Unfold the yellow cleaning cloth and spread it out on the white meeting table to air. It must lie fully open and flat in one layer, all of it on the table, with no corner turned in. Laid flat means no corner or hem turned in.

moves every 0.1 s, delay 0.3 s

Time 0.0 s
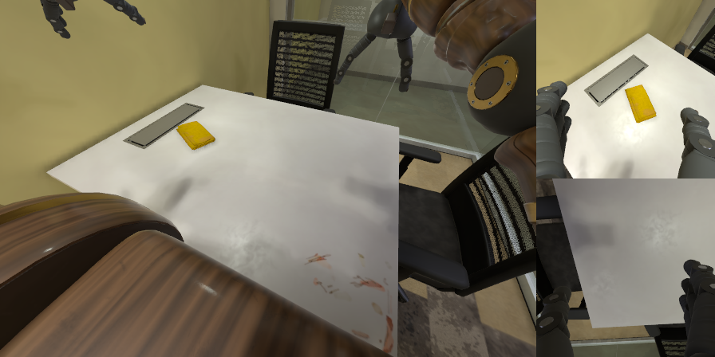C548 R560545374500600500410500543126t500425645i523574647m500574647r477574647e556516294 L407518383476564573595502530126t500576645i523426647m500426647r477426647e368515282

hold
Li500498499r500498499
Li500490495r500490495
Li500486493r500486493
Li500480489r500480489
Li500485491r500485491
Li500487491r500487491
Li500491493r500491493
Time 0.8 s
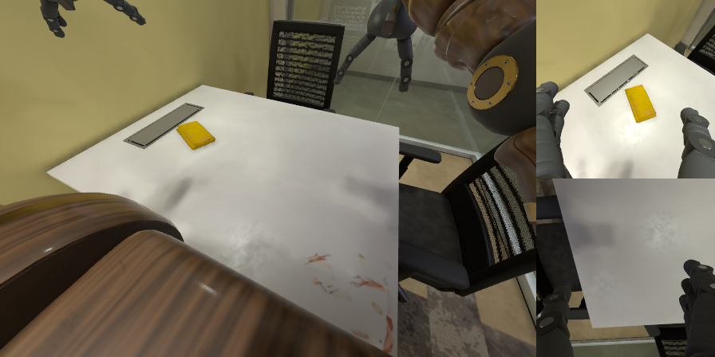C548 R560545374500600500410500543126t500425645i523574647m500574647r477574647e556516294 L407518383476564573595502530126t500576645i523412640m500426647r477412640e368515282

hold
Lt500499500m500501500
L495498505500502500500t500491500m500509500
L487497513500504500500t500488500m500512500
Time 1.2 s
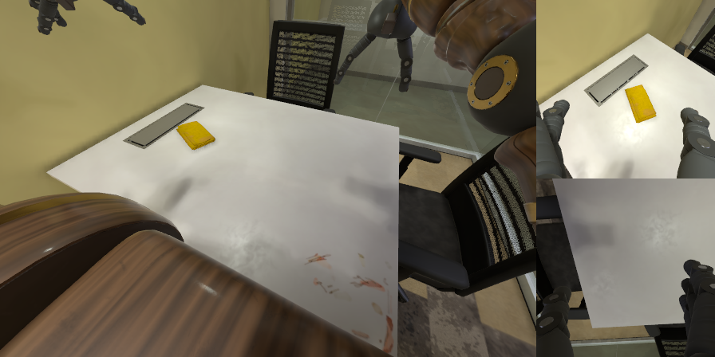C548 R560545374500600500410500543126t500425645i523574647m500574647r477574647e556516294 L407518383476564573595502530126t500576645i523399630m500426647r477399630e368515282

L479499520499506499500t500489500m500511500
L474501525499507499500t500491499m500511499
L472504527499508500500t500493500m500511500
R500499499 L471508528499509500500t500494500m500511500
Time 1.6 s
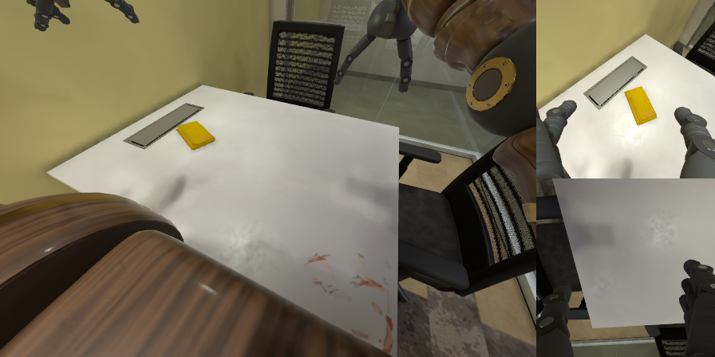C548 R560545374500600500410500543126t500425645i523574647m500574647r477574647e556516294 L403517387479564574597502526113t500567646i523398630m500436647r477398630e367518284

L470514529499509500500t500494500m500512500
L469520530498509501500t500493500m500512500
L470526531497510501500t500492499m500512500
L473532531497510501500t500491499m500512500
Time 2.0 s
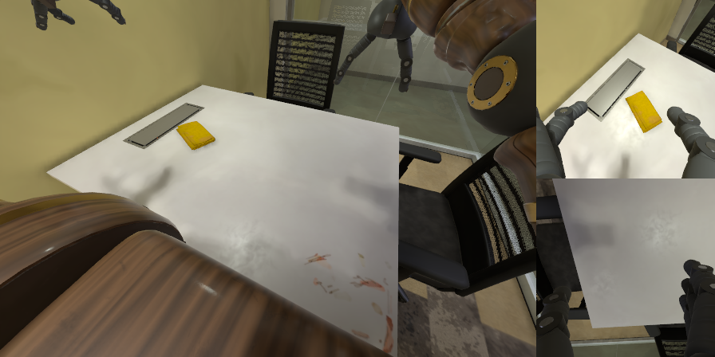C548 R560545374500600500410500543126t500425645i523574647m500574647r477574647e556516294 L390520399490566575599501513092t500559646i523398630m500449647r477398630e365530293

L478537530497510501500t500491500m500512500e508531523
L481542529497510502500t500491500m500510500e509529521
L486546527497510502500t500491500m500505500e511528521
L490549525496511501500t500491500m500503500e515530523
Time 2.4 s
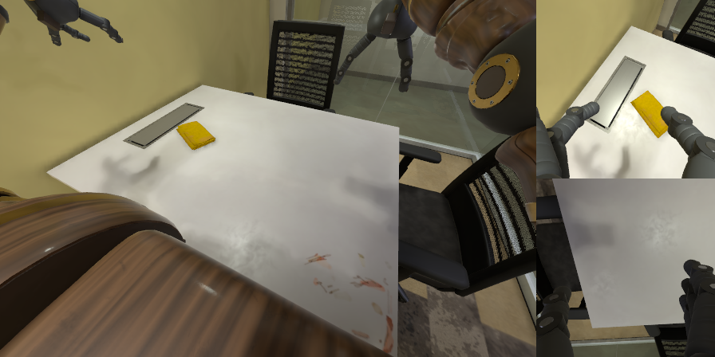C548 R560545374500600500410500543126t500425645i523574647m500574647r477574647e556516294 L378533413501569572600502497069t500550645i523398630m500463647r477398630e366544303

L496550523496511501500t500489500m500502500
L500551522496511502500t500488500
L504551519496511502500t500497499m500508498
L508549517496511501500t500489498i500503502m500519495r500503502
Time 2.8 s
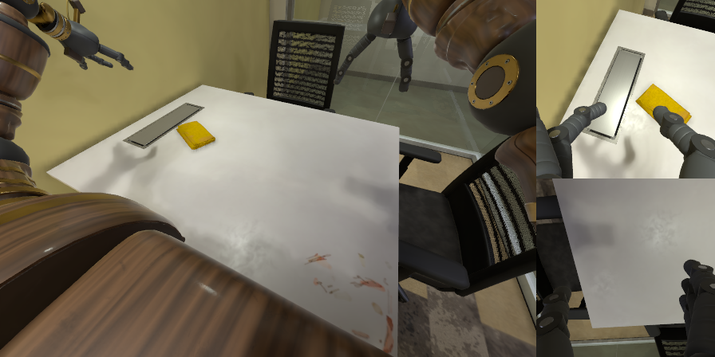C548 R560545374500600500410500543126t500425645i523574647m500574647r477574647e556515293 L373557426513574566597503478051t500539645i523398630m500470647r477398630e373560315

L510548514497511501500t500497499i500500499m500503499r500500499
L513546512497511501500t500497500i500499499m500493501r500499499
L515543510497510501500t500500501m500489503
L517540508497510501500
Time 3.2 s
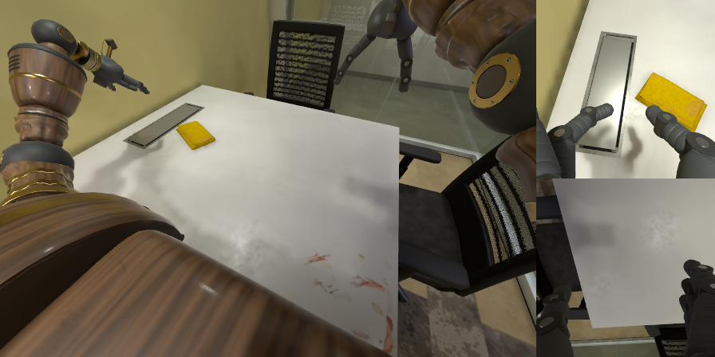C548 R560545374500600500410500543126t500425645i523574647m500574647r477574647e556515293 L376580433523578558592503461030t500530644i523400631m500483644r477400631e381570323

L517537506498509501500
L516534505498509500500
L515529503498508500500
L515525503498507500500
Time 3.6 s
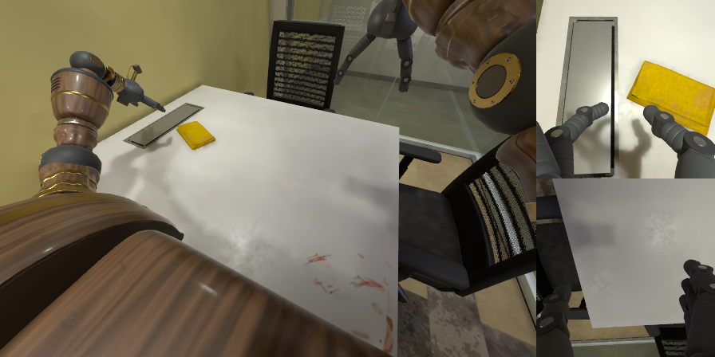C548 R560545374500600500410500543126t500425645i523574647m500574647r477574647e556515293 L383596437530580551585502448040t500530645i523397629m500472647r477397629e387575328

L510517501499504500500
L505506500
hold
hold
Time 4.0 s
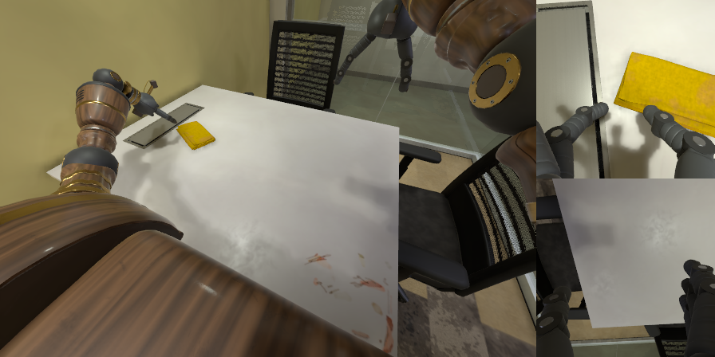C548 R560545374500600500410500543126t500425645i523574647m500574647r477574647e556515293 L390609438536582545579500438040t500530645i523398629m500472647r477397629e394579331

hold
hold
L503508505
L507516510
L508518511
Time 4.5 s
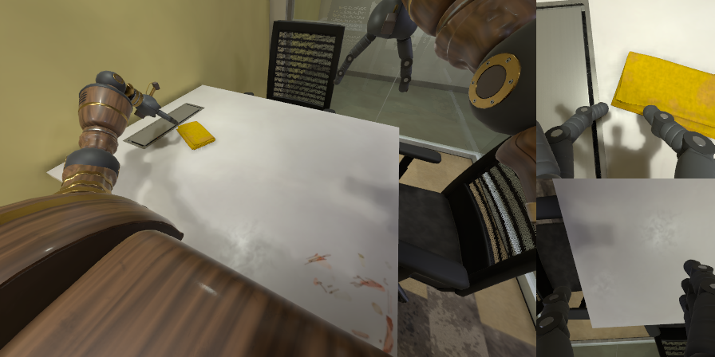C548 R560545374500600500410500543126t500425645i523574647m500574647r477574647e556515294 L390610438536582545579500438040t500530645i523398629m500472647r477397629e393580331

L507515509
L505511507
L504508505
L503505504
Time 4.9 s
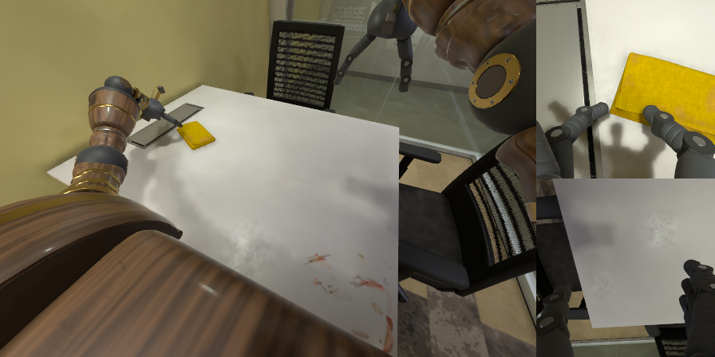C548 R560545374500600500410500543126t500425645i523574647m500574647r477574647e556515293 L392615442536582545579500438040t500530645i523397629m500472647r477397629e398580335

L502503502
L501501501
hold
hold
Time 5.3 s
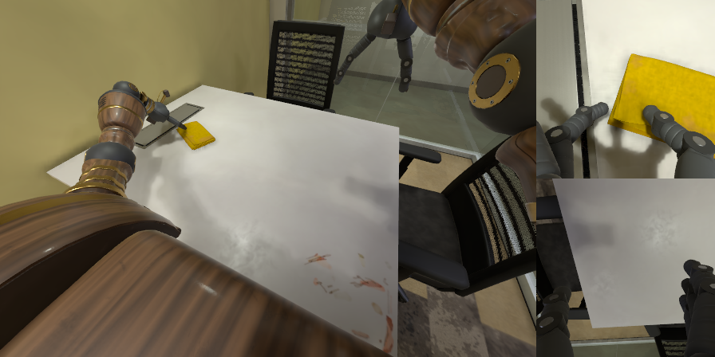C548 R560545374500600500410500543126t500425645i523574647m500574647r477574647e556515294 L394620444536582545579500438040t500530645i523397629m500472647r477397629e402579337

hold
hold
hold
L499499499
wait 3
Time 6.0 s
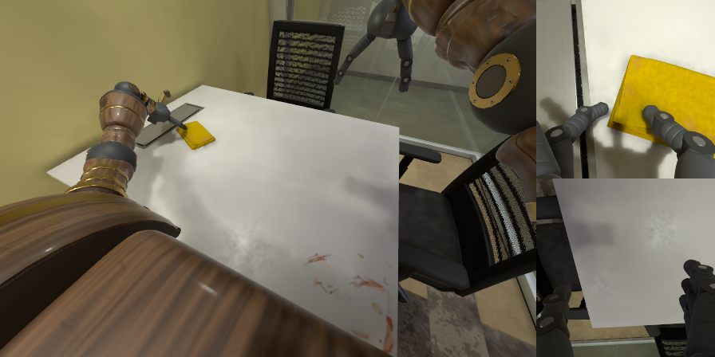C548 R560545374500600500410500543126t500425645i523574647m500574647r477574647e556515294 L394620445536582546579500438040t500530645i523397629m500472647r477397629e402579337

Lt500495500m500505500
L500500500
Lt500495500m500506500
Lt500495500m500506500
L500500499t500495500m500506500
Lt500495500m500506500
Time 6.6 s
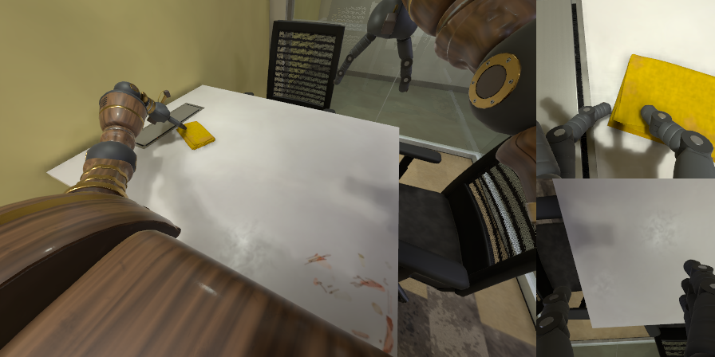C548 R560545374500600500410500543126t500425645i523574647m500574647r477574647e556515294 L394620445536582545579500438033t500527645i523397629m500476647r477397629e402579337

Lt500495500m500506500
Lt500495500m500506500
L500499500t500495500m500506500
Lt500495500m500506500
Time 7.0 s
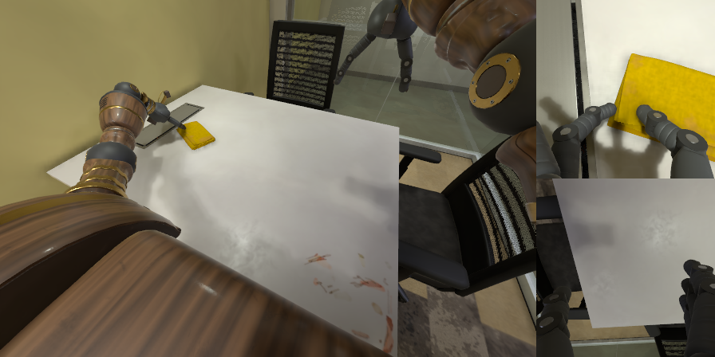C548 R560545374500600500410500543126t500425645i523574647m500574647r477574647e556515294 L394620444536582545579500438021t500521645i523397629m500482647r477397629e402579337

Lt500495500m500506500
Lt500495500m500506500
Lt500495500m500506500
Lt500495500m500506499
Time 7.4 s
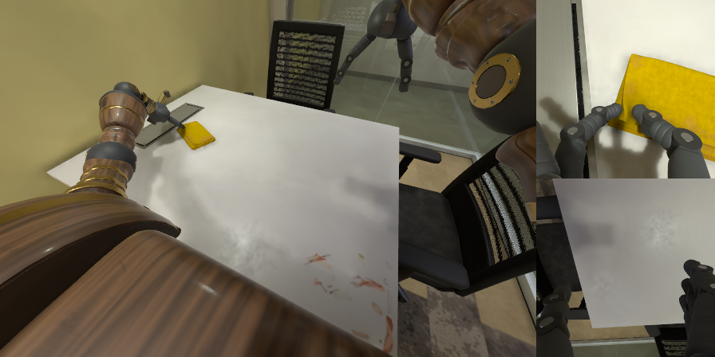C548 R560545374500600500410500543126t500425645i523574647m500574647r477574647e556515294 L394620445536582546579500438009t500516645i523397629m500489647r477397629e402579337

Lt500495500m500506499
Lt500495500m500506499
Lt500494500
R500497500e500500501 L500497500t500493497m500511495
R500494500e500496501 L500494500t500483491i500504504m500526485r500504504e502492502
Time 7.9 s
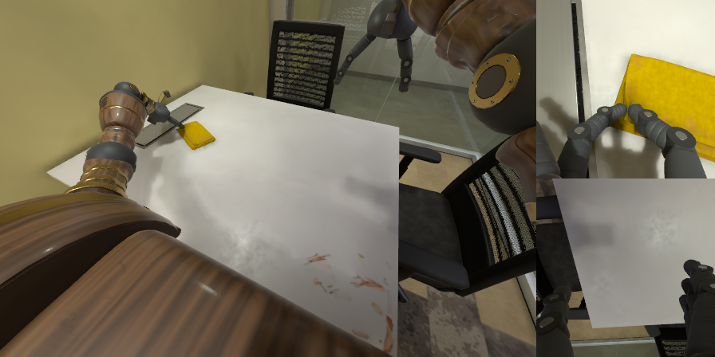C548 R560545374500600500410500543126t500425645i523574647m500574647r477574647e556515294 L394620445536582546579500438000t500511646i523397629m500494648r477397629e402579337

R500490500e500490500 L500490500t500474485i500506505m500539473r500506505e501488501
R500486499e500486500 L500485499t500471483i500506505m500542469r500506505e501486501
R500482499e500482500 L500481499i500506505r500506505e500482500
R500478499e501482501 L500478499i500506505r500506505e500479500
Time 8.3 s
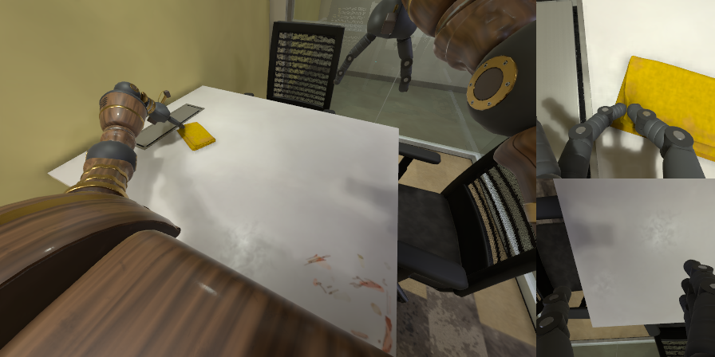C548 R560545374500600500410500543126t500425645i523574647m500574647r477574647e556517294 L394620445536582545579500438000t500511646i523399631m500494648r477399631e402579337

R500475500e501482502 L500475499i500507505r500507505e500477501
R500473500e501479500 L500473499e500476501
R500474500e500477499 L500474500e500476501
R500476500e500477499 L500476499i500504502r500504502e501477501
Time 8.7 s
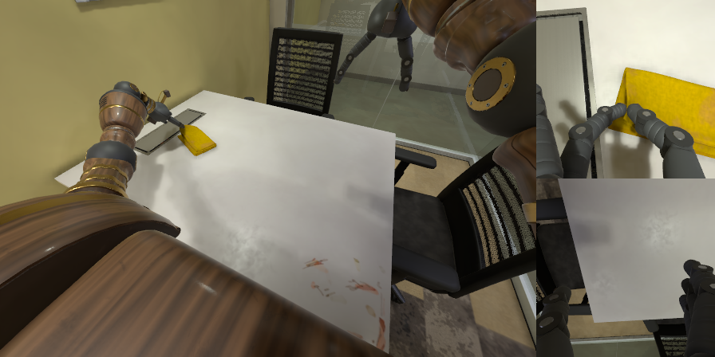C548 R560544374500600500410500543126t500425645i523574647m500574647r477574647e556517294 L394619445536582545579500438000t500511646i523407638m500494648r477407638e402579337

R500476500e500478500 L500477499i500505503r500505503e500477501
R500477500e500478500 L500478500i500505503r500505503e501477501
R500478500e500478500 L500478500i500505503r500505503e501477501
R500478500e500479500 L500477499e500478501
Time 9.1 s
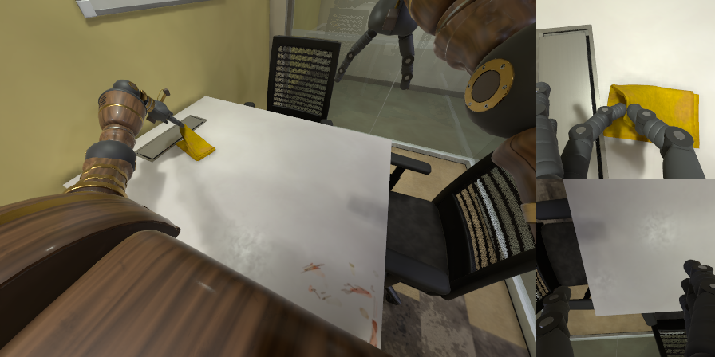C548 R560543374500600501410500543126t500425645i523574647m500574647r477574647e556516294 L394618445536582545579500438000t500511646i523413641m500494648r477413641e402579338

R500477500e500478500 L500477499i500502501r500502501e500478500
R500477500e500478500 L500477499e501477501
R500477500e500478500 L500477500e501477501
R500477500e500478500 L500477500i500501500r500501500e501477501
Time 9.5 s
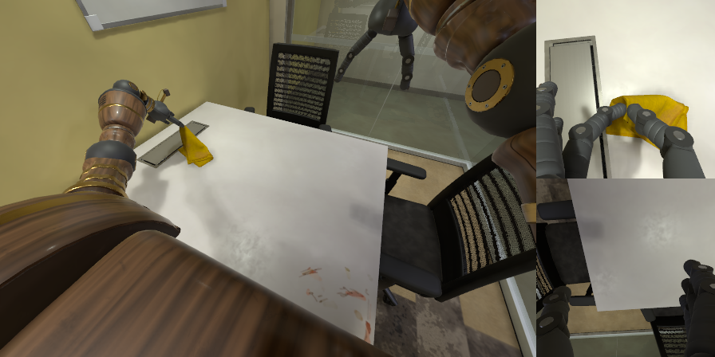C548 R560544374500600500410500543126t500425645i523574647m500574647r477574647e556518294 L394619445536582545579500438000t500511646i523417643m500494648r477417643e402580337

R501477500e500478500 L500477499e500478501
R500477500e500478500 L500477499i500501500r500501500e500478500
R500477500e500478500 L500478499i500503501r500503501e501477501
R500476500e500478500 L500476500e501477501
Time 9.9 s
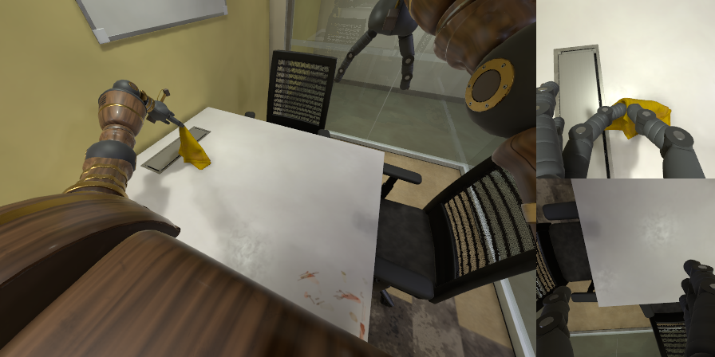C548 R560544374500600500410500543126t500425645i523574647m500574647r477574647e556516294 L394619445536582545579500438000t500511646i523419644m500494648r477419644e402579337

R500477500e500478500 L500477500e501477501
R500477500e500478500 L500477499e500477501
R500477500e500478500 L500477499e500478500
R500477500e500478500 L500477499e500478501
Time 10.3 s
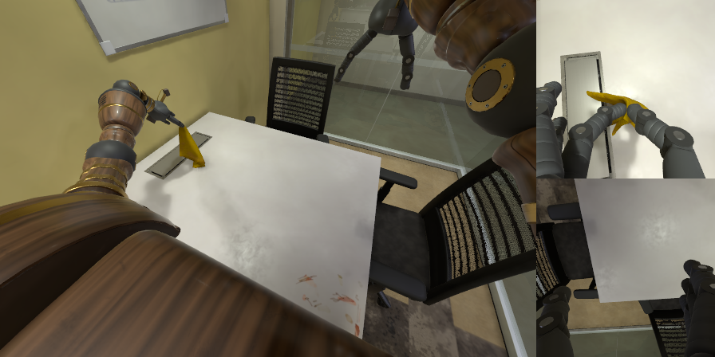C548 R560543374500600501410500543126t500425645i523574647m500574647r477574647e556516294 L394619445536582545579500438000t500511646i523422645m500494648r477422645e402578338

R500477500e500478500 L500477499e501477501
R500477500e500478500 L500478500e501477501
R500477500e500478500 L500477500e501477501
R500478500e500479500 L500478499e500478500
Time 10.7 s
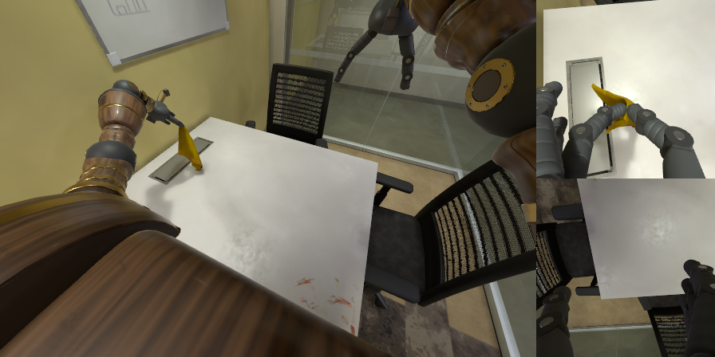C548 R560543374500600500410500543126t500425645i523574647m500574647r477574647e556516294 L394619445536582545579500438000t500511646i523422645m500494648r477422645e402579337

R500481500e500480501 L500481499e500479500
R500485500e499478499 L500485499e501481501
R500489500e499483498 L500489500e501487501
R500493500e500492499 L500493500e501493501
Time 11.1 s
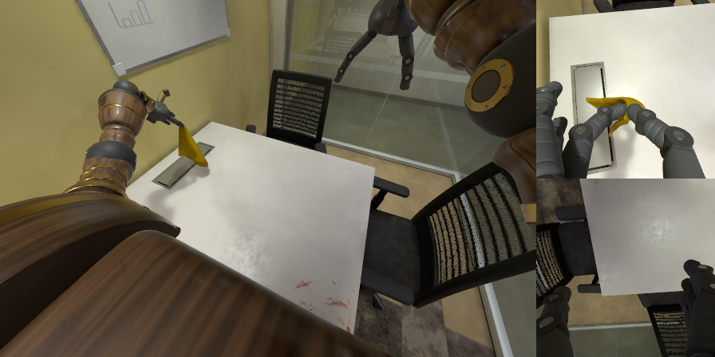C548 R560544374500600500410500543126t500425645i523574647m500574647r477574647e556518294 L394619445536582545579500438000t500511646i523422645m500494648r477422645e402580337

Re500498500
hold
R500499499
hold
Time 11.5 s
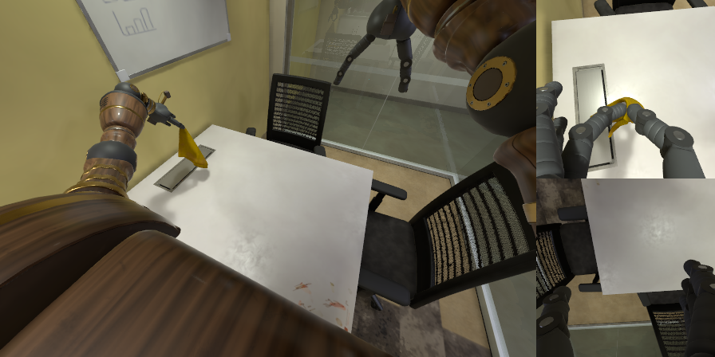C548 R560545374500600500410500543126t500425645i523574647m500574647r477574647e556516294 L394620445536582545579500438000t500511646i523422645m500494648r477422645e402579338

hold
hold
hold
hold
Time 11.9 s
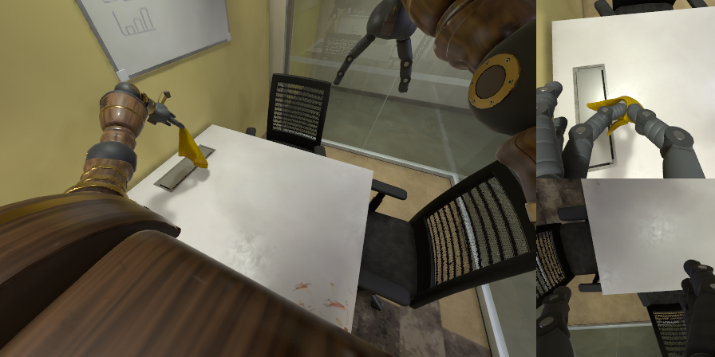C548 R560545374500600500410500543126t500425645i523574647m500574647r477574647e556515294 L394620445536582545579500438000t500511646i523422645m500494648r477422645e402579337

hold
hold
hold
hold
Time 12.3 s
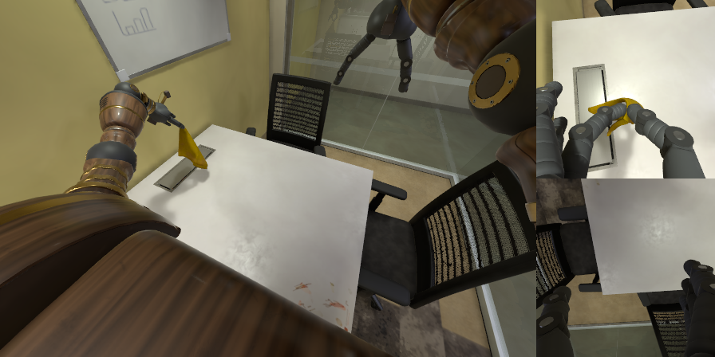C548 R560545374500600500410500543126t500425645i523574647m500574647r477574647e556515293 L394620445536582545579500438000t500511646i523422645m500494648r477422645e402579337

hold
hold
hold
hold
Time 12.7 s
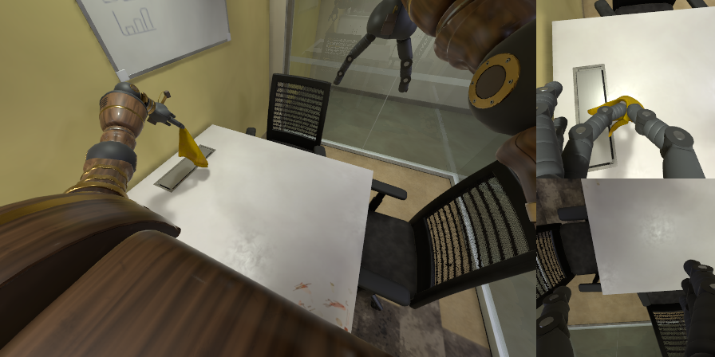C548 R560545374500600500410500543126t500425645i523574647m500574647r477574647e556515294 L394620445536582545579500438000t500511646i523422645m500494648r477422645e402579337

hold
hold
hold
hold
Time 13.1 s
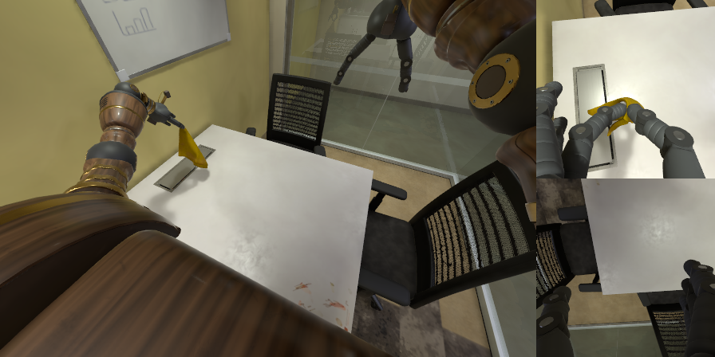C548 R560545374500600500410500543126t500425645i523574647m500574647r477574647e556515294 L394620445536582545579500438000t500511646i523422645m500494648r477422645e402579337

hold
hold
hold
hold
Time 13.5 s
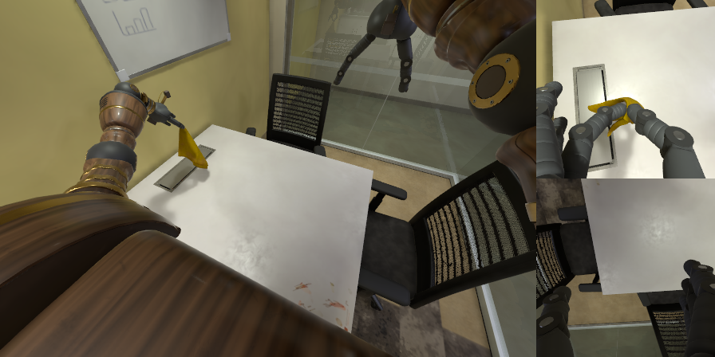C548 R560545374500600500410500543126t500425645i523574647m500574647r477574647e556515293 L394620445536582545579500438000t500511646i523422645m500494648r477422645e402579337

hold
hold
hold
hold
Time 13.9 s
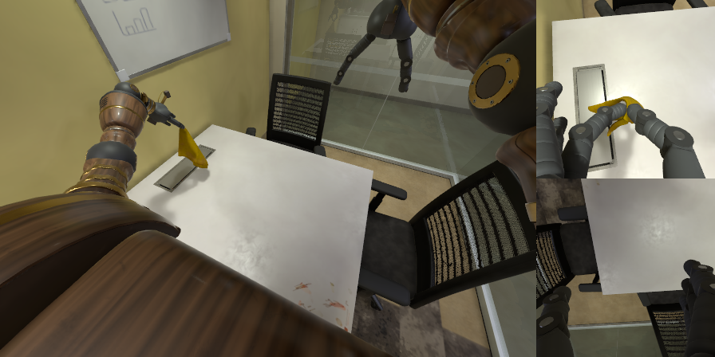C548 R560545374500600500410500543126t500425645i523574647m500574647r477574647e556515294 L394620445536582545579500438000t500511646i523422645m500494648r477422645e402579337

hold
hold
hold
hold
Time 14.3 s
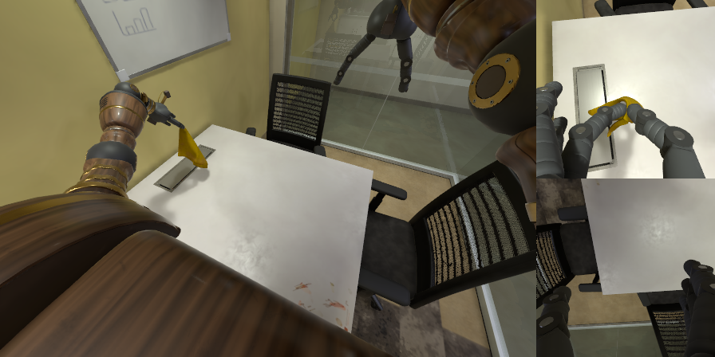C548 R560545374500600500410500543126t500425645i523574647m500574647r477574647e556515294 L394620445536582545579500438000t500511646i523422645m500494648r477422645e402579337

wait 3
Ri500501500r500501500
Ri500507497r500507497
Ri500516492r500516492
Ri500518490r500518490
Ri500520487r500520487
Ri500514490r500514490
Ri500510492r500510492
hold
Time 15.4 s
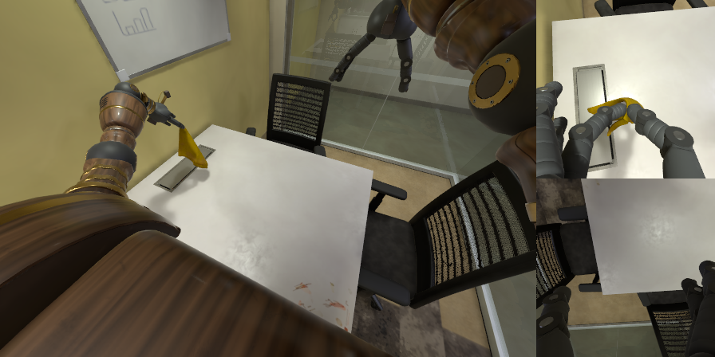C548 R560545374500600500410500543126t500425645i523592637m500574647r477592637e556515294 L394620445536582545579500438000t500511646i523422645m500494648r477422645e402579337

hold
hold
hold
R502508505501502504500t500507500m500494500e506510504 L507491500498496498500
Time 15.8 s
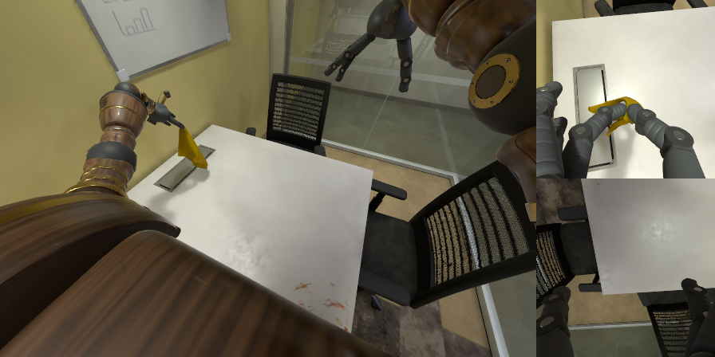C548 R560545374500600500410500543126t500424645i523602629m500574647r477602629e556515293 L394620445536582545579500438000t500511646i523422645m500494648r477422645e402579337

R503517511502505509500t500512500m500488500e513524508 L515483499496491496500
R505523513502507512500t500511500m500489500e516530511 L521481498495488494500
R507525514503507513500t500509499m500490499e517529510 L524481498494487493500
R507527514503508514500t500507499m500489499e517526507 L528481496494487493500
R506528514502510515500t500506500m500489500e518525504 L530483493493486492500
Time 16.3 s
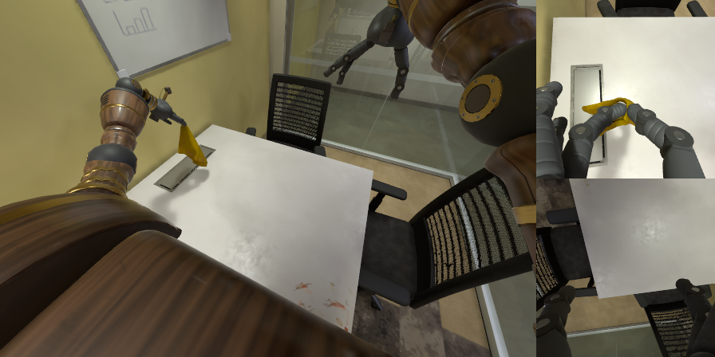C548 R561551378489599502413489549111t500434646i523602629m500563647r477602629e561524297 L400615444535582546585493448000t500511646i523422645m500494648r477422645e402582336

R507529513502511515500t500506500m500488500e518531506 L533484490493485491500
R509532513502511516500t500507500m500487500 L536486488492485491500
R511535511501512517500t500508500m500488500 L539489486491485491500
R512535510500513517500t500509500m500488500 L540491485491485491500m500541470
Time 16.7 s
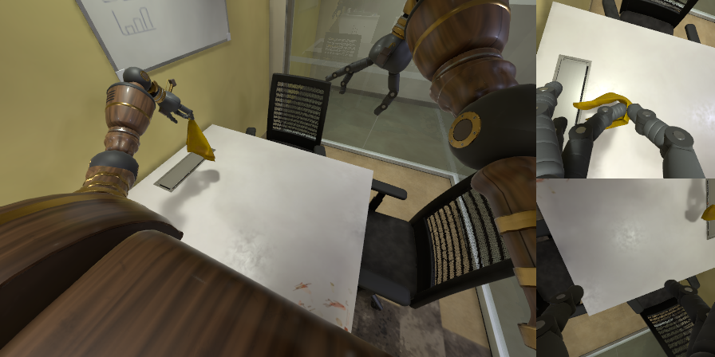C548 R562562384471595508424472558094t500441645i523602629m500552647r477602629e566532299 L411608442534583545592480466000t500511646i523422645m500494648r477422645e401585335

R513536508500514518500t500509500m500488500 L541494482491484491500
R513535505500514518500t500509500m500488500 L542495479490483490500
R514537501499514518500t500509500m500489500 L543497477490483490500
R515537498498515518500t500509500m500495500 L543498476490483490500
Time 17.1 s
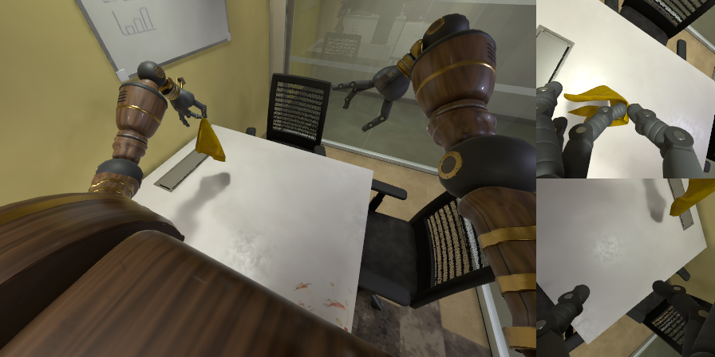C548 R567579389447583517449453572068t500450645i523602629m500536647r477602629e576554299 L430603435535584542593464495000t500511646i523422645m500494648r477422645e403591333

R516537495497515518500t500509500m500495500 L543500474489483489500
R517537492497515518500t500511500 L543501473488482489500
R516536489496514518500t500512500m500498500 L544502472488481489500
R516535485496513517500t500509500 L544503472488481488500
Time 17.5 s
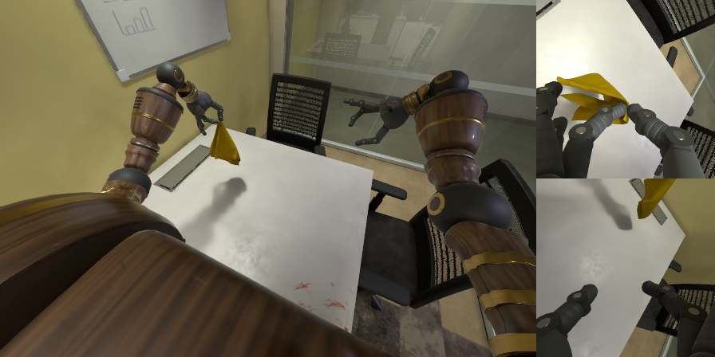C548 R574595389432567529481446582049t500460645i523602629m500527647r477602629e583575294 L449603424537584539584451526000t500511646i523422645m500494648r477422645e407598331

R515533482496513517500t500506498i500498502m500490497r500498502 L543503471487481487500
R514532479495513517500t500504499i500501500m500499500r500501500 L543504471487481487500
R512530476495512516500t500506499i500499501m500494499r500499501 L544503472486480487500
R511528474494510516500t500503500i500501499m500505501r500501499 L544503472485480487500
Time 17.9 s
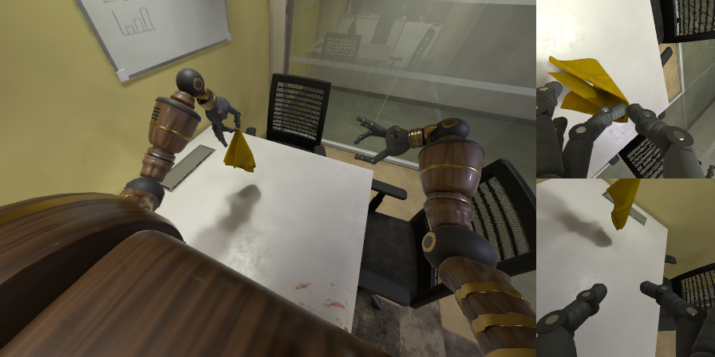C548 R580609385424552539509449586037t500469645i523602629m500524647r477602629e587591287 L467604414541584535565446553000t500511646i523422645m500494648r477422645e412604330

R510525473494509515500m500504501 L544502473485481487500
R509523472495509514500i500503497r500503497 L544502474484481486500
R506521471495508514500 L543501475483482487500
R505518471494507514500 L543500477484483487500
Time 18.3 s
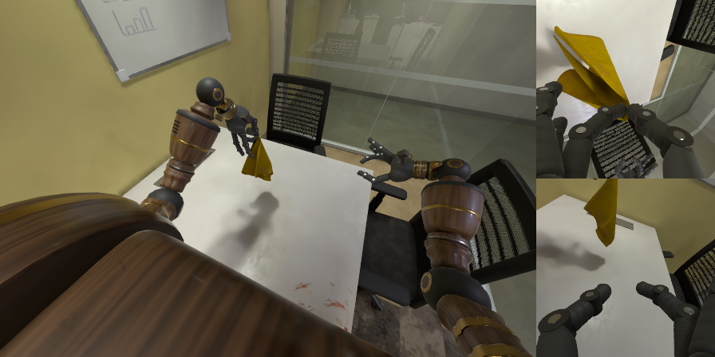C548 R586623373421535550538464585031t500474644i523600631m500522646r477600631e590613269 L489606400548582530530452582000t500511646i523422645m500494648r477422645e427615327

R504515471494506513500 L543499479484485488500
R502514472495505512500 L542498480484486489500
R500512474495504511500 L541497481484488490500
R499509475495503510500 L540496482485489491500
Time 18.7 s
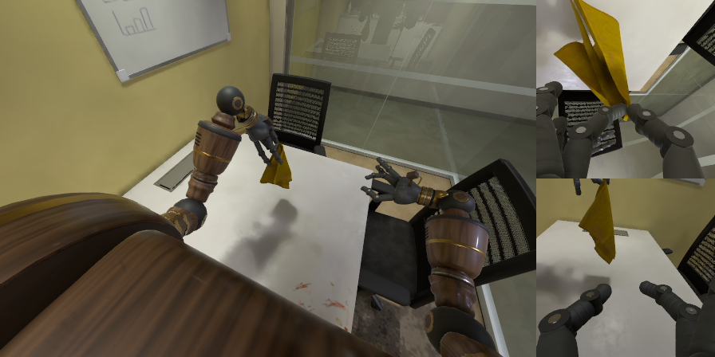C548 R588630362421525556552479583032t500474644i523600631m500524647r477600631e591622257 L506606391556579525502468595000t500511646i523422645m500494648r477422645e440620324

R499507477496503509500 L538496483486491492500
R499505480497502508500 L536496483487492493500
R499503488498501505500 L534495484488493494500
L531494485489495494500
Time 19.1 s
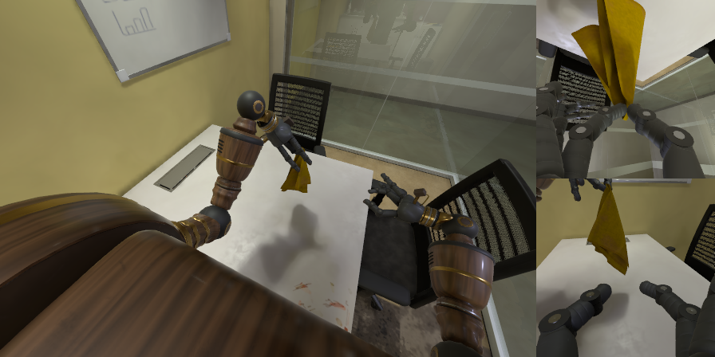C548 R588635349422516560560496580032t500474644i523600631m500524647r477600631e591631240 L527605381564575517480495598000t500511646i523422645m500495648r477422645e462623319

L528494486490496495500
L527495487491497496500
L526495488492497497500
L522495489493498498500
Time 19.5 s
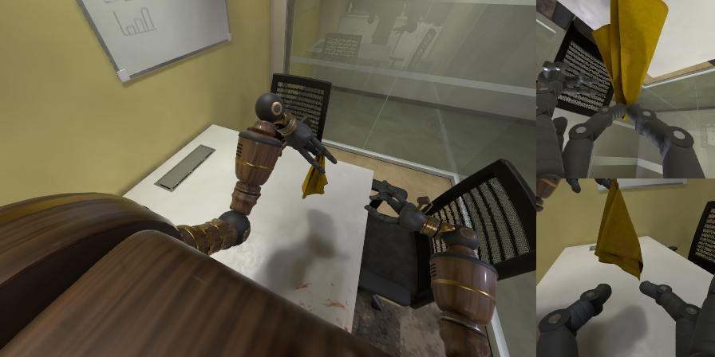C548 R588636346422514560561500579032t500474644i523600631m500524647r477600631e591632237 L541602375569571510472514595000t500511646i523422645m500495648r477422645e475622315

L512497493496499499500
hold
L498499500500500499500
hold
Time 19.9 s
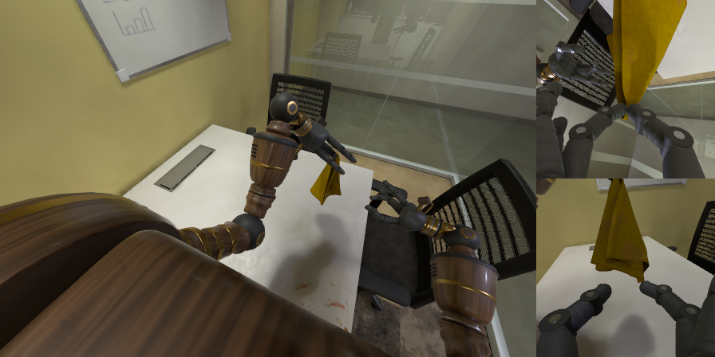C548 R588636346422514560561500579032t500474644i523600631m500524647r477600631e591632237 L550601370571570505469524592000t500511646i523422645m500495648r477422645e482620312

hold
R500499500
hold
hold
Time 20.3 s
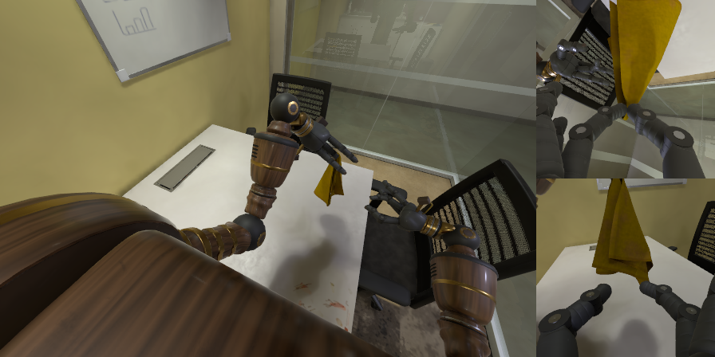C548 R588636346421514560561500579032t500474644i523600631m500524647r477600631e591632237 L550601370572569505469525592000t500511646i523422645m500495648r477422645e483620311

R499499499
hold
R500499499
R500500501
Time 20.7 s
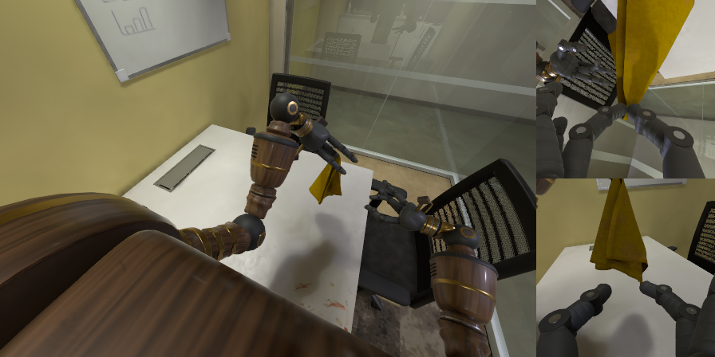C548 R588636346421514560561500579032t500474644i523600631m500524647r477600631e591632237 L550601370572569505469525592000t500511646i523422645m500495648r477422645e483621311

hold
hold
hold
R500499499
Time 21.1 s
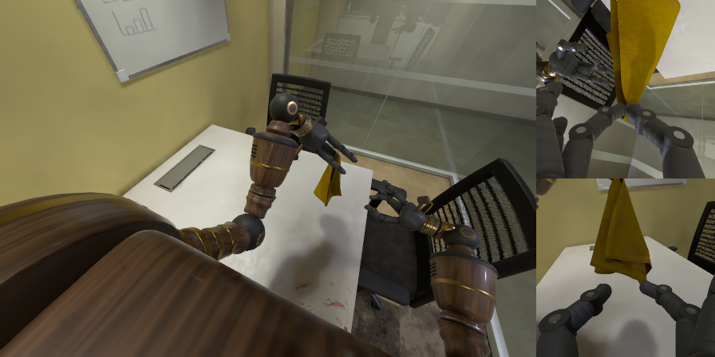C548 R588636346421514560561500579032t500474644i523600631m500524647r477600631e591632237 L550601371572569505469525592000t500511646i523422645m500495648r477422645e483621312

hold
hold
hold
hold
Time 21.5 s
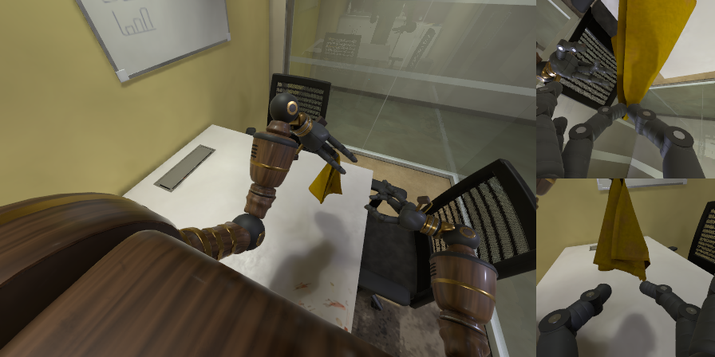C548 R588636347421514560561500579032t500474644i523600631m500524647r477600631e591632238 L550601371572569505469525592000t500511646i523422645m500495648r477422645e483621312

hold
hold
hold
hold
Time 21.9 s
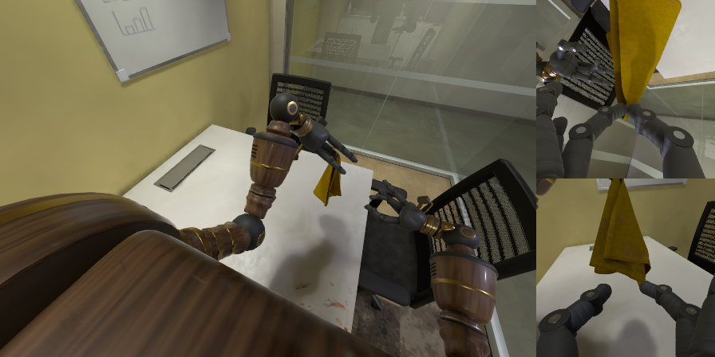C548 R588636346421514560561500579032t500474644i523600631m500524647r477600631e591632237 L550601370572569505469525592000t500511646i523422645m500495648r477422645e483621312

hold
hold
hold
hold
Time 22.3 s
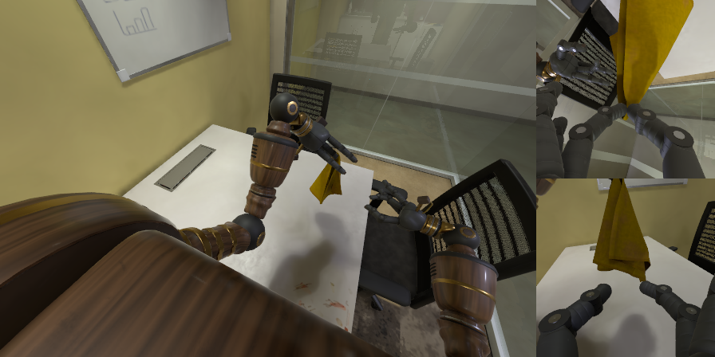C548 R588636347421514560561500579032t500474644i523600631m500524647r477600631e591632237 L550601371572569505469525592000t500511646i523422645m500495648r477422645e483621312

hold
hold
hold
hold
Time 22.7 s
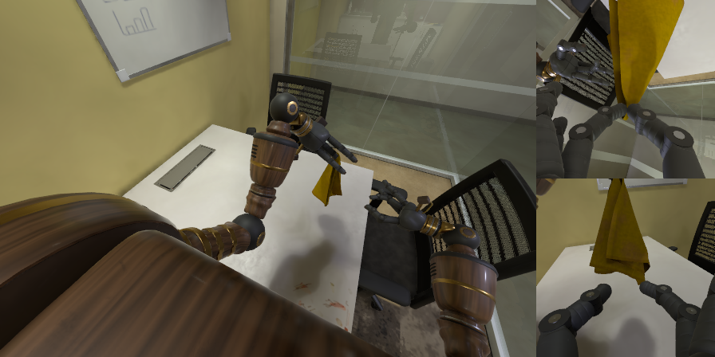C548 R588636346421514560561500579032t500474644i523600631m500524647r477600631e591632237 L550601370572569505469525592000t500511646i523422645m500495648r477422645e483621312

R500500499 L500500499
hold
R500499498
R500498499 L500498498
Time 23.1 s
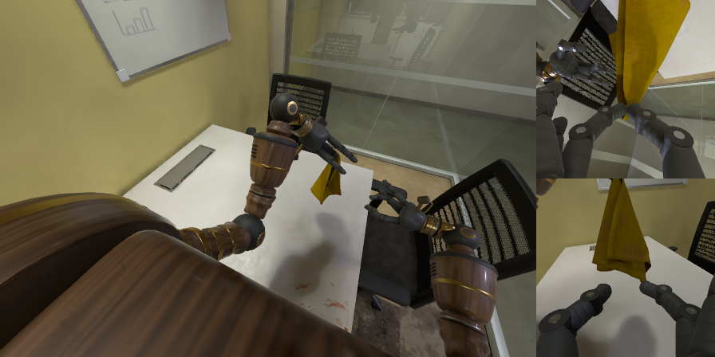C548 R588636346421514560561500579032t500474644i523600631m500524647r477600631e591632237 L550601370572569505469525592000t500511646i523422645m500495648r477422645e483621312

hold
R499500501 L499500502
hold
R499500501
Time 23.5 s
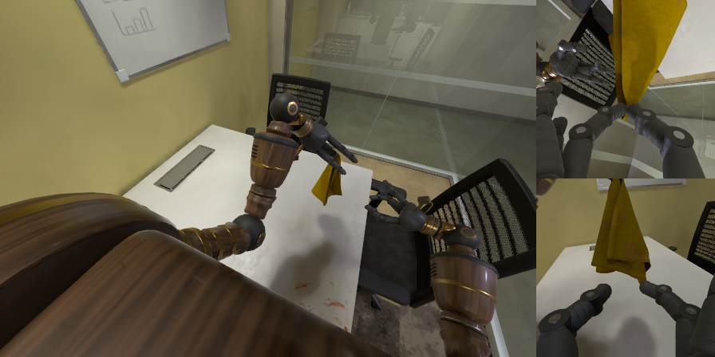C548 R588636347421514560561500579032t500474644i523600631m500524647r477600631e591632238 L550601370572569505469525592000t500511646i523422645m500495648r477422645e483621312

hold
hold
hold
hold
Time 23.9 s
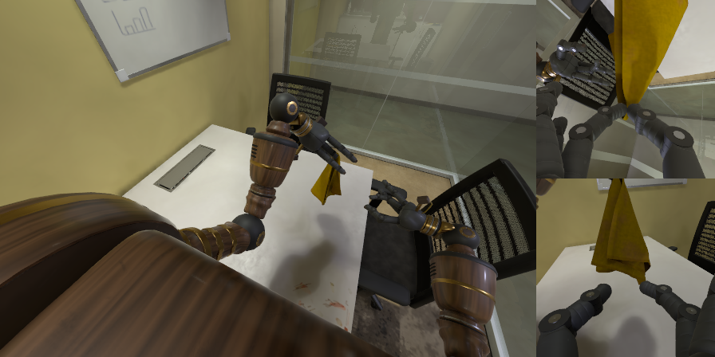C548 R588636347421514560561500579032t500474644i523600631m500524647r477600631e591632237 L549601371572569505469525592000t500511646i523422645m500495648r477422645e483621312

hold
hold
hold
hold
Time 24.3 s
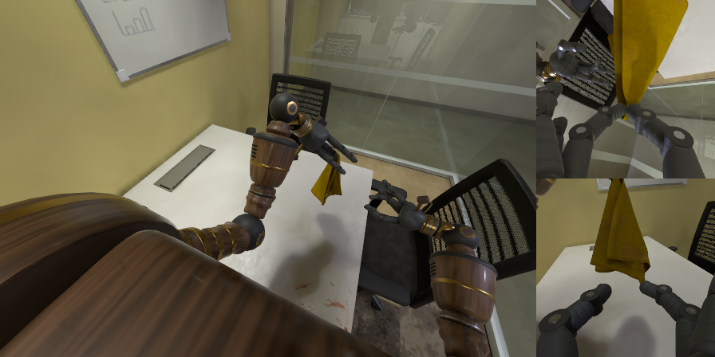C548 R588636347421514560561500579032t500474644i523600631m500524647r477600631e591632237 L549601371572569505469525592000t500511646i523422645m500495648r477422645e483621312

hold
R500499498 L500499498
hold
hold
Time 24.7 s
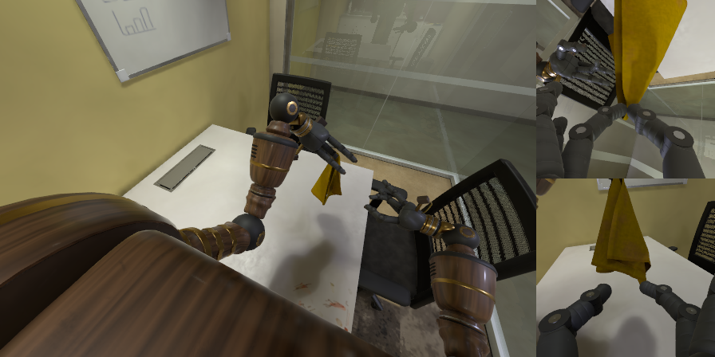C548 R588636347421514560561500579032t500474644i523600631m500524647r477600631e590632237 L549601370572569505469525592000t500511646i523422645m500495648r477422645e483621311

R502500499
hold
L500499499
hold
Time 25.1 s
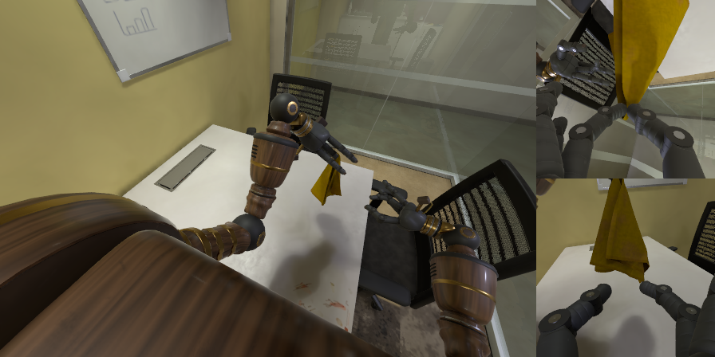C548 R588636346422514560561500579032t500474644i523600631m500524647r477600631e591632237 L550601370572569505470525592000t500511646i523422645m500495648r477422645e483621311

R499499500
hold
hold
R499499499 L499499499
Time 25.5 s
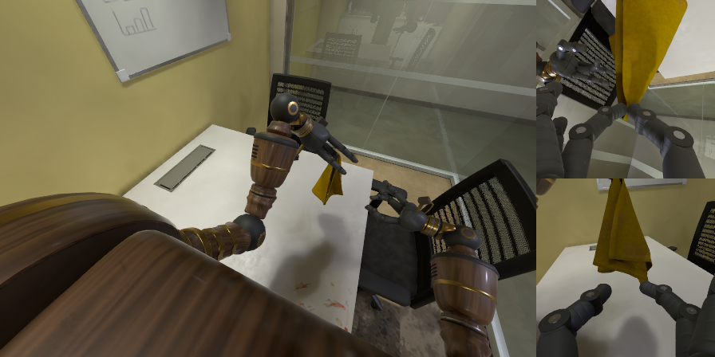C548 R588636346422514560561500579032t500474644i523600631m500524647r477600631e591632237 L550601370572569505470525592000t500511646i523422645m500495648r477422645e483621311

hold
hold
hold
hold
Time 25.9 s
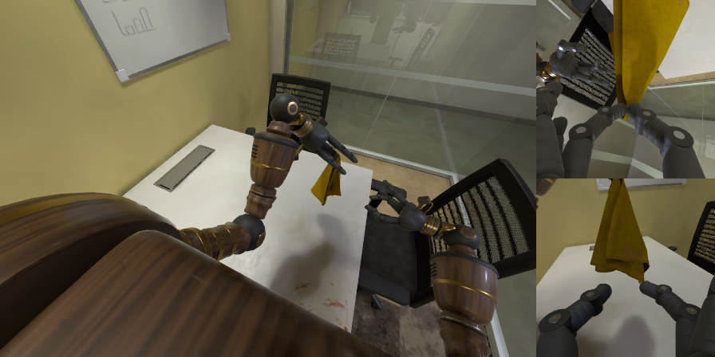C548 R588636346421514560561500579032t500474644i523600631m500524647r477600631e591632237 L550601370572569505469525592000t500511646i523422645m500495648r477422645e483621312

L499499500
R499499500
hold
hold
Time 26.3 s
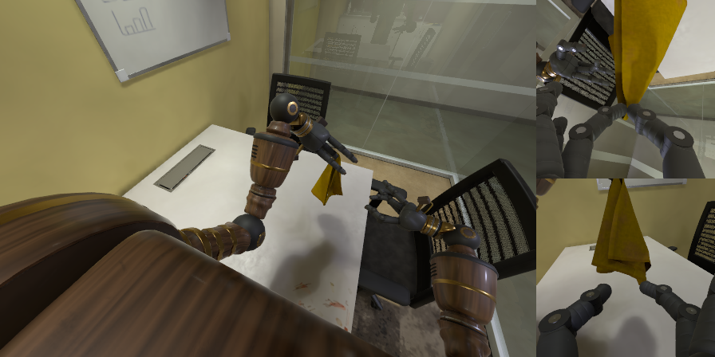C548 R588636346421514560561500579032t500474644i523600631m500524647r477600631e591632237 L550601370572569505469525592000t500511646i523422645m500495648r477422645e483621311

hold
hold
hold
hold
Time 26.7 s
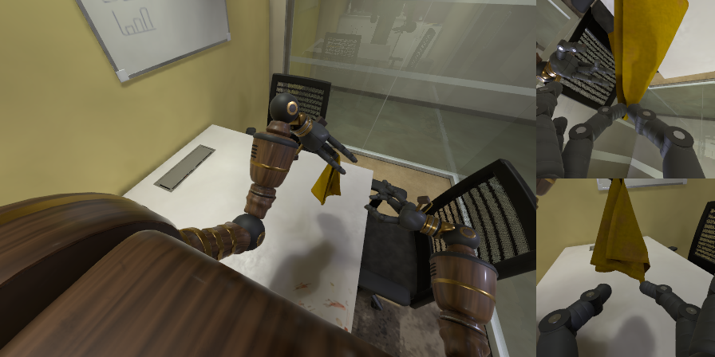C548 R588636346421514560561500579032t500474644i523600631m500524647r477600631e591632237 L550601370572569505469525592000t500511646i523422645m500495648r477422645e483621311

hold
hold
hold
hold
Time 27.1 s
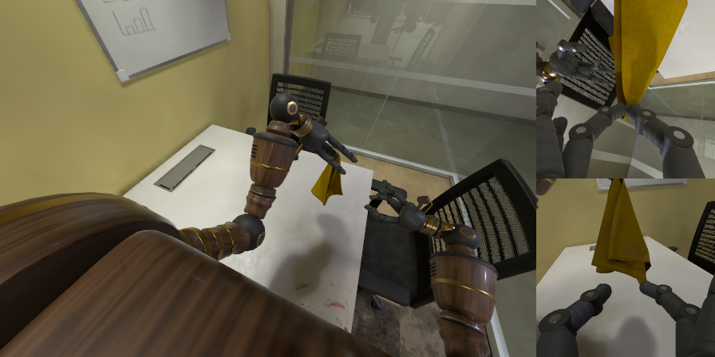C548 R588636346421514560561500579032t500474644i523600631m500524647r477600631e591632237 L550601370572569505469525592000t500511646i523422645m500495648r477422645e483621312

R500499498 L499499498
L500499499
L502500500
R501500500
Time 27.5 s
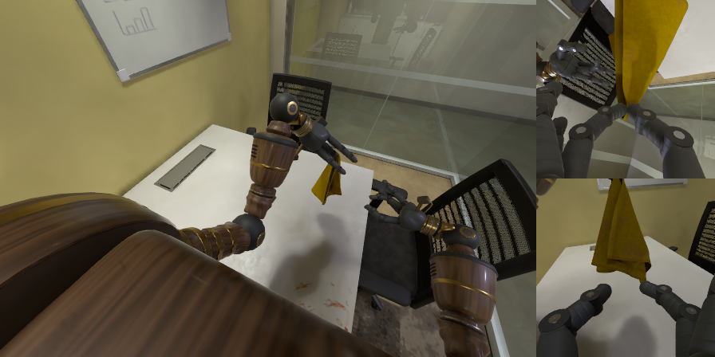C548 R588636346421514560561500579032t500474644i523600631m500524647r477600631e591632237 L550601370572569505469525592000t500511646i523422645m500495648r477422645e483621312

hold
hold
hold
hold
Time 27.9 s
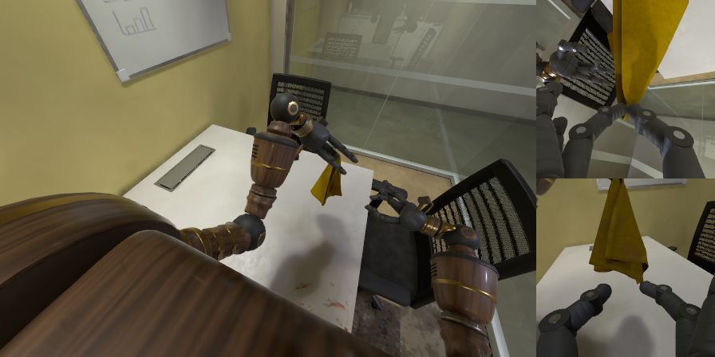C548 R588636346422514560561500579032t500474644i523600631m500524647r477600631e591632237 L550601370572569505470525592000t500511646i523422645m500495648r477422645e483620311

hold
hold
hold
R498499499 L498499499
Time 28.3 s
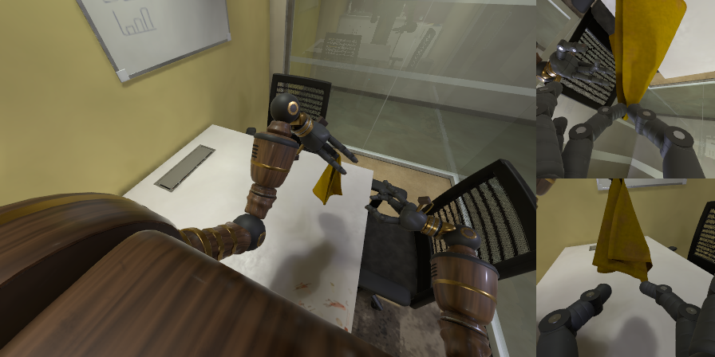C548 R588636346422514560561500579032t500474644i523600631m500524647r477600631e591632237 L550601370572569505470525592000t500511646i523422645m500495648r477422645e483620311

L498499499
hold
L499500501
hold
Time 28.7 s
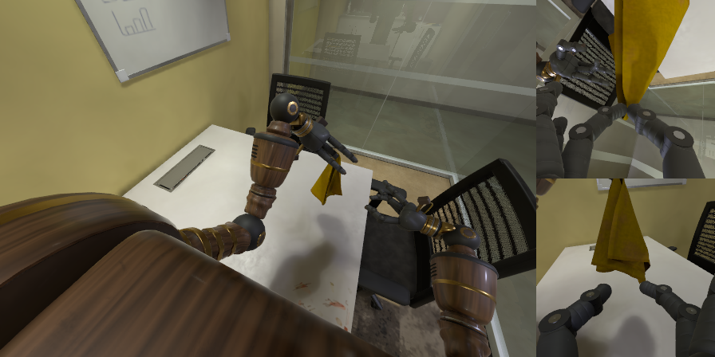C548 R588636347421514560561500579032t500474644i523600631m500524647r477600631e591632238 L550601371572569505469525592000t500511646i523422645m500495648r477422645e483621312

hold
hold
hold
hold
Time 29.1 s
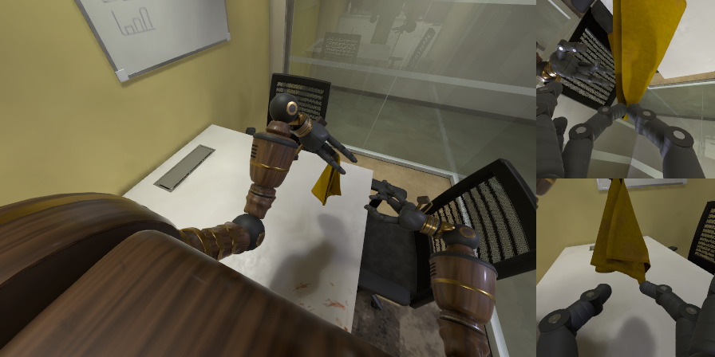C548 R588636346421514560561500579032t500474644i523600631m500524647r477600631e591632237 L549601370572569505469525592000t500511646i523422645m500495648r477422645e483621311

hold
hold
hold
hold
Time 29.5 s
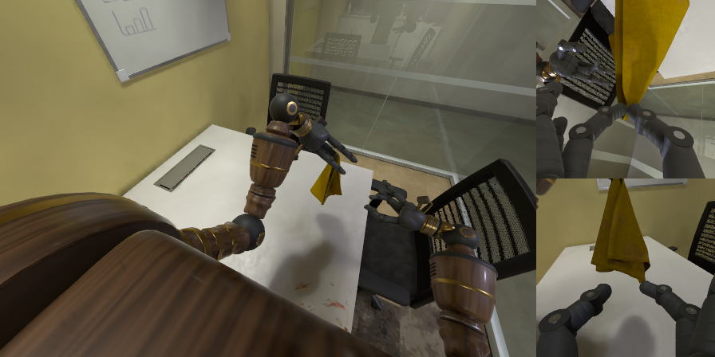C548 R588636347421514560561500579032t500474644i523600631m500524647r477600631e591632237 L549601370572569505469525592000t500511646i523422645m500495648r477422645e483621312

hold
hold
R500498498 L500499498
R501499498 L501499498
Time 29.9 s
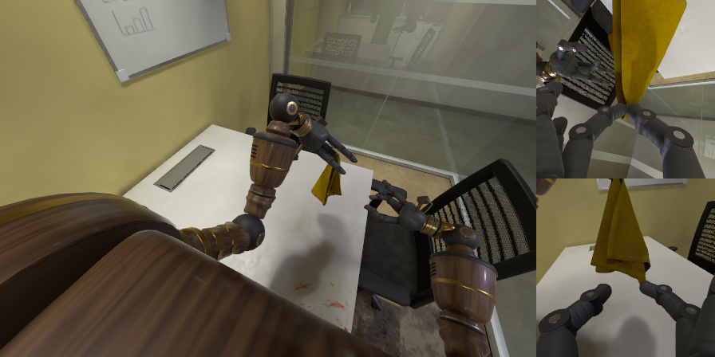C548 R588636346421514560561500579032t500474644i523600631m500524647r477600631e590632237 L549601370572569505469525592000t500511646i523422645m500495648r477422645e483621311

L502500500
R499500501
R484497504499499501500
R467493507497499502500
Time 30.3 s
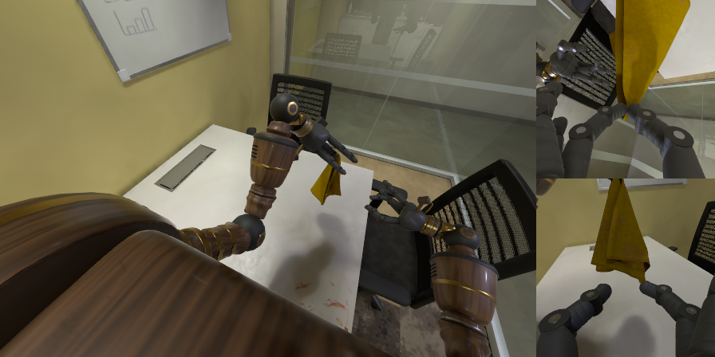C548 R588636346422514560561500579032t500474644i523600631m500524647r477600631e591632237 L550601370572569505470525592000t500511646i523422645m500495648r477422645e483621311

R458493510495499502500
R457495512494499502500
R465498512495499502500 L500499500
R475500511497499502500
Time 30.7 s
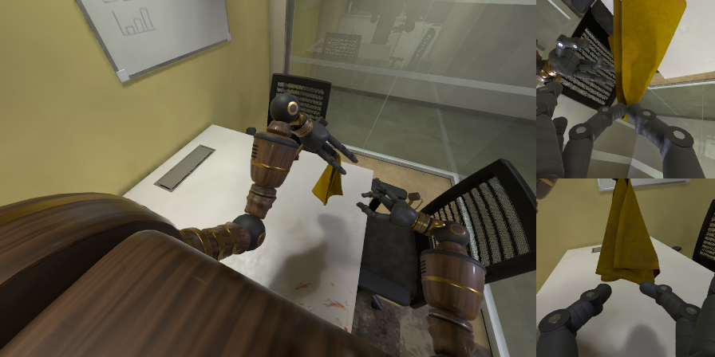C548 R577634349421515559560505580032t500474644i523600631m500524647r477600631e583635239 L550601370572569505470525592000t500511646i523422645m500495648r477422645e483621311

R483500509 L500499499
R489501506
R492501505
R495501504
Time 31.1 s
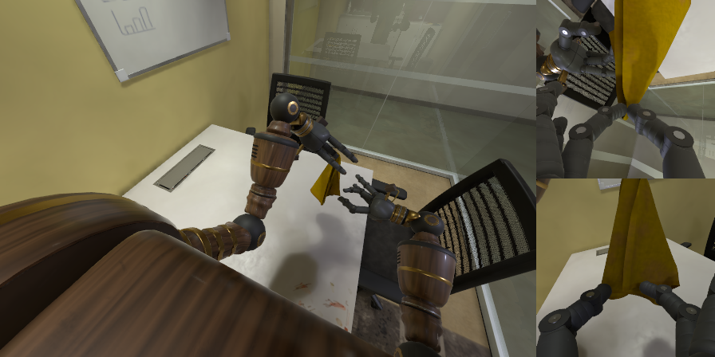C548 R565634354419515557559511580032t500474644i523600631m500524647r477600631e575636243 L550601370572569505470525592000t500511646i523422645m500495648r477422645e483620311

R497500502 L500500500
hold
hold
hold
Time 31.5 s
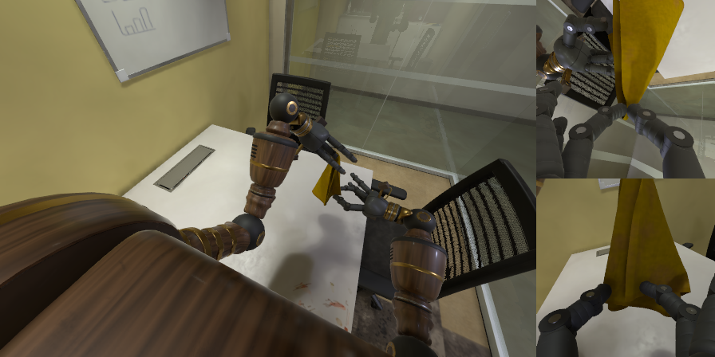C548 R562634356419516557559510580032t500474644i523600631m500524647r477600631e572636246 L549601371572569505469525592000t500511646i523422645m500495648r477422645e483621311

hold
R501500500
hold
hold
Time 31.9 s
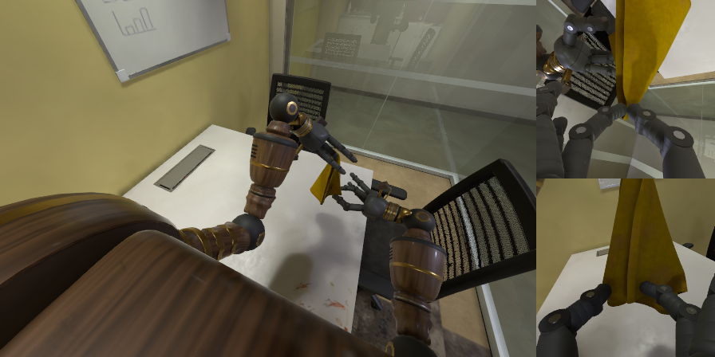C548 R562634356419515557559510580032t500474644i523600631m500524647r477600631e572636246 L549601371572569505469525592000t500511646i523422645m500495648r477422645e483621312

hold
hold
hold
R501500499
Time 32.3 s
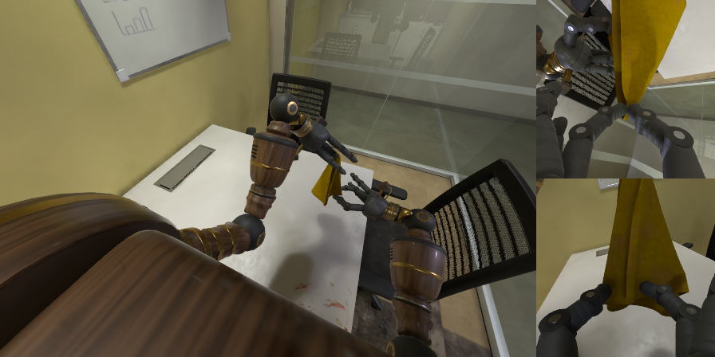C548 R562635356419515557559510580032t500474644i523600631m500524647r477600631e572636245 L550601370572570505469525592000t500511646i523422645m500495648r477422645e483621311

Rt500504501i500502498m500495500r500502498
R501500500
Rt500504500m500495500
Rt500505500m500495500
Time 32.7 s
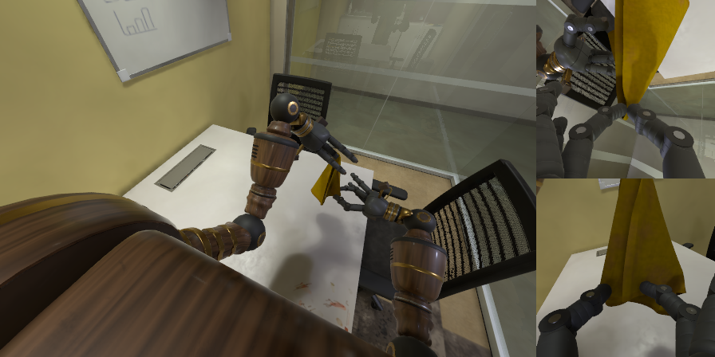C548 R562634356419516557559510580032t500474644i523600631m500524647r477600631e572636246 L550601370572569505470525592000t500511646i523422645m500495648r477422645e483621311

Rt500505500m500495500
Rt500505500m500495500
Rt500505500m500495500
R499500500t500505500m500495500 L498500500
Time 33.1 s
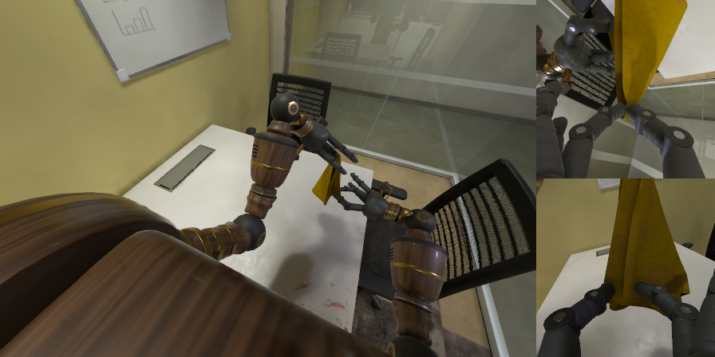C548 R562634356419516557559510580020t500480645i523600632m500517647r477600632e572636245 L550601370572569505470525592000t500511646i523422645m500495648r477422645e483620311

R498500501t500505500m500495500
Rt500505500m500495500
Rt500505500m500495500 L499499500
Rt500505500m500494500
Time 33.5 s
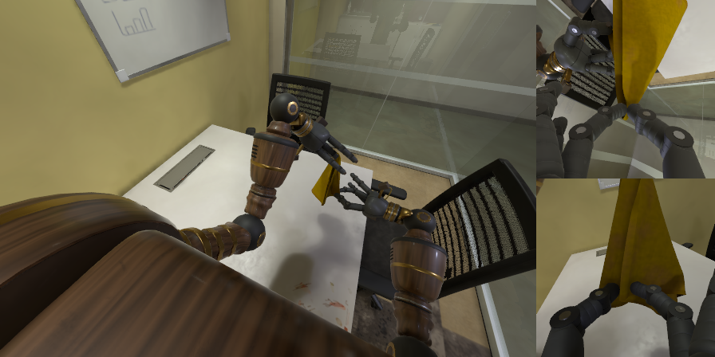C548 R562634356419515557559510580010t500485645i523600632m500512647r477600632e572636246 L550601370572569505469525592000t500511646i523422645m500495648r477422645e483621311

Rt500505500m500494500
Rt500505500m500494500
Rt500506500m500493499
Rt500503499m500495498
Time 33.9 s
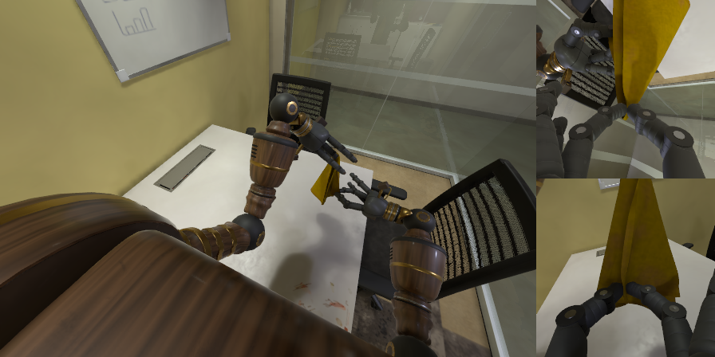C548 R562634356419515557559510580000t500489645i523600632m500507648r477600632e572636246 L549601371572569505469525592000t500511646i523422645m500495648r477422645e483621312

Rt500513494i500502498m500480490r500502498
Rt500522488i500499501m500466479r500499501
Rt500529482i500496504m500457469r500496504
Ri500494505r500494505
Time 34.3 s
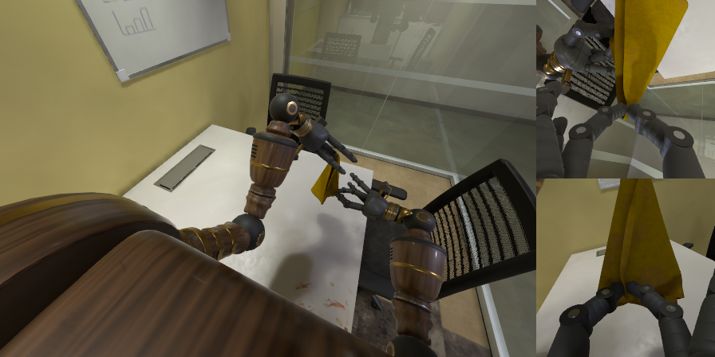C548 R562634356419515557559510580000t500490647i523600632m500507649r477600632e572636246 L549601371572569505469525592000t500511646i523422645m500495648r477422645e483621312

Rt500528483i500493505r500493505
Ri500494504r500494504
Ri500495503m500458470r500495503
Ri500495503r500495503
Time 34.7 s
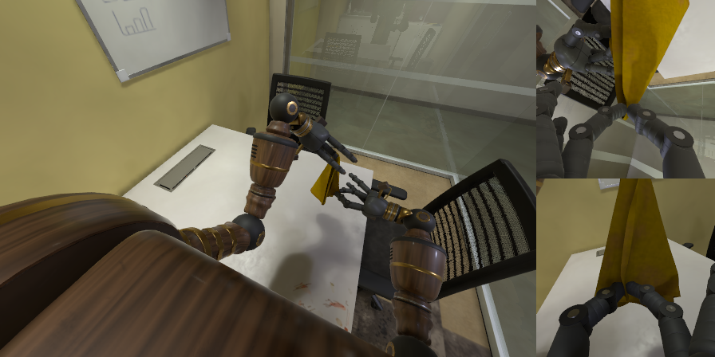C548 R562634356419515557559510580000t500491646i523594637m500507648r477594637e572636246 L549601371572569505469525592000t500511646i523422645m500495648r477422645e483621312

Ri500494503r500494503
Ri500494503r500494503
Ri500495503r500495503
Ri500494503r500494503
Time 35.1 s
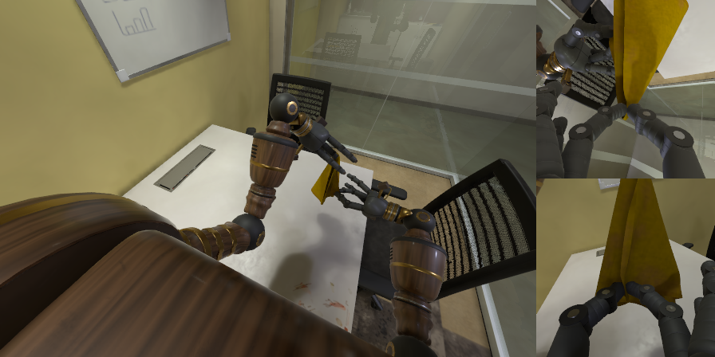C548 R562634356419515557559510580000t500491646i523588640m500507648r477588640e572636246 L549601371572569505469525592000t500511646i523422645m500495648r477422645e483621312

R500499499499500500500
R501495500495501502500i500497501r500497501 L499499502497497499500
R501490500491503504500i500498501r500498501 L497499506494493497500
R500487500488504506500 L495499508493491496500
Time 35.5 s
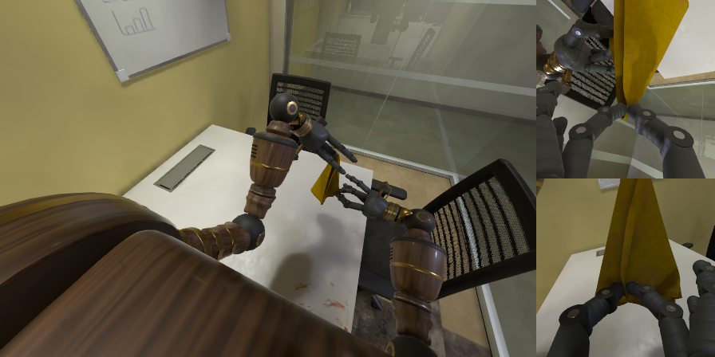C548 R562634356419516557559511580000t500491646i523581644m500507648r477581644e572636246 L550601370572569505469525592000t500511646i523422645m500495648r477422645e483621311

R499486502486505507500 L496499509491491495500
R501485503485506508500 L497500512490490495500
R503484504483506509500 L498500514489489494500
R502482503482507509500 L497500514488488494500
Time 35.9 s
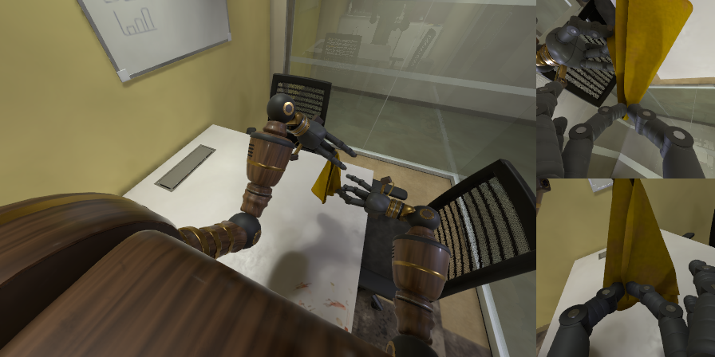C548 R562630356421519558561529573000t500491646i523578645m500507648r477578645e572635247 L548600374575566506460537584000t500511646i523422645m500495648r477422645e479621314

R500480503481508510500 L496499513487488493500
R499480503481508511500 L495499513487488493500
R499480504480508511500 L494500514486488493500
R500480505479509511500 L495500515486488493500
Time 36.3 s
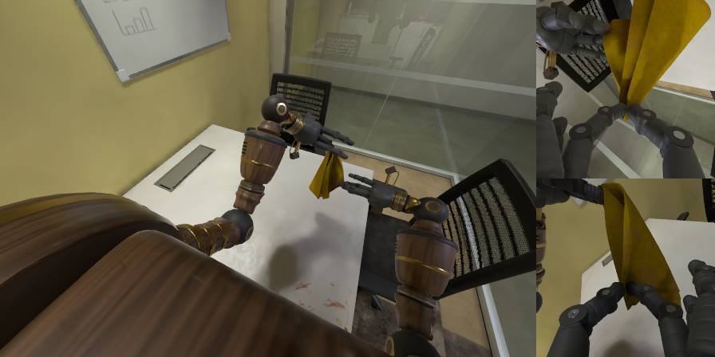C548 R563622358425525561562556555000t500491646i523578645m500507648r477578645e572634249 L547600380579560508451555568000t500511646i523422645m500495648r477422645e473621317

R501480506480510512500 L497500515486488492500
R500479506480510512500 L498499514486489492500
R500478506480511512500 L498500514486490493500
R500479506480511512500 L498499513487490493500
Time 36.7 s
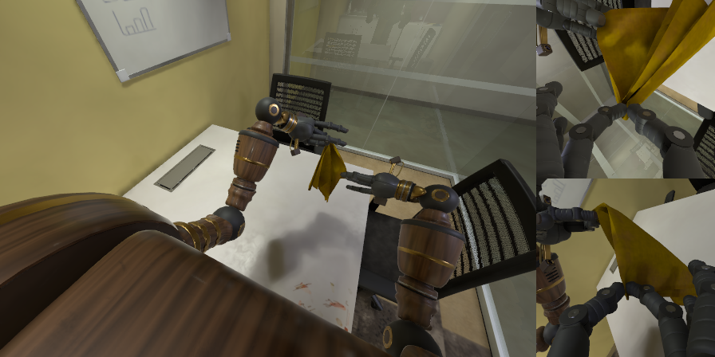C548 R563614360428531562556579525000t500491646i523578645m500507648r477578645e572632253 L545600387584553511448573544000t500511646i523422645m500495648r477422645e467622319

R500480506481511512500 L498500513488491493500
R500480506482511512500 L499500512488492493500
R500481506483511512500 L500500510489493494500
R500482507484511511500 L500499509491494495500
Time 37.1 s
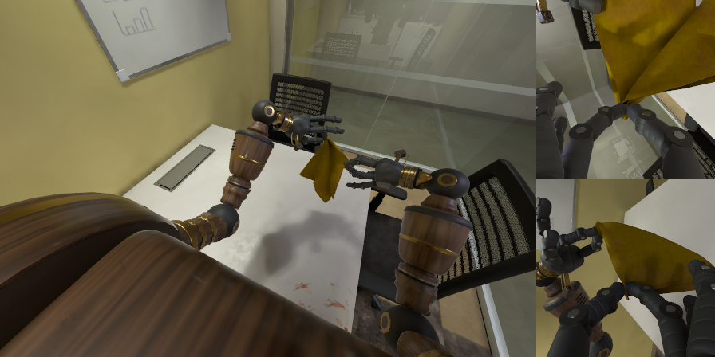C548 R563605363433537564542590491000t500491646i523578645m500507648r477578645e571628260 L545600393588546514452585521000t500511646i523422645m500495648r477422645e463621321

R500483507484511510500 L499499507493495496500
R500485506486510509500 L499499504496497498500
R500486505488509508500
R500487504489508508500
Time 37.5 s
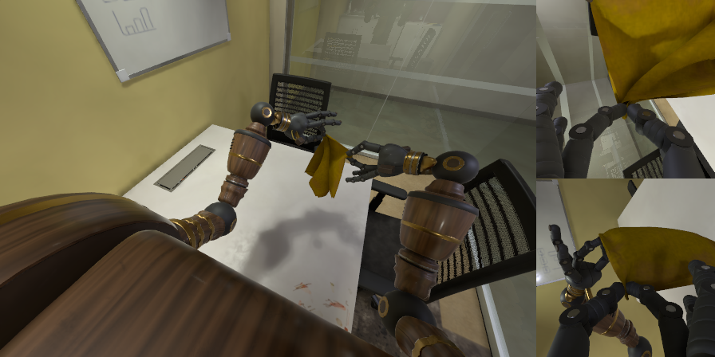C548 R563597366437543565522590462000t500491646i523578645m500507648r477578645e571624267 L545600397590541516458591503000t500511646i523422645m500495648r477422645e462621322

R500489503491507507500
R499493501495504504500 L500499498
R499498501 L499500500
hold
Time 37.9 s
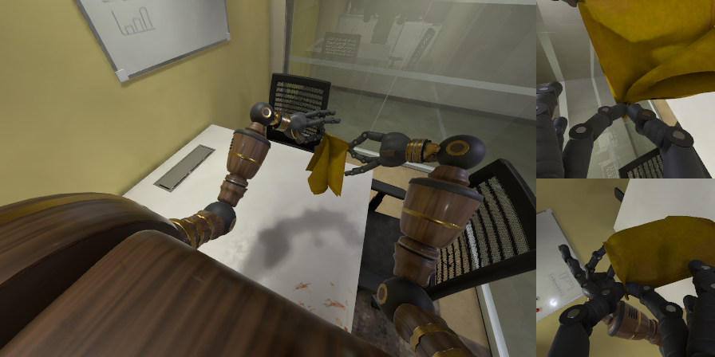C548 R564592369439546565506584446000t500491646i523578645m500507648r477578645e570620272 L545600398590541516458591502000t500511646i523422645m500495648r477422645e462621322

hold
hold
R500499499
hold
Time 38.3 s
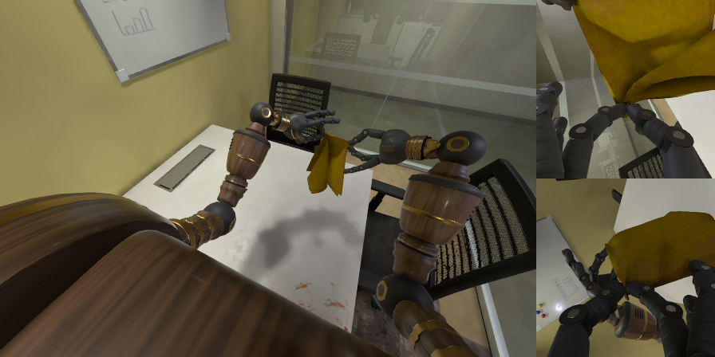C548 R563591369440547565505583444000t500491646i523578645m500507648r477578645e570619272 L544600398590541516458591502000t500511646i523422645m500495648r477422645e461621321

R500499499
hold
hold
Lt500473484m500539472
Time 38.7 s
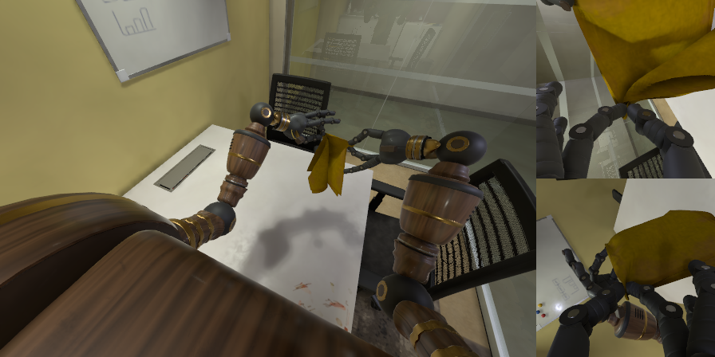C548 R563591369440547565505583445000t500491646i523578645m500507648r477578645e570619272 L545600398590541516458591502000t500511646i523422645m500495648r477422645e462621322

Lt500485491i500492496m500523485r500492496
Lt500504497i500486492m500497496r500486492
Lt500515499i500479487m500481499r500479487
Lt500517500m500478500
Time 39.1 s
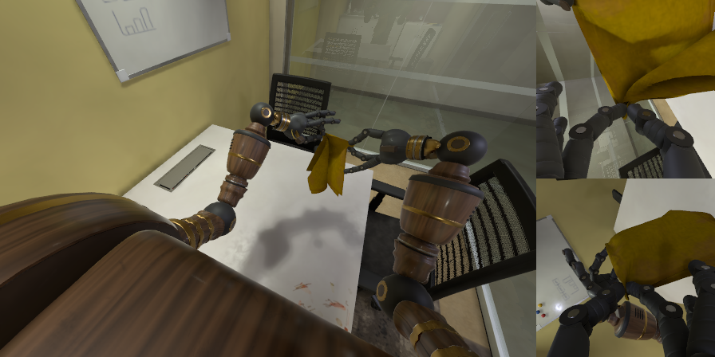C548 R563591369440547565505583445000t500491646i523578645m500507648r477578645e570619272 L545600398590541516458591502000t500511646i523422645m500495648r477422645e462621322

Li500489491r500489491
Lt500507500m500492500
Lt500502500m500499500
L498500500500501499500i500496496r500496496
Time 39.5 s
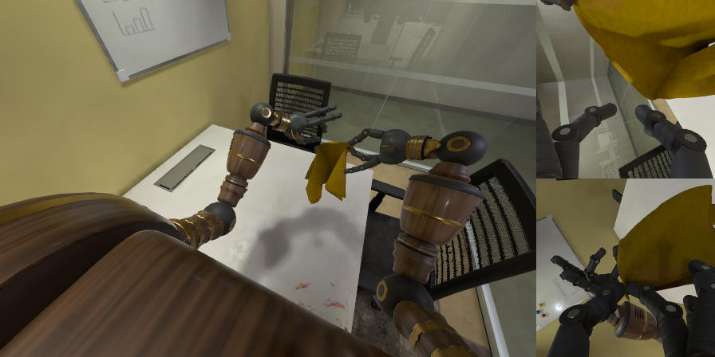C548 R563591369440547565505583445000t500491646i523578645m500507648r477578645e570619272 L545600398590541516458591502027t500523645i523401632m500479646r477401632e462621322

L493502500500501497500i500496496r500496496
R499499499 L486505500500502495500
L483507500500502494500
R501500500 L484509501500503494500
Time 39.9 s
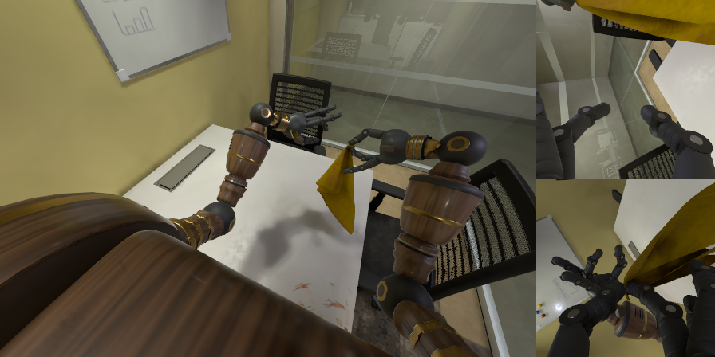C548 R563591369440547565505583445000t500491646i523578645m500507648r477578645e570619272 L544600398590540515459591502034t500527645i523401633m500475646r477401633e461621322

L484511500500503493500i500496496r500496496
L483512498500503492500
R500499499 L483515495500504491500
L483516494500504491500
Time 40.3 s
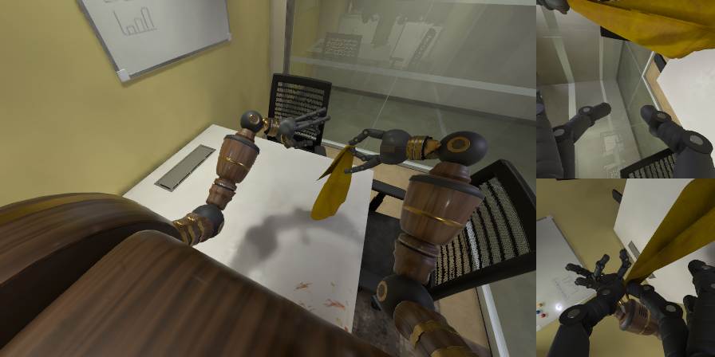C548 R564591369440547565505583445000t500491646i523578645m500507648r477578645e570619272 L536604398595531511469595504034t500527645i523402633m500475646r477402633e450624320

R499499500 L483518493499504491500i500496496r500496496
L486520491499504491500
L489522488499504491500
L491523486499504490500i500494494
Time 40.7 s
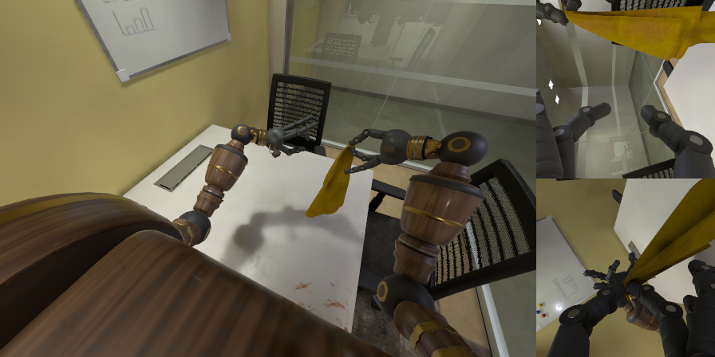C548 R564591369440547565505583445000t500491646i523578645m500507648r477578645e571619272 L530610396598519506480598505034t500527645i523402633m500475646r477402633e443626317

L493524485499504490500r500496496
L496525483498504491500
L498526481498504491500i500496496
L500526481499504491500
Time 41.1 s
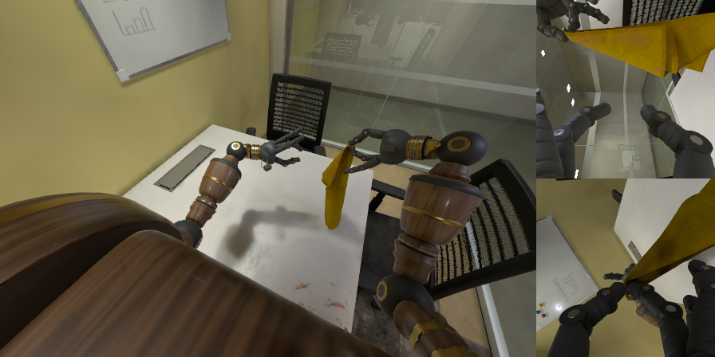C548 R564591369440547565505583445000t500491646i523578645m500507648r477578645e570619272 L525620390600505500495600504034t500527645i523402633m500475646r477402633e437629312

L502526480499504492500r500496496
L503525479498504493500
L504523479498504493500
R499500500 L503522482499504494500i500496496
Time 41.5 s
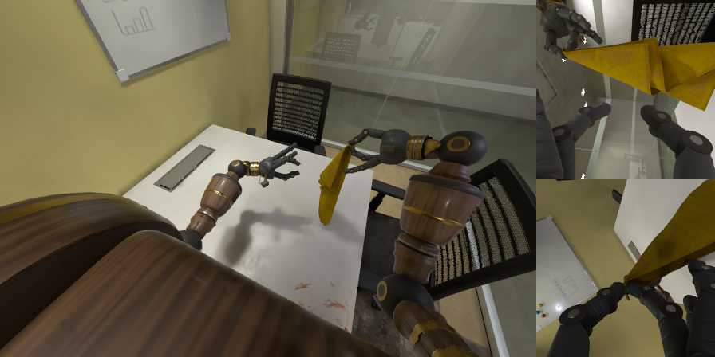C548 R564591369440547565505583444000t500491646i523578645m500507648r477578645e570619272 L525633381599490494510599501034t500527645i523401633m500475646r477403634e438634304

L504520484499503495500
L504516487499502496500r500496497
R500499500 L503508492
Li500496496
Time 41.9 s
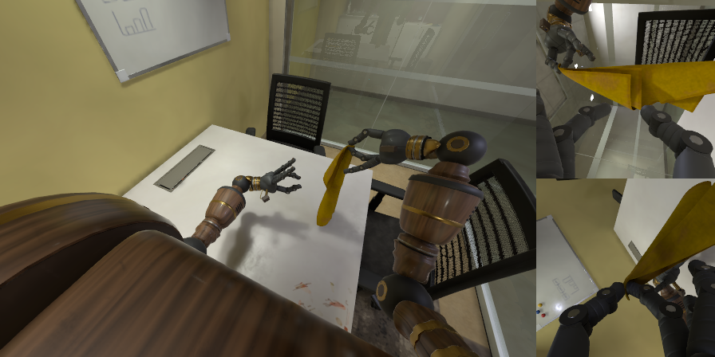C548 R563591369440547565505583445000t500491646i523578645m500507648r477578645e570619272 L526642374598481489519598499034t500527645i523402633m500475646r477403634e441636301

L500499500500500500500r500496496
R500500499 L500500500
Lr500496497
Li500496496r500497498
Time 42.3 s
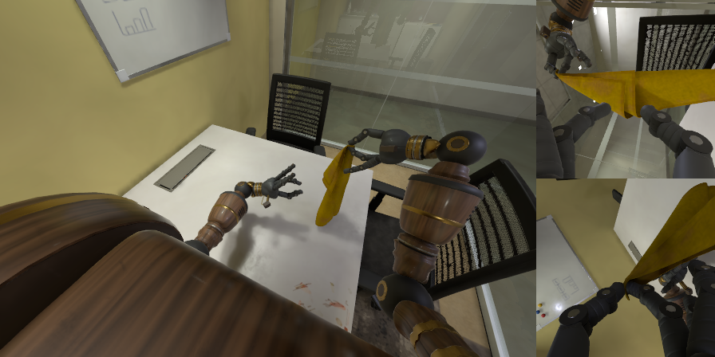C548 R563591369440547565505583445000t500491646i523578645m500507648r477578645e570619272 L527645371597478488522598497034t500527645i523402633m500475646r477400632e443636299

Lr500496497
Lr500499499
hold
L500499500i500496496
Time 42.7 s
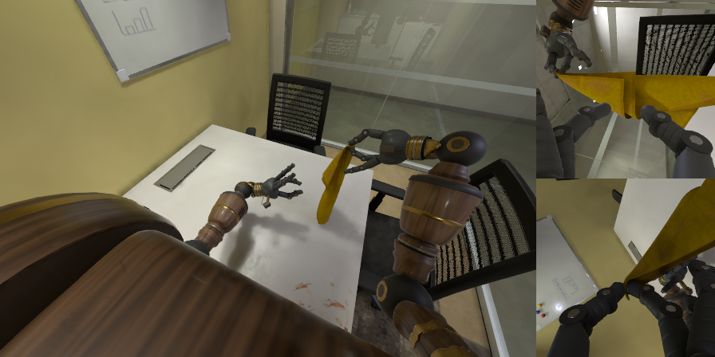C548 R563591369440547565505583445000t500491646i523578645m500507648r477578645e570619272 L527645371597478488522598497034t500527645i523402633m500475646r477398630e443636299

L499499499
hold
hold
hold
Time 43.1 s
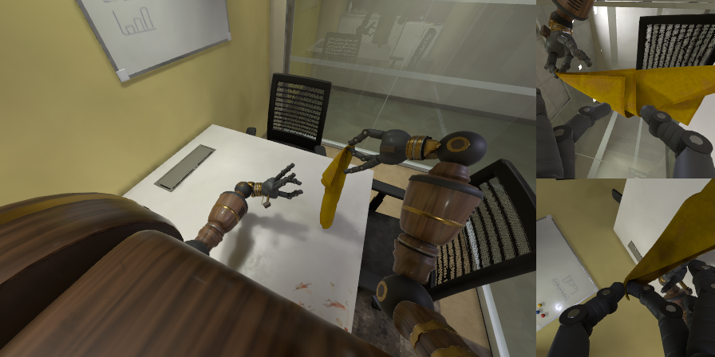C548 R563591369440547565505583445000t500491646i523578645m500507648r477578645e570619272 L527645371597478488522598497034t500527645i523402634m500475646r477398629e443636299

Li500496496
hold
hold
hold
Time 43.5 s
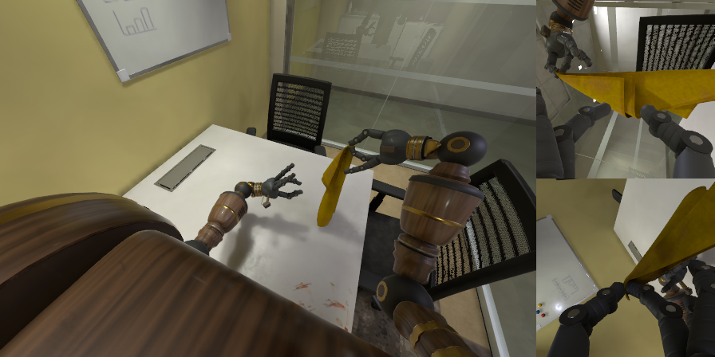C548 R564591369440547565505583445000t500491646i523578645m500507648r477578645e570620272 L527645371597478488522598497034t500527645i523403634m500475646r477398629e443636299

L501499500i500496497
R500499500
R500499499
R499499499 L499499499i500496496
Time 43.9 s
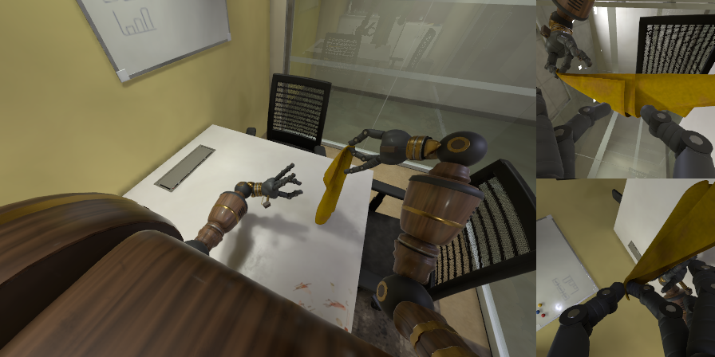C548 R564591369440547565505583445000t500491646i523578645m500507648r477578645e570620272 L527645371597478488522598497034t500527645i523403634m500475646r477398629e443637299

R499499499
R499499501 Li500496497
Li500497498
Li500496497
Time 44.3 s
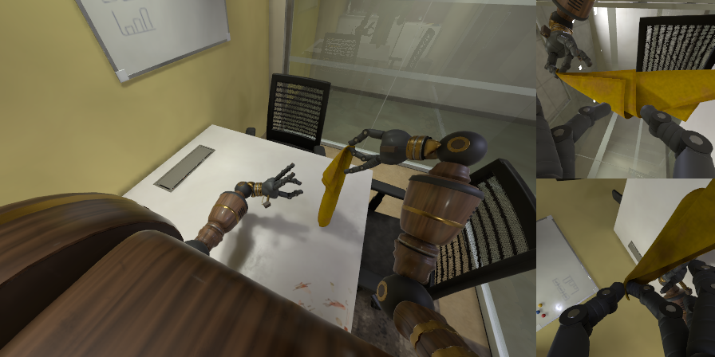C548 R564591369440547565505583445000t500491646i523578645m500507648r477578645e570619272 L527645371597478488522598497034t500527645i523401632m500475646r477398629e443637300

L499499499i500499499
hold
L500500499
L501500499
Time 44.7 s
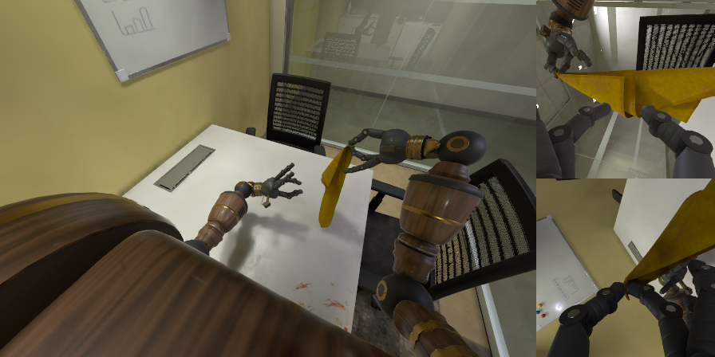C548 R563591369440547565505583445000t500491646i523578645m500507648r477578645e570619272 L527645371597478488522598497034t500527645i523398630m500475646r477398629e443636299

hold
hold
hold
hold
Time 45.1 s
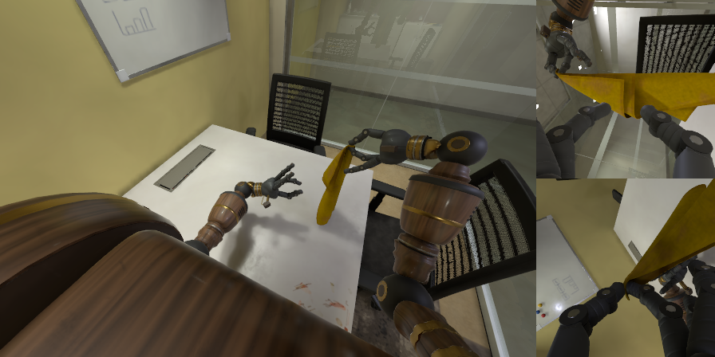C548 R564591369440547565505583445000t500491646i523578645m500507648r477578645e570619272 L527645371597478488522598497034t500527645i523398629m500475646r477398629e443637299

hold
hold
hold
R499499498 L499499499
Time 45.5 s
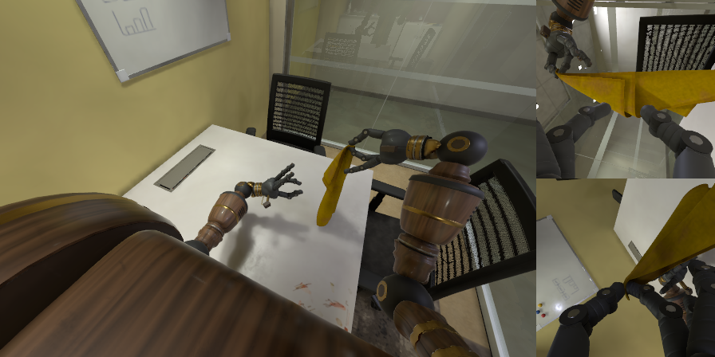C548 R564591369440547565505583445000t500491646i523578645m500507648r477578645e570619272 L527645371597478488522598497034t500527645i523398629m500475646r477398629e443637299

hold
hold
L502500501
hold
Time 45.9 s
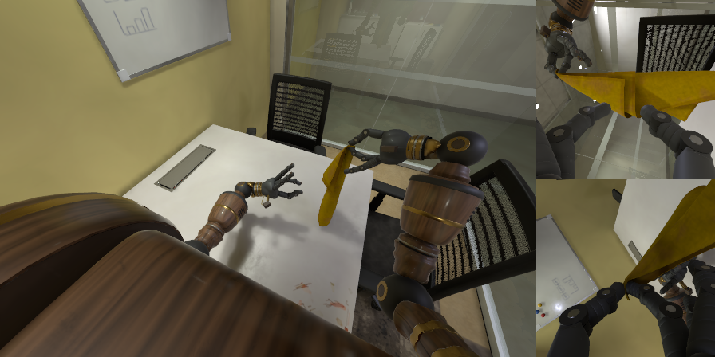C548 R564591369440547565505583445000t500491646i523578645m500507648r477578645e570620272 L527645371597478488522597497034t500527645i523398629m500475646r477398629e443637300

hold
R500499499
hold
R499500500
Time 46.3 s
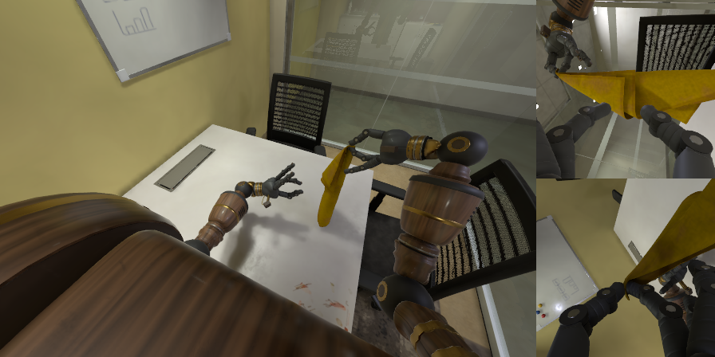C548 R564591369440547565505583445000t500491646i523578645m500507648r477578645e570619272 L527645371597478488522598497034t500527645i523398629m500475646r477398629e443636300

hold
hold
hold
hold
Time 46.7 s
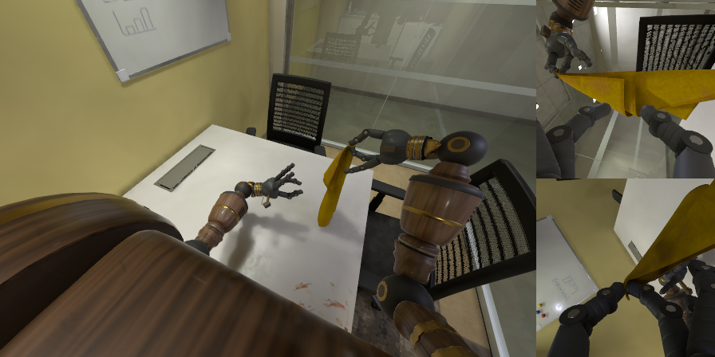C548 R564591369440547565505583445000t500491646i523578645m500507648r477578645e570619272 L527645371597478488522598497034t500527645i523398629m500475646r477398629e443636299

hold
hold
R499499500
L499500501
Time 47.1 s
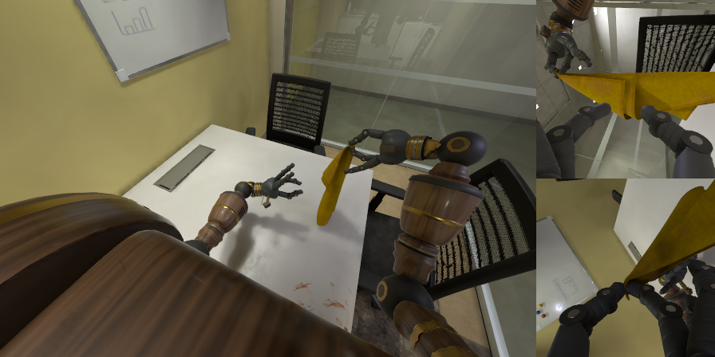C548 R564591369440547565505583445000t500491646i523578645m500507648r477578645e570620272 L527645371597478488522598497034t500527645i523398629m500475646r477398629e443636299

hold
hold
R500499499
hold
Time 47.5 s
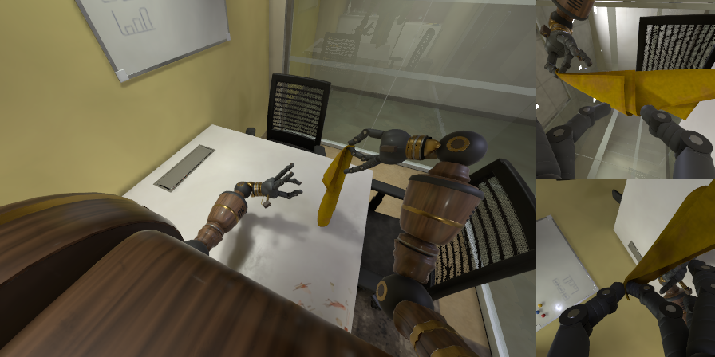C548 R563591369440547565505583445000t500491646i523578645m500507648r477578645e570619272 L527645371597478488522598497034t500527645i523398629m500475646r477398629e443636299

hold
hold
hold
hold
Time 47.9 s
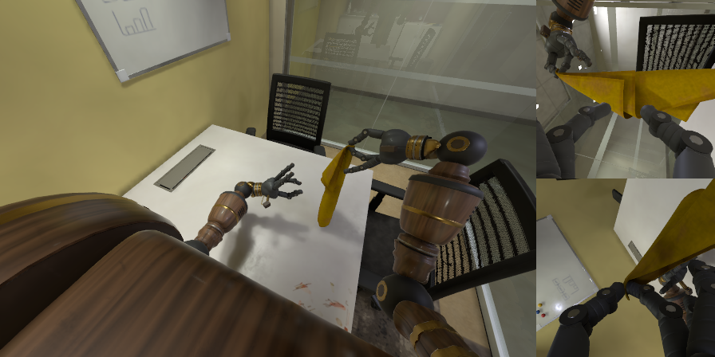C548 R563591369440547565505583445000t500491646i523578645m500507648r477578645e570619272 L527645371597478488522598497034t500527645i523398629m500475646r477398629e443636299

hold
hold
R500499499 L500499499
R502500500 L502500500
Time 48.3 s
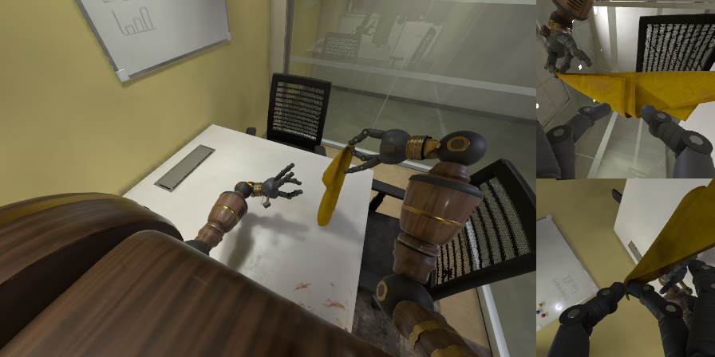C548 R563591369440547565505583445000t500491646i523578645m500507648r477578645e570619272 L527645371597478488522598497034t500527645i523398629m500475646r477398629e443636299

hold
hold
hold
hold
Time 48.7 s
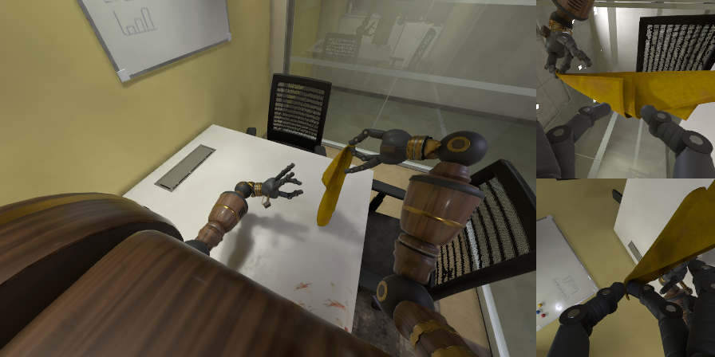C548 R564591369440547565505583445000t500491646i523578645m500507648r477578645e570619272 L527645371597478488522598497034t500527645i523398629m500475646r477398629e443636299

hold
L499499499
R499499499
R499500500
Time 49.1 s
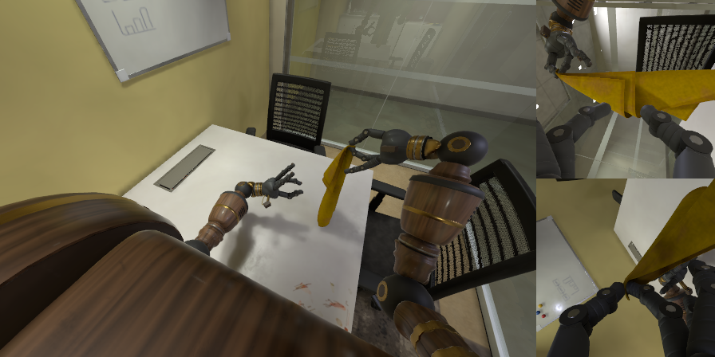C548 R564591369440547565505583445000t500491646i523578645m500507648r477578645e570619272 L527645371597478488522598497034t500527645i523398629m500475646r477398629e443636299

hold
hold
R500499500
hold
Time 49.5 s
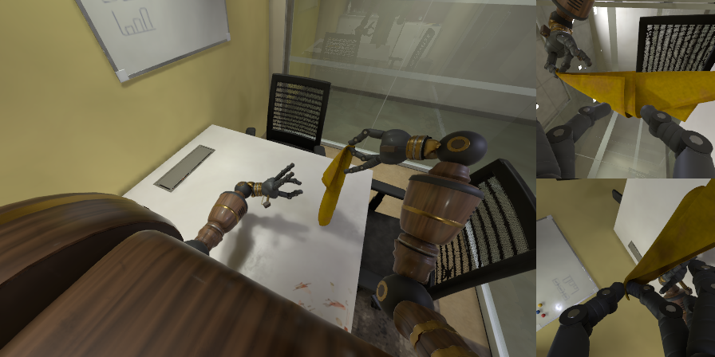C548 R563591369440547565505583445000t500491646i523578645m500507648r477578645e570619272 L527645371597478488522598497034t500527645i523398629m500475646r477398629e443636299

hold
hold
hold
hold
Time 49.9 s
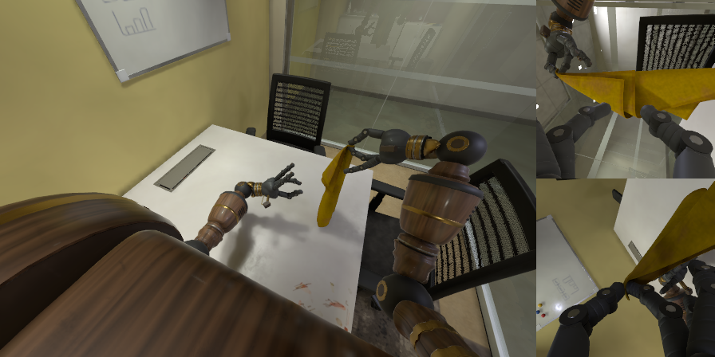C548 R563591369440547565505583445000t500491646i523578645m500507648r477578645e570619272 L527645371597478488522598497034t500527645i523398629m500475646r477398629e443636299

hold
hold
hold
hold
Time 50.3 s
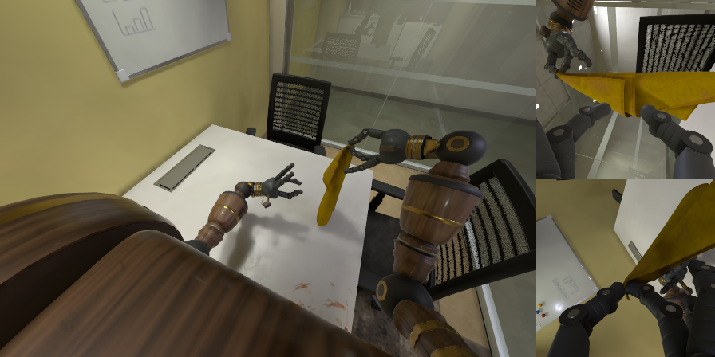C548 R563591369440547565505583445000t500491646i523578645m500507648r477578645e570619272 L527645371597478488522598497034t500527645i523398629m500475646r477398629e443636299

hold
hold
hold
hold
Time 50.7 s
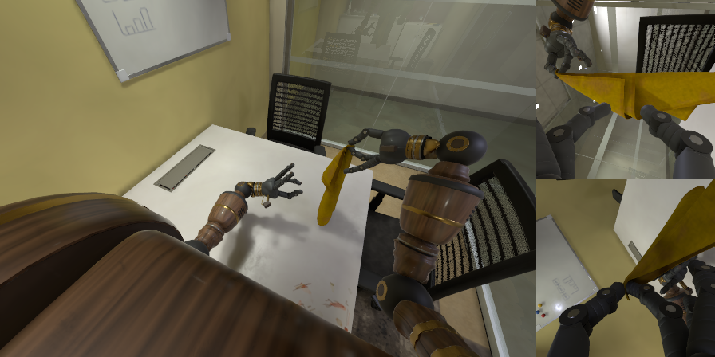C548 R563591369440547565505583445000t500491646i523578645m500507648r477578645e570619272 L527645371597478488522598497034t500527645i523398629m500475646r477398629e443636299

hold
hold
R500499497
R500499498 L500499499
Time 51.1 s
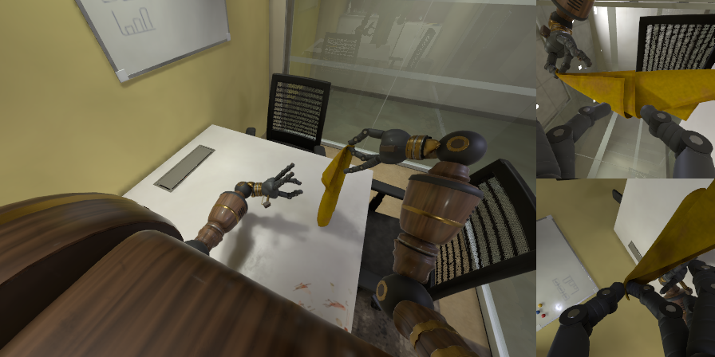C548 R563591369440547565505583445000t500491646i523578645m500507648r477578645e570619272 L527645371597478488522598497034t500527645i523398629m500475646r477398629e443636299

R502500500 L501500500
hold
hold
hold
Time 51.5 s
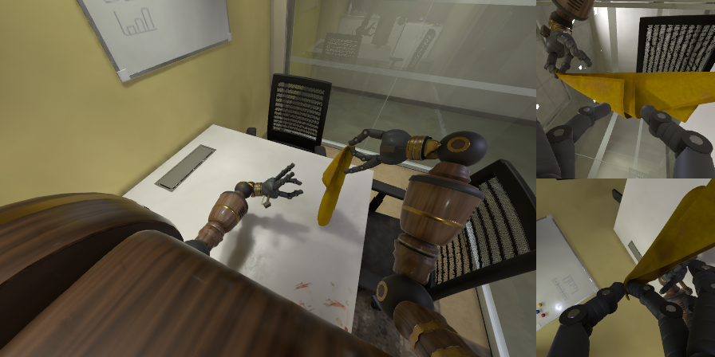C548 R564591369440547565505583445000t500491646i523578645m500507648r477578645e570620272 L527645371597478488522598497034t500527645i523398629m500475646r477398629e443636300

hold
hold
L500499499498500500500
L505498497491497499500
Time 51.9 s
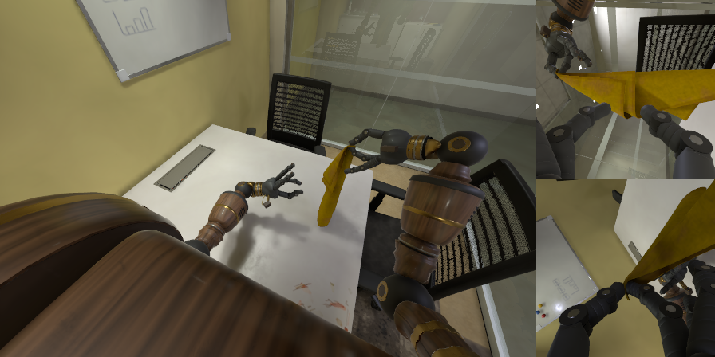C548 R564591369440547565505583445000t500491646i523578645m500507648r477578645e571619272 L527645371597478488522598497034t500527645i523398629m500475646r477398629e443636299

L512497494482495498500
L518495491475493497500
R500499499 L522493490471492495500
L523494490470493492500
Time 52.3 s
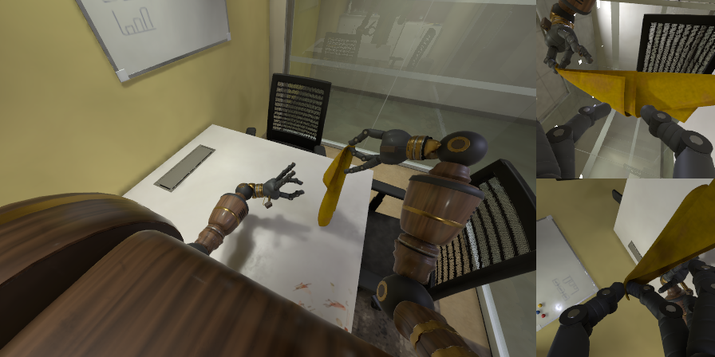C548 R564591369440547565505583445000t500491646i523578645m500507648r477578645e570619272 L529644370597476493523597488034t500527645i523398629m500475646r477398629e443637297

L522495491471493491500
L519495492475494491500
L517495493481496492500
L519493499490497495500
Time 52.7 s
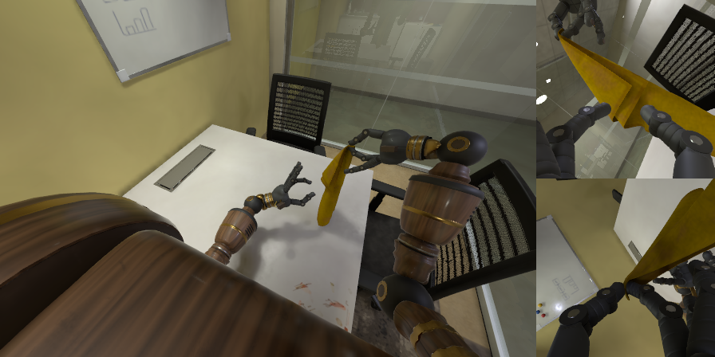C548 R564591369440547565505583445000t500491646i523578645m500507648r477578645e570619272 L538642367594469515534581452034t500527645i523398629m500475646r477398629e448642284

L521491504497499498500
L518492506
L513494506
L508495506
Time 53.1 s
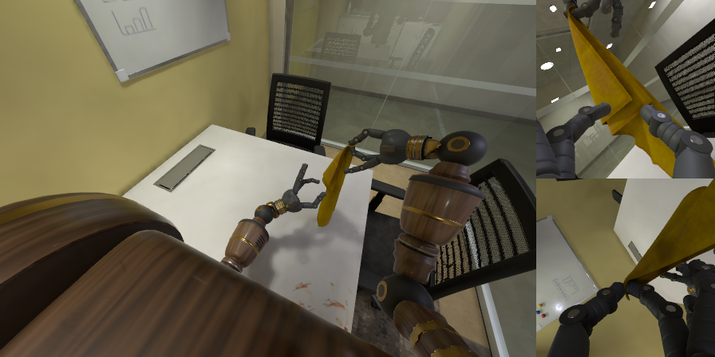C548 R564591369440547565505583445000t500491646i523578645m500507648r477578645e570619272 L548638366589465528545563437034t500527645i523398629m500475646r477398629e458643275

L505496504
hold
hold
hold
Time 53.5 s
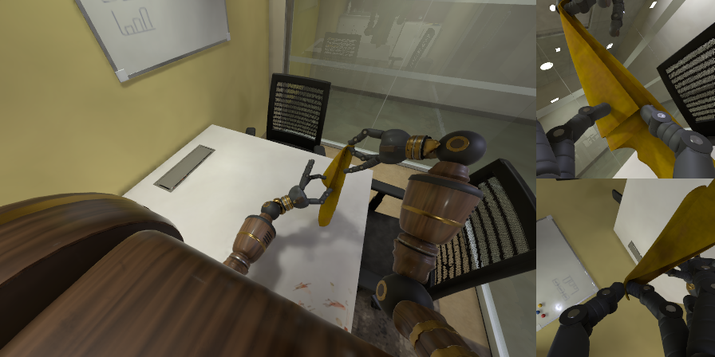C548 R563591369440547565505583445000t500491646i523578645m500507648r477578645e570619272 L552636369589465528545563437034t500527645i523398629m500475646r477398629e462642277

hold
R501500499
hold
hold
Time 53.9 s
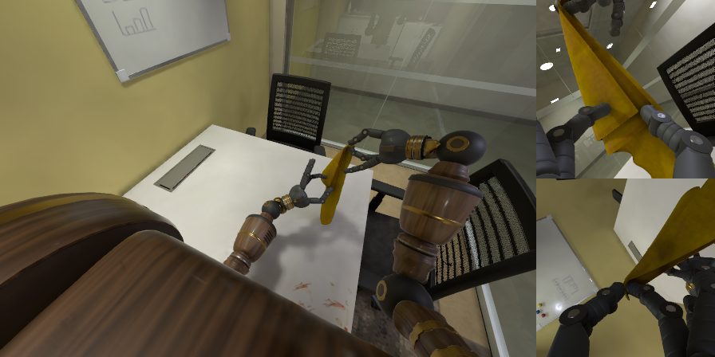C548 R563591369440547565505583445000t500491646i523578645m500507648r477578645e570619272 L553636369589465528545564437034t500527645i523398629m500475646r477398629e462642277

hold
hold
R499499499
hold
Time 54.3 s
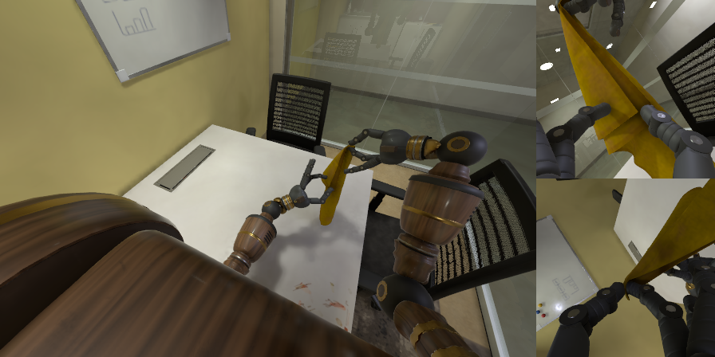C548 R564591369440547565505583445000t500491646i523578645m500507648r477578645e570619272 L553636369589465528545564437034t500527645i523398629m500475646r477398629e462642277

R500499499
R502500500 L502499502500498498500
L501498503499495495500
L499498502499494494500
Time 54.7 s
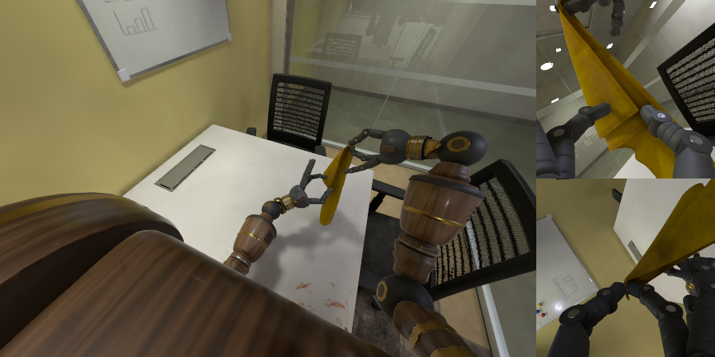C548 R564591369440547565505583445000t500491646i523578645m500507648r477578645e570619272 L553636368589465528545564437034t500527645i523398629m500475646r477398629e462642277

L498498502500495495500
R499499499 L499498501500497497500
L499499500
hold
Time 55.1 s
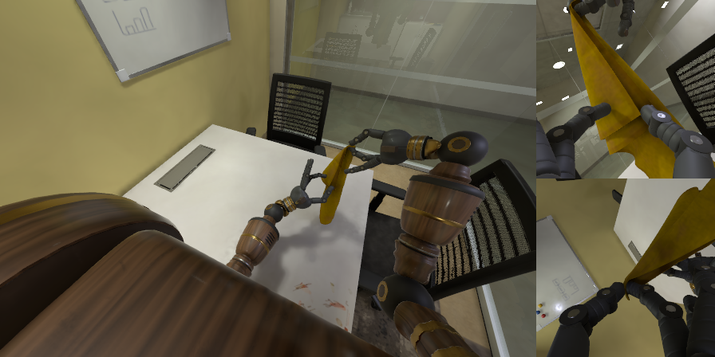C548 R564591369440547565505583445000t500491646i523578645m500507648r477578645e570619272 L552635369585459534553560440034t500527645i523398629m500475646r477398629e463642275

R499500500
hold
R499498498 L499498499
hold
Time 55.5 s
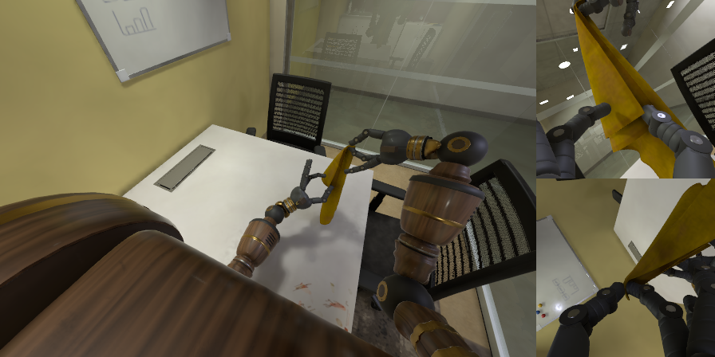C548 R564591369440547565505583444000t500491646i523578645m500507648r477578645e570619272 L552636370583458536555559440034t500527645i523398629m500475646r477398629e464642275

L499500501
hold
hold
R499499499
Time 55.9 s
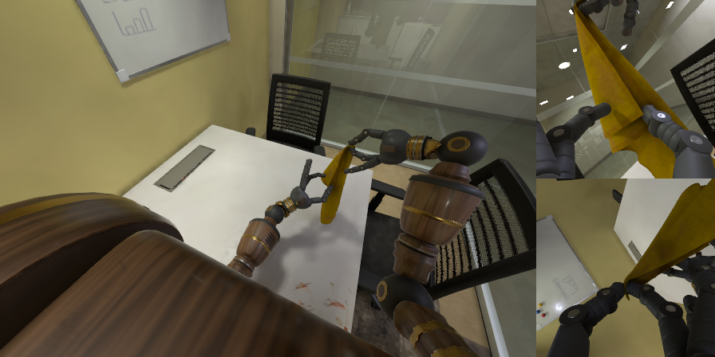C548 R564591369440547565505583445000t500491646i523578645m500507648r477578645e570619272 L552635370583458536555559441034t500527645i523398629m500475646r477398629e464642275

hold
hold
R501500500 Lt500495500m500504500
hold
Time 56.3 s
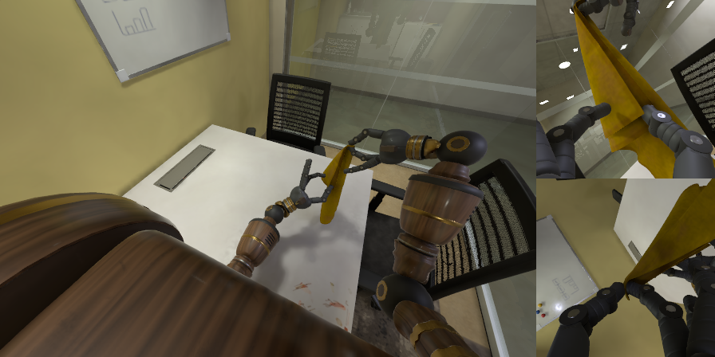C548 R563591369440547565505583445000t500491646i523578645m500507648r477578645e570619272 L552635370583458536555559441034t500527645i523398629m500475646r477398629e464642275

Lt500495500m500505500
Lt500495500m500504500
Lt500495500m500504500
Lt500495500m500504500
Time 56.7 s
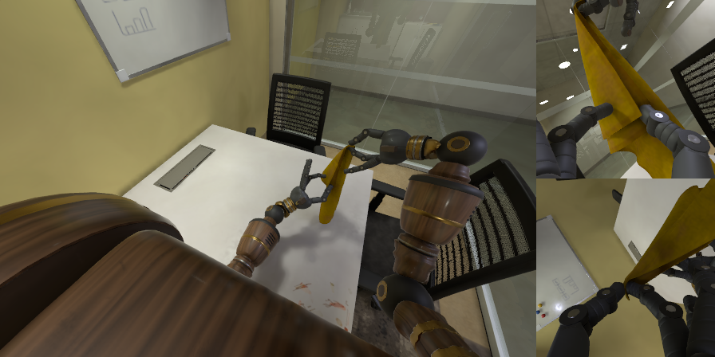C548 R564591369440547565505583445000t500491646i523578645m500507648r477578645e570619272 L552635370583458536555559441028t500523645i523398629m500478646r477398629e464642275

Lt500495500m500504500
Lt500495500m500504500
R499499498 Lt500495500m500504500
R501500499 Lt500495500m500505500
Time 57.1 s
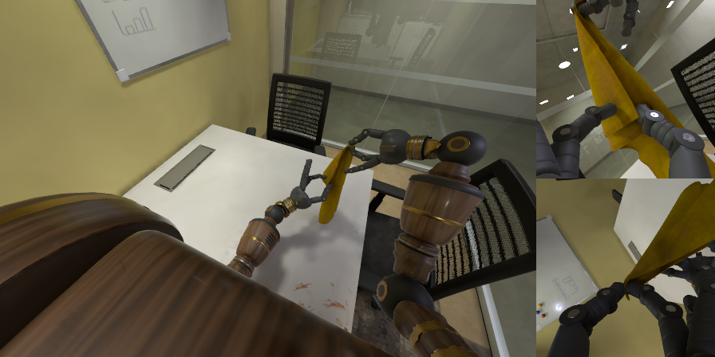C548 R564591369440547565505583444000t500491646i523578645m500507648r477578645e570619272 L552635370583458536555559440018t500518645i523398629m500483646r477398629e464642275

Lt500495500
Lt500495500m500505500
R500499500 Lt500495500m500505500
Lt500495500m500505500
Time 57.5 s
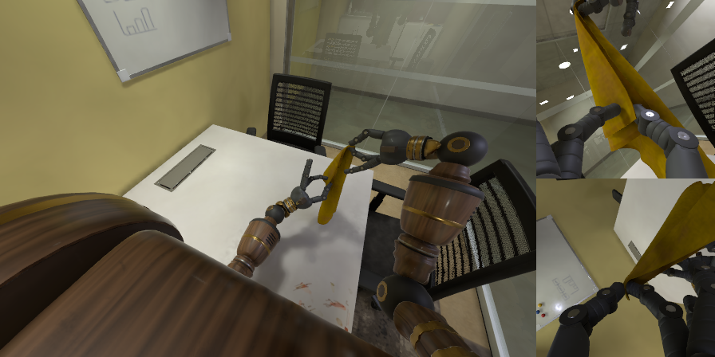C548 R564591369440547565505583445000t500491646i523578645m500507648r477578645e570620272 L553635370584458535555559440008t500513645i523398629m500488646r477398629e465641275

Lt500495500m500505500
R499500500 L499500500t500494500m500506500
Lt500493499m500507499
Lt500493497m500510496
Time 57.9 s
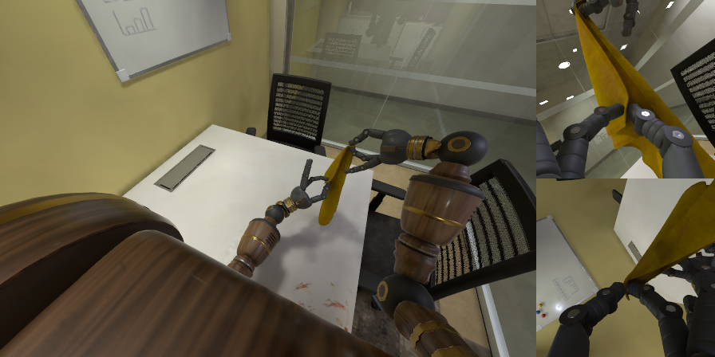C548 R564591369440547565505583445000t500491646i523578645m500507648r477578645e571619272 L553635370584458535555559440000t500509645i523398629m500491647r477398629e465641275

R499499499 Lt500482491i500503503m500526486r500503503
Lt500473484i500506505m500538475r500506505
Lt500470482i500506505m500541471r500506505
R499500500 Lt500471482i500506505r500506505
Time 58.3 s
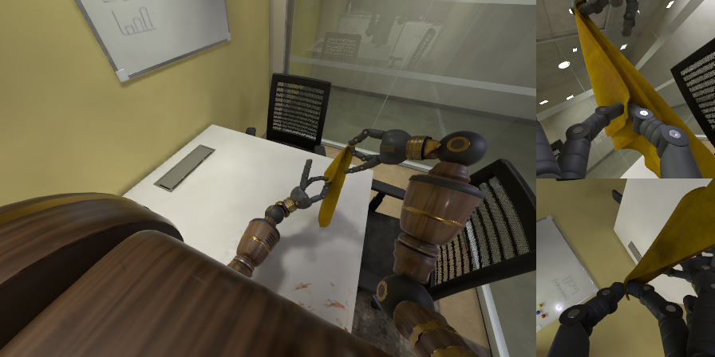C548 R564591369440547565505583444000t500491646i523578645m500507648r477578645e570619272 L552636370584458536555559440000t500508647i523398629m500491648r477398629e464641275

R499500501 L499500501i500506505r500506505
Li500506505r500506505
R500499500 L500500499i500506504r500506504
L500500498
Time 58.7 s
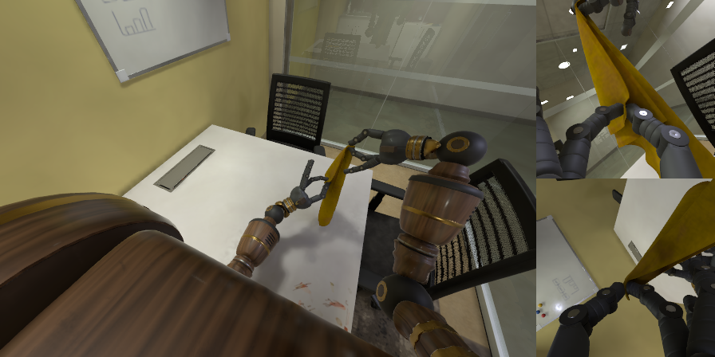C548 R563591369440547565505583445000t500491646i523578645m500507648r477578645e570619272 L552635370583458536555559441000t500507646i523405636m500492648r477405636e464642275

hold
L500500499
L501500499i500497498r500497498
hold
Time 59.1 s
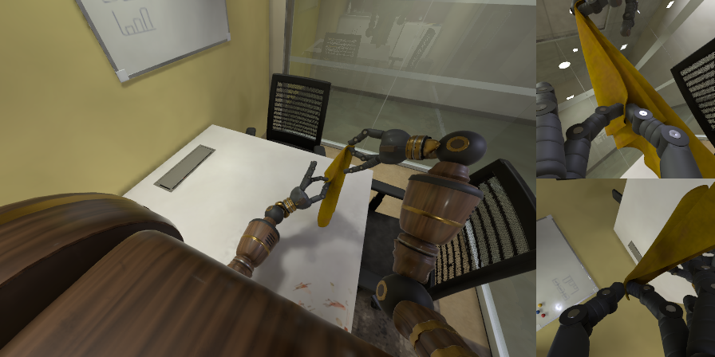C548 R563591369440547565505583445000t500491646i523578645m500507648r477578645e570619272 L552636370583458536555559441000t500507646i523414642m500492648r477414642e464642275

L500500499
hold
hold
L499499499
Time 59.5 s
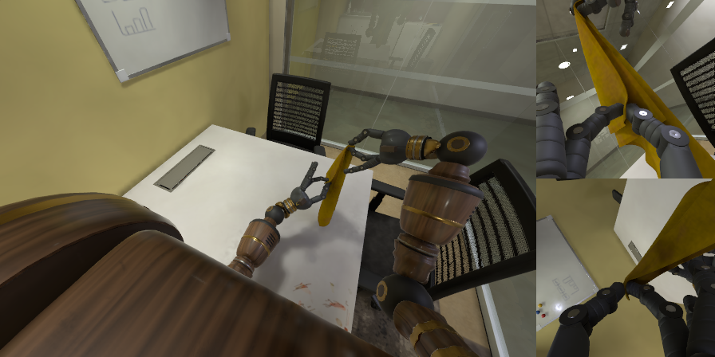C548 R563591369440547565505583445000t500491646i523578645m500507648r477578645e570619272 L552636369583458536555559440000t500507646i523415642m500492648r477415642e464642274

L501500500
hold
hold
hold
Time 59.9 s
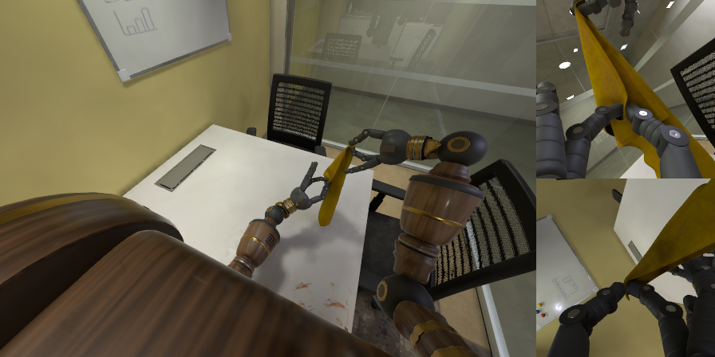C548 R564591369440547565505583445000t500491646i523578645m500507648r477578645e571619272 L552636369584458535555559440000t500507646i523415642m500492648r477415642e464642275

hold
L499499499
L499499499
hold
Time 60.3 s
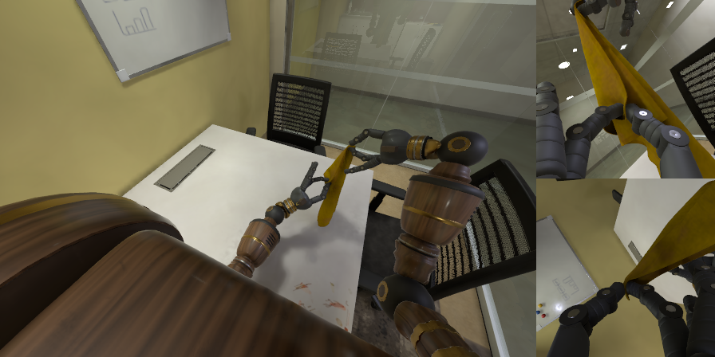C548 R564591369440547565505583445000t500491646i523578645m500507648r477578645e571619272 L553636369584458535555559440000t500507646i523414642m500492648r477414642e464642275

hold
R499499500
R499500501
R499500501
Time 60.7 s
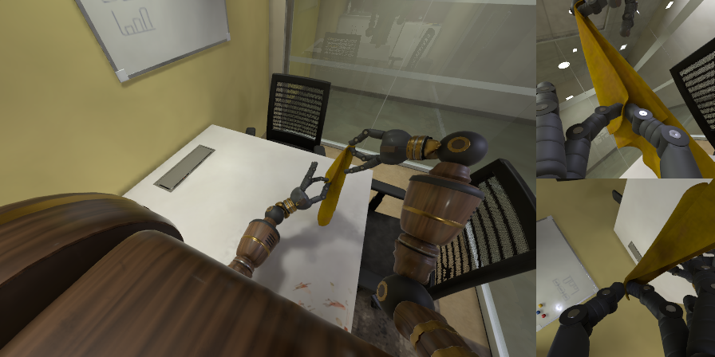C548 R564591369440547565505583445000t500491646i523578645m500507648r477578645e570620272 L552636369584458535555559440000t500507646i523414642m500491648r477414642e464642275

hold
hold
hold
hold
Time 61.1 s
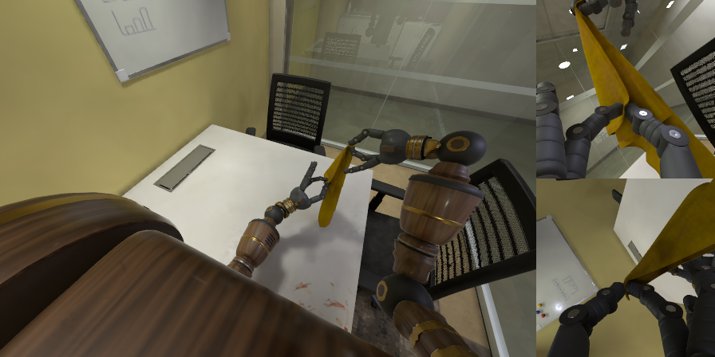C548 R563591369440547565505583445000t500491646i523578645m500507648r477578645e570619272 L552636369583458536555559441000t500507646i523414642m500492648r477414642e464642274

hold
hold
hold
hold
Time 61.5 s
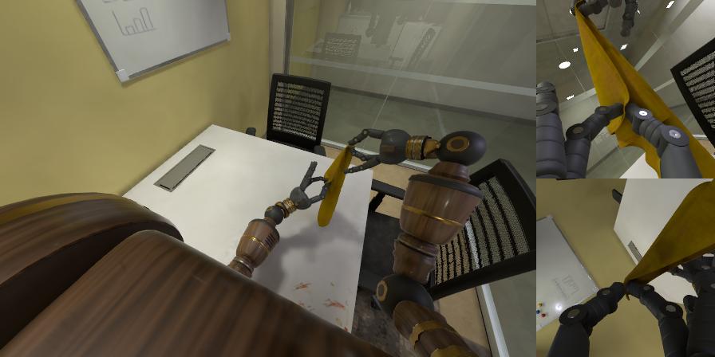C548 R563591369440547565505583445000t500491646i523578645m500507648r477578645e570619272 L552636369583458536555559441000t500507646i523414642m500492648r477414642e464642274

hold
hold
hold
hold
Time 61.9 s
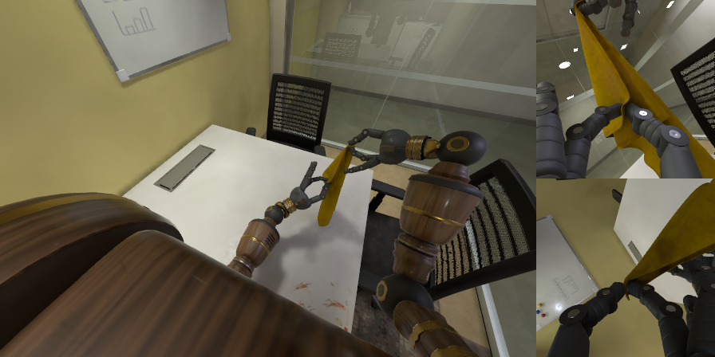C548 R563591369440547565505583445000t500491646i523578645m500507648r477578645e570619272 L552636369583458536555559441000t500507646i523414642m500492648r477414642e464642274

hold
hold
hold
hold
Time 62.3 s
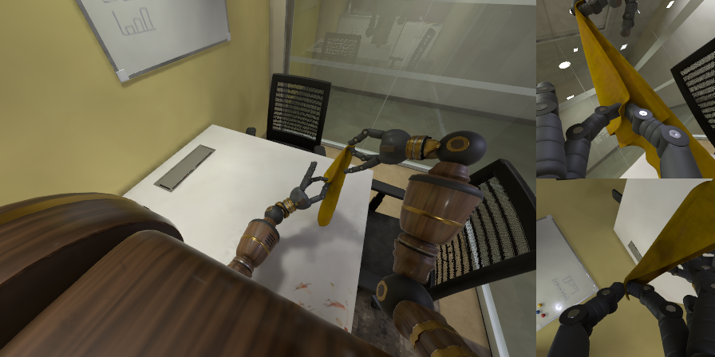C548 R563591369440547565505583445000t500491646i523578645m500507648r477578645e570619272 L552636369583458536555559441000t500507646i523414642m500492648r477414642e464642274

R500498498 L500499498
hold
hold
hold
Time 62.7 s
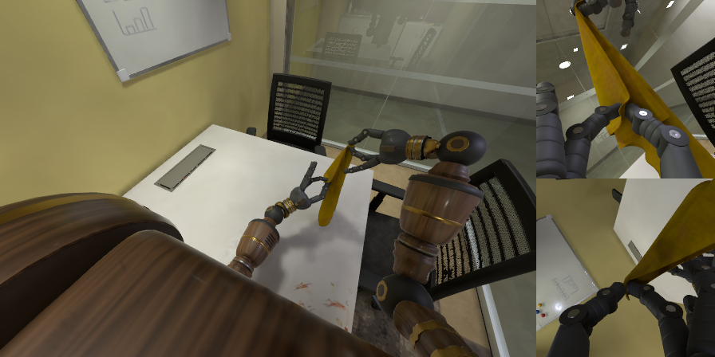C548 R563591369440547565505583445000t500491646i523578645m500507648r477578645e570619272 L552636369583458536555559441000t500507646i523414642m500492648r477414642e464642274

R501500500
hold
L500499499
hold
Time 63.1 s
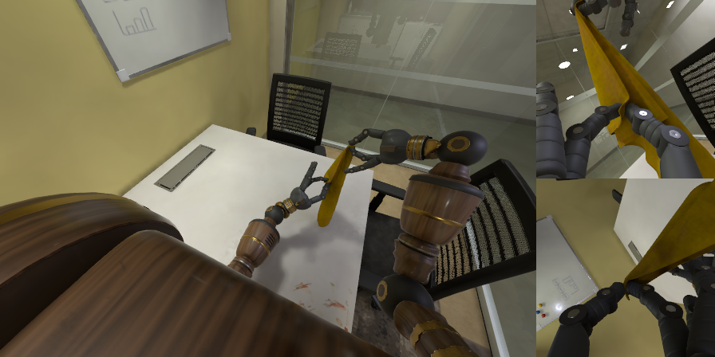C548 R564591369440547565505583445000t500491646i523578645m500507648r477578645e570619272 L552636369584458535555559440000t500507646i523414642m500492648r477414642e464642274

R499500500
hold
hold
hold
hold
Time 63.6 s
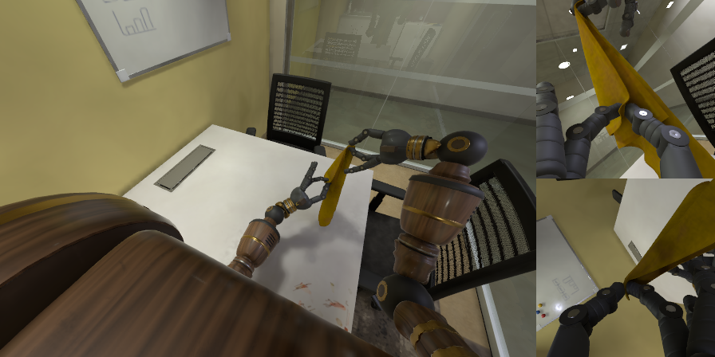C548 R564591369440547565505583445000t500491646i523578645m500507648r477578645e570619272 L552636369583458535555559440000t500507646i523414642m500492648r477414642e464642274

hold
hold
hold
R499499499 L499499499
L499500501
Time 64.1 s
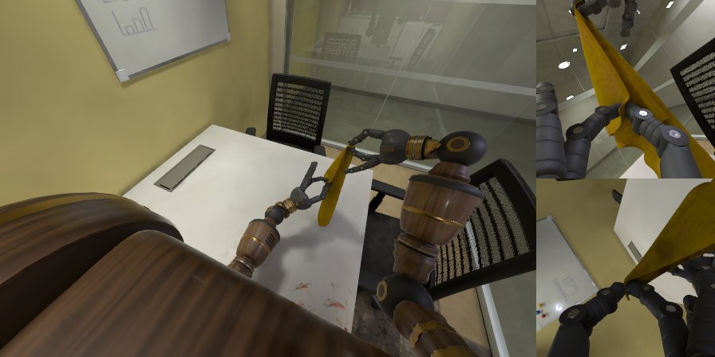C548 R564591369440547565505583445000t500491646i523578645m500507648r477578645e570619272 L552636369584458536555559440000t500507646i523414642m500492648r477414642e464642274

R499500501 L499500501
hold
hold
hold
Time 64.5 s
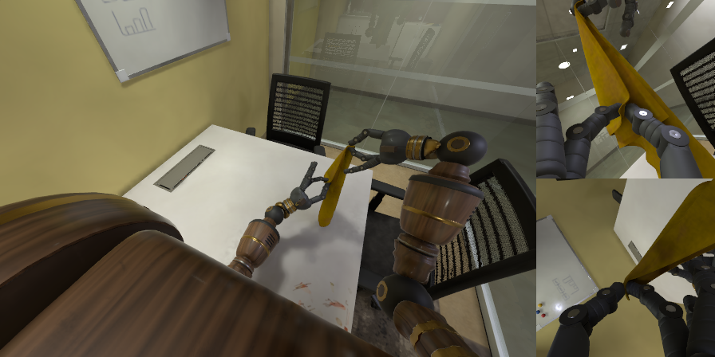C548 R563591369440547565505583445000t500491646i523578645m500507648r477578645e570619272 L552636369583458536555559441000t500507646i523414642m500492648r477414642e464642274

hold
R501499499
hold
hold
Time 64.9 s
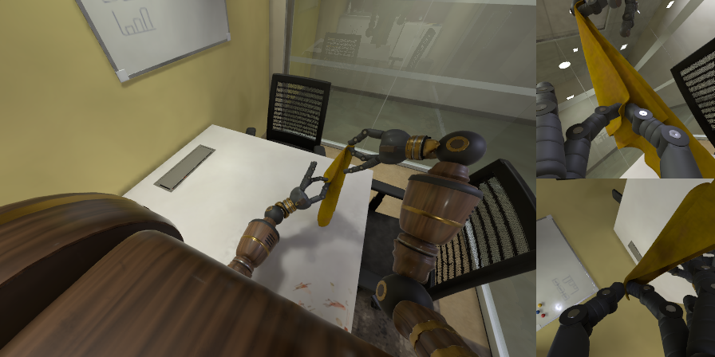C548 R563591369440547565505583445000t500491646i523578645m500507648r477578645e570619272 L552636369583458536555559441000t500507646i523414642m500492648r477414642e464642274

hold
hold
hold
hold
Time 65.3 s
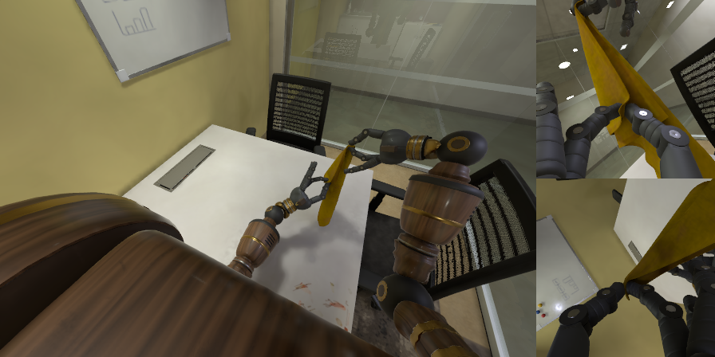C548 R564591369440547565505583445000t500491646i523578645m500507648r477578645e570619272 L552636369583458536555559441000t500507646i523414642m500492648r477414642e464642274

hold
hold
R502500500
hold
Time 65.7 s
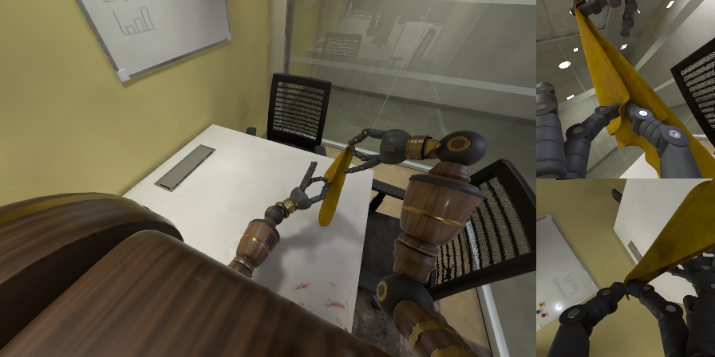C548 R564591369440547565505583445000t500491646i523578645m500507648r477578645e570619272 L552636369583458536555559441000t500507646i523414642m500492648r477414642e464642274

hold
hold
hold
hold
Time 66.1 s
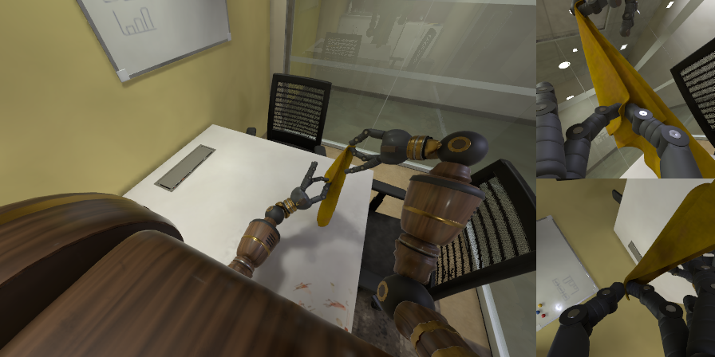C548 R564591369440547565505583445000t500491646i523578645m500507648r477578645e570619272 L552636369584458535555559440000t500507646i523414642m500492648r477413642e464642274

hold
R498499499 L498499499
R498499499 L498499499
hold
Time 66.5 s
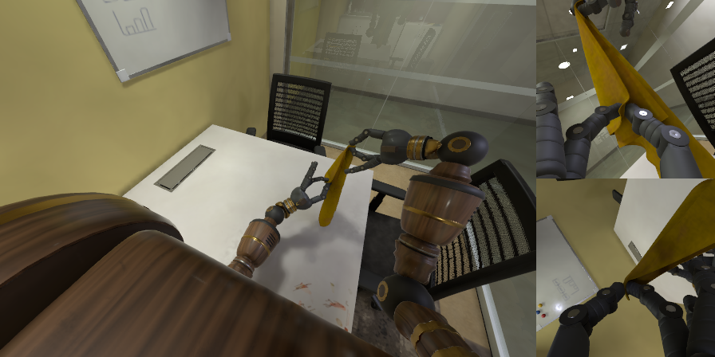C548 R564591369440547565505583445000t500491646i523578645m500507648r477578645e571619272 L553636369584458535555559440000t500507646i523414642m500492648r477413642e464642274

R499500501 L499500501
hold
hold
hold
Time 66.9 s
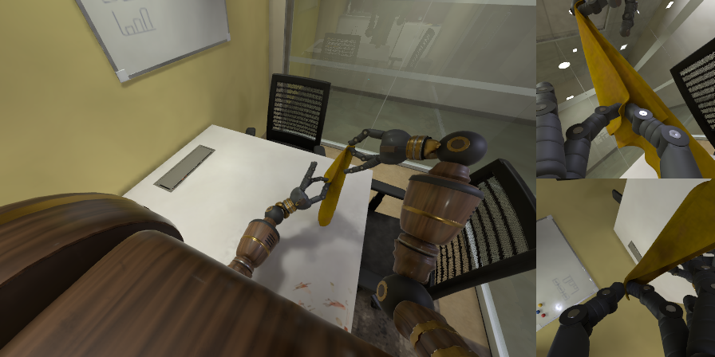C548 R564591369440547565505583445000t500491646i523578645m500507648r477578645e570619272 L552636369583458536555559441000t500507646i523414642m500492648r477413642e464642274

R500499499
R501499499 L501500499
L500499500
R502500498501500500500 L496495502501500502500
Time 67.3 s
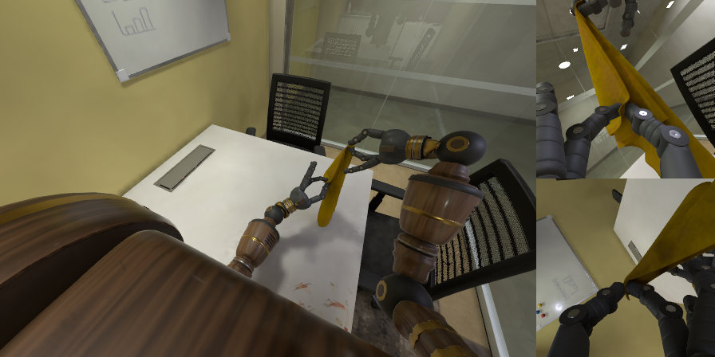C548 R563591369440547565505583445000t500491646i523578645m500507648r477578645e570619272 L552636369583458536555559441000t500507646i523413642m500492648r477413642e464642274

R504501496502499499500 L492491504503500504500
R505502495502499499500 L490488505504500506500
R506502494503499500500 L488485505504501507500
R506502494503498500500 L488483506504501507500
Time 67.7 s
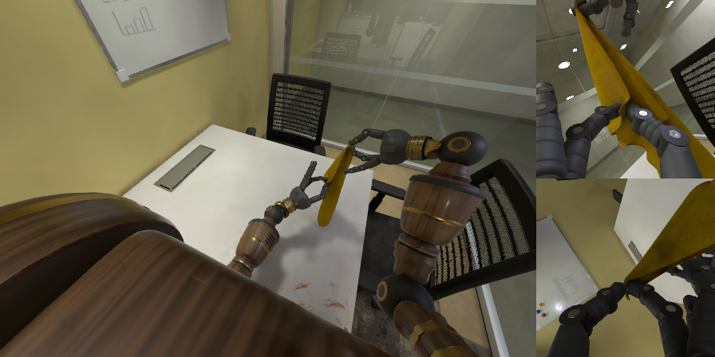C548 R564591368440546565505583445000t500491646i523578645m500507648r477578645e570620271 L551635370584459535554560441000t500507646i523413642m500492648r477413642e463642274

R507502494503498499500 L488481506505501507500
R506503495504498499500 L488478506506501508500
R505503494504498500500 L488477506506502508500
R505502492504498500500 L488474504506502508500
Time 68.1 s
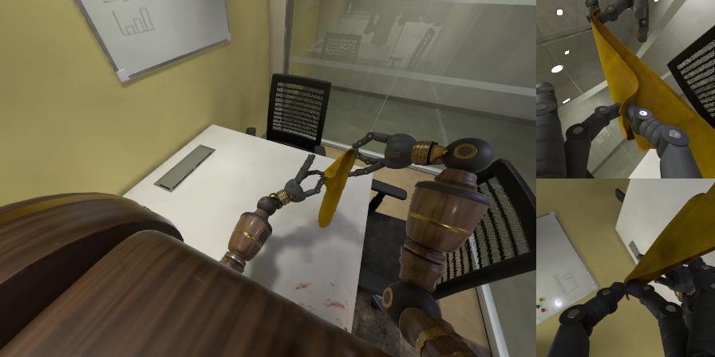C548 R567592366439544566507586449000t500491646i523578645m500507648r477578645e574621269 L547629372588465532547568444000t500507646i523413642m500492648r477413642e458642276

R506502494505498499500 L490472505507502509500
R507505496504498499500 L494472506507503509500
R507506497504498499500 L496471506507503509500
R505505496504498499500 L496470504508503509500
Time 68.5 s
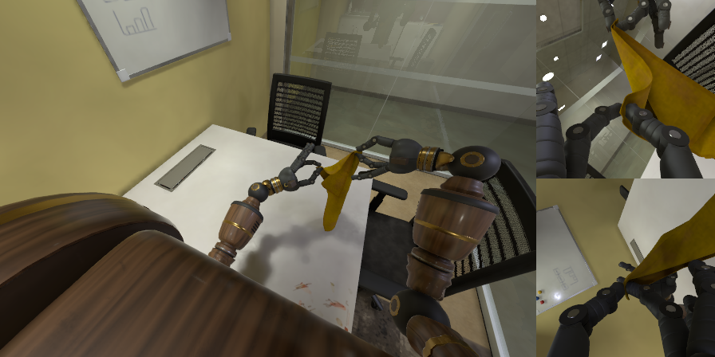C548 R569593364437541566509588454000t500491646i523578645m500507648r477578645e577623265 L542619375593474527537578450000t500507646i523413642m500492648r477413642e451642281

R503504495504498499500 L495469502508503508500
R502504496505498499500 L496468501508503508500
R501504497505498500500 L498468501508504508500
R501505498504498500500 L499469501507504507500
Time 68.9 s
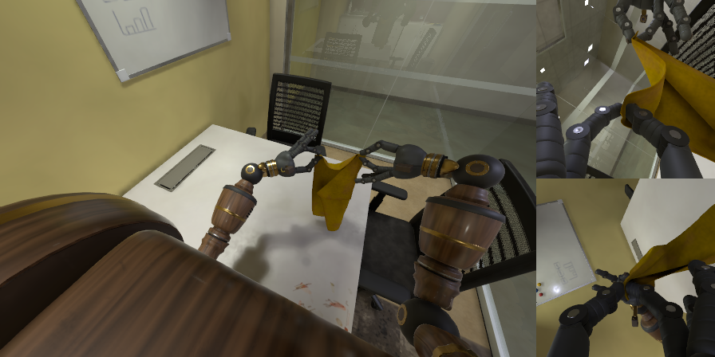C548 R572596362436537567512591461000t500491646i523578645m500507648r477578645e580625260 L539605377597486520521589459000t500507646i523413642m500492648r477413642e445639293

R501505499503499499500 L500471501507503507500
R500504499503499499500 L501472500507503506500
R499503499503499500500 L501473499506503505500
R499503498503499500500 L502476498505503505500
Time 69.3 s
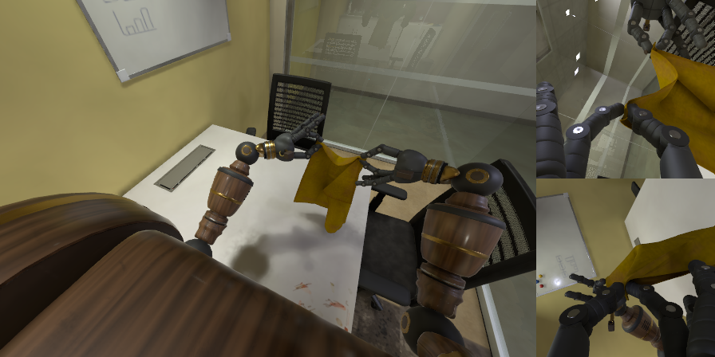C548 R573598361434533567514593467000t500491646i523578645m500507648r477578645e581627257 L538592377599496514509595469000t500507646i523413642m500492648r477413642e445634304

R500502498502499499500 L502480498505503504500
R500502500501499499500 L501488500
L499496501501500501500
L499500500
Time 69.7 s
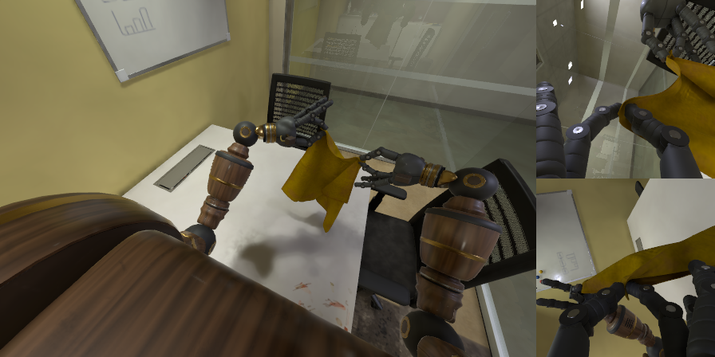C548 R572599361433531568515595471000t500491645i523578645m500507648r477578645e581628256 L539582377599502510500597477000t500507646i523413642m500491648r477413642e447631310

hold
hold
R500499500
L502500500
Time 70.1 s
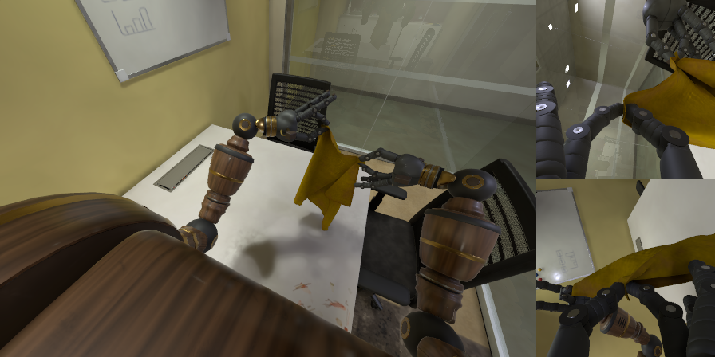C548 R572600360433531567516595472000t500492645i523578645m500507648r477578645e581628255 L539579377600504509498598479000t500507646i523413642m500492648r477413642e448629312

R501500500 L503500500
hold
R500499499
hold
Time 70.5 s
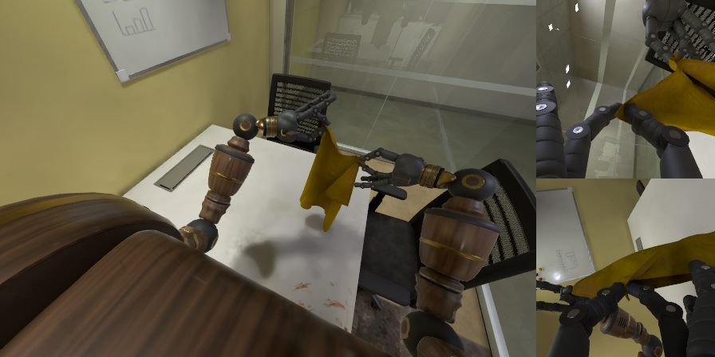C548 R572600361433531567516595472000t500492645i523578645m500507648r477578645e581628256 L539579377600504509498598479000t500506646i523413642m500491648r477413642e449629313

R498499498 L498499498
R499499498
hold
hold
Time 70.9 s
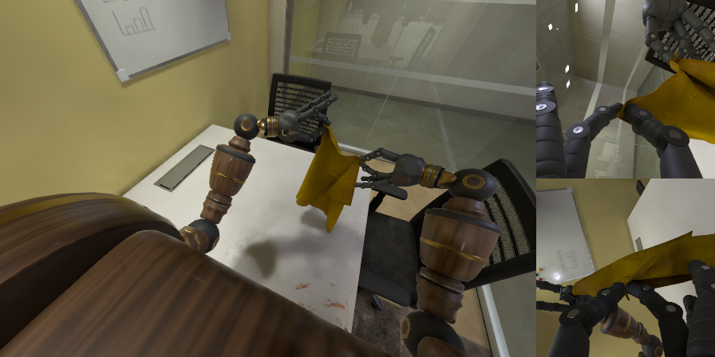C548 R573600360433531567516595472000t500492645i523578645m500507648r477578645e581628255 L540579377600504508498598479000t500507646i523413642m500491648r477413642e449629312

R502500500
hold
hold
Rt500524486i500502499m500462474r500502499 L499499499
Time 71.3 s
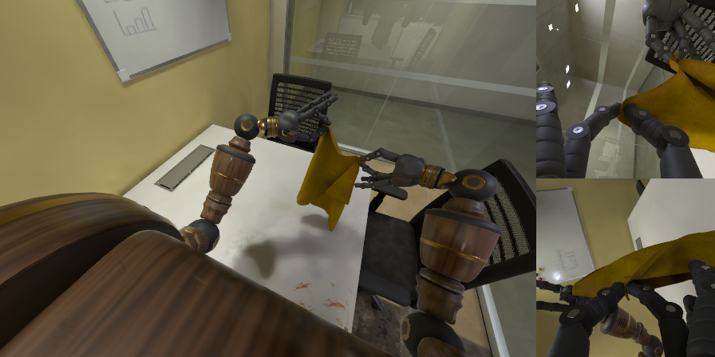C548 R573600360433531568516595472000t500492645i523578645m500507648r477578645e581628255 L540579377600504508498598479000t500507646i523413642m500491648r477413642e449629312

Rt500508494i500512493m500483488r500512493
Rt500489499i500516491m500508497r500516491
R499499500t500482500i500520487m500518499r500520487
Rt500480500i500514490m500520499r500514490 L499500500
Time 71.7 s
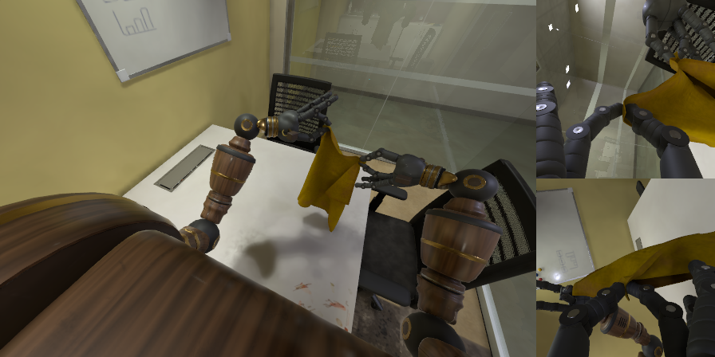C548 R573600360433531568516595472000t500492645i523579645m500507648r477579645e581628255 L540579377600504508498598479000t500507646i523413642m500492648r477413642e449629312

R499500501t500486501i500509492m500515501r500509492
Rt500494500i500505496m500506500r500505496 L500500500
Rt500499500m500501500
R502500497503499498500m500499500 L499499499
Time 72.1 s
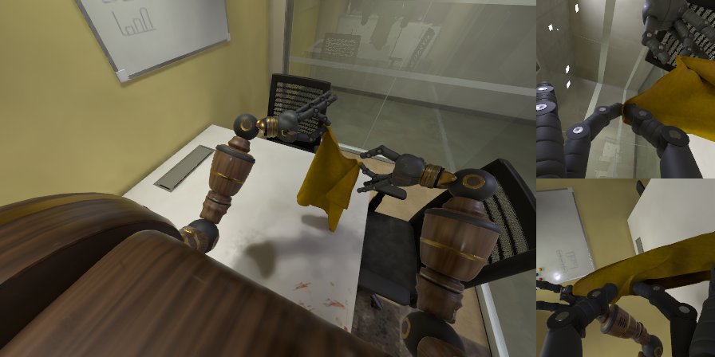C548 R573600361433531567516595472029t500476645i523599632m500523646r477599632e581628256 L540579377600504509498598479000t500506646i523413642m500491648r477413642e449630312

R507503493508497495500
R512506490513496492500 L501497499
R514508489515496489500 L503493499501501501500
R515509488517495487500 L504489498503501502500
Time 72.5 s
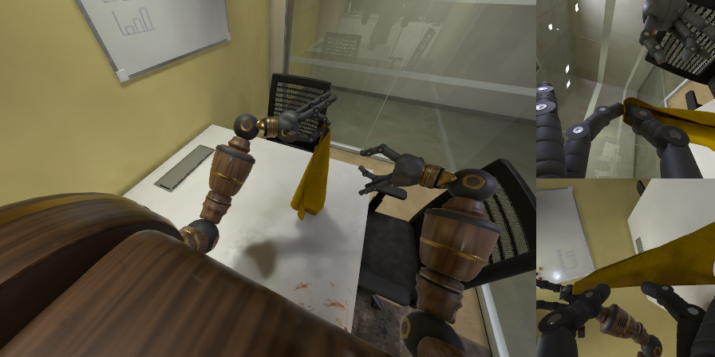C548 R573600360433530568518595476035t500473645i523603629m500525646r477603629e582629254 L539579377600504509498598479000t500507646i523413642m500492648r477413642e449629312

R515510488519494486500 L504487498503501502500
R514512488521494486500 L504486498503502502500
R513514488522495485500 L504484499503502503500
R513515488523495483500 L504483499504502503500
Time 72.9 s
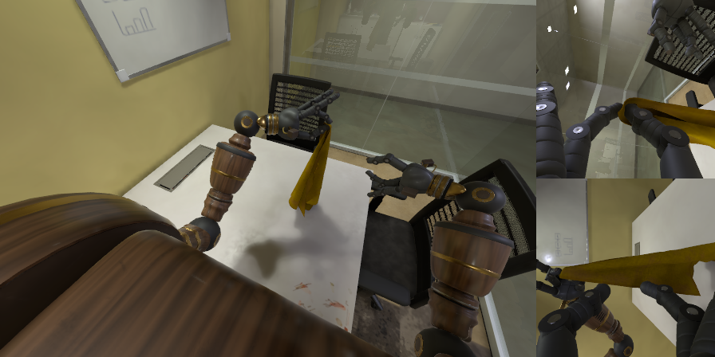C548 R579604355433525569536593501034t500473645i523603629m500525646r477603629e588630245 L540576377600506508496598482000t500507646i523413642m500492648r477413642e451628315

R512517488524495482500 L505482498504502503500
R511519489525496481500 L505481498504502503500
R510520490526497481500 L504481498504502503500
R507521490526497480500 L504482497504502503500
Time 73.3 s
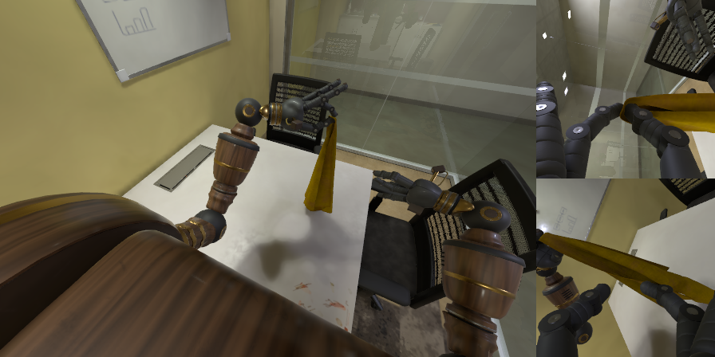C548 R585610350432518571556576534034t500473645i523603629m500525646r477603629e592632235 L542569376599509505491599487000t500507646i523413642m500492648r477413642e456623320

R504523491526497480500 L504482496504502502500
R503524493526498480500 L504483498504502502500
R504526494526499480500 L505485500504502502500
R502527496526500479500 L505487500503502502500
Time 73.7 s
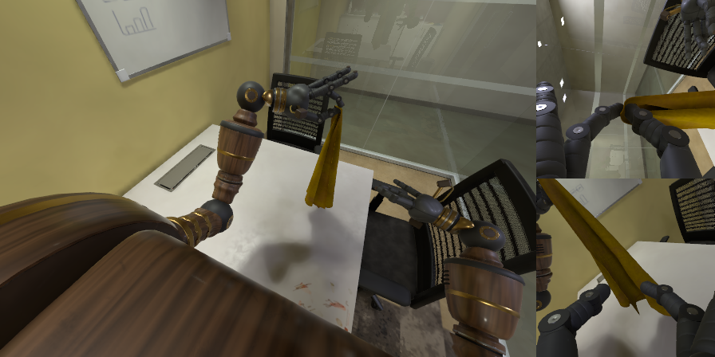C548 R589618346432511573569544558034t500473645i523603629m500525646r477603629e592634229 L544562375599513503487599493000t500507646i523413642m500491648r477413642e460619324

R499527497525501480500 L504489499502502502500
R496527497524501481500 L501492498
R494528497524501481500 L499496499501500501500
R493527499522502481500
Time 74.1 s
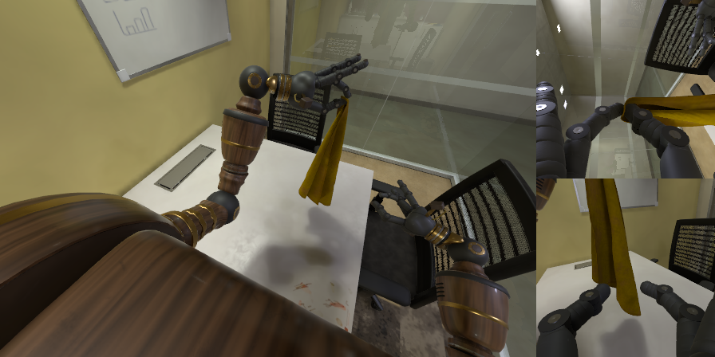C548 R590629344433502574574496567034t500473645i523603629m500525646r477603629e589636225 L546556375599516500484599499000t500507646i523413642m500491648r477413642e465614328

R492526501521502482500 L499499500
R492525501519502484500
R492524501518503485500
R492522501516503487500
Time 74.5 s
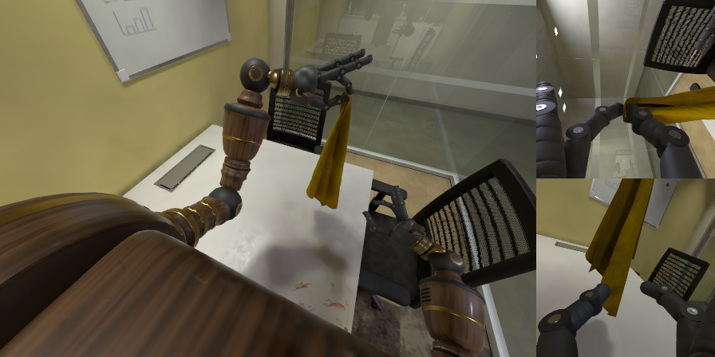C548 R588642343434494575568453556034t500473645i523603629m500525646r477603629e585638225 L547554375598518500482598500000t500507646i523413642m500491648r477413642e466612329

R492519501514503488500
R494513501510502491500 L500499499
L500500501
R499501501
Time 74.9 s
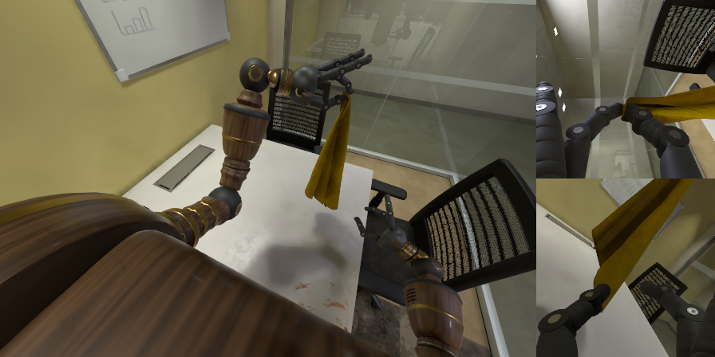C548 R584653343435487575555424534034t500473645i523603629m500525646r477603629e580639229 L547554374598518500482598500000t500507646i523413642m500491648r477413642e466612329

L499500500
hold
hold
hold
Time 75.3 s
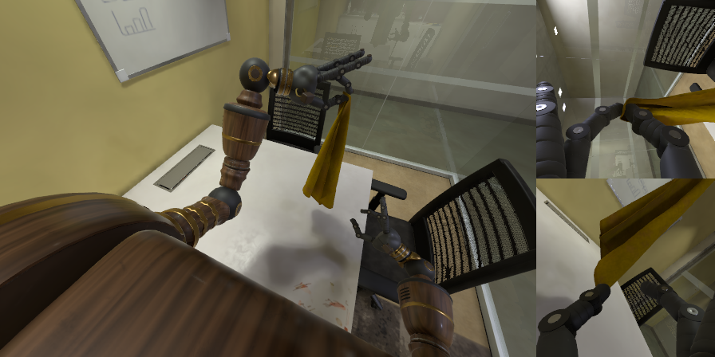C548 R583656344435486575551419529034t500473645i523603629m500525646r477603629e579639230 L547554375598518500482598500000t500507646i523413642m500491648r477413642e466612329

R501500499
hold
R501500499 L500499499
hold
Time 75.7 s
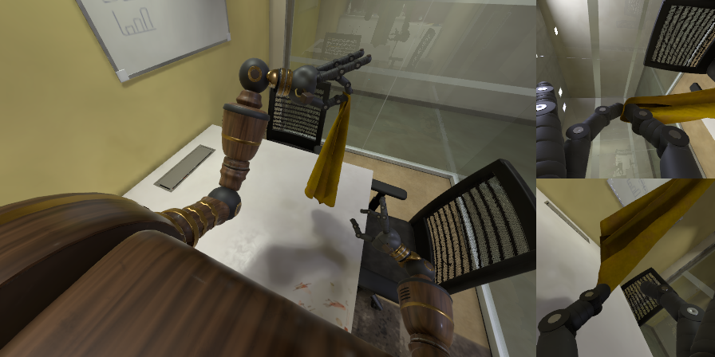C548 R583656344435486575551419529034t500473645i523603629m500525646r477603629e579639230 L546554375598518500482598500000t500507646i523413642m500491648r477413642e466612329

R499499499
L499498498
L501499499
hold
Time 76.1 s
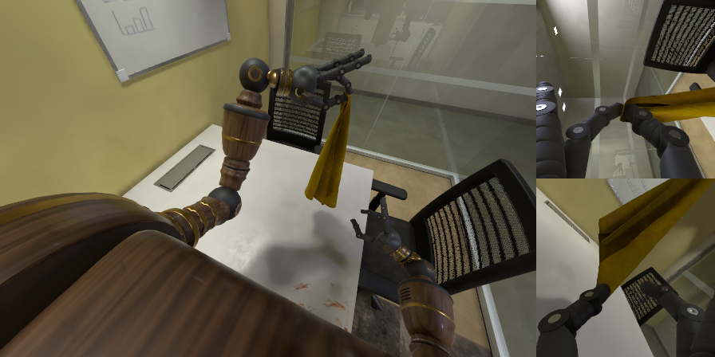C548 R584656343435486575551419529034t500473645i523603629m500525646r477603629e579639229 L546554375598518500482598500000t500507646i523413642m500491648r477413642e465612329

R501500500
hold
hold
L499499499
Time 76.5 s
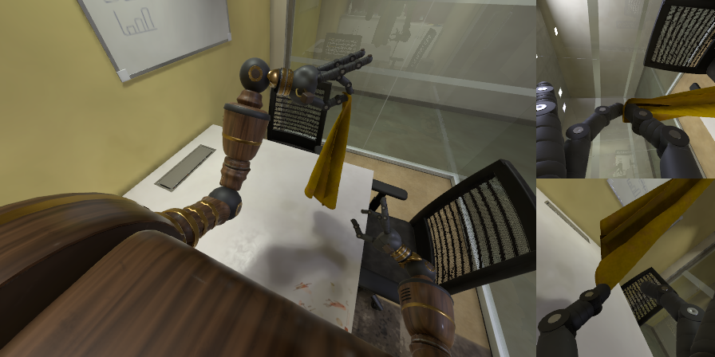C548 R584656344436486575551419529034t500473645i523603629m500525646r477603629e579638229 L547554374598518500482598500000t500507646i523413642m500492648r477413642e466612329

hold
hold
R499499500 L499499499
hold
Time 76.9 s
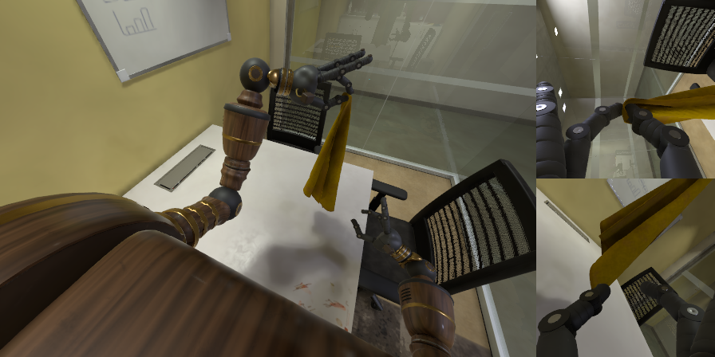C548 R584656344435486575551419529034t500473645i523603629m500525646r477603629e579639229 L547554374598518500482598500000t500507646i523413642m500491648r477413642e466612329

hold
L499500501
L499499500
Lm500542470
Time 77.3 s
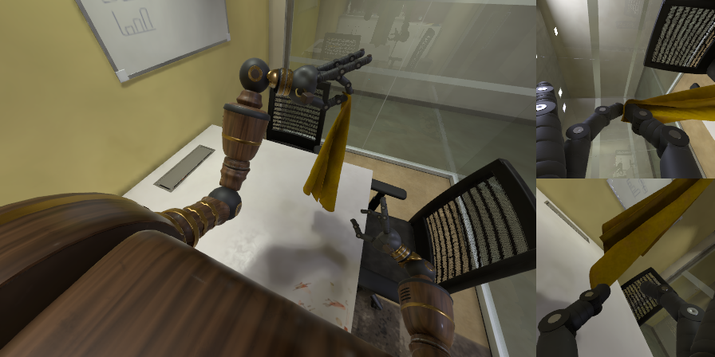C548 R584656344435486575551419529034t500473645i523603629m500525646r477603629e579639230 L547554375598518500482598500000t500506646i523413642m500491648r477413642e466612329

hold
hold
hold
hold
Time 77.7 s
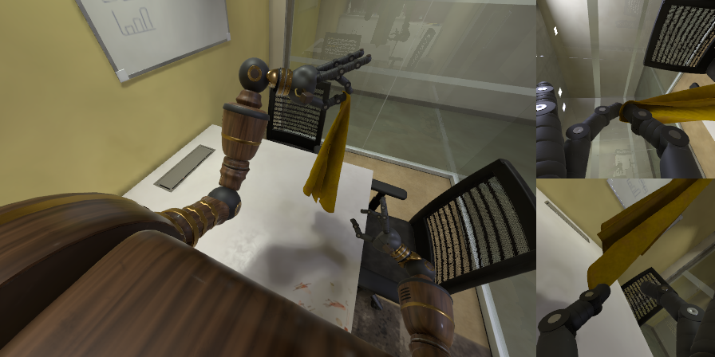C548 R584656344435486575551419529034t500473645i523603629m500525646r477603629e579638230 L546554375598518500482598500000t500505645i523413642m500491649r477413642e465612329

hold
hold
hold
hold
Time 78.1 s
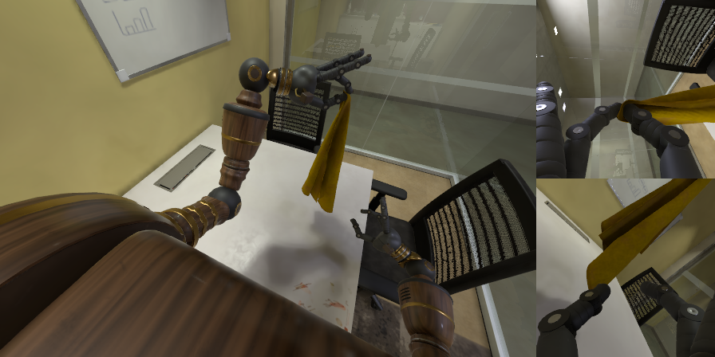C548 R584656344435486575551419529034t500473645i523603629m500525646r477603629e579638230 L546554375598518500482598500000t500505645i523413642m500490649r477413642e465612329

hold
Lt500476485
hold
Lt500478487
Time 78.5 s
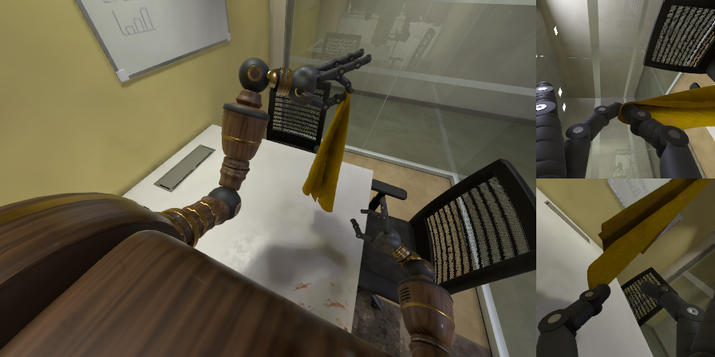C548 R584656344435486575551419529034t500473645i523603629m500525646r477603629e579638230 L546554375598518500482598500000t500502643i523413642m500490649r477413642e465612329

hold
hold
L500499498
R501500499
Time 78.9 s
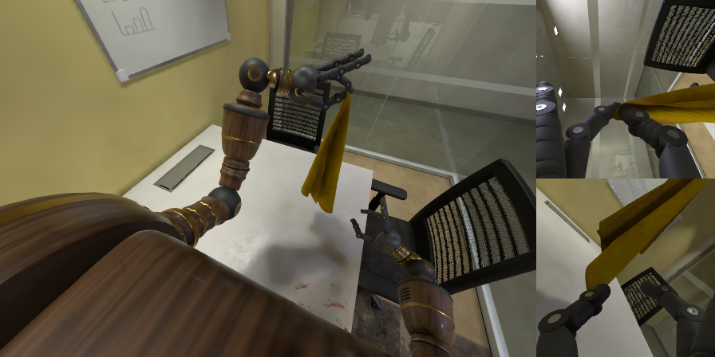C548 R583656344435486575551419529034t500473645i523603629m500525646r477603629e579638229 L546554375598518500482598500000t500501643i523413642m500489650r477413642e465612329

L502500501
hold
hold
hold
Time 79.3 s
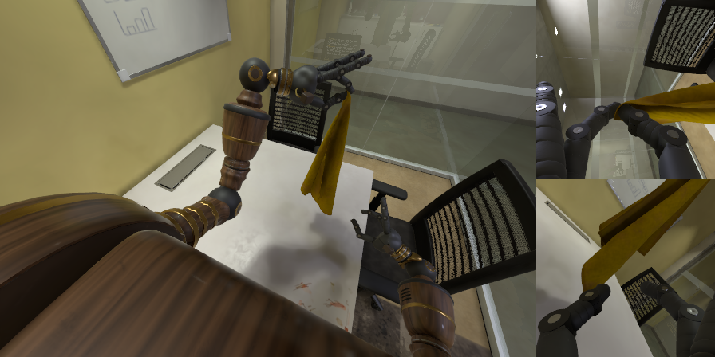C548 R584656344435486575551419529034t500473645i523603629m500525646r477603629e580639230 L547554375598518500482598500000t500501643i523413642m500489650r477413642e466612329

hold
hold
hold
hold
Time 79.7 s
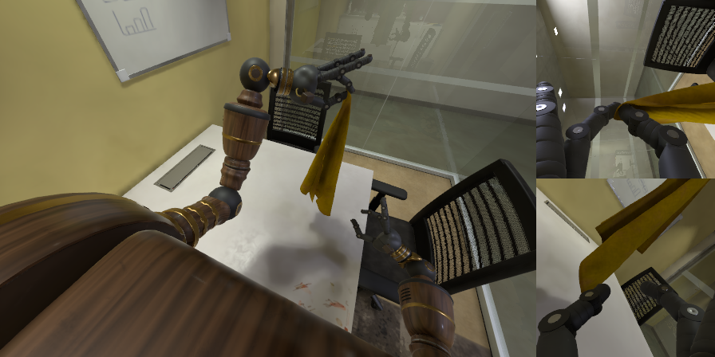C548 R584656344435486575551419529034t500473645i523603629m500525646r477603629e579639230 L547554375598518500482598500000t500501643i523413642m500489650r477413642e466612329

R499499500
hold
hold
hold
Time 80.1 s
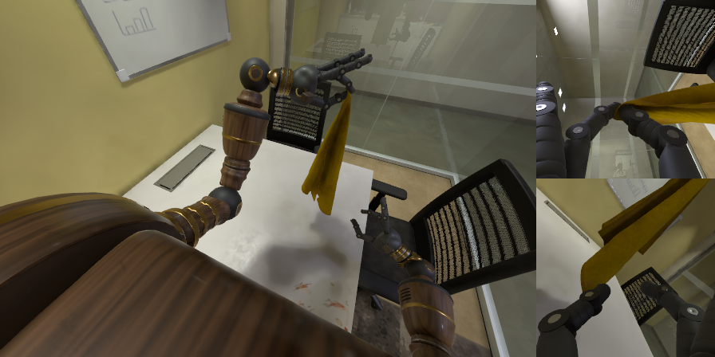C548 R584656344435486575551419529034t500473645i523603629m500525646r477603629e579639230 L547554375598518500482598500000t500501643i523413642m500489650r477413642e466612329

hold
hold
hold
hold
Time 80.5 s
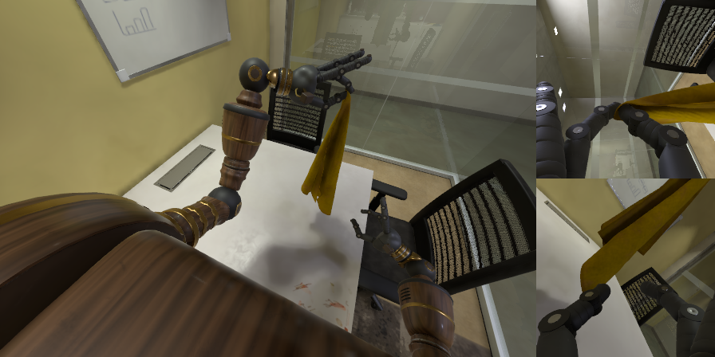C548 R584656344435486575551419529034t500473645i523603629m500525646r477603629e579639229 L546554374598518500482598500000t500501643i523413642m500489650r477413642e466612329

R499500501 L499500501
hold
hold
hold
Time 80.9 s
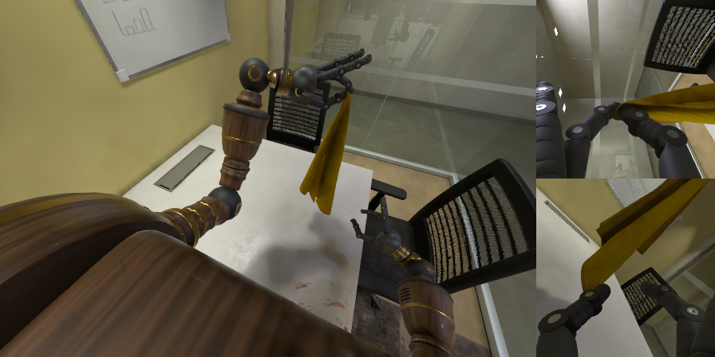C548 R584656344435486575551419529034t500473645i523603629m500525646r477603629e579639230 L546554375598518500482598500000t500501643i523413642m500489650r477413642e466612329

hold
hold
R501500499
hold
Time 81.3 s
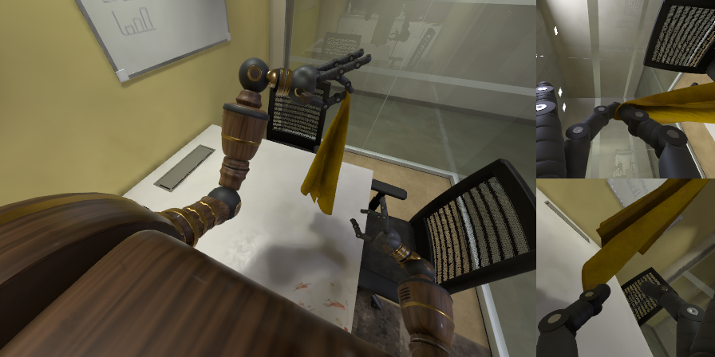C548 R583656344435486575551419529034t500473645i523603629m500525646r477603629e579639230 L546554375598518500482598500000t500501643i523413642m500489650r477413642e465612329

hold
hold
hold
hold
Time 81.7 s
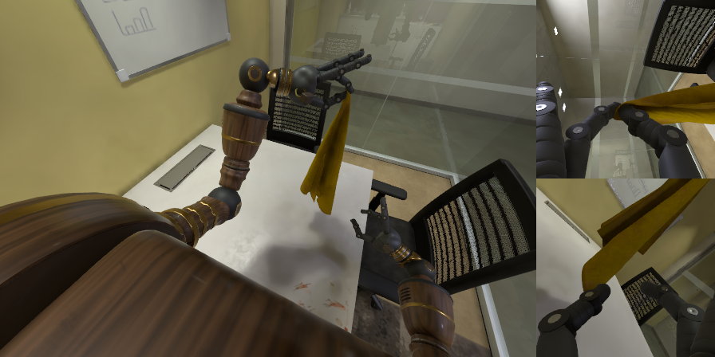C548 R584656344435486575551419529034t500473645i523603629m500525646r477603629e579639230 L546554374598518500482598500000t500501643i523413642m500489650r477413642e466612329

hold
R499499499
L499498498
L500499499
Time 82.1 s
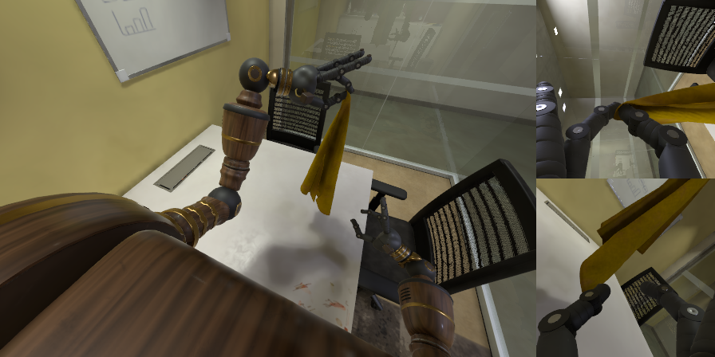C548 R584656344435486575551419529034t500473645i523603629m500525646r477603629e579639230 L546554374598518500482598500000t500501643i523413642m500489650r477413642e466612329

L502500501
hold
R500500500
hold
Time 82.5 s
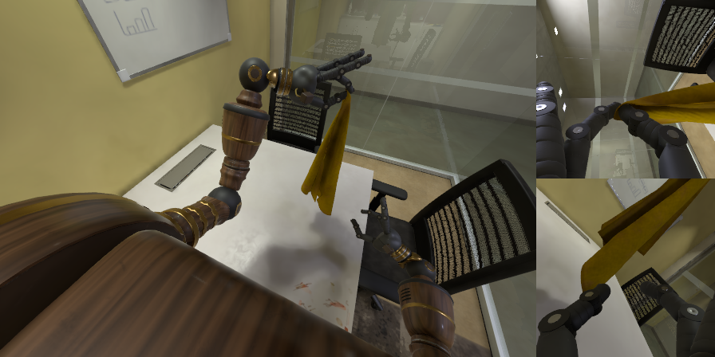C548 R584656344435486575551419529034t500473645i523603629m500525646r477603629e580639230 L547554375598518500482598500000t500501643i523413642m500489650r477413642e466612329

hold
hold
R499500500
hold
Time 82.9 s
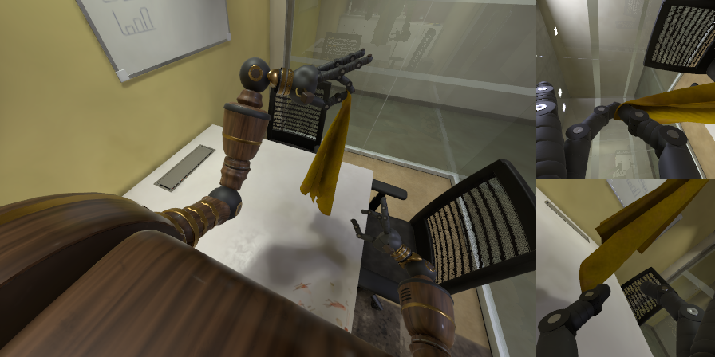C548 R584656344435486575551419529034t500473645i523603629m500525646r477603629e579639229 L547554375598518500482598500000t500501643i523413642m500489650r477413642e466612329

hold
hold
hold
hold
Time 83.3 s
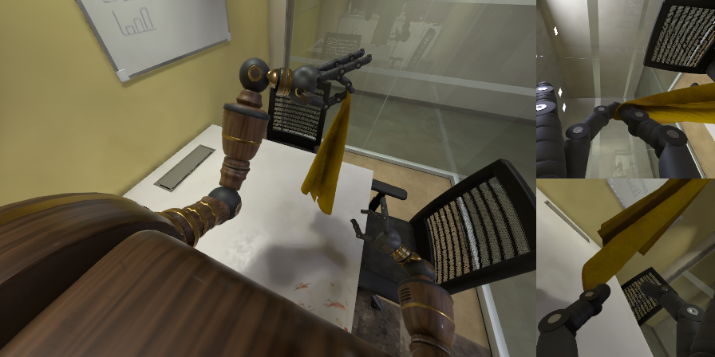C548 R584656344435486575551419529034t500473645i523603629m500525646r477603629e579639229 L546554375598518500482598500000t500501643i523413642m500489650r477413642e466612329

hold
hold
L499500501
hold
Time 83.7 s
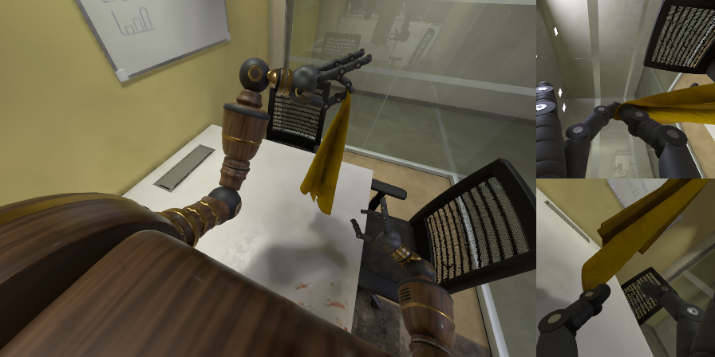C548 R584656344435486575551419529034t500473645i523603629m500525646r477603629e579639230 L547554375598518500482598500000t500501643i523413642m500489650r477413642e466612329

hold
hold
hold
hold
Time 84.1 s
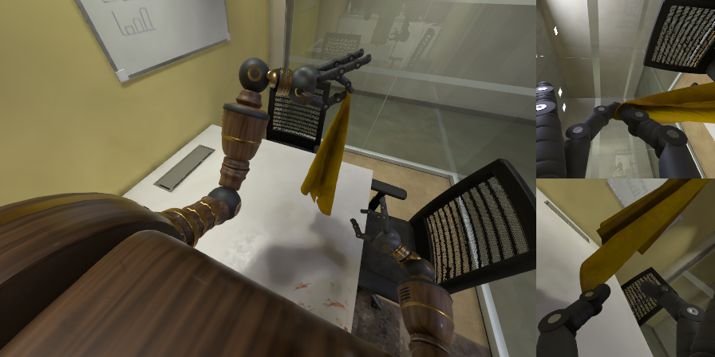C548 R583656344435486575551419529034t500473645i523603629m500525646r477603629e579638230 L546554375598518500482598500000t500501643i523413642m500489650r477413642e465612329

hold
hold
hold
hold
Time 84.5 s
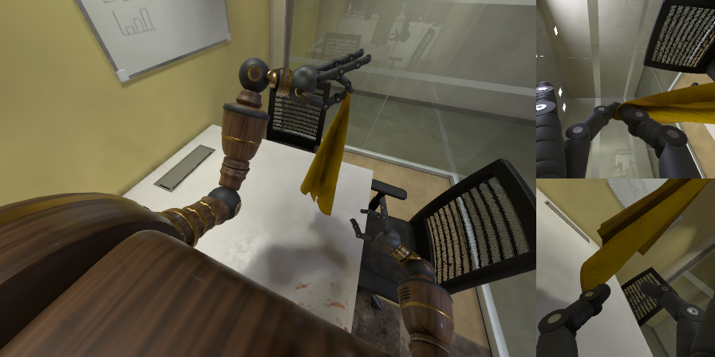C548 R583656344435486575551419529034t500473645i523603629m500525646r477603629e579638230 L546554375598518500482598500000t500501643i523413642m500489650r477413642e465612329

hold
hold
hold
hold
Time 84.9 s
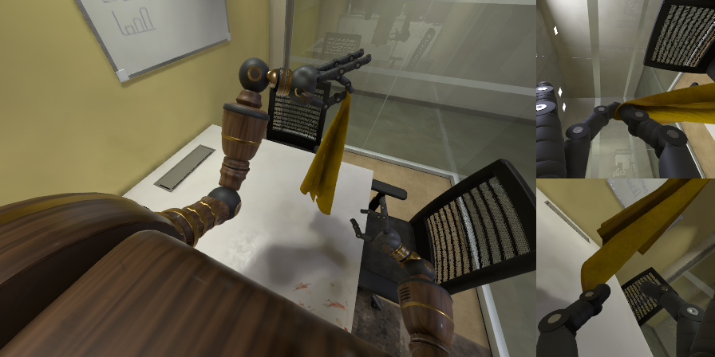C548 R583656344435486575551419529034t500473645i523603629m500525646r477603629e579638230 L546554375598518500482598500000t500501643i523413642m500489650r477413642e465612329

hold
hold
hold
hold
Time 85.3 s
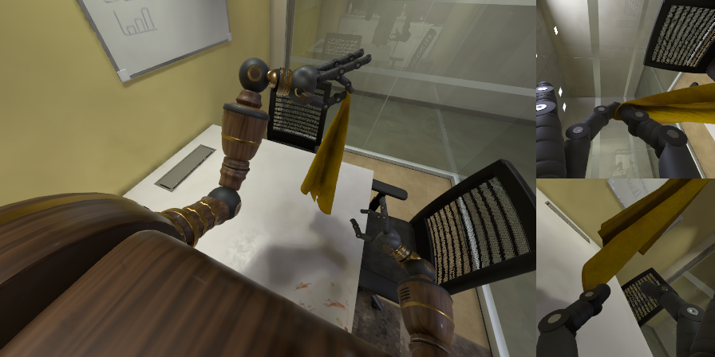C548 R583656344435486575551419529034t500473645i523603629m500525646r477603629e579639230 L546554375598518500482598500000t500501643i523413642m500489650r477413642e466612329

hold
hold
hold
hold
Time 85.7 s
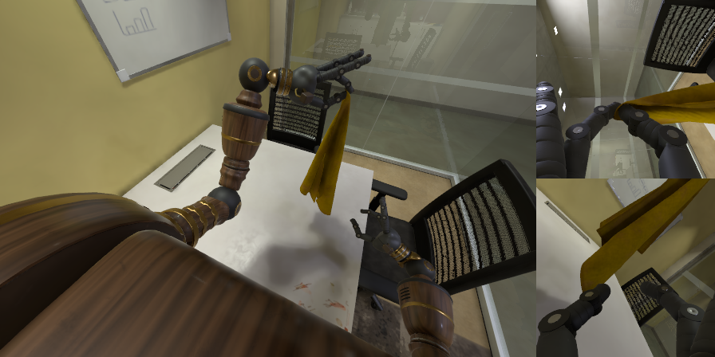C548 R583656344435486575551419529034t500473645i523603629m500525646r477603629e579638230 L546554375598518500482598500000t500501643i523413642m500489650r477413642e465612329

R501499498
R500500500
hold
hold
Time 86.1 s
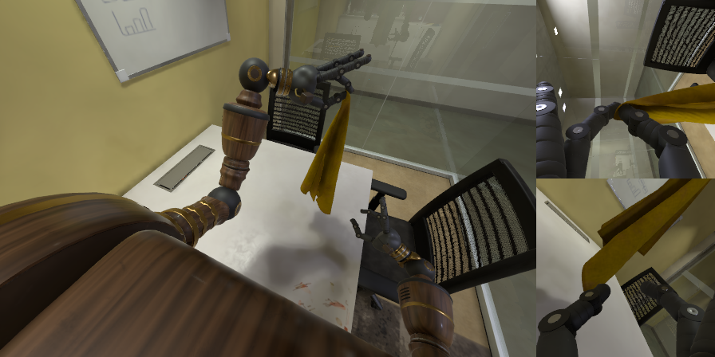C548 R583656344435486575551419529034t500473645i523603629m500525646r477603629e579639230 L546554375598518500482598500000t500501643i523413642m500489650r477413642e465612329

hold
hold
hold
hold
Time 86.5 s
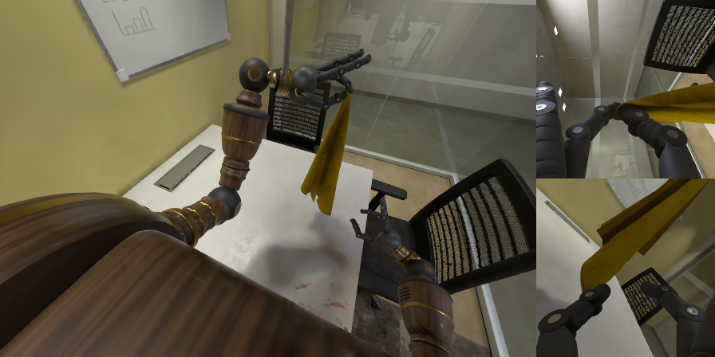C548 R583656344435486575551419529034t500473645i523603629m500525646r477603629e579638230 L546554375598518500482598500000t500501643i523413642m500489650r477413642e465612329

hold
hold
hold
hold
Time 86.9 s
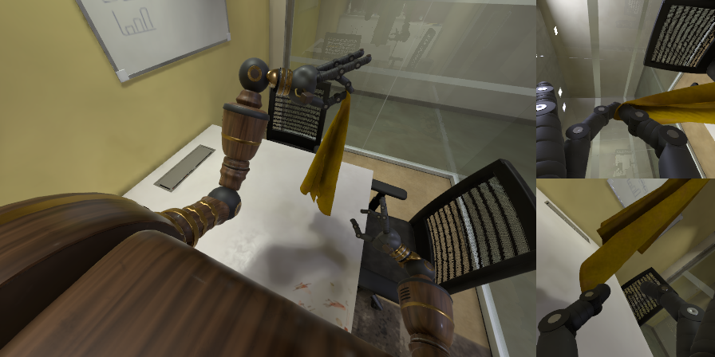C548 R583656344435486575551419529034t500473645i523603629m500525646r477603629e579638230 L546554375598518500482598500000t500501643i523413642m500489650r477413642e465612329

hold
hold
hold
hold
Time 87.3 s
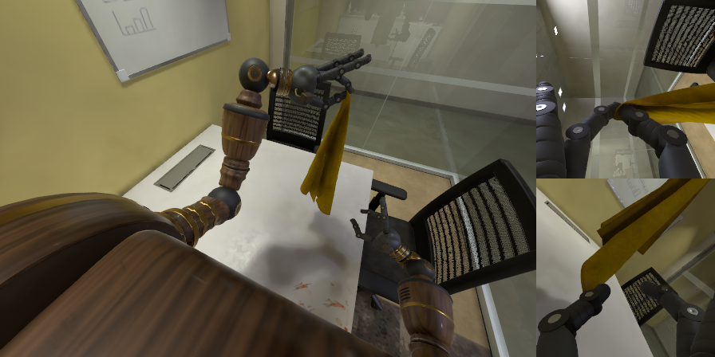C548 R583656344435486575551419529034t500473645i523603629m500525646r477603629e579638230 L546554375598518500482598500000t500501643i523413642m500489650r477413642e465612329

hold
R499498497497502504500 L507499497
R498496496493505508500 L515498496
R498496496491507511500 L522498497
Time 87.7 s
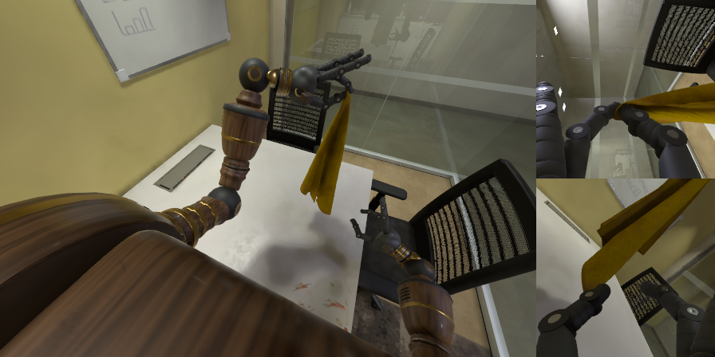C548 R583656344435486575551419529034t500473645i523603629m500525646r477603629e579638230 L546554375598518500482598500000t500501643i523413642m500489650r477413642e465612329

R498497497490507513500 L525499499
R497497497489508516500 L524499499
R496496497488509517500 L523499499
R495495496489509518500 L522498498
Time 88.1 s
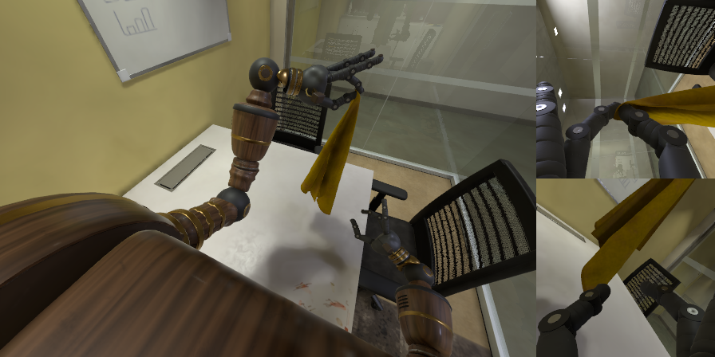C548 R583655343444487582565432534034t500473645i523603629m500525646r477603629e575641222 L555553374598518500482598500000t500501643i523413642m500489650r477413642e475611327

R494495496490509519500 L522498497
R494496496491509519500 L522499498
R495496497492509519500 L522499498
R495496497493509519500 L522499499
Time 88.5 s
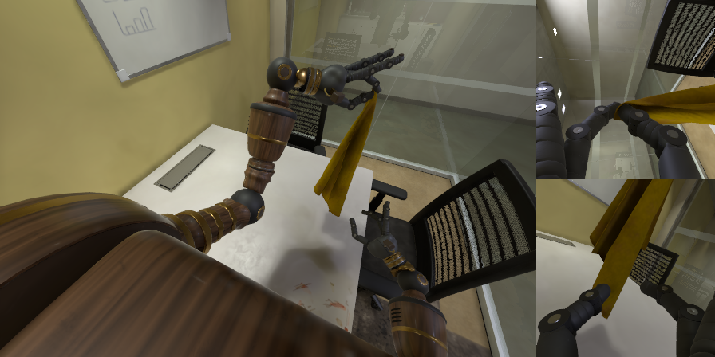C548 R581653342459489591585459533034t500473645i523603629m500525646r477603629e567643214 L565553373598518500482598500000t500501643i523413642m500489650r477413642e485608324

R496496497494508517500 L522498498
R497496497495507514500 L520499498
R497497498497506512500 L517499498
R498499499499503507500 L509499499
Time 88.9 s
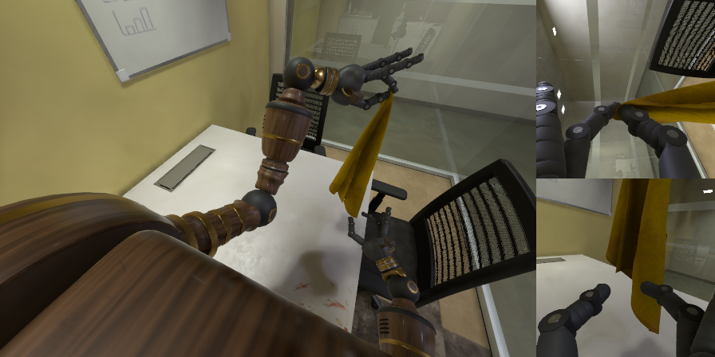C548 R580652340475490596596488524034t500473645i523603629m500525646r477603629e558644208 L575553373598518500482598500000t500501643i523413642m500489650r477413642e493605321

R499499499500501502500
L499499500
hold
hold
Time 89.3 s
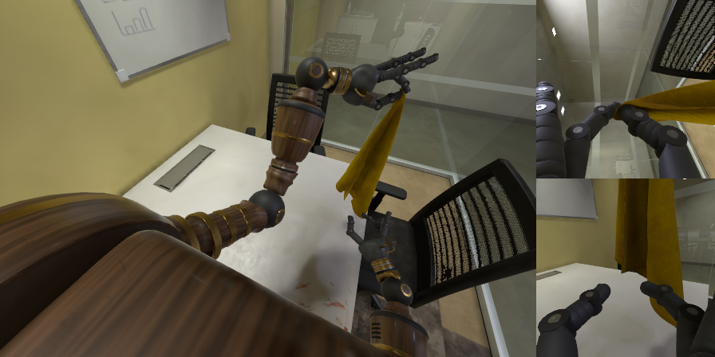C548 R579651340481491598598500519034t500473645i523603629m500525646r477603629e554644206 L580553373598518500482598500000t500501643i523413642m500489650r477413642e496604320

L499500500
R499499500
hold
R499500501
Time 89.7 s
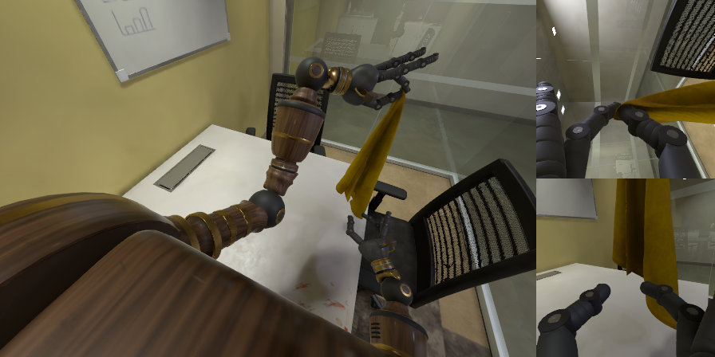C548 R579651340481491598598500519034t500473645i523603629m500525646r477603629e553644206 L580553373598518500482598500000t500501643i523413642m500489650r477413642e496604319

R500500500 L501499499
hold
hold
hold
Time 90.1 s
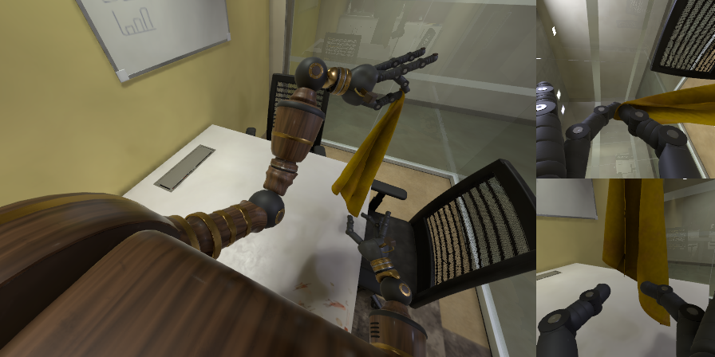C548 R579651340481491598598500519034t500473645i523603629m500525646r477603629e553644206 L580553372598518500482598500000t500501643i523413642m500489650r477413642e496604319

hold
L500500500
L499500499
hold
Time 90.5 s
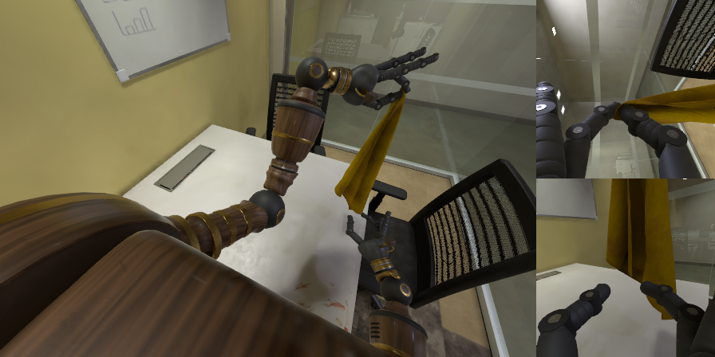C548 R579651340481491598598500519034t500473645i523603629m500525646r477603629e553644206 L580552372598518500482598500000t500501643i523413642m500489650r477413642e496604319

R500499500 L499499499
R501500500 L502500501
R502500501
R501500500
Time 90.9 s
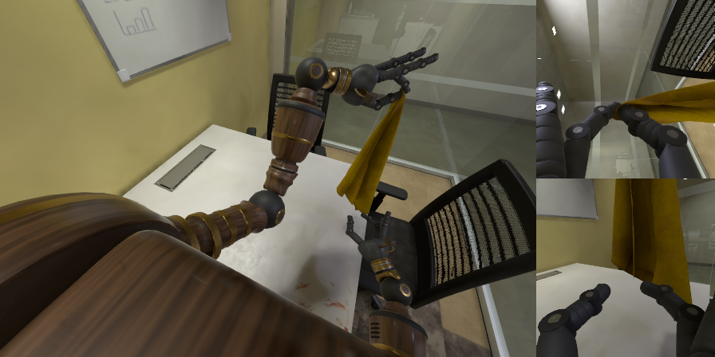C548 R579651340481491598598500519034t500473645i523603629m500525646r477603629e553644207 L580552372598518500482598500000t500501643i523413642m500489650r477413642e496604320

hold
hold
L499499499
hold
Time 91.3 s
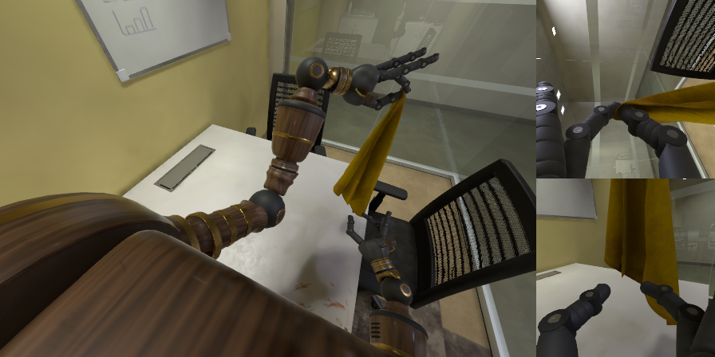C548 R579651340482491598598500518034t500473645i523603629m500525646r477603629e553644206 L580553372598518500482598500000t500501643i523413642m500489650r477413642e496604319

hold
R499499499 L499499499
hold
hold
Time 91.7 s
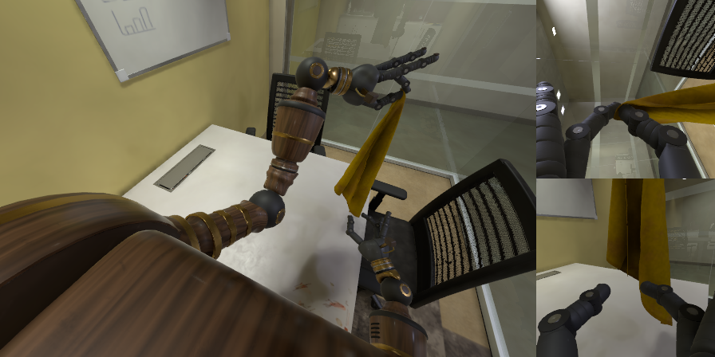C548 R579651340482491598598500518034t500473645i523603629m500525646r477603629e553644206 L580553372598518500482598500000t500501643i523413642m500489650r477413642e496604319

L499500501
hold
hold
R500499500
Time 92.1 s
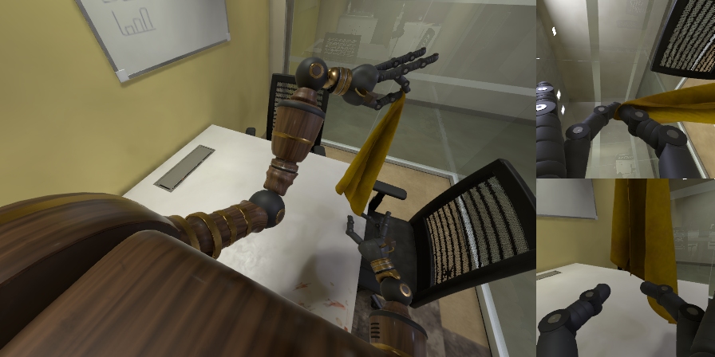C548 R579651340481491598598500519034t500473645i523603629m500525646r477603629e553644206 L580553373598518500482598500000t500501643i523413642m500489650r477413642e496604319

hold
hold
hold
hold
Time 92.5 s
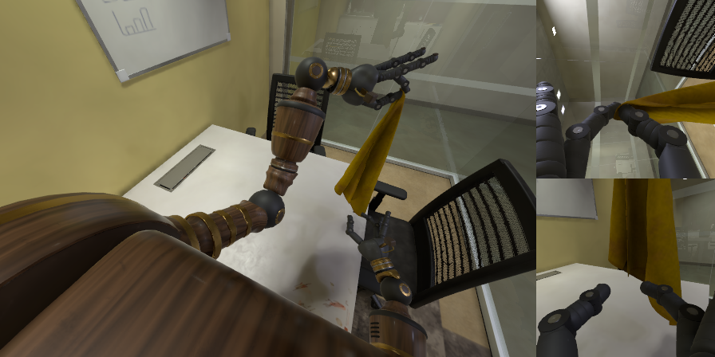C548 R579651340481491598598500519034t500473645i523603629m500525646r477603629e553644207 L580553373598518500482598500000t500501643i523413642m500489650r477413642e496604320

hold
hold
hold
hold
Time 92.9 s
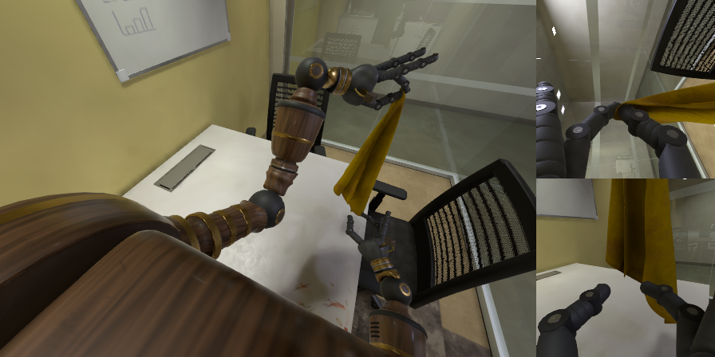C548 R579651340481491598598500519034t500473645i523603629m500525646r477603629e553644207 L580553373598518500482598500000t500501643i523413642m500489650r477413642e496604319

hold
hold
hold
L499498498
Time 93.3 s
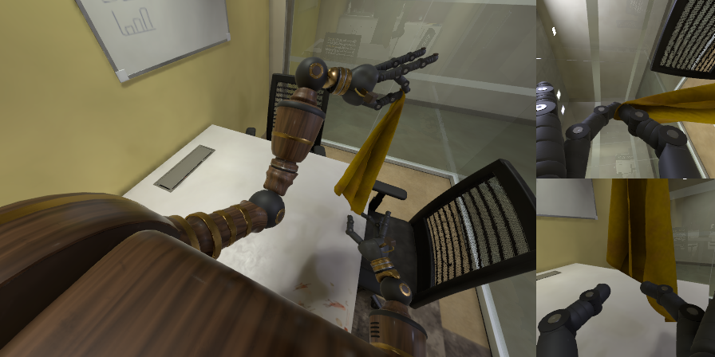C548 R579651340481491598598500519034t500473645i523603629m500525646r477603629e553644206 L580553372598518500482598500000t500501643i523413642m500489650r477413642e496604319

R501500499 L501500500
L502501501
hold
hold
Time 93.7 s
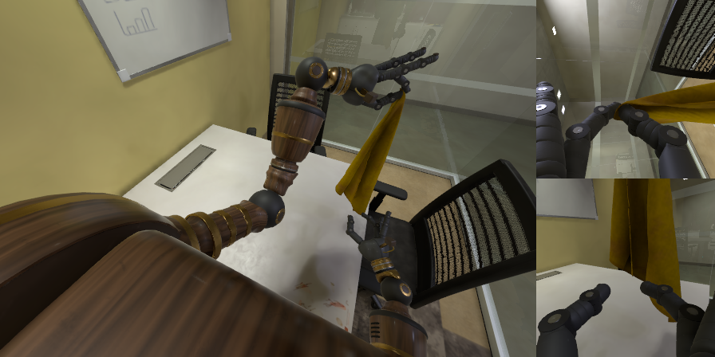C548 R579651340482491598598500518034t500473645i523603629m500525646r477603629e554644207 L580552373598518500482598500000t500501643i523413642m500489650r477413642e496604320

hold
hold
hold
hold
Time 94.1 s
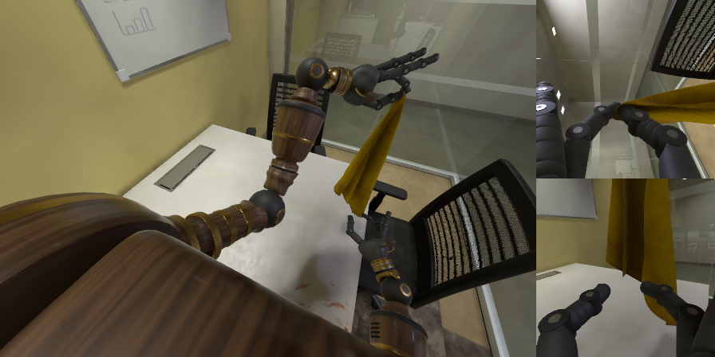C548 R579651340482491598598500518034t500473645i523603629m500525646r477603629e553644206 L580553372598518500482598500000t500501643i523413642m500489650r477413642e496604319

hold
hold
R499499499 L498499499
R499499499
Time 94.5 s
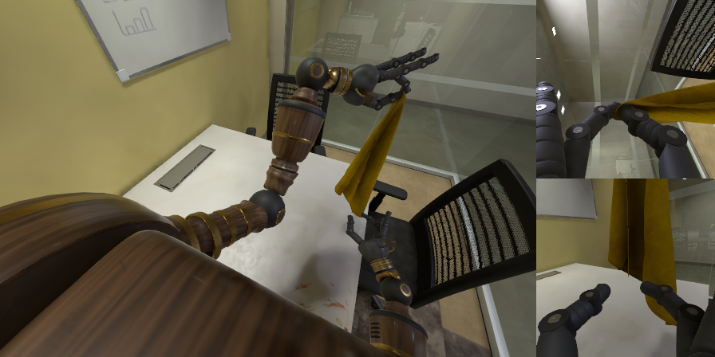C548 R579651340482491598598500518034t500473645i523603629m500525646r477603629e553644206 L580553372598518500482598500000t500501643i523413642m500489650r477413642e496604319

L499499500
R499500501
L500500500
hold
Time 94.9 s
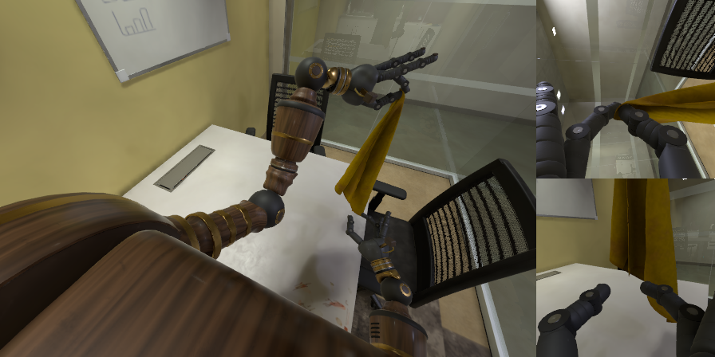C548 R579651340481491598598500519034t500473645i523603629m500525646r477603629e553644207 L580553373598518500482598500000t500501643i523413642m500489650r477413642e496604320

hold
hold
hold
hold
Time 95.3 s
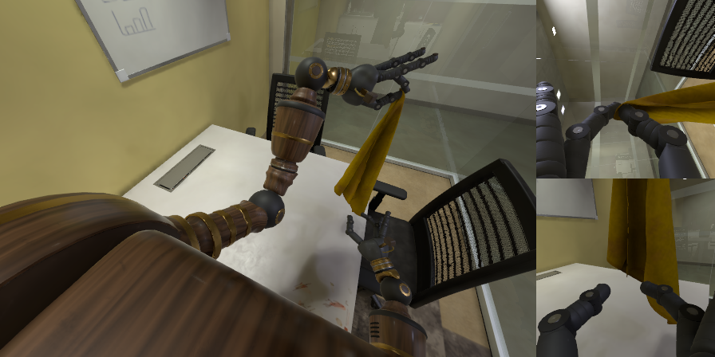C548 R579651340481491598598500519034t500473645i523603629m500525646r477603629e553644206 L580553373598518500482598500000t500501643i523413642m500489650r477413642e496604319

hold
hold
R501499499 L501499499
R500499498 L499499498
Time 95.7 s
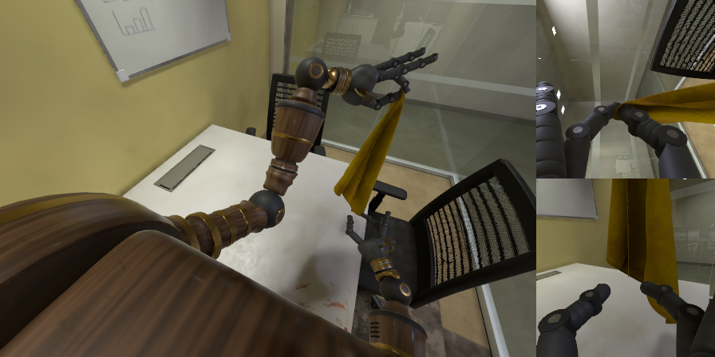C548 R579651340481491598598500519034t500473645i523603629m500525646r477603629e553644206 L580553373598518500482598500000t500501643i523413642m500489650r477413642e496604319

R499499499 L499498498
R500500500 L501499499
R502500500
hold
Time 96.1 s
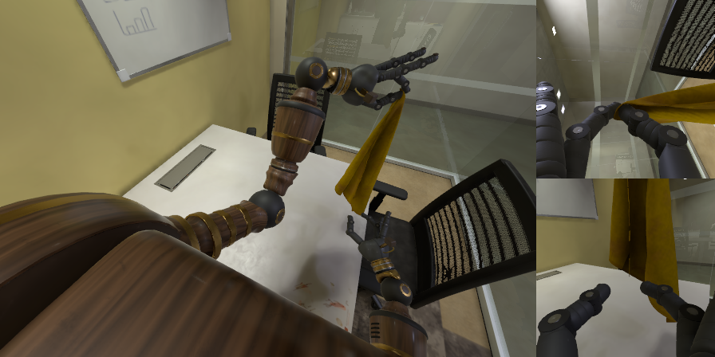C548 R579651340481491598598500519034t500473645i523603629m500525646r477603629e553644206 L580553372598518500482598500000t500501643i523413642m500489650r477413642e496604320

hold
L499499499
hold
hold
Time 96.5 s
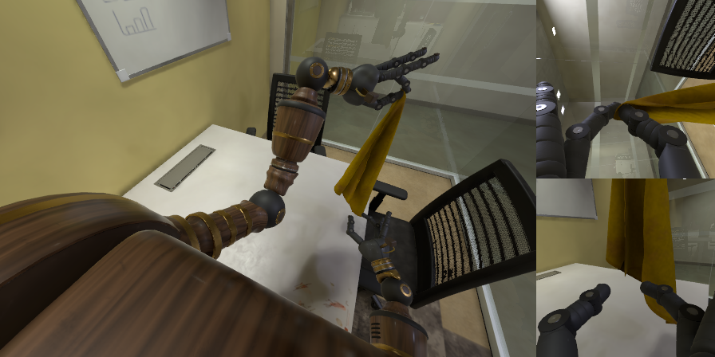C548 R579651340482491598598500518034t500473645i523603629m500525646r477603629e553644206 L580553372598518500482598500000t500501643i523413642m500489650r477413642e496604319

R499499500 L499499499
hold
R499500501 L499500501
R499500501 L499500501
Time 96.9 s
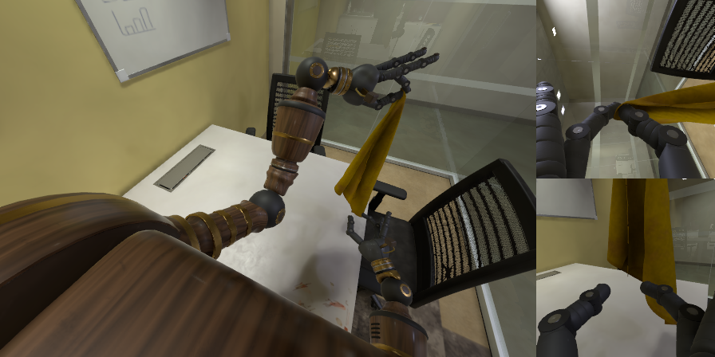C548 R579651340482491598598500519034t500473645i523603629m500525646r477603629e553644206 L580552372598518500482598500000t500501643i523413642m500489650r477413642e496604320

hold
hold
hold
hold
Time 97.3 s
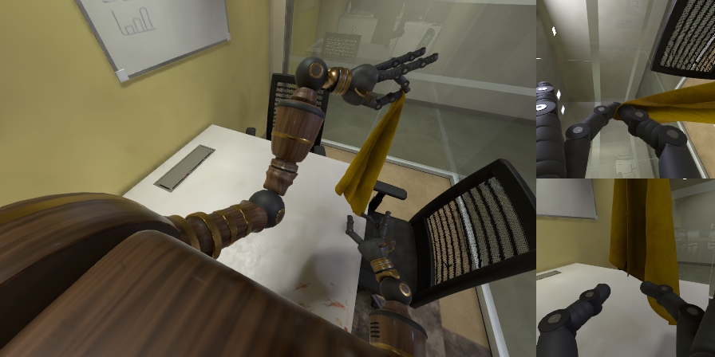C548 R579651340481491598598500519034t500473645i523603629m500525646r477603629e553644206 L580553373598518500482598500000t500501643i523413642m500489650r477413642e496604319

hold
hold
hold
hold
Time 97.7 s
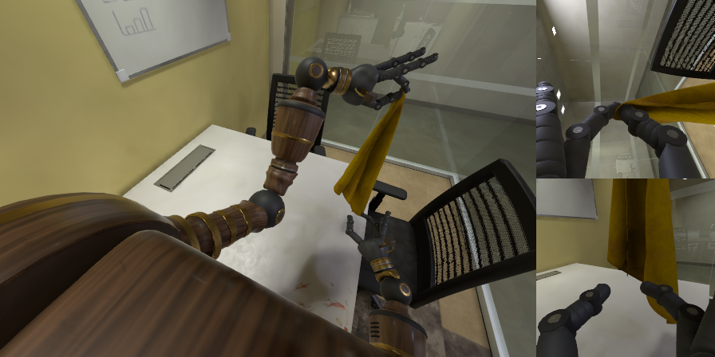C548 R579651340481491598598500519034t500473645i523603629m500525646r477603629e553644207 L580553373598518500482598500000t500501643i523413642m500489650r477413642e496604319

hold
hold
R499499509504500501500t500503500m500497500
R498499518508501501500t500505499i500499501m500492498r500499501
R497500524510501502500t500503500i500499500m500498500r500499500
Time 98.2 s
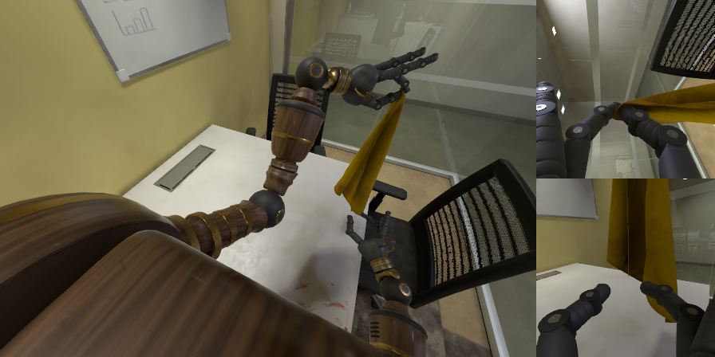C548 R579651340481491598598500519034t500473645i523603629m500525646r477603629e553644207 L580553373598518500482598500000t500501643i523413642m500489650r477413642e496604319

R497501525510501502500t500506499i500499501m500491498r500499501 L499500501
R498499522509501501500t500499500i500500499m500502501r500500499
R498498519507501501500t500499500i500503497r500503497
R498499515 L500499499
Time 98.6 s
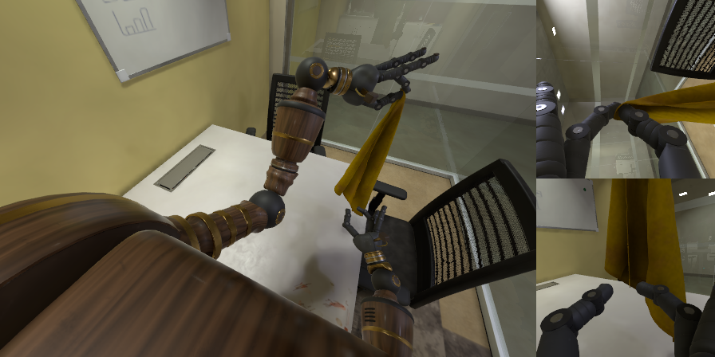C548 R578651348483478596598500518027t500476644i523601631m500520646r477601630e552644215 L580553372598518500482598500000t500501643i523413642m500489650r477413642e496604319

R498499512i500503498r500503498
R498499508
R499499504
hold
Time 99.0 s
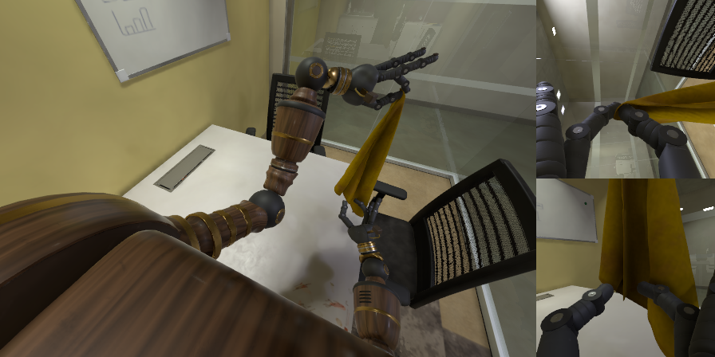C548 R577650356484470594599500517028t500476644i523600632m500521646r477600632e553643226 L580553372598518500482598500000t500501643i523413642m500489650r477413642e496604319

R500500500 L500499499
R501500500 L502500500
L502500501
R501500500
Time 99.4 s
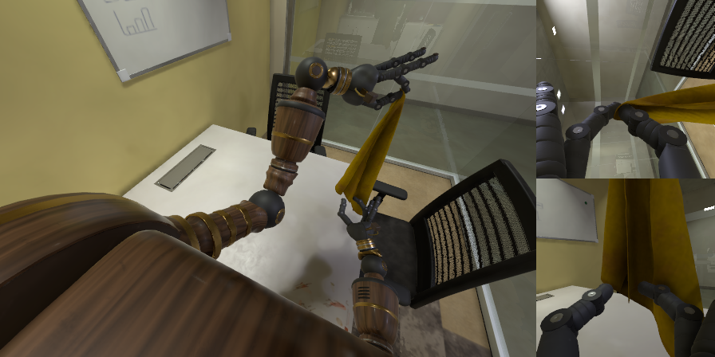C548 R577650358484471594599500517028t500476644i523602629m500522646r477602629e553643228 L580552372598518500482598500000t500501643i523413642m500489650r477413642e496604320

hold
hold
R498499499
hold
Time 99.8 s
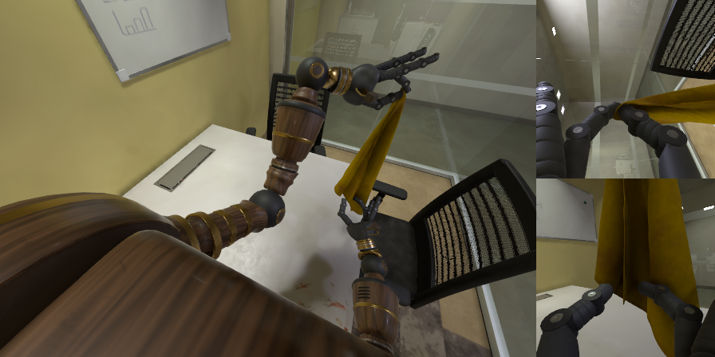C548 R577650358484471594599500517028t500476644i523602629m500522646r477602629e553643228 L580553372598518500482598500000t500501643i523413642m500489650r477413642e496604319

hold
R500500500
hold
hold
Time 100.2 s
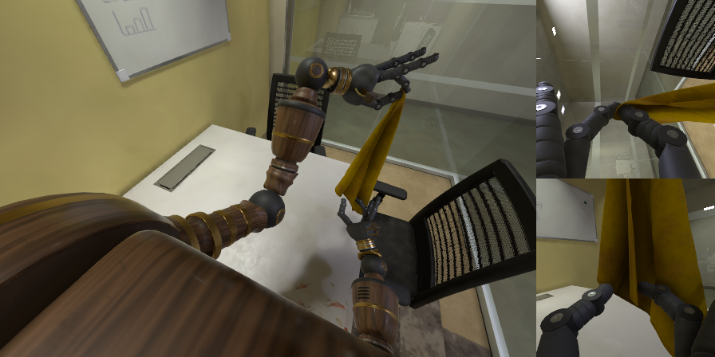C548 R577650358484471594599500517028t500476644i523602629m500522646r477602629e553643228 L580553372598518500482598500000t500501643i523413642m500489650r477413642e496604319

R501501499t500503500m500496500
R502501498t500504500
Rm500495500
R501500499t500504500m500495500
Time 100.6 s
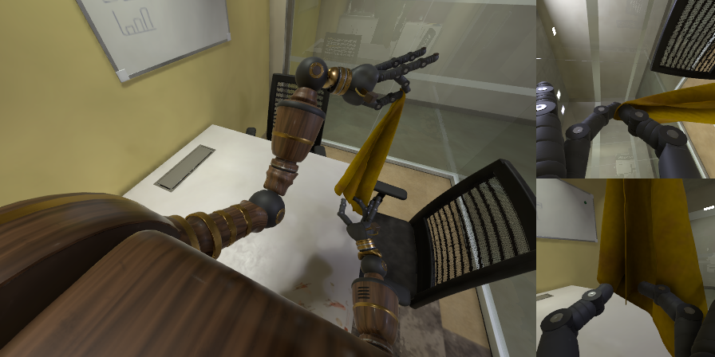C548 R577650358484471594599500517028t500476644i523602629m500522646r477602629e553643228 L580552372598518500482598500000t500501643i523413642m500489650r477413642e496604319

Rt500504500m500496500
Rm500495500
Rt500504500m500495500
Rm500495500
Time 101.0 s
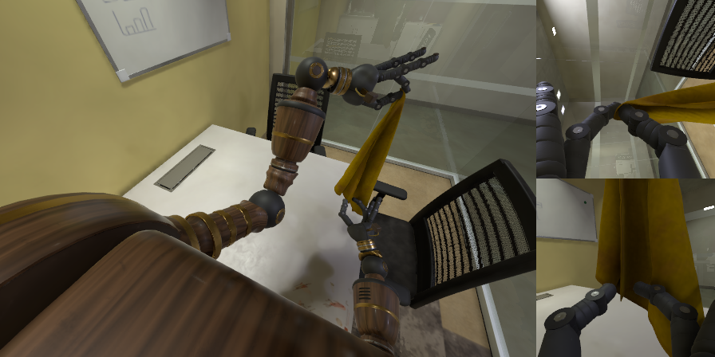C548 R577651358484471594599500517017t500481644i523602629m500516646r477602629e553643228 L580553372598518500482598500000t500501643i523413642m500489650r477413642e496604319

Rt500504501m500495500
Rt500504501m500495500
Rt500504500m500495500
R499499499t500505500m500495500
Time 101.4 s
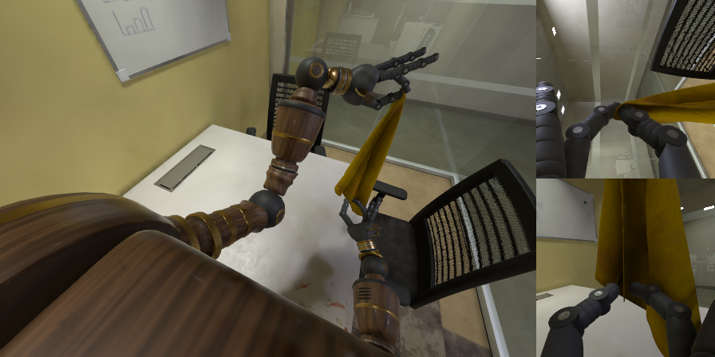C548 R577651358484471594599500517008t500485645i523602629m500510647r477602629e553643228 L580553372598518500482598500000t500501643i523413642m500489650r477413642e496604319

Rt500505500
Rt500505500m500495500
R499500501t500506500m500494500
Rt500507499m500494499
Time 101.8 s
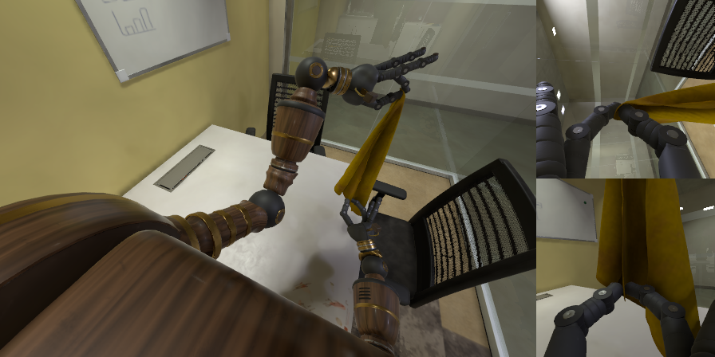C548 R577651358484471594599500517000t500488645i523602629m500506647r477602629e553643228 L580552373598518500482598500000t500501643i523413642m500489650r477413642e496604320

Rt500509496m500488494
Rt500519490i500495504m500472484r500495504
Rt500528484i500494505m500461472r500494505
Rt500529483i500494505m500458470r500494505 L501500499
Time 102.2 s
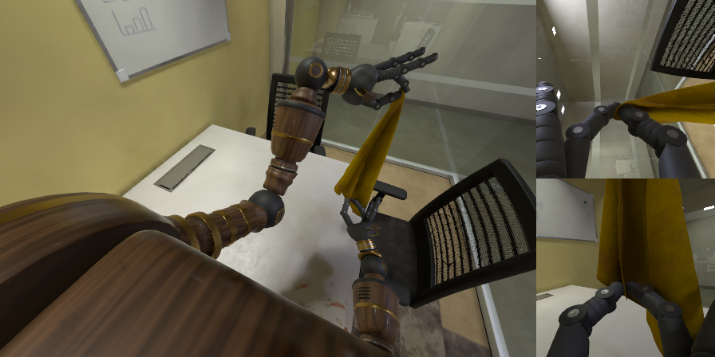C548 R577651358484471594599500517000t500489647i523602629m500506649r477602629e553643228 L580553373598518500482598500000t500501643i523413642m500489650r477413642e496604320

Ri500494505r500494505
Ri500494505r500494505
Ri500493505r500493505
Ri500493504r500493504
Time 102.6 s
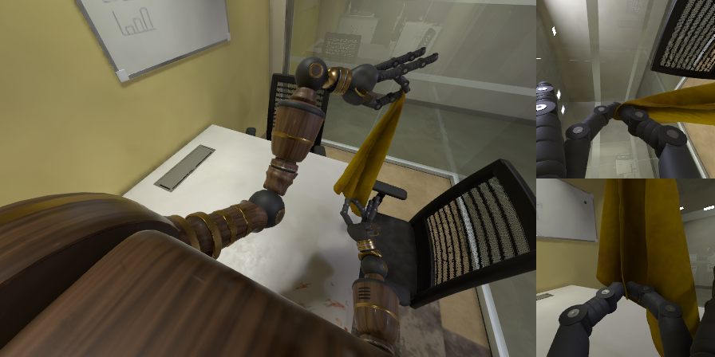C548 R577651358484471594599500517000t500490646i523596635m500506648r477596635e553643228 L580553373598518500482598500000t500501643i523413642m500489650r477413642e496604319

Ri500496503r500496503
Ri500495503r500495503
Ri500495503r500495503
Ri500498501r500498501
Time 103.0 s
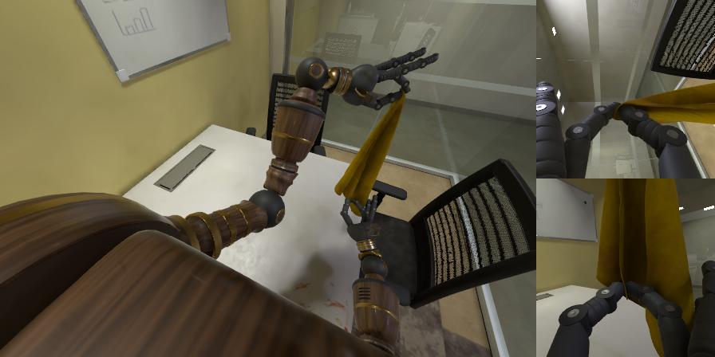C548 R577651358484471594599500517000t500490646i523588640m500506648r477588640e553643228 L580553373598518500482598500000t500501643i523413642m500489650r477413642e496604319

Ri500498501r500498501 L499499499
R500498499i500498501r500498501 L499498498
R500499499
R501500500i500498501r500498501
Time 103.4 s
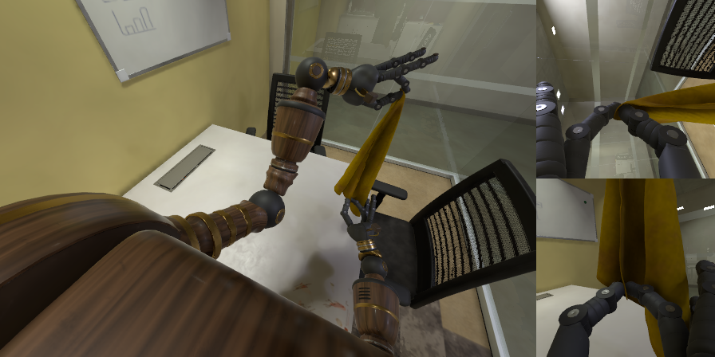C548 R577651358484471594599500517000t500490646i523585642m500506648r477585642e553643227 L580553372598518500482598500000t500501643i523413642m500489650r477413642e496604319

hold
R501500500i500498501r500498501
hold
L499499498
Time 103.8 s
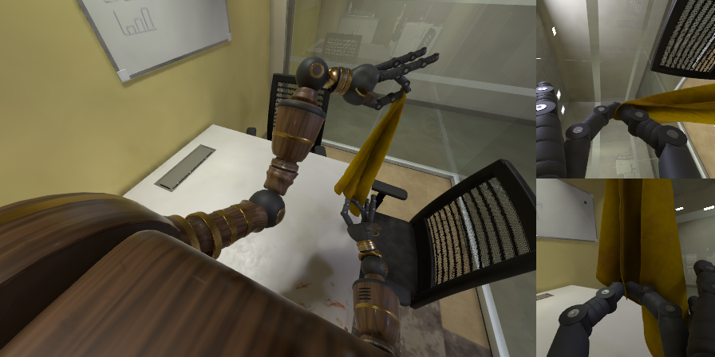C548 R577651358484471594599500516000t500490646i523583643m500506648r477583643e553643227 L580553373598518500482598500000t500501643i523413642m500489650r477413642e496604319

hold
R499499500i500499500r500499500 L499500500
hold
Ri500499500r500499500
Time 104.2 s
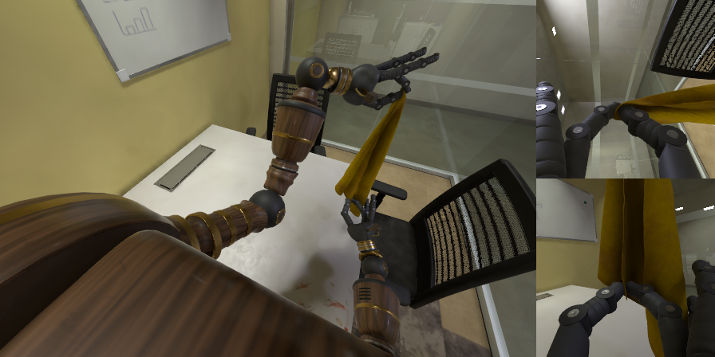C548 R578651358484471594599500517000t500490646i523581644m500506648r477581644e554643228 L580552372598518500482598500000t500501643i523413642m500489650r477413642e496604319

Ri500498501r500498501
hold
Ri500498501r500498501
L499499500
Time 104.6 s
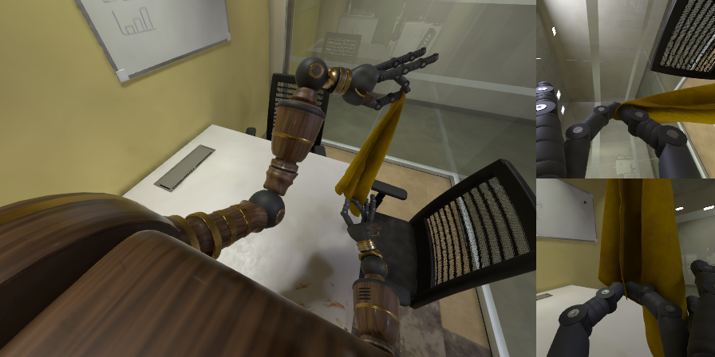C548 R577651358484471594599500517000t500490646i523580644m500506648r477580644e553643227 L580553372598518500482598500000t500501643i523413642m500489650r477413642e496604319

L499500501
hold
hold
L500499499
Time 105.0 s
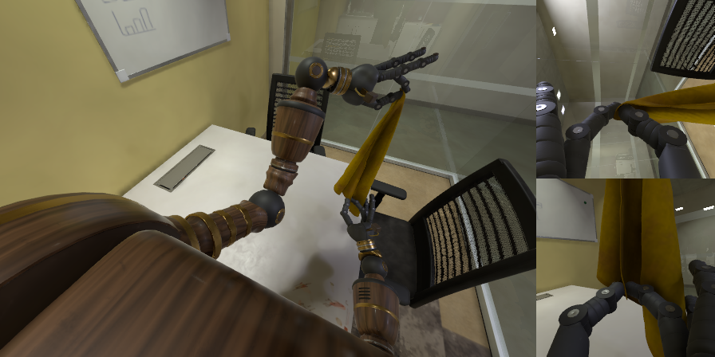C548 R577651358484471594599500517000t500490646i523578645m500506648r477578645e553643228 L580553373598518500482598500000t500501643i523413642m500489650r477413642e496604319

hold
hold
R501500499
hold
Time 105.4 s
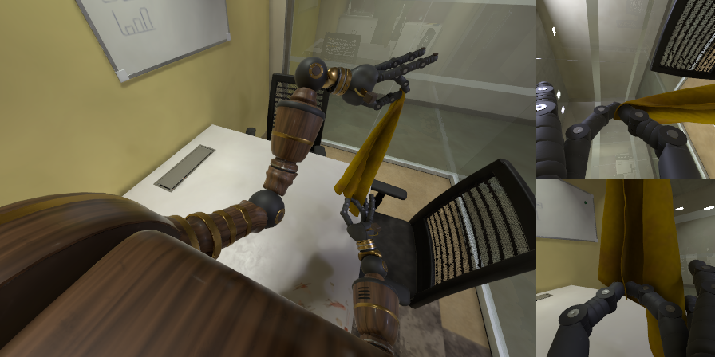C548 R577651358484471594599500517000t500490646i523578645m500506648r477578645e553643228 L580553373598518500482598500000t500501643i523413642m500489650r477413642e496604320

hold
hold
hold
R499499500
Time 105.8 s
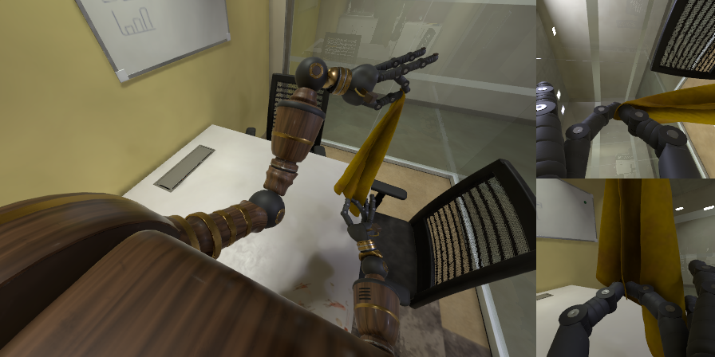C548 R577651358484471594599500517000t500490646i523578645m500506648r477578645e553643227 L580553372598518500482598500000t500501643i523413642m500489650r477413642e496604319

R500500500
R501500500
hold
hold
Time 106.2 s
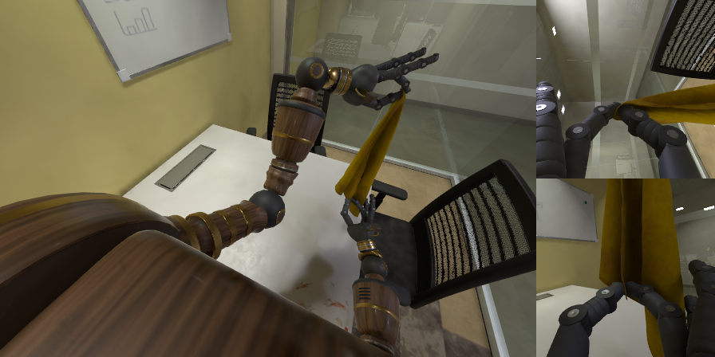C548 R577651358484471594599500517000t500490646i523578645m500506648r477578645e554643228 L580552372598518500482598500000t500501643i523413642m500489650r477413642e496604320

R500499499
hold
hold
R500493496 L493500504
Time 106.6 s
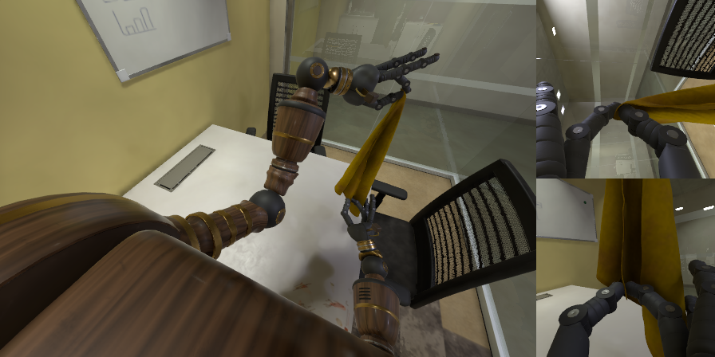C548 R578651358484471594599500516000t500490646i523578645m500506648r477578645e553643228 L580552372598518500482598500000t500501643i523413642m500489650r477413642e496604319

R500485493499499500500 L486499509
R500482492498499499500 L482498512500500499500
R500480493498500499500 L480499515
R502479493497500500500 L479501517
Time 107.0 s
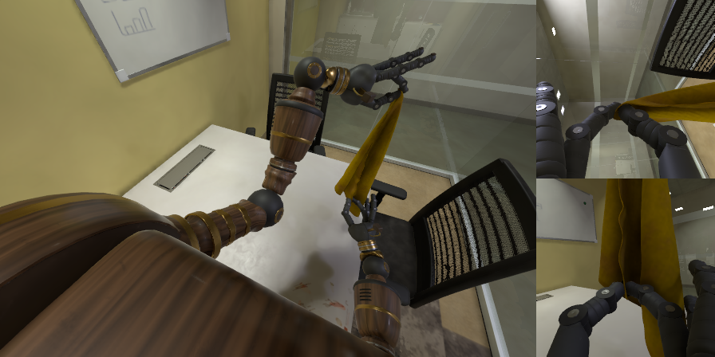C548 R578648356484471594599500517000t500490646i523578645m500506648r477578645e553643226 L577553375598518500482598500000t500501643i523413642m500489650r477413642e493604322

R503477493497500500500 L478501517
R504476494497501497500 L477501518500499500500
R504475495497501495500 L476501519500498500500
R504475497497501492500 L476502520500498500500
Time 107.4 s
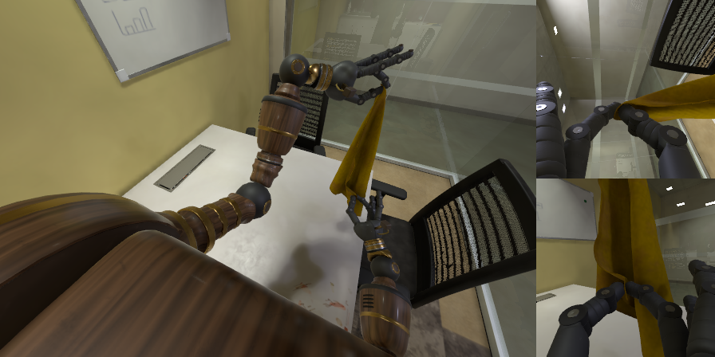C548 R578640353483475595598500517000t500490646i523578645m500506648r477578645e552644221 L570553380598517500483598500000t500501643i523413642m500489650r477413642e487604326

R506475499497502488500 L476503522500498501500
R507473501496502485500 L475505523500497501500
R507474503496502483500 L474506524500497500500
R508474505497502480500 L473507524500497500500
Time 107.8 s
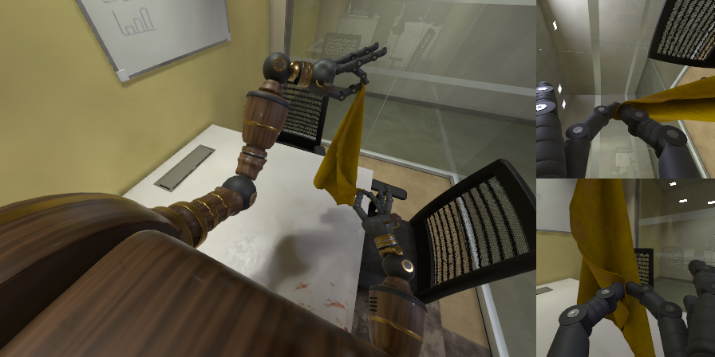C548 R580630352483482597598491516000t500490646i523578645m500506648r477578645e553644218 L559554389598518502482598500000t500501643i523413642m500489650r477413642e477604332

R508474508497502478500 L473507525500496500500
R509476510496501476500 L474509525500496500500
R510477512496501475500 L475511525500496501500
R511478514497500474500 L476512525500496501500
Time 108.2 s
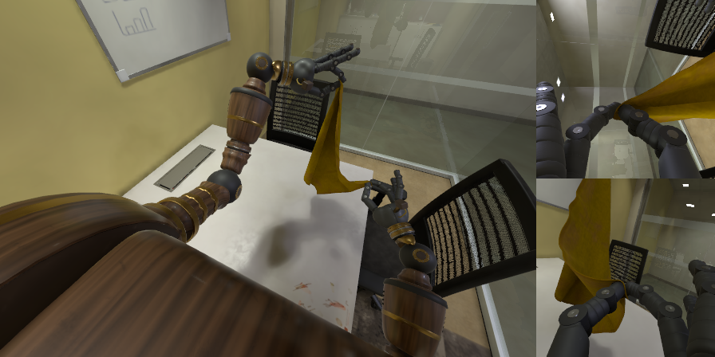C548 R584618354482492598593465514000t500490646i523578645m500506648r477578645e558644220 L547557400598519507482598499000t500501643i523413642m500489650r477413642e466602336

R510479516497499474500 L477512525500496501500
R510480517497498474500 L478514523500496500500
R510481517498498474500 L478514521501495500500
R512483519499498475500 L480516521500495501500
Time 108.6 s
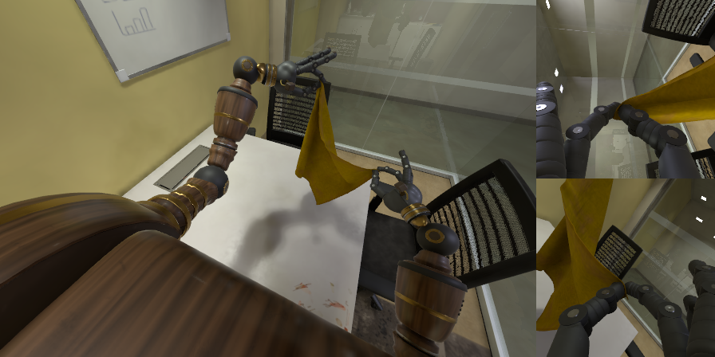C548 R589608360482506598569430517000t500490646i523578645m500505648r477578645e566641232 L535563413597520513480598497000t500501643i523413642m500489650r477413642e455601339

R514486521498497476500 L484518522500496501500
R515488523498497478500 L487519522500497501500
R514490523499497480500 L488519519500497500500
R512491522500497482500 L488519516500497500500
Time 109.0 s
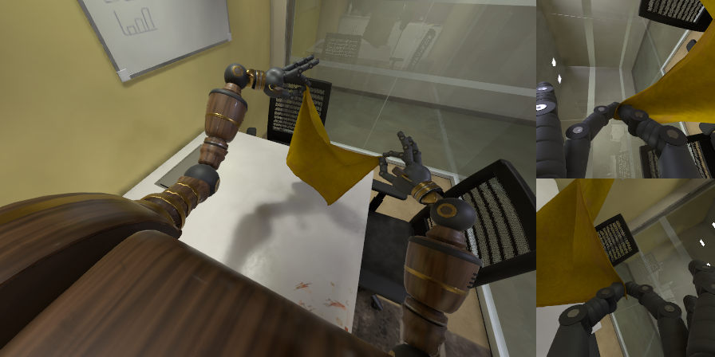C548 R593601368482514597541411520000t500490646i523578645m500505648r477578645e572637243 L527569422596520519480598496000t500501643i523413642m500489650r477413642e450601340

R510492520501497484500 L488520514500497501500
R510493520501497487500 L489520513
R511495521501497490500 L491520512500498500500
R511497521501498493500 L494520511
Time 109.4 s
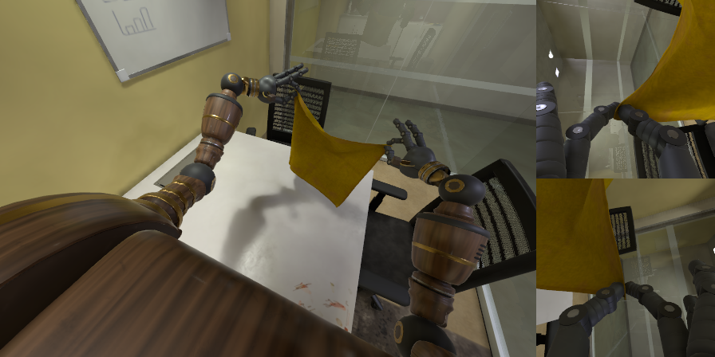C548 R600597379482520596509403522000t500490646i523578645m500505648r477578645e578629256 L521579431595521523480598495000t500501643i523413642m500489650r477413642e447600341

R511499519501499496500 L496520509
R510500517501500498500 L497518507
R509499515 L497517505
R508500514 L498515504
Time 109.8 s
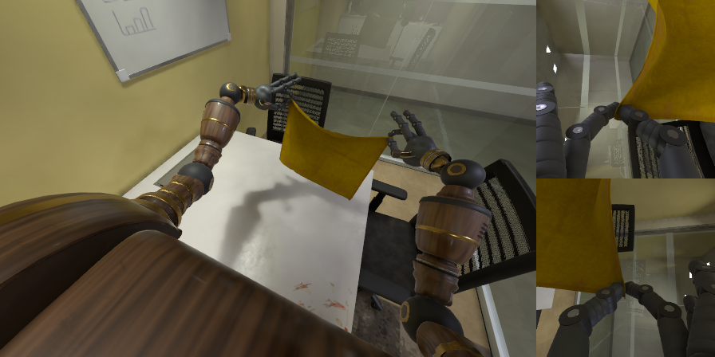C548 R604596389481521596497402521000t500490646i523578645m500505648r477578645e582622263 L518588436595521525480598495000t500501643i523413642m500489650r477413642e446599340

R506501513 L499514504
R503501508 L499509503
hold
hold
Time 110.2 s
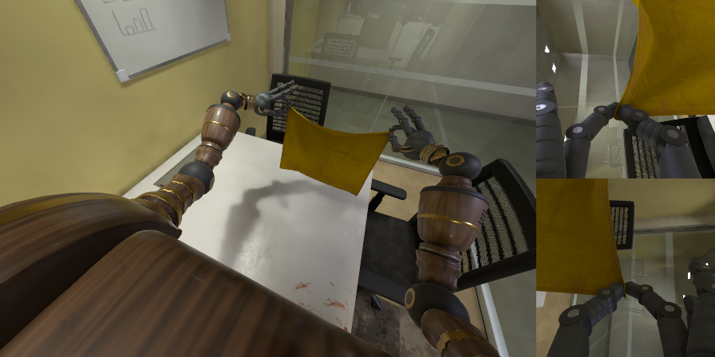C548 R608596395481521596496402520000t500490646i523578645m500505648r477578645e584618268 L517595438595521525480598495000t500501643i523413642m500489650r477413642e446599341

hold
R500499499 L500499499
R501500499 L501500500
hold
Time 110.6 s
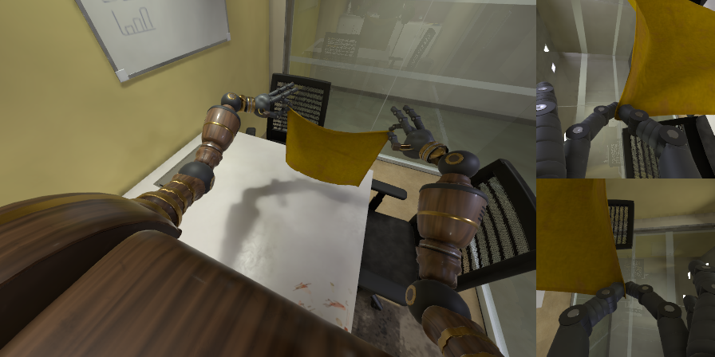C548 R608596396481521596496402520000t500490646i523578645m500505648r477578645e584617269 L517596439595521525480598495000t500501643i523413642m500489650r477413642e447599341

R500499500
hold
hold
R499499498
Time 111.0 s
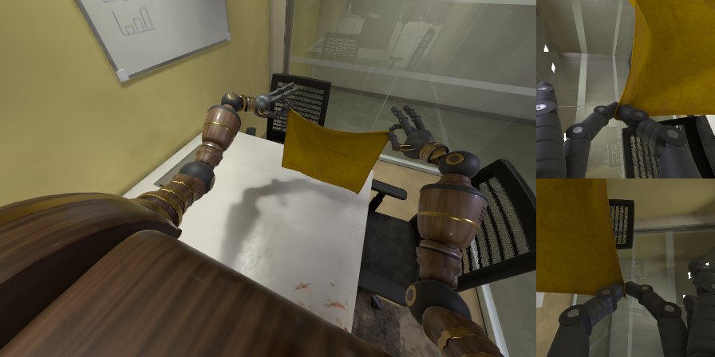C548 R608596396482521596496402520000t500490646i523578645m500505648r477578645e584617269 L517596439595521525480598495000t500501643i523413642m500489650r477413642e447599341

hold
L501500500
R502502498 L501502499
R499505495499500500500 L499505495500500501500
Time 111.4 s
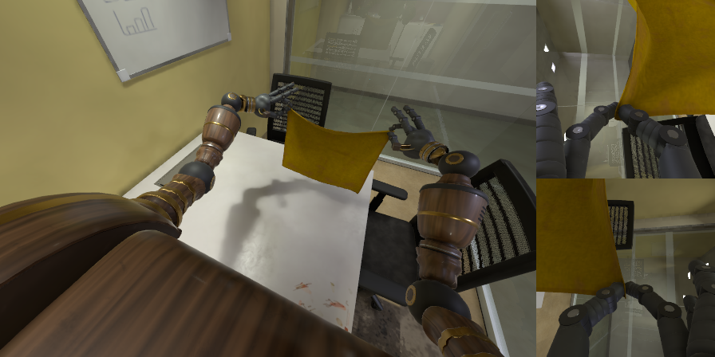C548 R608596396482521596496402520000t500490646i523578645m500505648r477578645e584617269 L518596439595521525480598495000t500501643i523413642m500489650r477413642e447599341

R495510490498500499500 L495510490499500502500
R492514485497499499500 L492514485499500503500
R490518481497499500500 L490519481499499503500
R490523478496499499500 L489522478499499504500
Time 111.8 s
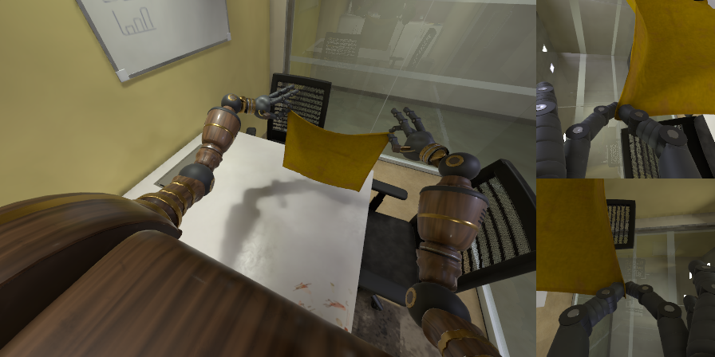C548 R608598394482522596496402521000t500490646i523578645m500505648r477578645e584618267 L517598437594522525478597495000t500501643i523413642m500489650r477413642e446600340

R488525473496499499500 L487524473499500504500t500479487
R485523470496499499500 L485523469499500504500
R483523467496499499500 L483523467499500504500
R482522465496499499500 L481522465499500504500
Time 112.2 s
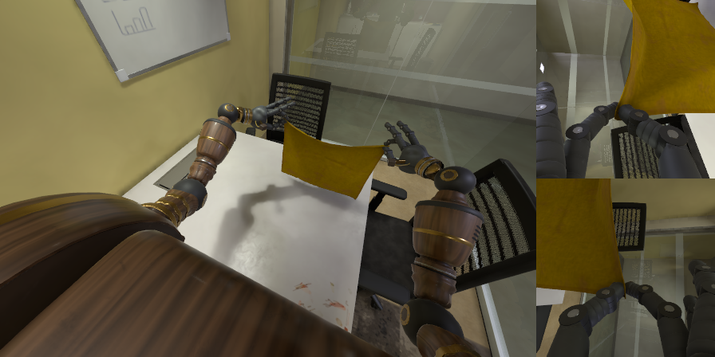C548 R603609384481528594494404527000t500490646i523578645m500505648r477578645e580627258 L512609427592529525472596493000t500501643i523413642m500489650r477413642e438612331

R481524463495499499500 L481523462499500504500
R481525461495499500500 L482525460499500504500
R481526459495499500500 L481527459499500504500
R481528458495499499500 L481528458498500505500
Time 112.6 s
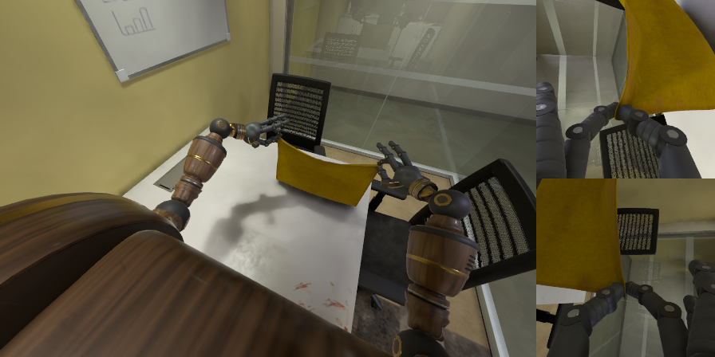C548 R596620368481535592492406534000t500491646i523578645m500505648r477578645e574636244 L504619412590535526466594491000t500501643i523413642m500489650r477413642e424621318

R481531458495499499500 L481531458498500505500
R481534458494499499500 L481534459498500505500
R481536459494499498500 L481536459498500506500
R481537460493499498500 L481537459498500507500
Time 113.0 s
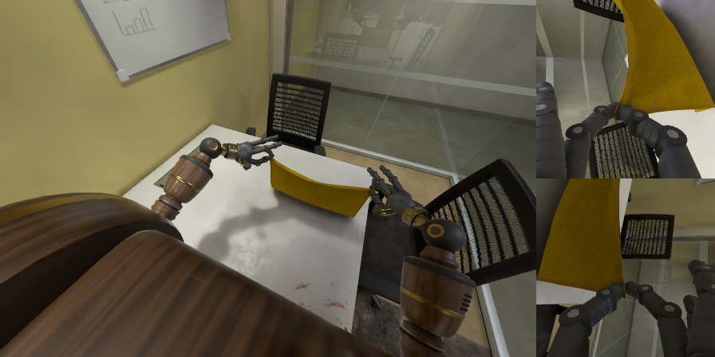C548 R587632350480541589491409541000t500490646i523578645m500505648r477578645e567642226 L496632393587542525460591488000t500501643i523413642m500489650r477413642e407624303

R481539460493499499500 L481538460498500507500
R481540461493498499500 L482540461498500507500
R482541463493498498500 L482541463498500507500
R483541465493499498500 L483541464498500507500
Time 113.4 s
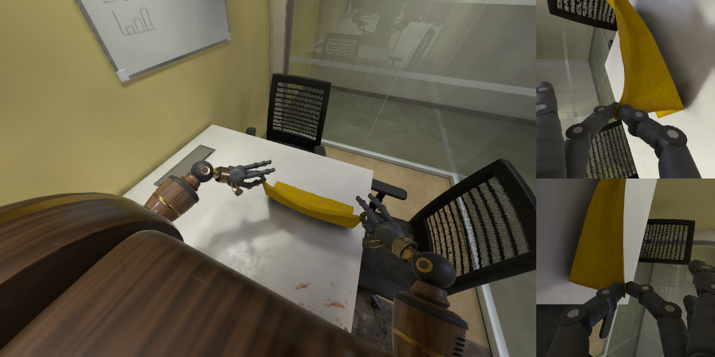C548 R579649332480551584488414549000t500490646i523578645m500505648r477578645e557644208 L487649375582551525451586486000t500501643i523413642m500489650r477413642e393622289

R484540467493499499500 L484540466498500506500
R486539469495499499500 L486539469498500505500
R487538472 L487538472
R488536474499500500500 L488536475
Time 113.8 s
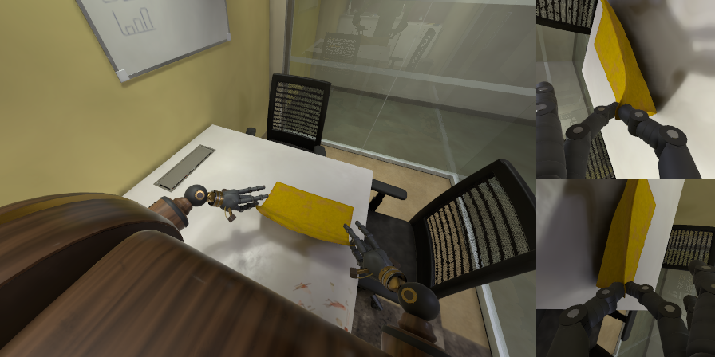C548 R572665318480559579485419557000t500490646i523578645m500505648r477578645e550643196 L481665361577559524443581484000t500501643i523413642m500489650r477413642e388621279

R489532478 L489532478
R491528481 L491527481
R493522485 L492522486
R495516489 L495517489
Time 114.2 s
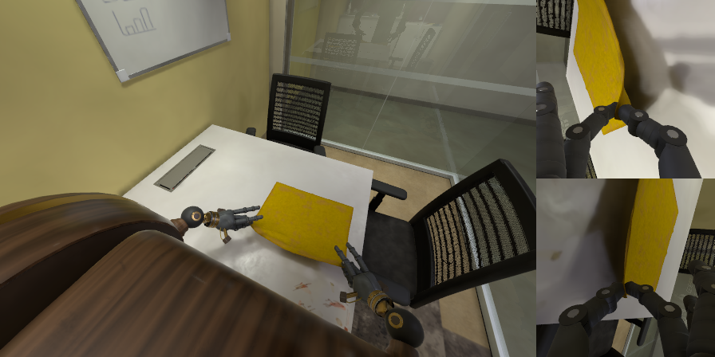C548 R566682306480561576484421559000t500490646i523578645m500505648r477578645e543639185 L475682349575562523441579482000t500501643i523413642m500489650r477413642e387622267

R496511492 L496511491
R498507495 L497506495
R500504498 L500504499
hold
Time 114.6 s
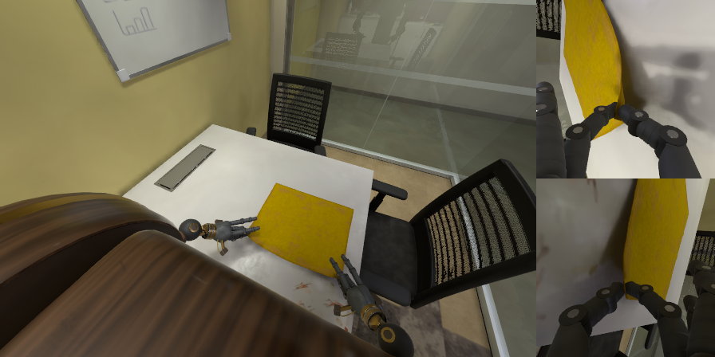C548 R563691300480561576484421559000t500490646i523578645m500506649r477578645e540637179 L472691343575562523441579483000t500501643i523413642m500489650r477413642e389623260

Rm500458469
R500499499
hold
hold
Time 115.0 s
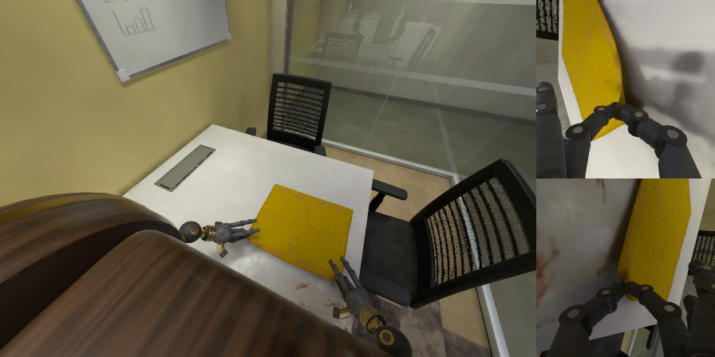C548 R563692299480561576485421560000t500491646i523578645m500506649r477578645e540636178 L472692342575562523441579482000t500501643i523413642m500489650r477413642e389624260

R499500500 L499500500
hold
L499500500
hold
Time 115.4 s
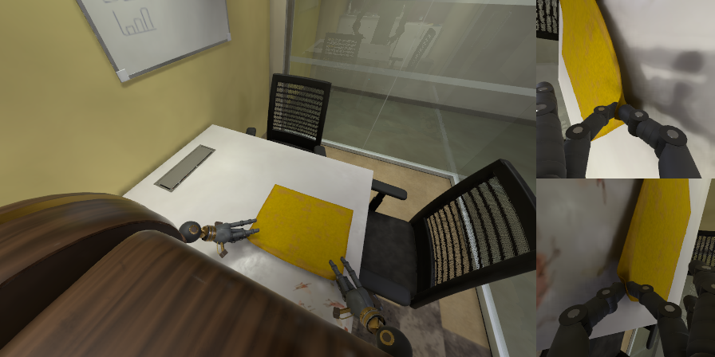C548 R563692299480561576484421559000t500491646i523578645m500506649r477578645e540636179 L472692342575562523441579482000t500501643i523413642m500489650r477413642e389624260

hold
hold
hold
hold
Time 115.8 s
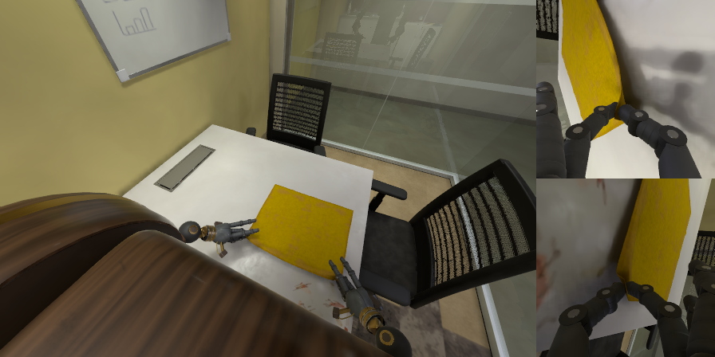C548 R563692299480561576484421559000t500491646i523578645m500506649r477578645e540636179 L471692342575562523441579482000t500501643i523413642m500489650r477413642e389623260

hold
hold
hold
hold
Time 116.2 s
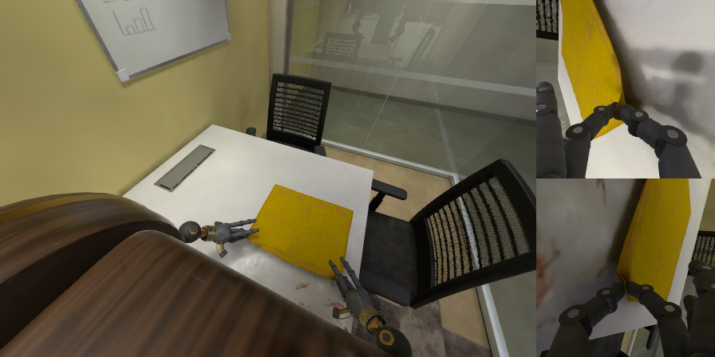C548 R563692299480561576484421559000t500491646i523578645m500506649r477578645e540636179 L471692342575562523441579482000t500501643i523413642m500489650r477413642e389623260

hold
L500499500
L500500500
hold
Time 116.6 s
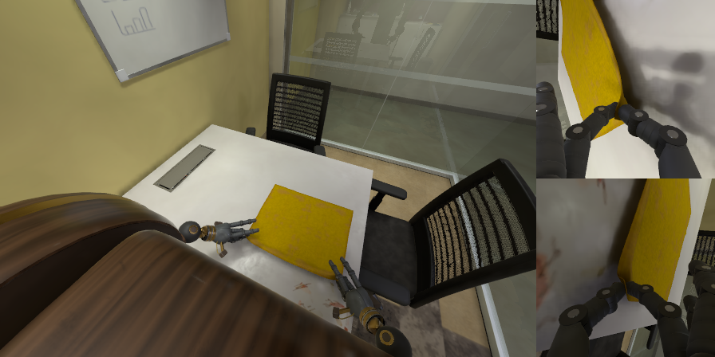C548 R563692299480561576484421559000t500491646i523578645m500506649r477578645e540636179 L471692342575562523441579482000t500501643i523413642m500489650r477413642e389623260

hold
hold
hold
hold
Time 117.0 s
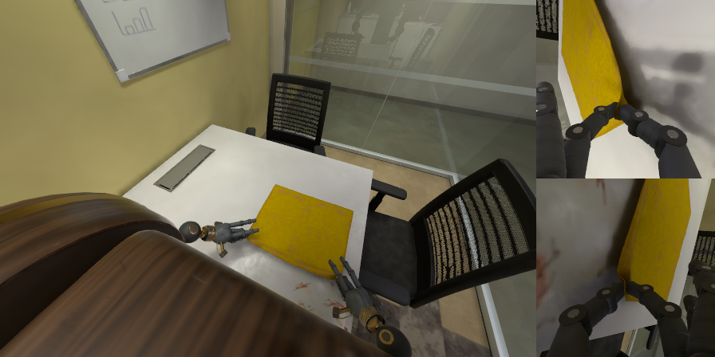C548 R563692299480561576484421559000t500491646i523578645m500506649r477578645e539637179 L471693342575562523441579482000t500501643i523413642m500489650r477413642e389623260

R501500499
hold
hold
L500499500
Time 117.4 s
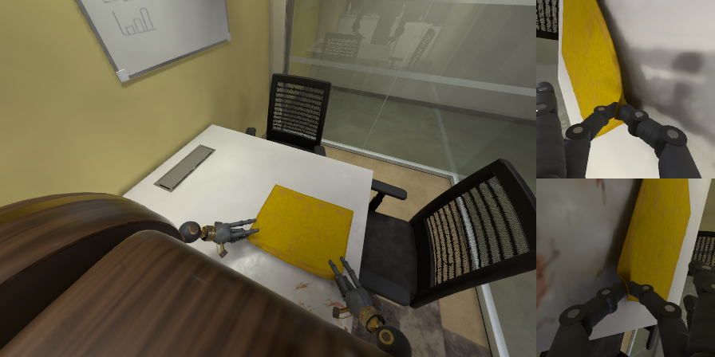C548 R563692299480561576484421559000t500491646i523578645m500506649r477578645e540636179 L472693342575562523441579482000t500501643i523413642m500489650r477413642e389623260

hold
hold
hold
hold
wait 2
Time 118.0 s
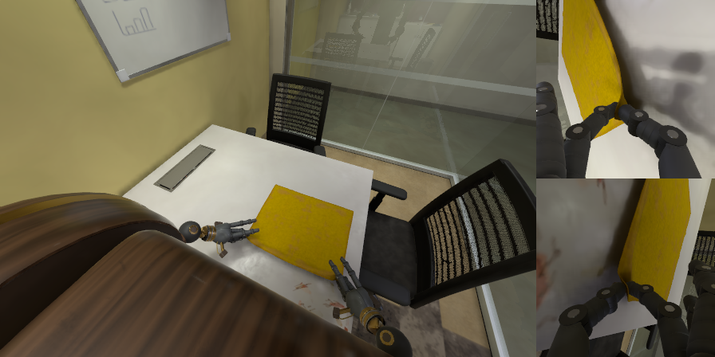C548 R563692299480561576484421559000t500491645i523578645m500506649r477578645e540636179 L472692342575562523441579482000t500501643i523413642m500489650r477413642e389623260

hold
hold
hold
hold
R499499499 L499499499
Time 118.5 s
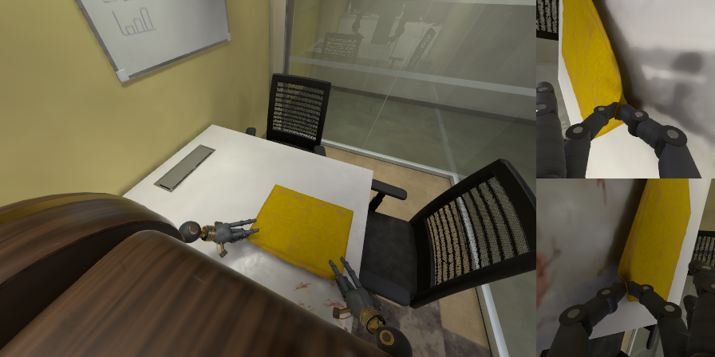C548 R563692299480561576484421559000t500491646i523578645m500506649r477578645e540636179 L472692342575562523441579482000t500501643i523413642m500489650r477413642e389623260

L500500500
L501501501
L502500501
hold
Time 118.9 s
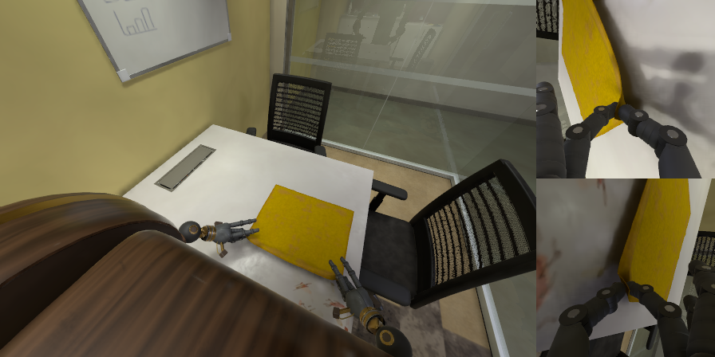C548 R563692299480561576484421559000t500491646i523578645m500506649r477578645e540636179 L472692343575562523441579483000t500501643i523413642m500489650r477413642e389623260

hold
R500500499
R500500500 L498500500
L499500500
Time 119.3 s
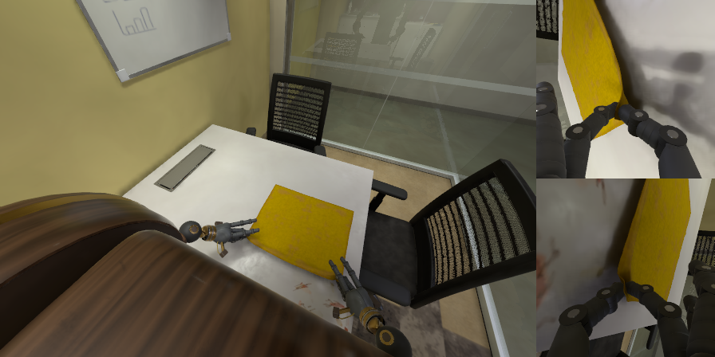C548 R563692299480561576485421559000t500491645i523578645m500506649r477578645e540636179 L472692342575562523441579483000t500501643i523413642m500489650r477413642e389624260

hold
hold
hold
hold
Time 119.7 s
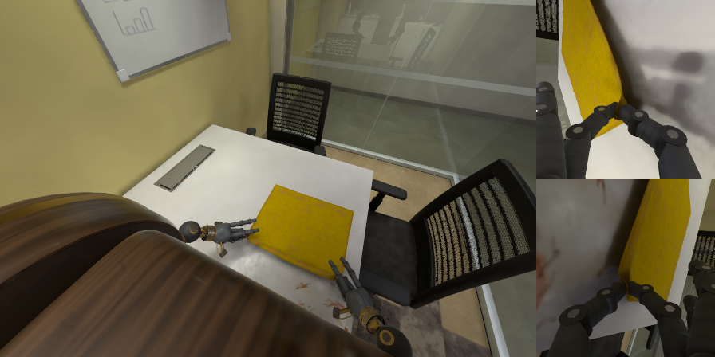C548 R563692299480562576484421559000t500491645i523578645m500506649r477578645e540636179 L471693342575562523441579482000t500501643i523413642m500489650r477413642e389623260

hold
hold
hold
hold
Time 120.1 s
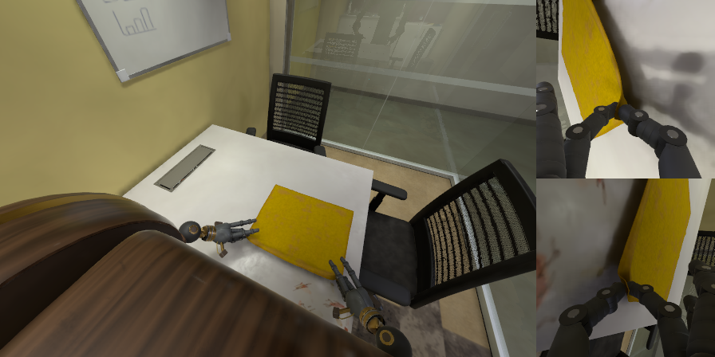C548 R563692299480561576484421559000t500491645i523578645m500506649r477578645e540636178 L472693342575562523441579482000t500501643i523413642m500489650r477413642e389623260

hold
hold
hold
hold
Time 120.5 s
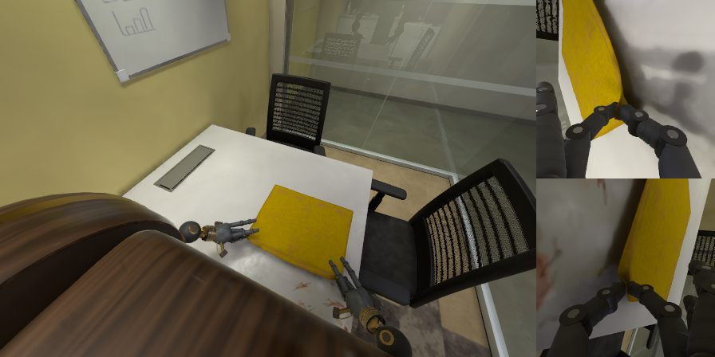C548 R563692299480561576484421559000t500491645i523578645m500506649r477578645e540636179 L472692343575562523441579482000t500501643i523413642m500489650r477413642e389624260

hold
hold
R500500500
hold
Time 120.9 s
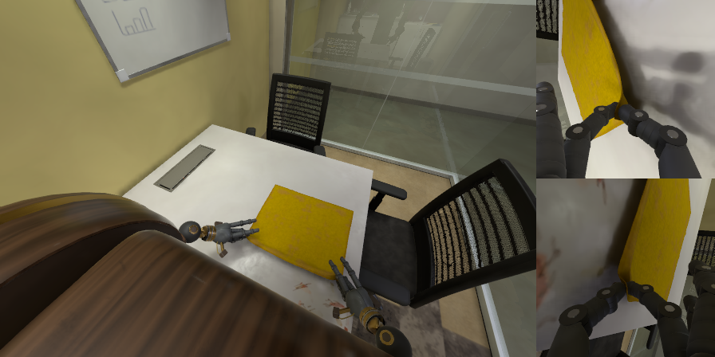C548 R563692299480561576484421559000t500491645i523578645m500506649r477578645e540636179 L472693342575562523441579482000t500501643i523413642m500489650r477413642e389623260

hold
hold
hold
hold
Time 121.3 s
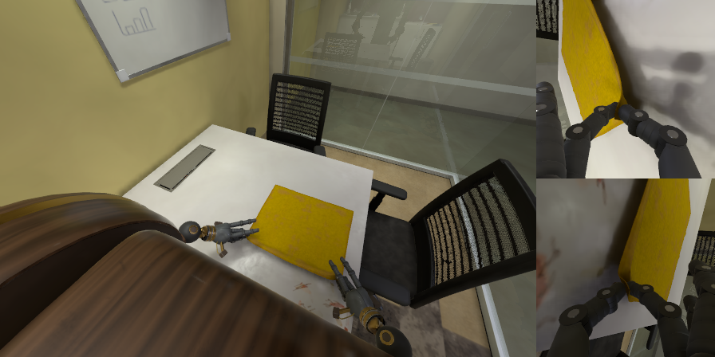C548 R563692299480561576484421559000t500492645i523578645m500507649r477578645e540636179 L471693342575562523441579482000t500501643i523413642m500489650r477413642e389623260

hold
hold
hold
R499499499 L500499499
hold
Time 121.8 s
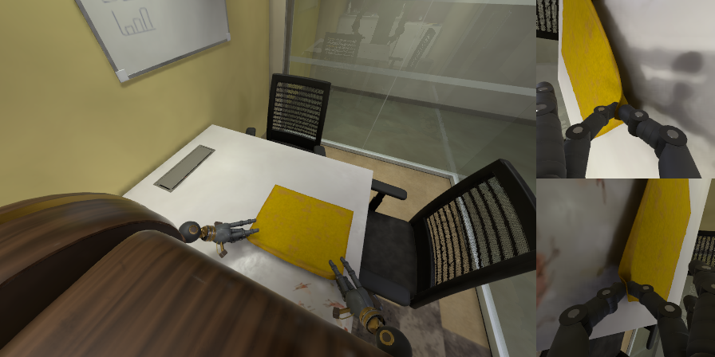C548 R563692298480562576484421560000t500492645i523578645m500507649r477578645e540636178 L471693342575562523441579482000t500501643i523413642m500489650r477413642e389623259

R501500500
hold
hold
hold
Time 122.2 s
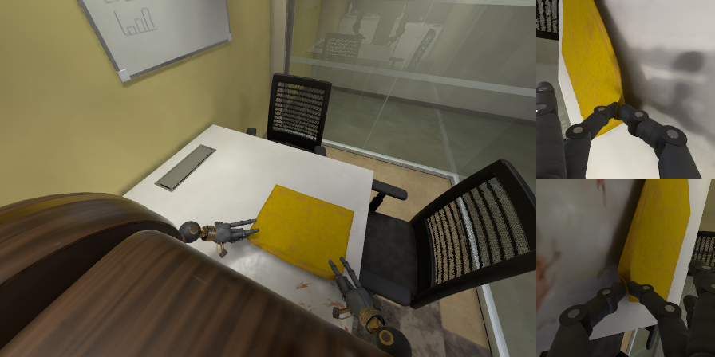C548 R563692299480561576484421559000t500492645i523578645m500507649r477578645e540636179 L472692343575562523441579483000t500501643i523413642m500489650r477413642e389623260

hold
hold
hold
hold
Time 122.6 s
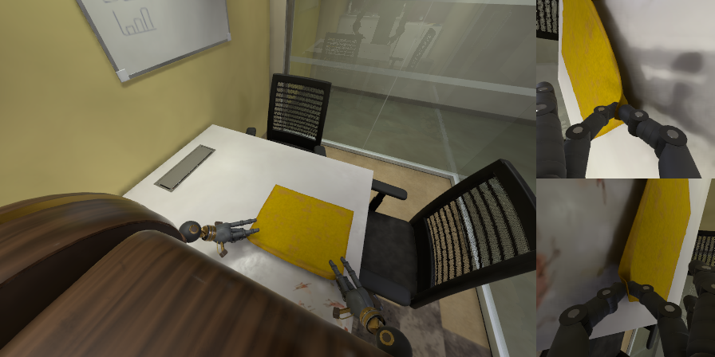C548 R563692299480561576485421559000t500492645i523578645m500507649r477578645e540636179 L472692343575562523441579483000t500501643i523413642m500489650r477413642e389624260

hold
hold
R499499499 L499499499
hold
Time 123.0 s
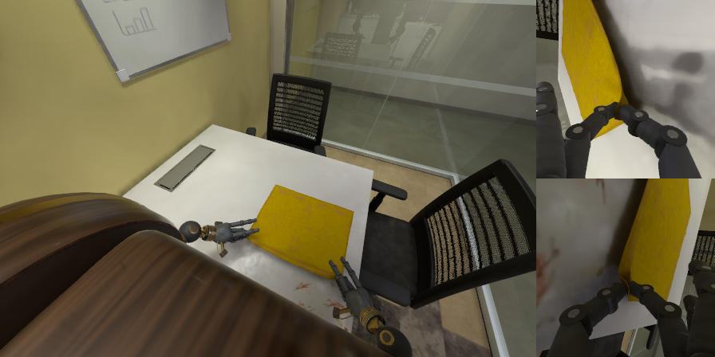C548 R563692299480561576485421560000t500492645i523578645m500507649r477578645e540636178 L472693342575562522441579482000t500501643i523413642m500489650r477413642e389624260

L499500500
hold
Rm500457468
hold
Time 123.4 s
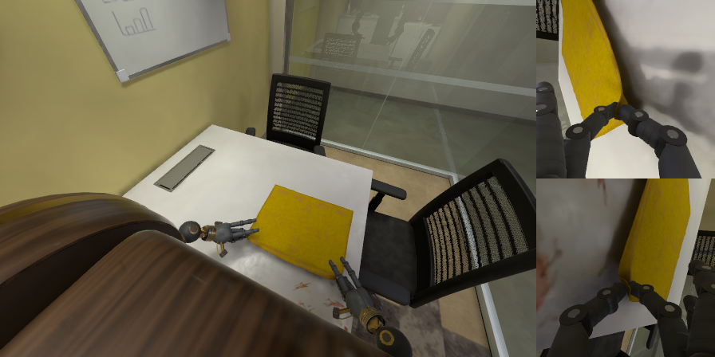C548 R563692299480561576484421559000t500492645i523578645m500507649r477578645e540636179 L472692343575562523441579482000t500501643i523413642m500489650r477413642e389623260

R500500499
hold
hold
hold
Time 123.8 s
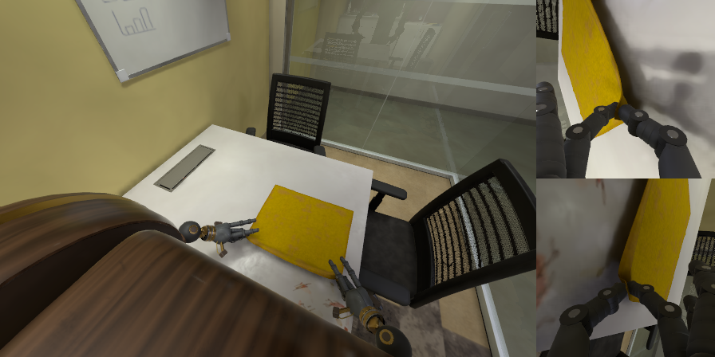C548 R563692299480561576484421559000t500493644i523578645m500507650r477578645e540637179 L471692343575562523441579482000t500501643i523413642m500489650r477413642e389623260

hold
Rm500456467
hold
hold
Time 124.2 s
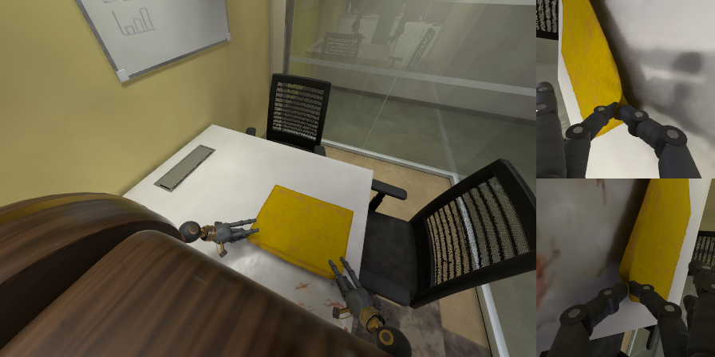C548 R563692299480561576484421559000t500494644i523578645m500508650r477578645e540636179 L471693342575562523441579482000t500501643i523413642m500489650r477413642e389623260

L500499499
hold
Rt500523486
hold
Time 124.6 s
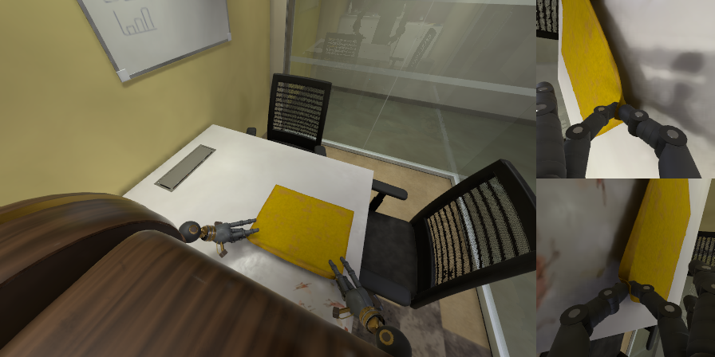C548 R563692299480561576484421559000t500495644i523578645m500508650r477578645e540637179 L472692343575562523441579482000t500501643i523413642m500489650r477413642e389623260

hold
hold
hold
L501500500
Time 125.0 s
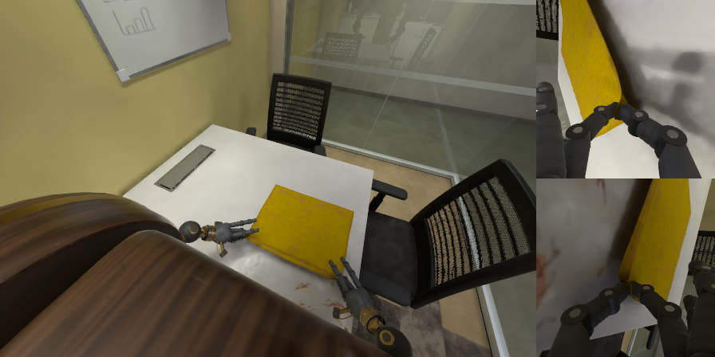C548 R563692299480561576485421560000t500495644i523578645m500508650r477578645e540636178 L472692342575562523441579482000t500501643i523413642m500489650r477413642e389623260

L500500499
L499499499
hold
Rt500520488i500502499m500460471r500502499 Lt500483489i500496497m500541472r500496497
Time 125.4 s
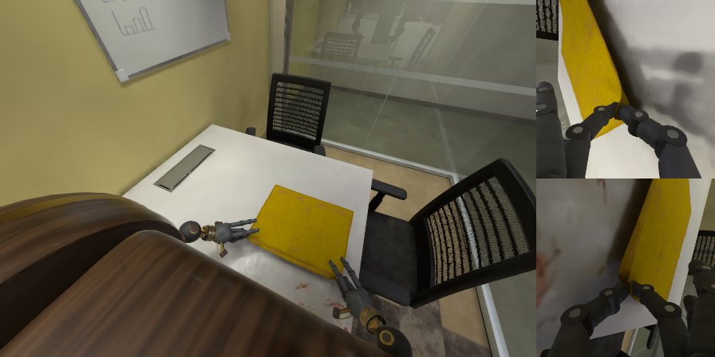C548 R563692299480561576484421559000t500495644i523578645m500508650r477578645e540636178 L472693342575562523441579482000t500501643i523413642m500489650r477413642e389624260

Rt500506495i500512494m500479485r500512494 Lt500497497m500523486
Rt500489500i500518489m500503495r500518489 L499500500t500515502i500490493m500500495r500490493
Rt500483502i500516490m500512497r500516490 Lt500521503i500483487m500491497r500483487
Rt500480503i500512492m500513497r500512492 Lt500523503i500485488m500490497r500485488
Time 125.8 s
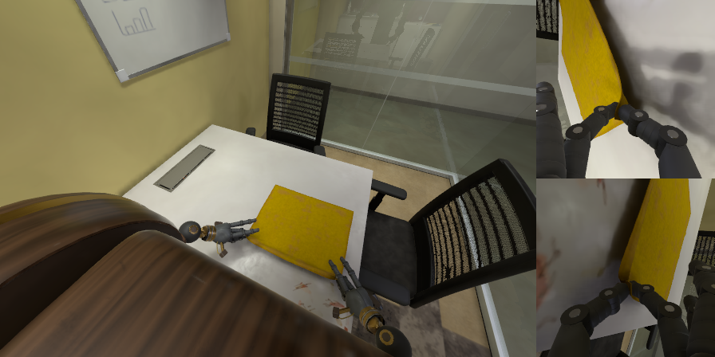C548 R563692299480562576484421559000t500495643i523581644m500508650r477581644e540636179 L472692342575562523441579482000t500501642i523413641m500489650r477413641e389623260

Ri500510492m500511500r500509492 Li500492493m500490500r500492493
Rt500494501i500506495m500504501 Lt500506500i500496496m500496500r500496496
Rt500499500r500504496 Lt500501500i500496496r500496496
Rt500501500r500504496 Lt500499500i500496496r500497498
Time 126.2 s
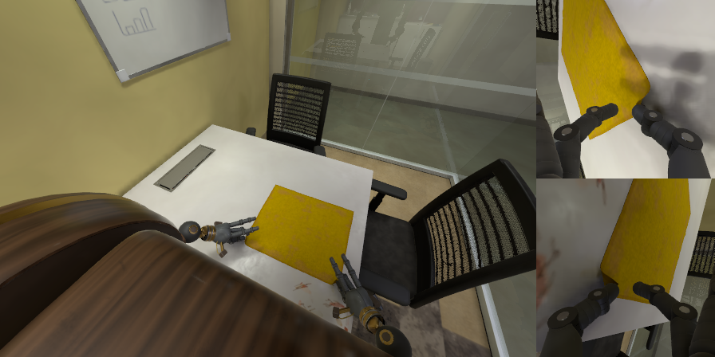C548 R563692299480561576484421559020t500481644i523598633m500518646r477598633e540637179 L471693343575562523441579482020t500519645i523400632m500482646r477400632e389623260

R501501498r500504496 L499501499
R501502495 L497502498t500499500r500497497
R502502491 L493501497r500498498
R503499487 L487499496
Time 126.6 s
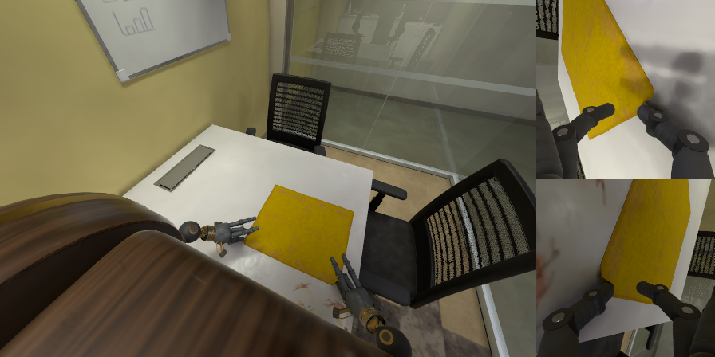C548 R563693299480561576484421559025t500477645i523603629m500520647r477599633e540636179 L471693342575562523441579482025t500523645i523401632m500480646r477399631e389623260

R505497482502500500500r500504496 L482498495500500499500
R506493478504500501500 L478493494501500496500
R506487476506500502500 L476486492502500493500
R505480478509500502500 L478480492503500491500
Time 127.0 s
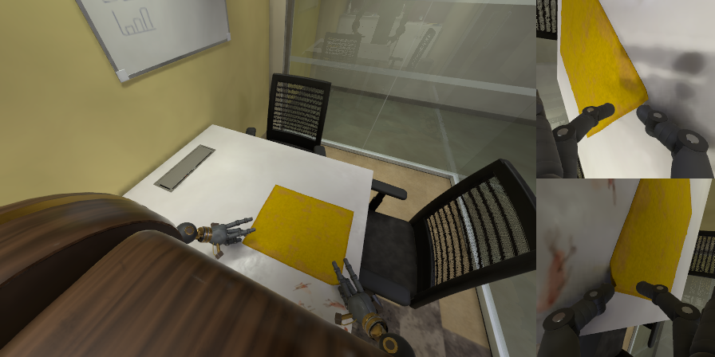C548 R565693293480561577484421559025t500478645i523603629m500520647r477598633e543634173 L466693341576561523441579482025t500522645i523401632m500480646r477398629e384619260

R505474483510500502500r500504496 L484475496504500490500
R506472489511500503500r500506494 L490472500503500490500
R506471494512500503500 L493470502503500489500
R505469496512501503500 L495468503504500487500
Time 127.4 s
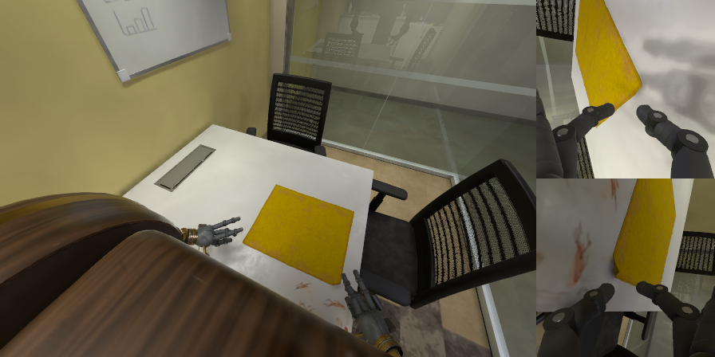C548 R567686285478552583487415550025t500478645i523603629m500520647r477598633e550629163 L458686338582552524450585485025t500522645i523401632m500480646r477397629e375609262

R503471498510501503500r500504496 L496470503503499489500
R502476499508500502500 L497476503502499492500
R501486500505500501500 L499486502502500495500
L500495500
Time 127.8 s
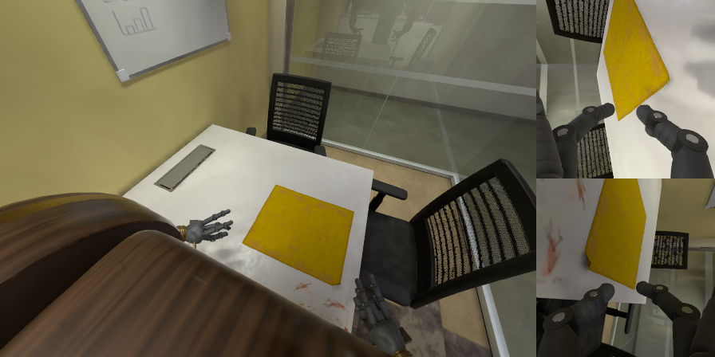C548 R569672282477537590491407535025t500478645i523603629m500520647r477599632e559621153 L454672339589537527464593490025t500522645i523401632m500480646r477397629e367597267

R500499501 L499499500
Rr500504496
R500500500
hold
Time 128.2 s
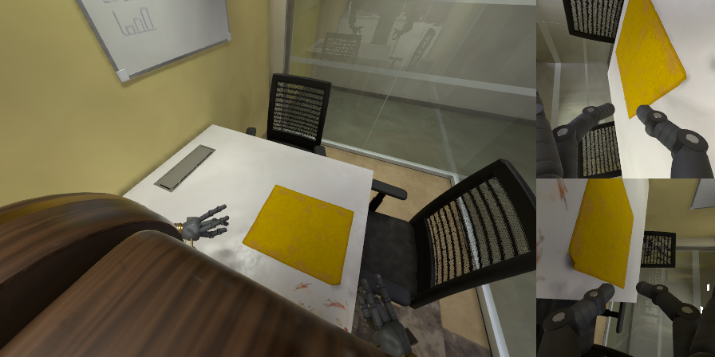C548 R569667282476531592492405530025t500478645i523603629m500520647r477598633e562619151 L454667339591531527470595491025t500522645i523401632m500480646r477397629e365591271

L500500499
R498501505498498500500r500504496 L500500500
R495504513495497498500
R492507520491495497500
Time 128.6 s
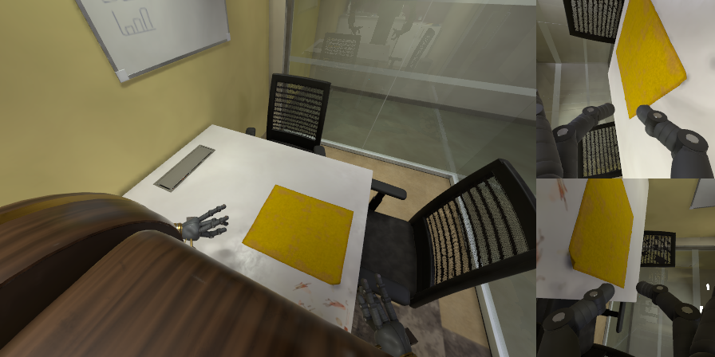C548 R570667282476531592492405530025t500478645i523603629m500520647r477598633e562619151 L454667340591531528470595492025t500522645i523401632m500480646r477397629e365591272

R489509525488494496500
R489512528486494495500r500504496
R490516529483493494500
R490519530481491493500
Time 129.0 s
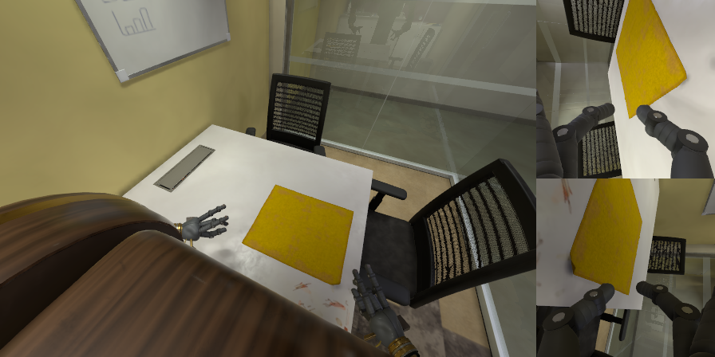C548 R567670289472540587487408538025t500478645i523603629m500520647r477598633e559624157 L454667339591531528470595491025t500522645i523401632m500480646r477397629e365591271

R491520528481491492500
R492521525481491491500r500504496
R493521521482491491500
R494521517485492492500
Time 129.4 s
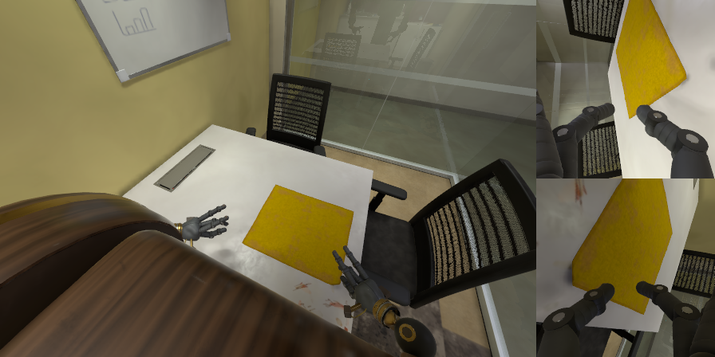C548 R562678301468563571474422557025t500478645i523603629m500520647r477598633e547637178 L454667339591531528470595491025t500522645i523401632m500480646r477397629e365591271

R495519511490495494500
R496516505r500504496
R499510502
hold
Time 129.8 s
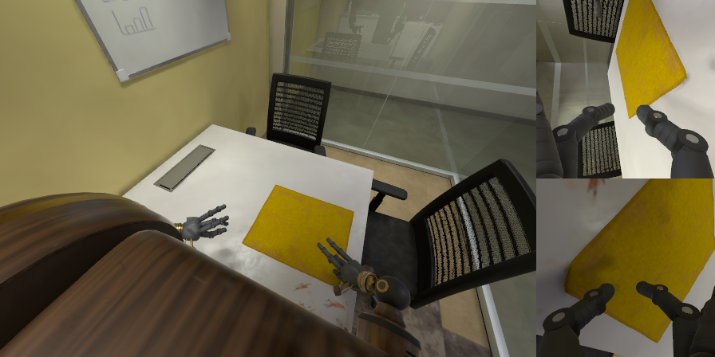C548 R559689310470582548457443570025t500478645i523603629m500520647r477597634e536642205 L454667339591531528470595491025t500522645i523401632m500480646r477397629e364591270

L501500501
R501500501r500504497
hold
R502503496
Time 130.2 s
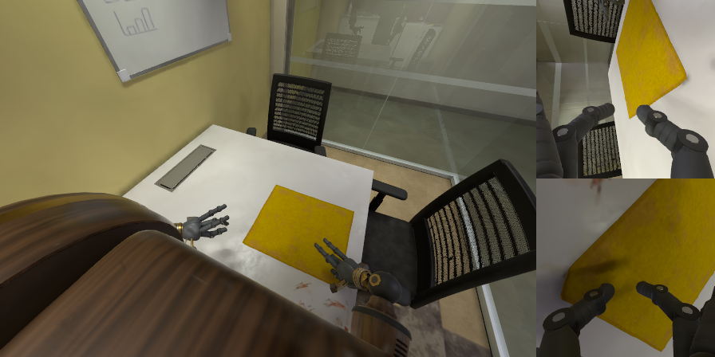C548 R558691311471583548456444570025t500478645i523603629m500520647r477597634e536642207 L454667340591531528470595491025t500522645i523401632m500480646r477397629e365592271

R505507491r500504496
R505507487
R503504486r500504497
R503502487r500503498
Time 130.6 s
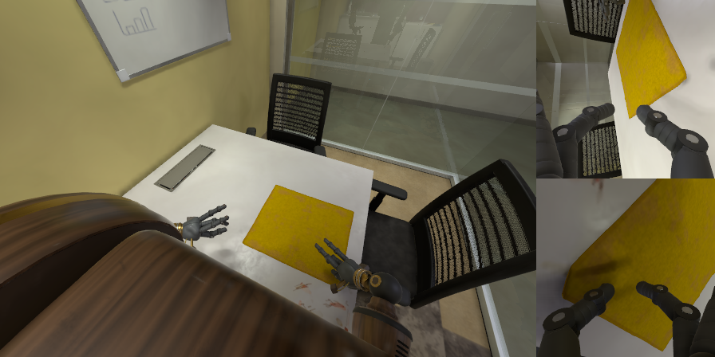C548 R560693309471583548456444570025t500478645i523603629m500520647r477600632e538643205 L454667339591531527470595491025t500522645i523401632m500480646r477397629e365591271

R502500487r500504497
R502500488r500501499
R502501491
R502501493
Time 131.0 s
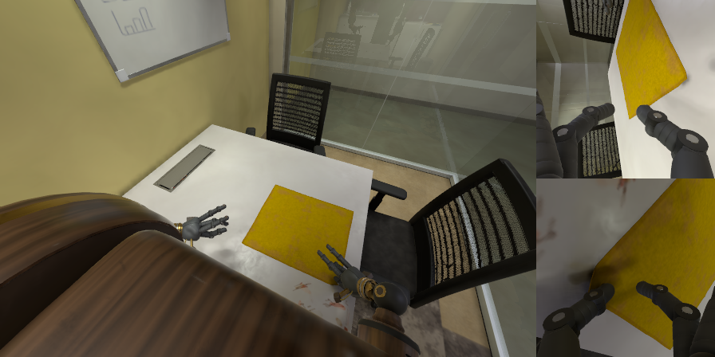C548 R561694304471583548456444570025t500478645i523603629m500520647r477602630e540642199 L454667339591531528470595492025t500522645i523401632m500480646r477397629e365591271

R501501493
R501501494
R501502495
R501501497
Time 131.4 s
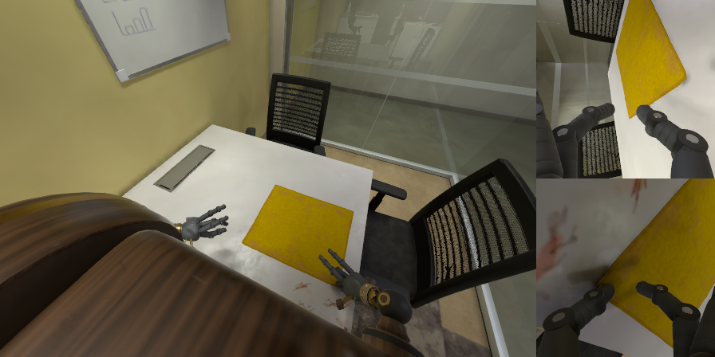C548 R562695300471583548456444570025t500478645i523603629m500520647r477602629e541642195 L454667339591531528470595491025t500522645i523401632m500480646r477397629e364591271

R501501498
hold
R500500500
R500495500
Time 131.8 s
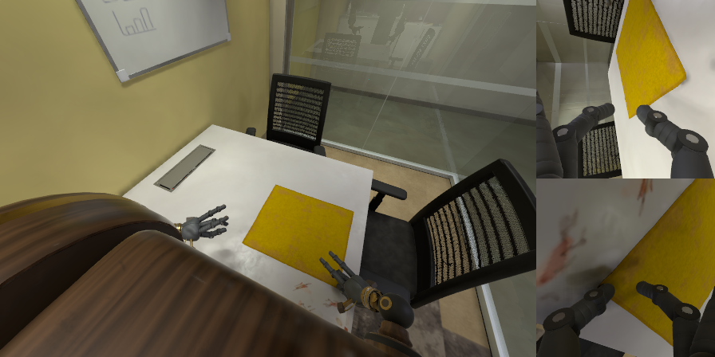C548 R562695299471583548456444570024t500478645i523603629m500520647r477602629e542641194 L454667339591531528470595491025t500522645i523401632m500480646r477397629e365591271

R500489499
R501482497503501502500
R502476496507503504500
R504470491510505506500
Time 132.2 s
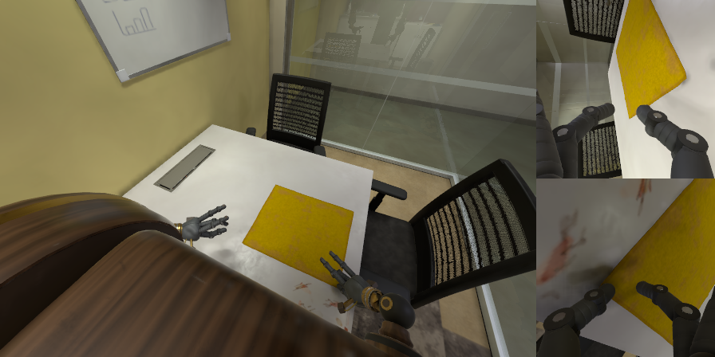C548 R562693298471583548456444570024t500478645i523603629m500520647r477602629e542641193 L454667339591531528470595491025t500522645i523401632m500480646r477397629e365591271

R506466486512506507500 L500499498
R510466482513506507500
R514469480514506507500
R515475479513505506500
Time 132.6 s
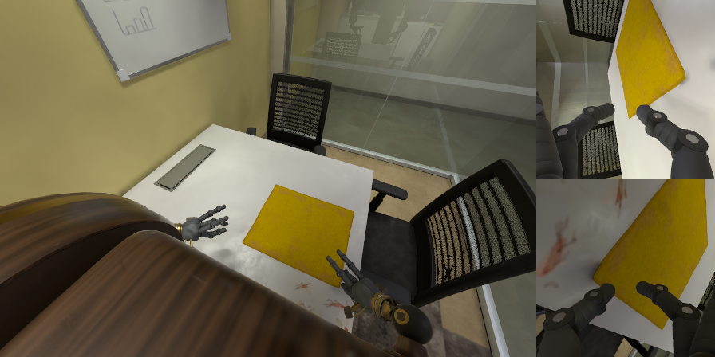C548 R564682296469575558464434566024t500478645i523603629m500520647r477602629e547640185 L454667339591531528470595491025t500522645i523401632m500480646r477397629e365591271

R513481479511504505500
R508488485507503503500
R503495494
hold
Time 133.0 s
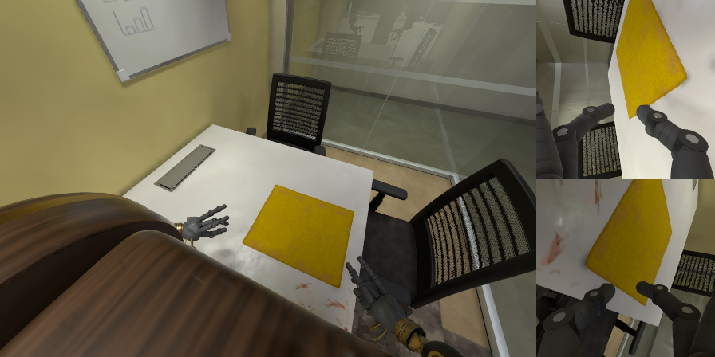C548 R569669286467558575477418553024t500478645i523603629m500520647r477602629e570625159 L454667340591531527470595491025t500522645i523401632m500480646r477397629e365592271

hold
hold
L500499500
hold
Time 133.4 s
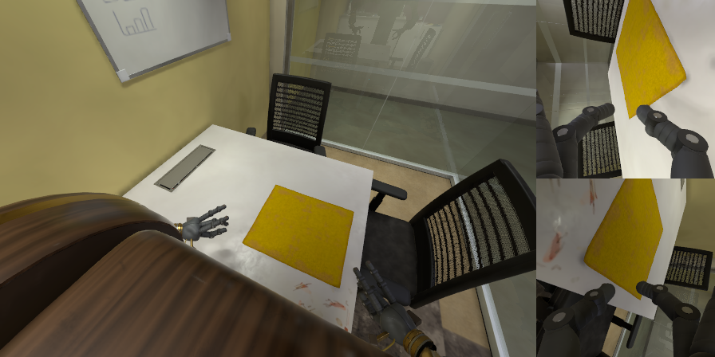C548 R571667285468556576478417551024t500478645i523603629m500520647r477602629e573622157 L454667339591531527470595491025t500522645i523401632m500480646r477397629e365591271

R500500499
hold
R500500499
hold
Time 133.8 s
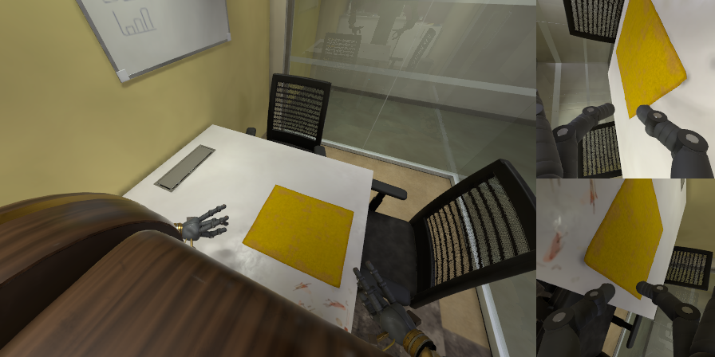C548 R570667285468556576478417551024t500478645i523603629m500520647r477602629e572622157 L454667340591531528470595492025t500522645i523401632m500480646r477397629e365591271

R500500499 L500499499
R500500501 L500500500
hold
hold
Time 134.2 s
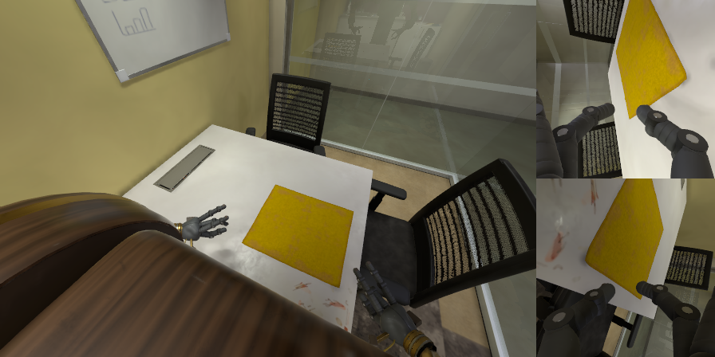C548 R571667285468556576478417551024t500478645i523603629m500520647r477602629e573622157 L454667340591531528470595492025t500522645i523401632m500480646r477397629e365591271

hold
hold
hold
hold
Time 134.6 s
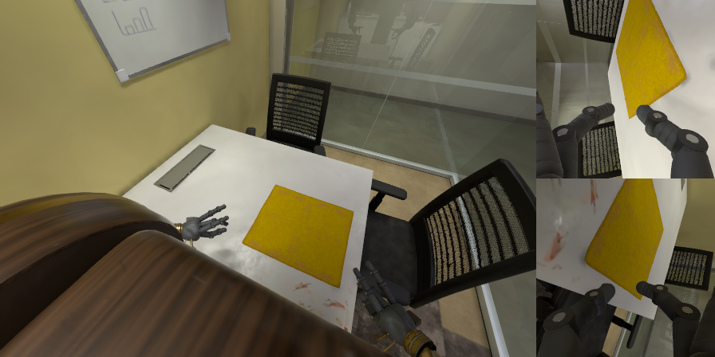C548 R571667285468556576478417551024t500478645i523603629m500520647r477602629e573622157 L454667339591531528470595491025t500522645i523401632m500480646r477397629e365591271

hold
hold
hold
hold
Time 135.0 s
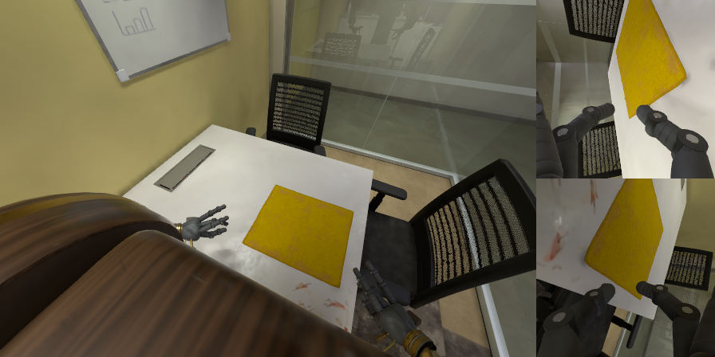C548 R571667285468556576478417551024t500478645i523603629m500520647r477602629e573622157 L454667339591531528470595491025t500522645i523401632m500480646r477397629e365591271

hold
R500500499
hold
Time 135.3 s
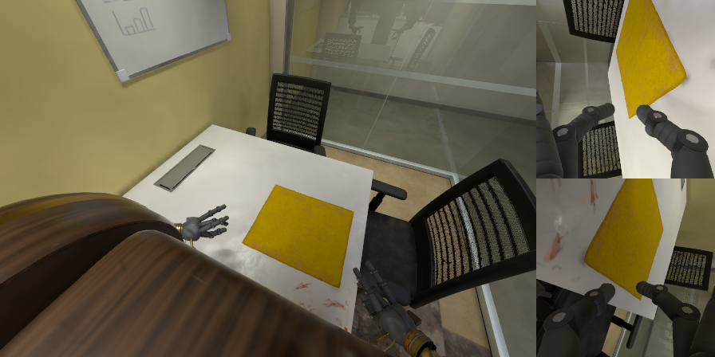C548 R571667285468556576478417551024t500478645i523603629m500520647r477602629e573622157 L454667339591531528470595491025t500522645i523401632m500480646r477397629e365591271

hold
hold
L501500501
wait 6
L499500500
hold
hold
hold
L500499499
hold
R500500501
done
